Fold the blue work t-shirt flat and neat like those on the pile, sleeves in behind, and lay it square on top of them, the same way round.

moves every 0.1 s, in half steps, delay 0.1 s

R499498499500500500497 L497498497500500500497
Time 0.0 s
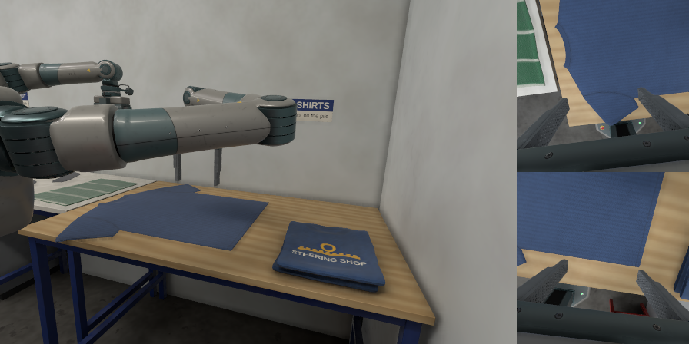C512 R454555461500600500597500475128e510501399 L360531511500600500597500475128e277476495

R504498496500502500500 L497502494500498500500
R517498491500504500493 L496508487500494500493
R535498487500510500500 L494516480500490500500
R553500479500514500493 L492524470500484500493
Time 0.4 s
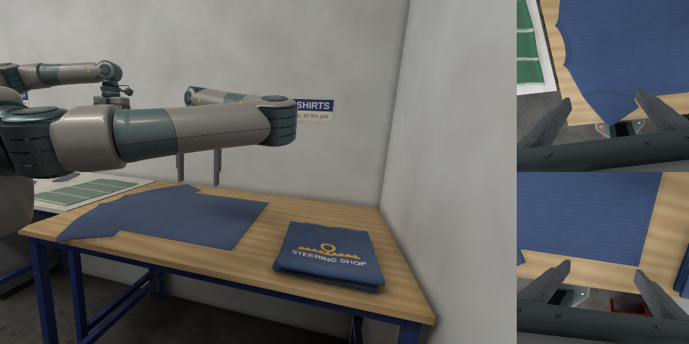C512 R456555460500600500596500473118e510501398 L360532510500600500597500477118e277476495

R567500473500518500500 L492528465500480500500
R575502472501520499494 L491532461500478500494
R577500472501520499500 L491534461500478500500
R576502473501520499493 L491534461499478499493
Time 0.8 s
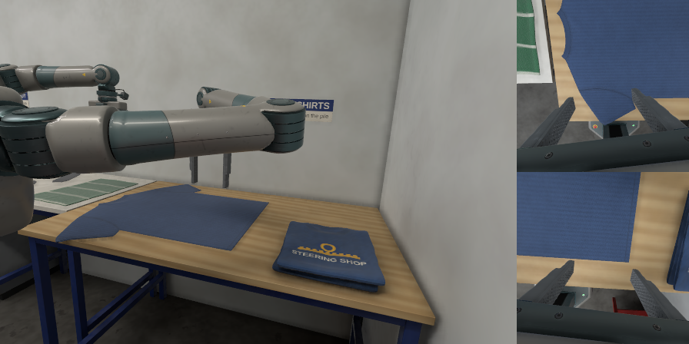C512 R467556457500600500593500464105e513504388 L359536505500600500599500487105e275477495

R575500472500520500500 L489534462499478499500
R575502472499520499497 L489534462499478499497
R566500475499516499500 L491530466500482500500
R553500479499514499500 L492524470500484500500
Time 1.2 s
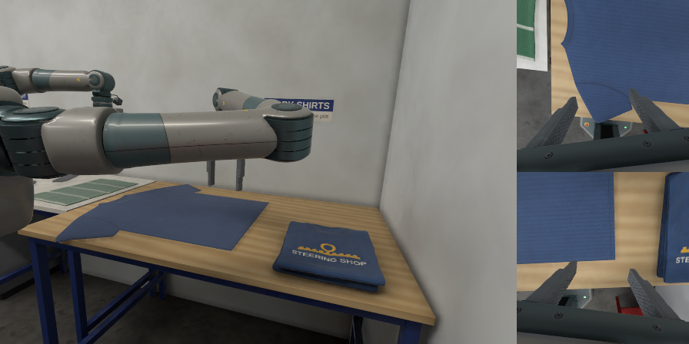C512 R481556452500600500588500453095e515507376 L357543498500600500600500501095e272479495

R537498485 L495516479
hold
R506498497501502499500
hold
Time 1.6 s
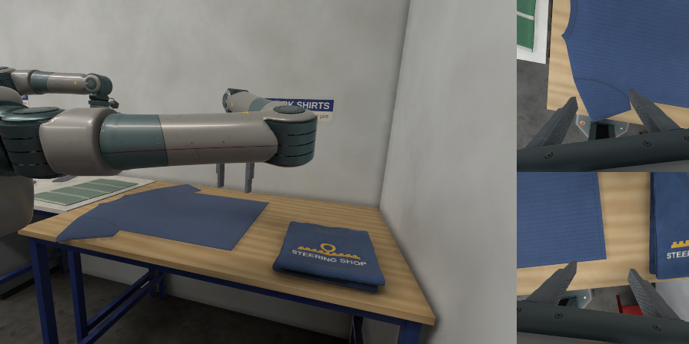C512 R486557450500600500586500449095e516508373 L357545495500600500600500505095e272480495

hold
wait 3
R496496496 L494498497
R494494497
L494496497
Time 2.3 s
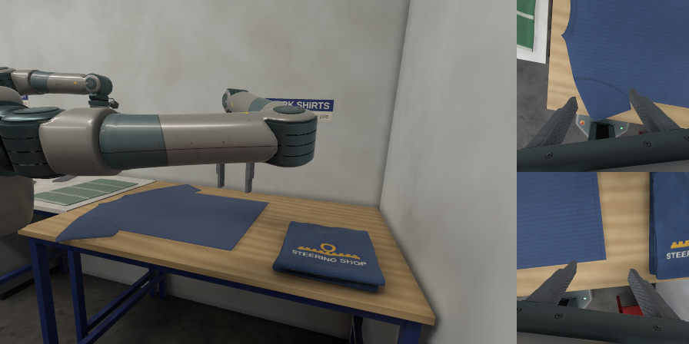C512 R486557450500600500586500449095e516508372 L357545495500600500600500505095e272480495

hold
hold
hold
R499502499500506500497e499494501 L497504492500494500497e501496499
R497508497500512500500 L496512485500488500494
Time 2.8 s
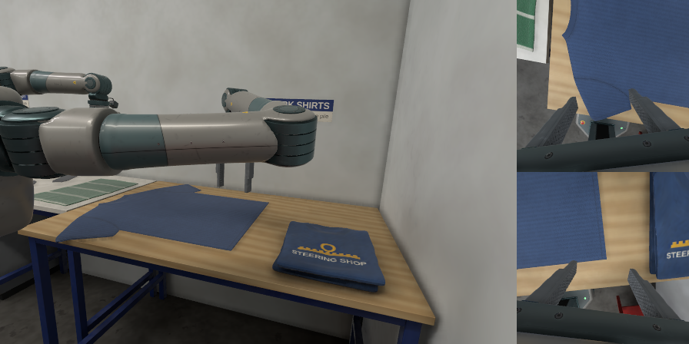C512 R485556450500600500586500449095e516508372 L357545495500600500600500505095e272480495

R497516497500520500495 L492520473500480500500
R496524499500528500492 L491528466501472499495
R497532500500536500500 L488536458501464499500
R496538499500544500494 L488546452500458500494
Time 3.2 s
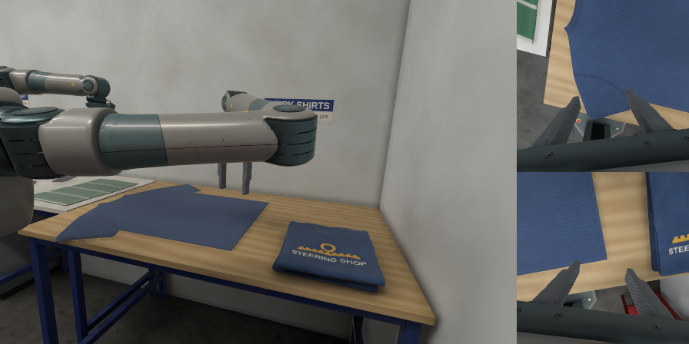C512 R485559450500600500579500439084e516508372 L356549491500600500598500517084e271479495

R496542499500548500500 L488550446500454500500
R496542499500550500495 L489552445500452500494
R497542500500550500500 L489554445500452500500e504506504
R496544499500550500494 L488556446499452499495e507508504
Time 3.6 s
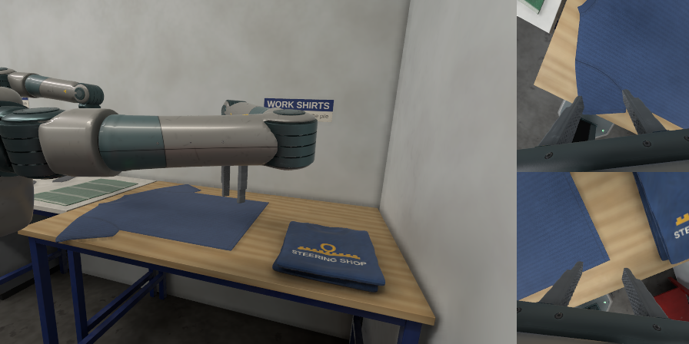C512 R485566450500600500563500422073e516509372 L355556484500600501592500539072e271480495

R497544500500550500500 L488556449499452499500
R496544499500548500495 L488556449499450499494
R496542499500548500500 L488558452500450500500
R497542500501548499494 L489560454500452500495
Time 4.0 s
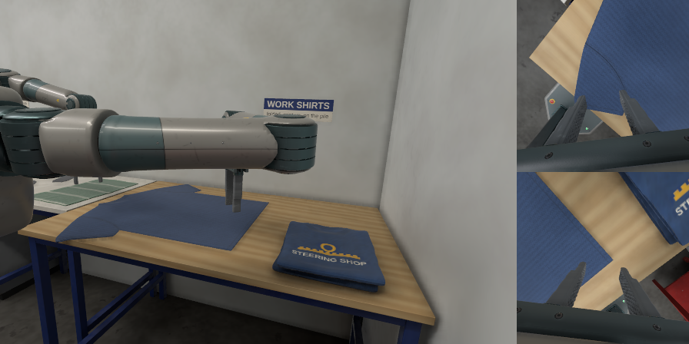C512 R485573450500600500538500408062e516511371 L353565476500600500578500563061e272482496

R497542500501550499500 L489562454500452500500
R497542500501550499495 L489562456500452500494
R496542499500550500500 L489564459500452500500e523530514
R496542499500548500496 L491564463499452499497e521534512
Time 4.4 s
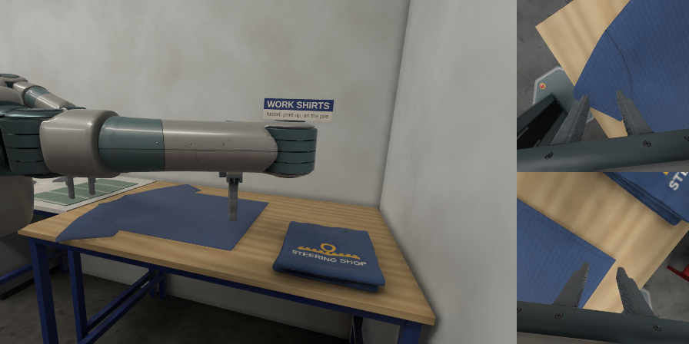C512 R485581450500600500511500401051e516513371 L351576469500600501557500582050e275486498

R496538499500544500500 L492560470500456500500
R496534499500538500500 L494554475500462500500
R497526500500530500500 L494542483500470500500
R497518500500522500500 L496532487500478500500
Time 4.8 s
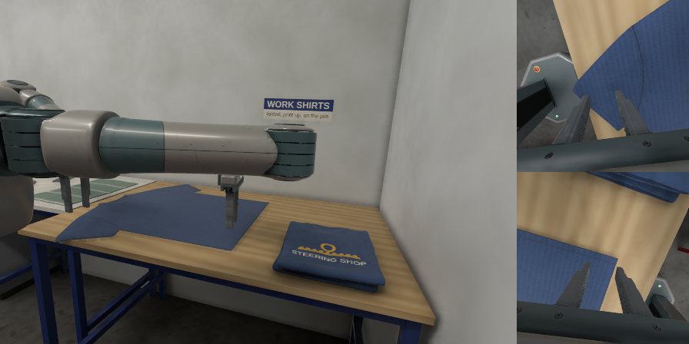C512 R484588450500600499485499401047e516515372 L350586464499600500535500594047e279491500

R497508500500514500500
R497502497500506500497 L499508496500494500497
R497500497500502500497 L499502499
hold
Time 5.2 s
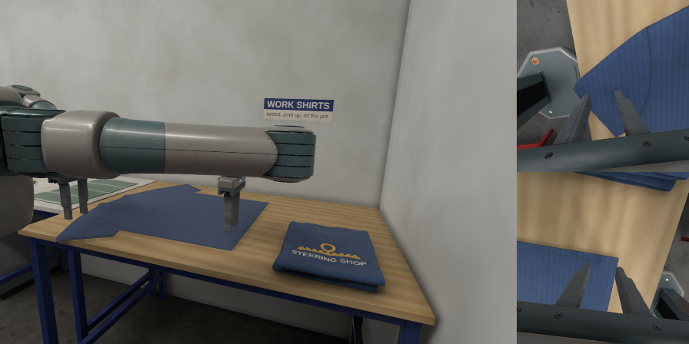C512 R484590451500600499475499403044e516516372 L350590462499600500525500597044e281495501

hold
hold
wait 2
R499506499e500498506 L497508497
R497516500501500499500e501498504 L497518494
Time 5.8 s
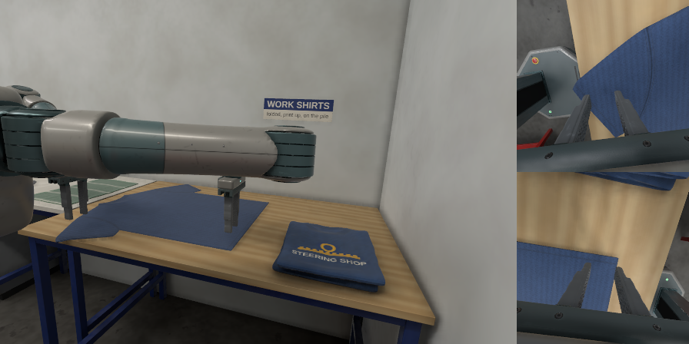C512 R484590450500600499475499403044e516516372 L350590462499600500525500597044e281495501

R497530500 L497530494
R494538500 L496538493500500497500
R496542499 L496542493
R494542500 L494544492
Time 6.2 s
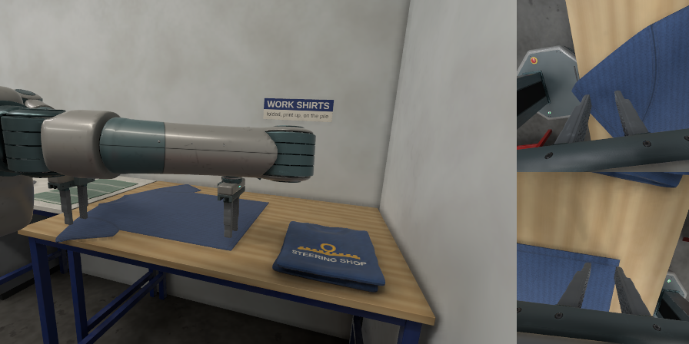C512 R484596451500600500475500403044e516516373 L350595461500600500525500597044e281498501

R496538499 L497540492
R497532500 L497534494e507524504
R496520499 L499522496
R497508500
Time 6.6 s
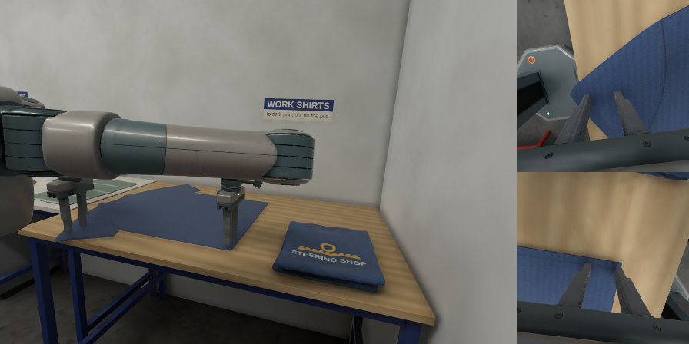C512 R484602451500600500475500403044e516518374 L350602461500600500525500597044e282504502

hold
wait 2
R499500499
R499502499 L499502499
R499504499 L497504500
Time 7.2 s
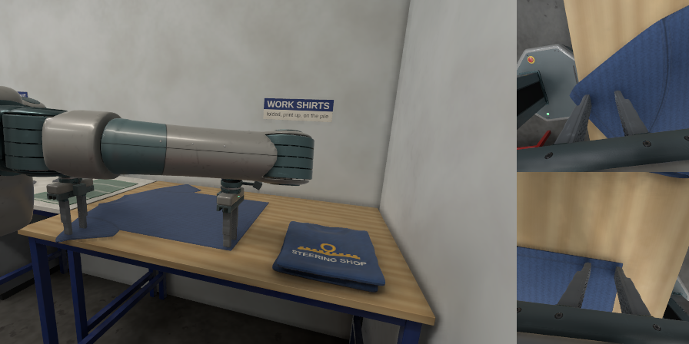C512 R484603451500600500475500403044e516518374 L350603460500600500525500597044e283505502

R497504497 L497506500
R497504497 L496506499
R497504497 L497504497
R499504499 L497504497
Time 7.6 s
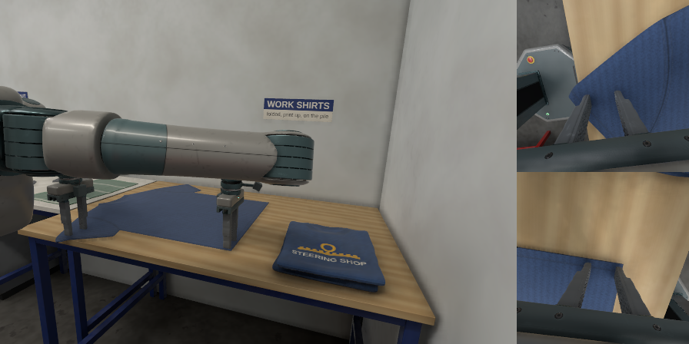C512 R484604451500600500475500403044e516519374 L350604460500600500525500597044e283506503

R499504499 L499504499
R499504499 L499506499
R499504499 L499506499
R499504499
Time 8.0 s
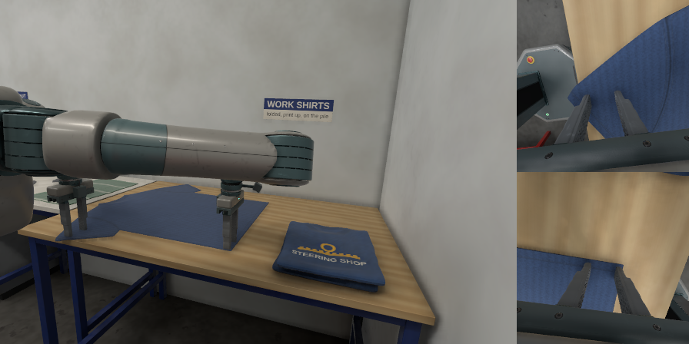C512 R484605451500600500475500403044e516519374 L350605460500600500525500597044e283507503

L499504499
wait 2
R500504500500500500495 L500504500500500500494
R499504501 L499504501
R500502503500500500495 L499502504500500500497
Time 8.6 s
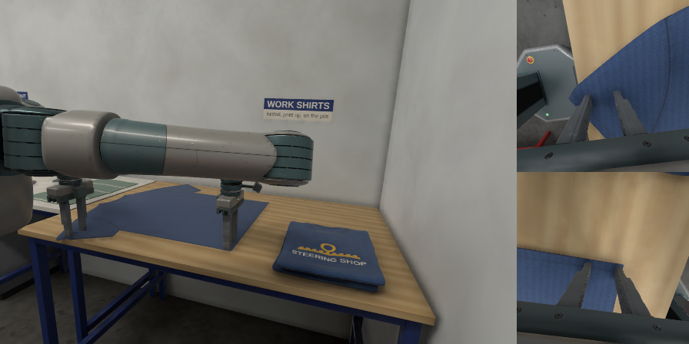C512 R484605451500600500475500403039e516519374 L350605460500600500525500597038e283507503

R499502504 L500502506
R499502504500500500497 L500504506500500500495
R500502506 L500504506
R500502506500500500495 L500502506500500500496
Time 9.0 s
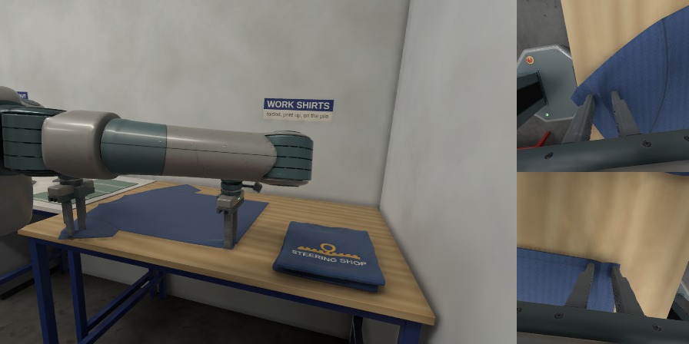C512 R484605451500600500475500403032e516519375 L350605461500600500525500597031e283507503

R500502506 L499502507
R500502506500500500496 L499504507500500500496
R500502506 L499504507
R500502506500500500496 L500502506500500500495
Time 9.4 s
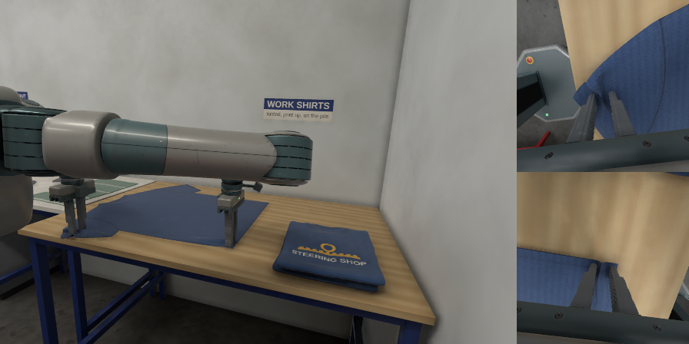C512 R484605452500600500475500403023e516519376 L350605462500600500525500597023e282507503

L500504506
R500502506500500500496 L500504506500500500497
R500504506 L500504506
R500502506500500500496 L500502506501500499495
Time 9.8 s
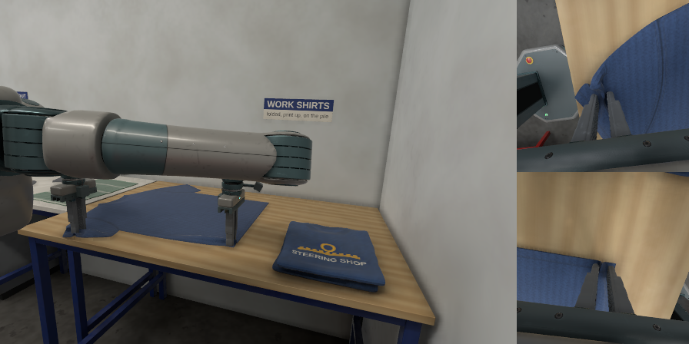C512 R484605453500600500475500403015e516519376 L350605463500600500525500597016e282507503

R500502506 L500502508
R500504506500500500494 L500504508500500500494
R500504508500500500494 L500504508500500500494
R500502506 L500504508
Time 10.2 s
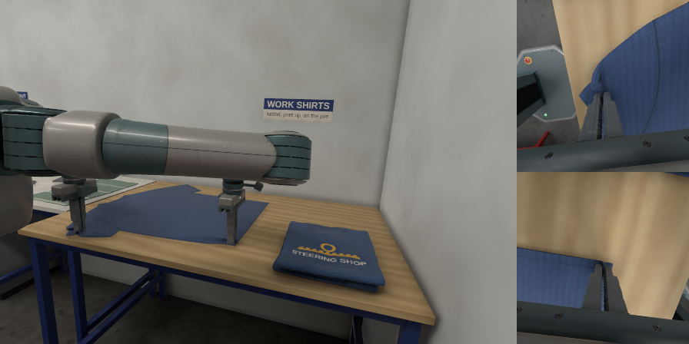C512 R485605454500600500475500403005e516519377 L351605464501600500526500597004e281507502

hold
L499502504
R499504501 L499504501500500500490
hold
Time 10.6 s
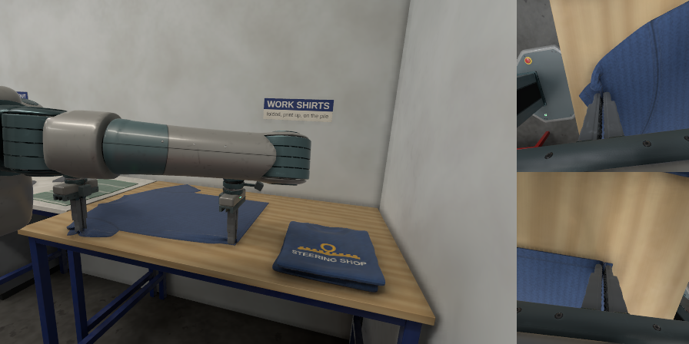C512 R485605455500600500475500403005e515519378 L351605465500600500526500597004e281506502

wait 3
R499500501 L499496501
R499496501 L499488501
R499492501497500500500 L499476501
R499486501496500501500 L500462503497500500500
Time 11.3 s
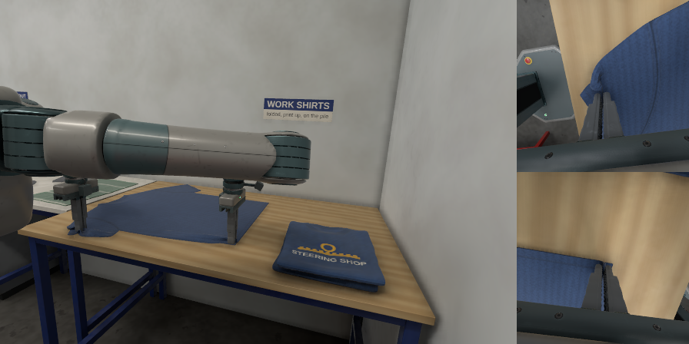C512 R485605455500600500475500403005e515519378 L351605465500600500526500597004e281506502

R499478501493500502500 L500450506
R499472501493500502500 L502440510496500501500
R500468506493500502500 L503432517496500501500
R500468508492500503500 L506428525496500501500e486448489
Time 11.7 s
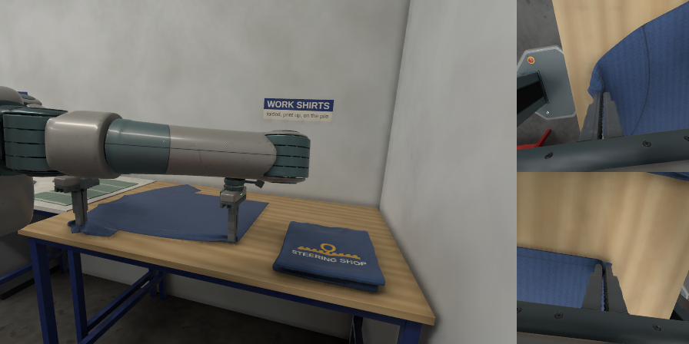C512 R485602456499600497475496403005e515519380 L351598466500600498525502597004e279501502

R502466513490500502500 L508426535494500500500e483448486
R502466516490500502500 L511426544494500500500
R505468518490500502500 L512428551494500500500
R503470520489500503500 L512432556496500501500
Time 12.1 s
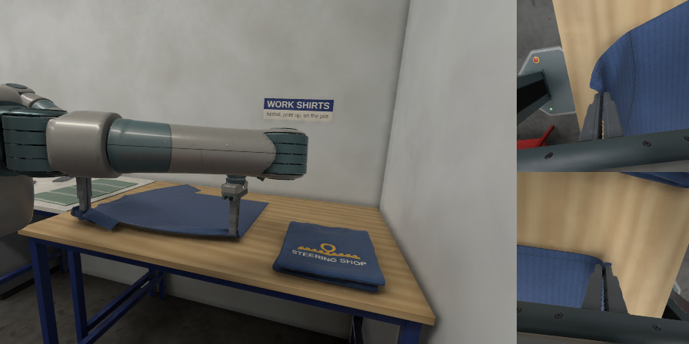C512 R486597458498600492475491404005e515517384 L353586472499600496525504597004e276492500

R505472524489500503500 L515438562496500501500
R506472525490500502500 L518444568496500501500
R506474528490500502500 L518448573496500501500
R506478528490500502500 L518454579496500501500
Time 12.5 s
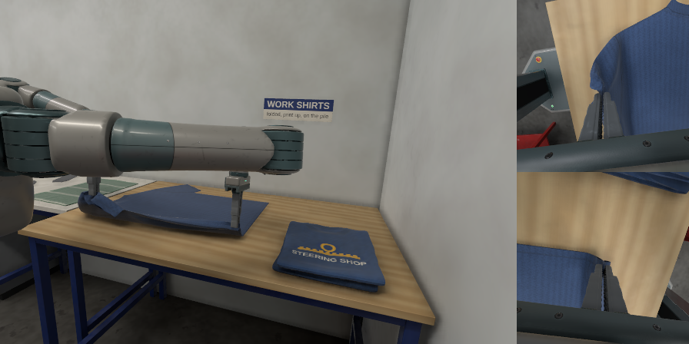C512 R487593462496599485475485404005e513516390 L356575482499600492525508596004e275488498

R506480531490500502500 L520460583496500501500
R506484531490500502500 L521468585496500501500e528502505
R508486532490500502500 L521476587496500501500e533504507
R508490532490500502500 L523484589496500501500e540508508
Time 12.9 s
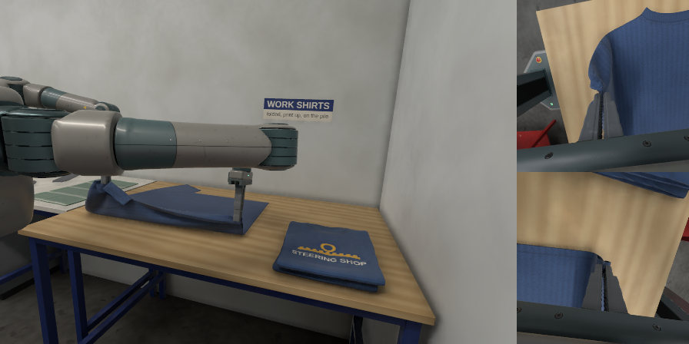C512 R488589468494598479476478405005e511515400 L360568497497599489525511596004e278487499

R508492532490500502500 L523492589496500501500e544514509
R508496532490500502500 L524498590496500501500e547520509
R508498532490500502500 L523506589497500500500e551526510
R508502532490500502500 L521514587497500500500e554530510
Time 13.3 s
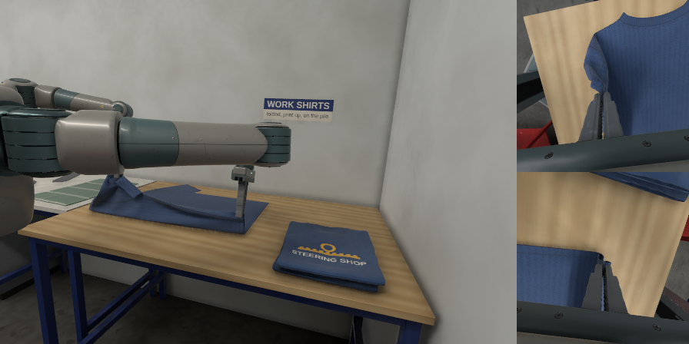C512 R490589473493596474476473407005e508515406 L364566510496599486525514596004e284489500

R506504531490500502500 L520520586497500500500
R506506531490500502500 L520528583496500501500
R506510528490500502500 L520536580496500501500
R506514528490500502500 L518542576496500501500
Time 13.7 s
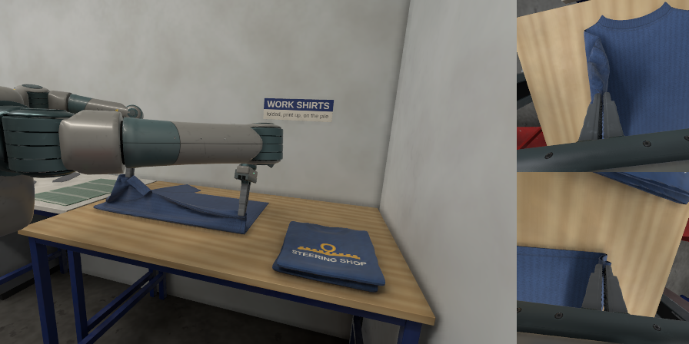C512 R491589478492594468476467409005e504516415 L368569525496598483525517595004e292494501

R505518527490500502500 L517548569
R505518524490500502500 L514554563497500500500
R503520520492500500500 L514558558497500500500
R503522517492500500500 L512564551496500501500
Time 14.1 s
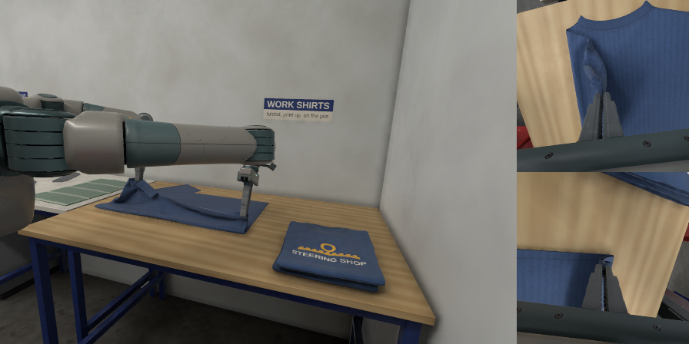C512 R493593483490592462477461411004e499519425 L371578538495598480524521595004e306504502

R502526516490498502500 L512568542
R502526513490500502500 L508570535497500503500
R500526508490500502500 L505568527
R500524506493500502500 L502564518497500500500
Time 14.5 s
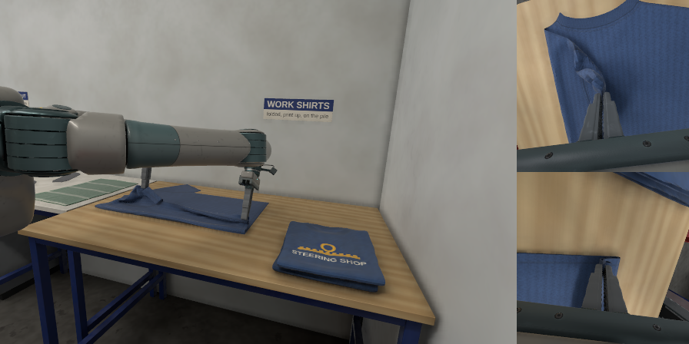C512 R494597486489590457477456413004e495521430 L374588545495597477524523594004e316511501

R499520501493500502500 L500556511497502500500
R499516501 L500548506
R497512500494500500500 L499538501499500501500
R499510499 L497528497
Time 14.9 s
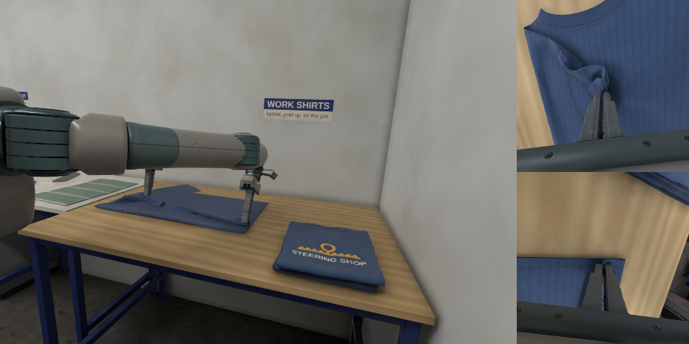C512 R494601487488588454478452415004e491524435 L374598548494597475525525594004e325520498

hold
hold
L497500494
R497498497
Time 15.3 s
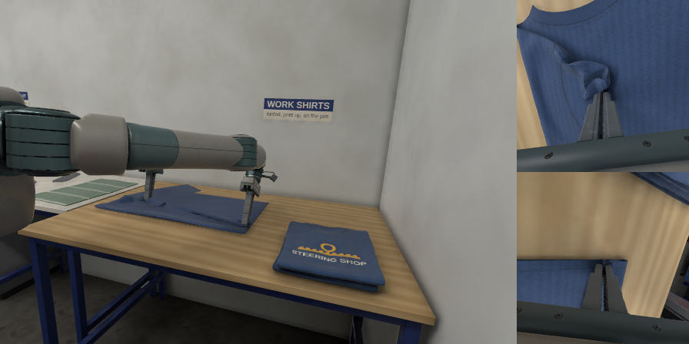C512 R494602487488587452478450416004e489525436 L374602549494597475524526594004e328523497

hold
hold
R499492504514500497508 L497496503508500497510
R500488511528500494513 L499494513518502495513
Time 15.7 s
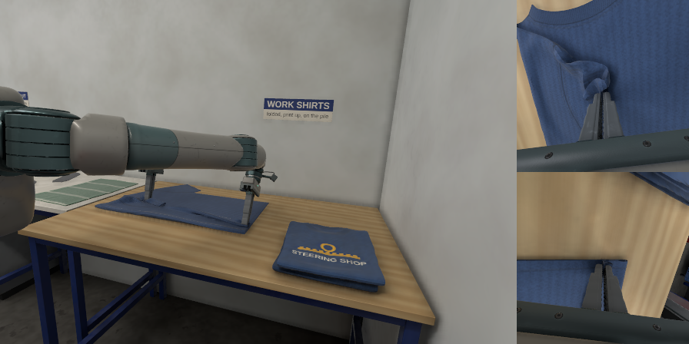C512 R494602487488587452478451416005e489525436 L375602549494597475524526594004e328523497

R505488518542500491500 L500494523525502494500
R503494523546500489506e554476433 L505496527530500492507
R505502527546500489500 L506502531528500491500
R505508530544500489500 L509504534528500491500
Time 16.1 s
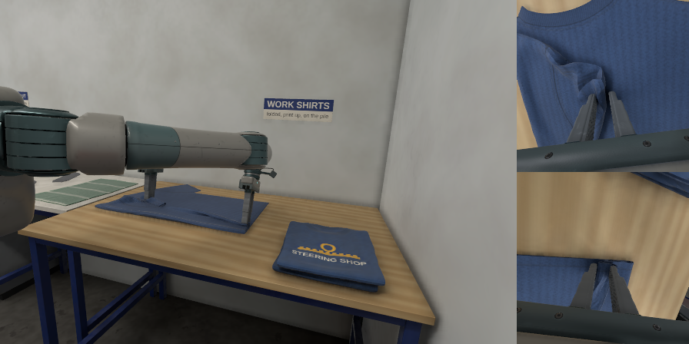C512 R495601490492595469476468408024e498522426 L375602552496599487525514596024e319519500

R502508527544500489500 L506502534525500491500
R502504524542500491500 L506498531521500493500
R503500520532500492500 L505496527518500495500
R502498518520500497500 L505494527518500495500
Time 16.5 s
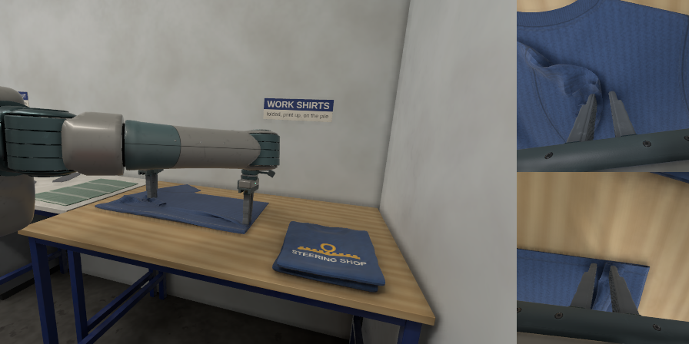C512 R496603495499600493475493403024e504520415 L377603558501600501526499597024e313517502

R503498520510500498500 L505496527517500494500
R502498521 L503496528517500494500
R502496521504500499500 L505496527515500496500
R503496520 L506494528515500496500e504494499
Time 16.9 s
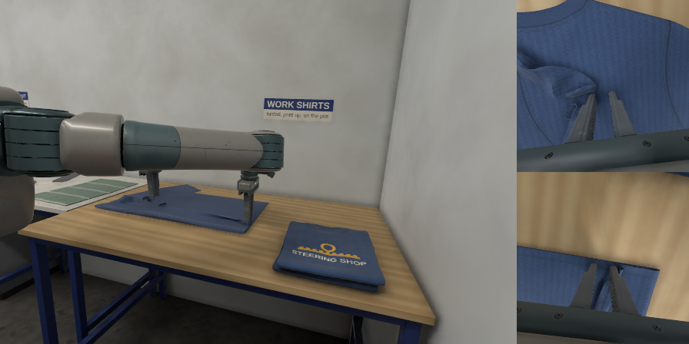C512 R497603498501600502475503403024e505521413 L378602563504599512525487596024e311515502

R505496518504500499500 L506492525515500496500
R505496518504500499500 L506492525517500497500
R503496520504500499500 L505494527518500495500
R503496520504500499500 L505496527518500495500
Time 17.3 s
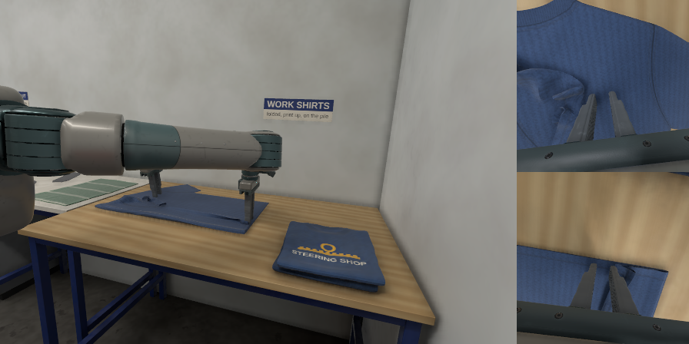C512 R498603501501600504475504403024e504521414 L379602567505598520525480595024e311514502

R502496521504500499500 L505496527517500494500
R502496518504500499500 L505494527515500496500
R503496520504500499500 L505494527515500496500
R505496518 L505494527515500496500
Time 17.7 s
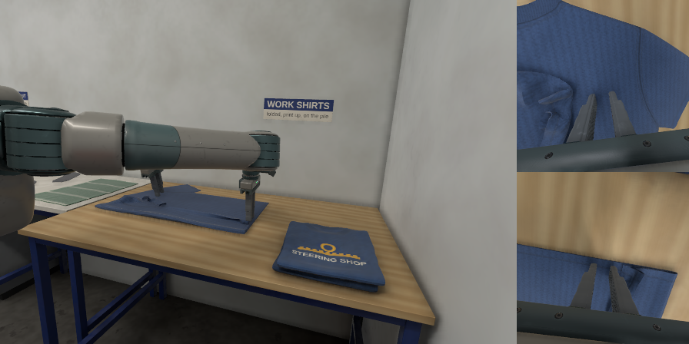C512 R498603505502600506475507403024e503521416 L381601572508595529524470592024e310513502

R503488520503500500500 L505488527511500497500
R503480520 L505480527
R502464518 L505466527
R502454518 L506454525
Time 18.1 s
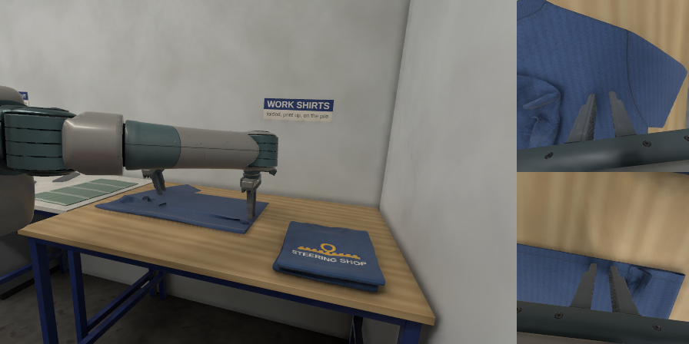C512 R500602508502600508475508404024e502521418 L382600577510593535524463590024e310513502

R502442518 L505442527
R502438518 L505438524
R502452513 L500454517
R500472506 L500474508
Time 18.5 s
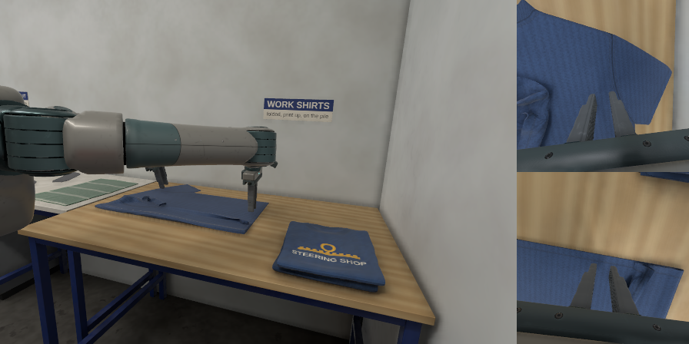C512 R500594512502600508475508404024e501518421 L383592582510593535524463590024e314511501

hold
hold
hold
hold
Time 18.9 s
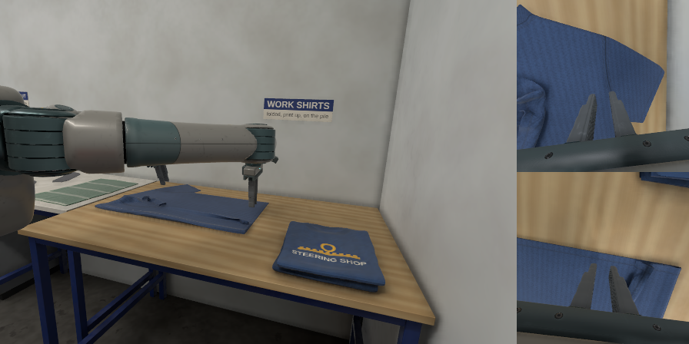C512 R501591513502600508475508404024e501516421 L384589583510593536524463590024e315510501

R493496490 L494496486
R490496482 L491496472496500501500
R484494465 L488496452493500502500
R479492452497500500497 L485496435489500503497
R476492441 L482496421486500503500
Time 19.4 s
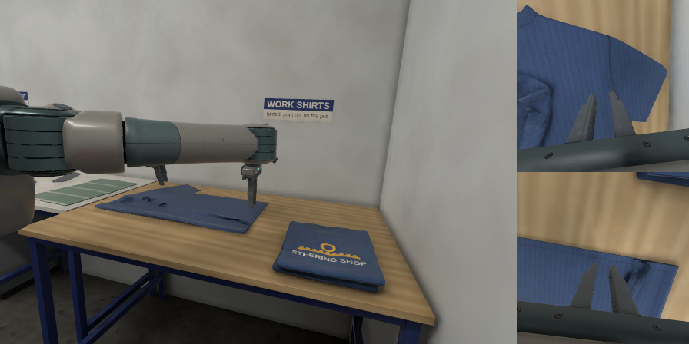C512 R499591511502600508475508404024e502516419 L383589580509594534524465590024e313509501

R471492435 L479496410483500503500
R469492431496500501500 L477498406482500505500
R468492430 L477496403482500505500
R468494430496500501500e519494460 L477498403482500505500
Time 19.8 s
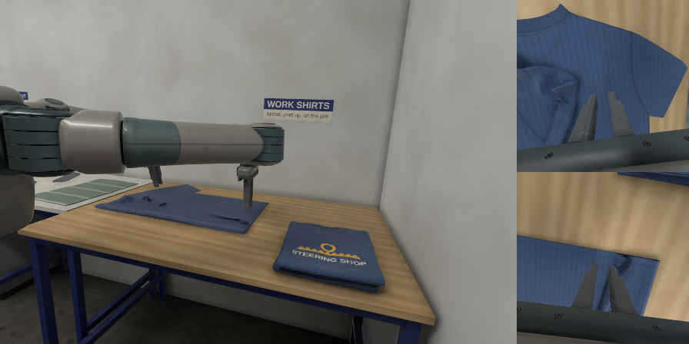C512 R495590501502600507475507403021e506515411 L380589566507596527525472593021e305504502

R469498431496500501496e518494462 L477500403482500505496
R469502431496500501500 L479502404482500505500
R469510434496500501500 L479508404482500505500e479490499
R474524441496500501500 L479520410482500505500
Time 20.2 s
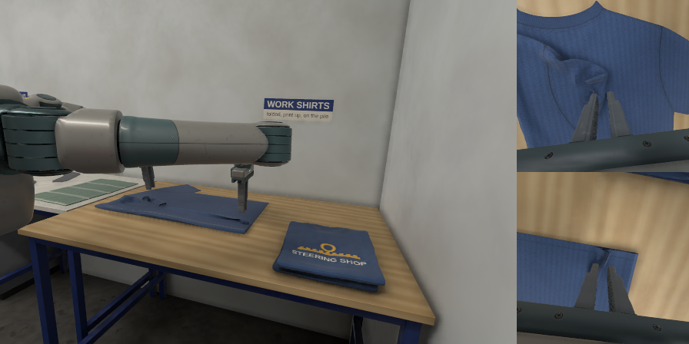C512 R491589490501600505475505403017e509514403 L377589551505598517525482595017e299501502

R479540452496500501500 L482534418482498505500
R487552468496500501500 L485550438483500503500
R491556480496500501497 L489560459485500504497
R496546490 L491558478487500504500
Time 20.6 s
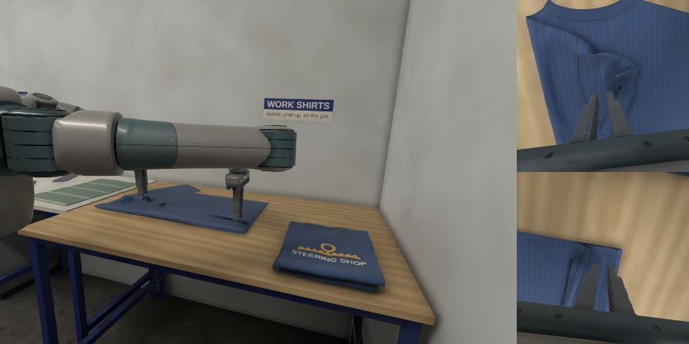C512 R487595481501600503475503403017e511517398 L374593537502600508525492596017e296501503

R496534496 L494544489492500503500
R497518497 L497526494
L499510496497500500500
hold
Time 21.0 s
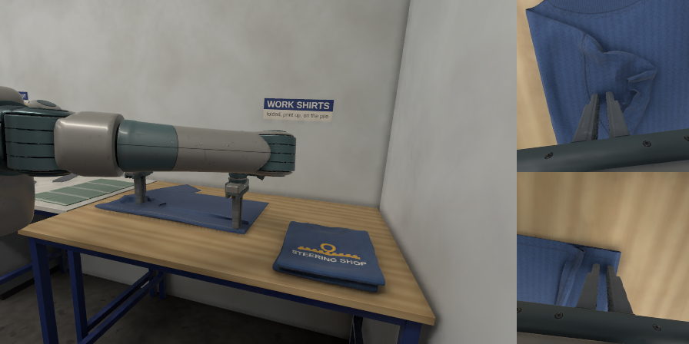C512 R487602480500600501475501403014e511520399 L373602535500600502525498597014e297507503

hold
R499498499499500499500
hold
hold
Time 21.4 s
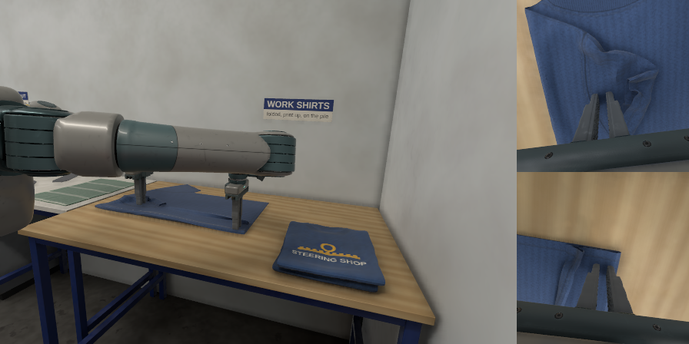C512 R487603480500600501475501403013e511520399 L373602535500600501525499597014e298508503

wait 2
R497498500 L499500499
hold
R497500500 L497502500
L496502499
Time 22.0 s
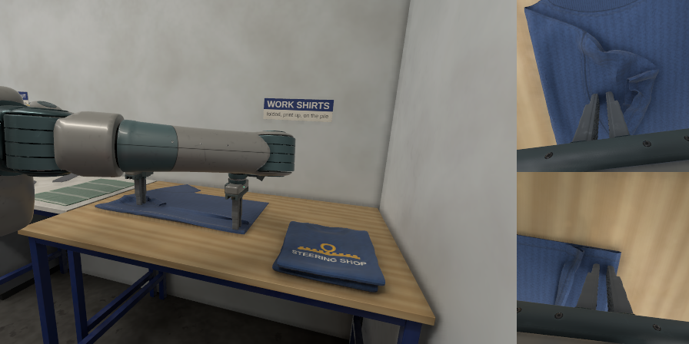C512 R487603480501600501475501403014e511520399 L373603535500600501525499597014e298508503

R499500499 L497502497
R499500499 L497502497
R499502499 L499502499
L499502499
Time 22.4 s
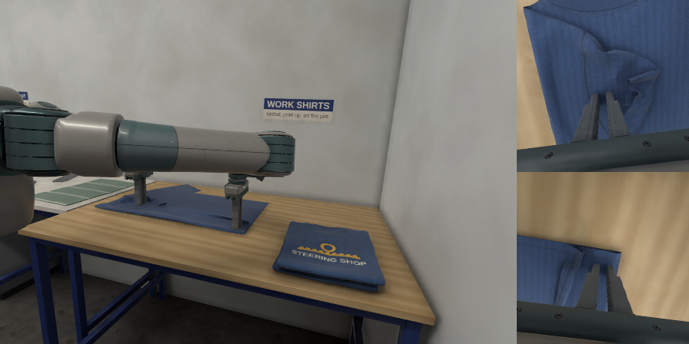C512 R487603480501600501475501403014e511520399 L373603535500600501525499597014e298508503

L499502499
hold
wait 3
R499500499 L499500499
hold
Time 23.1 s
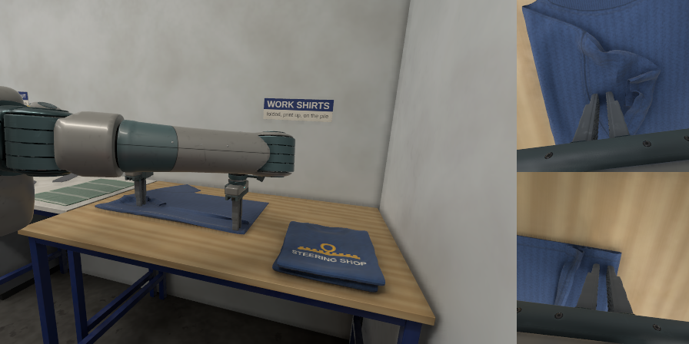C512 R487604480501600501475501403013e511520399 L373604535500600501525499597014e298509503

L497502497
L496502499
hold
L497502500
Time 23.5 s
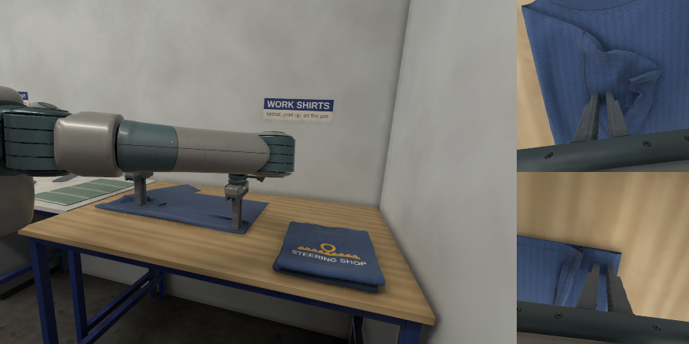C512 R487604480501600501475501403013e511520399 L373604535500600501525499597014e298509503

hold
R497500500500500500509 L499500499500500500510
R497500503 L500500503
R499498507500500500508 L500500508500500500518
R500498508 L500500511
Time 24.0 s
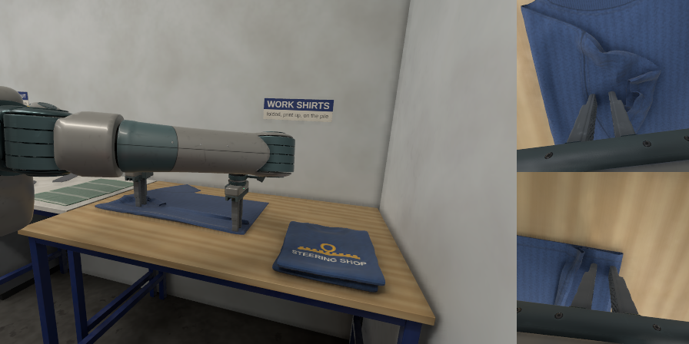C512 R487604480501600501475501403022e511520399 L373604535500600501525499597023e298509503

R502498510500500500509 L500500511500500500509
R502500513 L502500513
R500500511500500500509 L502500513501500499510
R502500513 L502500516
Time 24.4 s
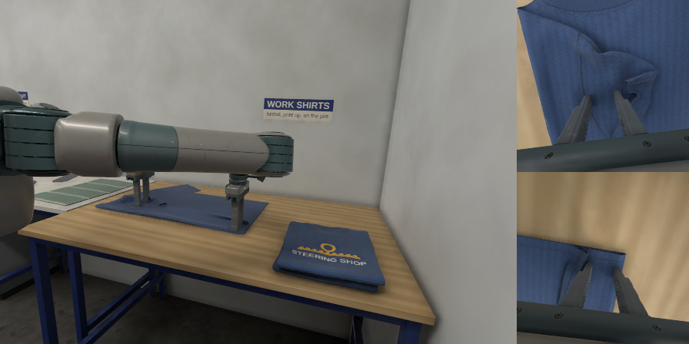C512 R487604483500600501475501403048e510521402 L374604537500600501525499597051e300510503

R502498510501500499508 L500500514501500499510
R500498511 L502500513
R500500511501500499509 L502502513500500500509
R502500513 L503500514
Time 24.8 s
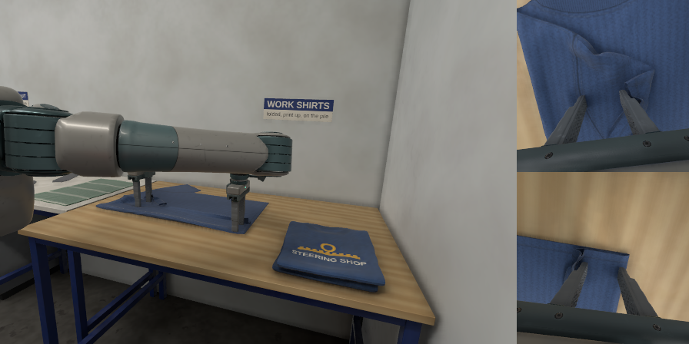C512 R488604484501600501475501403056e510521403 L374604539500600501525499597061e300510503

R503500511500500500509 L503500514500500500510
R503498511 L502500516
R502498510500500500509 L502502513500500500510
R500500511 L500500514
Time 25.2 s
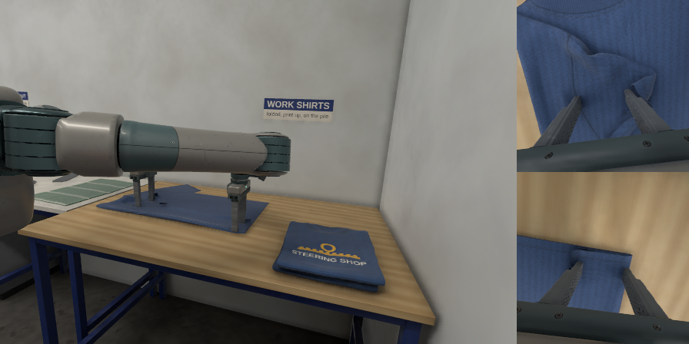C512 R488604487501600501475501403082e509521405 L375604542500600501525499597089e303512503

R500500511500500500508 L502500513501500499509
R500498511 L500500514
R500498511500500500509 L502500513503500500510
R500500511 L500500514
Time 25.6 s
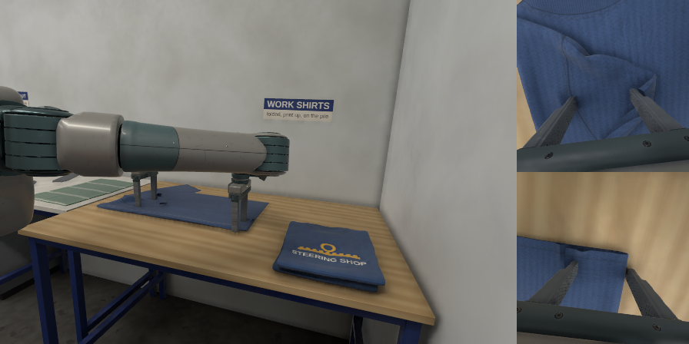C512 R489604488500600501475501403090e508521406 L375604544500600501525499597099e304512503

R502500513500500500508 L502500513501500501510
R503500511 L500500514
R503498511500500500509 L502500513500500500509
R502500510 L502500516
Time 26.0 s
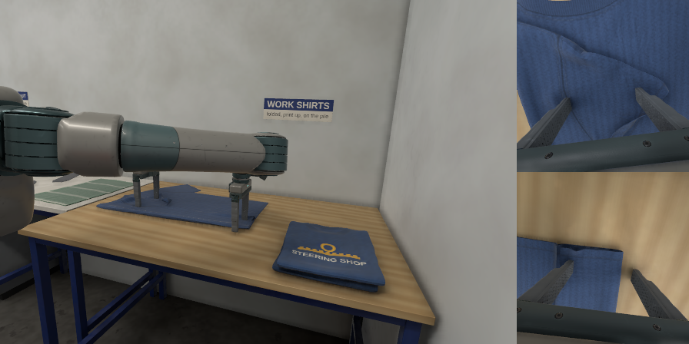C512 R489604491500600501475501403115e507521408 L376604546500600501525499597127e306513503

R502500510 L502500513
hold
hold
L499500501
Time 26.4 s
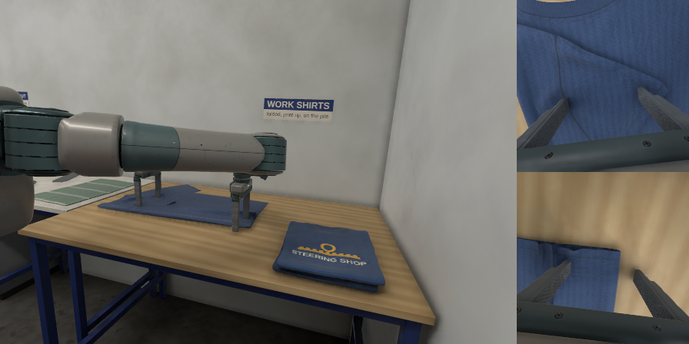C512 R490604492500600501475501403116e507522409 L376604548500600500525500597128e308514502

R497498500
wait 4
R499496499 L497492497
R499492499 L494482494
R499484499 L486472486
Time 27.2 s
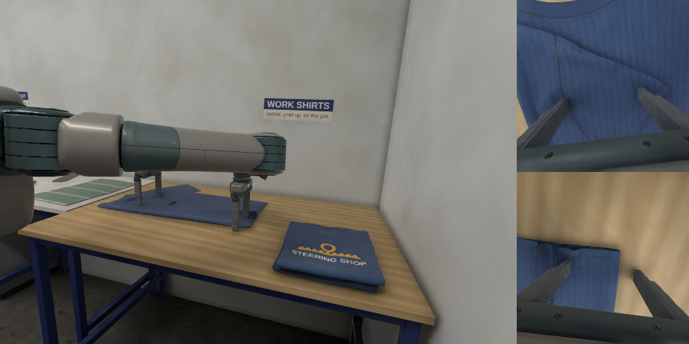C512 R490604492500600501475501403116e507522409 L376604548500600501525499597128e308514502

R497478500500500500483 L477466475501500499490
R496472501 L468466464501500499480
R496470501500500500482 L462470455500500500466
R494470503 L460480450
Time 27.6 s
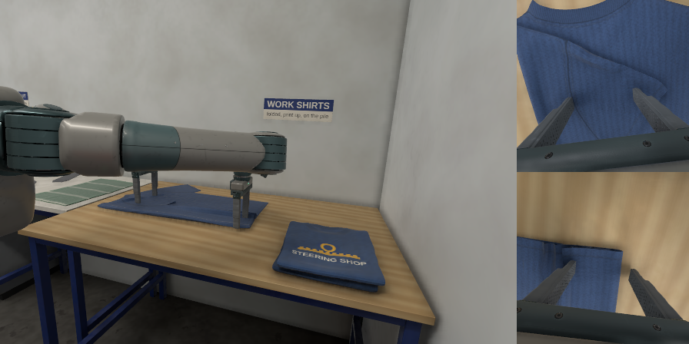C512 R490602493500600501475501403099e507521409 L374600546500600502525498597108e302509503

R492474506499500499483 L460486450499500499480
R490484510 L458494448
R489496511499500499482 L457496447499500499480
R490508510 L457502447
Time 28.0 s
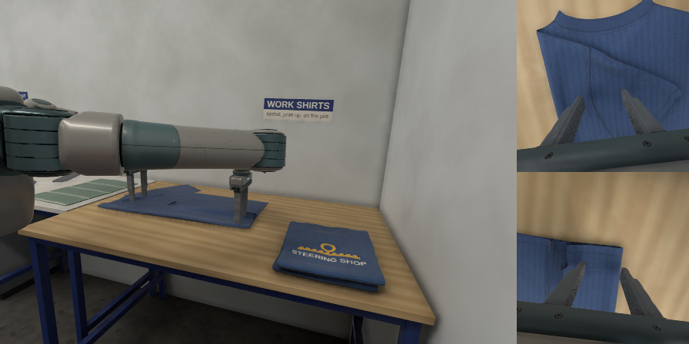C512 R489598494501600501475501403065e506519410 L368597538501600502525498597069e292505503

R494518506500500500483 L458510448499500501481
R497522503 L461520454
R497524500 L467526460
R497518500500500500500 L475528471
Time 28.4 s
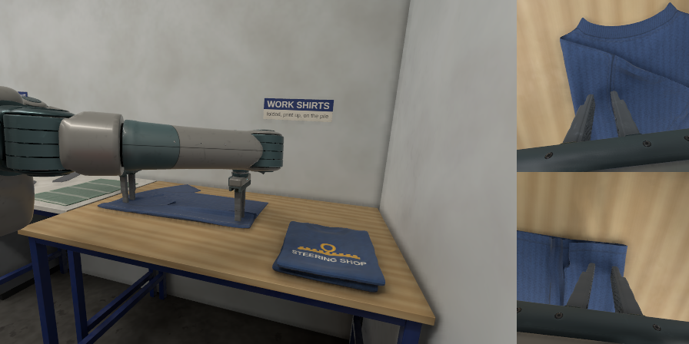C512 R488600495501600500475500403030e506520412 L361599530500600501525499597030e284504502

R497514500 L484526482
hold
L497508494
hold
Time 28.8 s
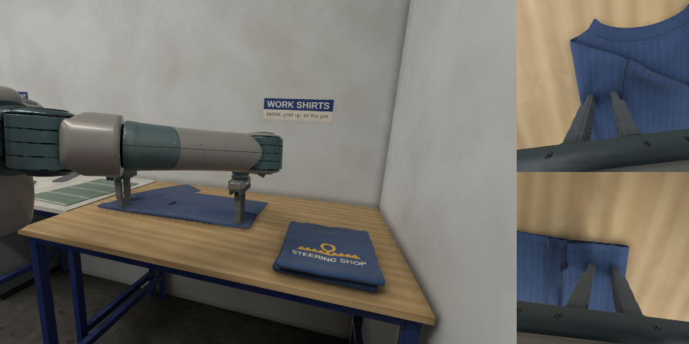C512 R488603496500600500475500403030e505522413 L358603526500600501525499597030e281506502

hold
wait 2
R499500499 L497500500
R499502499 L497504500
R499504499
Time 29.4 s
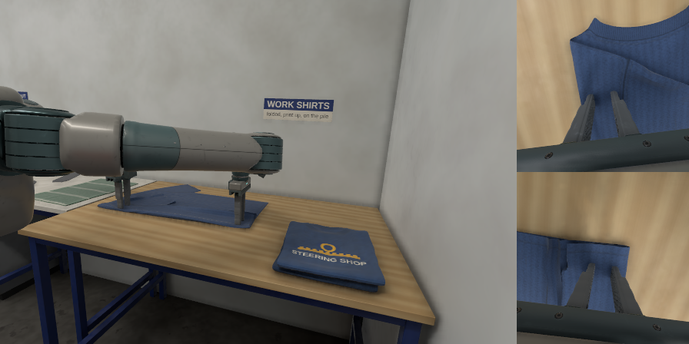C512 R488604496500600500475500403030e505522413 L358604526500600501525499597030e281507502

R496504499 L499506499
R496504499 L497506497
hold
R499502499
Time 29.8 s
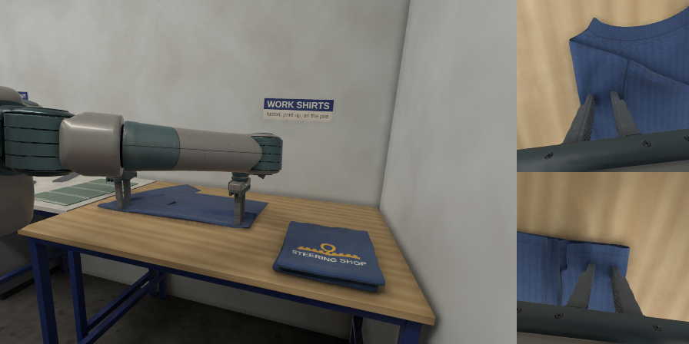C512 R488604496500600500475500403030e505522413 L358604526500600501525499597030e281507502

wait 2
R497502497
R497504494 L497504497
R496504490 L497504494
R494502483 L496504493
R493502476 L496502490
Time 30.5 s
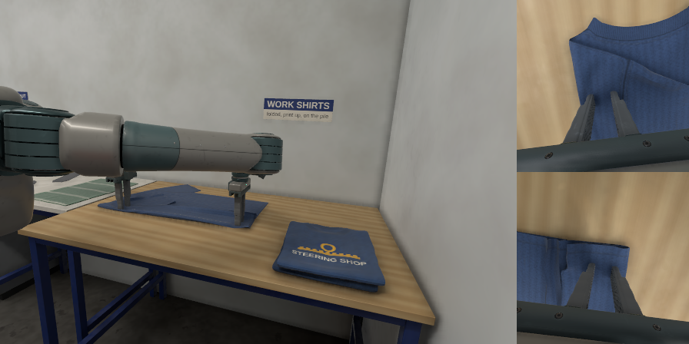C512 R488604495501600500475500403030e505522413 L358604526500600501525499597030e281507502

R491502472 L494504489
R491504469 L494504486
R491504469 L494504486
R491504469 L494502486
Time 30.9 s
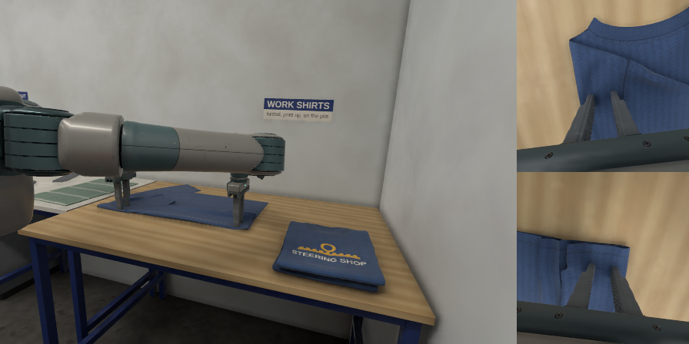C512 R487604492501600501475501403030e507522410 L357604525500600501525499597030e280507502

R491504469 L494504486
R491504469 L496504487
R491504469 L496504487
R491504469 L496504487
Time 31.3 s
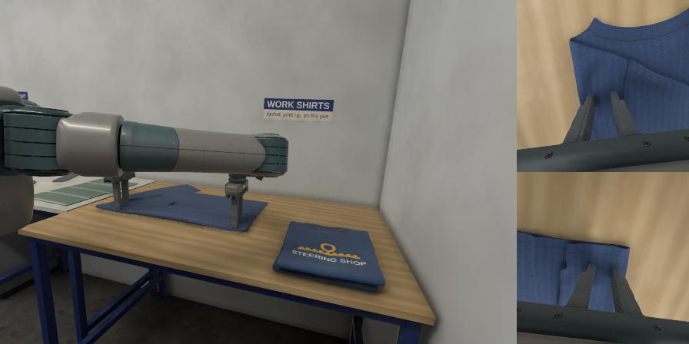C512 R486604488501600501475501403030e508522406 L357604523500600501525499597030e280507502

R492504473 L494504489
R494502477
L496504493
hold
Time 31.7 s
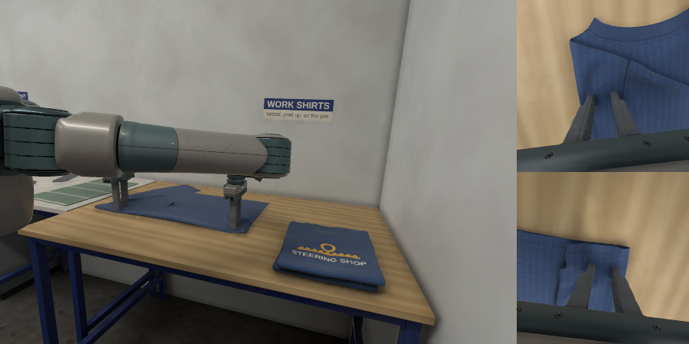C512 R485604484501600501475501403030e509522403 L357604522500600501525499597030e279507502

hold
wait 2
R497504494 L494504494
R496502490 L493504490
R496502485 L493504485
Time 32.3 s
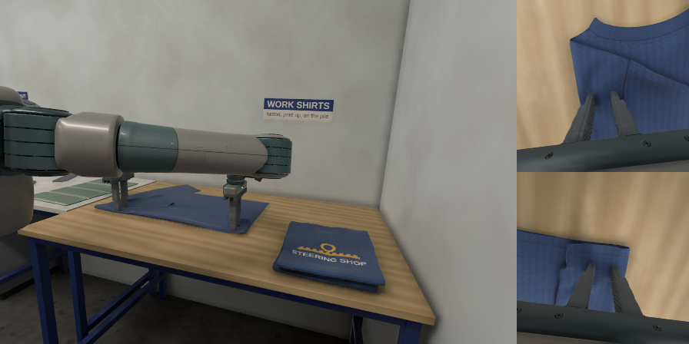C512 R485604483500600500475501403030e510522402 L357604521500600501525499597030e279507502

R493502479 L493504479
R492504473 L490504473
R491502469 L490504468
R489502462 L487504462
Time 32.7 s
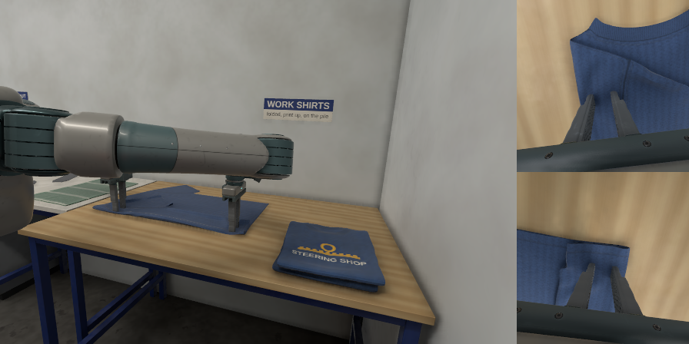C512 R484604480501600501475501403030e510522401 L356604519500600501525499597030e278506502

R488502458 L487504456
R487504454 L485504452
R488502452 L484504451
R486502451 L485504449
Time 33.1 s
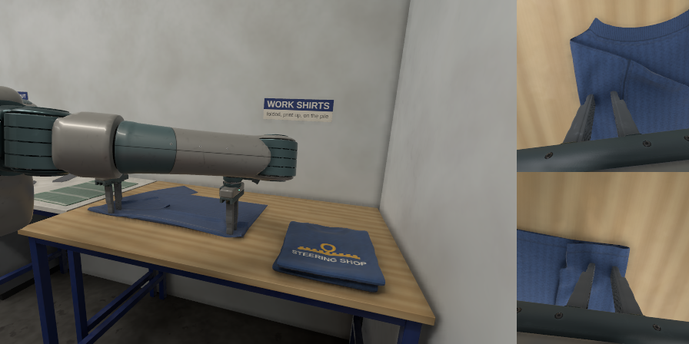C512 R482604473501600501475501403030e512522394 L354604511500600502525498597030e275506501

R486502451 L485504449
R486504451 L485504449
R486504451 L485504449
R486502451 L484504448
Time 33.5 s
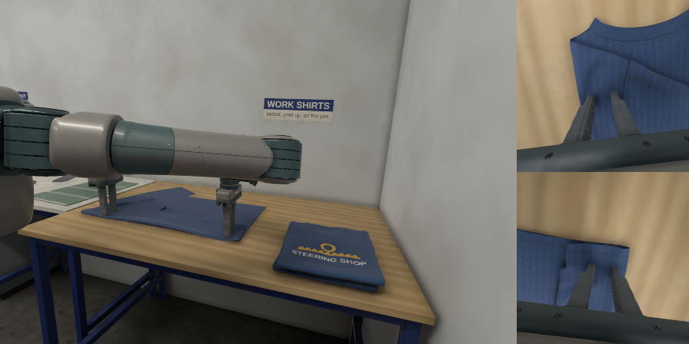C512 R481604467501600501475501403030e513522390 L352604505500600502525498597030e273505501

R486502451 L485504449
R486504451 L484504451
R485504452 L485504449
R486502451 L482504449
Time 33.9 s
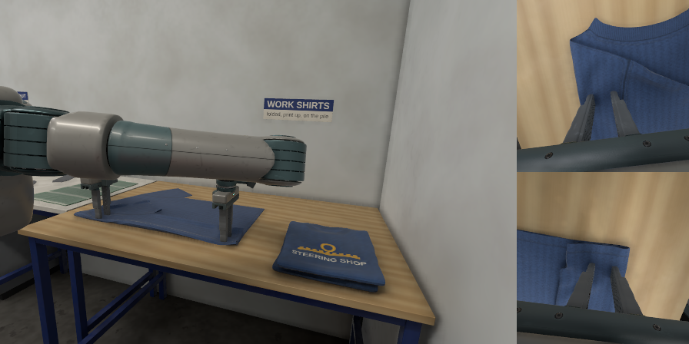C512 R479604460501600501475501403030e514522384 L350604497500600502525498597030e272505501

R486502451 L485504449
R486504451 L485504449
R486504451 L485504449
R486502451 L485504449
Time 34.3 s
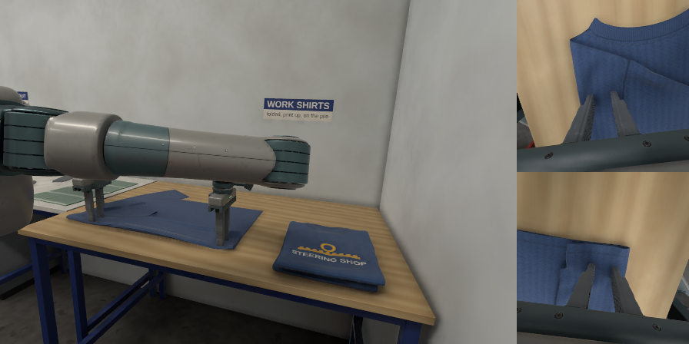C512 R477604452501600501475501403030e515522378 L348604490500600502525498597030e270506501

R485502449 L485504449
R485504449 L485504449
R486504451 L485504449
R487502454 L484504451
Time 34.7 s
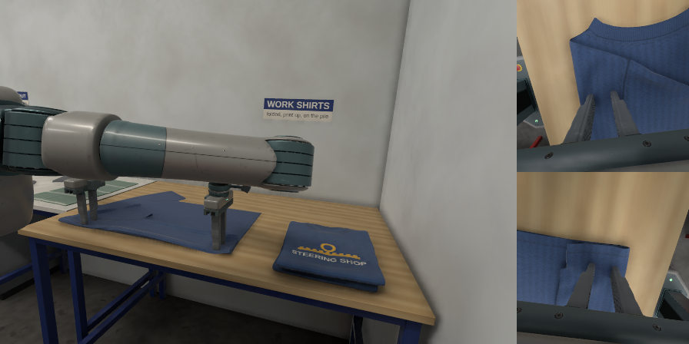C512 R475604445501600501475501403030e516521373 L347604482500600502525498597030e270506500

R487502456 L485504455
R488502461 L487504459
R490504465 L490504465
R491502472 L490504470
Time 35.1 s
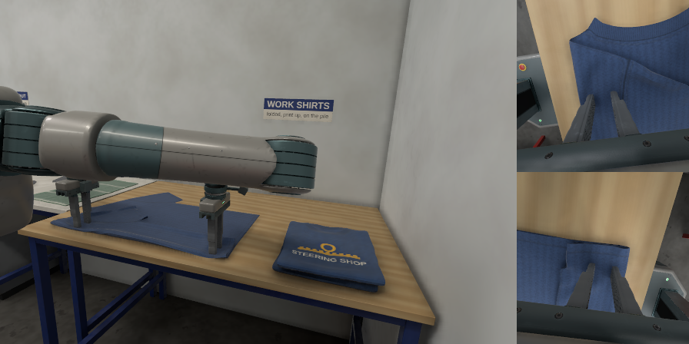C512 R473604438501600501475501403030e516521366 L345604475500600501525499597030e269507501

R493502476 L493504476
R494502483 L494504483
hold
hold
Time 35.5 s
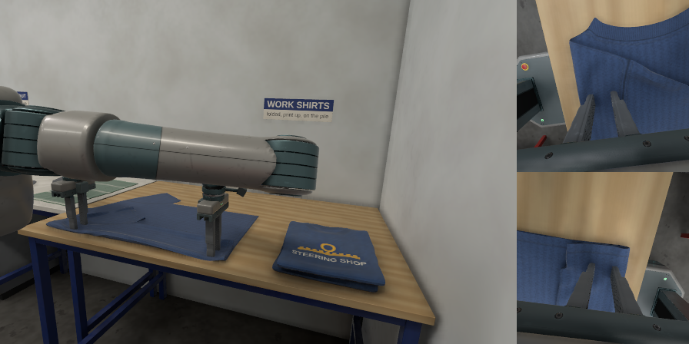C512 R472604436501600501475501403030e516521365 L344604472500600501525499597030e270508501

hold
R497494494 L496490496
R499484496 L499476499
R499468499 L500458508
R502454507 L506444523
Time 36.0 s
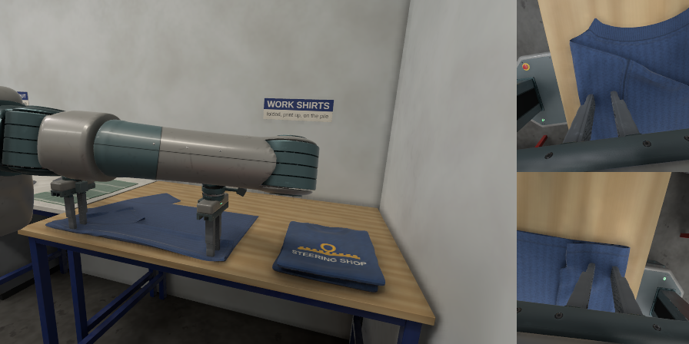C512 R472604435500600500475500403030e516521364 L344603472500600501525499597030e269507500

R505444521 L515438548
R510440535 L525442572e500456494
R516448552499500501500 L533454593e508468497
R522456563 L538466604499500499500e517478500
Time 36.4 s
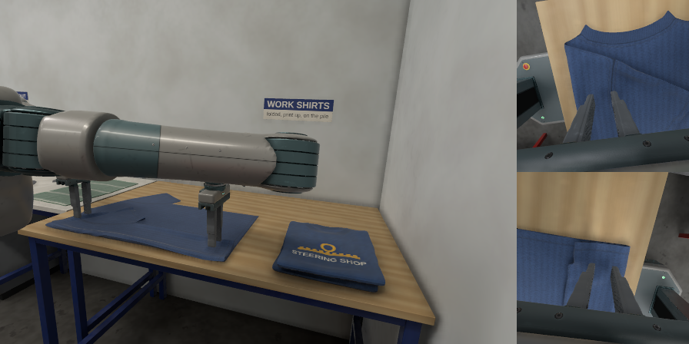C512 R473596438500600500475500403030e516519365 L346594478500600501525499597030e268500499

R527470570 L543478608
R530478576 L546484611
R531486577 L546490611
R534490577 L546494611
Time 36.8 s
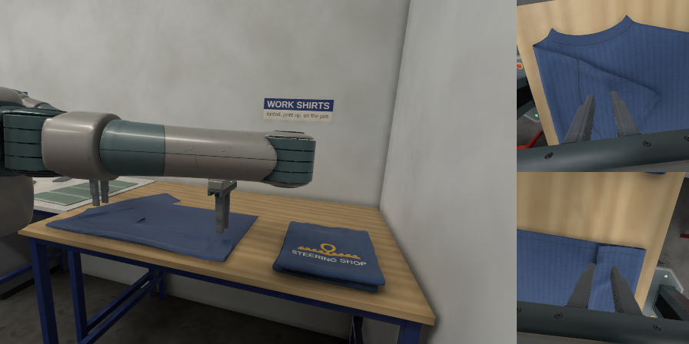C512 R479590451499600499475499403030e516518376 L354589498500600500525500597030e273498500

R534494577e491496564 L546496611
R532496576 L546498608
R532498576 L547500610
R534500577 L547502610
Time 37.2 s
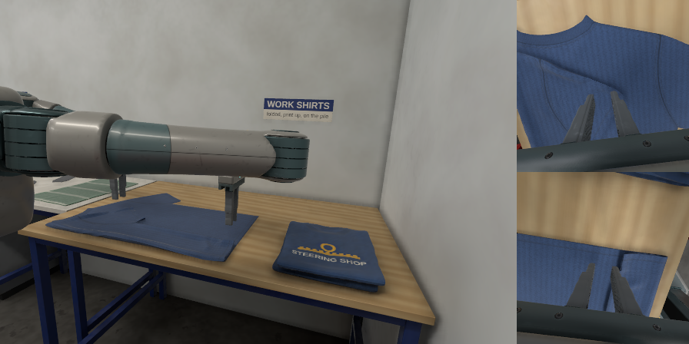C512 R484589462499600499475499403030e515518383 L361589514500600499525501597030e280500502

R534502577 L548504608
R534502577 L548504608500500500500
R534502574 L547504607
R534502572 L546504603
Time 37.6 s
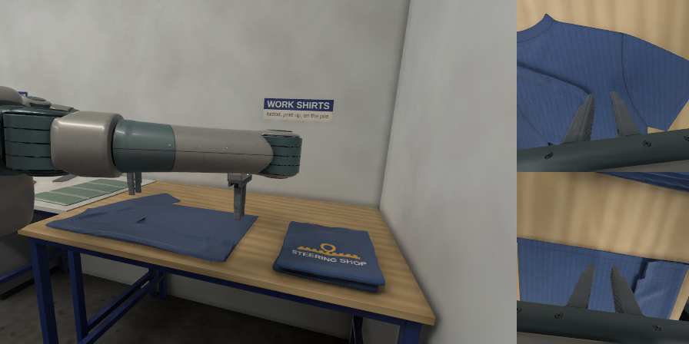C512 R490590475499600499475499403030e513519393 L370589533500600499525501597030e292504503

R529502565 L543504594
R525502555 L537504580
R519502544 L526502562
R515500531 L518502545
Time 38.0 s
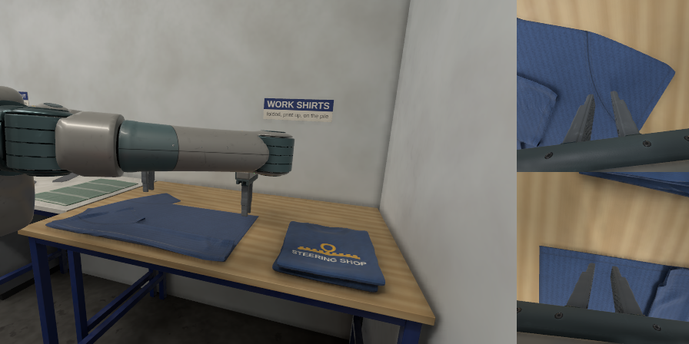C512 R495591486499600499475499403030e510519402 L377590549500600498525502597030e307509502

R507498518 L509500525
hold
L500498503
hold
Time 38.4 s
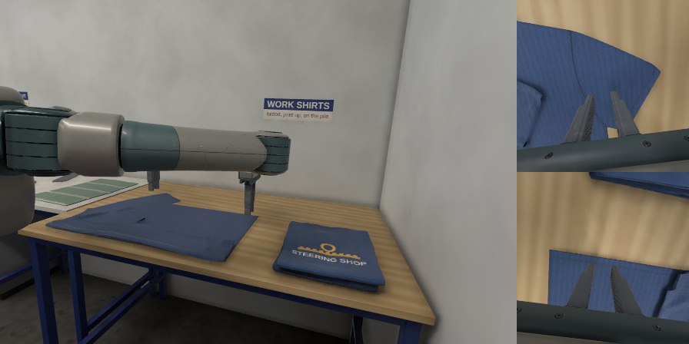C512 R498591491500600499475499403030e508520406 L380591555500600499525501597030e315512501

hold
R497498500
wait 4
R497498500 B503500500
B512501500
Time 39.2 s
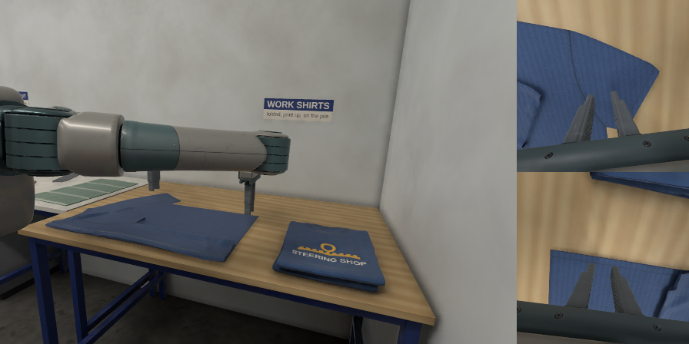C512 R497591491500600500475500403030e508520406 L380591555500600499525501597030e315512501

B524501500
B534502500
B541502501
B542502501
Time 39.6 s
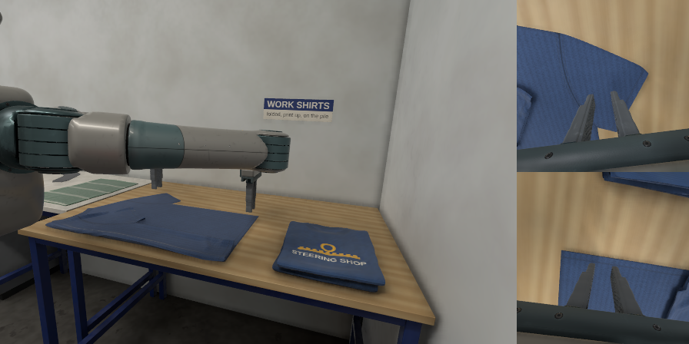C512 R500591501500600500475500403030e510520419 L382591565500600499525501597030e318512513

B537502500
R498492493500500500500 B527502500
B515501500
hold
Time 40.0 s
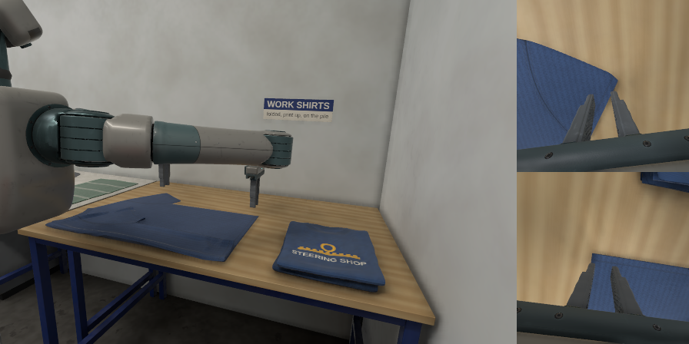C512 R502592515500600499475499403030e513520430 L385592579500600499525501597030e319511524

hold
hold
R497500500
hold
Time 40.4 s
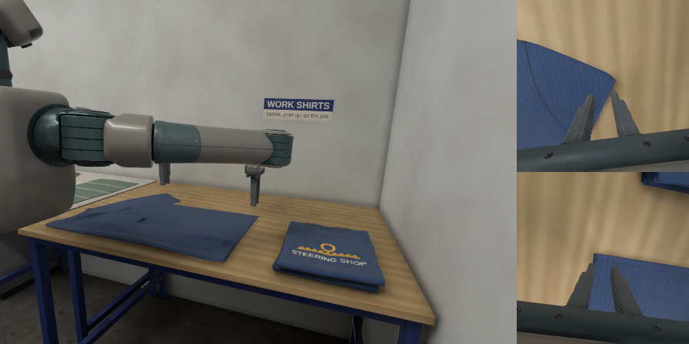C512 R502590515500600500475499403030e513520430 L385590579500600499525501597030e319511525

hold
hold
hold
R497506497 L494506494
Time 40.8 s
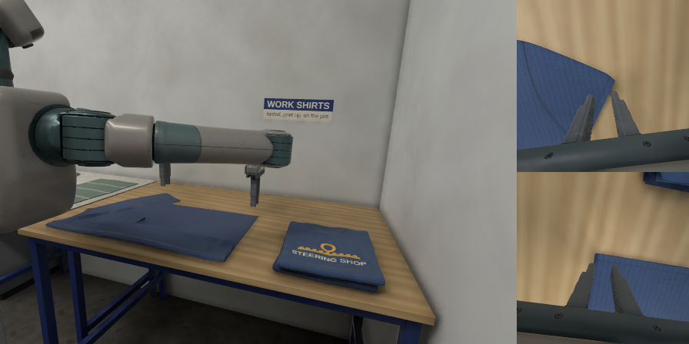C512 R502591516500600499475499403030e513520431 L385591580500600499525501597030e320512525

R497516497 L491518497
R497530494 L487532496
R497536494 L484538496
R497540492501500499500 L484540493
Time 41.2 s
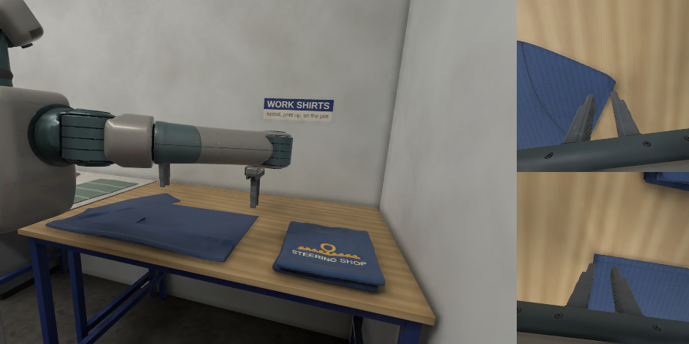C512 R502594515500600499475499403030e513521431 L384593579500600499525501597030e319513526

R497540494 L484540493
R497536494 L486536495503500500500
R497530494 L487532496
R499518496 L491520497
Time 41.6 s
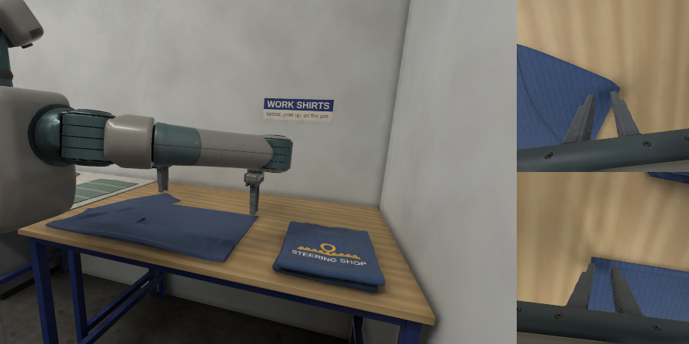C512 R502601514500600500475500403030e513524430 L382600579500600499525501597030e316516526

hold
hold
hold
hold
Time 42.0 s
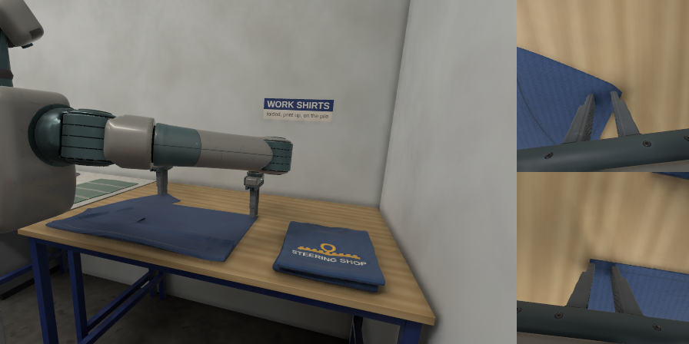C512 R502603514500600500475500403030e513525430 L381603579500600500525500597030e315518526

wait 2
R496500499 L497500497
R496502499 L497504497
R496504499 L497506497
R499504499 L499508499
R499506499 L499506499
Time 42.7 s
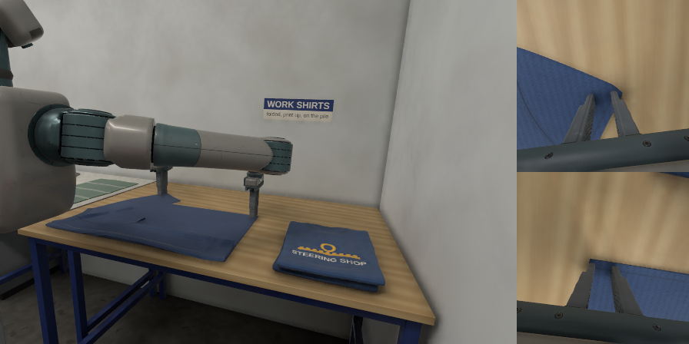C512 R502604514500600500475500403030e513525430 L381604579500600500525500597030e316518526

R499506499 L499506499
R499506499 L497506497
R499504499 L497508497
R499504499
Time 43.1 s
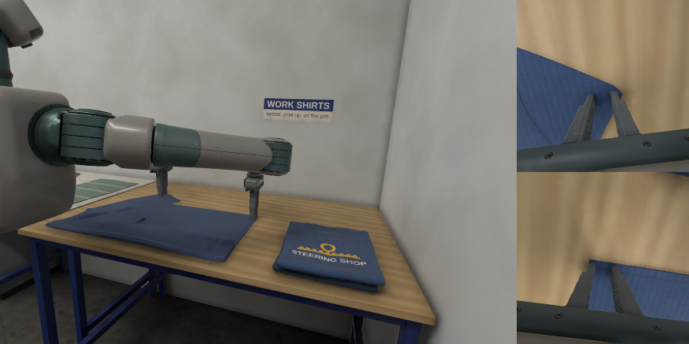C512 R502605514500600500475500403030e513526430 L381605579500600500525500597030e316519526

hold
hold
R499504499500500500495 L497506497500500500494
R497504497 L499506496
R497504494500500500492 L497506494500500500497
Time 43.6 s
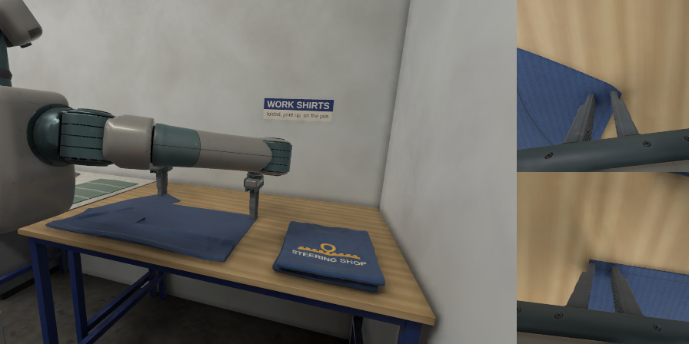C512 R502605514500600500475500403025e513526430 L381605579500600500525500597024e316519526

L497506494
R497504494500500500497 L496506493500500500496
R497504492 L497504492
R497504492500500500497 L497504492500500500497
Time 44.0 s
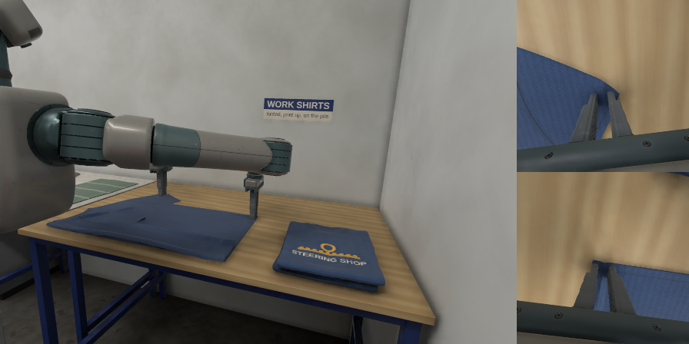C512 R502605514500600500475500403018e513526430 L381605578500600501525499597018e315519526

R496504490 L496506490
R497504492500500500497 L494506492500500500496
R496504490 L494504492
R497504492500500500494 L494504492499500501494
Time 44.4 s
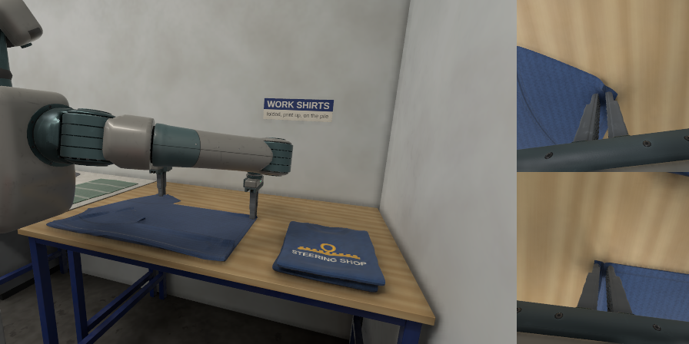C512 R502605513500600500475500403012e513526429 L381605577500600501525499597011e314518526

R496504490500500500494 L496506490497500500494
R497504489 L496506490
hold
L494504492
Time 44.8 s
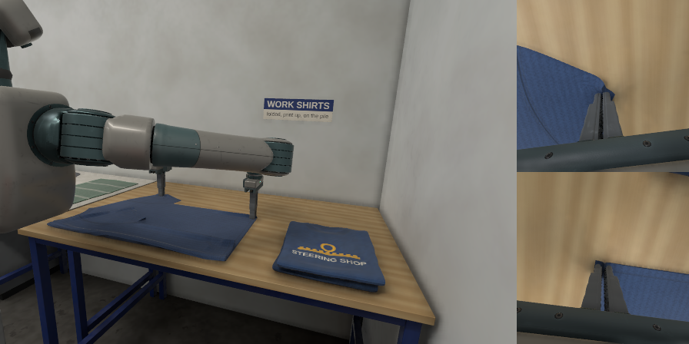C512 R501605512500600501475501403006e514526427 L381605576500600500525500597002e313518527

R497504494499500501490
R497504494 L496506496
hold
hold
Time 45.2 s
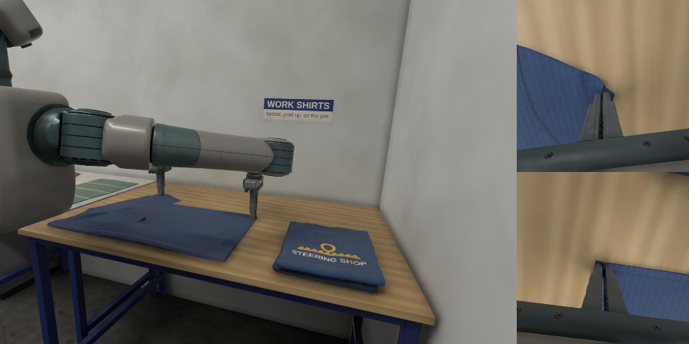C512 R501605511500600501475500403005e514526427 L381605576500600500525500597002e313518527

R497500494500500500500 L497498497
R497496494 L497490497
R497492494501500499500 L496476496
R497486494 L497462494
R497478494504500499500 L496448490
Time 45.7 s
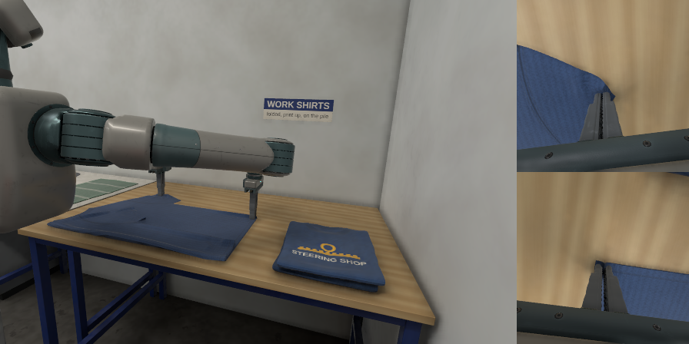C512 R501605511500600501475501403005e514526427 L381604576500600500525500597002e313518527

R497472494504500499500 L494440486
R497470492507500498500 L491430480
R494468489 L491422475
R494466486507500498500 L490420465
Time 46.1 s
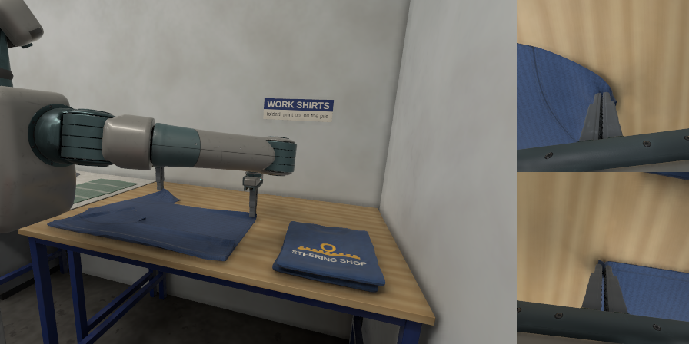C512 R501601510501600503475503403005e515524424 L380595574500600500525500597002e310512527

R494464483507500498500 L487418456
R494466480507500498500 L484420451
R493466476507500498500 L483422442
R491468475506500497500 L481426437
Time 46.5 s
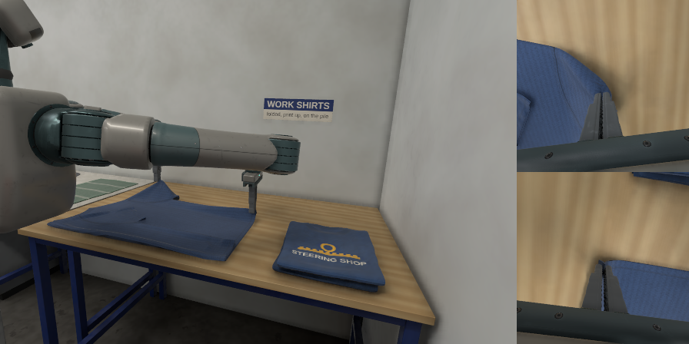C512 R500595508502600508475508404005e517522418 L378580567500600500525500597002e302501527

R491470472507500498500 L479430430
R491472469507500498500 L476436424
R490474468507500498500 L477442420e460454489
R490476465507500498500 L477448414
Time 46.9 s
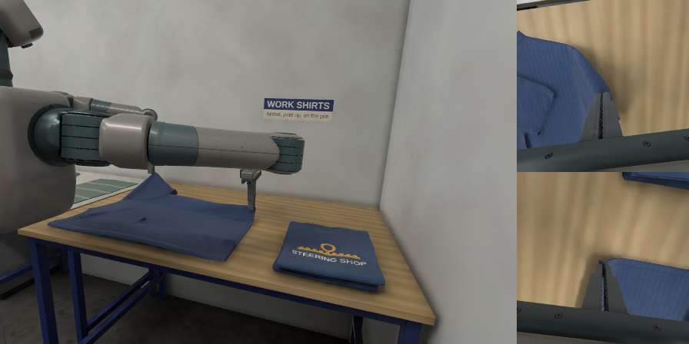C512 R499591504503599511475511404005e519521413 L376570557500600500525500597002e296495526

R488480463 L476454410
R489482462507500498500 L473462407
R488484461 L473468404
R488488461507500498500 L472476403
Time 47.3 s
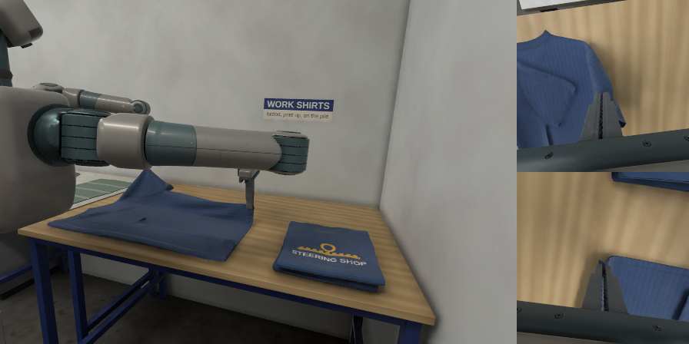C512 R498588498504599515475515404005e520519406 L372563543500600500525499597002e289488524

R488490461507500498500 L471482400
R488494461507500498500 L471490400
R488494461507500498500 L473496399e479482490
R488498461507500498500 L473506401
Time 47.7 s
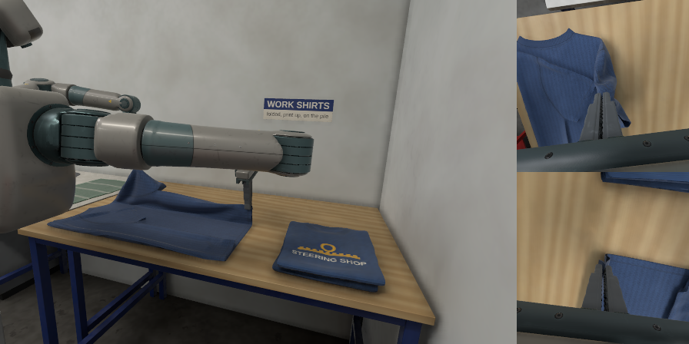C512 R496587492505598519475519405005e521519399 L368559527500600500525499597002e282484522

R488500461507500498500 L473512401
R488504461507500498500 L473520404
R489508462507500498500 L473526407
R490510465507500498500 L473534410
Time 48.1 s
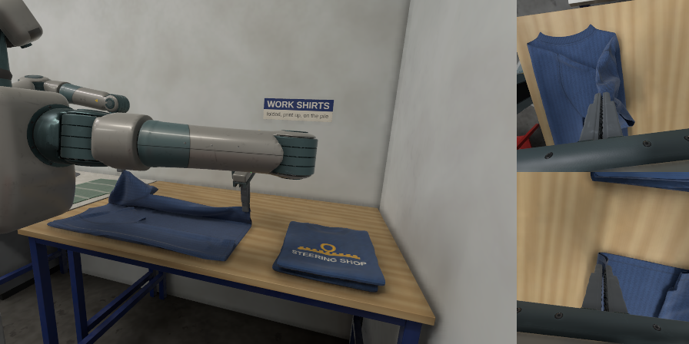C512 R495587486506597523475523406005e521519391 L364561511500600500525500597002e279482521

R490514465507500498500 L475540414e509508503
R490514468507500498500 L476548418
R490518468507500498500 L478552423
R491520472506500497500 L480560428
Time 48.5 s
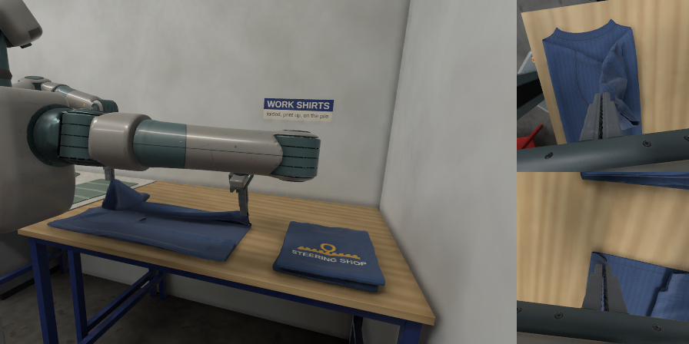C512 R493589480507596526475527407005e521518383 L360567497500600500525500597002e280483521

R491522475506500497500 L481564434
R491524478507500498500 L482570441
R493526479507500498500 L484572448
R494528480507500498500 L488574455e533552515
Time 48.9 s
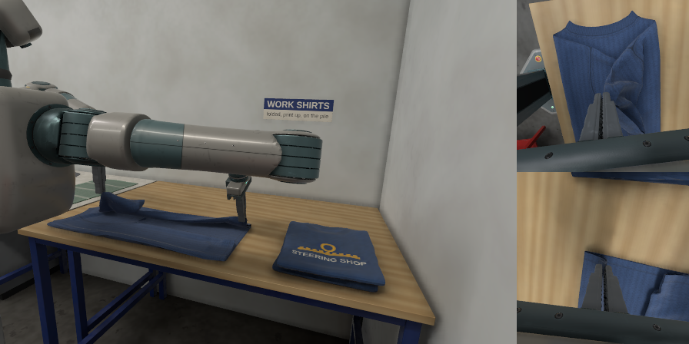C512 R492593476508595530476531408005e521518378 L357578486500600500525500597002e283489523

R496528485507500498500 L489574462
R496526487507500498500 L491572472
R496524490507500498500 L493566479
R496520493 L494558486
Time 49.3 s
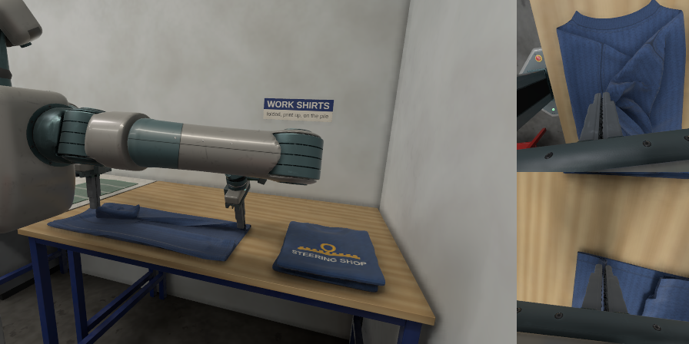C512 R491598473508594533476534409005e520518375 L355590480500600500525500597002e288498526

R496516496504500499500 L497548492
R497512497 L496538496
R499510499 L497528497
R499504499501500499500 L497516497e506512500
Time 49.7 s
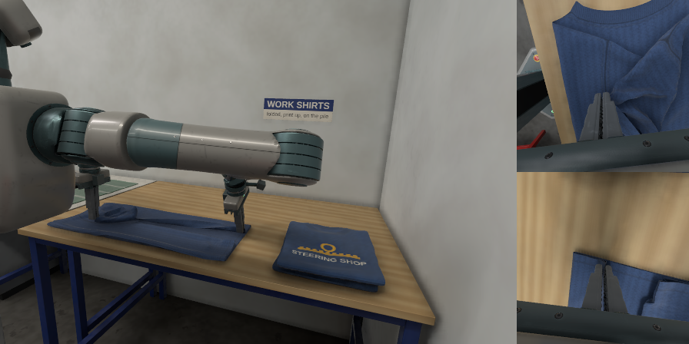C512 R491602472509593536476537410005e520518374 L355599478500600499525500597002e290506527

Le506500500
L499502499
hold
hold
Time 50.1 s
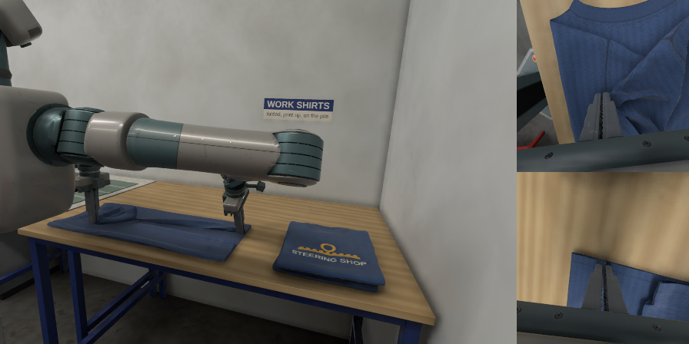C512 R491602472509593536476537410005e520518374 L354602478500600500525500597002e291507527

hold
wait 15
R498496493489500503510 L496500490499502501512
R494494486475500506509 L494502483496502501500
R493496482463500509500 L493502476493502502500
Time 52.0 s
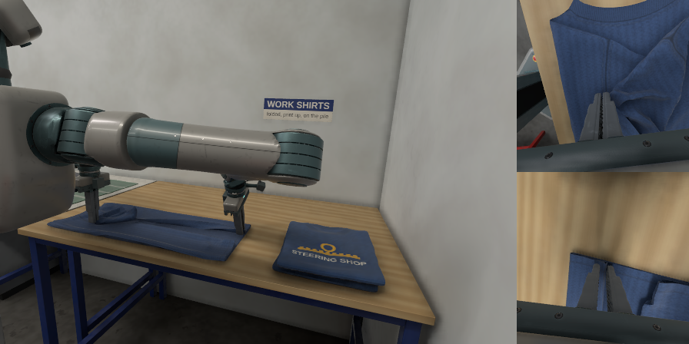C512 R491602472509594533476534409015e520518374 L354602477500600499525501597013e291507527

R491502480458500512500 L493502476492500503500
R493506479456500511500 L493502476492500503500
R493506479459500511500 L493502476492500503500
R493504479468498508500 L493500476490500502500
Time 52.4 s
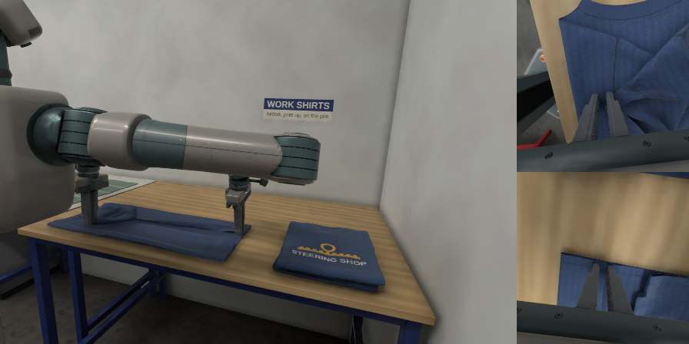C512 R490603469503599511475511404014e521520383 L353602474498600495526505596014e291509527

R493500479479500505500 L493498476490500502500
R493498479487500502500 L493498476490500502500
R493498479492500500500 L491498475490500502500
R494498480493500502500 L491498475490500502500
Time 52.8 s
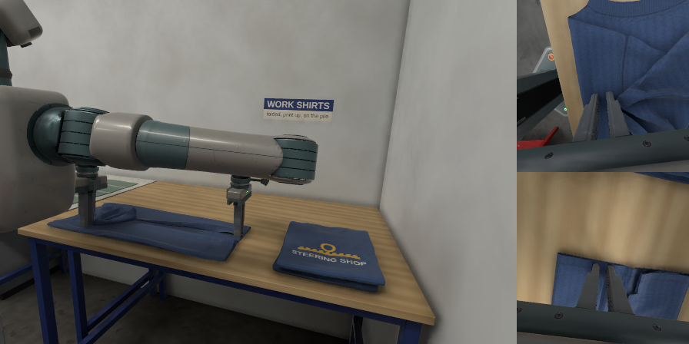C512 R489603466499600498475498403014e521521389 L352602470497599489526511596014e291510527

R494498480493500502500 L493498476490500502500
R494498480493500502500 L493498476492500503500
R494498480493500502500 L493496476492500503500
R494496480493500502500 L493496476492500503500
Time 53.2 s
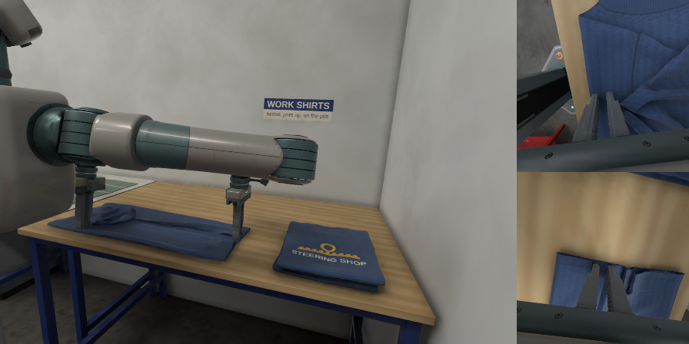C512 R488603463498600494475494403014e521521389 L351602466496599484525517595014e291512527

R494496480493500502500 L491496478490500502500
R493496482493500502500 L493498479490500502500
R493498482493500502500 L493498479490500502500e499502499
R493498482493500502500e501494504 L493498476490500502500
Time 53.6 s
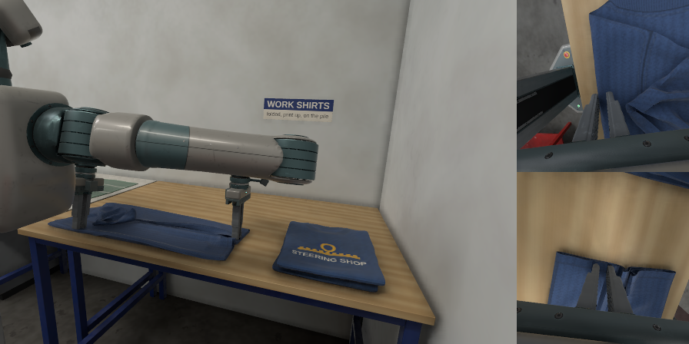C512 R488603460498600491475490404014e521521388 L350602463494598479525522594014e290513527

R494496480493500502500 L493496476492500503500
R494488483 L493488479492500503500
R494480486 L494482483
R496468490 L496468490494500500500
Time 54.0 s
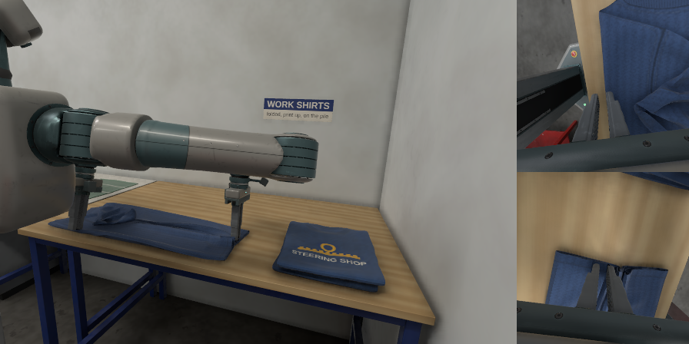C512 R487602457497599487475487404014e521520388 L350601459493596474525527593014e291513527

R499454496 L497456494
R499442499 L497444497496500501500
R499440499 L497440497496500501500
R499454499 L499454499
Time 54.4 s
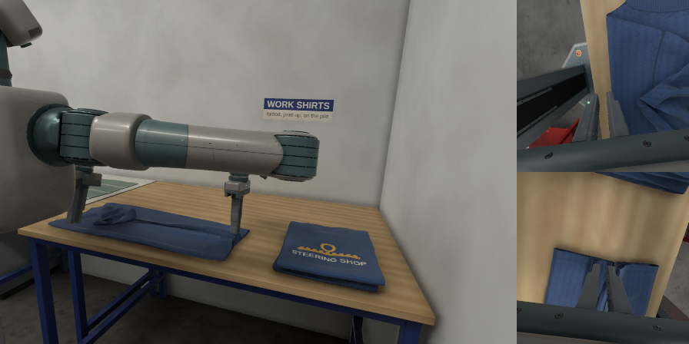C512 R487595457497599487475487404014e521519387 L349594458493596472525529592014e289509527

hold
hold
hold
hold
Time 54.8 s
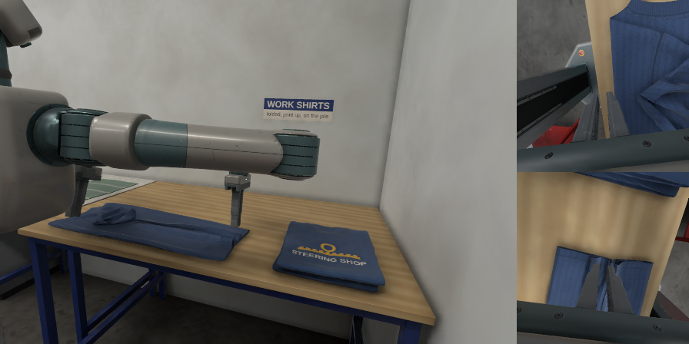C512 R487591457497599487475487404014e521518386 L349589458492595471525530592014e288505527

hold
R497498500 L497498500501504499500
R497496503500500500503 L500498503501510499500
R497496509 L500498506501516496500
R497496511503500500500 L503498508501522496503
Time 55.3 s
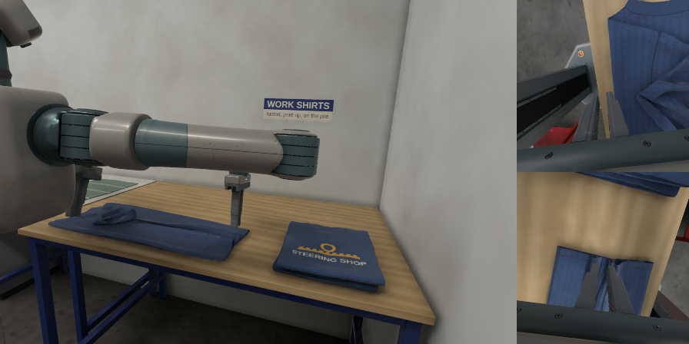C512 R487591457497599487475487404017e521518387 L350589459492595471529530591014e289505527

R499496516 L500496511503530494500e513492498
R499496518504500499503 L503496514504536493505e514488500
R499496521 L503496517506542491500
R500496523504500499500 L505496518506544491503
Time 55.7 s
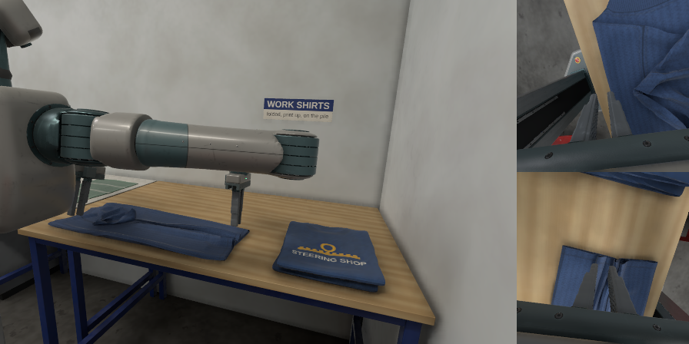C512 R487591460497599488475488404020e521518388 L350589461490596474544527586019e290503527

R499498524 L505496518506546491500
R499500524504500499504 L505498518506546491500
R499502524504500499500 L505498518506546491500
R500504523504500499500 L505500518506548491504
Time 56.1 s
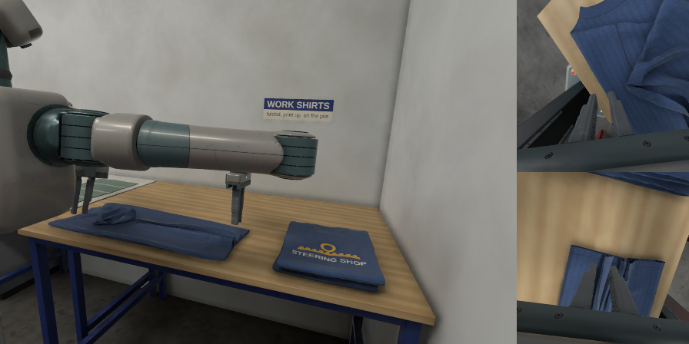C512 R487591464497599490475490404024e521519391 L351588464489597480566522572021e292503527

R499506521504500499500 L505500518506548491500
R499510518504500499504 L506502520507548490500e508494500
R499512518 L506502520507546490500
R500514517504500499500 L506502520506546491504
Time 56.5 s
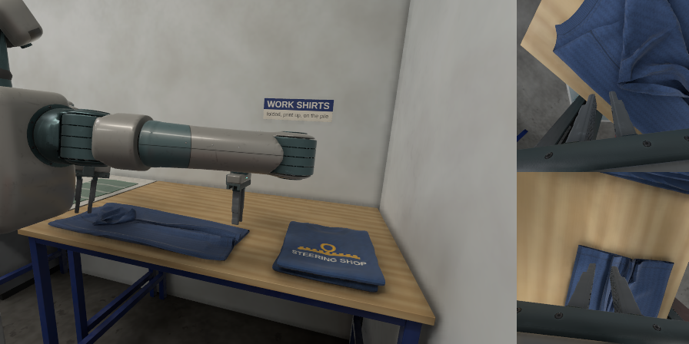C512 R488593468498600493475492404028e521520394 L353589468490599487586516549025e294502527

R499516516 L505504518506546491500
R499518513504500499505 L505504518506546491500
R499520510 L505506518506548491500
R500520508504500499500 L505506518506548491504
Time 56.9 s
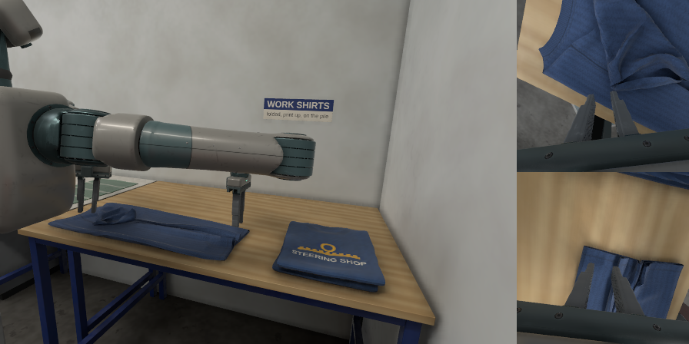C512 R488595470498600494475494403033e521520395 L354590471491599491595511529029e295502527

R499520507504500499500 L505508518506548491500e493502502
R497520506504500499504 L506508517504546490500e489500500
R497520503 L504508515504544490500
R499520501503500500500 L506508514506542491500
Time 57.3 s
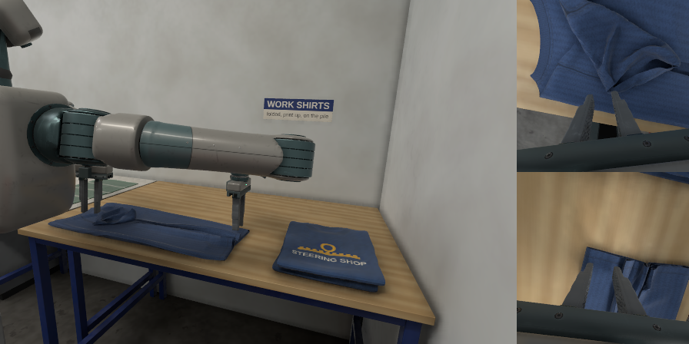C512 R488599472499600496475496403037e521521396 L355591474495600496600505502033e294503527

R499516501503500500500 L504508513506536491500
R499514501 L504506510504532493503
R499510499 L502504507503524494500
R499506499501500499500 L501504504503518497500
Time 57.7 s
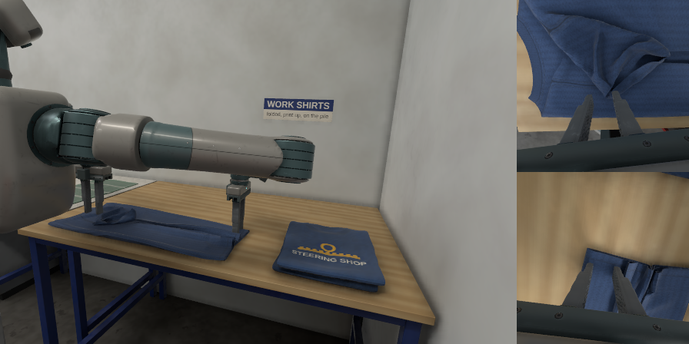C512 R488602472499600497475497403037e521522396 L356592476499600499598501481036e292504527

L499502501501510499500
hold
hold
R497498500
hold
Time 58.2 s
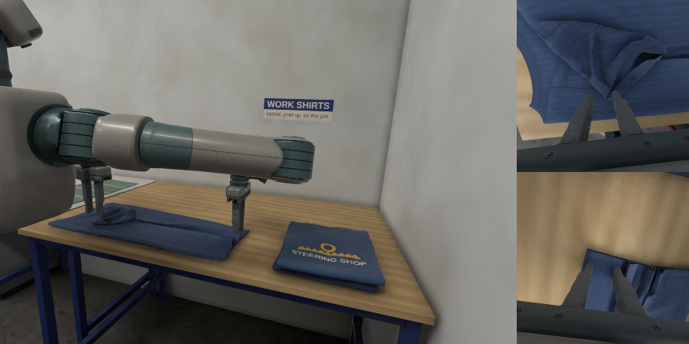C512 R488603472500600498475498403037e521523396 L356593477500600500597500475036e292504527

hold
hold
hold
hold
hold
R497498497
hold
hold
hold
hold
hold
R499496499
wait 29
R497500497
R497502497
R499504499
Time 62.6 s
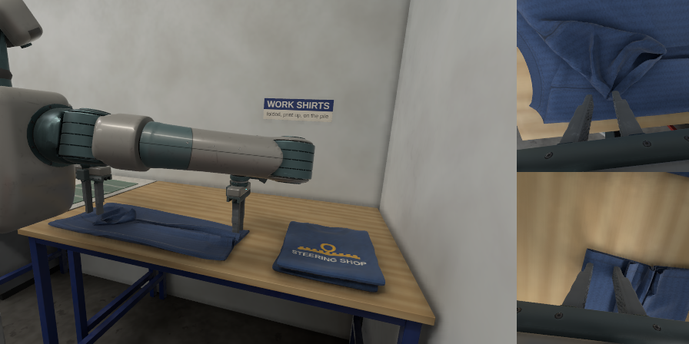C512 R488603472499600498475498403037e521523396 L356593477500600500597500475036e292504527

R499504499
R499504499
hold
R499502499
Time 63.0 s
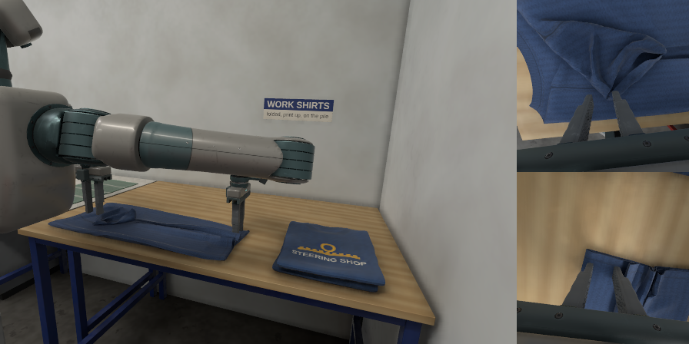C512 R488604472499600498475498403037e521523396 L356593477500600500597500475036e292504527

R499502499500500500507
R499502501
R500500503500500500510
R500500506
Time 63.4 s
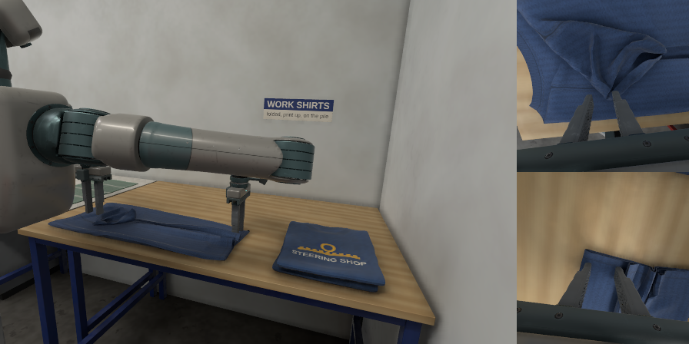C512 R488604472499600498475498403043e521523396 L356593477500600500597500475036e292504527

R502502507500500500506
R500502508
R500502508500500500507
R500502508
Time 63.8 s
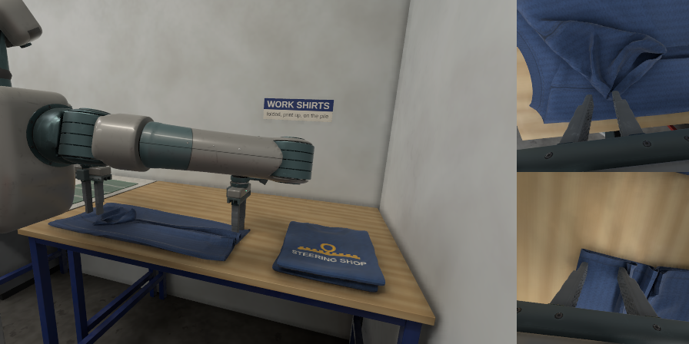C512 R489604473499600498475498403055e521523396 L356593477500600500597500475036e292504527

R502502510500500500507
R502502510
R500502508500500500506
R500502508
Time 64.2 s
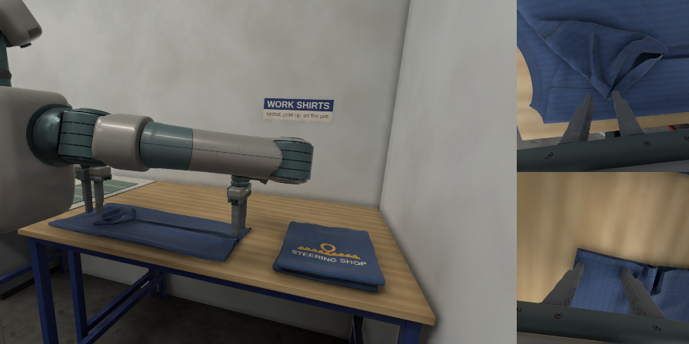C512 R489604475499600499475498403068e521523397 L356593477500600500597500475036e292504527

R500502508500500500507
R500502508
R500502508499500499507
R502502507
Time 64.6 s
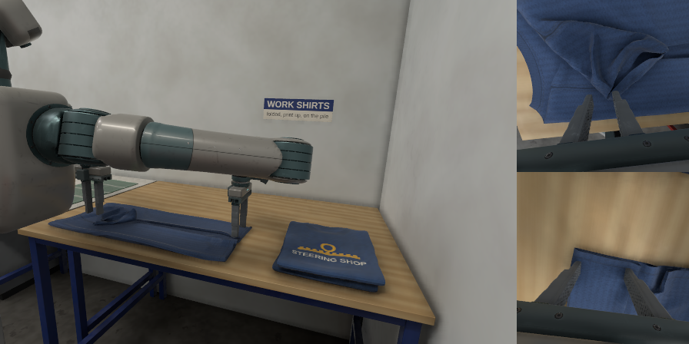C512 R489604476499600499475499403080e521524399 L356593477500600500597500475036e292504527

R503502508
hold
hold
hold
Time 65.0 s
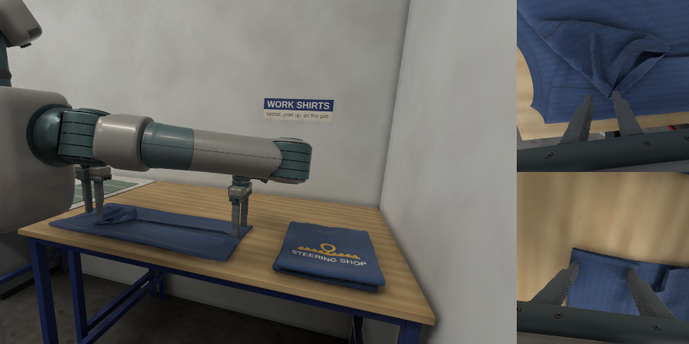C512 R490604478500600499475499403086e520524400 L356593477500600500597500475036e292504527

hold
L500506497
L500514497
L501524496
L501528496501502499500
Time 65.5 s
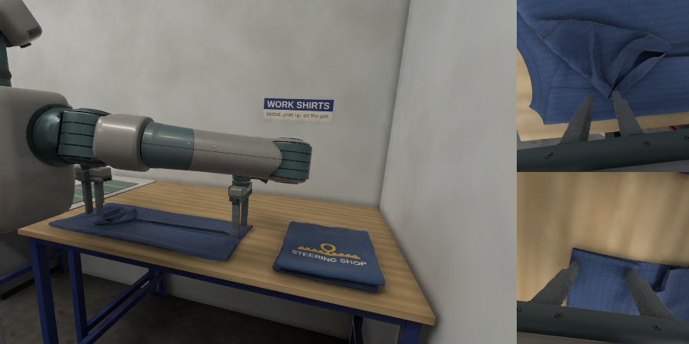C512 R490604478500600499475499403086e520524400 L356594477500600500597500475036e292505527

L501532496
L501532496
L501530496
L501524496
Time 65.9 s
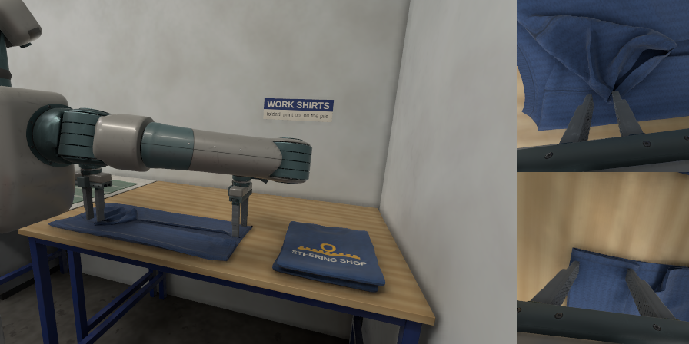C512 R490604478500600499475499403086e520524400 L357599476500600500597500474036e293510527

L501516499
hold
hold
L499500499500500500491
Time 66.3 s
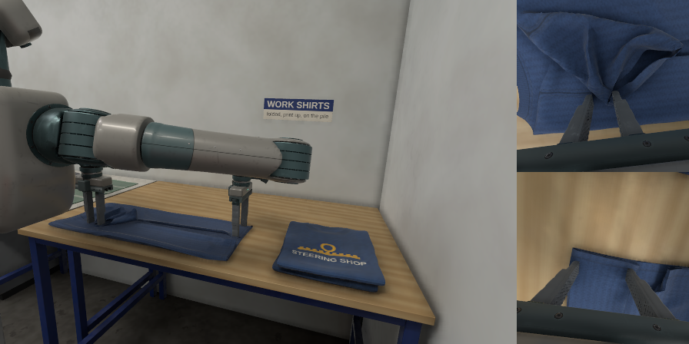C512 R490604478500600499475499403086e520524400 L357602476500600500597500474036e294513528

hold
hold
hold
L499498499500500500490
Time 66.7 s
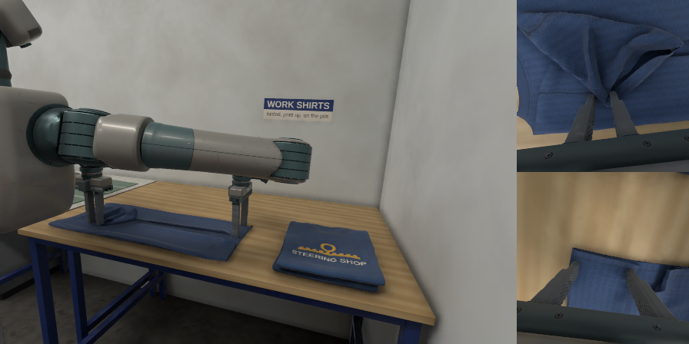C512 R490604478500600499475499403086e520524400 L357602476500600500597500474027e294513528

L499498499500500500490
L499498499500500500503
hold
L499500499500500500490
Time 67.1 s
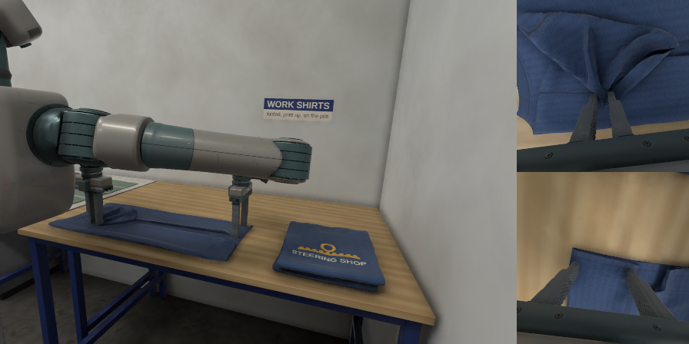C512 R490604478500600499475499403086e520524400 L357602476500600500597500474020e294513528

L499500499500500500490
hold
L497500500500500500505
L497498500500500500495
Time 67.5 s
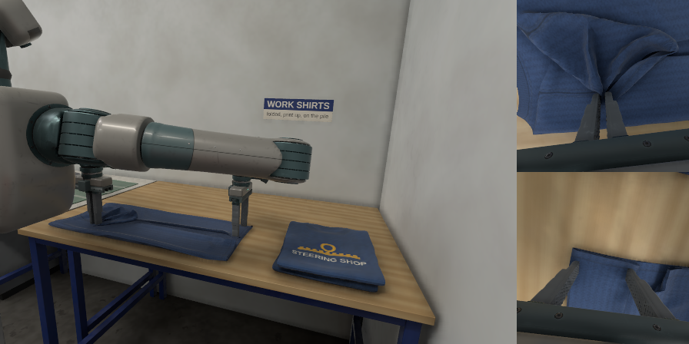C512 R490604478500600499475499403086e520524400 L357602476500600500597500474013e295513528

L497498500500500500493
L499498499501500499494
hold
hold
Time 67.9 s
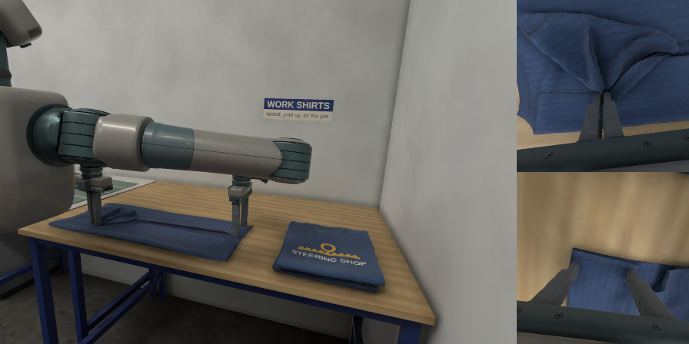C512 R490604478500600499475499403086e520524400 L357602476500600500597500474004e294513528

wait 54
L500500500
hold
hold
hold
hold
L496498496497500500500e499490499
L494494492494500500500e493490499
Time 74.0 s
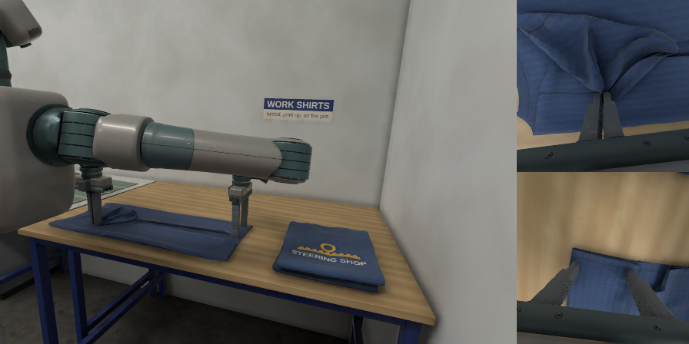C512 R490604478500600499475499403086e520524400 L358602476500600501597500474004e294513528

L491490486493500502500e492488500
L490488482489500503500e491498497
L488488478489500503500e490500499
L488490475487500504500e487500502
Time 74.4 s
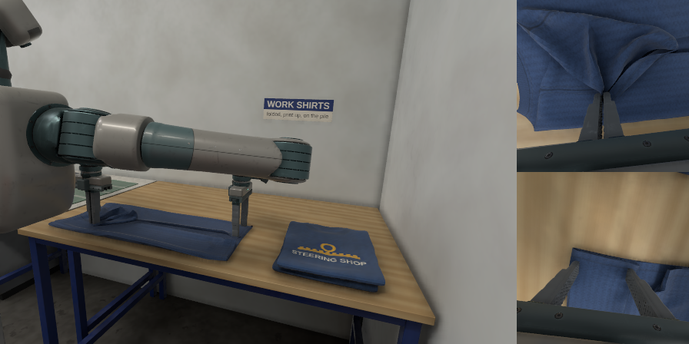C512 R490604478500600499475499403086e520524400 L357601474500600497597500474004e294511528

L487492473489500503500
L487494471487500504500
L487496471486500503500
L487498473486500503500
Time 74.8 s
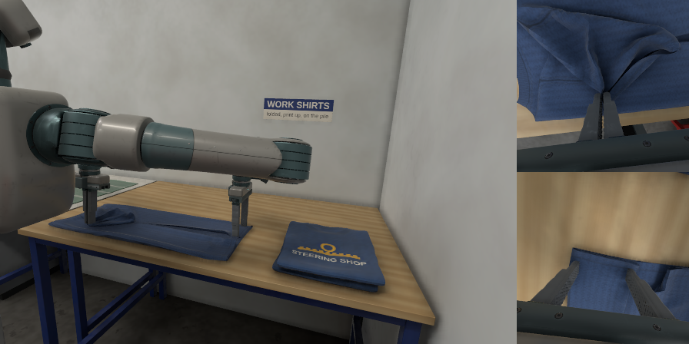C512 R490604478500600499475499403086e520524400 L355600470497599490597500474004e292511528

L488500478489498503500
L490502482
L493500487496500501500
L496500493
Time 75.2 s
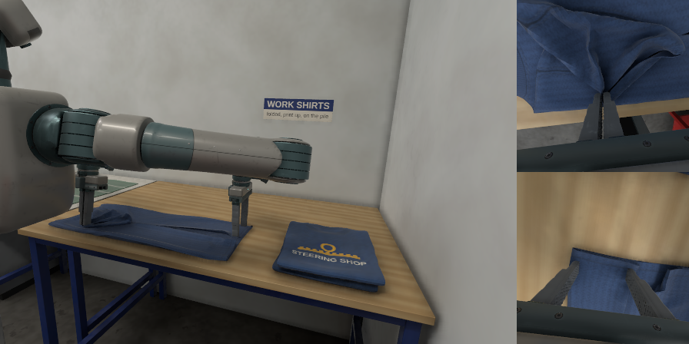C512 R490604478500600499475499403086e520524400 L353600466496599484597500475004e291513527

hold
hold
hold
R499496499500500500497 L499492501
R497490497 L499482504501498499500
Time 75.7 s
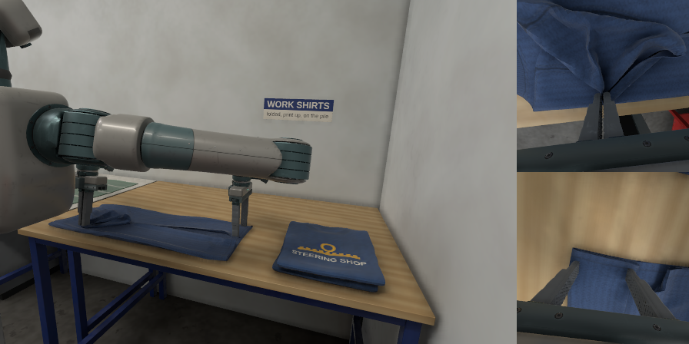C512 R490604478500600499475499403086e520524400 L353600466495598483597500474004e291513527

R497478492 L500470508503498500500
R496468485500502500497 L500460508
R493462476 L502448513503500500500
R492464468 L503440517504500499500e487444496
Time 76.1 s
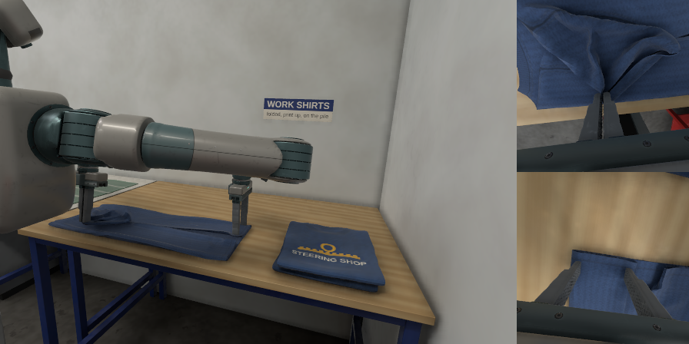C512 R490602477500600499475499403080e521523399 L353596467496599484597500475004e290510527

R491468461 L505434524e486436492
R491474455500500500496 L505432530504500499500e481438490
R489480451 L506432534504500499500
R488484449 L508432538
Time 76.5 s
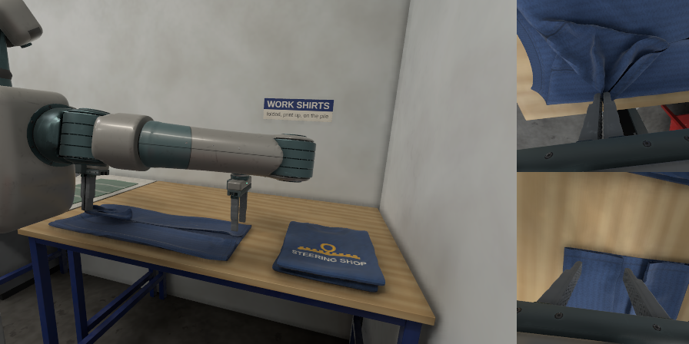C512 R489596470500600499474499403076e521520391 L354585472497599486597500475004e287498526

R489490448 L509436542504500499500
R489492448500500500496 L509440545
R489496448 L511442546506500500500
R489498448 L511446549506500500500
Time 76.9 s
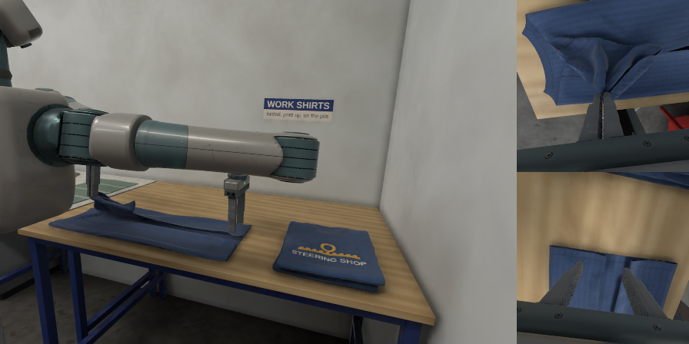C512 R487595463500600499475499403072e521519386 L356575478497599488597500475004e284493524

R489502451 L511448552
R488504455 L512452556504500499500e487472490
R490506465 L511456558504500499500
R492506473500500500497 L514458561506500497500
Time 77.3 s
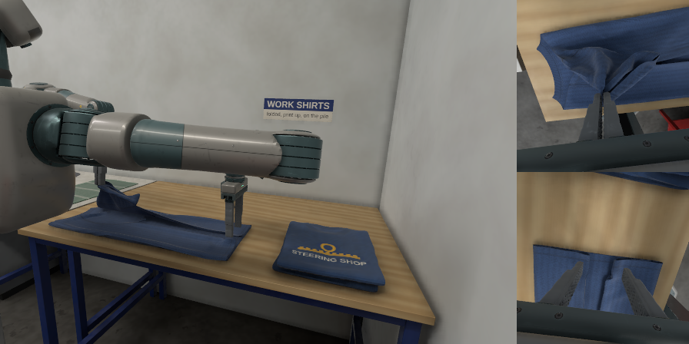C512 R486595455500600500474499403072e521518378 L358567486497599490597500475004e281488523

R496506487 L514464561506500500500
R499504499 L514466563506500500500
R500506508 L515472565506500500500
R503508514 L514476566e501492499
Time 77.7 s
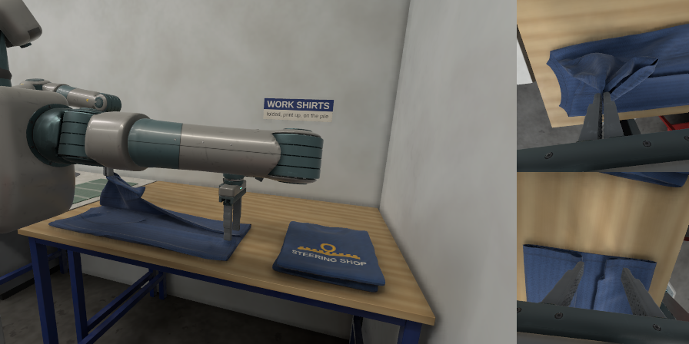C512 R485597452500600500474499403069e520518376 L361561497498600493597500475004e280485522

R503510517 L515480568506500497500
R502512518 L514482569
R502512518 L514486569507500498500
R503514517 L515490568
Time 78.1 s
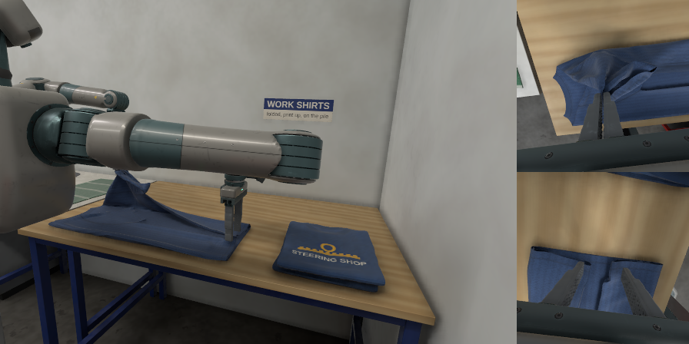C512 R486598455499600499474499403069e521519378 L364557508499600495597500475004e280484522

R502514516 L515496565507500498500
R503516514 L514500563
R502516513 L512502556
R500516511 L509502548504500499500e511504503
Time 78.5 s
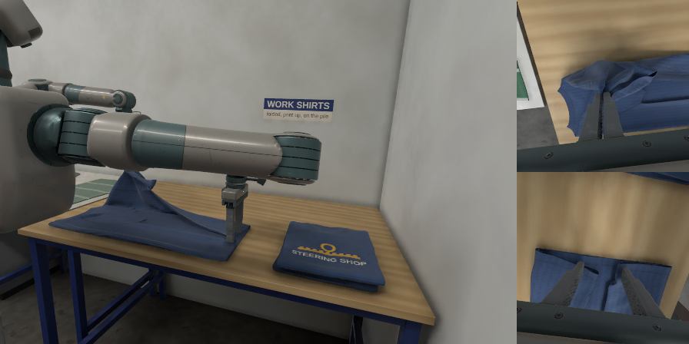C512 R487601458499600499474499403069e521520381 L367556519499600497597500475004e282486522

R500514508 L506502537
R500510506 L505502527
R500506503
hold
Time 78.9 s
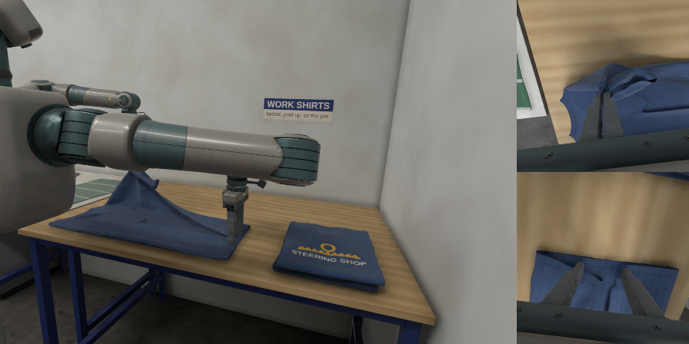C512 R487604459499600499474499403069e521521383 L369557527500600499597500475004e284486523

L499500501503500500500
hold
hold
hold
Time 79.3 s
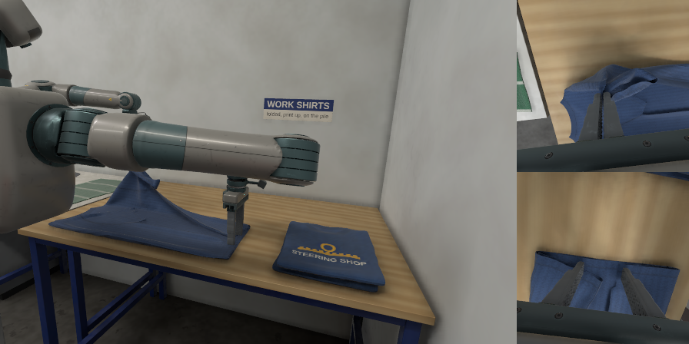C512 R487604460499600499474499403069e521521383 L369557527500600500597500475004e284486523

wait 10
R499502499
hold
hold
R497492500
R497482500
R497468500
R494456500500500500500 L497498497
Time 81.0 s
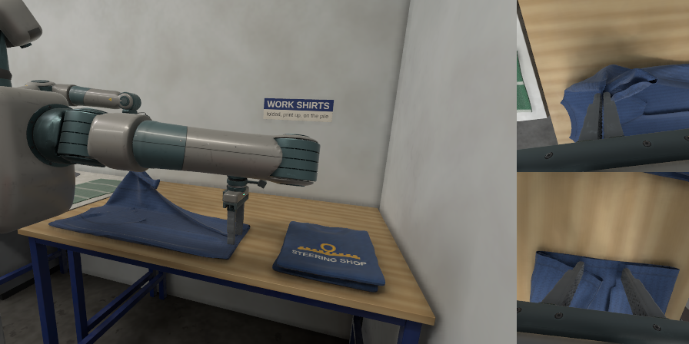C512 R487603460499600499474499403069e521521383 L369557527500600500597500475004e284486523

R492442503 L494496489
R490434507497500500493 L491496480
R485424516497500500500 L490498468
R478418523496500501486 L488500458499500499500
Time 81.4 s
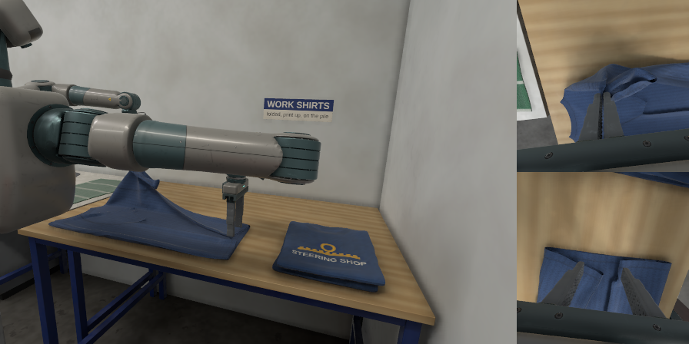C512 R486595460499600499474499403069e521519383 L369557526500600500597500475004e284486523

R465416533 L485504446
R454416542494500500493 L482506438
R441426552 L480512431e491496497
R432436559494500500493 L480516428e494496497
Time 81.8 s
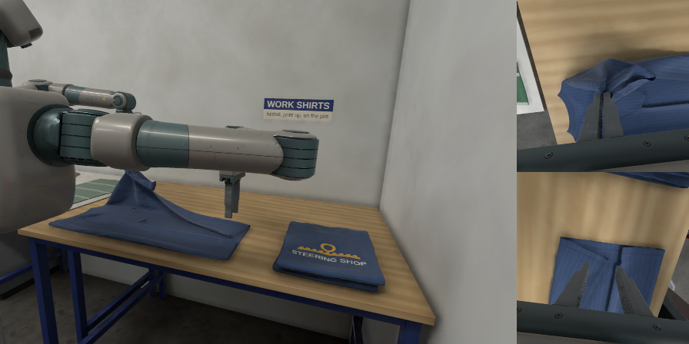C512 R482582465499600497474497403048e521518392 L367558518500600500597500475004e282486522

R423450562e484488620 L482522430
R416460564496500501493 L482526430
R412470562 L482530432
R409478562496500501493 L481534434
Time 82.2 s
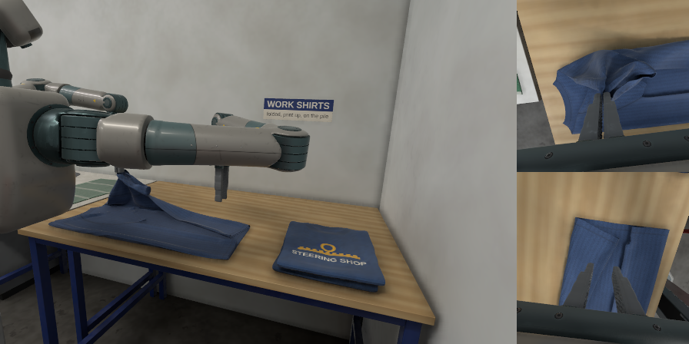C512 R470573476498600494474494404034e519517410 L364561507500600500597500475004e281485522

R406484560 L482538435
R403490560496500501493 L483540437
R402496558 L483542439
R402500558496500501493e445498611 L483546442e516520507
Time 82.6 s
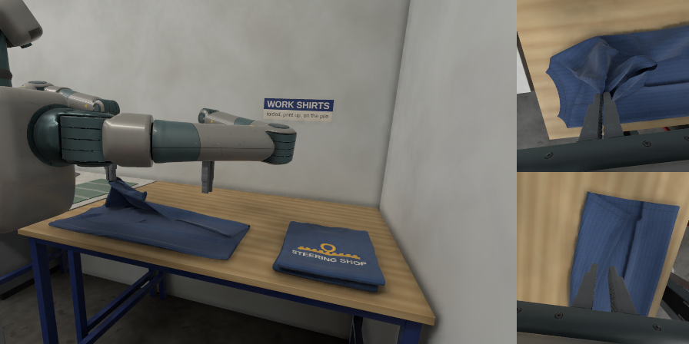C512 R456570486498600492474491404020e514517430 L361567497500600500597500475004e281488523

R402502555 L486550445
R400504554496500501486 L486554448
R400508551 L488558452
R399512550497500500500 L488560455
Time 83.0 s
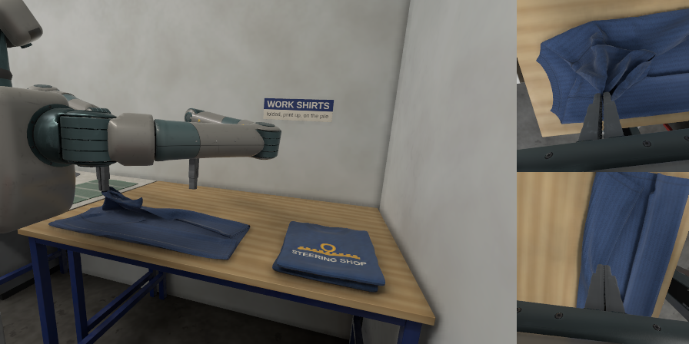C512 R440571496497599489474489404000e505516448 L359575488500600500597500475004e284491524

R399516547497500500500 L489562459
R397518546496500501500 L489566462
R399520544 L492568468e521556510
R399522541497500503500 L494568472e520554508
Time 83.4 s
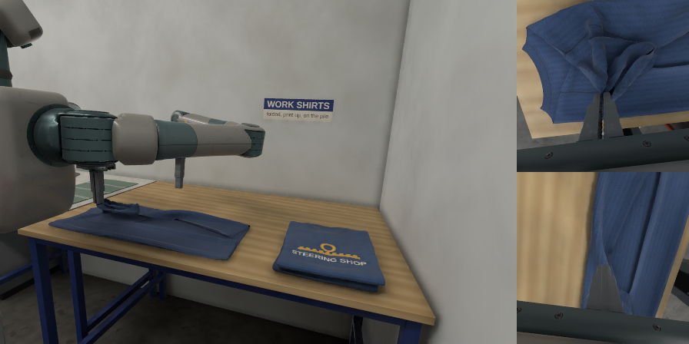C512 R424573504497599487474486404000e493518463 L358586481500600500597500475004e288499526

R400526540499500501500 L495564479
R400530537497500500500 L497556483
R399534536497500500500 L496544487
R399536533496500501500 L497532492
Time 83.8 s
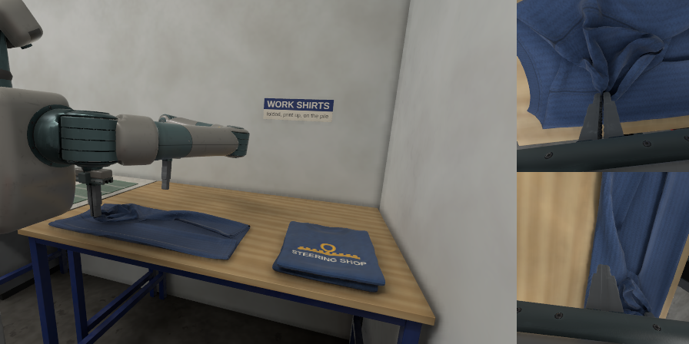C512 R407578511496599484475484405000e480521475 L357597478500600499597500475004e292508527

R406538528 L499518496
R414540523499500501500
R425542517499500501500
R435542512
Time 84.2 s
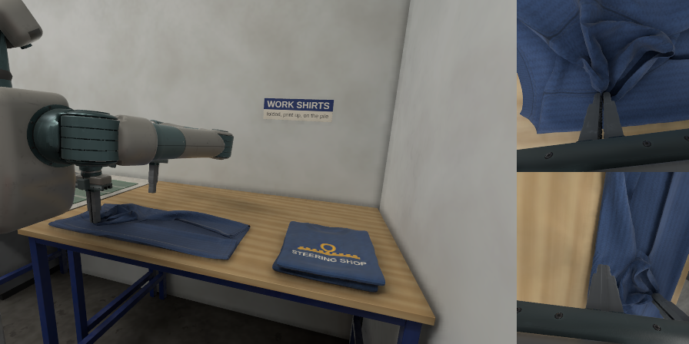C512 R391584517496598482475482405000e466525484 L356601477500600499597500475004e293512528

R446540509499500501500
R458536504
R469532501
R477524498
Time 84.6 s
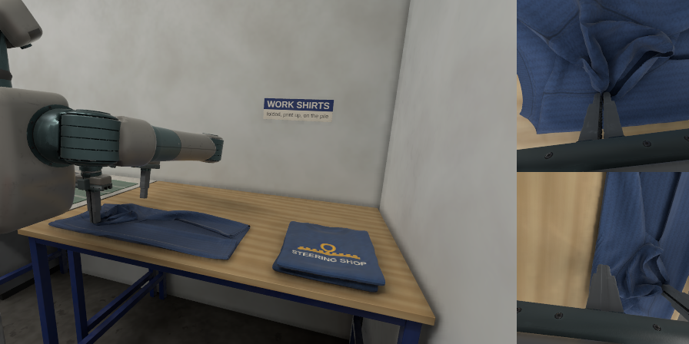C512 R382591519496598481475480405000e457529488 L356601477500600499597500475004e293512528

R487516499
hold
L500500497
hold
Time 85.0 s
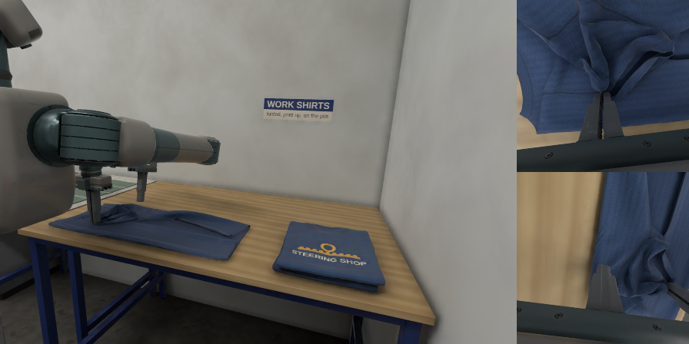C512 R379595519496598481475480405000e455531488 L356601477500600499597499475004e293512528

hold
hold
hold
R503498497 L501498496
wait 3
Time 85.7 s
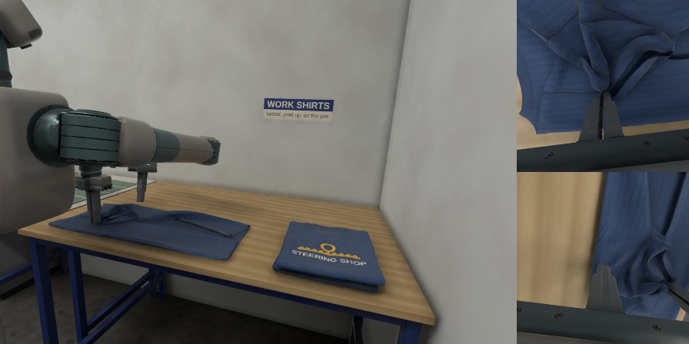C512 R379595519496598481475480405000e455531488 L357601476500600499597500475004e293512528

hold
R500508497499500501500
R497516497
R496526496
R494530497
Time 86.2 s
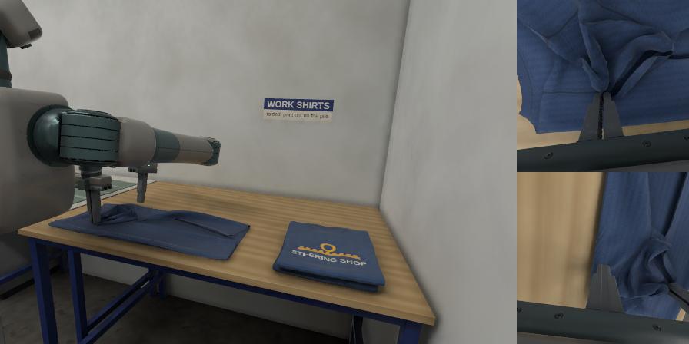C512 R379596519495598480475480405000e455532488 L357601476500600499597499475004e293512528

R493530496
R494528497499500501500
R497518497
hold
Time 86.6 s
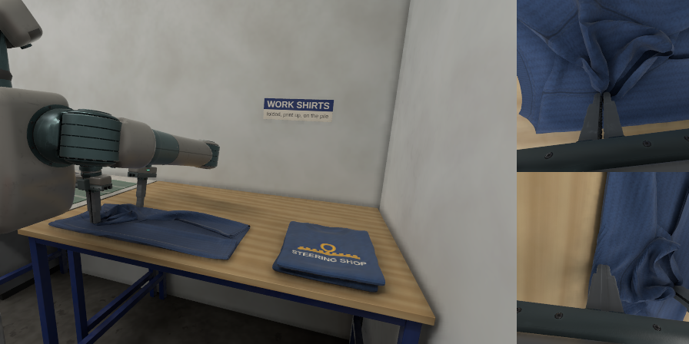C512 R378601519495598480475479405000e454535488 L357601476500600499597500475004e293512528

hold
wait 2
R500500497
R500502497
R500506497
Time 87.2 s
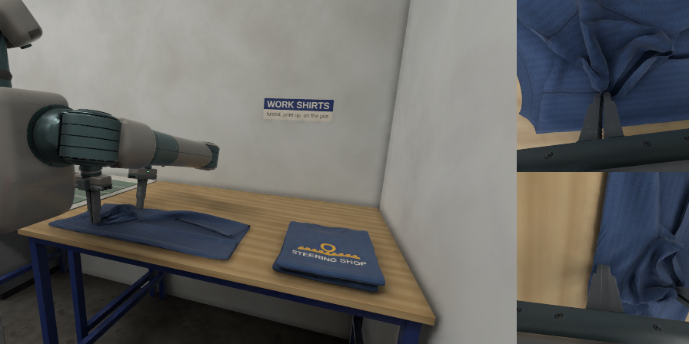C512 R378602519494598479475479406000e454536488 L357601476500600499597500475004e293512528

R500506497
R500508497
R499508499
R499510499
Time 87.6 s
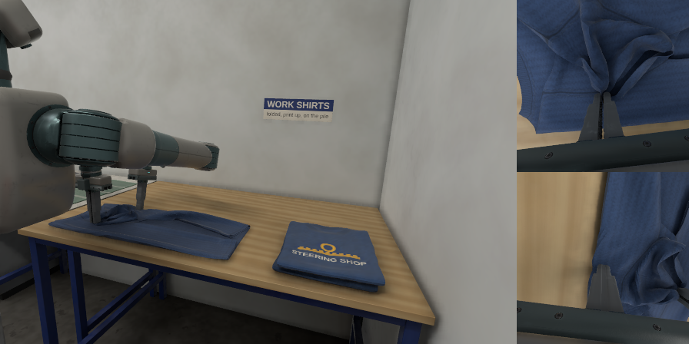C512 R378604519494598479475479406000e454537488 L357601476500600499597500475004e293512528

hold
R501504499
R501506499
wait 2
R500508497 L500498500500500500496
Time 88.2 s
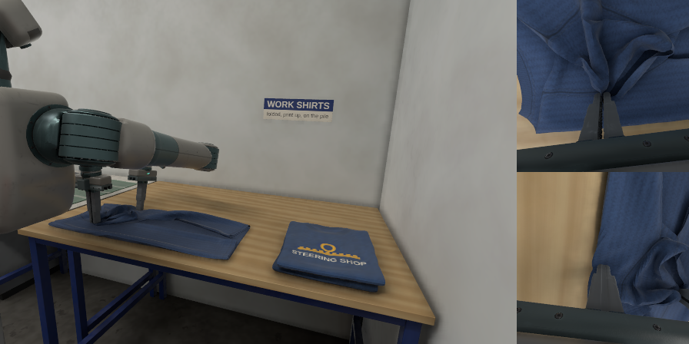C512 R378604519494598479475479406000e454537488 L357601476500600499597500475004e293512528

L500498500500500500497
hold
hold
hold
L500500497500500500509
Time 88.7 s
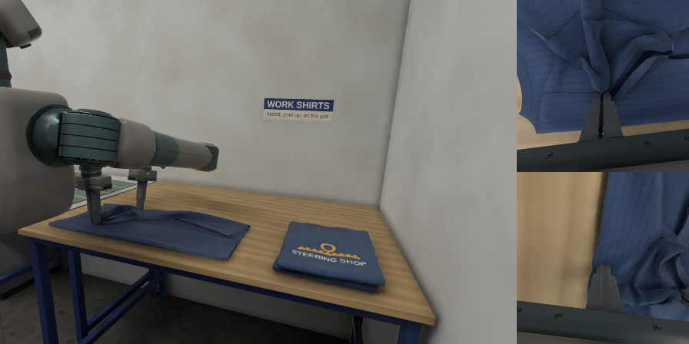C512 R378604519494598479475479406000e454537488 L357601476500600499597499475003e293512528

hold
L500500494500500500509
L498498490499500501500
L497498486496500501500
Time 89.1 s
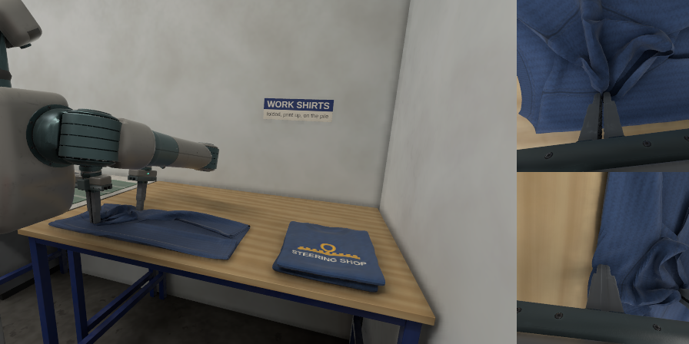C512 R378604519494598479475479406000e454537488 L357601476500600499597499475004e293512528

L496498485493500502500
L494498483492500503500
L494498483492500503500
L495498482492500503500
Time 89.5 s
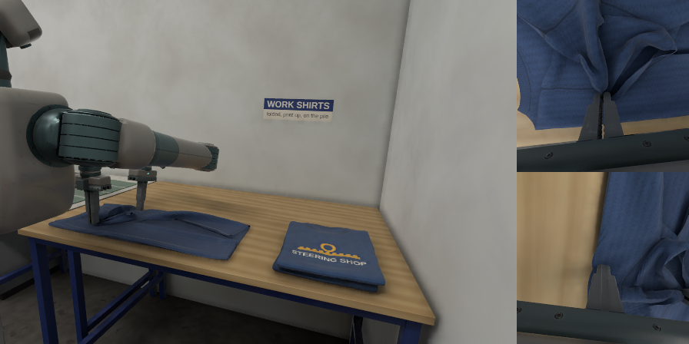C512 R378604519494598479475479406000e454537488 L356601474500600496597499475004e293513528

L495498482493500502500
L495500482493500502500
L494500480493500502500
L495500482492500503500
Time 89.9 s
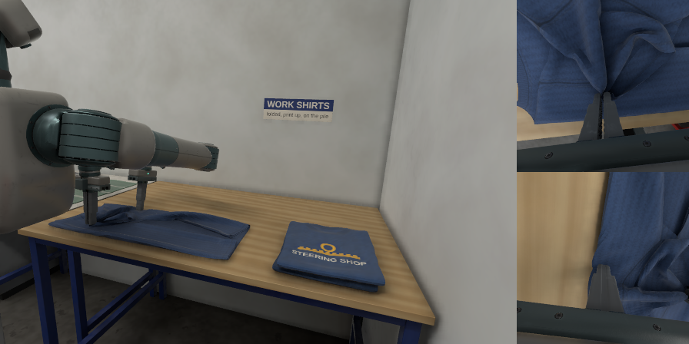C512 R378604519494598479475479406000e454537488 L355601471498600492597500475004e292513528

L494498483492500503500
L496498485
L497498489496500501500
hold
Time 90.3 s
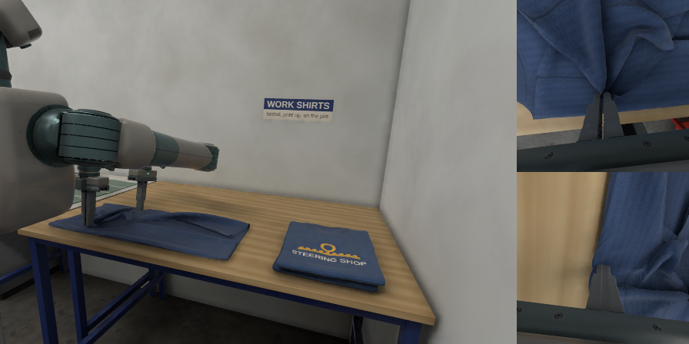C512 R378604519494598479475479406000e454537488 L354601469497599488597500475004e292514528

hold
hold
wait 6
L499500499500500500512
R501506499501498499500 L500502500500500500530
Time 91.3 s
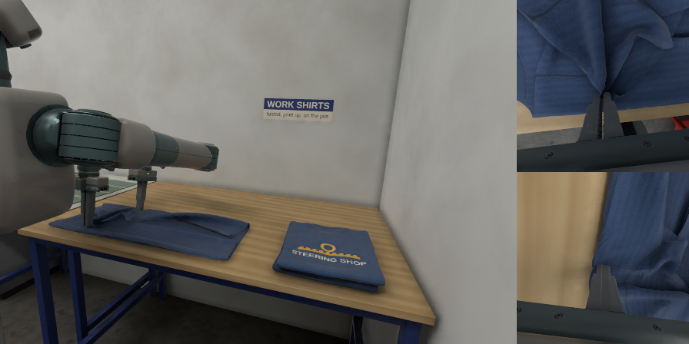C512 R378604519494598479475479406000e454537488 L354601468497599487597500475004e292514528

R501496499
R503484497 L501502501500500500516
R508466494503500500500
R517448491
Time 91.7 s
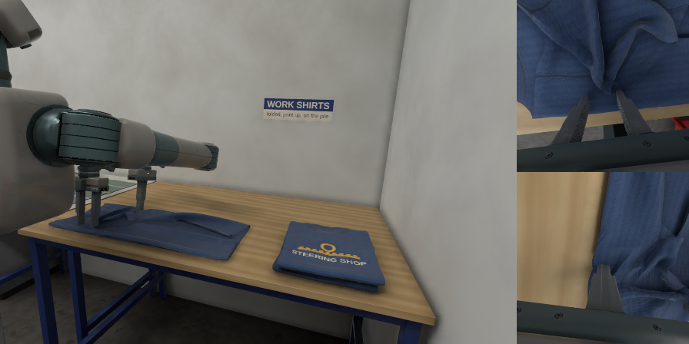C512 R378603519495598480476479405000e454537488 L354602469497599487597500475050e292515528

R534434485 L500496497e501492499
R549430478504500499500 L500492497
R570432471504502499500 L501488499
R587440462507500498500 L501486499503500500500
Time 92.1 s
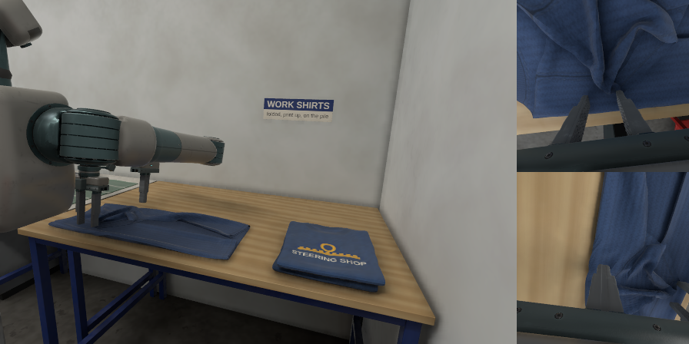C512 R384593517495598482476481405000e459531486 L354601469497599487597500475050e292514528

R600450457 L501480499
R607458453504500499500 L501476499504500499497
R610468453504500499500 L503474500504500499500
R610478450504500499500 L503472503504500499500
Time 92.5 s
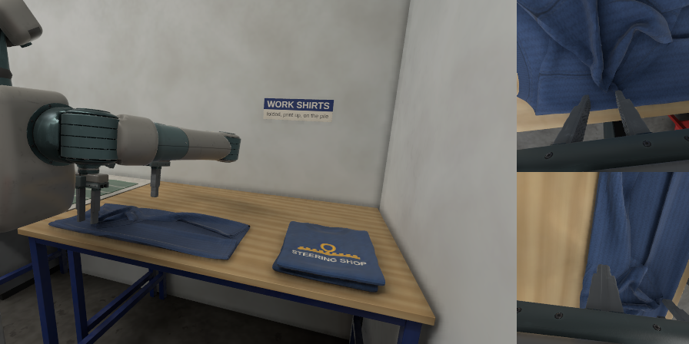C512 R400585510496599486475485404000e474526479 L355598469497599489597500475047e293511528

R611484449506500497500 L506472503504500499500
R611488449506500497500 L506472503
R612492447506500497500 L507474504506500500500
R611496449504500499500 L507474504506500500497
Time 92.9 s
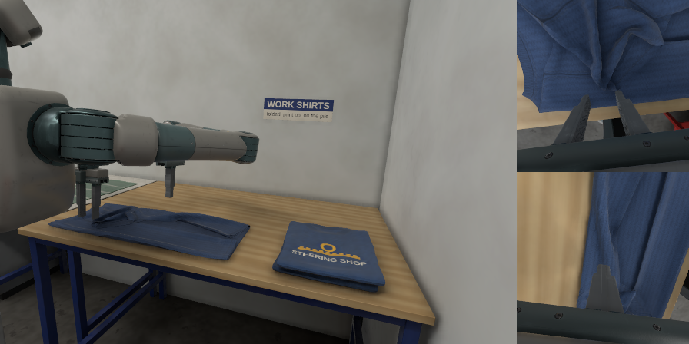C512 R418583502497599489475489404000e490524466 L355593470498600491597500475047e293508527

R611500446504500499500 L509474506
R609502447504500499500 L510474507504500499500
R609504447506500497500 L511476508
R608504446506500497500 L514476508504500499500
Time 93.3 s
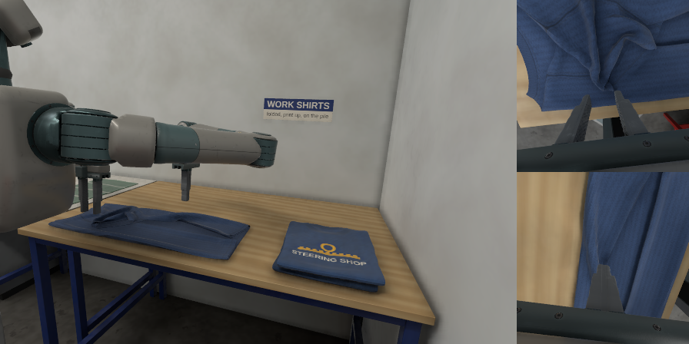C512 R437583493497600492475492403000e504524448 L357589471498600493597500475044e294504527

R609508444506500497500e557492383 L516478510504500499500
R608510443506500497500e552490380 L516480510504500499497
R607512442 L516482510504500499500e508478497
R602512443506500497500 L517484511504500499500
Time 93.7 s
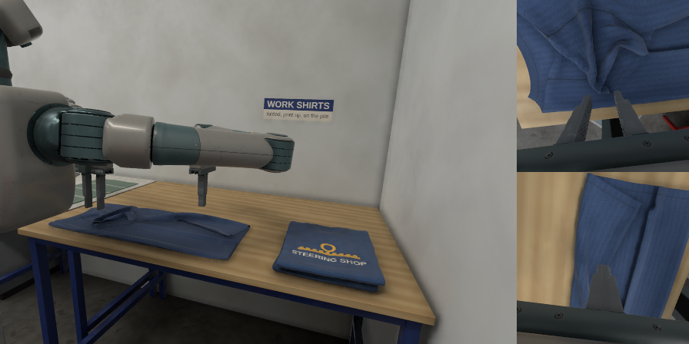C512 R457585483498600496475496403000e516522423 L360586473499600496597500475041e296500527

R598512445 L519484512504500499500
R590514448506500497500 L519488512504500499500
R577514455 L517490511
R563512461 L514492508503500500500
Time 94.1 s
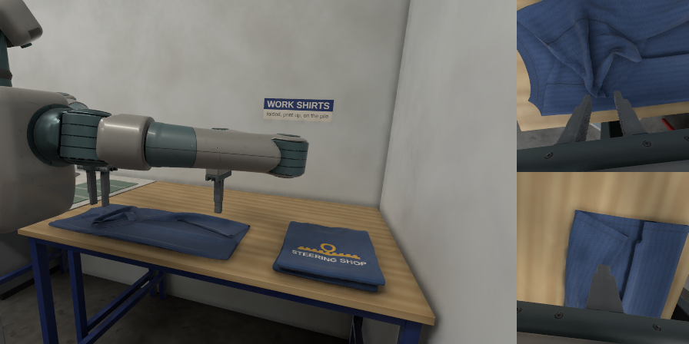C512 R471587475499600499475498403000e519522408 L363584475499600498597500475041e298497526

R548508468503500497500 L510494507503500500500
R536506474 L507496504
R521502484
L500498500
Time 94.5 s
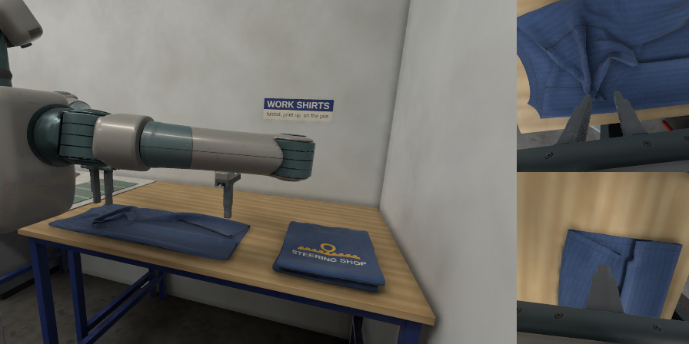C512 R480589470500600500475500403000e521521397 L366583476499600499597500475041e300496526

R501498496500500500500
R499498499
hold
hold
hold
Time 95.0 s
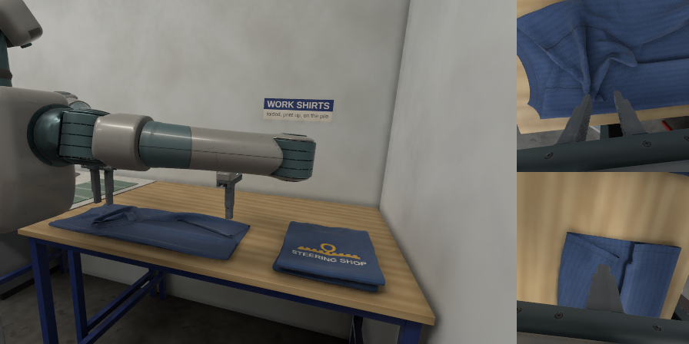C512 R480589470500600500475500403000e521520395 L366583476499600499597500475041e300496526

hold
R494498500 L496498499
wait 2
L496500499
hold
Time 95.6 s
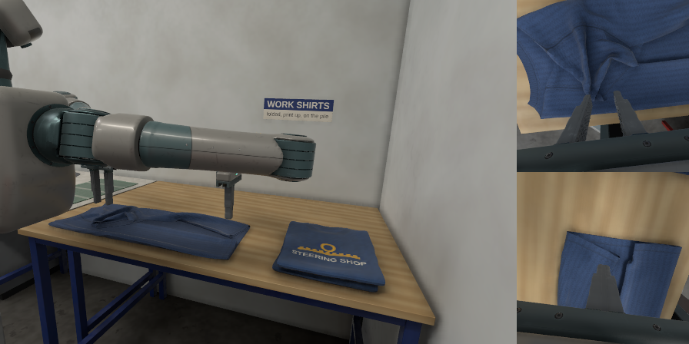C512 R480589470500600500475500403000e521521395 L365583476499600499597500475041e300496526

hold
R497500497 L507498496
R497502497 L518498495501500499494
R499508496 L538500492
R499512496 L552502489500500500493
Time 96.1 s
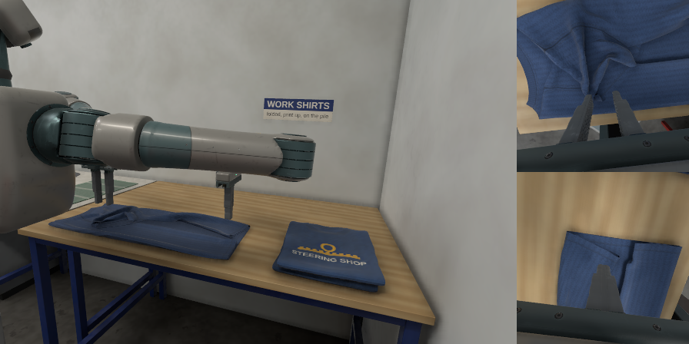C512 R480589470500600500475500403000e521521395 L367583476500600499597500475035e301496526

R497514494 L568504488500500500500
R497516494 L576504485500500500494e579502493
R497516494 L582506485
R497518494 L585508484501500499494
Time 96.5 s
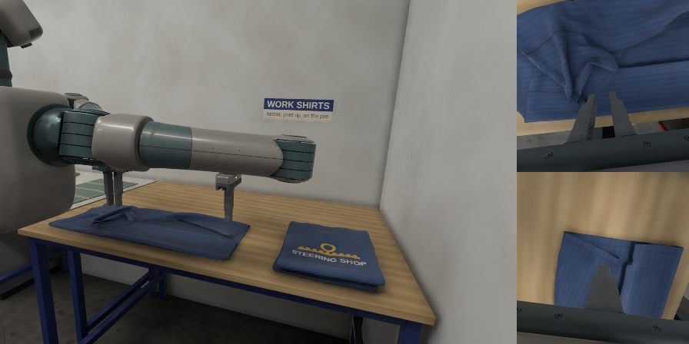C512 R480592469500600500475500403000e521521395 L378584474499600499597501475024e312497525

R496518493 L585512484
R497518492 L585514487501500499495
R497518492 L583518486
R497518494 L582522487500500497487
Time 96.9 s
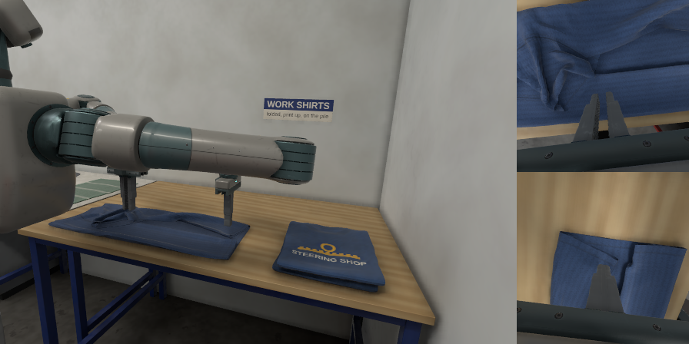C512 R480596468500600500475500403000e521522394 L393586472499600500597501475013e326499523

R496518493 L580528486
R496518493 L578534489
R496518493 L575540489
R497518494 L568548490
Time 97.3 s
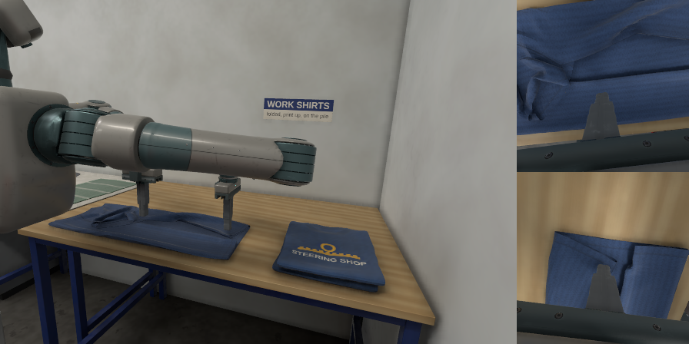C512 R480599467500600500475500403000e521523393 L406591470500600499597500475000e338503519

R497516494 L556552493e552532478
R497514494e500500500 L544552495e544534481
R497512494 L530544498
L518534498501500499500
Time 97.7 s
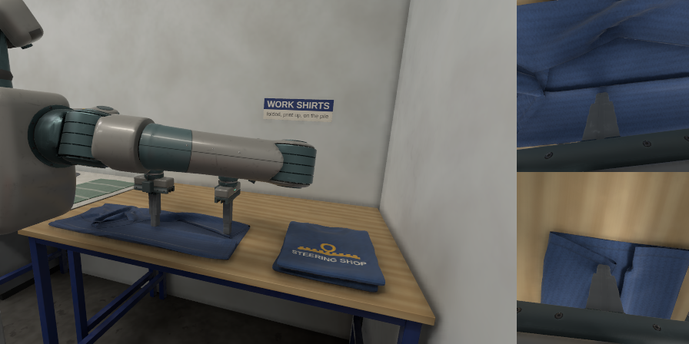C512 R479602466500600500475500403000e521524393 L416599469499600500597500475000e348509515

R497504497 L508522500
hold
hold
hold
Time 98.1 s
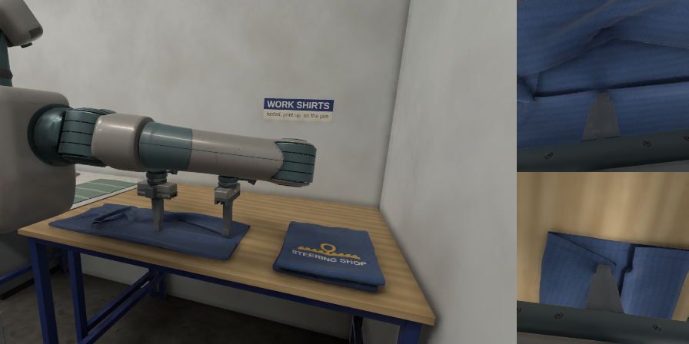C512 R479603466500600500475500403000e521523393 L418603469500600500597500475000e350512514

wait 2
L499502499
L499506499
L497508497
L497508497
L497508497
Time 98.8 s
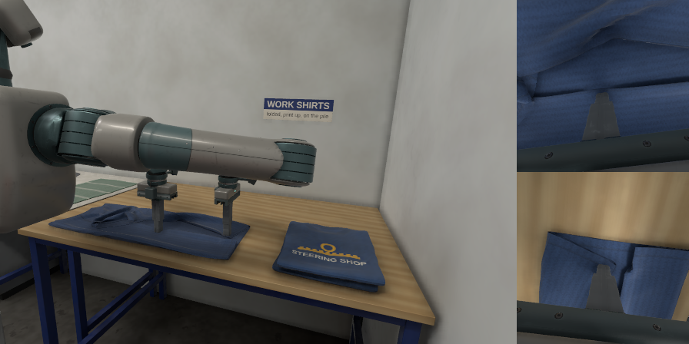C512 R479603466500600500475500403000e521523393 L418604469500600500597500475000e350513514

L499508499
hold
hold
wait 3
R499500499
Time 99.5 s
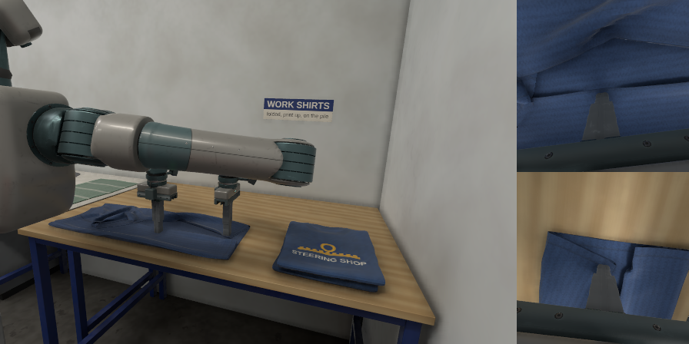C512 R479603466500600500475500403000e521523393 L418605469500600500597500475000e350513514

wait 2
R499500499
hold
R499502499
L497504497
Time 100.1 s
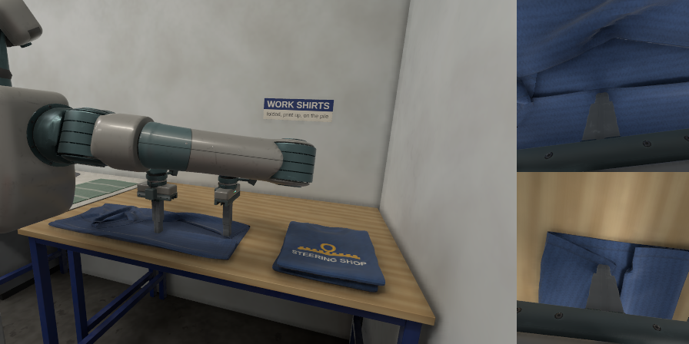C512 R479604466500600500475500403000e521524393 L418605469500600500597500475000e350513514

hold
L499506499
hold
R500500500
R503500500
R508502500
R513502498
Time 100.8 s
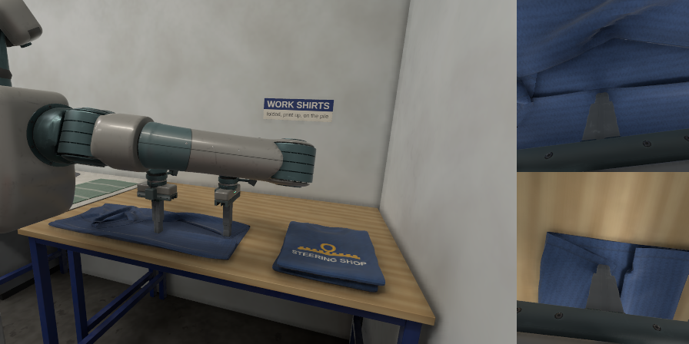C512 R480604466500600500475500403000e521524393 L418605469500600500597500475000e350513514

R516502498
R518500498
R520500500
R521500501
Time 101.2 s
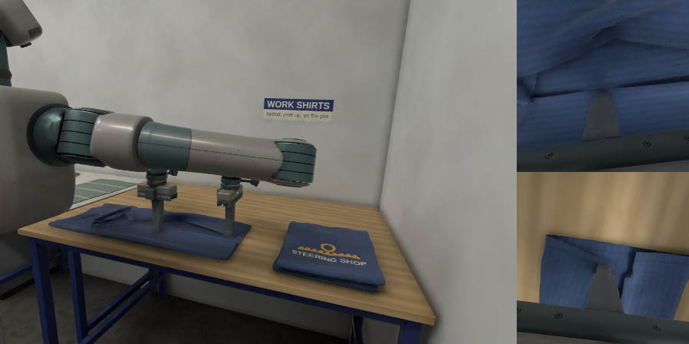C512 R482604466500600500475500403000e521523391 L418605469500600500597500475000e350513514

R521500501
R521500501
R521500501
R520500500
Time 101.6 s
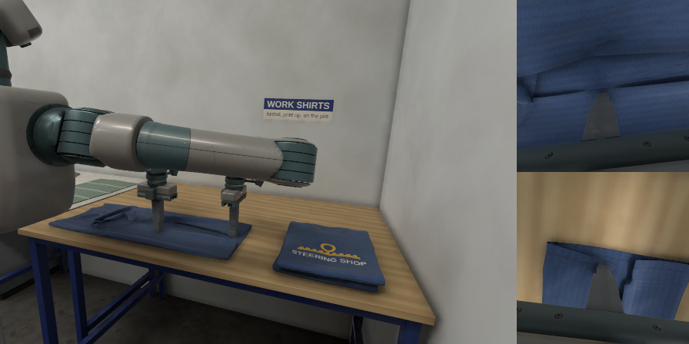C512 R485604466500600500475500403000e521523390 L418605469500600500597500475000e350513514

R520500500
R516500498
R511500500
hold
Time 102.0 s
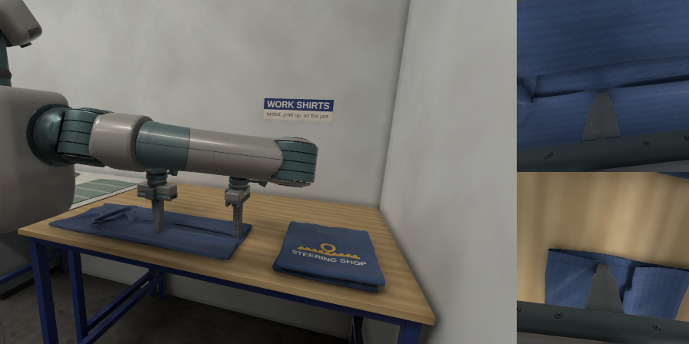C512 R489604466500600500475500403000e521523389 L418605469500600500597500475000e350513514

hold
hold
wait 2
R500490500 L496496499
R497480500497502500500 L496486499
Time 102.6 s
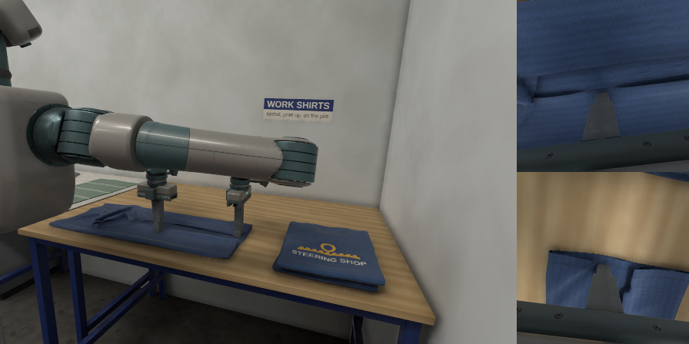C512 R489604466500600500475500403000e521523389 L418605469500600500597500475000e350513514

R494466503 L492470500
R486456506496500501500 L485456504
R476448513496500501500 L470444510
R465444519493500502500 L459438516
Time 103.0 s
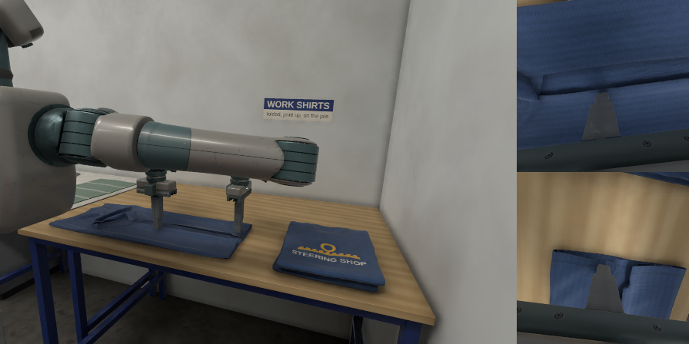C512 R488598467499600498474498403000e521522390 L416599469500600500597500475000e348509515

R451444531493500502500 L445438522
R440446539490500502500 L433442529
R427450546490500502500 L424452532
R419456552490500502500 L419458535
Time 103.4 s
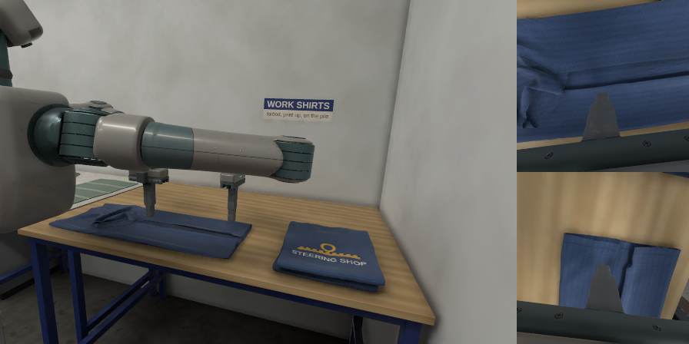C512 R481591472498600494474494404000e521522398 L408590473500600500597500475000e340504518

R412464554490500502500 L413468535
R408470555489500503500e472502618 L411474537
R408474555489500503500e465500619 L410482538
R406478554489500503500e459500617 L409486540
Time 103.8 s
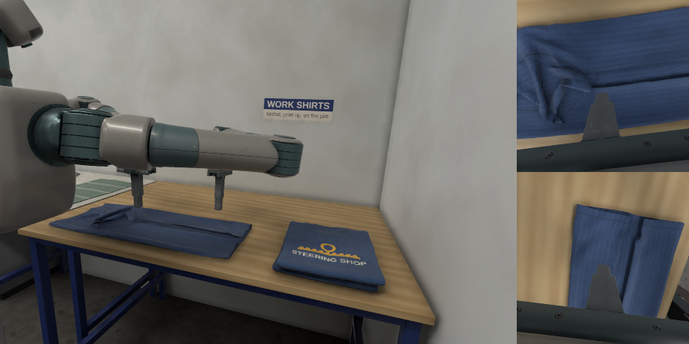C512 R467585481497599488474488404000e518523417 L394585480501600500597499475000e325500523

R405482552490500502500e452500618 L409492540
R402486553490500502500 L409498540e398494510
R402490553490500502500 L410504538
R402488553490500504500 L412508540
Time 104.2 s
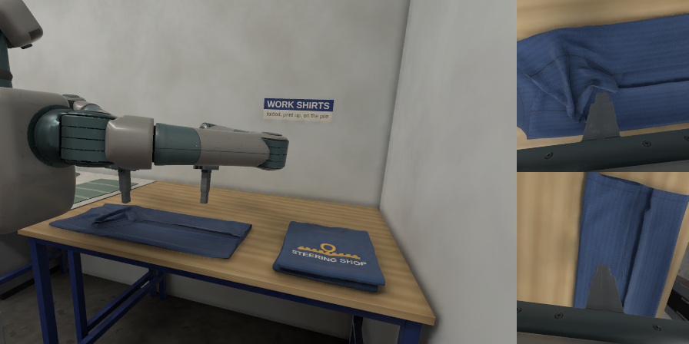C512 R452582491496598482475481405000e511523436 L379584486501600500597499475000e309499526

R400494548490500504500 L412516540
R400496548490500504500 L413522538
R399498547490500502500 L414530537
R399500547490500502500e424486590 L419540535e408526492
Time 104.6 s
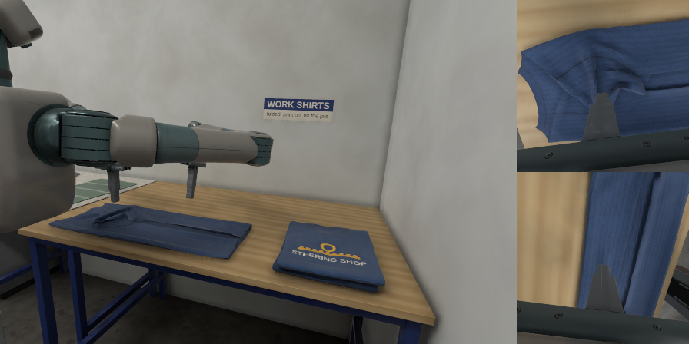C512 R436581499493597476475475407000e501523453 L365587493501600500597499475000e291500526

R399502544490500502500e421480588 L427548532
R399504544492500503500 L437554528
R399506541492500503500 L455554521
R397510540492500503500 L468552513
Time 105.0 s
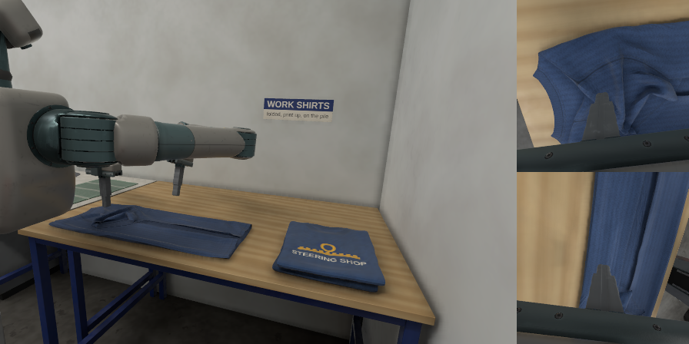C512 R419582507493595470476469408000e488521468 L354595499500600500597500475000e277505525

R397512537490500504500 L482544507
R399516536490500504500 L490534504
R399520533492500503500 L496520501
R399526530492500503500
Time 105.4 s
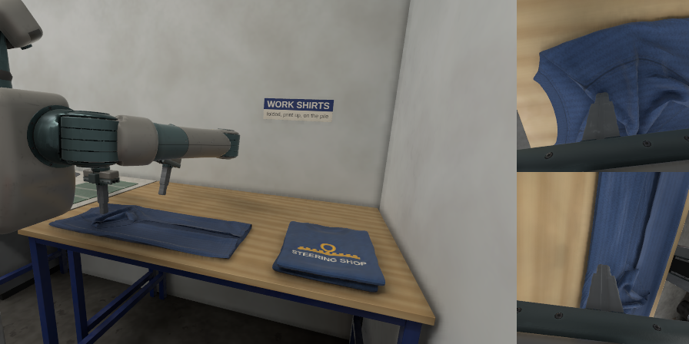C512 R403584514491593464476463410000e473523479 L350602501500600500597500475000e273510525

R403532526492500503500
R410538521492500503500
R422542514493500502500
R436546508493500502500
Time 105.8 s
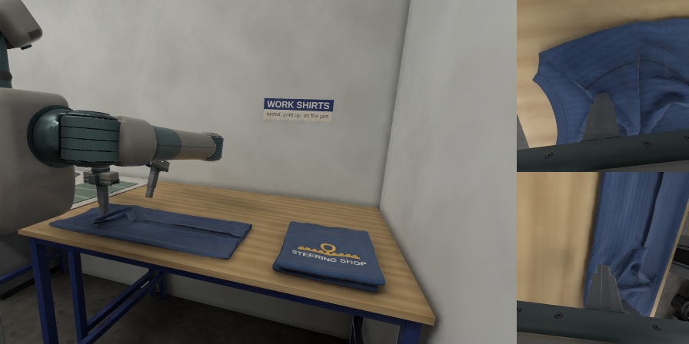C512 R387590519490590459477457413000e458527487 L350603501500600500597500475000e273511525

R453548502
R467546499496500501500
R480538495497500503500
R489530495
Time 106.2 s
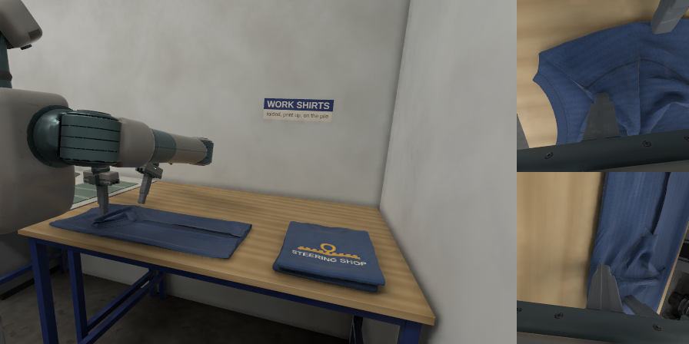C512 R379598520489589455477454414000e448533491 L350603501500600500597500475000e273511525

R496518496
hold
hold
hold
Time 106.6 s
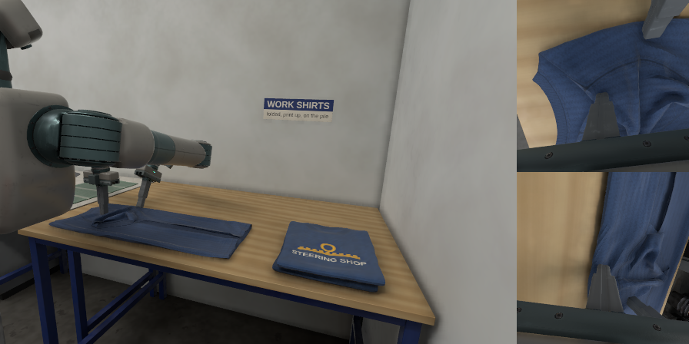C512 R378601519488588455478453414000e447535491 L350603501500600500597500475000e273511525

hold
hold
R503498497
R504498496 L503498497
L506498497
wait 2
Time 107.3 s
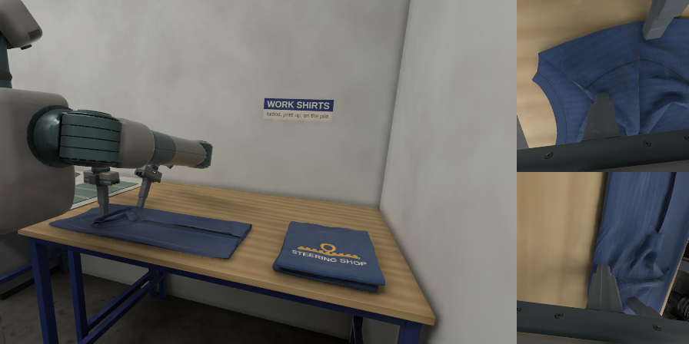C512 R378601519488589455478453414000e447535490 L351603501500600500597500475000e273511525

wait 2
R501502499
R503504497
R503508497
R501510499
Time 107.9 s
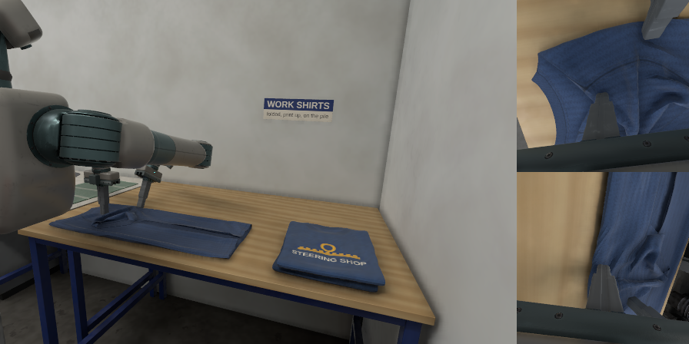C512 R378602519488589455478453414000e447536490 L351603501500600500597500475000e273511525

R500512497
R500512497
R500510497
R501510499
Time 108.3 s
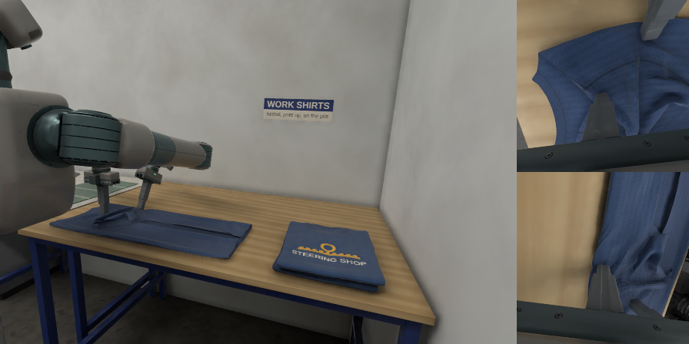C512 R378604519489588455478453414000e447537490 L351603501500600500597500475000e273511525

R500510497
hold
L500500500
hold
hold
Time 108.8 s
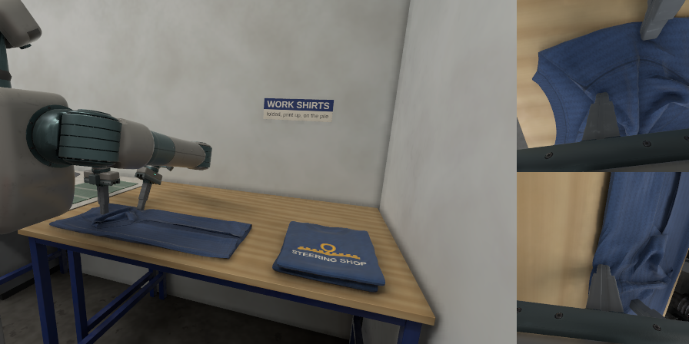C512 R378604519488588455478453414000e447537490 L351603501500600500597500475000e273511525

hold
R500508497 L500500497
hold
L500502497
R500506497
L501502499
L501502499
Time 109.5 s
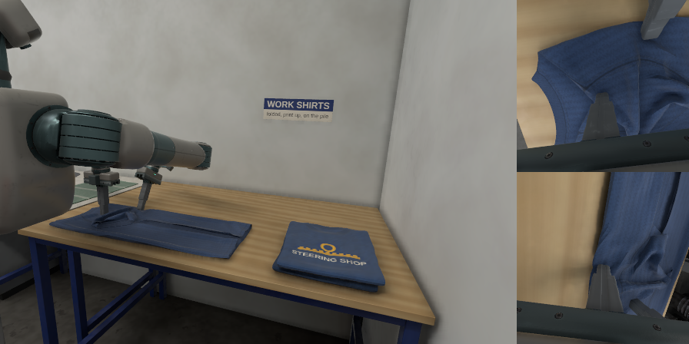C512 R378604519489588455478453415000e447537490 L351603501500600500597500475000e273512525

hold
L500502500
hold
hold
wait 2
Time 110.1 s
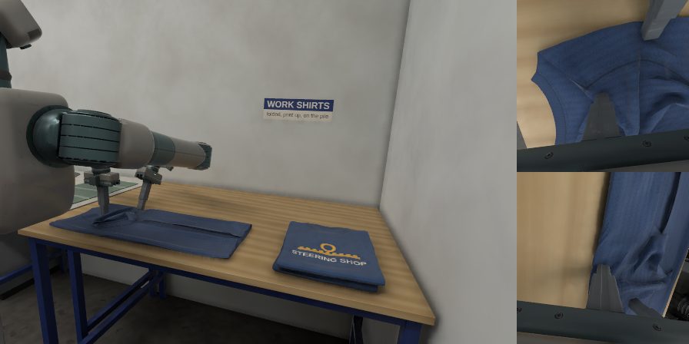C512 R378604519489588455478453414000e447537490 L351604501500600500597500475000e273512525

L501502499
L500502497
L496500496
L491500494
L486500495
L483502495
L482500493
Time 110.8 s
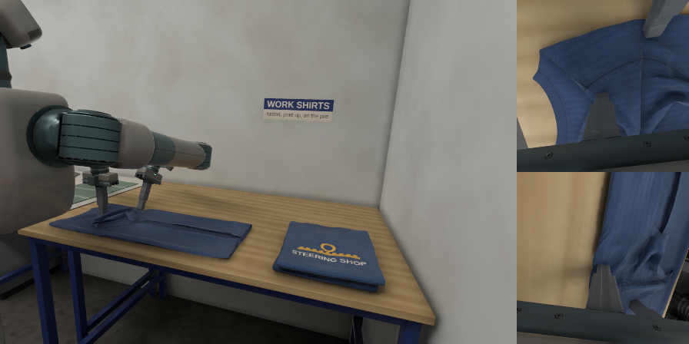C512 R378604519488588455478453414000e447537490 L349604500500600500597500475000e272512525

L482500493
L480500492
L480502492
L480502492
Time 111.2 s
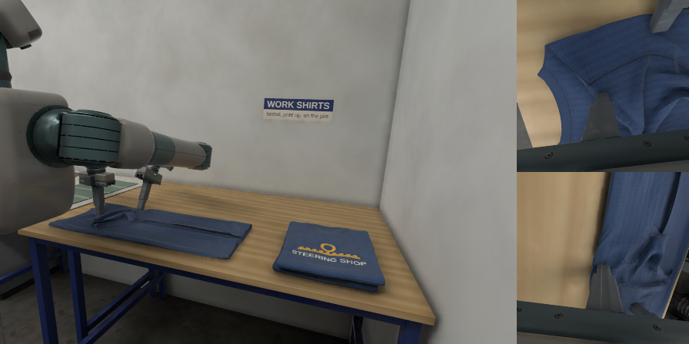C512 R378604519488588455478453414000e447537490 L346604500501600500597500475000e269512524

L484500493
L486500495
L490500496
hold
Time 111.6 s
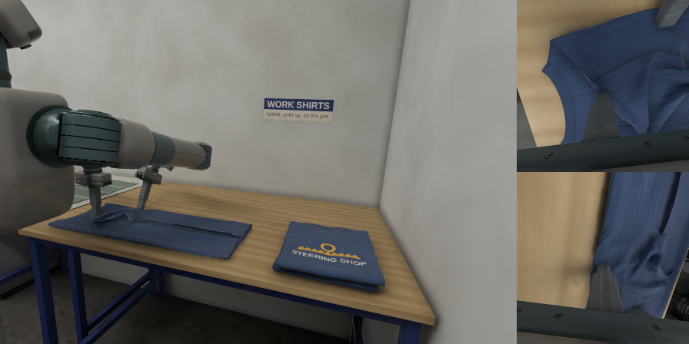C512 R378604519488588455478453414000e447537490 L344604499501600500597500475000e266512523

hold
hold
L501490499
L504482499
L513468501
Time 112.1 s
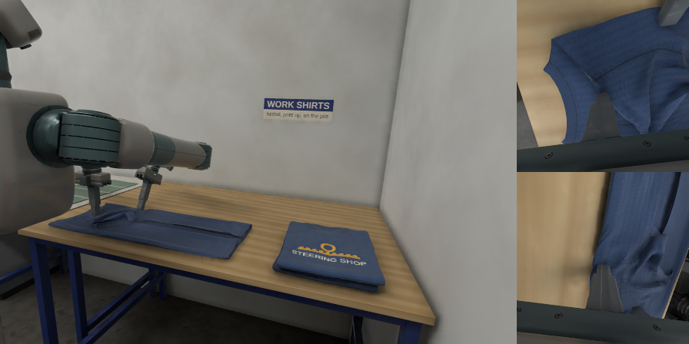C512 R378604519489588455478453414000e447537490 L343603499500600500597500475000e266512523

L523460502
L537456508
L550458512
L560468513
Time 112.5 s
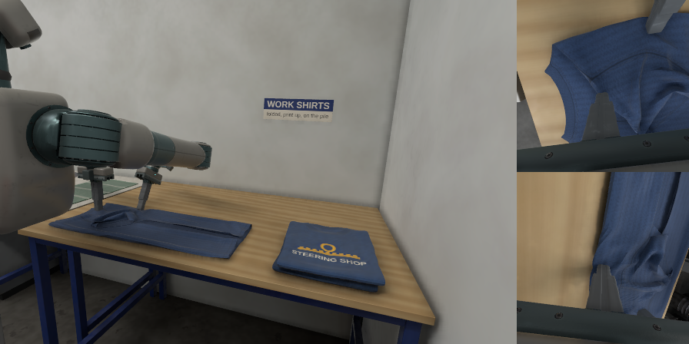C512 R378604519489588455478453414000e447537490 L347597500500600500597500475000e268509523

R500508497 L567476514
L570484514
L570490514e567492512
L570498514e568496510
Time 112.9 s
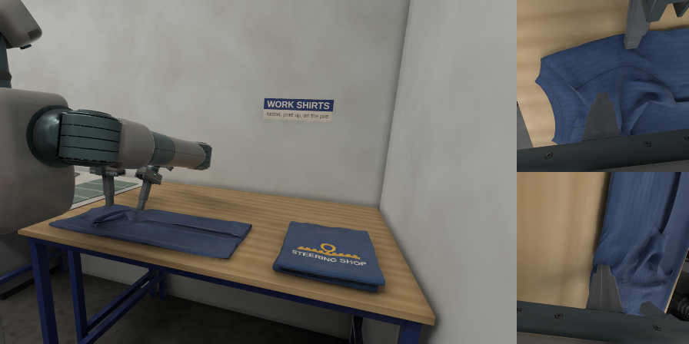C512 R378604519489588455478453414000e447537490 L358594502500600500597500475000e278506525

L570506514
L568516513
L565524513
L555532512
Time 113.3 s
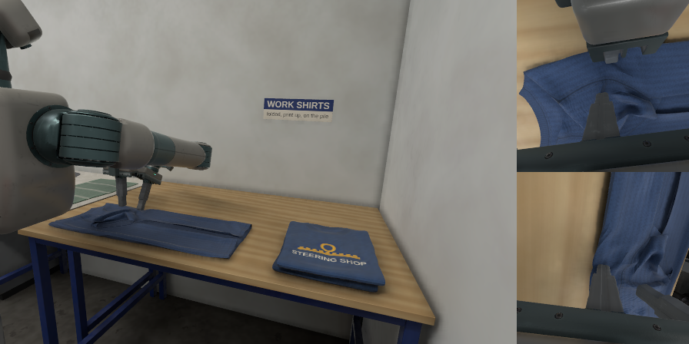C512 R378604519488588455478453414000e447537490 L369595504500600500597500475000e289506527

L543538511
L526538505
L514532503
hold
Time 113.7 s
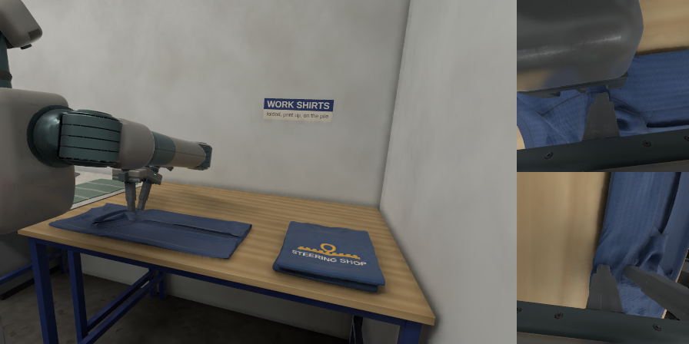C512 R378604519488588455478453414000e447537490 L376601506500600500597500475000e297511528

L500510500
L500502500
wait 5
L499500499
hold
L499502499
hold
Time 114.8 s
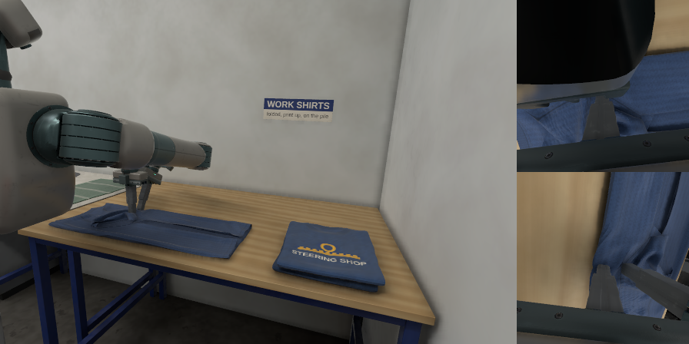C512 R378604519488588455478453414000e447537490 L376603506500600500597500475000e298513528

L501502499
L501502499
hold
hold
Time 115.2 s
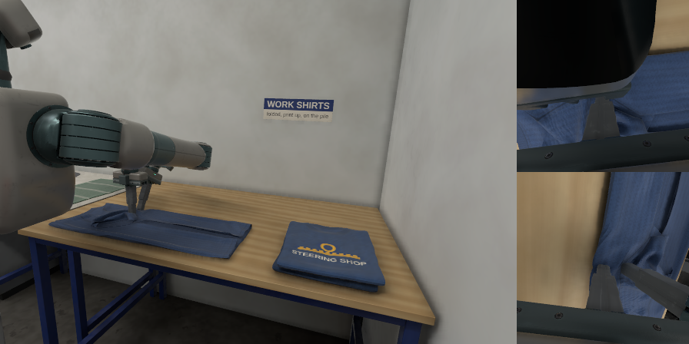C512 R378604519488588455478453414000e447537490 L376603506500600500597500475000e298513528

L499502499
L499502496
L500500492
L501500487
L501500482
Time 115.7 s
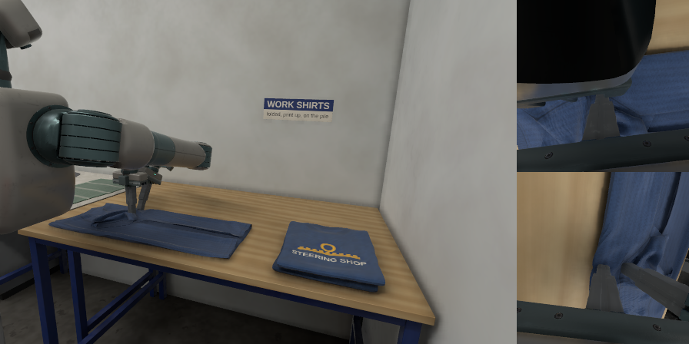C512 R378604519488588455478453414000e447537490 L376604506500600500597500475000e298513528

L501500479
L501500473
L501500467
L501500465
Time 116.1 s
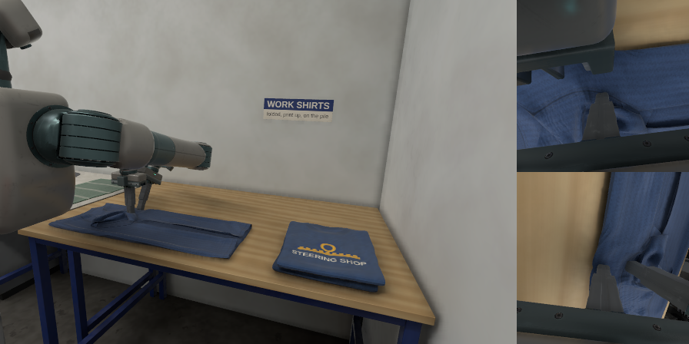C512 R378604519488588455478453415000e447537490 L376604502500600500597500475000e299513528

L499500463
L499500463
L501502462
L501500462
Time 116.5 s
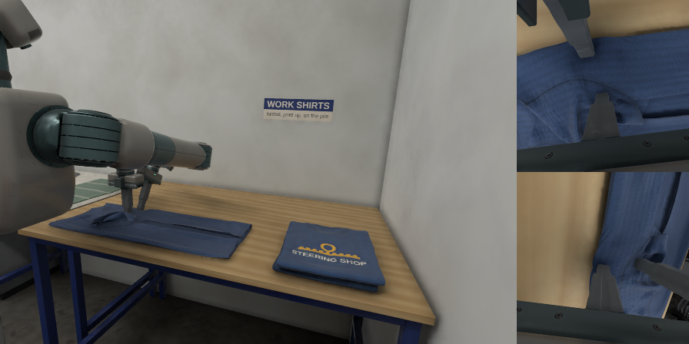C512 R378604519488588455478453415000e447537490 L377604496500600500597500475000e301514528

L501500462
L501500462
L501502462
L501502462
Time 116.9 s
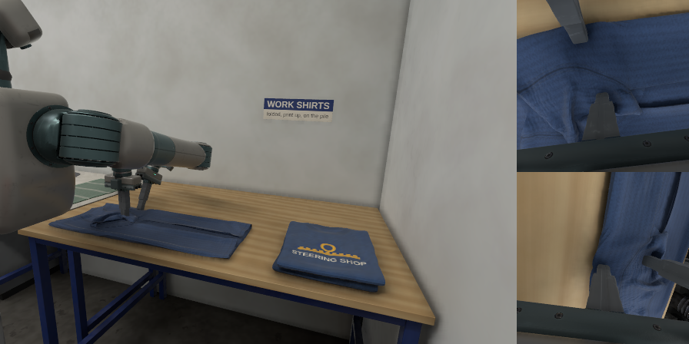C512 R378604519488588455478453415000e447537490 L377604490500600500597500475000e304514528

L501500462
L501500462
L502500460
L502502460499500501500
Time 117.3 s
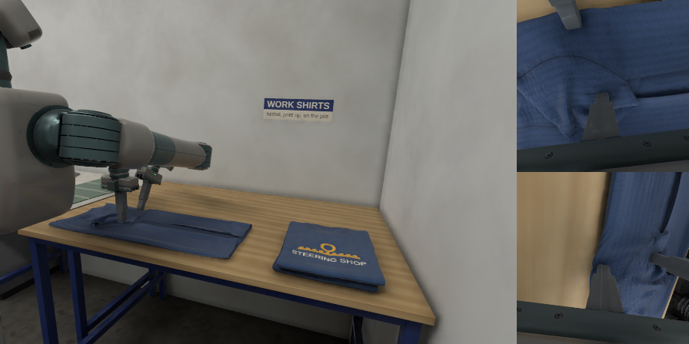C512 R378604519488588455478453415000e447537490 L377604484500600501597500475000e307515527

L501502459
L499502460
L499500460
L499500460
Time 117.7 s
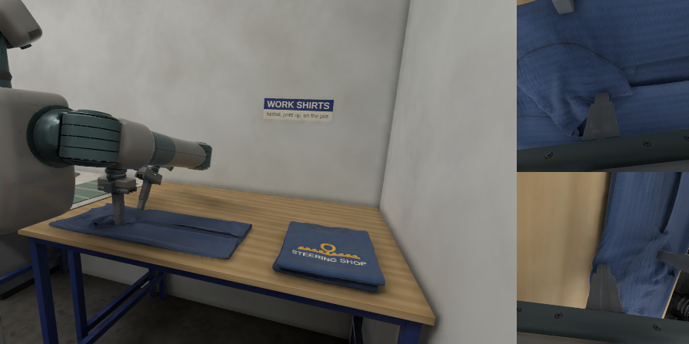C512 R378604519488588455478453415000e447537490 L377604478500600501597501475000e312516527

L501500462
L502500463
L502500466
L501500467
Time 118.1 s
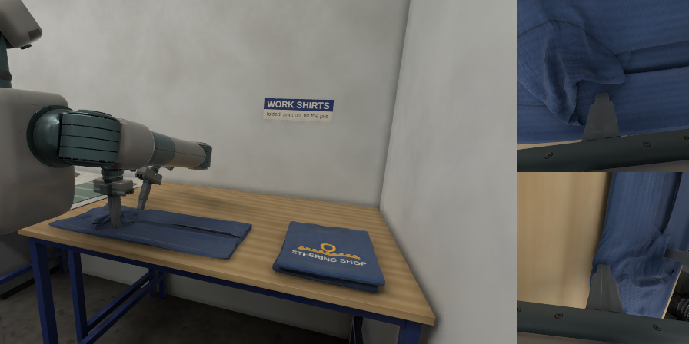C512 R378604519488588455478453415000e447537490 L377604473500600500597500475000e315517526

L500502472
L501502476
L500502483
L500502486
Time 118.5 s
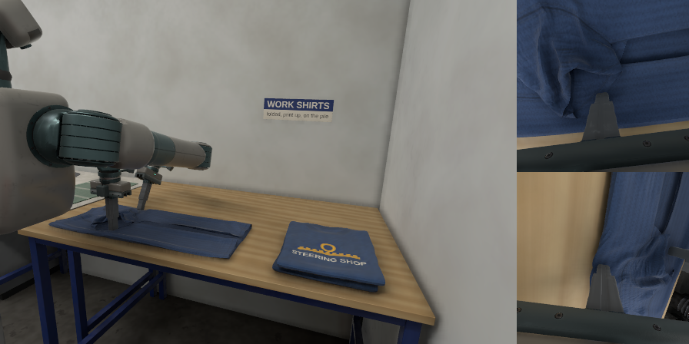C512 R378604519488588455478453414000e447537490 L377604468500600500597500475000e319518526

hold
hold
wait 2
L499490499
L499482501
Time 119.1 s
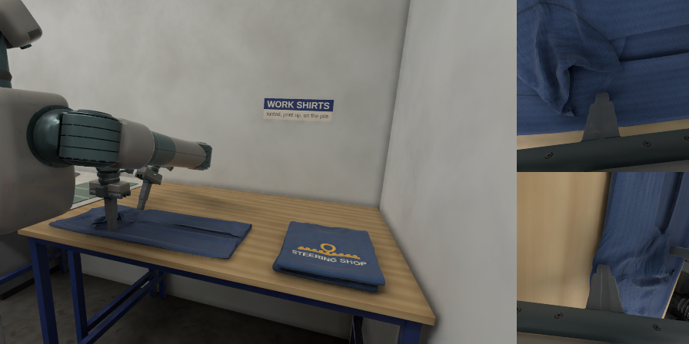C512 R378604519488588455478453414000e447537490 L377604467500600500597500475000e319518526

L497468506497500500500
L495458514
L492450528497500500500
L489450543496500501500
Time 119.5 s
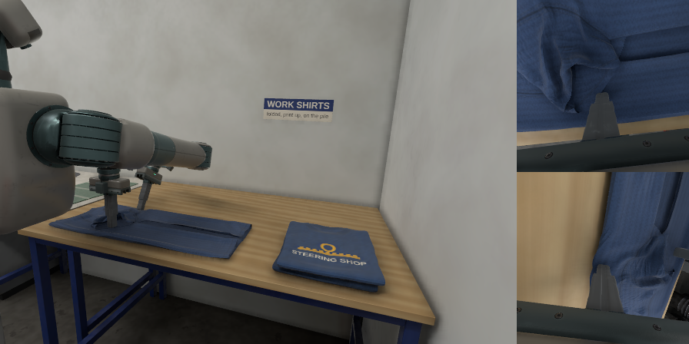C512 R378604519488588455478453414000e447537490 L377600468500600499597500475000e318515526

L487456554
L485464561496500501500
L481474565496500501500
L481482568496500501500
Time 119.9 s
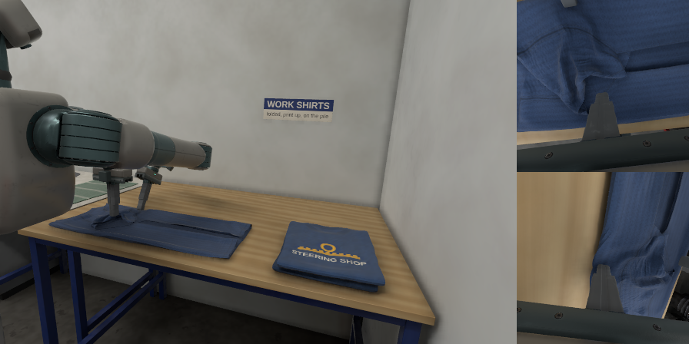C512 R378604519488588455478453414000e447537490 L375593476499600497597500475000e309510527

L481492571496500501500
L483498572496500501500
L484508571e446504501
L484516568497500500500e453510499
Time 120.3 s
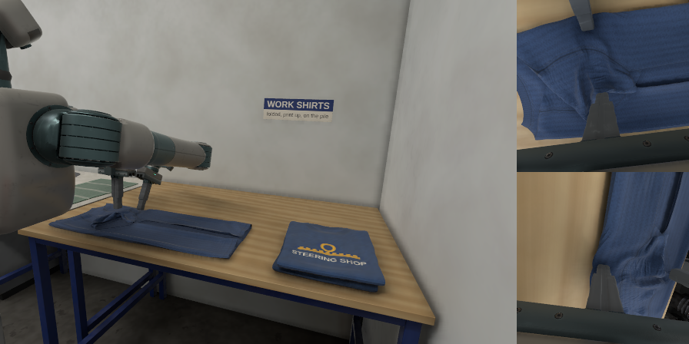C512 R378604519488588455478453414000e447537490 L372591489498600494597500475000e296509528

L483526564497500500500e456516499
L484536560496500501500
L488544547
L492546534497500500500
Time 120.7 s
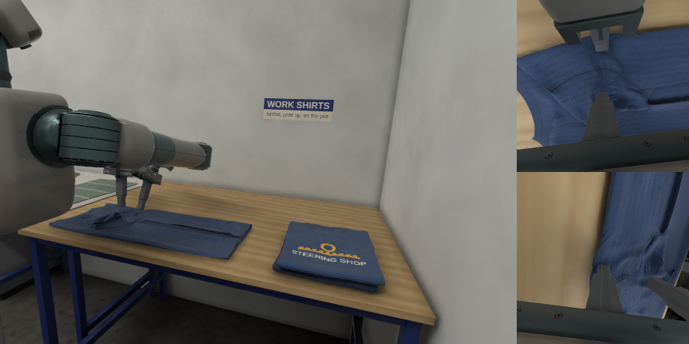C512 R378604519488588455478453414000e447537490 L370594499498600492597500475000e291511527

L496540521
L497532511
R500506497 L500520503500500500500
hold
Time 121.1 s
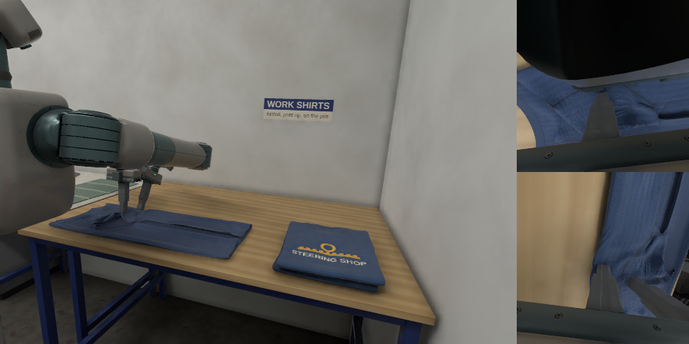C512 R378604519488588455478453415000e447537490 L368601504498599490597500475000e289516527

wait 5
R500508497 L500500500
hold
L500502500
hold
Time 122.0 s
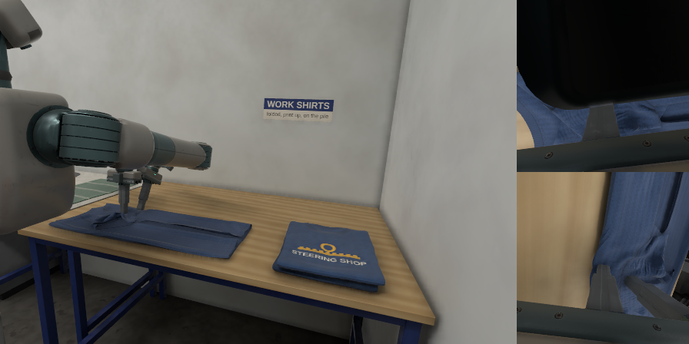C512 R378604519488588455478453414000e447537490 L369603504498599490597500475000e289517527

hold
L500502497
hold
hold
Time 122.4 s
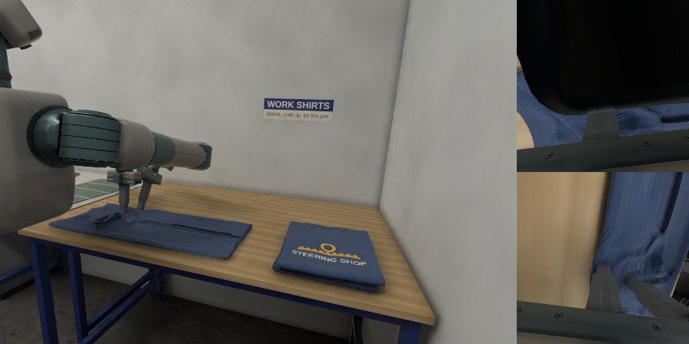C512 R378604519488588455478453414000e447537490 L368603504498599490597500475000e289517527

L500502500
L500502497
L500502494
L498500490
L497500486
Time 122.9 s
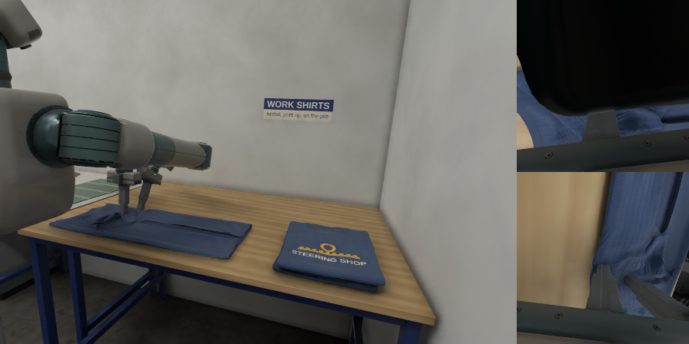C512 R378604519488588455478453414000e447537490 L368604504498599490597500475000e289518527

L495500482
L494500477
L494500472
L494500469
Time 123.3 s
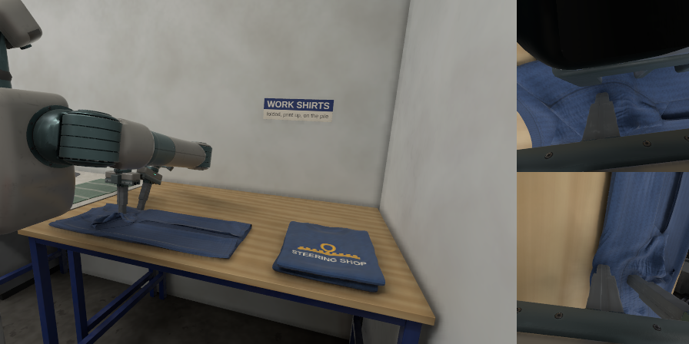C512 R378604519488588455478453415000e447537490 L368604501498600490597500475000e289518527

L492500465
L492500462
L492500462
L492500462
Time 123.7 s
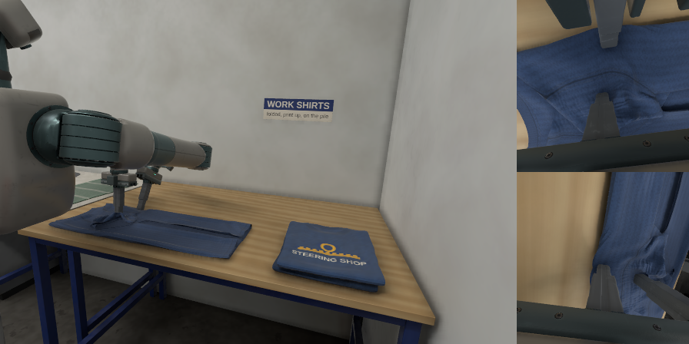C512 R378604519488588455478453415000e447537490 L367604496498600490597500475000e289518527

L492500465
L491500463
L491500463
L492502462
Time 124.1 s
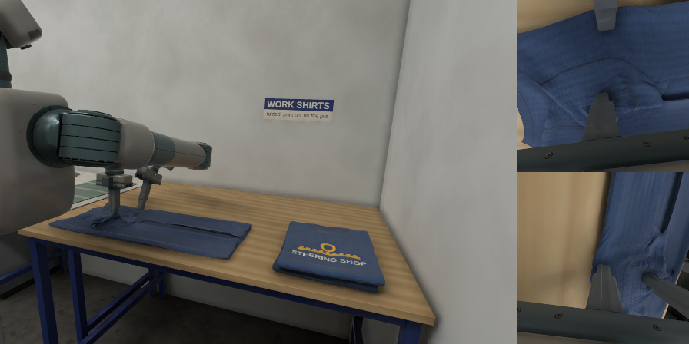C512 R378604519488588455478453415000e447537490 L365604491498600491597500475000e290519527

L492500462
L492500462
L492500462
L494502463
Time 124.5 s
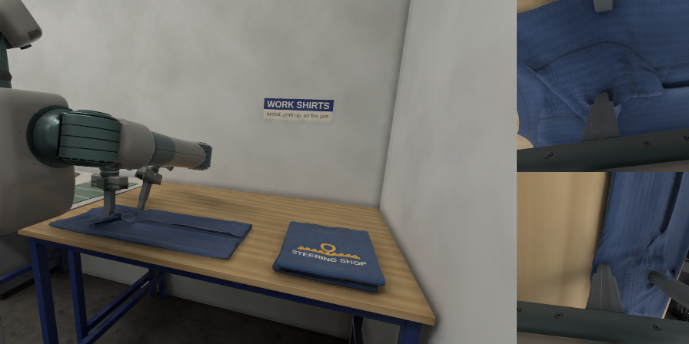C512 R378604519488588455478453415000e447537490 L364604484498600491597500475000e292520527

L492500462
L492500462
L492500462
L491502463
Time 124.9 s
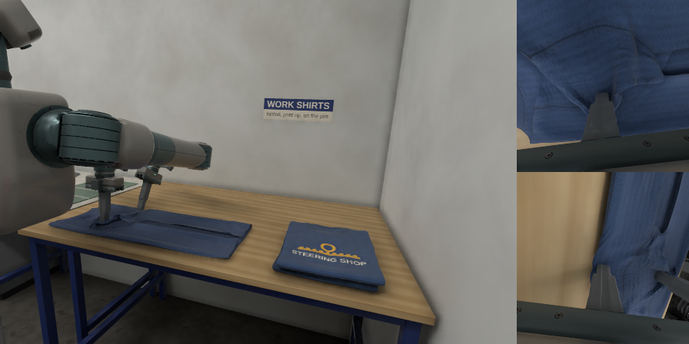C512 R378604519488588455478453415000e447537490 L363604479498600491597500475000e293521527

L491502463
L491500463
L492500462
L492500462
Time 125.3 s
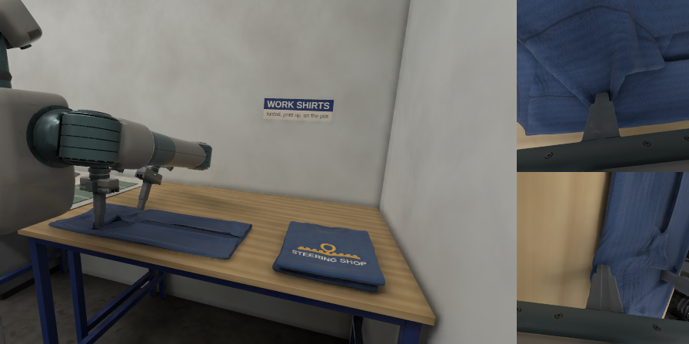C512 R378604519488588455478453415000e447537490 L361604473498600491597500475000e295522528

L492502465
L492500468
L492502470
L492500473
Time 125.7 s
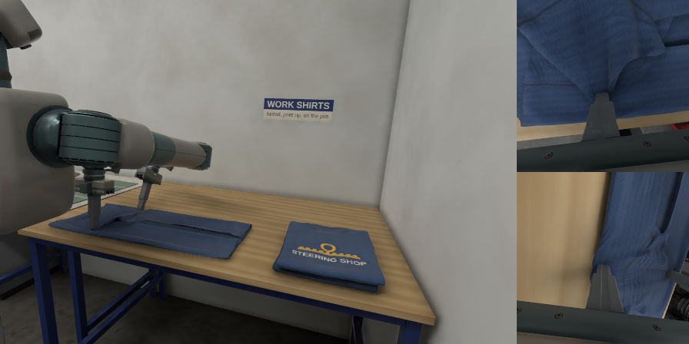C512 R378604519488588455478453415000e447537490 L360604468498600491597500475000e298523527

L494502477
L497500483
L498500487
hold
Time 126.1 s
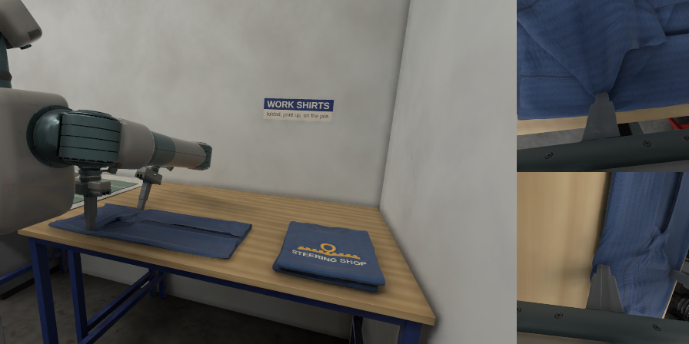C512 R378604519488588455478453415000e447537490 L359603465498600491597500475000e300524527

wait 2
L500502497
hold
R501506499
R501500499501498501500
R503492500501494501500
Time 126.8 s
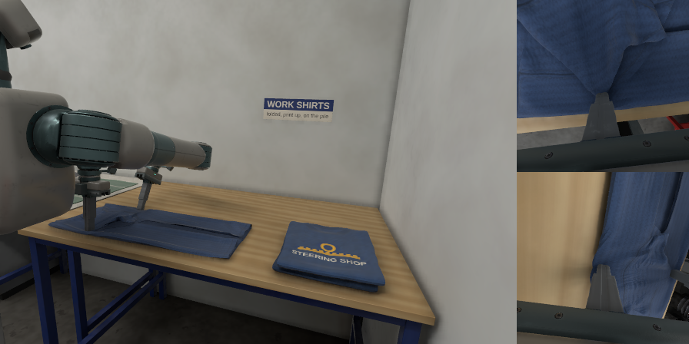C512 R378604519488588455478453415000e447537490 L359603464498600490597500475000e300524527

R507480498504488501500
R513468498506482503500
R521456495507476504500
R532450492509472506500
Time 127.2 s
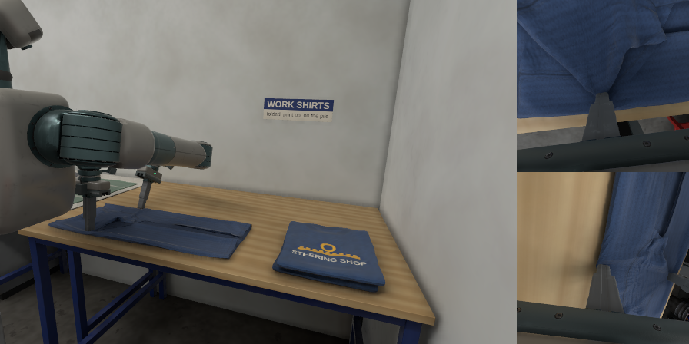C512 R379602519490589455483454413000e448535490 L359603464498599490597500475000e300524527

R545448488510466507500
R556450485513462507500e546454489
R565456479513460507500e558444483
R569460475513460507500e562446479
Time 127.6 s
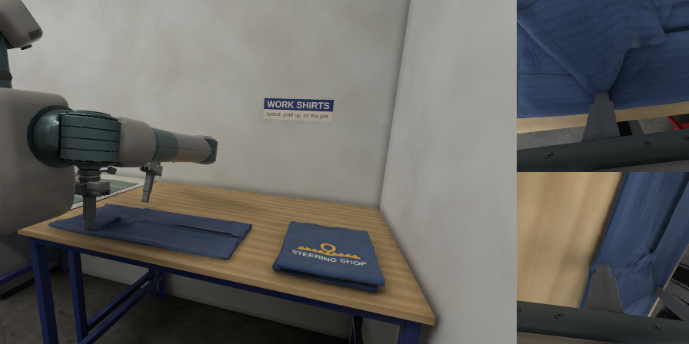C512 R386594518495591459500459409000e454530489 L359603464498599490597500475000e300524527

R572466469510460507500 L500498500
R573470468510460507513 L500494500
R573476465510460507500 L501490501
R573480462511460508516 L500486503503500500500
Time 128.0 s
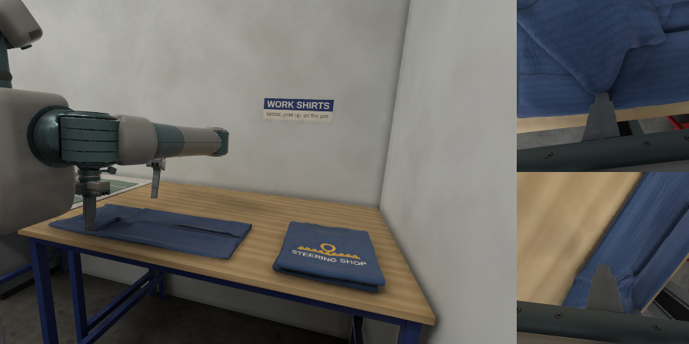C512 R397588514500594465523466409000e465522485 L359603464498599490597500475000e300524527

R570482459513460507500 L501480504
R570484456513458507504 L500476506
R567486454511458505500 L502472507503500500500
R566490452510458507503 L500472508504500499513
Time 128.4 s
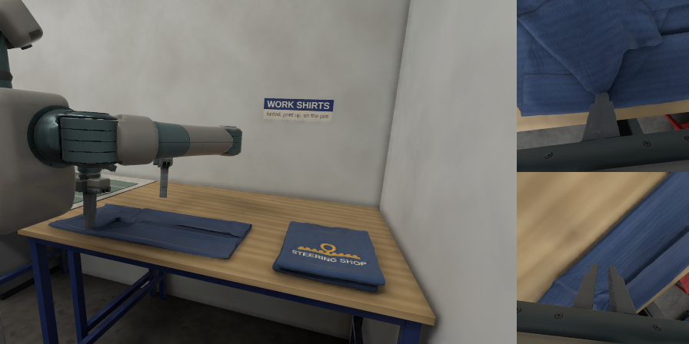C512 R411585506503596474548476416020e480520475 L359600465498600491597500475000e300521528

R563492449510460507500 L500472508504500499500
R559494445510460507503 L502474510504500499507
R554496441511460505500 L502474510506500500500
R550498437511460505504 L502474510506500500505
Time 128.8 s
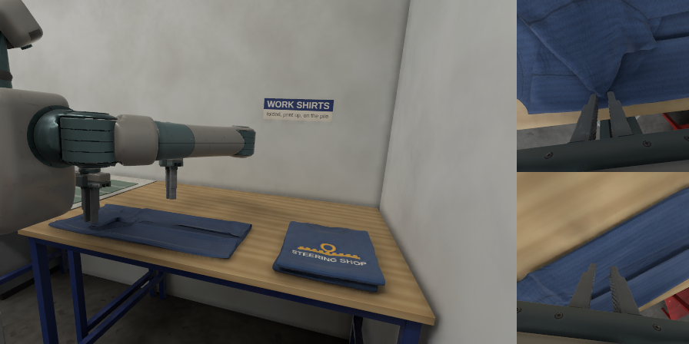C512 R420584499504598480565482426026e489520467 L360596466499600493597500475018e300518528

R546500433513460507500 L502474510
R540502430511460508503e561498425 L502476513503500500506
R531506427511460508500e553502428 L502476516504500499500
R524506426510460507504 L500476514504500499505
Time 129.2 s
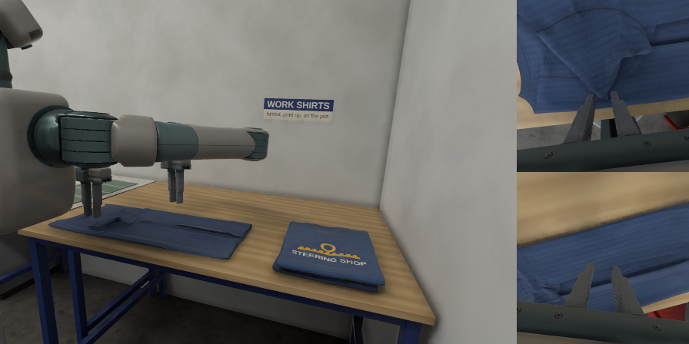C512 R428584489504599489581490442033e499520455 L360592468499600496597500475029e300513528

R516508429509462506500 L502476516
R509508433509466506503 L502478516503500500505
R500508442507472504500 L502480516503500500500
R496506452507476504500 L500484514503500500500
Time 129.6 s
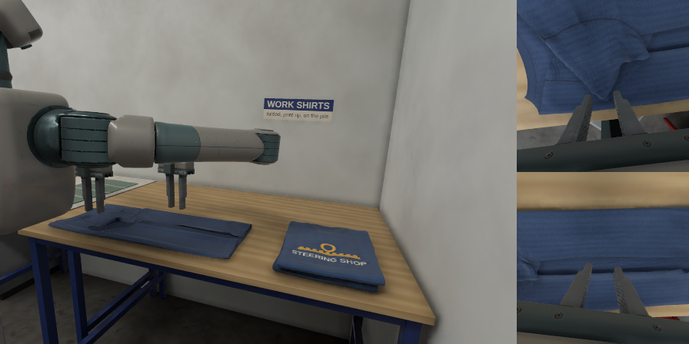C512 R431585477502600495592496461040e506521444 L361588471499600498597500475039e298510528

R494504461506480503500 L499488513
R494502472503484503500 L497490509503500500500
R495500482 L499494504
R496500490
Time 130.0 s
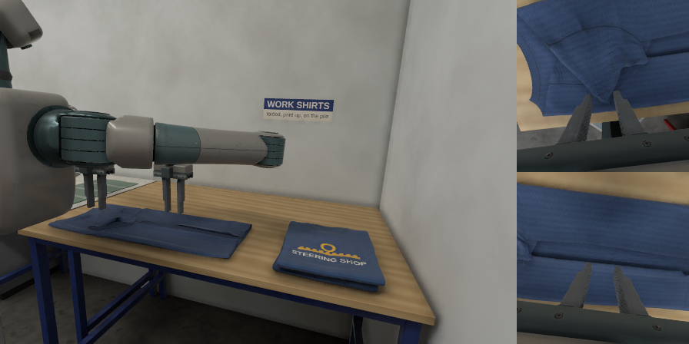C512 R431586470500600500596500473040e509522439 L361586473499600499597501475039e297508527

R497500494500500500500
hold
hold
hold
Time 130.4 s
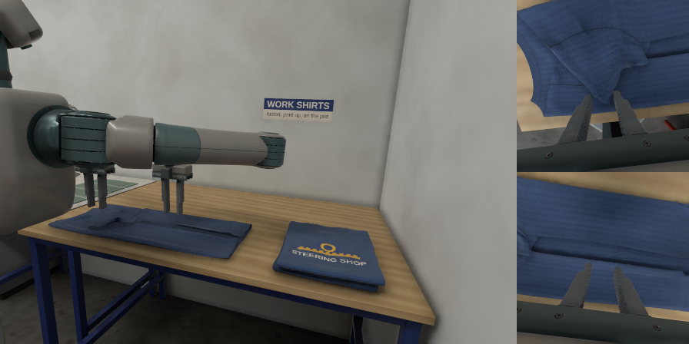C512 R431587469500600500597500474040e509522439 L361586474499600499597501475039e297508527

hold
hold
R496498499 L496498499
R494498500
L494498500
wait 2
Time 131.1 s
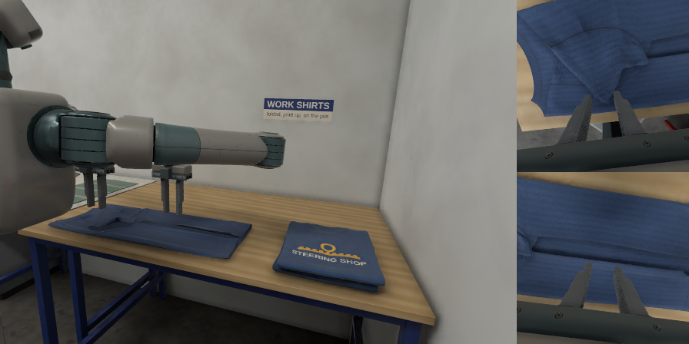C512 R430587469500600500597500474040e509522439 L361586474499600499597501475039e297507527

L497500497
hold
L500500503e494494500
L506498514
L513496532
L521496548
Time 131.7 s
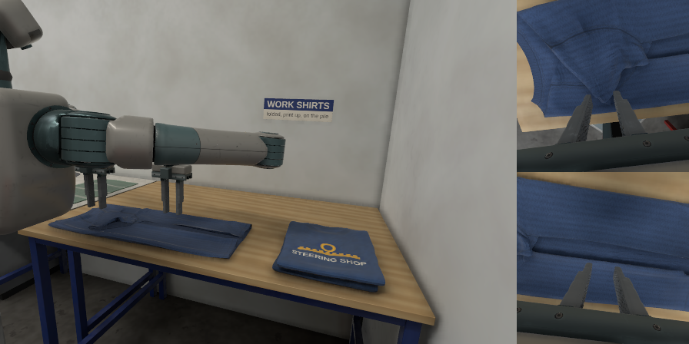C512 R430587469500600500597500474040e509522439 L361586474499600499597501474039e297507527

L531496566
L542494580
R497500500 L555494590501500499500
L564494592e516502501
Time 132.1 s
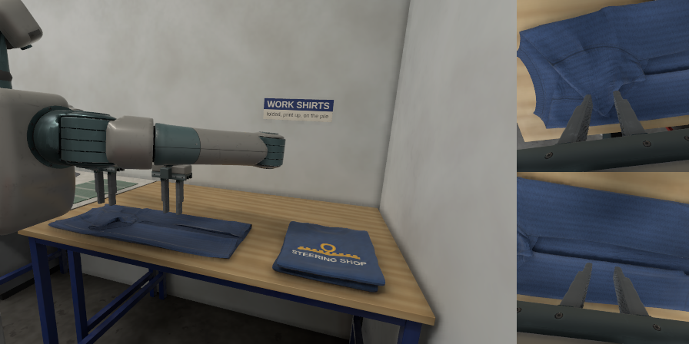C512 R430587469500600500597500474040e509522439 L367585486499600499597501474039e295507527

L574496588e533498501
R497500497 L582498582
L590500573
R497500497 L597500566
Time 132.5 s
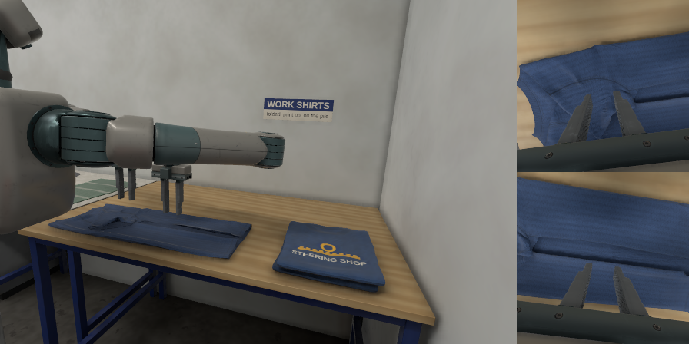C512 R430587470500600499597500474040e509523440 L378585499499600499597501475039e299507527

L603500558
R496500499 L608500549
R496500499503498500500 L612502539503500497500
L615502528
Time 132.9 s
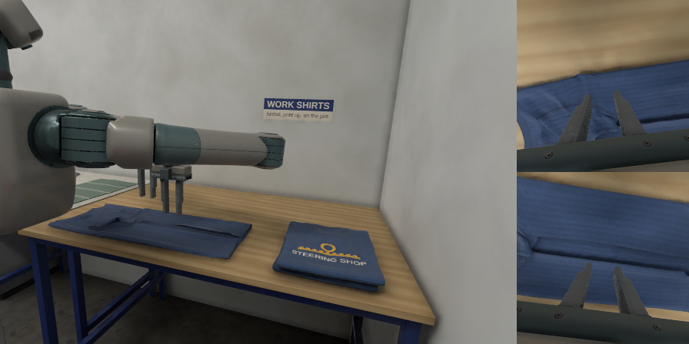C512 R430587469500600499597500474040e509523440 L394585509499600499597501474039e312508526

L616504518
R497498500500500500500 L619504509
R497500500 L619506504
L616506498
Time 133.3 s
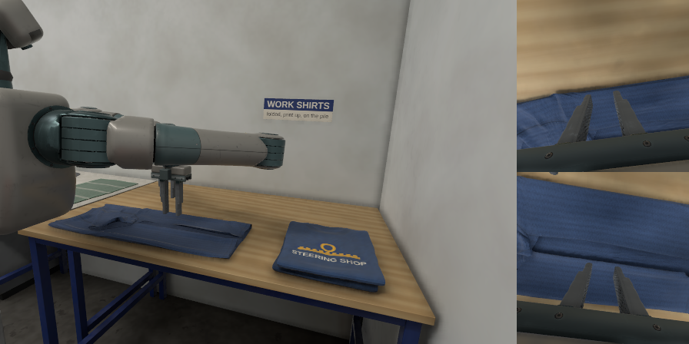C512 R430587469500600501597500475040e509523440 L414586513499600499597501474039e330510523

R496500499 L607506493
L595506489
L579504487
R496498499 L559502488
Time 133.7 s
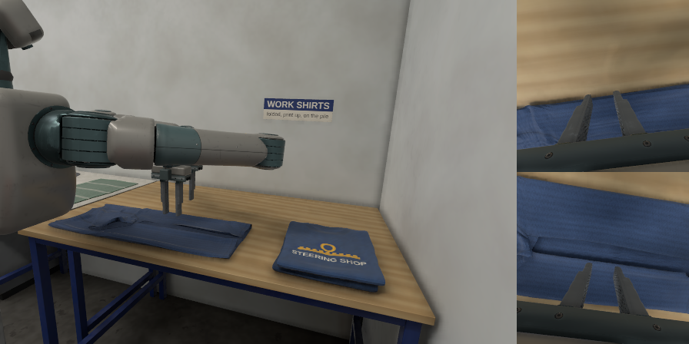C512 R430588470500600500597500475040e509523440 L434587513499600499597501474039e351513514

L539500491
L520500494
hold
hold
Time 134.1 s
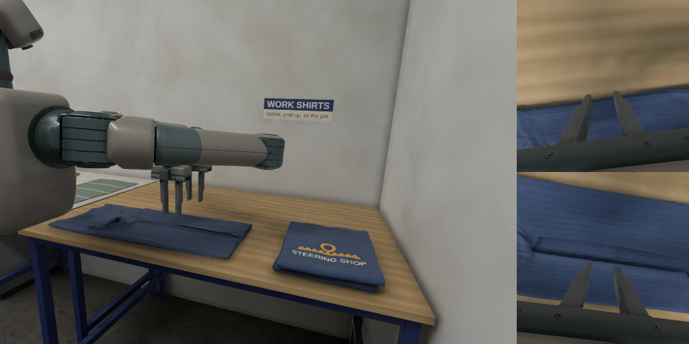C512 R430588470500600500597500475040e508523441 L440588512499600500597500474039e355513511

hold
B499497500
B497489500
B493477500
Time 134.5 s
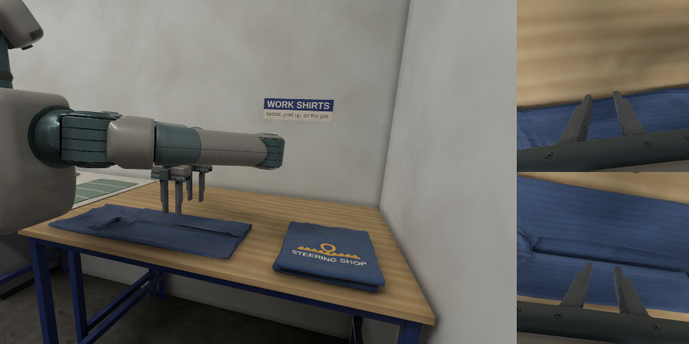C512 R430588469500600500597500475040e509523440 L441588511500600500597500474039e356513511

B489464500
B486453500
B484445500
B483441499
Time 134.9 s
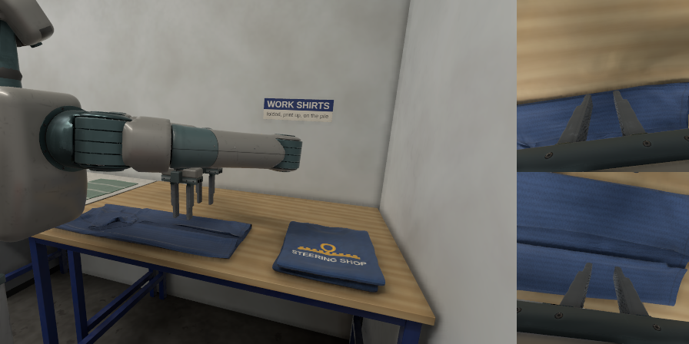C512 R444588461500600500597500475040e521523433 L455588503500600500597500474039e368513504

B482439499
B482439500
B483442500
B485449500
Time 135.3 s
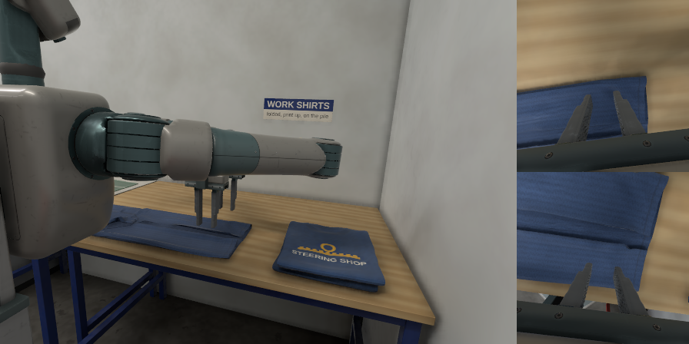C512 R467588447500600500597500475040e543523419 L478588489500600500597500474039e390513490

B487457499
B490468500
B494480500
B498492500
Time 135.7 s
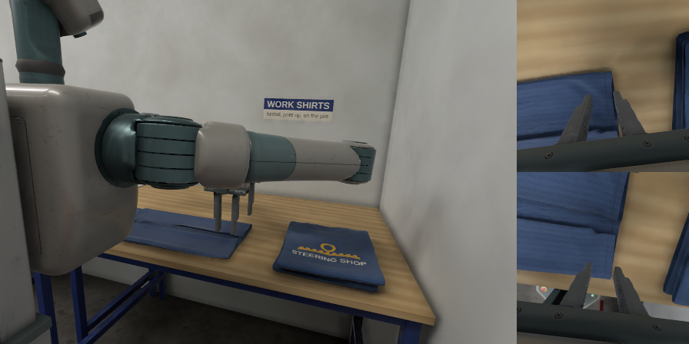C512 R482588438500600500597501475040e560523410 L493588480500600500597501474039e406513480

hold
hold
hold
hold
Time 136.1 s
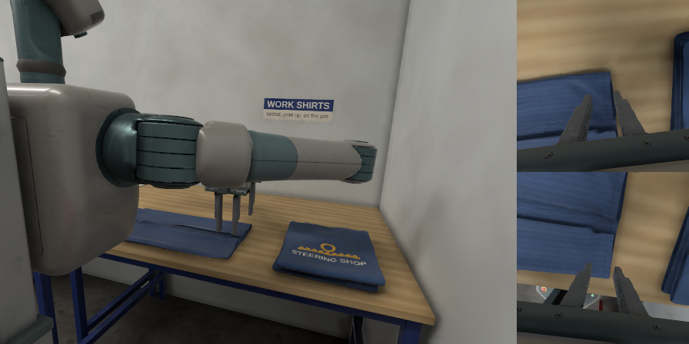C512 R482588438500600500597500475040e561523409 L493588480500600500597500474039e408513479

hold
hold
hold
hold
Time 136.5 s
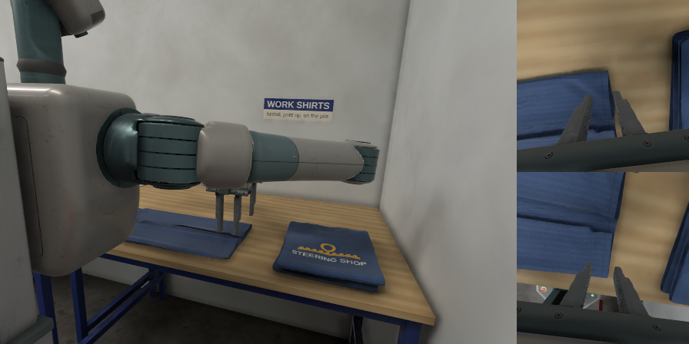C512 R483588437500600500597500474040e562523408 L494588479500600500597500474039e409513479

R496506499 L496506499
R496514499500500500503 L494514497500500500503
R492528500 L490526499
R487536502 L487534502
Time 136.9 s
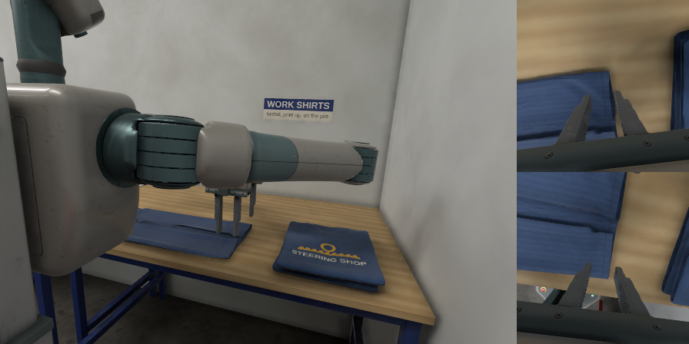C512 R482589438500600500597500475043e561524408 L493590479500600500597500474042e408514479

R486540503 L486538503
R486542500 L486540503
R487542502 L486542500
R487542502501498499503 L486540500500498500503
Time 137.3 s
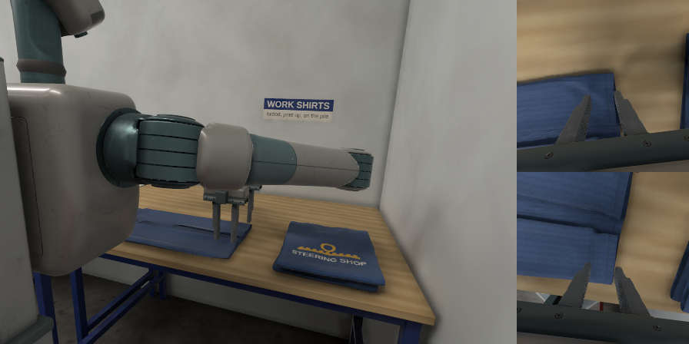C512 R480597438500600500597500475043e560530410 L491597480500600500597500474042e407519480

R487536502 L487536502
R490528502 L490528502
R493516499500500500500 L492516500
R496508499
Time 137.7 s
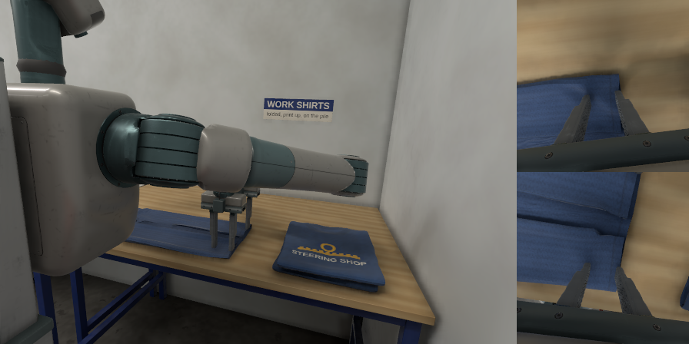C512 R479602439500600500597500475046e559533411 L490602481500600500597500475045e406521481

hold
hold
hold
L499498499
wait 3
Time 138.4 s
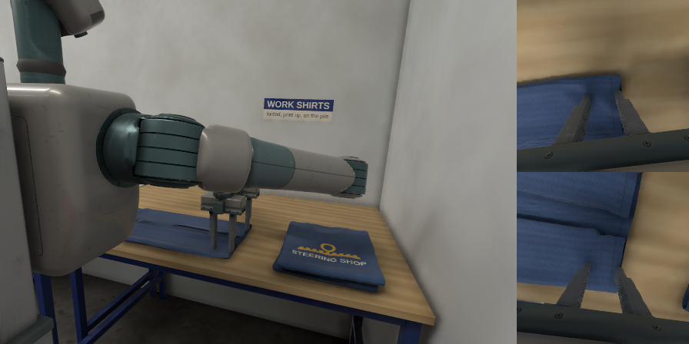C512 R479603439500600500597500475046e558534411 L490603480500600500597500475045e406522481

hold
L497500500
R499502499 L497504500
R499504499 L499506499
R499506499 L497508497
R497506497500500500497 L497506497
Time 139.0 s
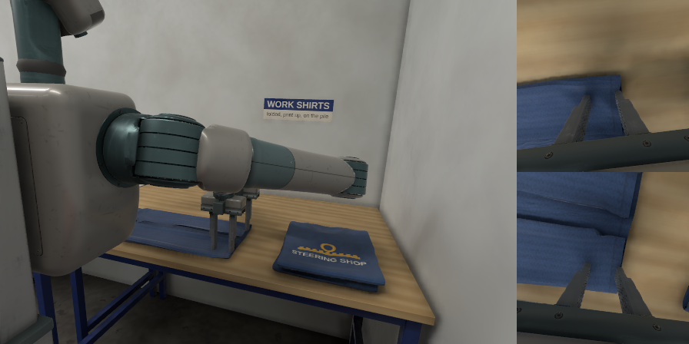C512 R479603439500600500597500475046e558534411 L490604481500600500597500475045e406522481

R497506497500500500509 L496508499
L497508500
R499504499
R499504499
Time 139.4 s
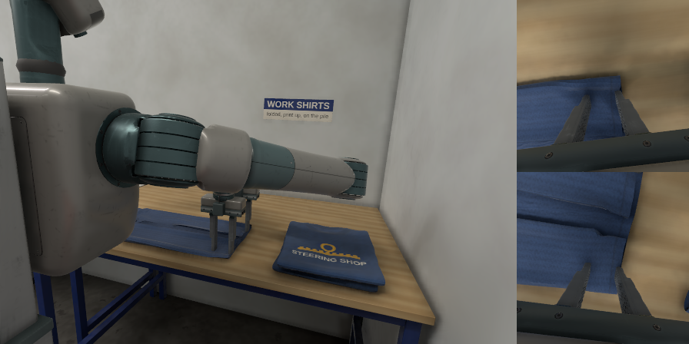C512 R479604439500600500597500475045e558535411 L490604481500600500597500475045e406523481

L497504497
hold
R499504499500500500494 L496506499500500500493
R496504499
R493504499500500500496 L493504499500500500496
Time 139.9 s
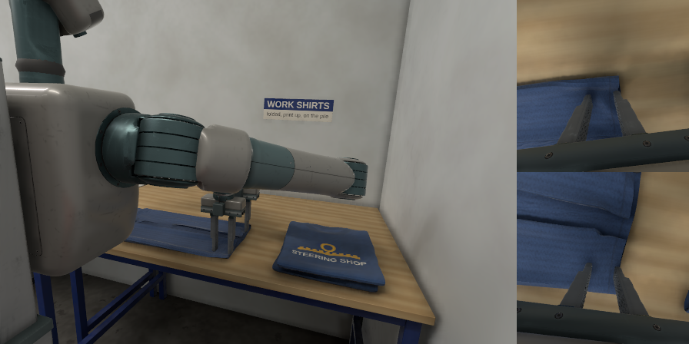C512 R479604439500600500597500475039e558535411 L490604481500600500597500475039e406523481

R492504500 L492504500
R492504500500500500495 L492504500500500500495
R492502500 L490506502
R492504500500500500496 L490506502500500500496
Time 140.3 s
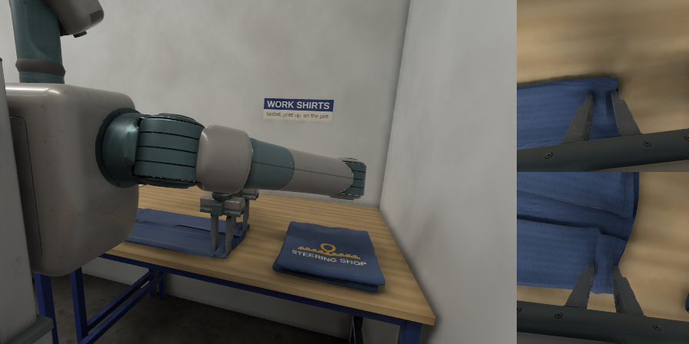C512 R478604439501600500597500475032e558535412 L489604481500600500597500475032e405523481

R492504500 L489504500
R492504500499500501495 L490504502500500500495
R492502500 L490506502
R492504500500500500496 L492506500500500500496
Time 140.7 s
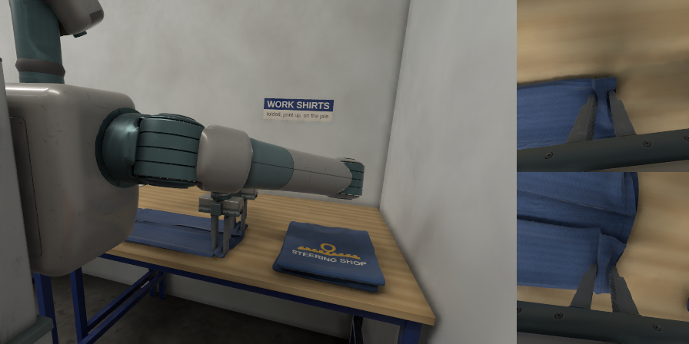C512 R477604439500600500597500475024e557535413 L488604481500600500597500475024e404523482

R492504500500500500500 L490504499
R492504500500500500495 L492506500500500500495
R489504500 L490506502
R492504500500500500495 L490506502500500500495
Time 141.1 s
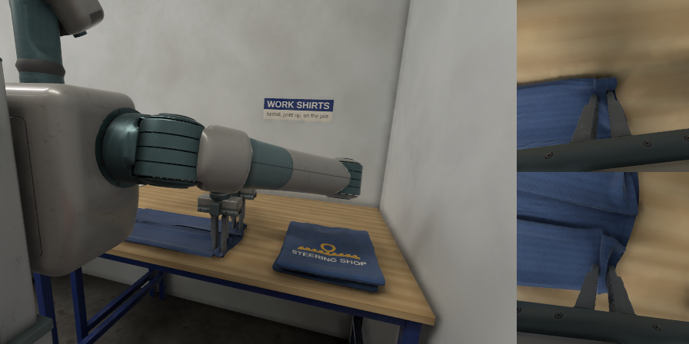C512 R476604439500600500597500475016e556536414 L487604481501600500597499475016e403523482

R492504500 L489504500
R492504500500500500494 L489504500501500501493
R492502500500500500494 L489506500501500501494
R492504500
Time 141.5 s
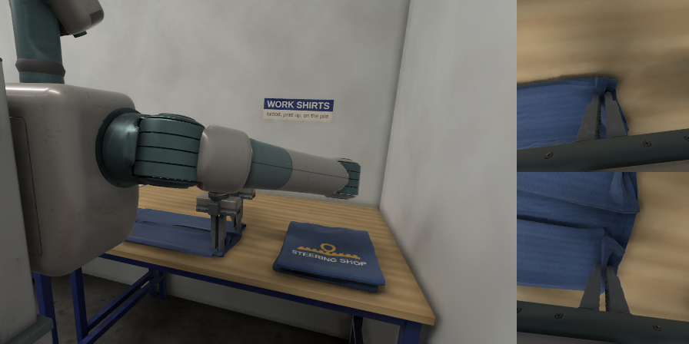C512 R475604440501600500597499475008e555536415 L486604481501600500597500475009e402523483

L492506500499500501495
L493504502499500501495
L494504500
R496504499
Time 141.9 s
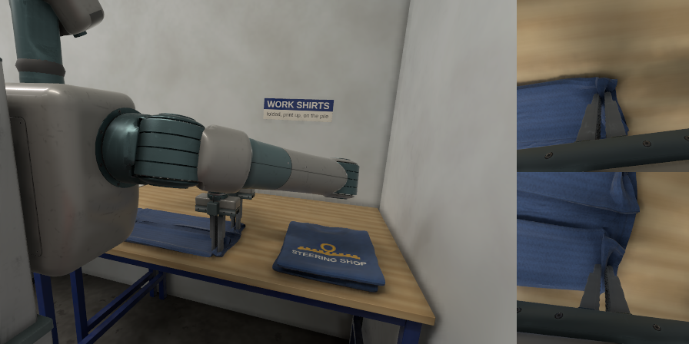C512 R475604440501600500597499475008e555536416 L486604482500600500597500475008e401523483

L496506499
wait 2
R496492499 L494494500
R496480499 L494482500
R492458500 L492460500
R489440500 L489440500
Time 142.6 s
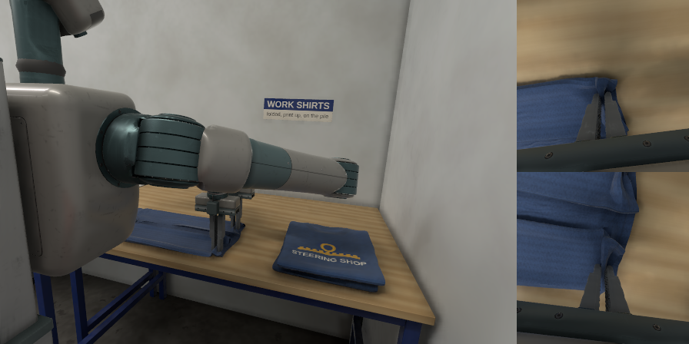C512 R474603440501600500597499475008e555535417 L485603482500600500597500475008e401521484

R484422502 L484422502
R480414503 L479414502
R476410505 L476410505
R470412505 L470410505
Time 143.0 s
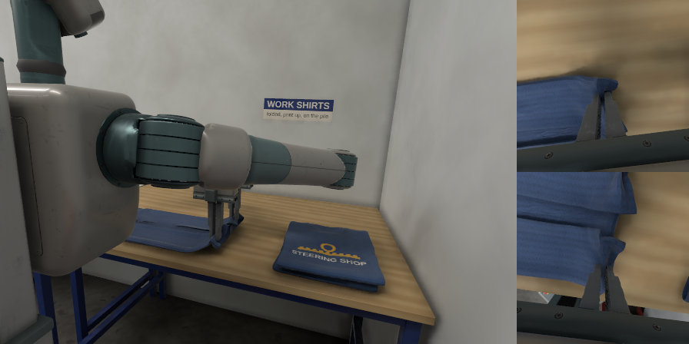C512 R472591440500600500597500475008e553527421 L483591482500600500597500475008e397513485

R466414506e472436540 L466410506
R462414508 L459414508
R455416509 L456416508
R452418509 L452420509
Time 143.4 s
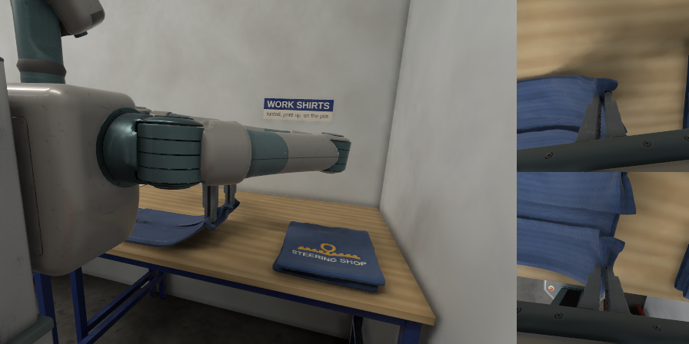C512 R468578442501600500597500475008e550519426 L479579483500600500597500475008e393507487

R448424511 L449422509
R445426511 L444424512
R441430512 L441428512
R438432512 L437432514
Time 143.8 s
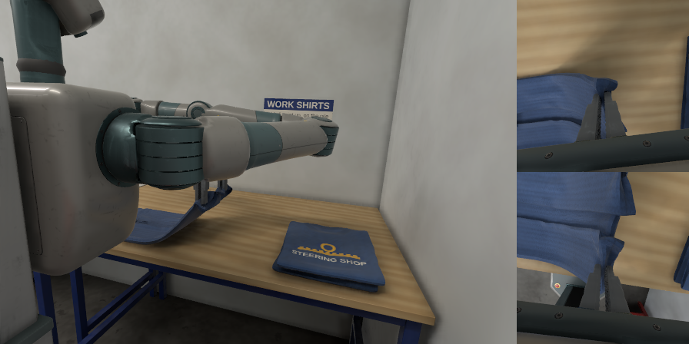C512 R460566444501600500597500475008e542509434 L471566485500600500597500475008e385499489

R434436514 L434436514
R431440514e438448541 L432440515
R428444514 L430444515
R427448515 L427448515
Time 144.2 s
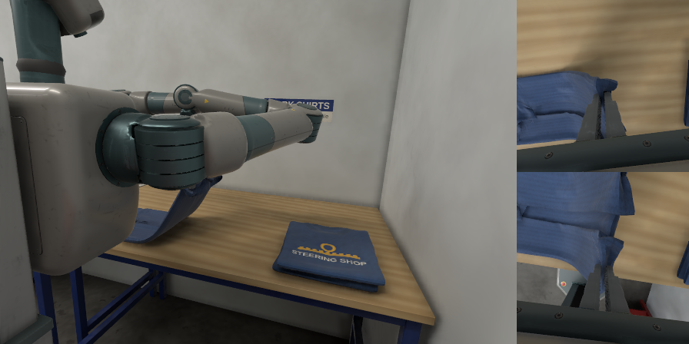C512 R450555446501600500597499475008e532501442 L460555488500600500597500475008e375493491

R430454515 L428454514
R435462515 L435462512
R448472511 L448472511
R461480506 L462480508
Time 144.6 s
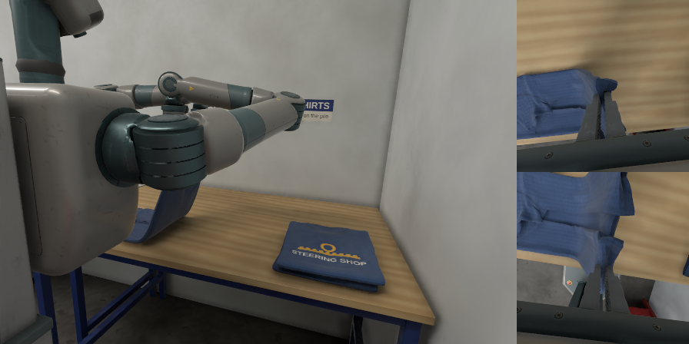C512 R438547449501600500597499475008e521493448 L449547491500600500597500475008e365490492

R477488503 L477488503
L489492500
hold
hold
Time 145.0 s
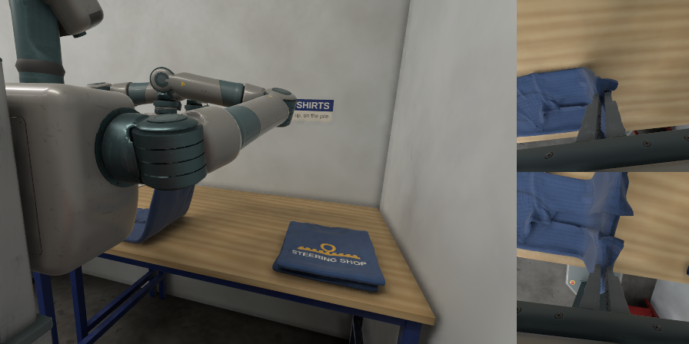C512 R433545450501600500597499475008e516491450 L444545492500600500597500475008e360488492

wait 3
L500498497
hold
hold
R500498497 L500498497
hold
B500502500
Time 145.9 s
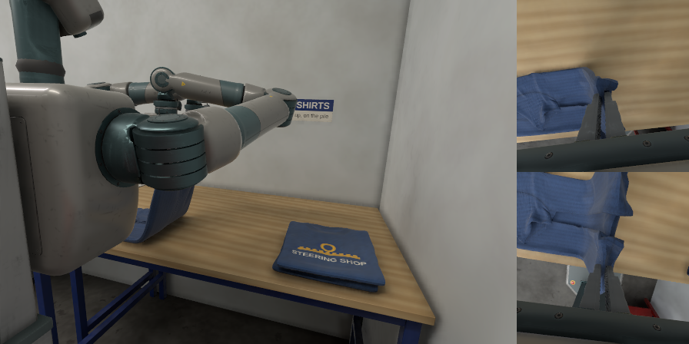C512 R433545450501600500597500475008e516491450 L444545492500600500597500475008e360488492

B500510500
B500523500
B499537500
L487498502 B499549501
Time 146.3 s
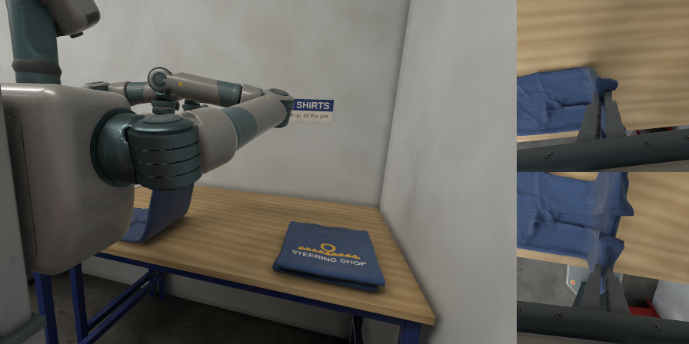C512 R429545452500600500597500475008e512491451 L440545493499600500597501475008e356488493

B499558502
B499563502
B499565501
B499563501
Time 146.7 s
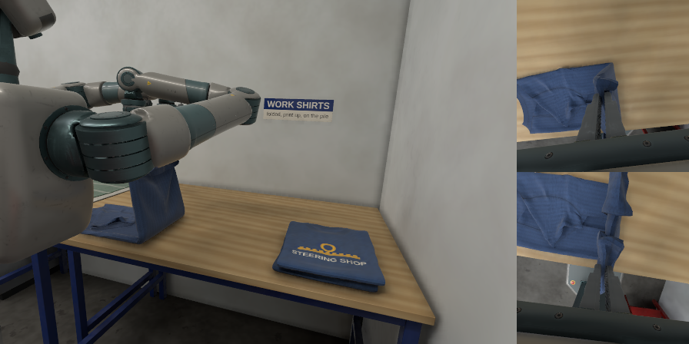C512 R403545458501600500597499476008e489491457 L414545500500600500597500475008e333488498

B500558501
B500550501
B500540501
B499527501
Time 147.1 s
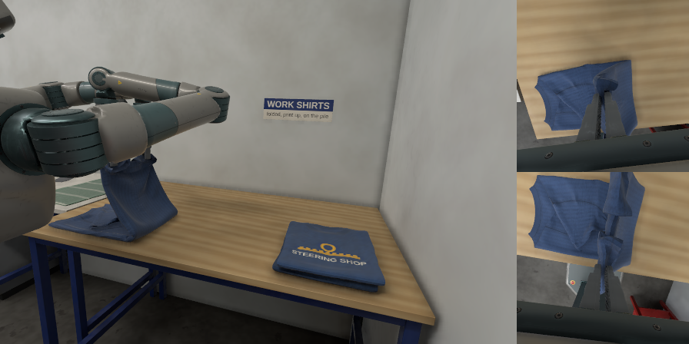C512 R378545464501600500597499476008e462491464 L389545506500600500597499476008e306488505

B499512500
hold
hold
hold
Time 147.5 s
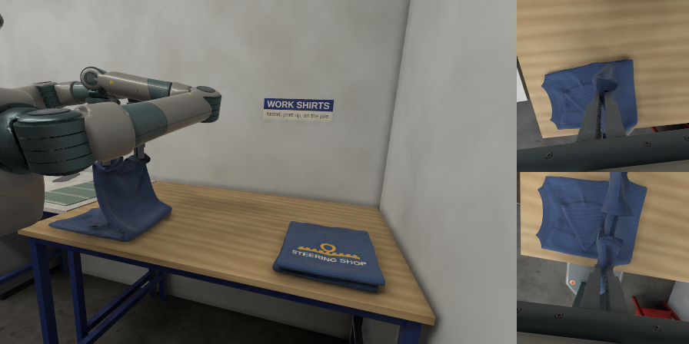C512 R377545464500600500597500476008e459491465 L387545506500600500597500476008e303488505

hold
hold
hold
hold
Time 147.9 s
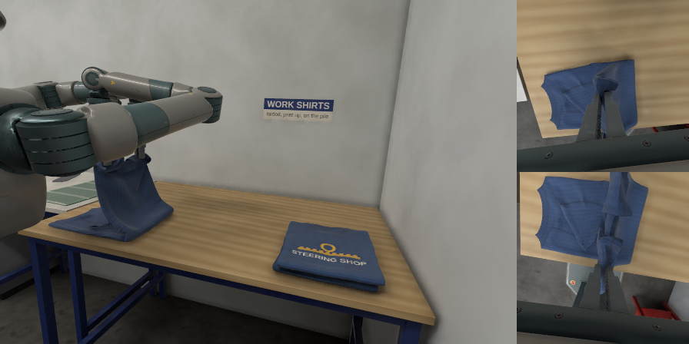C512 R376545464501600500597499476008e459491465 L386545506500600500597500476008e303488505

hold
hold
hold
hold
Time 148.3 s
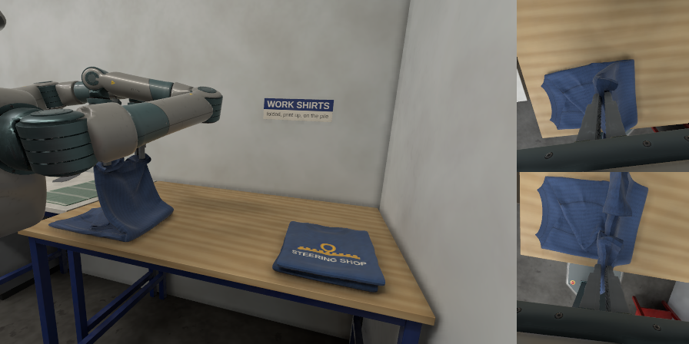C512 R376545464501600500597500476008e459491465 L387545506500600500597500476008e303488505

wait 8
R492502500 L493502499
R482506502500500497500 L484504502
R470512505 L473512505500500497500
R463518506499500496500 L463516506499500496500
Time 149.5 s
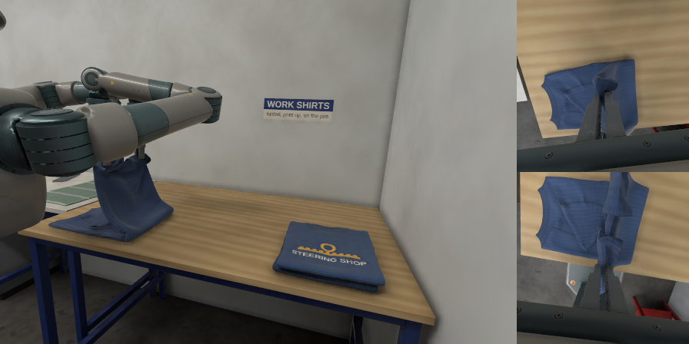C512 R376545465501600500597499476008e458491465 L386545506500600500597500476008e302489505

R453524508499500496500 L453524508498500493500
R449530509498500493500 L449528509498500493500
R445534511498500493500 L445534511498500493500
R444538509498500493500 L445538511498500493500
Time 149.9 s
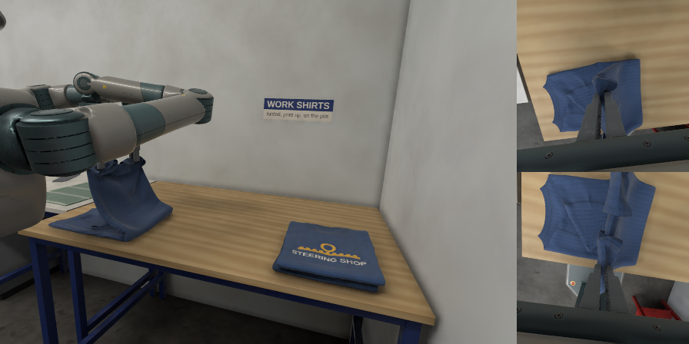C512 R369549466504600499597496476008e450493469 L379549508503600499597497476008e293492507

R445542511498500493500 L445540511498500493500
R448544511500500494500 L446542509498500493500
R449546509500500494500 L449546509498500493500
R452548509500500494500 L452548509497498494500
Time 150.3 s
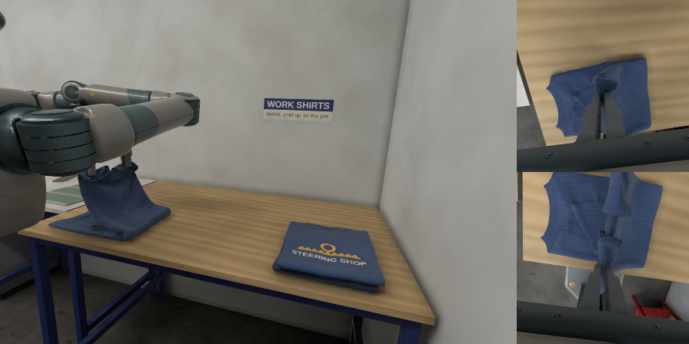C512 R359557469508600498597491476008e436497475 L369557511508600498597492475008e279500507

R453550508498500493500 L455550509497498494500
R456552508498500493500 L458552509498500493500
R459554508498500493500 L459554508498500493500
R462556508501500493500 L461556506498500493500e442540488
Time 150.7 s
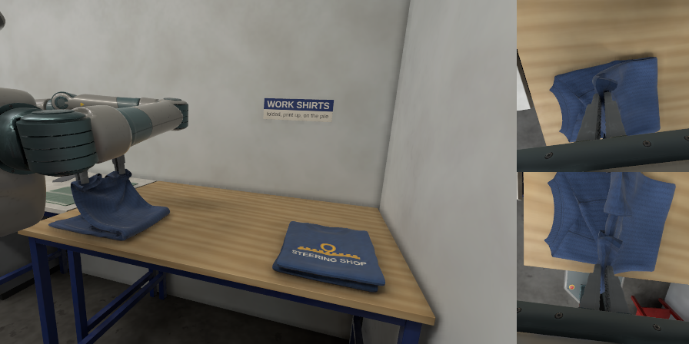C512 R352564470512599497596487476008e428500477 L363564512511599497596488476008e271505506

R463558506501500493500 L463556506498500493500
R468560505500500494500 L468560505498500493500
R470560505498500493500 L470562505498500493500
R473562505498500493500 L472564503498500493500
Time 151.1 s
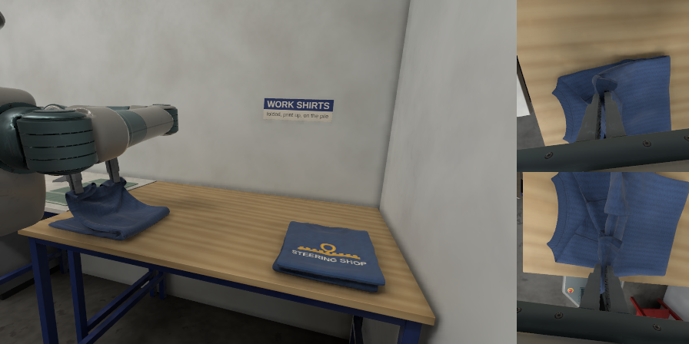C512 R345575472517598496596483476008e417507479 L355575514516599495596483476008e260514504

R475564506498500493500 L475562503500500492500
R476566502498500493500 L476564502500500492500
R480566503500500494500 L480564503498498493500
R483564500500500494500 L484564502498500493500
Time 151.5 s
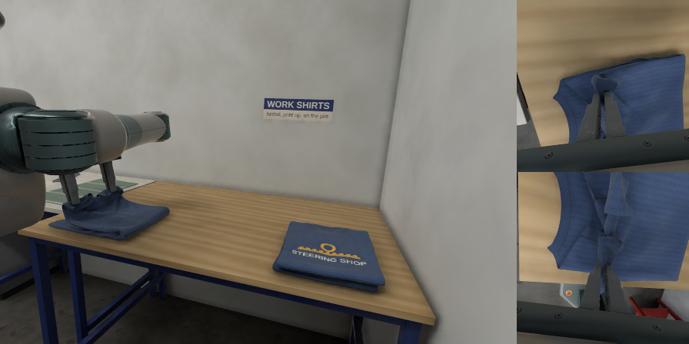C512 R341585473521598495595479476008e411512480 L351585515520598495595480476008e255519502

R487560502500500494500 L487560502498500493500
R492552500500500494500 L492554500498500493500
R493542499 L493542499
R496530499500500497500 L496530499
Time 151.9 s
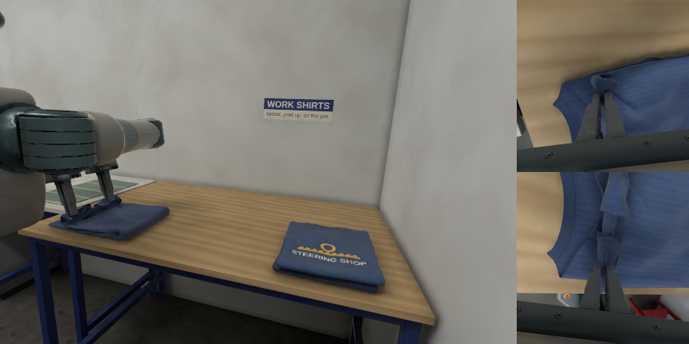C512 R338595474524597494594475476008e406518480 L349595516524597494594476476008e251526500

R499518499 L499516499
hold
hold
hold
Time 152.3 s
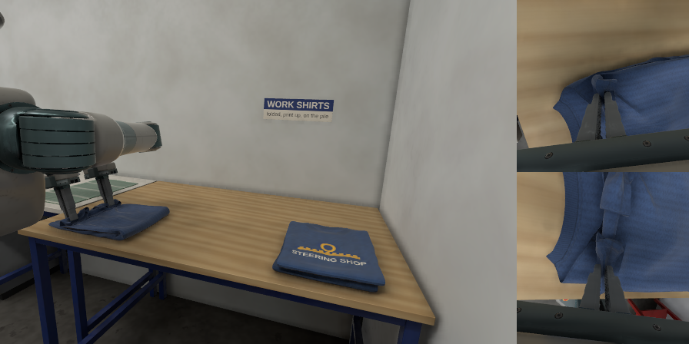C512 R337599474526596494594474477008e404521479 L348599516525597493594475476008e250529499

hold
hold
hold
L503498497
hold
hold
hold
hold
hold
hold
hold
hold
L501500499
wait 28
R496500499502500507514 L496498499503500506514e509488506
R489500500503500514500 L489500500504500513500
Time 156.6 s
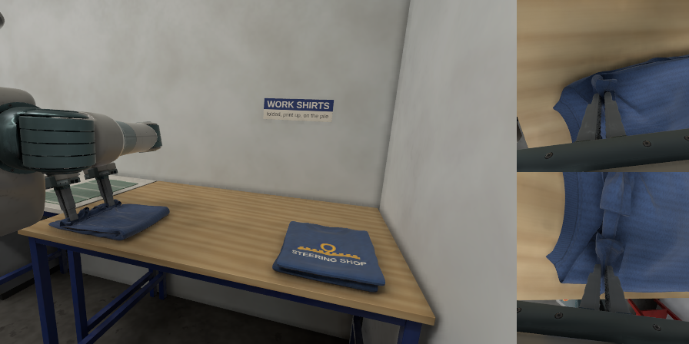C512 R338599474526596494594474477008e404521479 L348599516525597493594475476008e250529499

R484500502505500521500 L484500502506502517500
R483500503506500523500 L483500503505502521500
R480500503506500523500 L480500503506500523500
R479502502506500523500 L480502503506500523500
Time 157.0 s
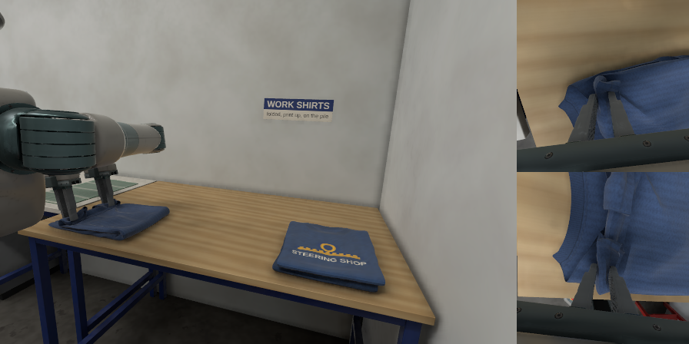C512 R335600474517599496596483476022e408522480 L346600516517598496595483475022e252526500

R480504503506500523500 L480504503506500523500
R480504503506500523500e532514498 L480504503505500521500
R480502503505500518500e521512498 L482502502505500518500
R480498503502500513500e511504500 L480500503
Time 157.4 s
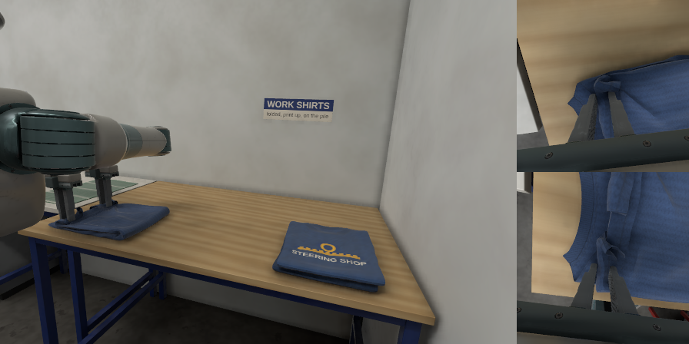C512 R331601475503600500597497476022e414524479 L342601517503600499597497475022e258523503

R480498503500500508500e500504500 L480498503503500508500
R479498505502500507500e497504500 L479498505502500507500
R480496503503500506500e497504500 L480496503502500507500
R482498502503500506500e496510499 L480496503502500507500
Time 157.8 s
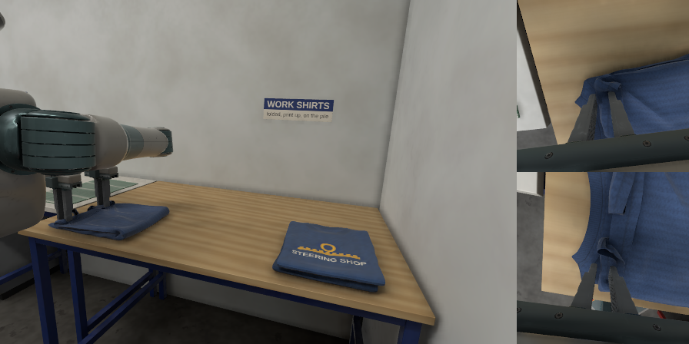C512 R328600476498600500597502476022e414525479 L339601518499600500597501475022e258523503

R482498502502500507500e496512499 L482496502502500507500
R480498503502500507500e496510499 L480498503502500507500
R480498503502500507500 L480500503502500507500
R480498503502500507500 L480498503503500506500
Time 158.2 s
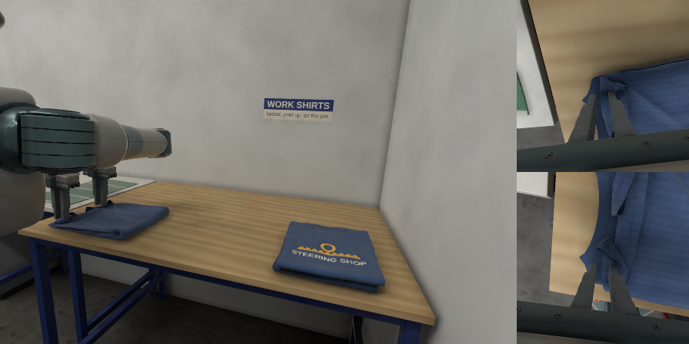C512 R325600477494600501597506476022e413526479 L336600519495600501597505475022e257522502

R482498502 L480496503503500506500
R482498502503500506500 L482496502503500506500
R482496502503500506500 L482496502502500507500
R480496503502500507500 L482496502502500507500
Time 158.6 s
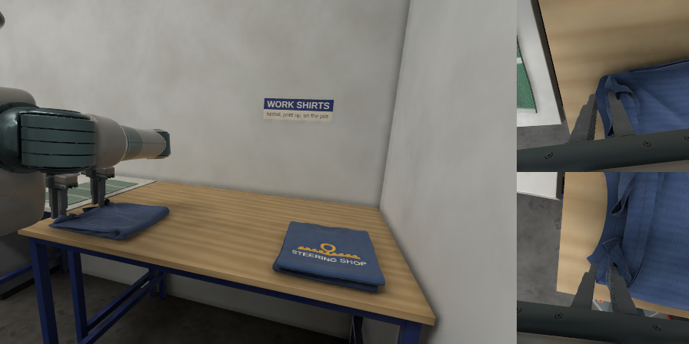C512 R322600478491600502597509476022e412527479 L333600520492600502596509475022e256521502

R480496503502500507500 L480496503502500507500
R480496503502500507500 L480496503
R484490502 L484490502501500504500
R489480500 L489480500
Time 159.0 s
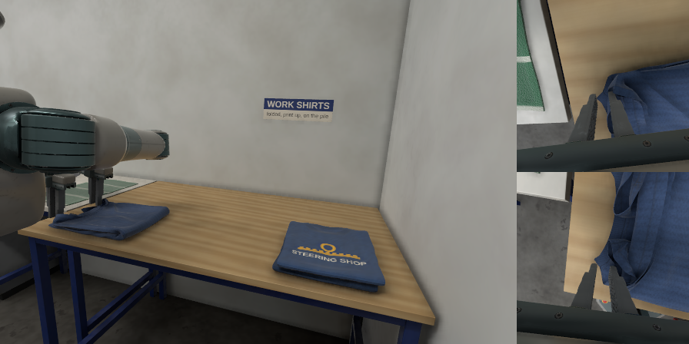C512 R318600479488599503596513476022e411527479 L329600521488599503596512475022e255520502

R494466500 L494466500
R497454500 L497454500
R501444499 L500444497
R500442497 L500440497
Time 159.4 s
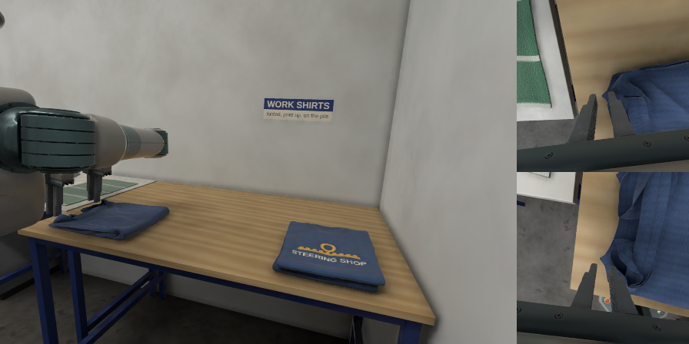C512 R317596479487599503596514476022e410525479 L328596521487599504596513475022e254518501

R500454497 L501454499
L500474497
hold
hold
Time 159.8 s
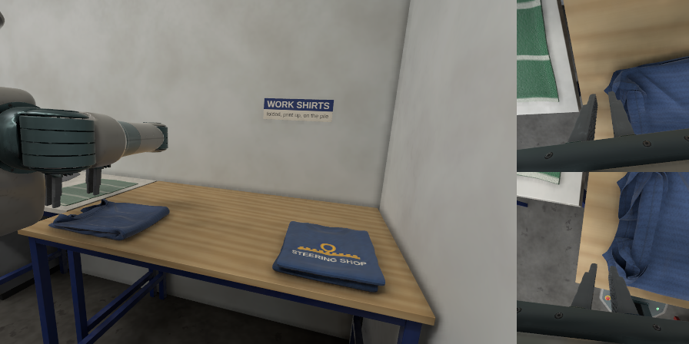C512 R317588479487599503596514476022e410520480 L328588521487599504596513475022e254514501

hold
R503498497
hold
R506496497
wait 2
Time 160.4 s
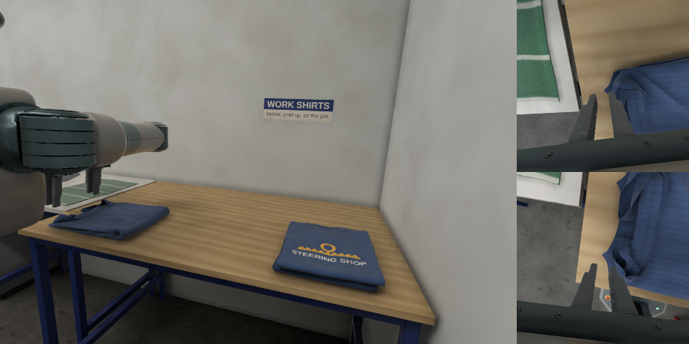C512 R317588479487599503596514476022e410520480 L327588521487599504596513475022e254514501

hold
hold
R507498496500504500500
R515498496500508500504
R527496492499514499500
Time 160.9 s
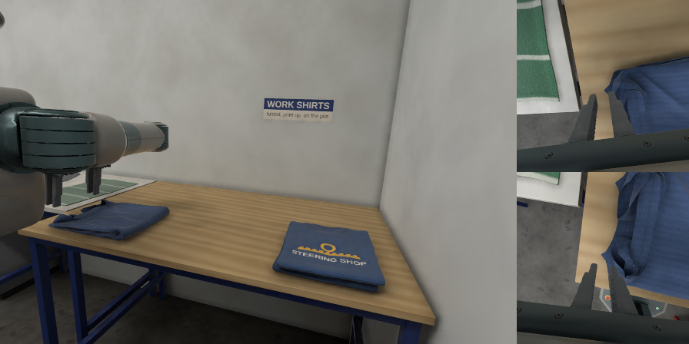C512 R317588479487599503596514475022e411520480 L327588521487599504596513475022e254514501

R537494491499518499506
R546492489499524499500
R555492486499528499506
R565492488499534499500
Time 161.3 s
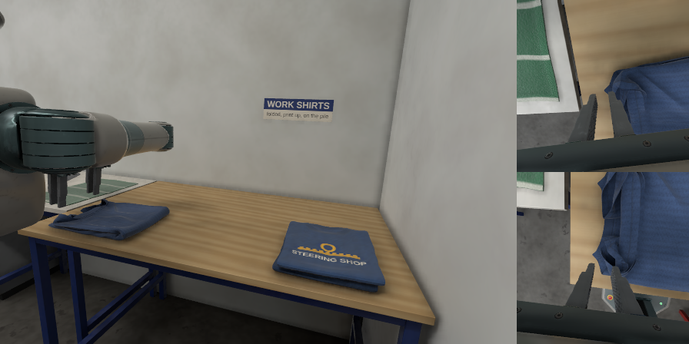C512 R323587478488599504593513465037e415520480 L327588521487599504596513475022e254514501

R572492486496538499506 L503496497
R578492486496540499500 L507496496
R580492486494542497506 L514494494500500500497
R580494489496542496500 L522494491499500499500
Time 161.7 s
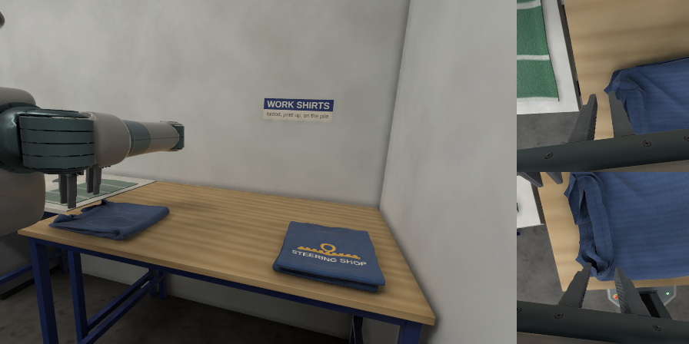C512 R335586476489599505583512446049e425519479 L328588521487599504596513475020e254514501

R582494490496542496506 L528492488500500497497
R582496493497542497500 L536492482499500496500
R582496493497542497506 L542492477499500496497
R582496496497542497500 L546492472499500496500
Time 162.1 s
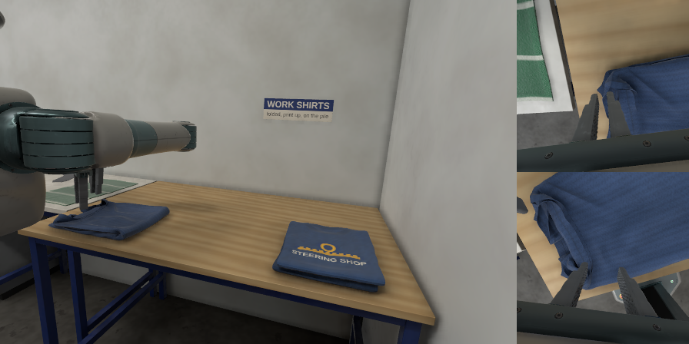C512 R348585475492600505568509427061e436518476 L332587519489599503596512475013e256514502

R581498497496540499506 L546494467499500496487
R581500500496540499500 L545496462500500494500
R581502503497542497506 L540498458
R581504503496542496500 L537500456499500496500
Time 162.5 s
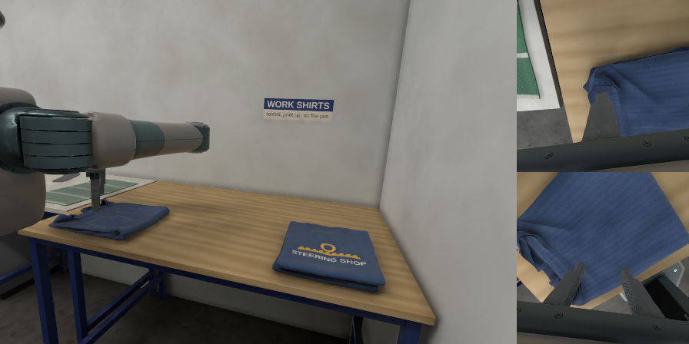C512 R361585475494600504549507413073e449518473 L340587514491600502596509475000e261514504

R581506506496542496506 L533502454499500496500e524502507
R579508507497542497500 L530506451499500496500e518506507
R579512510497542497506 L526510450499500496500e516504504
R578514511497542497500 L522514449499500496500e514510505
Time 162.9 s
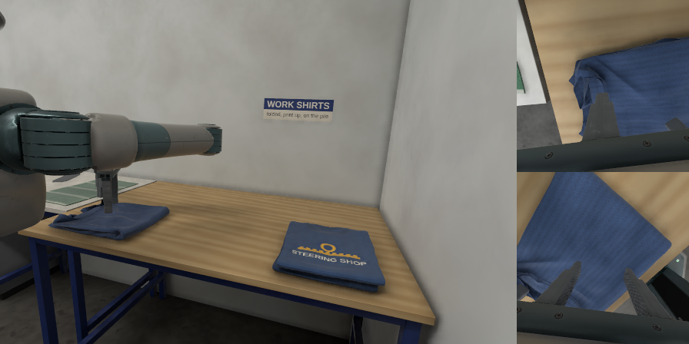C512 R374587476496600504526504404085e460519468 L345587507493600502597507475000e265515505

R575520514497540497505 L519518449499500496500
R571524516497540497500 L515522450499500496500
R567530517497540497505 L512526453497500494500
R560536516497538497500 L509532459497500494500
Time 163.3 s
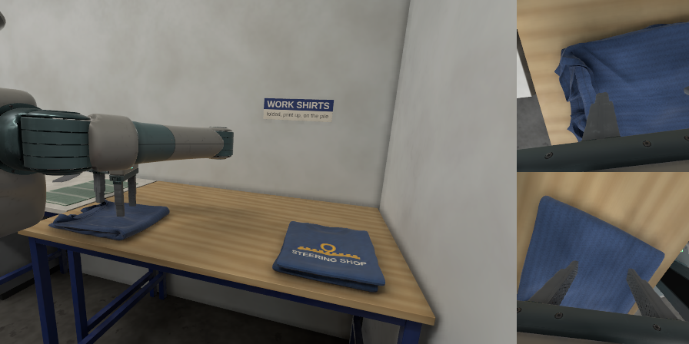C512 R387590478498600502503502400095e470521461 L348591499496600501597504475000e267516506

R548540513497536497503 L506536465
R534540511499530499500e524520481 L504538473499500496500
R523538508499526499500 L503534480
R513532504499520499500 L501528487
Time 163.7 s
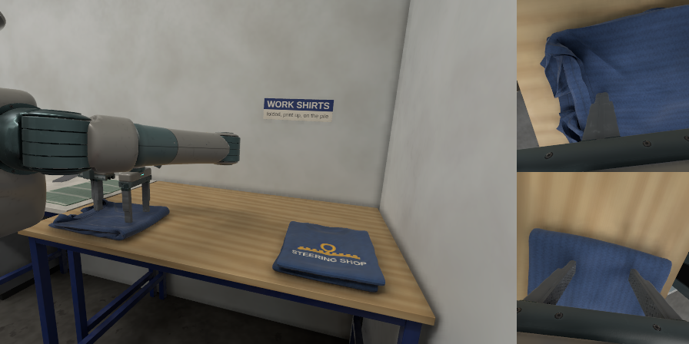C512 R394597481500600501484501401098e476525457 L349597493498600500597502475000e267521506

R507524501499514499500 L500522494500500497500
R503514500500508500500 L500512497
R501506499500504500500
hold
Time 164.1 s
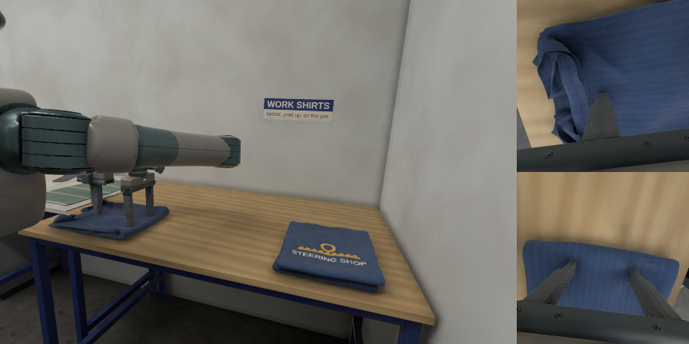C512 R396601481500600500476500403098e476527456 L349600493500600500597500475000e266524505

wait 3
R497498497
R496498499
hold
hold
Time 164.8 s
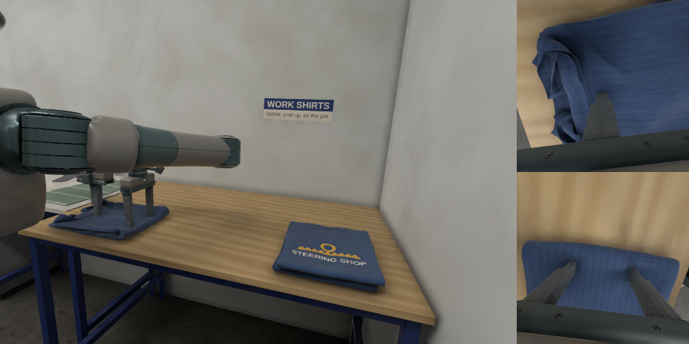C512 R396601481500600500475500403098e476528456 L349600492500600500597500475000e266524505

hold
R500500497
R500504497
R500508497
R501510499
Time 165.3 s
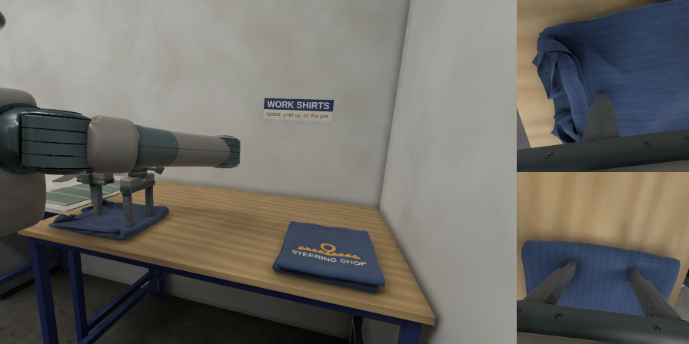C512 R395602481500600500475500403098e476528456 L349600492500600500597500475000e266524505

R501510499
R500510497500500500503
R499510499500500500503
R499508499500500500497
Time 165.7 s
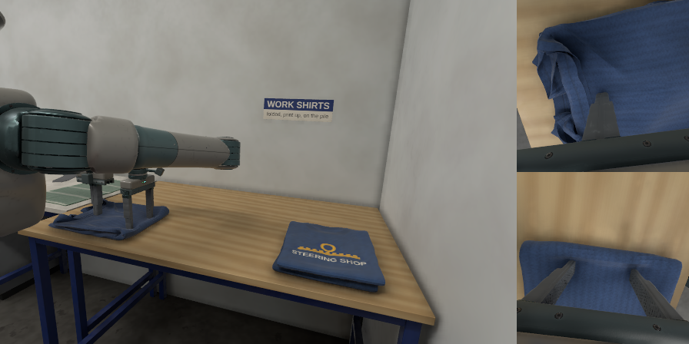C512 R395603481500600500475500403101e476529456 L349600492500600500597500475000e266524505

hold
hold
R500506497
hold
R500508497
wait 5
L500500497
hold
L500502497
L500502500
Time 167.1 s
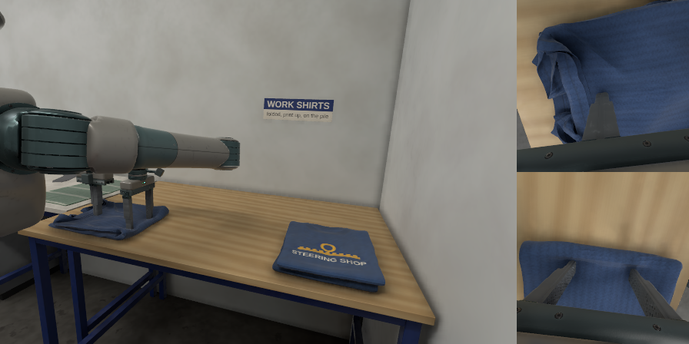C512 R395603481500600500475500403098e476529456 L349600492500600500597500475000e266525505

L500502500
L500502500
hold
L500502497
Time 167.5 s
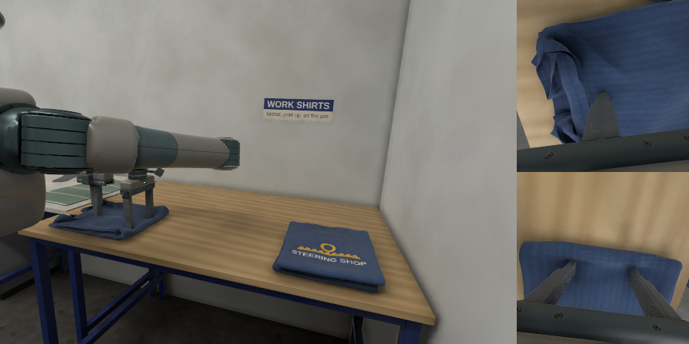C512 R395603481500600500475500403098e476529456 L349601492500600500597500475000e266525505

hold
L500502497
hold
L500502500
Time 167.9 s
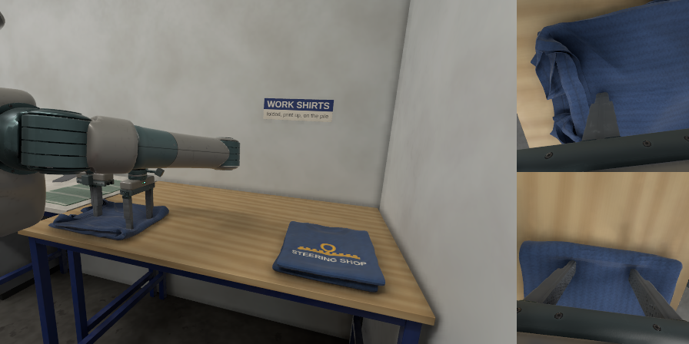C512 R395603481500600500475500403098e476529456 L349601492500600500597500475000e266525505

L500502500
hold
L500502497
L499502499
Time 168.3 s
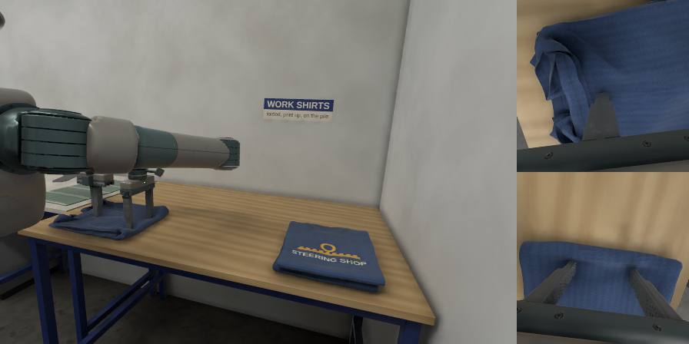C512 R395603481500600500475500403098e476529456 L349602492500600500597500475000e266526505

L496502499
L493502502
L487502502
L483502503
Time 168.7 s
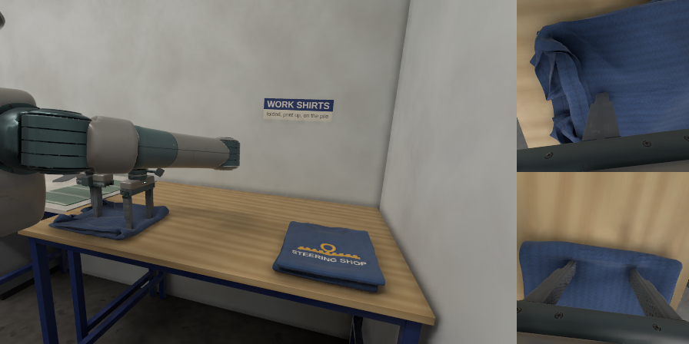C512 R395603481500600500475500403098e476529456 L349603493500600500597500475000e265526505

L477502503
L473502505
L472502506
L470502508
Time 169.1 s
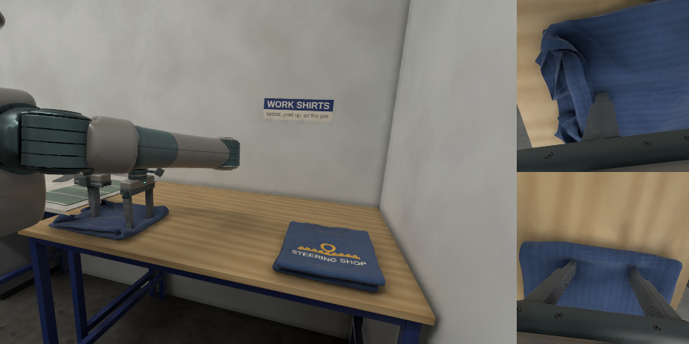C512 R395603481500600500475500403098e476529456 L346603493500600500597500475000e262526504

L472500506
L469500506
L470500505
L470500505
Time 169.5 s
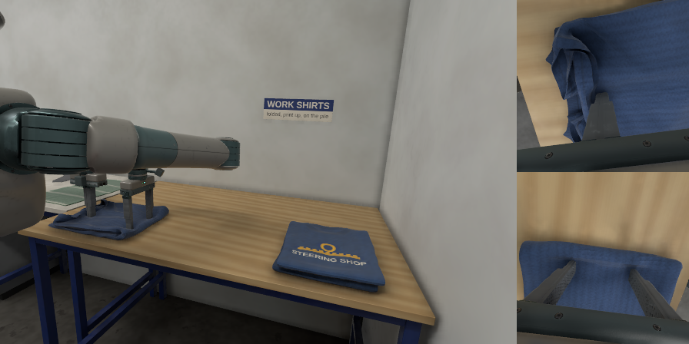C512 R395603481500600500475500403098e476529456 L341603495500600500597500475000e257526502

L472500506
L472500506
L472502506
L472502506
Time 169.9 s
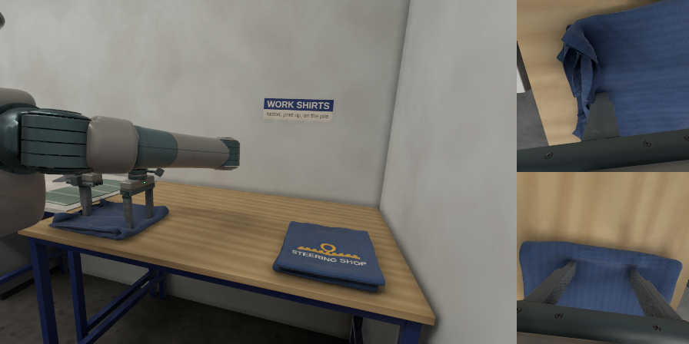C512 R395603481500600500475500403098e476529456 L336603496500600500597500475000e252526500

L472502506
L472502506
L476502505
L477502503
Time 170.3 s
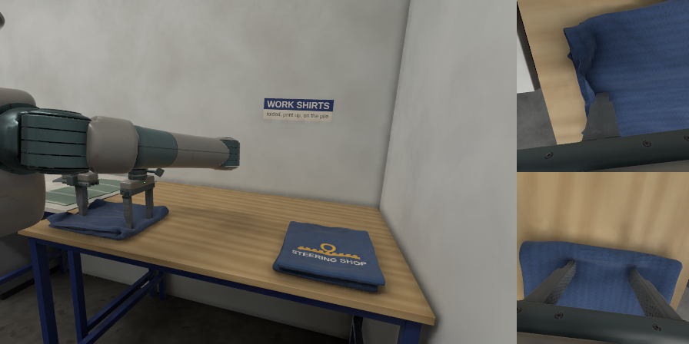C512 R395603481500600500475500403098e476529456 L332604497500600500597500475000e248526498

L483502503
L487502502
hold
hold
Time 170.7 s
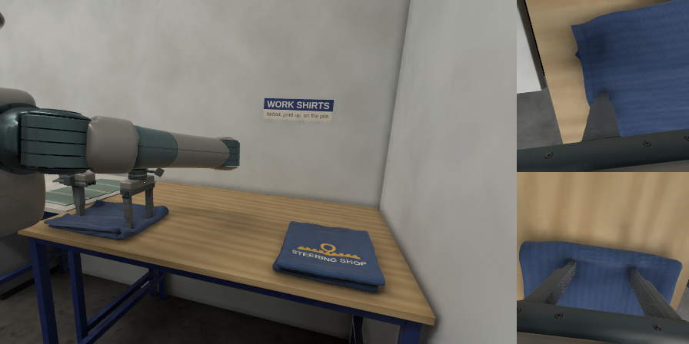C512 R395603481500600500475500403098e476529456 L328604498500600500597500475000e244526497

hold
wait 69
R500504497500504500500
R500500497500508500500 L499498499
R500494497499514501500 L499492499
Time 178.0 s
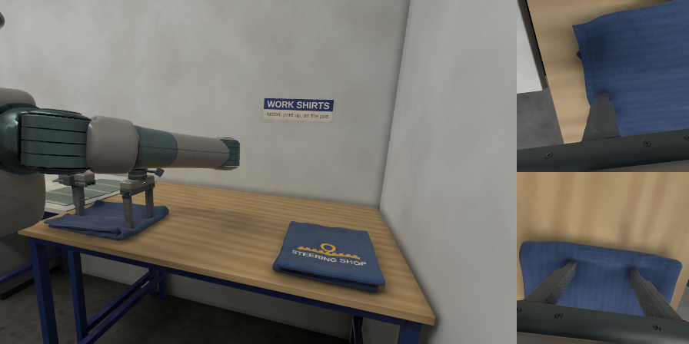C512 R395603481500600500474500403098e476529456 L328604498500600500597500475000e244526496

R500490497499518501500 L500482500
R500484494499524504500 L506468503501500501500
R501478490499530504500 L510454507
R500472486499534504500 L521444512501500504500
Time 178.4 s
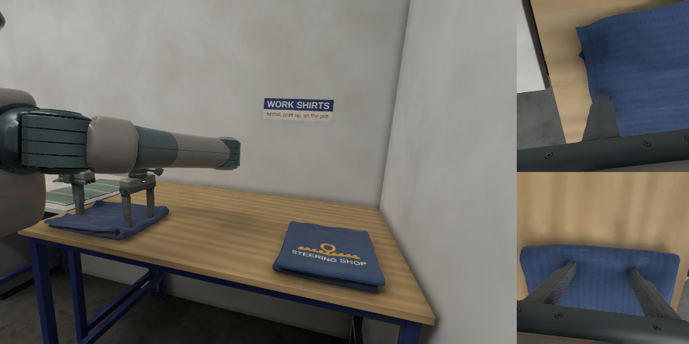C512 R395602481499600499464499407098e476529456 L328601498500600500597500475000e244525496

R500470483497538503500 L531442519
R500472480497540503500 L549442530501500504500
R501474476496542504495 L561448537501500504513
R501476473497542506500 L573456537501500504500
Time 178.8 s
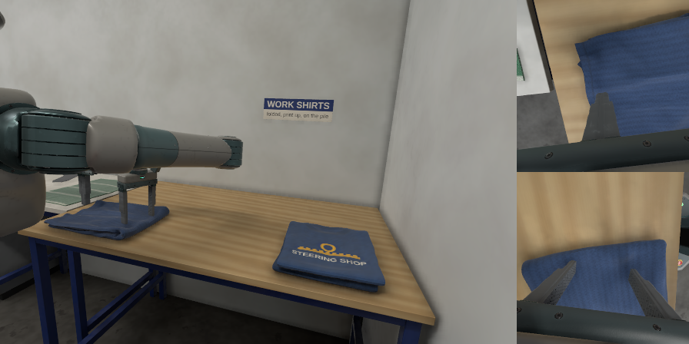C512 R395597479497600498445497416095e478528455 L334592502498600501597502475002e249520499

R504476470497542506494 L581464534502500507504
R502480469499542504500 L587472531
R501482467499540504494 L590476528503500506505
R501484467497540503500 L591484527501500504500e602482524
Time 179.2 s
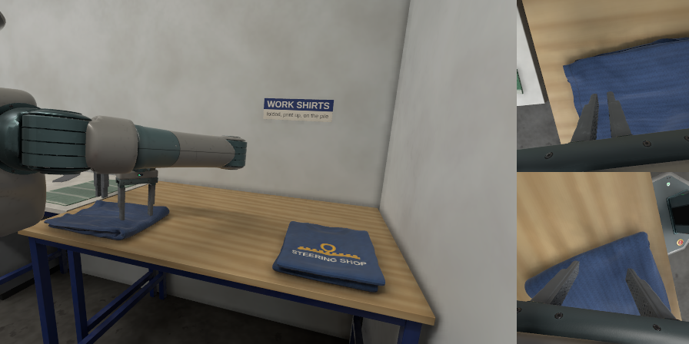C512 R395594474493600498427494432081e481527452 L347587508494600501597506475022e264516505

R499486466496540504495 L592488523501500504504e608486521
R501488465496542504500 L594492518501500504500
R501490465497542506494 L595494514503500503505
R501494465497542506500 L595498511504500504500
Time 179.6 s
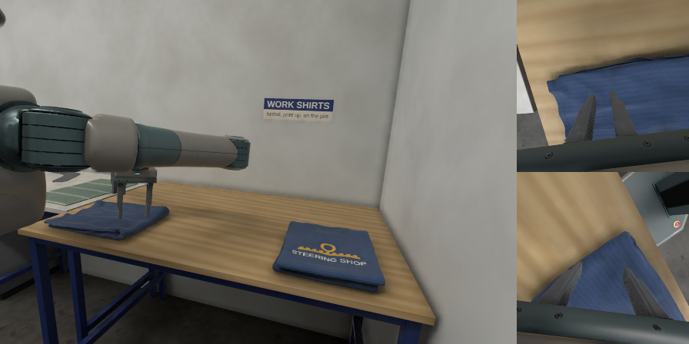C512 R396591468490600499412491454070e484527449 L364585512491600501596509475031e286513509

R501494465499542504495 L596500507504500504504
R499494463497542503500 L596502504
R501496465496540504494e518502484 L595504500501500504504
R501498465496540504500 L593508496501500504500
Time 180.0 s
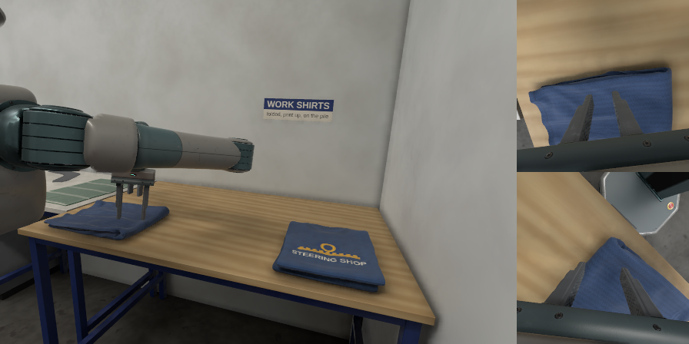C512 R396591463488599500404488474059e486528447 L378585513489599503596511476039e299513509

R501502465497540506495 L593510493501500504505
R501504465499542504500 L593510490503500503500
R501506467499542504494 L590514487503500503504
R501510470497538503500 L585518484503500503500
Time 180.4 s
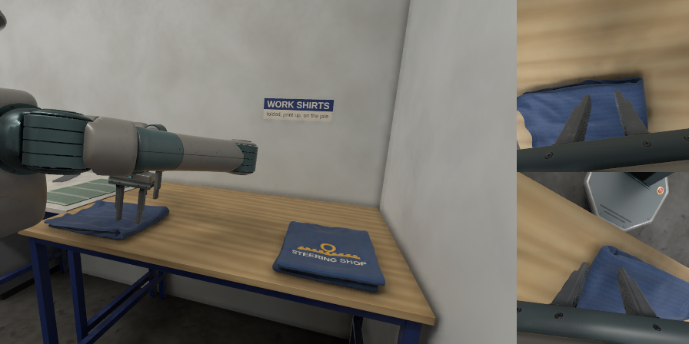C512 R396591458485599502401485497048e489529444 L394587512486599503596514476048e317515507

R500512475497534503500 L576522482503500503500
R500512480497530503500 L563524483503500503500
R498512484497524503500 L549526484
R500510489499520501500 L535524487501500501500
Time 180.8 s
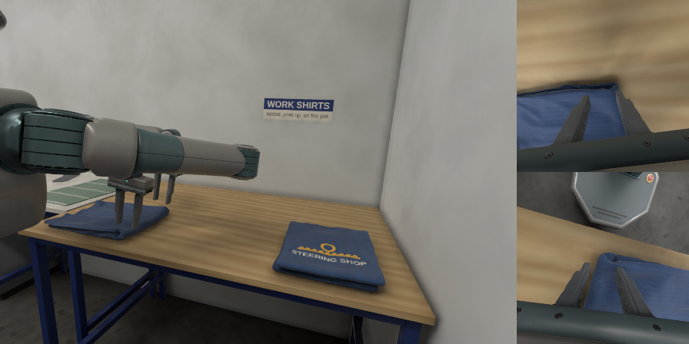C512 R397593454484599504403483516048e491532442 L407591510483599504596517476048e332517503

R500508494499514501500 L522520488
R499506496
R497502497500504500500 L503506497
hold
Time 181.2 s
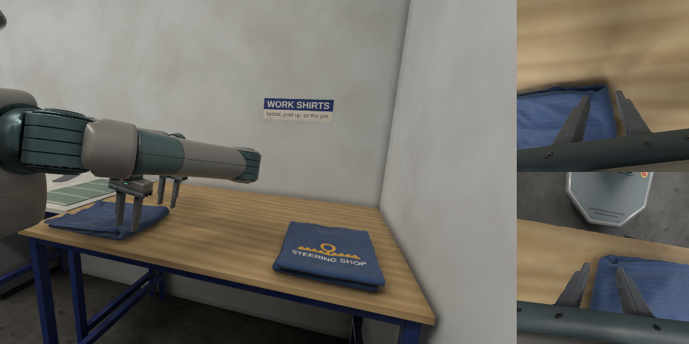C512 R397595453483598504405483524048e492534440 L411594508483598504595518476048e338519500

L499500499
hold
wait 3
L494498497
hold
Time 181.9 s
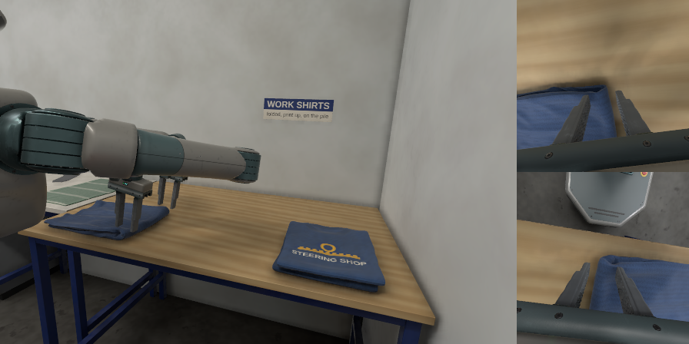C512 R397595453483599504405483525048e491534440 L411594508483598504595517476048e338519500

hold
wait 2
R496504499 L497504500
R494512500 L497510500
R494520500 L496520499
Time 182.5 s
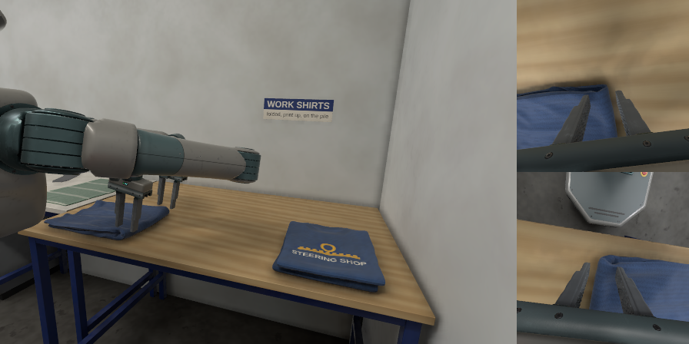C512 R397595453483598504405483525048e491535440 L411595508483598504595517476048e337520500

R494524500 L496524499
R496526499 L494528500
R494526500e501516496 L494528500
R496524499e499514496 L494526500
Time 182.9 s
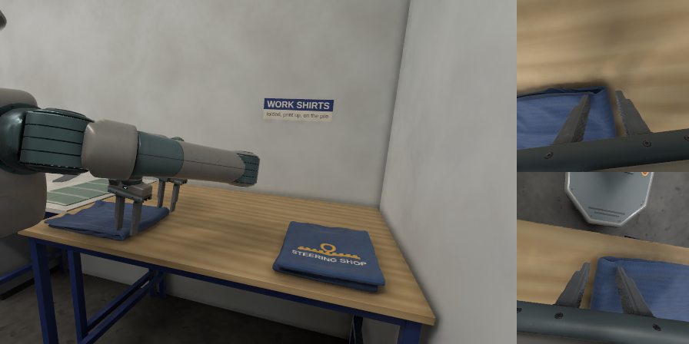C512 R396599453483599504405483524048e491538440 L410598508483598504595518476048e337522500

R494520500e500510497 L496520499
L499512499
L499506499
hold
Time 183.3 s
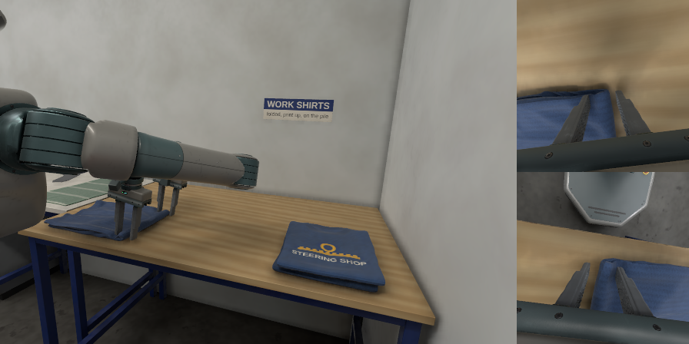C512 R396603453483599504405483525048e490540440 L410602509483598504595518476048e337524500

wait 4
R499500499
R499502499 L499502499
L499504499
L497506497
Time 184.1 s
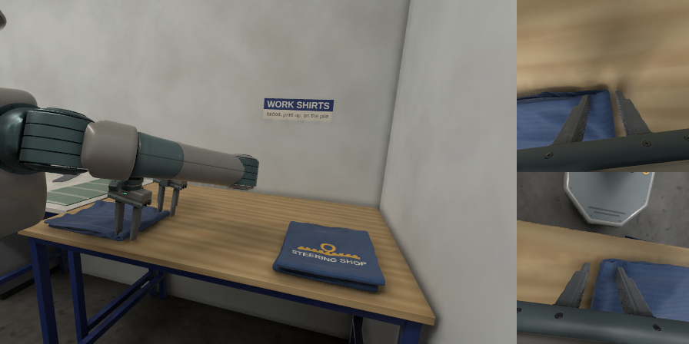C512 R396603453483598504405483525048e490540440 L410603509483598504595518476048e337524500

L497504497
R497502497 L496504499
L497504500
L497504500
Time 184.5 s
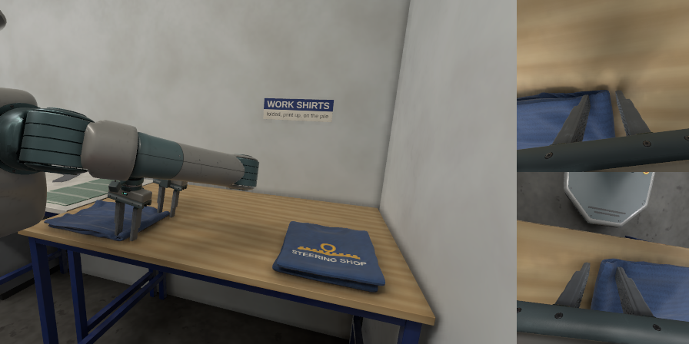C512 R396603453483598504405483525048e490540440 L410604508483598504595518476048e337525500

R497502500
hold
hold
R499502499500500500494 L497504497500500500494
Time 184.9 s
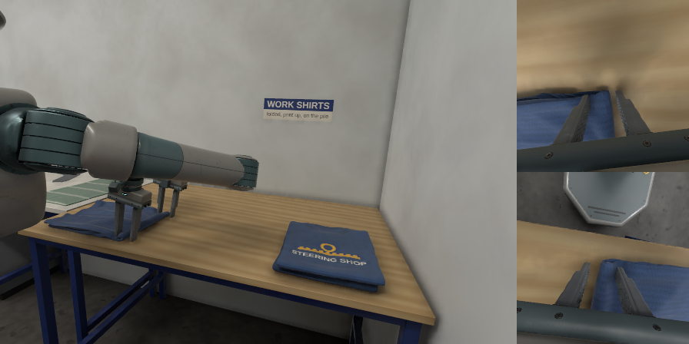C512 R396604453483598504405483525048e490540439 L410604509483598504595518476047e337525500

R496500499 L496504499
R496500499500500500496 L496502499500500500496
R493500499 L493502499
R494502500500500500496 L492502500500500500493
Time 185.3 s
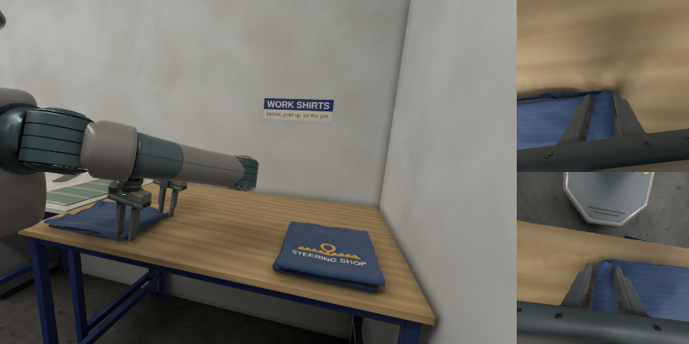C512 R395604453483598504405482525038e490541440 L410604509483598504595518476038e337525500

R492502500 L492502500
R493502502500500500493 L492502500501500499496
R492502500 L492504500
R493502502499500499497 L492504500499500499495
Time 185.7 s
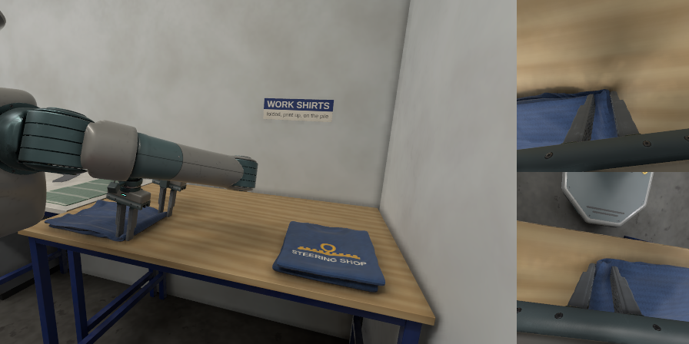C512 R394604454482598505405482524028e490541440 L409604509483598505595518476029e336525500

R492502500 L492504500499500499500
R492502500499500499495 L492502500499500499495
R492502500 L490504502
R492502500501500499495 L492504500500500500495
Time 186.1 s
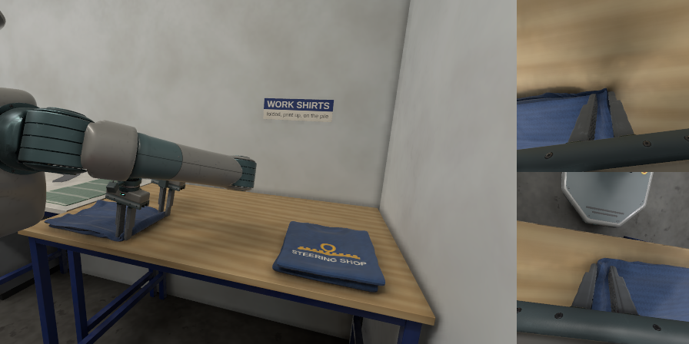C512 R393604454483598504405482524021e489541441 L408604509483598505595518476021e335525501

L492504500
R492502500500500500491 L489504500500500500491
R490502502500500500491 L487504502500500500491
R487502502500500500494 L487504502499500499494
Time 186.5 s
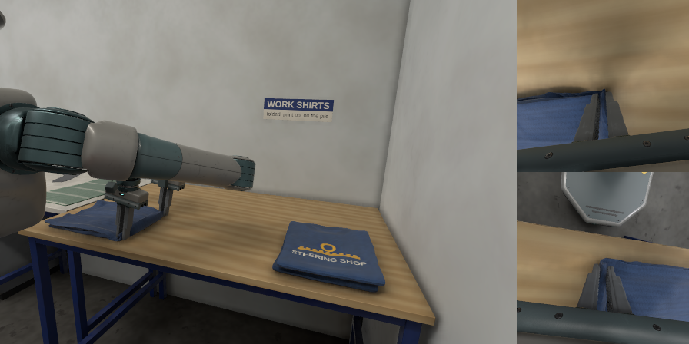C512 R393604454483598505405482524012e488541442 L407604509483598505595518476012e335525501

R490504502500500500494 L490504502499500499494
R493504502500500500495 L493504499
R494502500500500500495
R496502499500500500495
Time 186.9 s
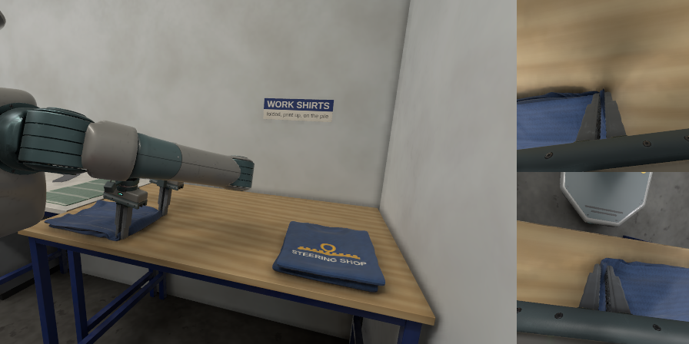C512 R392604454483598505405482524009e487542443 L406604509483598504595517475008e333525502

L494504500
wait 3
R497496500499500499500 L496494499501500499500
R497486500497500497500 L496484499
R497472500497500494500 L496470499500500497500
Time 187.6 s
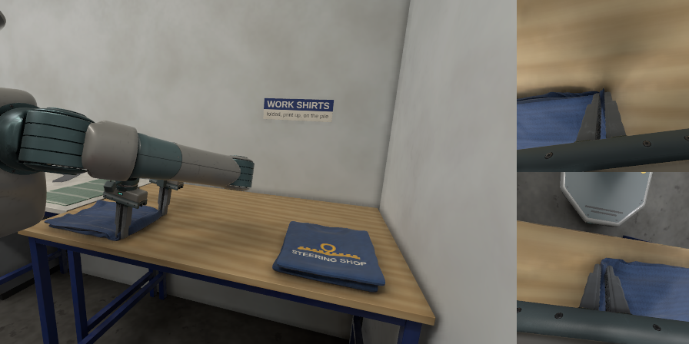C512 R392603454483598505405482524008e487541443 L406603509483599504595517475007e333524502

R496458499497500494500 L496456499500500494500
R497444497497500492500 L496442499498500493500
R497436497497500492500 L497434497498500493500
R497432497498500490500 L499430499497500492500
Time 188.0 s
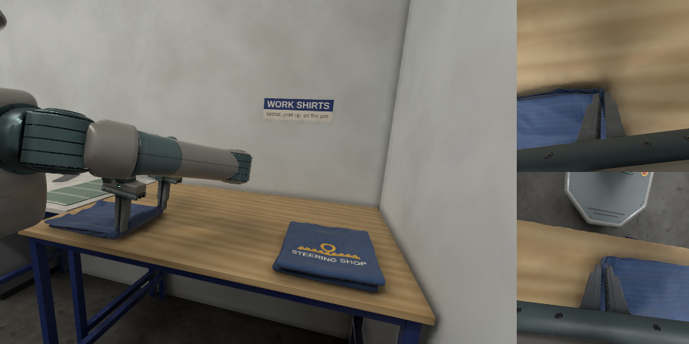C512 R392596454486599503404486525007e485537447 L406596510486599504596514475007e331521503

R497432497497500492500 L499430499497500492500
R499430499498500493500e482434524 L499430499497500492500
R499430499497500492500e483436523 L499430499498500493500
R499430499497500492500e479436522 L499430499498500493500
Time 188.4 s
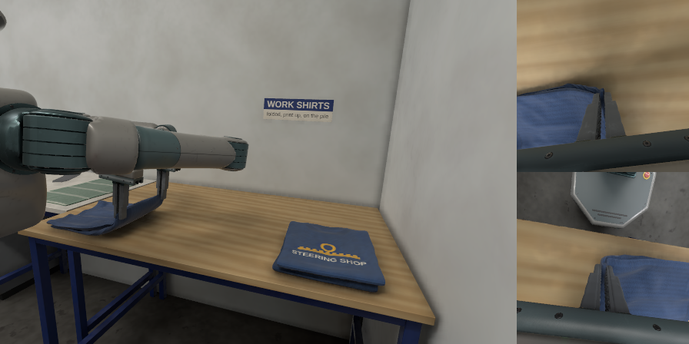C512 R392585454491600502404491525007e482528452 L406585510491600503596510475007e327515504

R499430499497500492500e482440519 L497430500497500492500
R497432497497500492500 L497432497497500492500
R496432499498500493500 L497432497497500492500
R499434499498500493500 L499432499498500493500
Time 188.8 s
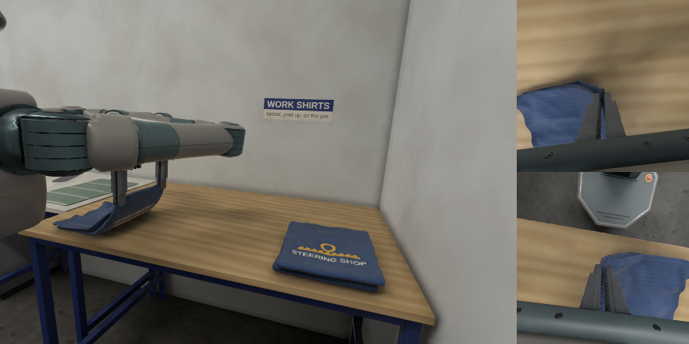C512 R392574454495600500403495525007e479517455 L406574510495600501597505475007e324510505

R499440499498500493500 L499440499498500493500
R497452497498500493500 L497452497500500494500
R497464497 L497464497499500496500
R497478497 L496478499
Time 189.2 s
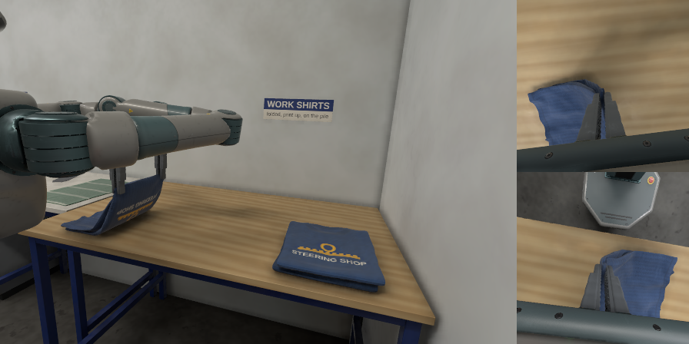C512 R392565454499600500403499525007e476508457 L406565510499600501597501475007e322505505

L499488499
R499496499
hold
L499498499501500499500
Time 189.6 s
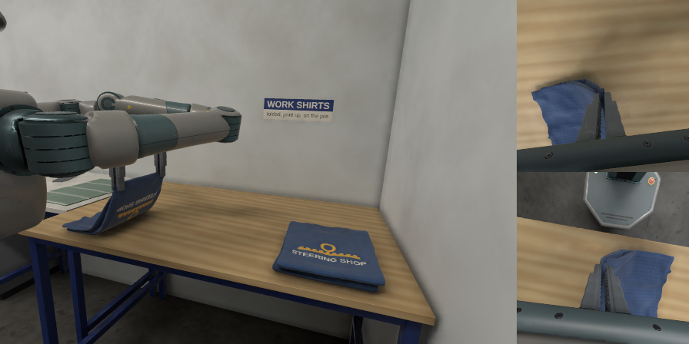C512 R392563454500600499403500525007e475506457 L406563510499600500597501475007e321504505

hold
hold
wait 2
R499496499e500498500 L497496497e503498500
R499490499e500492500 L497488497e503494500
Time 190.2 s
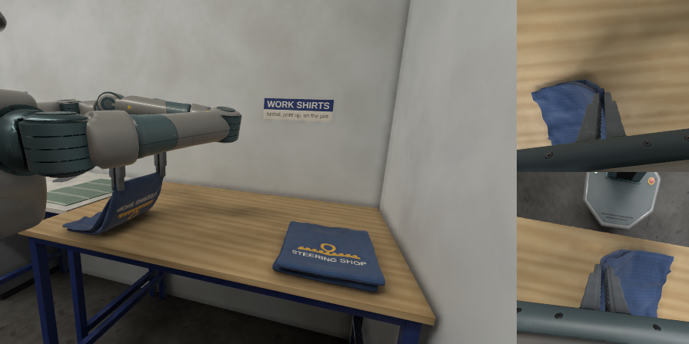C512 R392563454500600499403500525007e475506457 L406563510500600501597500475007e321504505

R499480499e500482500 L497478497e503482500
R497468497e500472500 L499468499e503472500
R497454497e500460500 L499456499e503460500
R497444497e500448500 L499444499e503450500
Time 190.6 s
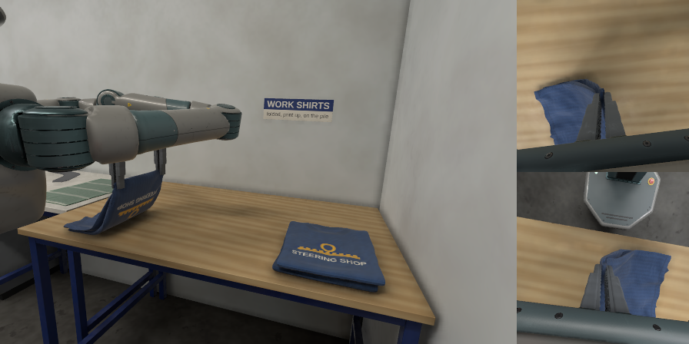C512 R392560454500600499403500525007e475501457 L406560510500600500597500475007e321499505

R499434499e501440499 L497434497e503440500
R499426499e501432499 L497424497e501434499
R499426499e501434499 L497426497e501434499
R497430497e500436500 L499428499e503438500
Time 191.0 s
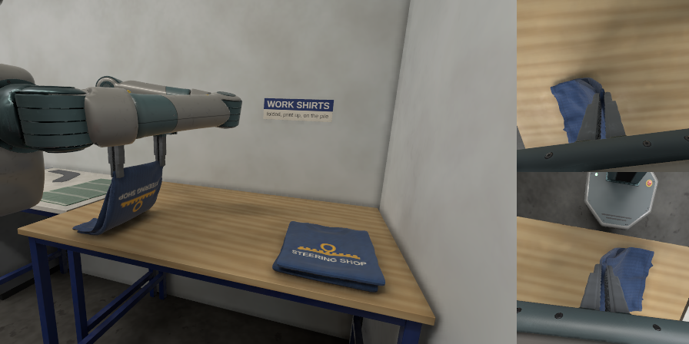C512 R392550454500600499403500525007e475493457 L406551510500600501597500475007e321491505

R497436497e500442500 L499436499e503442500
R497436497e500442500 L499434499e503442500
R499436499e500444500 L499436499e503442500
R497436497e500444500 L497436497e503442500
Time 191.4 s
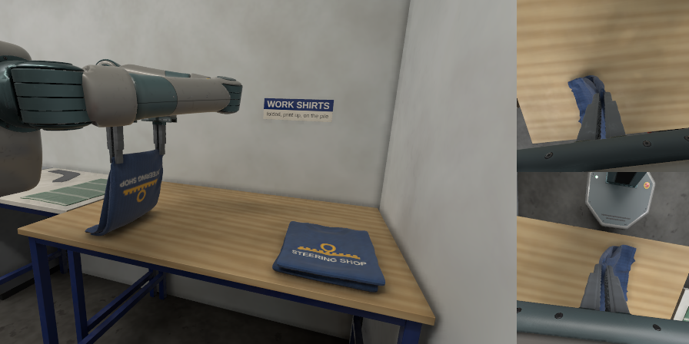C512 R392539454500600499403500525007e475482457 L406539510500600500597500475007e321481505

R497438497e500444500 L497438497e503442500
R497440497e500444500 L497438497e503442500
R499440499e501444499 L499440499e503442500
R499440499e501444499 L499440499e503444500
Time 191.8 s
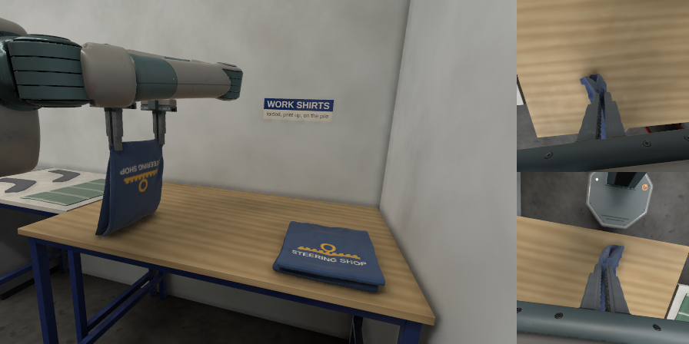C512 R392529454500600499403500525007e475472457 L406529510500600500597500475007e321471505

R499438499e501442499 L499438499e503442500
R497436497e501442499 L497436497e503442500
R497438497e500444500 L497438497e503444500
R497438497e500444500 L497438497e503444500
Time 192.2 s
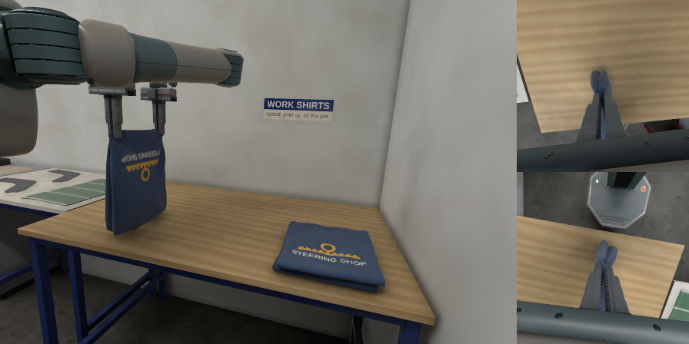C512 R392519455500600499403500525007e475462457 L406519510500600500597500475007e321461505

R497440497e500444500 L497438497e503444500
R497438497e501444499 L497438497e503442500
R497440497e501446499 L497440497e503444500
R497444497e501450499 L497444497e503448500
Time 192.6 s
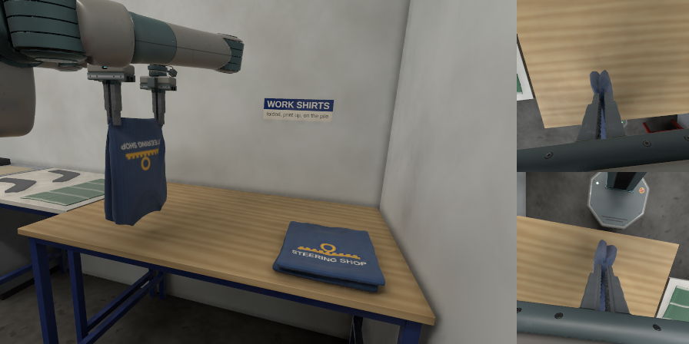C512 R392510454500600499403500525007e475453457 L406510510500600500597500475007e321451505

R497454497e503456500 L497452497e503454500
R497466497e503468500 L497464497e501464501
R499478499 L497478500
hold
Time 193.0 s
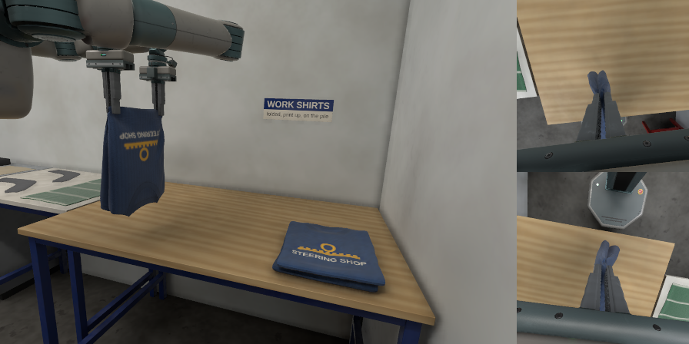C512 R392502454500600499403500525007e475444457 L406502510500600501597500475007e321442505

hold
L497496497
hold
hold
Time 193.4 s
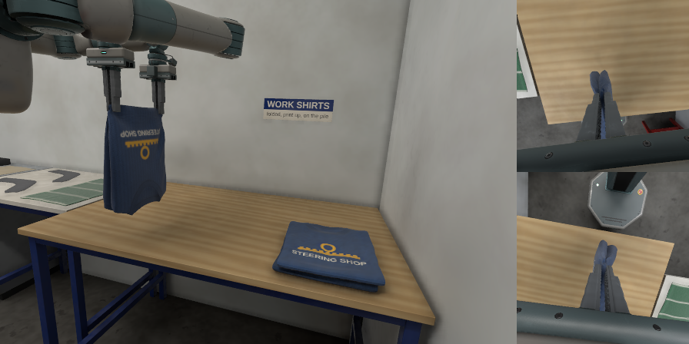C512 R392501455500600499403500525007e475443457 L406501510500600500597500475007e321441505

hold
hold
hold
hold
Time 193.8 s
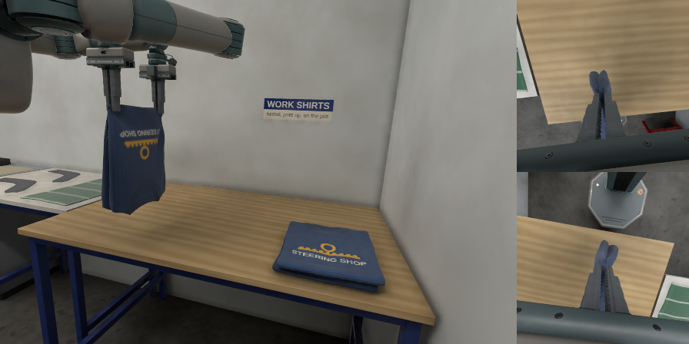C512 R392501454500600499403500525007e475443457 L406501510500600501597500475007e321441505

hold
hold
hold
hold
hold
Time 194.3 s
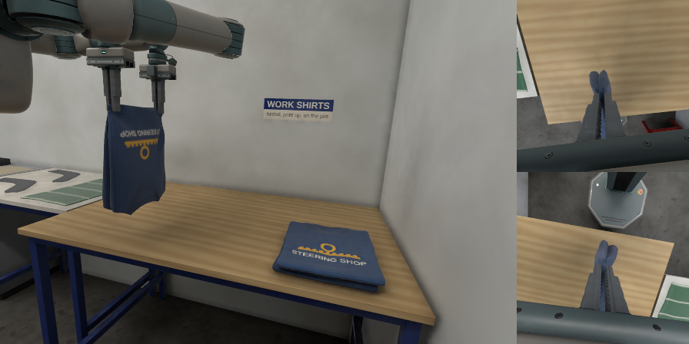C512 R392501455500600499403500525007e475443457 L406501510500600501597500475007e321441505

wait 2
B502496500
B507487500
R500498497 B513475500
R507500498500500500500 B518464500
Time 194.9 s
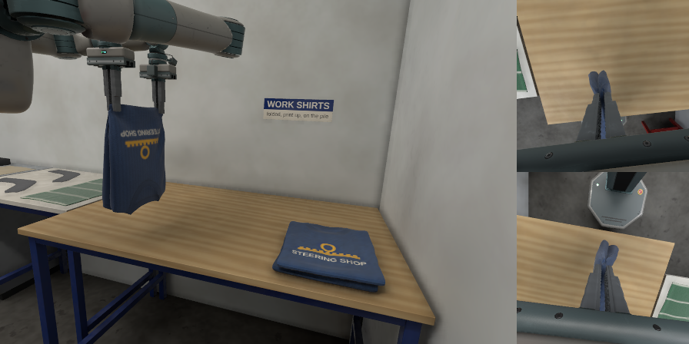C512 R393500455500600499403500525007e477443458 L407500510500600501597500475007e323441506

B523455500
B527448500
B530443500
B531441501
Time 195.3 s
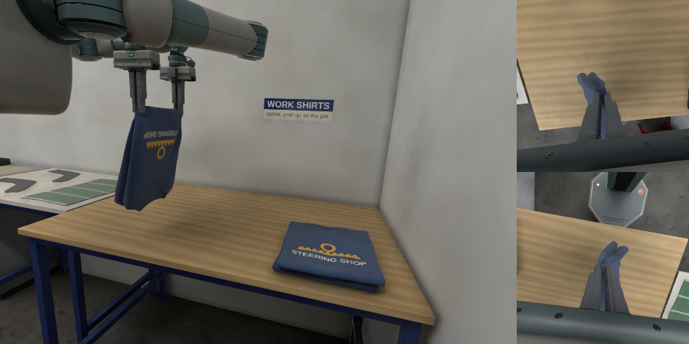C512 R413501459500600499403500525007e496443462 L427501515500600500597500475007e343441510

B531440501
B530442500
B528445500
B525452500
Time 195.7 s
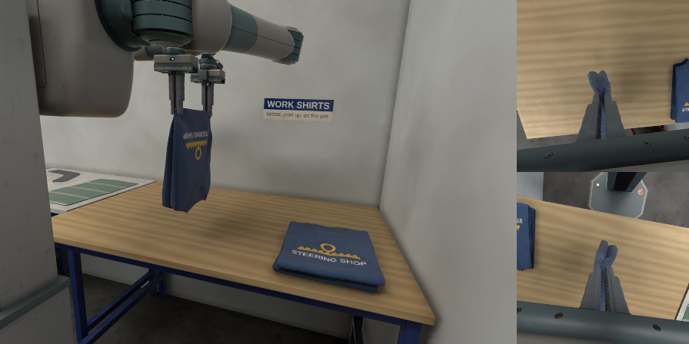C512 R440501466500600499403500525007e523443469 L454501521500600500597500476007e369441516

R494496497 L494496497 B521459500
B516469500
B510479500
B505491500
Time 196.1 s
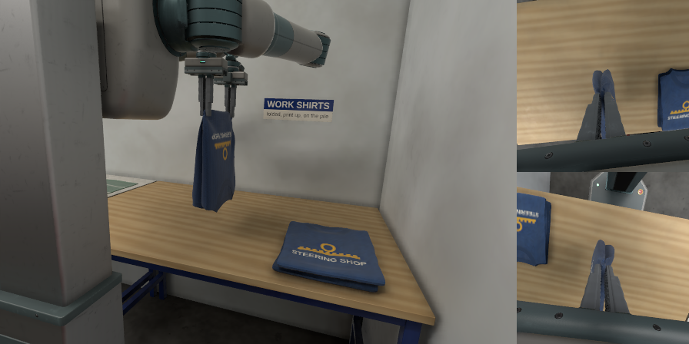C512 R460501470500600499403500525007e542443474 L474501526499600500597501475007e388441521

hold
hold
hold
hold
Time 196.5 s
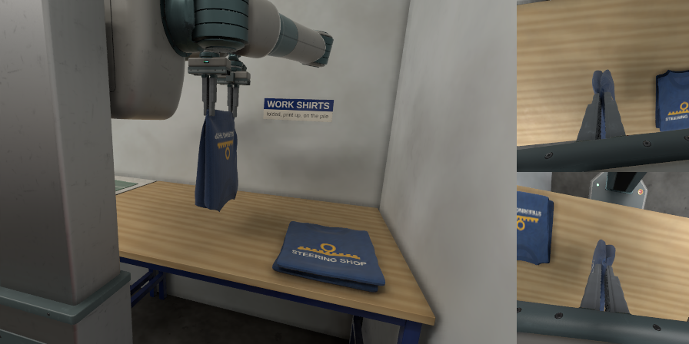C512 R461500471500600500403500524007e544443475 L475500526500600501597500476007e390441522

hold
hold
hold
hold
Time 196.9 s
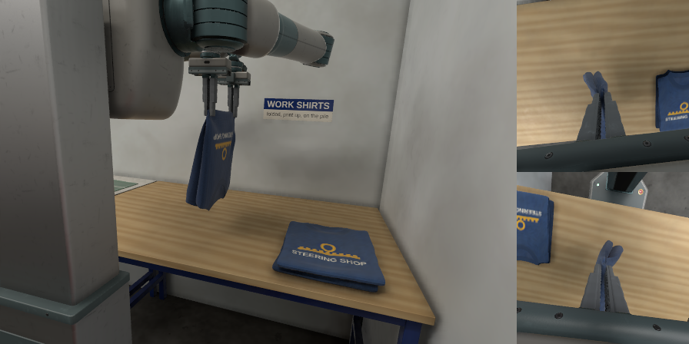C512 R462501471500600499403500525007e545443474 L476501526500600500597500475007e391441521

hold
hold
hold
hold
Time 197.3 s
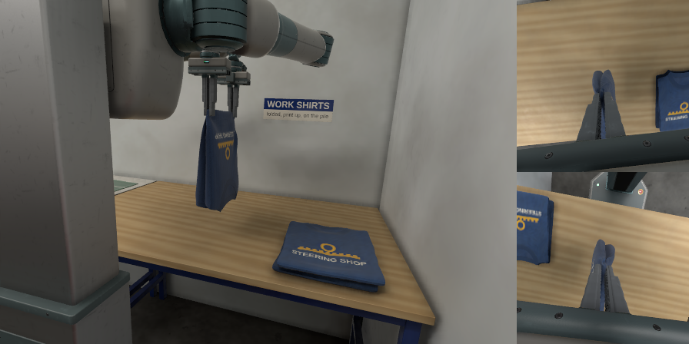C512 R462500471500600499403500524007e545443474 L476500526500600501597500476007e391441521

hold
hold
R503498497501496499500 L496498499500496500500
R511498497501492499500 L497498500499492499500
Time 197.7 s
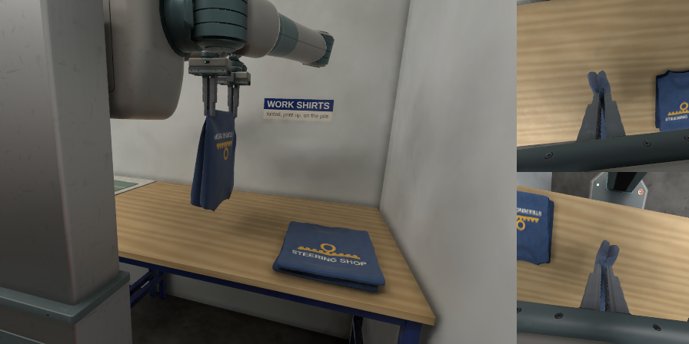C512 R462501471500600499403500525007e545443474 L476501526500600500597500476007e391441521

R523498497501488499500 L499498501499488499500
R532500495501484499500 L500498503500484497500
R541500495500478497500 L500498503500478497500
R549500495500474497500 L497498503500474497500
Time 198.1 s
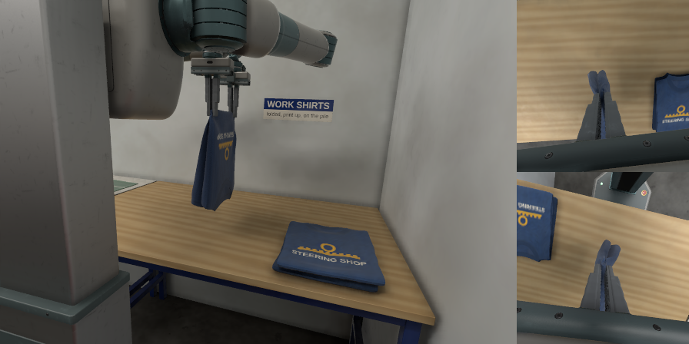C512 R466501471501600500402501518007e549444471 L476501527501600500598499482007e391441522

R558498498499470496500 L497498503500470497500
R565498499499466496500 L497498503500466497500
R571498502500462494500 L497498500500464497500
R575498503501462496500e564514434 L497498500501462496500
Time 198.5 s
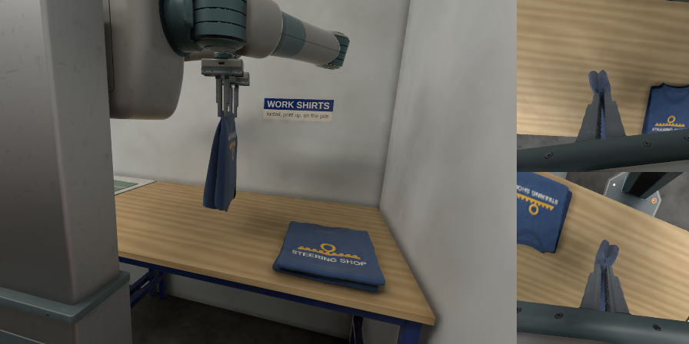C512 R474501471502600500400502503007e556446465 L476501528502600500600498497007e390441522

R575498506501460496500e565494427 L497498497501460496500
R575498509501460496500e564486423 L497498494501460496500
R574498510501460496500e555492426 L497498492501460496500
R572498512501460496500 L498498490501460496500
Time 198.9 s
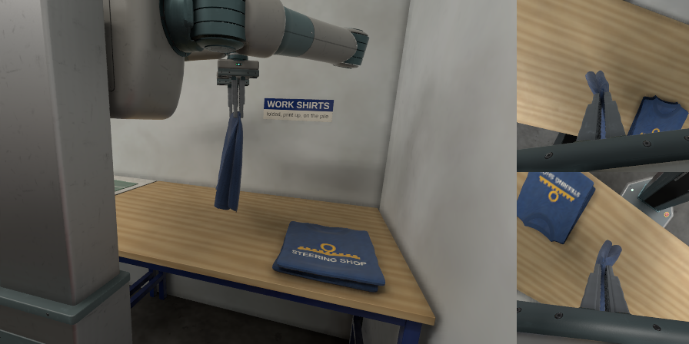C512 R487501472504600501402504481007e566446454 L476501528504600501598496519007e389441522

R572498514501462496500 L500498489501460496500
R572498517501460496500 L501498487500462497500
R571498519501460496500 L501498484500462497500
R571500519501460496500 L503498483500462497500
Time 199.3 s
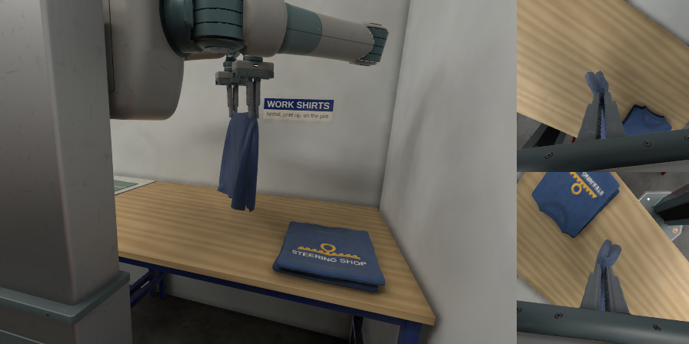C512 R500501474505600503409506460007e574447442 L476501526505600503591494541007e388441522

R570498523504460496500 L503498480501460496500
R568498524504460496500 L504498479503460497500
R567498526504460496500 L505498477503460497500
R566498527501460496500 L508498474503462497500
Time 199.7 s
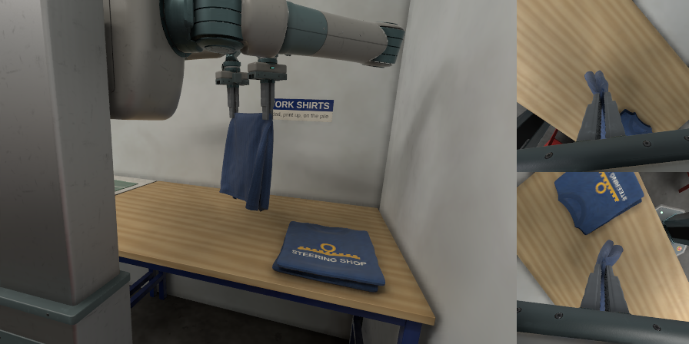C512 R513501479506600506422508438007e580450430 L478501523506600505578492562007e389440522

R564498529503462497500 L509498473503460497500
R561498532503462497500e516502457 L509500473503460497500
R560498533504460496500 L511500472503460497500
R559498534504460496500 L512498470503462497500
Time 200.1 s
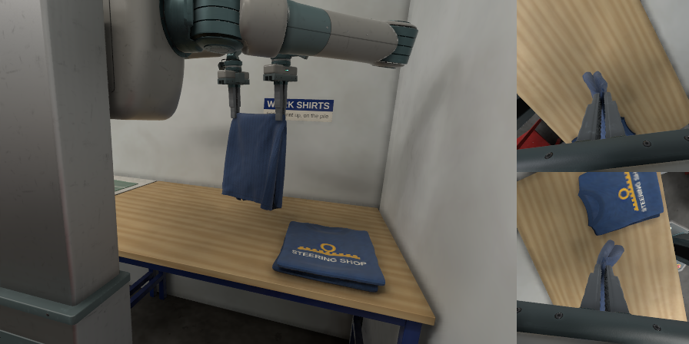C512 R523501483506600507436510424007e582451424 L479501520506599508564490576007e390439521

R556496534504460496500 L516496469503462497500
R553498534503462497500 L516498469501462499500
R547498532504464499500 L518498470501464499500
R541498529504468499500 L515498473503468500500
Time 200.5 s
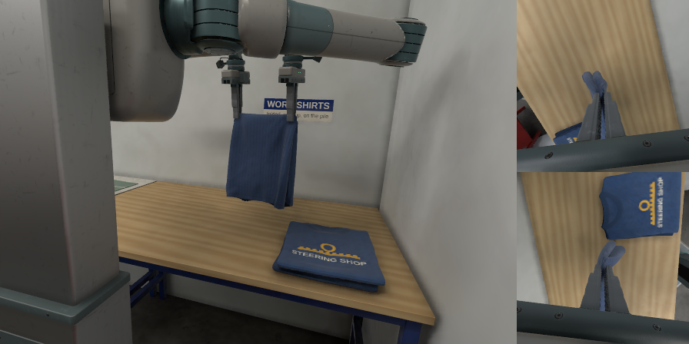C512 R533502489506599511454512412007e584452419 L482501515505599511546488588007e394439520

R534498525504472499500 L514498474503474500500
R526496522503476497500 L511498477503478500500
R517496517501482499500 L508498483501482499500
R513496513501486499500 L507498487501486499500
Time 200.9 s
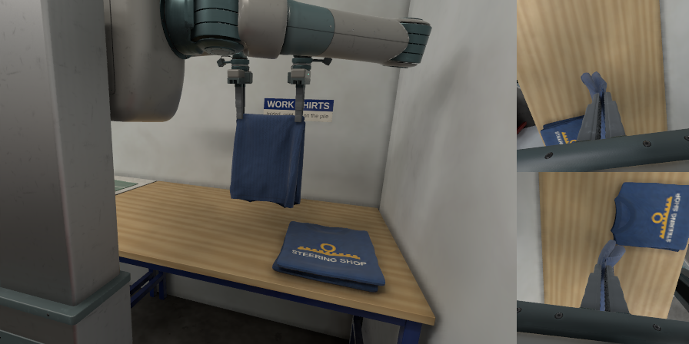C512 R540502493504599513470514406007e584453416 L485501511503599513531487594007e399437518

hold
hold
R499498499
hold
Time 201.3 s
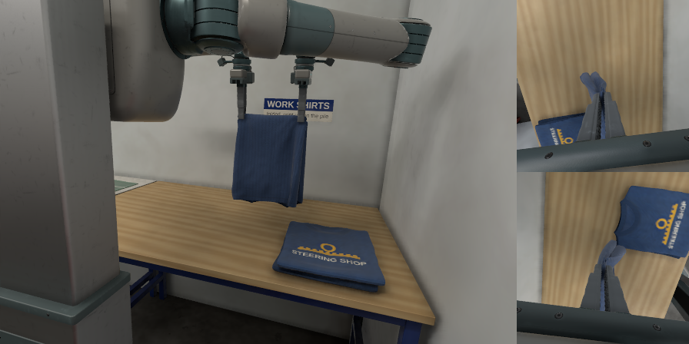C512 R542502495503599514476514404007e584453416 L487502510503599513525486596007e401437518

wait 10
R496496499
R494496500 L494498497500498500500 B500500499
R493496502500498500500 L492498500 B500500498
R492496506 L490498502 B500500497
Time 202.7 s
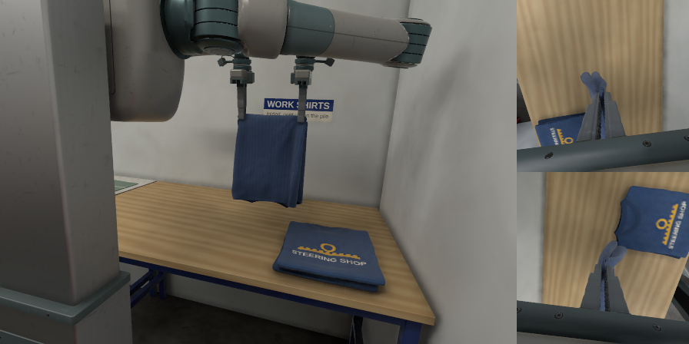C512 R542502495504599514475514404007e584453416 L487502509503599513525486596007e401437518

R490498507 L489498503500498500500 B500500496
R487498510500496500500 L486498503500496500500 B500500494
R485498510 L483496506 B500500493
R482496513500496500500 L480496506501496499500 B500500492
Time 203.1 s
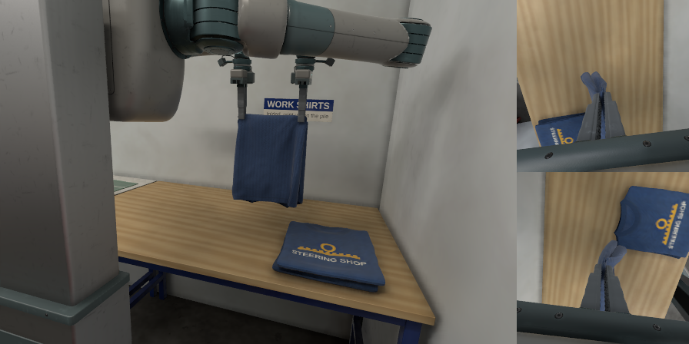C512 R542502495503599514475514404007e584453416 L487502509503599513525486596007e401437518

R480496514500496500500 L478496509501496499500 B500500492
R479496519500494500500 L476498510500494500500 B500500490
R476496522501494499500 L473498510500494500500 B500500489
R475498523501494499500 L472498512500494500500 B500501488
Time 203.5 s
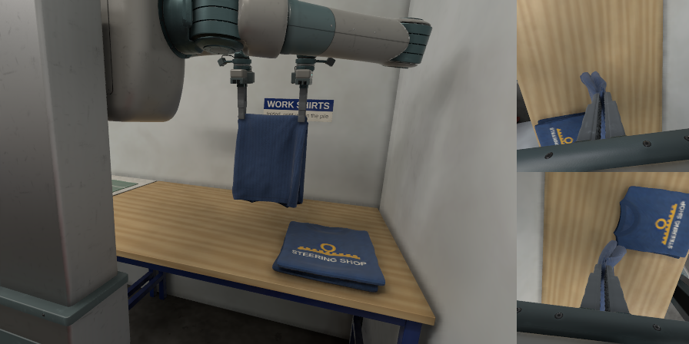C512 R542502495503599513475514404007e584453416 L487501509503599514525486596007e402437520

R472498526500494500500 L469498512500494500500 B500501487
R469498529500492500500 L468498513500492500500 B500500486
R468496530500492500500 L463498515500492500500 B500500485
R469496532503490500500 L465498516500492500500 B500500484
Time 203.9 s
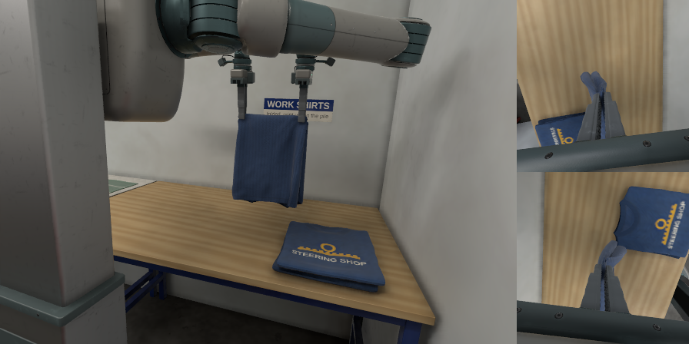C512 R542502495503599513475514404007e583453415 L487502509503599514525486596007e402437522

R467496534501490501500 L462498516500492500500 B499501483
R462496536500490500500 L459496519500490500500 B499500482
R461498537500490500500 L456496519500490500500 B500501482
R460496539501490499500 L455496521500490500500 B500500481
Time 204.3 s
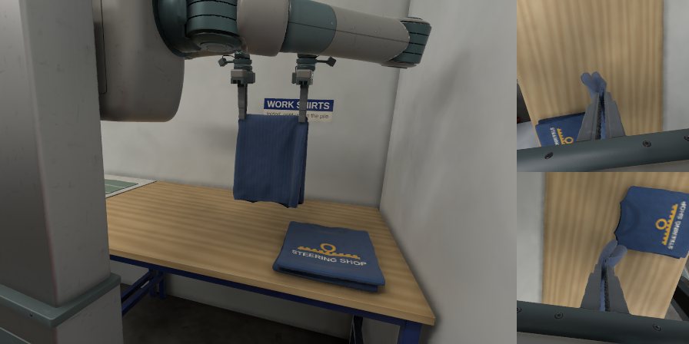C512 R543502495503599514475514404007e582453414 L487502509503599514525486596007e403437524

R460498542501490499500 L455498523500490500500 B500501480
R455498543500490500500 L452498523500488500500 B500500479
R455496543500488500500 L451498522500488500500 B500501478
R454496545500488500500 L449498523500488500500 B500500478
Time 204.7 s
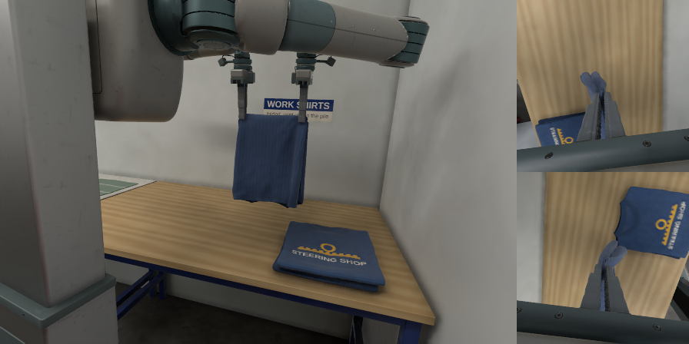C512 R543502495503599514475514404007e581453413 L487502509503599514525486596007e405437528

R453496546501488499500e476496560 L447498524500488500500 B500501477
R450496549501488499500e474492561 L445498525500488500500 B500501477
R451498550503488500500 L444498526500488500500 B499501476
R450498552501488501500 L444498526500488500500 B499500476
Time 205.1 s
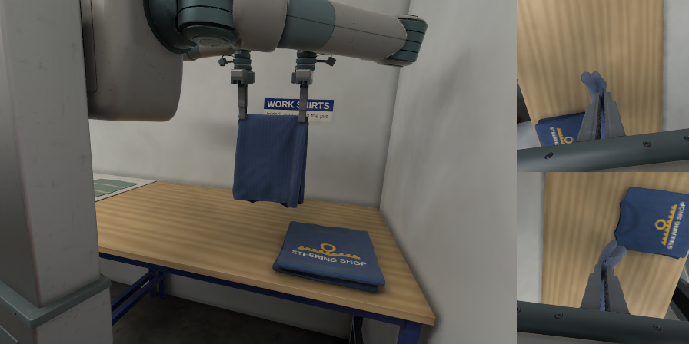C512 R542502495504599514475514404007e578452411 L487502509503599514525486596007e406437532

R450498552500488500500 L444496526500486500500 B500500475
R448498550500486500500 L445496525501486501500 B500501475
R449498553500486500500 L444498529501486501500 B500501474
R447498555500486500500 L440498531500486500500 B500501474
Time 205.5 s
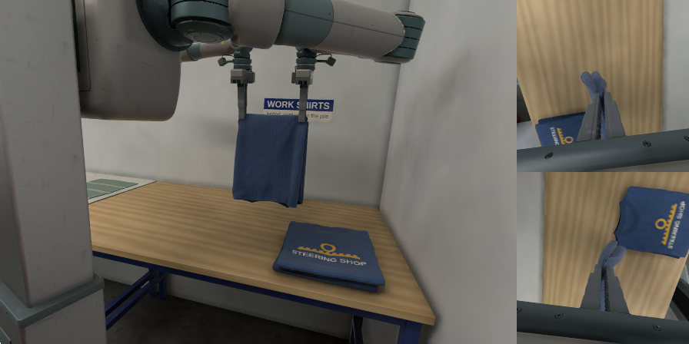C512 R543502495503599514475514404007e576452410 L487501509504599514525486596007e407437535

R444496555501486499500 L440498528500486500500 B500500474
R447496555501486499500 L440496528500486500500 B499500474
R446496553501486499500 L440498528499486501500 B499500474
R447496552501486501500 L441496526500486500500 B500501474
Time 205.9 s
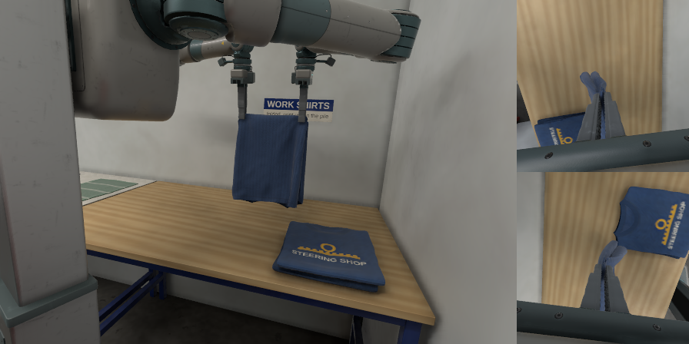C512 R542502495504599514475514404007e573452409 L487502509503599514525486596007e409438538

R444498555501486501500 L441498526500486500500 B500501474
R447498557500486500500 L441500529500486500500 B500501473
R446498556501486499500 L441500529500486500500 B500501474
R449496553501486499500 L441498529500486500500 B500501474
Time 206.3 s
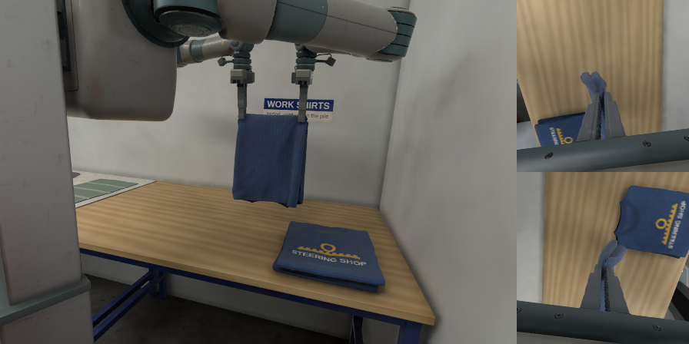C512 R542502495503599514475514404007e570452407 L487502509503599514525486596007e411438542

R449498553501486499500 L442496528500488500500 B500500474
R450498552500486500500 L442496528500488503500e444500512 B500500474
R450498552500488500500 L444496526500488503500e445498511 B499501475
R451498550501488501500 L445498525501486501500e444500512 B499501475
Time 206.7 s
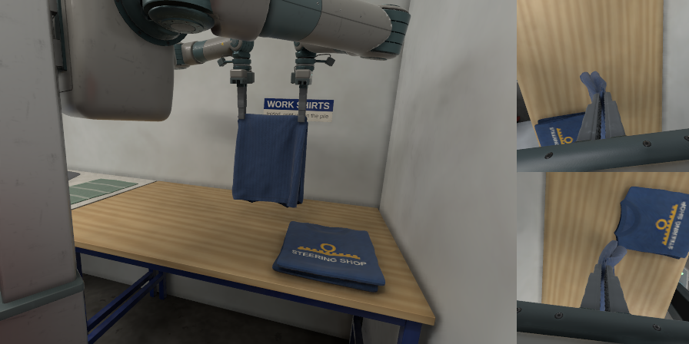C512 R542502495504599514476514404007e566451406 L487501509504599514525486596007e413439545

R448496550503488500500 L445498525500486500500e444502512 B500501475
R450494549501486499500 L445496525500486500500 B500500476
R453498549501486499500 L448498525500488500500 B500500477
R454498547500488500500 L449498523500488500500 B500500477
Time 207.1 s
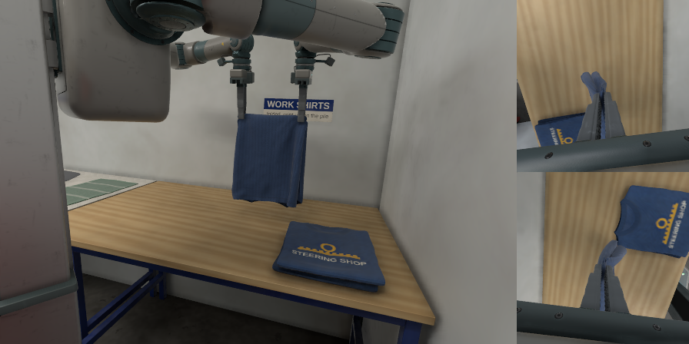C512 R542502495503599514475514404007e562451405 L486501509503599513525486596007e414438547

R457498545500488500500 L451498522500488500500 B500501477
R457496545500488500500 L451498522500488500500 B499501478
R457496542501488499500 L452498521500488500500 B500501479
R457496542503490500500 L454496519501490501500 B500500479
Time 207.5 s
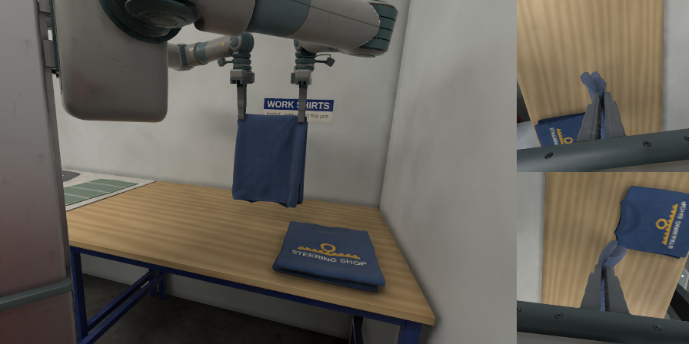C512 R542502495503599513476514404007e558450404 L486502510503599513524486596007e415439550

R461498537503490500500 L456496519501490501500 B500500480
R465500536501490501500 L459498519501490501500 B499500481
R465498533500490500500 L459498516500490500500 B500501482
R464498535500490500500 L459498516500490500500 B500501483
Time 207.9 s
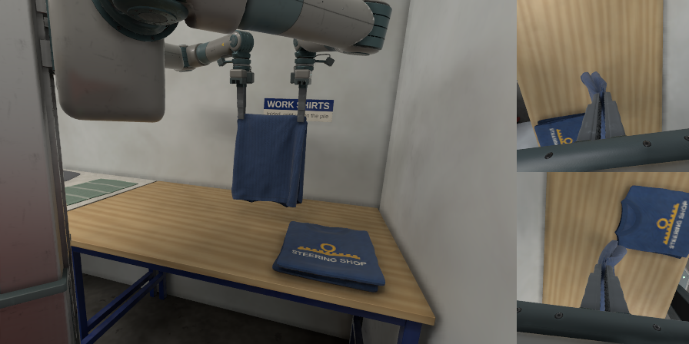C512 R542502496503599514476515404007e554450403 L486502510503599514525486596007e417440551

R464496535500492500500 L462496516500490500500 B500501484
R467498532500492500500 L465498516500492500500 B500500484
R471496527501492499500 L468496513500492500500 B500500485
R475498523501492499500 L470498510 B500500487
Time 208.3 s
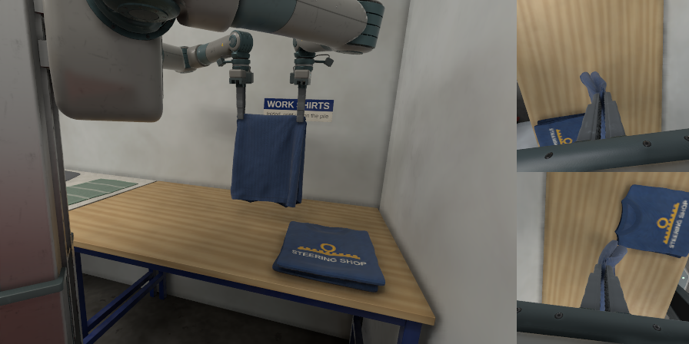C512 R541502496503599514476514404007e550449403 L486502510503599514524486596007e418441553

R476498522501492499500 L473496510500494500500 B500500488
R476498522500494500500 L473498510500494500500 B500500488
R476496522500494500500 L475498509500494500500 B500501489
R480496517 L478498509501494501500 B499501491
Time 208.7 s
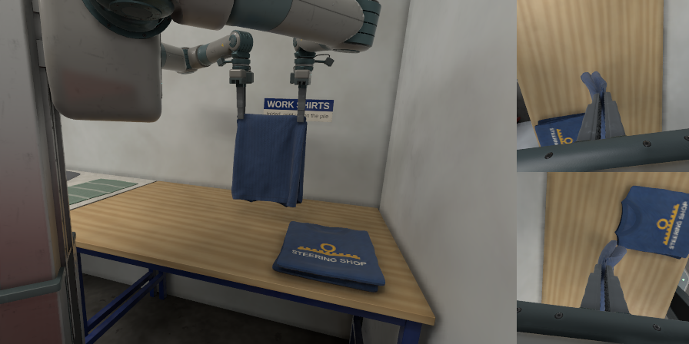C512 R541502496503599514476514404007e549449403 L486501510503599513524486596007e418442554

R482496516500496500500 L480498506500494500500 B500500492
R483498512500496500500 L483496506e483494500 B500500493
R487498507 L487496502500496500500e484496502 B500500494
R492498506501496501500 L490496502 B500500495
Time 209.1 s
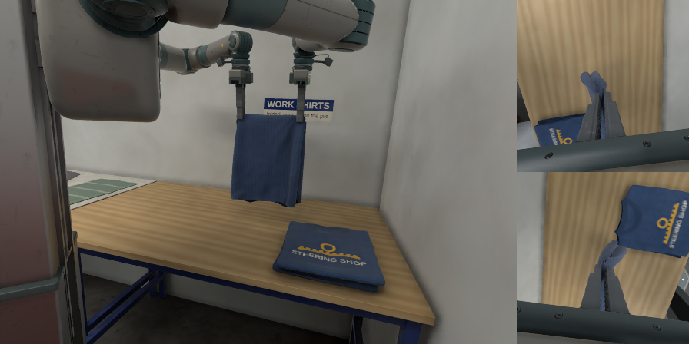C512 R541502497503599513476514404007e546448403 L485502510503599513524486596007e418442554

R490496504 L489498500 B500500496
R493496502
R493498502501498499500 L494498500 B500500499
L496496499500498500500
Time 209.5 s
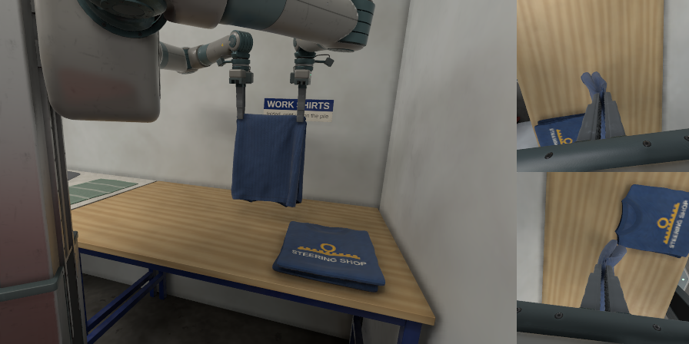C512 R541502496503599514476514404007e546449403 L485502510503599513524486596007e418441555

hold
R501496496500500500500
hold
hold
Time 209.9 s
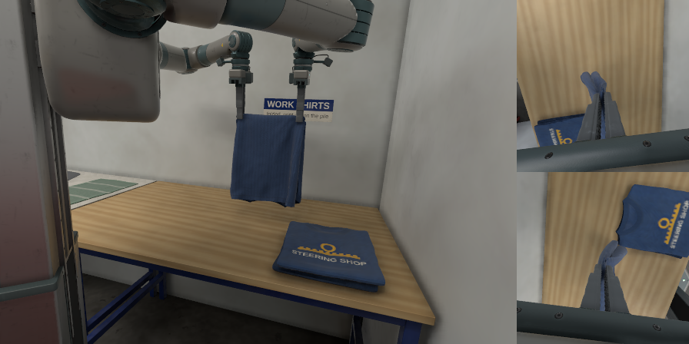C512 R541502497503599514477514404007e546449403 L485502510503599513523486596007e418441555

L499498496
hold
R499498496
hold
R499498496
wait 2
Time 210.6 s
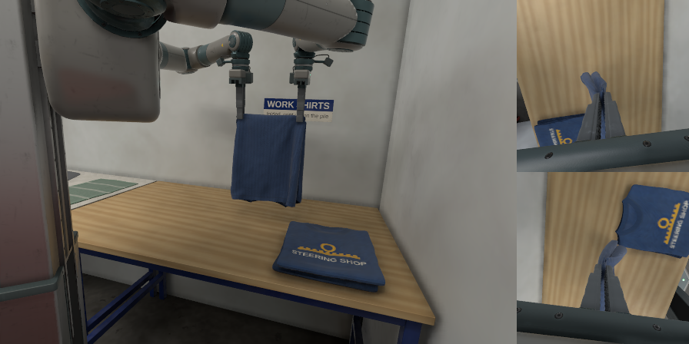C512 R541502497503599514476514404007e546448403 L485502510503599513523486596007e418441555

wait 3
R507498496501500499500 L507498498501500499500
R517498497504500499500 L518498498504500499500
R532498498507500498500 L533498501508500497500
R544498501510500498500 L545498502511500497500
R559498502513500496500 L559498505514500497500
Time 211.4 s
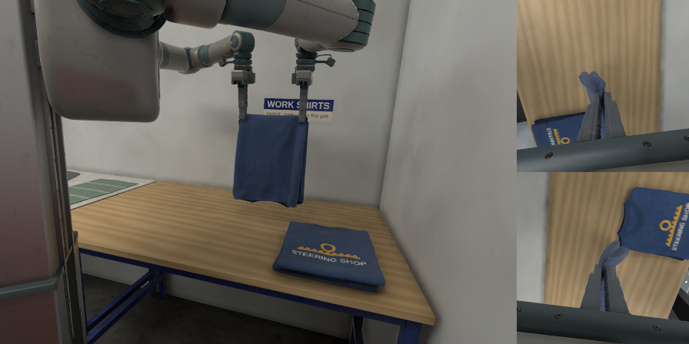C512 R545502497504599517476517404007e547449401 L490502511504599517523483596007e423441554

R569500503515500496500 L571500504515500496500
R578500503518500495500 L578500506518502495500
R579500504518500495500 L581500506518502495500
R582500504518502495500 L582502507518502495500e576492476
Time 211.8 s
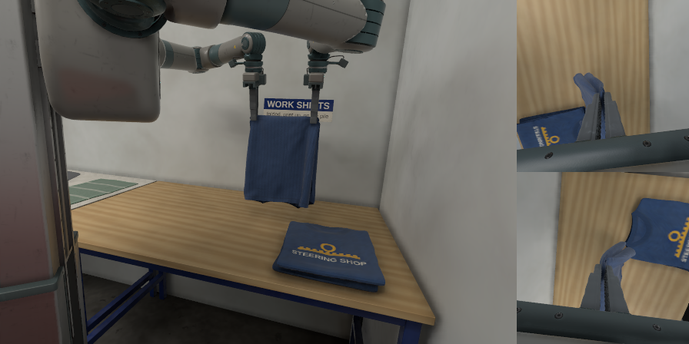C512 R556502498506597524477525406007e549450398 L500502512506597524524475594007e431441552

R582502504518502495500 L581502506518500495500
R581504503518502495500 L581504506518500493500
R581506503518500495500 L582506504518500493500
R579510502517500494500 L581510503517502494500
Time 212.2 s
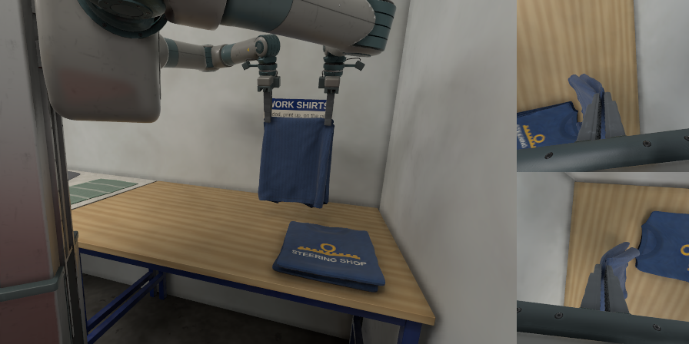C512 R569503499508594534476535409007e552453393 L514503513508594534523465591007e444439548

R582512501517500494500 L581512503517502494500
R581514500517502494500 L579512502517502494500
R581516500517500494500 L581514500517500494500
R579518499517500494500 L579518499515500496500
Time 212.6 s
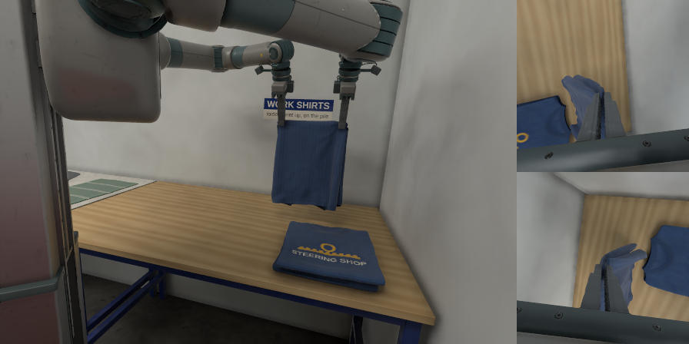C512 R585506500511590543477544413007e554457389 L529506514511590543523456587007e458441541

R579518499515500496500 L579520499515500496500
R578520497515500496500 L578522497515500496500
R575522497515500496500 L575520497515500496500
R568520496514500497500 L566520497513500496500e557510458
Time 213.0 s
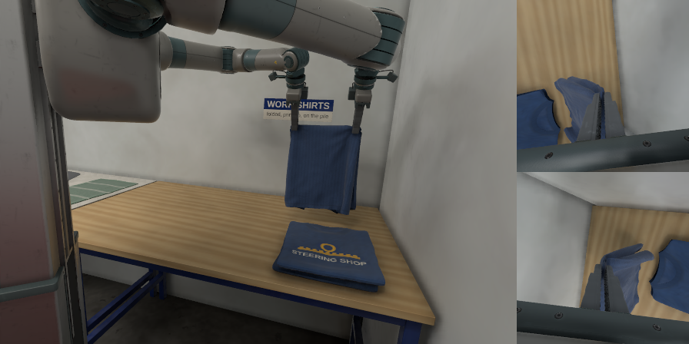C512 R596509500512586549479551417007e554460388 L541509515512586549522449583007e466442536

R558516495513502496500 L558516498513500496500
R542512496 L544512498
R530508495506500497500 L531508497507502496500
R517502497504500499500 L517504497
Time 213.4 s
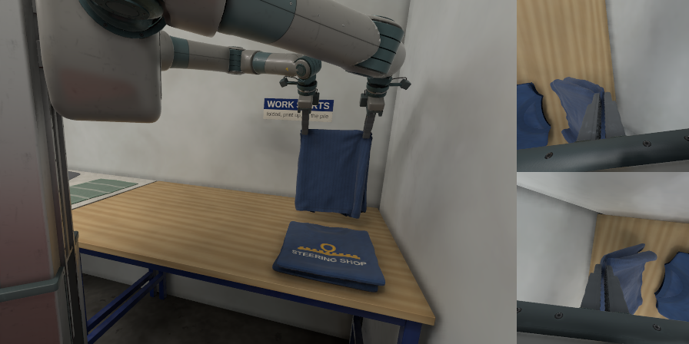C512 R606513500514583554479556420007e554463389 L551512514513583555521444580007e474444530

L507500498
hold
hold
hold
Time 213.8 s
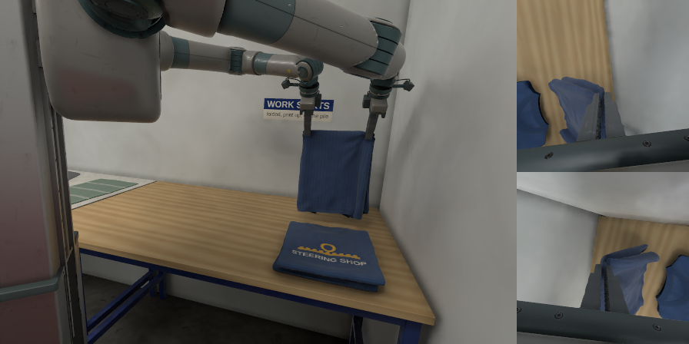C512 R608513500514582555479557421007e553464389 L552513515515582555521443579007e476444529

hold
hold
R496496493 L499496496
R496494493
hold
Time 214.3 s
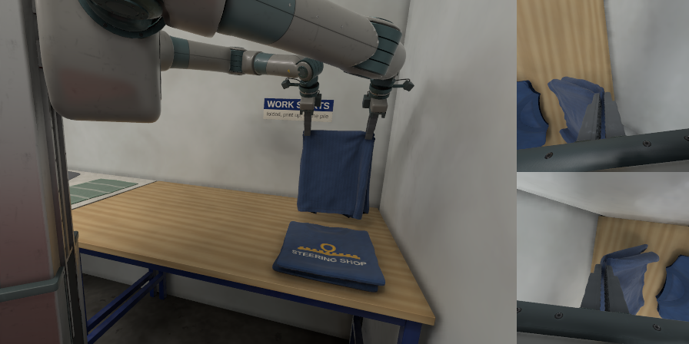C512 R608513500514582555479557421007e553464389 L552513514515582555521443579007e476444529

L499496496
hold
hold
hold
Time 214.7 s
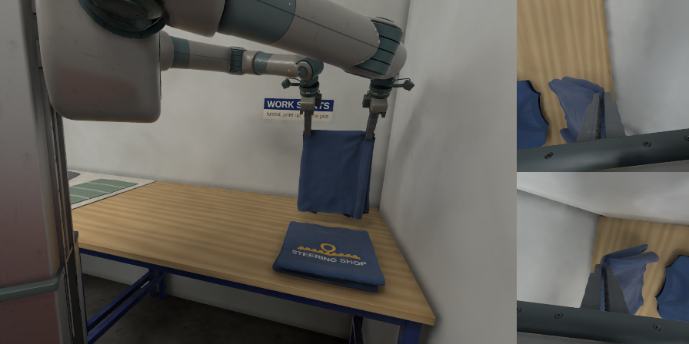C512 R608513500514582555479557421007e554464389 L553513514515582555521443579007e476444528

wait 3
R496504496501500499500 L496504496
R496512496 L496512496501498501500
R493522493 L494522494
R493526490 L496528490
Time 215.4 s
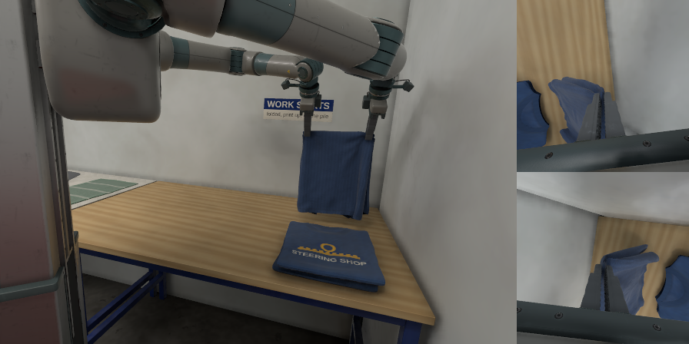C512 R608514500515582555480557421007e554464388 L552514514514582556521443579007e476445528

R493532482 L494532483
R491534475 L492534473
R488534461 L488532461
R486530448 L485530449
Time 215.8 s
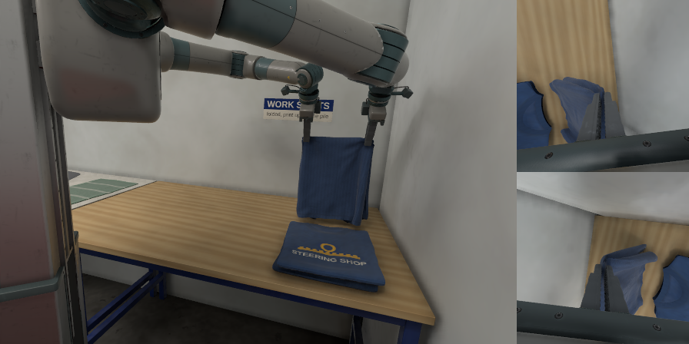C512 R607520497515582555480557421007e555468385 L552520512514582556520442579007e477448527

R482528435 L482528438
R482524430 L480526431
R479524427 L482524427
R478526428501500501500 L482524430
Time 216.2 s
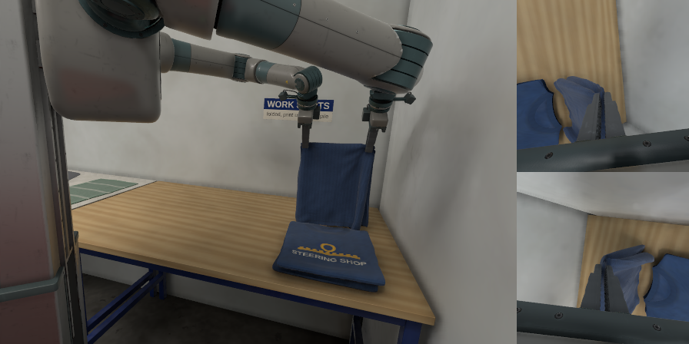C512 R604525488515582556480558421007e559472373 L549525502514582556520442579007e481451524

R478526431 L480526431
R481526434503500500500 L481526434
R481526434 L481526434
R482526435 L482526435503500500500
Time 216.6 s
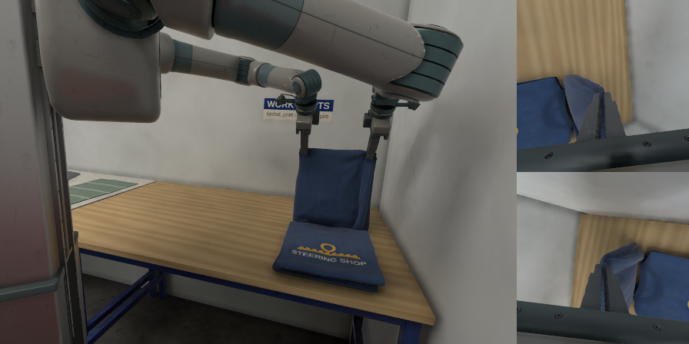C512 R601530475515581556480559422007e561478356 L546530490514582556520442579007e487456518

R481526437 L482528435
R481528437 L482530438
R482530438503500500500 L482530438
R482532438 L481534439501500499500e543460441
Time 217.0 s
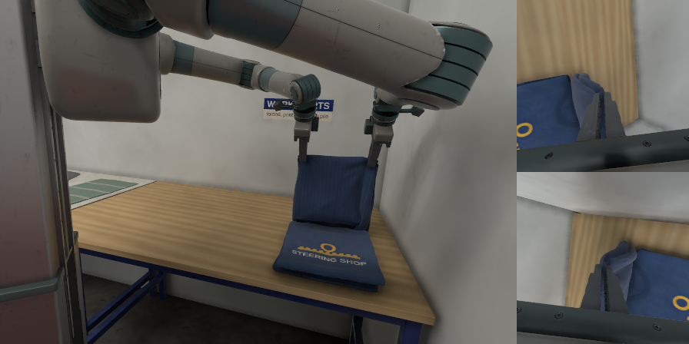C512 R599534466515581557480559422007e562480348 L544534480514581557520441578007e490459513

R482534441e492530442 L481534439e543456438
R482534441 L482532441e543456436
R481536439 L481536439e536492443
R481536442503500500500 L483536442500500500500e534504441
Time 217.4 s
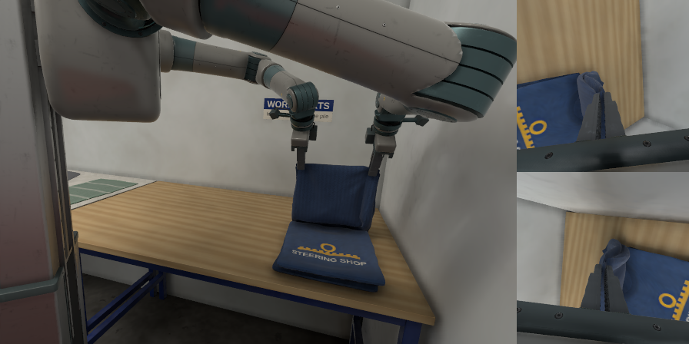C512 R596541455515580558479560422007e560485334 L541541469515580558520440578007e498454501

R482538444 L482538444501500501500e529520444
R482540444 L482540444503500500500
R482540444 L482540444
R481540442501498499500 L482540444
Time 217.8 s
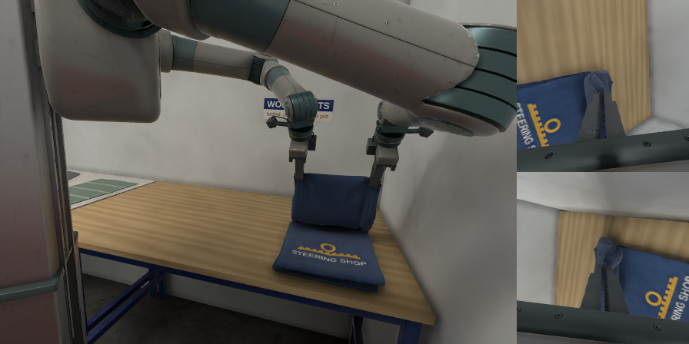C512 R594547446516580559479561423007e559488327 L539547461514580559520440577007e502456495

R481540445 L482540444
R485538446 L482538447501500499500
R485536452503500500500 L484538451
R485532458 L485534458
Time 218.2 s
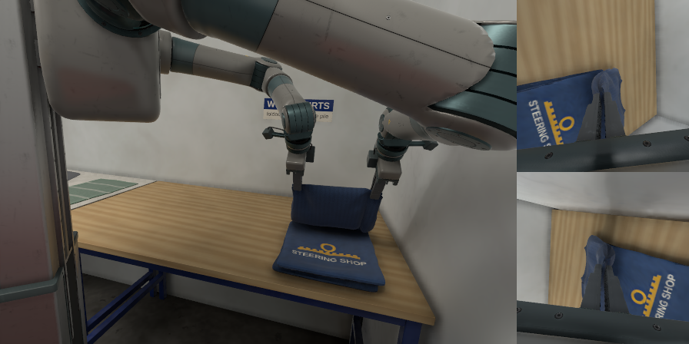C512 R591554437516579559480561423007e556491317 L536554452515579559520439577007e505463486

R487528462 L487528465
R488522469 L488522469
R490518476 L490518476
R491512483 L493512482501500499500
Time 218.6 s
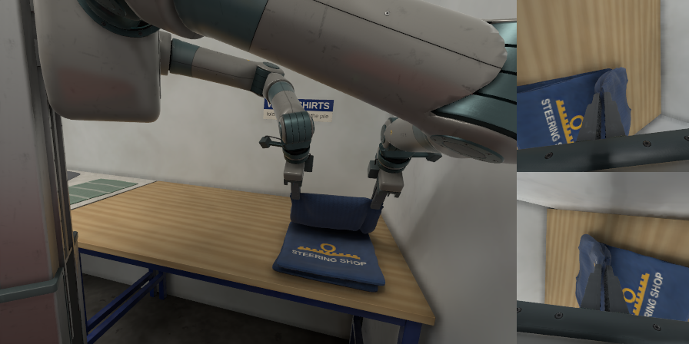C512 R590559431516579560480562424007e553493311 L534559445515579559520439577007e506468480

R493506490 L496506490
L496502496
hold
R497498500
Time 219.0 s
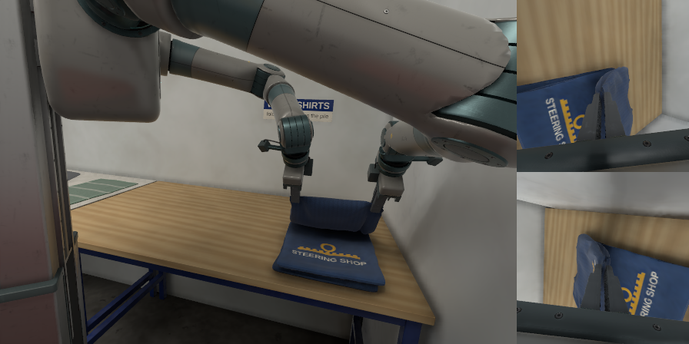C512 R589560429515578560480562424007e552494309 L534560444515579560520438576007e507470478

hold
L497498500
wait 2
R497498503 L496498501
hold
L496500504
hold
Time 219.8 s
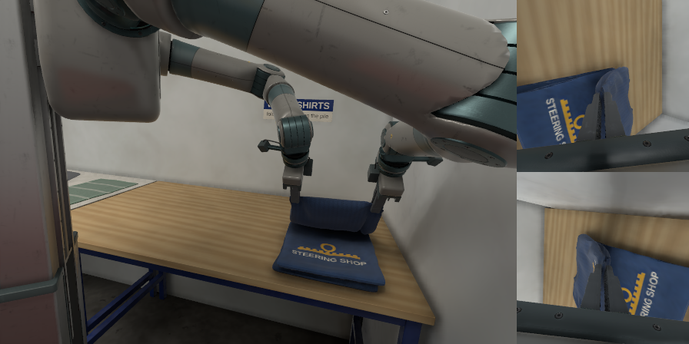C512 R589561429515579560480562424007e552494309 L534560444515579560520438576007e507470478

hold
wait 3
R494502497 L494502494
R493508490 L493508487500502500500
R488520480 L488518478
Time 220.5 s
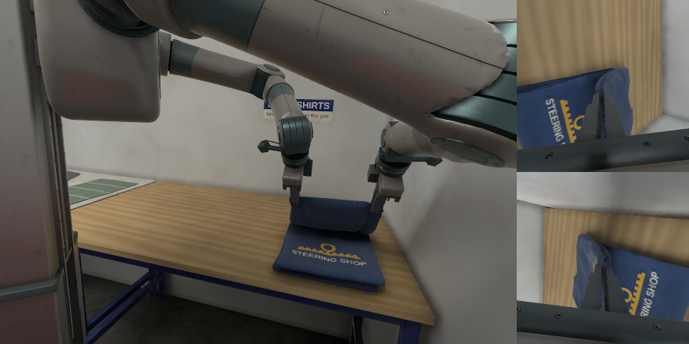C512 R589561429515579560480562424007e552494309 L534561444515579560520438576007e507470478

R488528472 L488526469
R485534463501500499500 L485534463501500499500
R484538459 L485540458
R484542456 L484544456
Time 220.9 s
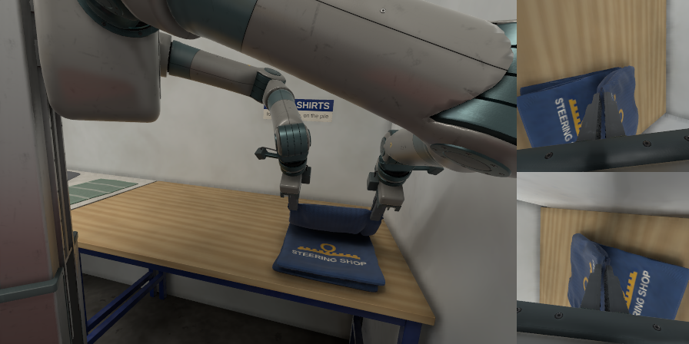C512 R587566425516578560480562424007e550495306 L532566439515578560520438576007e507474474

R484544456501500499500 L484544456
R484546456 L484544456501500499500
R484546456 L485544458
R485544458 L484546456
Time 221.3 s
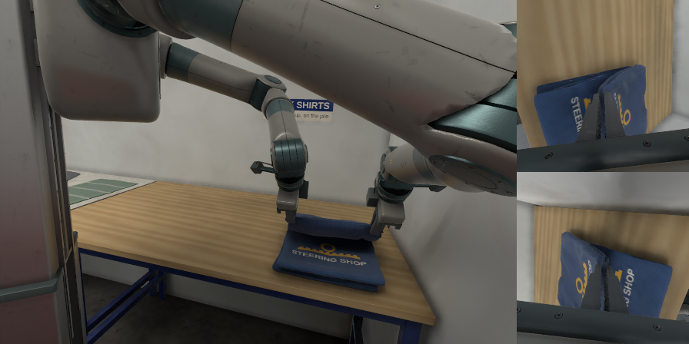C512 R585574417516578561481563424007e547498300 L530573431516578561520437575007e507481466

R485544458503500500500 L485546458501500499500
R487546459 L485546458
R485546458 L487546459501500499500
R487544462501500499500 L488544461
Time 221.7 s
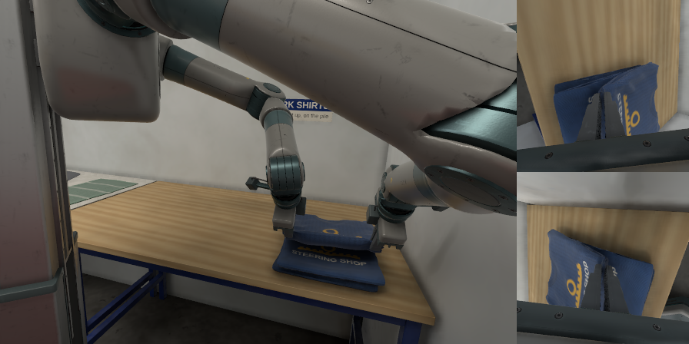C512 R583581410516577561480563425007e543500295 L528581424516577561519437575007e506488458

R488540463 L488542463
R491532472501500499500 L491532472501500499500
R493522479 L491524480e488532478
R494512489 L494512489
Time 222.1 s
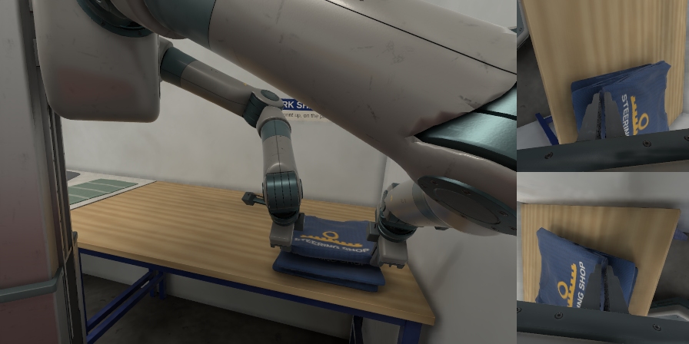C512 R582588404516577562481564426007e540501291 L527588419516577562519436574007e504494450

hold
hold
hold
hold
hold
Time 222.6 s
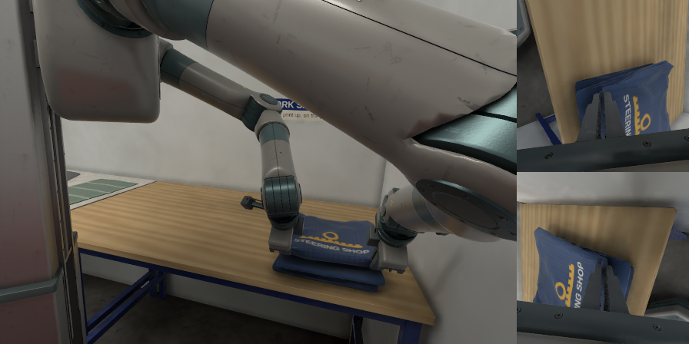C512 R582589403516577562481564426007e539502291 L526589418516577562519436574007e503497449

R494504494 L496506496500502500500
R493510490 L496512490
R491514486 L496516487
R493514487 L496514487
R494512489 L496510490e491516492
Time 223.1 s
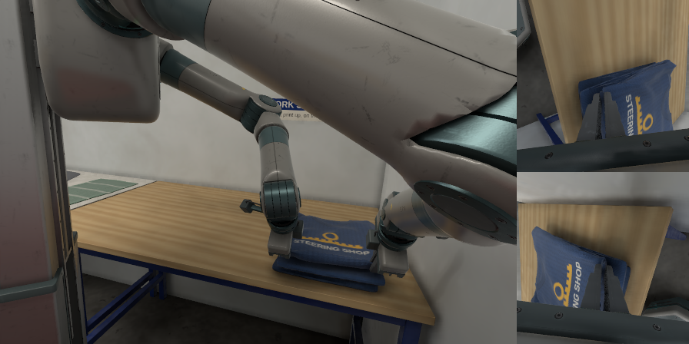C512 R581591402516576562481564426007e539502290 L526591416516576562520435574007e503498447

R496510493 L496508493e490520499
hold
hold
R496504496
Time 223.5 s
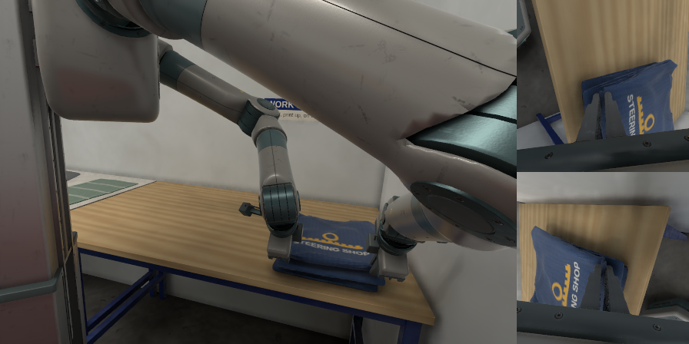C512 R581592401517576563481565427007e538502290 L526592415517576563519435573008e502500446

hold
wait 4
R497498500500500500500
hold
hold
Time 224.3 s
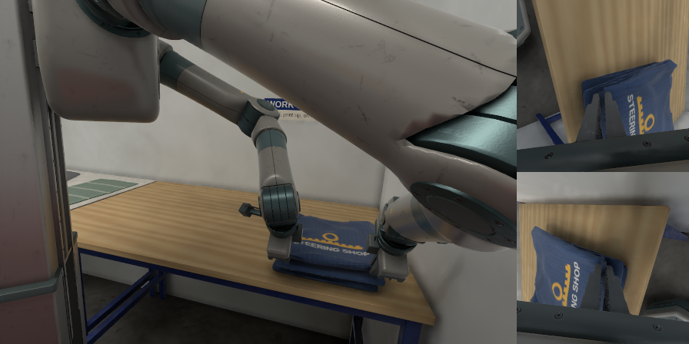C512 R581592401517575564481566427007e538503289 L526593415517576563520435573008e501501446

hold
R497504497496500501508 L496500499496500501507
R496506496492500503515 L497500500496498501514
R497504497 L497500500
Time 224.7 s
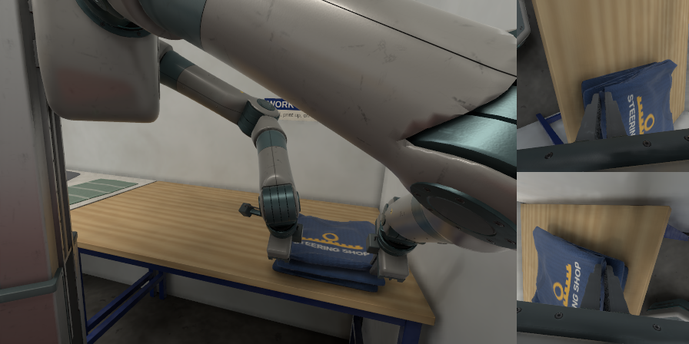C512 R581592401517576563481566427021e538502289 L526592415517576563520435574020e502500447

R497500500 L499500504496500501500
hold
L497498503497500500500
R496492496497500500500 L497492497497500500500
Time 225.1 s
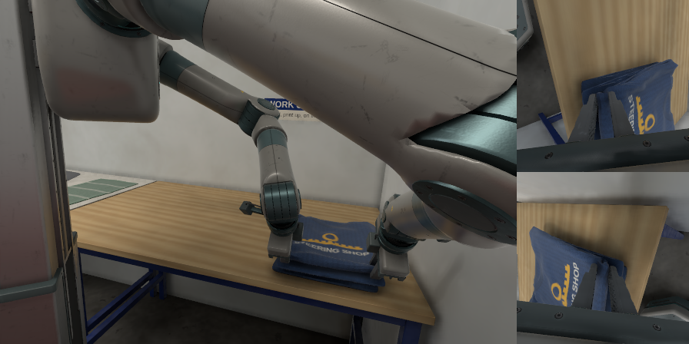C512 R581592401516577561480563425021e539502290 L526592415516577561520437575022e502500448

R494484489496500501500 L496484490496500501500
R491474480492500503500 L493474482493500502500
R490464476490500502500 L490464476490500502500
R490454473486500503500 L490456473486500503500
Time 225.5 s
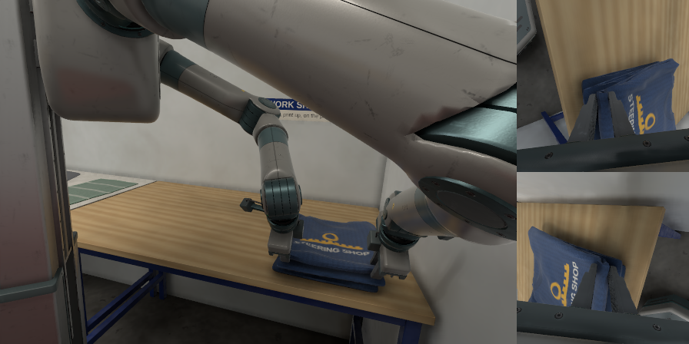C512 R581591399515579560480562424022e539501289 L526590414516579560520438576022e502499449

R490448473482500505500 L490450473482498505500
R491440478475500506500 L491442478476500507500
R493436485472500506500 L493436482473500508500
R494428494468500508500 L497426494469500509500
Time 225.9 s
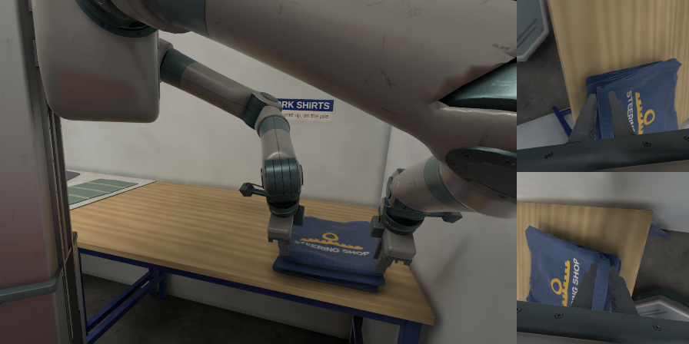C512 R579582394513586550478552417022e541494287 L524582409513586550522448583022e504493455

R497422506466500509500 L499422504468500508500
R500416517465500510500 L502416518465500508500
R503414528463500509500 L503416528465500508500
R506414539463500509500 L506416539463500509500
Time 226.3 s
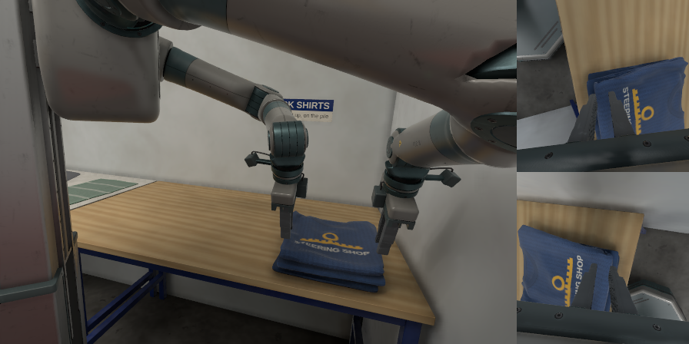C512 R580569395508594533476534409022e549488295 L524569410509594533524466591022e505486472

R508418547463500509500 L509420548465498510500
R509426551466500509500 L511428552466500509500
R509436551468500508500 L511438552470500508500
R508448547473500505500 L508450547475500506500
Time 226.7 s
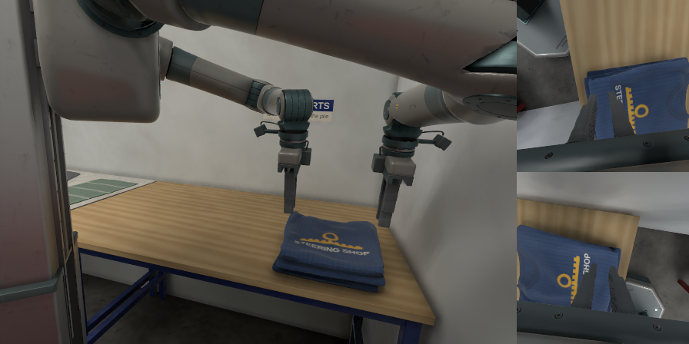C512 R581558401504599516474517405022e556483309 L526558416504599516525483595022e501481487

R508460541479500505500 L506462539479500505500
R505472530483500503500 L505474530482500505500
R502482521486500503500 L503482520486500503500
L500490511492500503500
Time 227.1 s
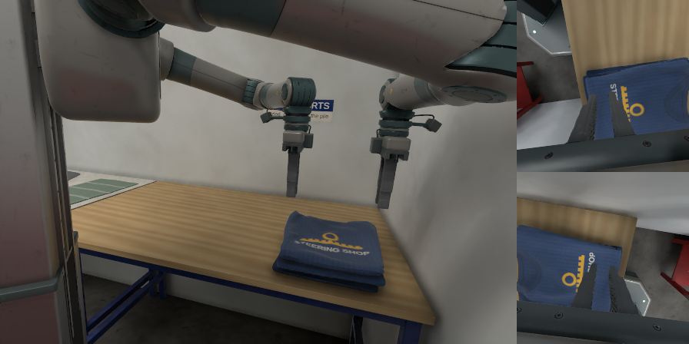C512 R583551408500600503474503403022e561479324 L528551423501600502526497597022e496479500

hold
hold
hold
L494500506501502499500
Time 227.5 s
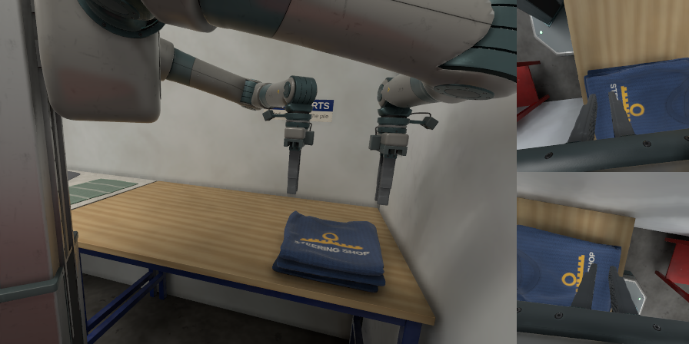C512 R583550410500600499474499403022e562478328 L528550424500600499526502597022e494479503

L490500513503506497500
L486502523504512493500
L482502530506518491500
L478506537505524489500
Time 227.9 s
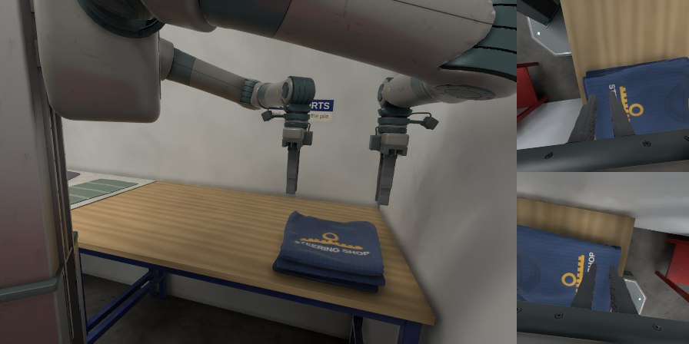C512 R583550410500600499474499403022e562478328 L527550426501600500528500596022e493478504

L475508546507528487500
L473512551508532486500
L471514558511534483500
L471518561511538483500
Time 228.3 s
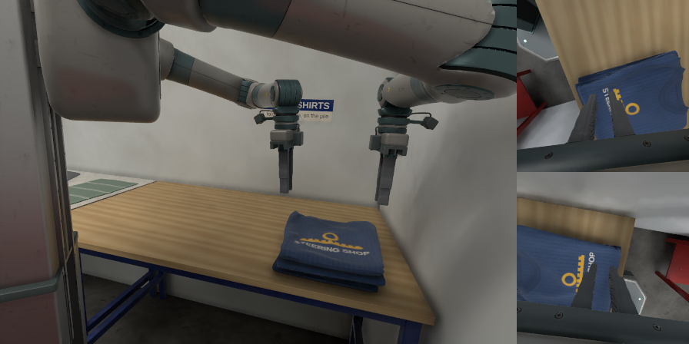C512 R583550410500600499474499403022e562478328 L524552434510599503544493589022e488477512

L471520561511538480500
L473522563511540480500
L473524563512540481500
L476528560511540483500
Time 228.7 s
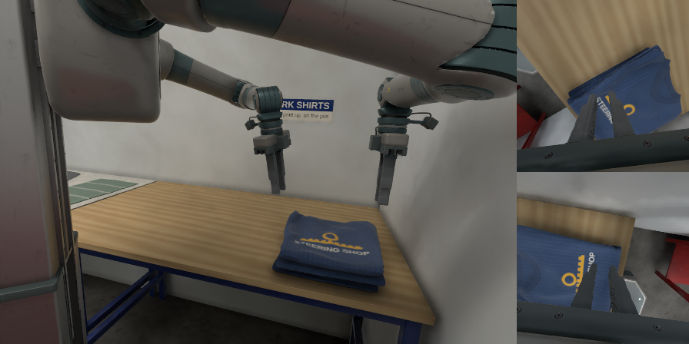C512 R583550410500600499474499403022e562478328 L520555443520598506559483579022e482477519

L477530558511538483500
L478532557510538481500e439502552
L478534557511538480500
L480534555511540480500
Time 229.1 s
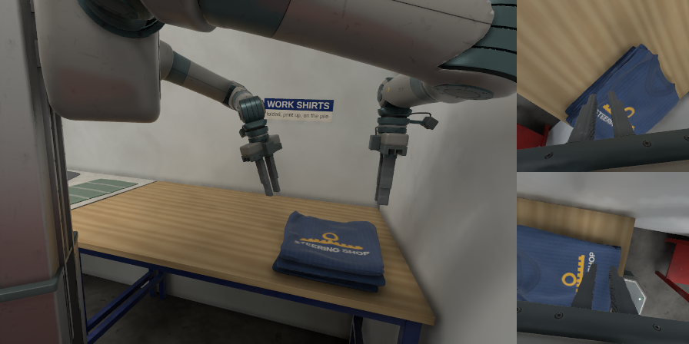C512 R583550410500600499474499403022e562478328 L517560453532595506573472562022e473478528

L480536553512540481500
L484538551512540481500
L485540550512540481500
L487542548511540480500
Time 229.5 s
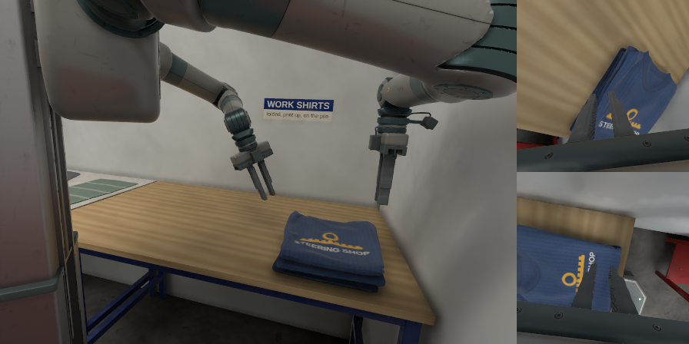C512 R583550410500600499474499403022e562478328 L514567463544590503582458540022e459480538

L487542545510538481500e414520540
Re502494507 L488538538508534483500e404540533
L492532528507528487500e394566523
L495526523505524489500e374594512
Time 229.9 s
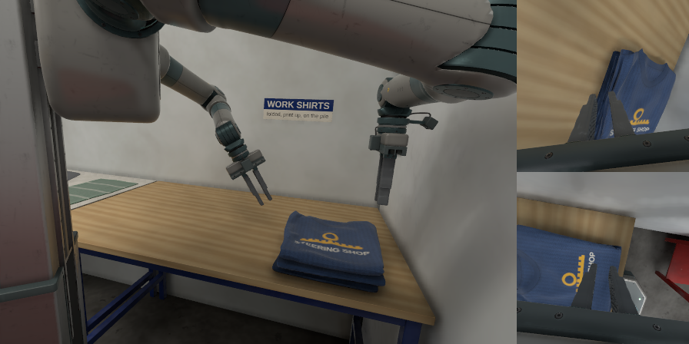C512 R583550410500600499474499403022e562478328 L513573469552585498583449522022e448483543

L495526526505522489500e360608501
L493528530507522487500e351610490
L492530534508524486500e361594482
L492532534508526486500e381572479
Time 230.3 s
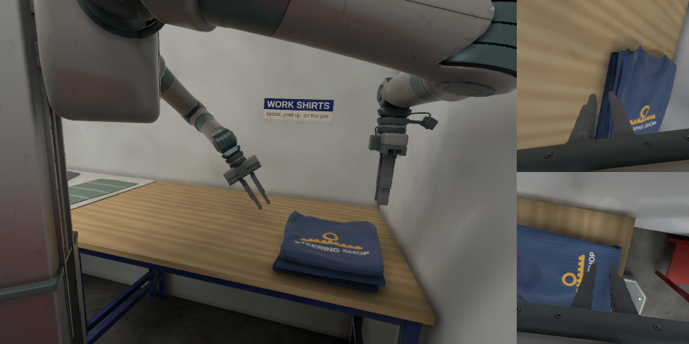C512 R583550410500600499474499403022e562477328 L512578473557582493582444508022e427499544

L495534534510528484500e402548483
L495536531510528484500e425528489
L496534527508526486500e446516492
L496528521505522489500e462506496
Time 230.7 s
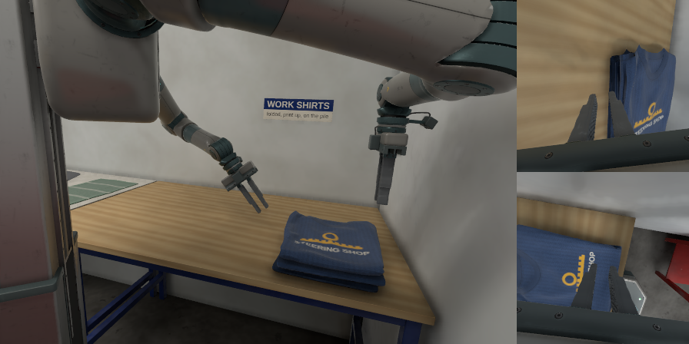C512 R583550410500600499474499403022e562477328 L511584480562577487577437491022e406509542

L497520514506516491500
L496512510504512493500
L497506506
hold
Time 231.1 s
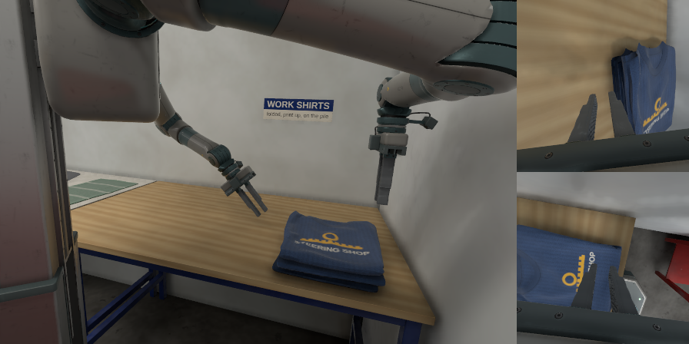C512 R583550410500600499474499403022e562477328 L511588482564575484573434483022e403509541

hold
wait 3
L500498497
L501498496
hold
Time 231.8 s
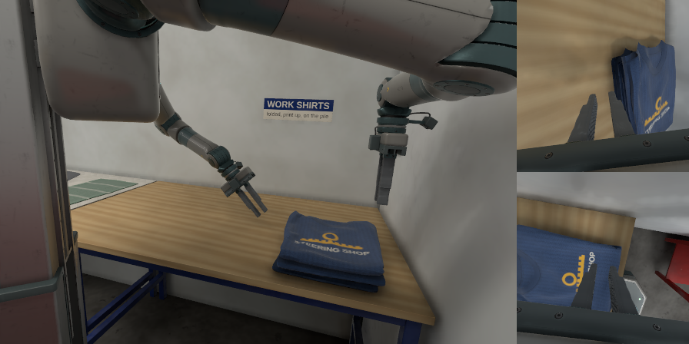C512 R583550410500600499474499403022e562477328 L511588483565574483572433481022e403509541

hold
hold
R497494500500500500505 L497490497500498503505
R496492501500500500517 L493480496502498507517
R492486503 L490466493502496513500
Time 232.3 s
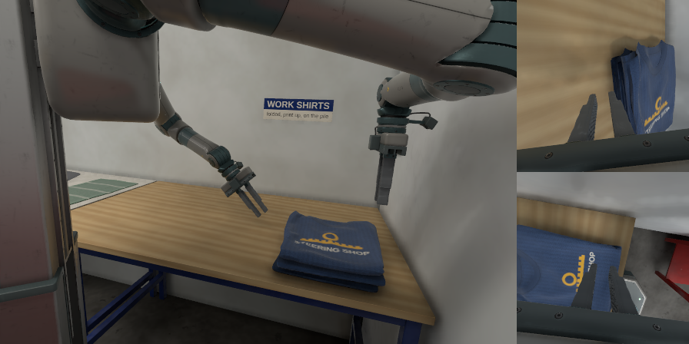C512 R583550410500600499474499403027e562477328 L511588482565574483572433482027e403509541

R490484504500500500514 L487454493503494517514
R489480506 L484444490503494523500
R487478507500500500515 L483436489505494524515
R486476506 L481432488505494527500
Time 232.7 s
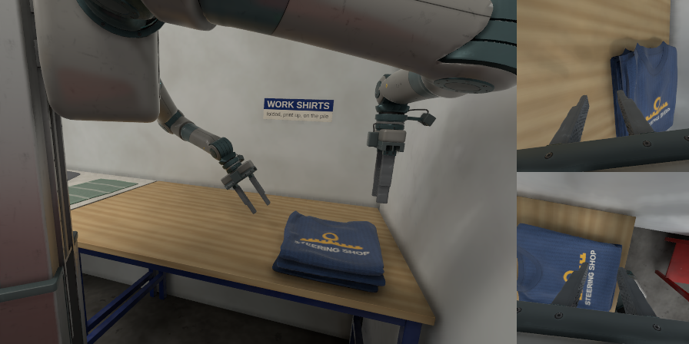C512 R582548411500600499474499403053e562476329 L509582482559580486578440483053e406506543

R486476506500500500514 L481432488505492527514
R485476507 L480430489505492527500
R486476509500500500514 L480430489505492527514e567466509
R486474509 L480428489505492527500
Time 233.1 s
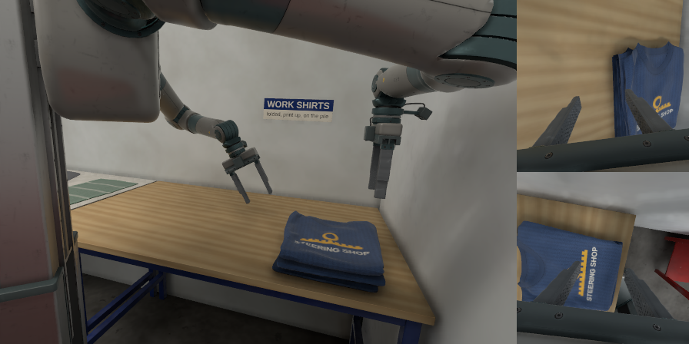C512 R580544413500600499474499403095e563474330 L506569480545589491588454485094e417500545

R486474509500500500515 L480430489505492527515
R485474507 L480430489505492527500
R485476507500500500511 L480430486505492527511
R486478506 L480432489505494524500
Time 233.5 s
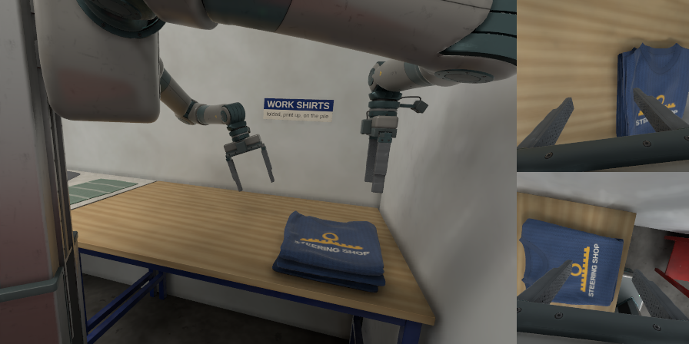C512 R578540414500600498474498403111e563473331 L503559478533594495593466488111e425495546

R487480507500500500506 L483438489503494523506
R490482504 L484450490503496520500
R490486504 L489462492503496514500
L491476494
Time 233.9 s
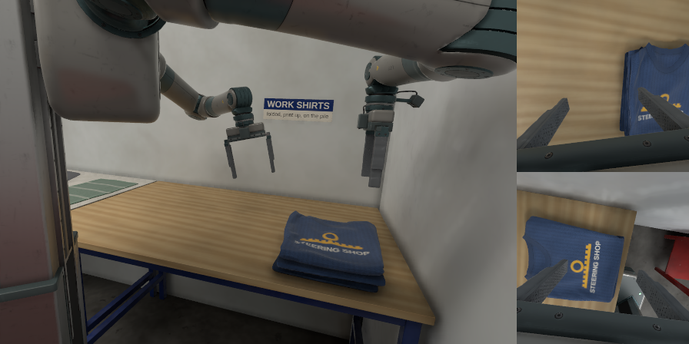C512 R576537416500600499474499403128e563472332 L501549477521598498597479491128e435490545

hold
hold
R499496499
hold
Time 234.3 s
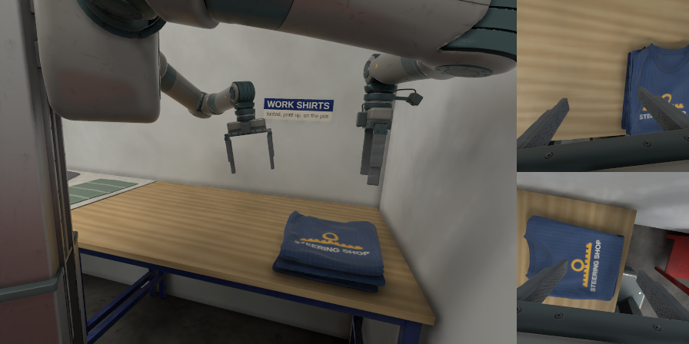C512 R576536416500600498474498403128e563471333 L500546476518598499598482492128e438489545

hold
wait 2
R499500496
hold
hold
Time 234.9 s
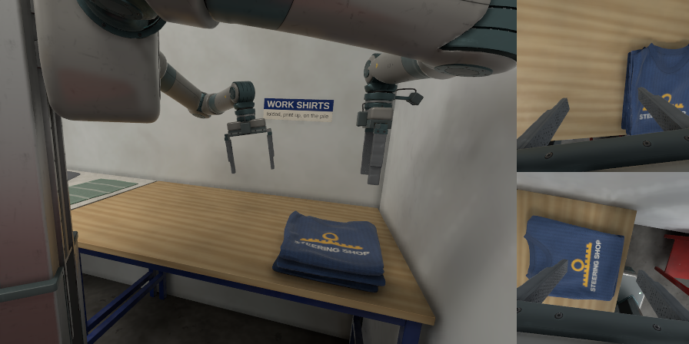C512 R576536416500600498474498403128e563471332 L500546476518598499598482492128e438489545

hold
hold
hold
hold
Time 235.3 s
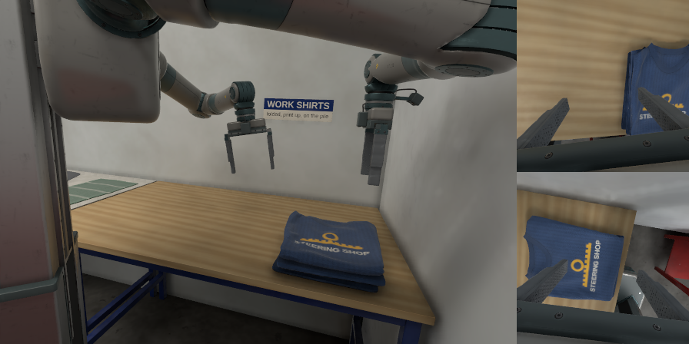C512 R576536416500600498474498403128e563471332 L500546476518598499598482492128e438489545

hold
hold
hold
hold
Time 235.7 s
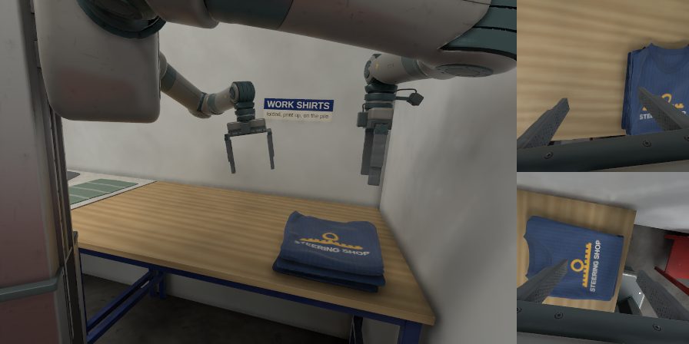C512 R576536416500600498474498403128e563471332 L500546476518598499598482492128e438489545

done
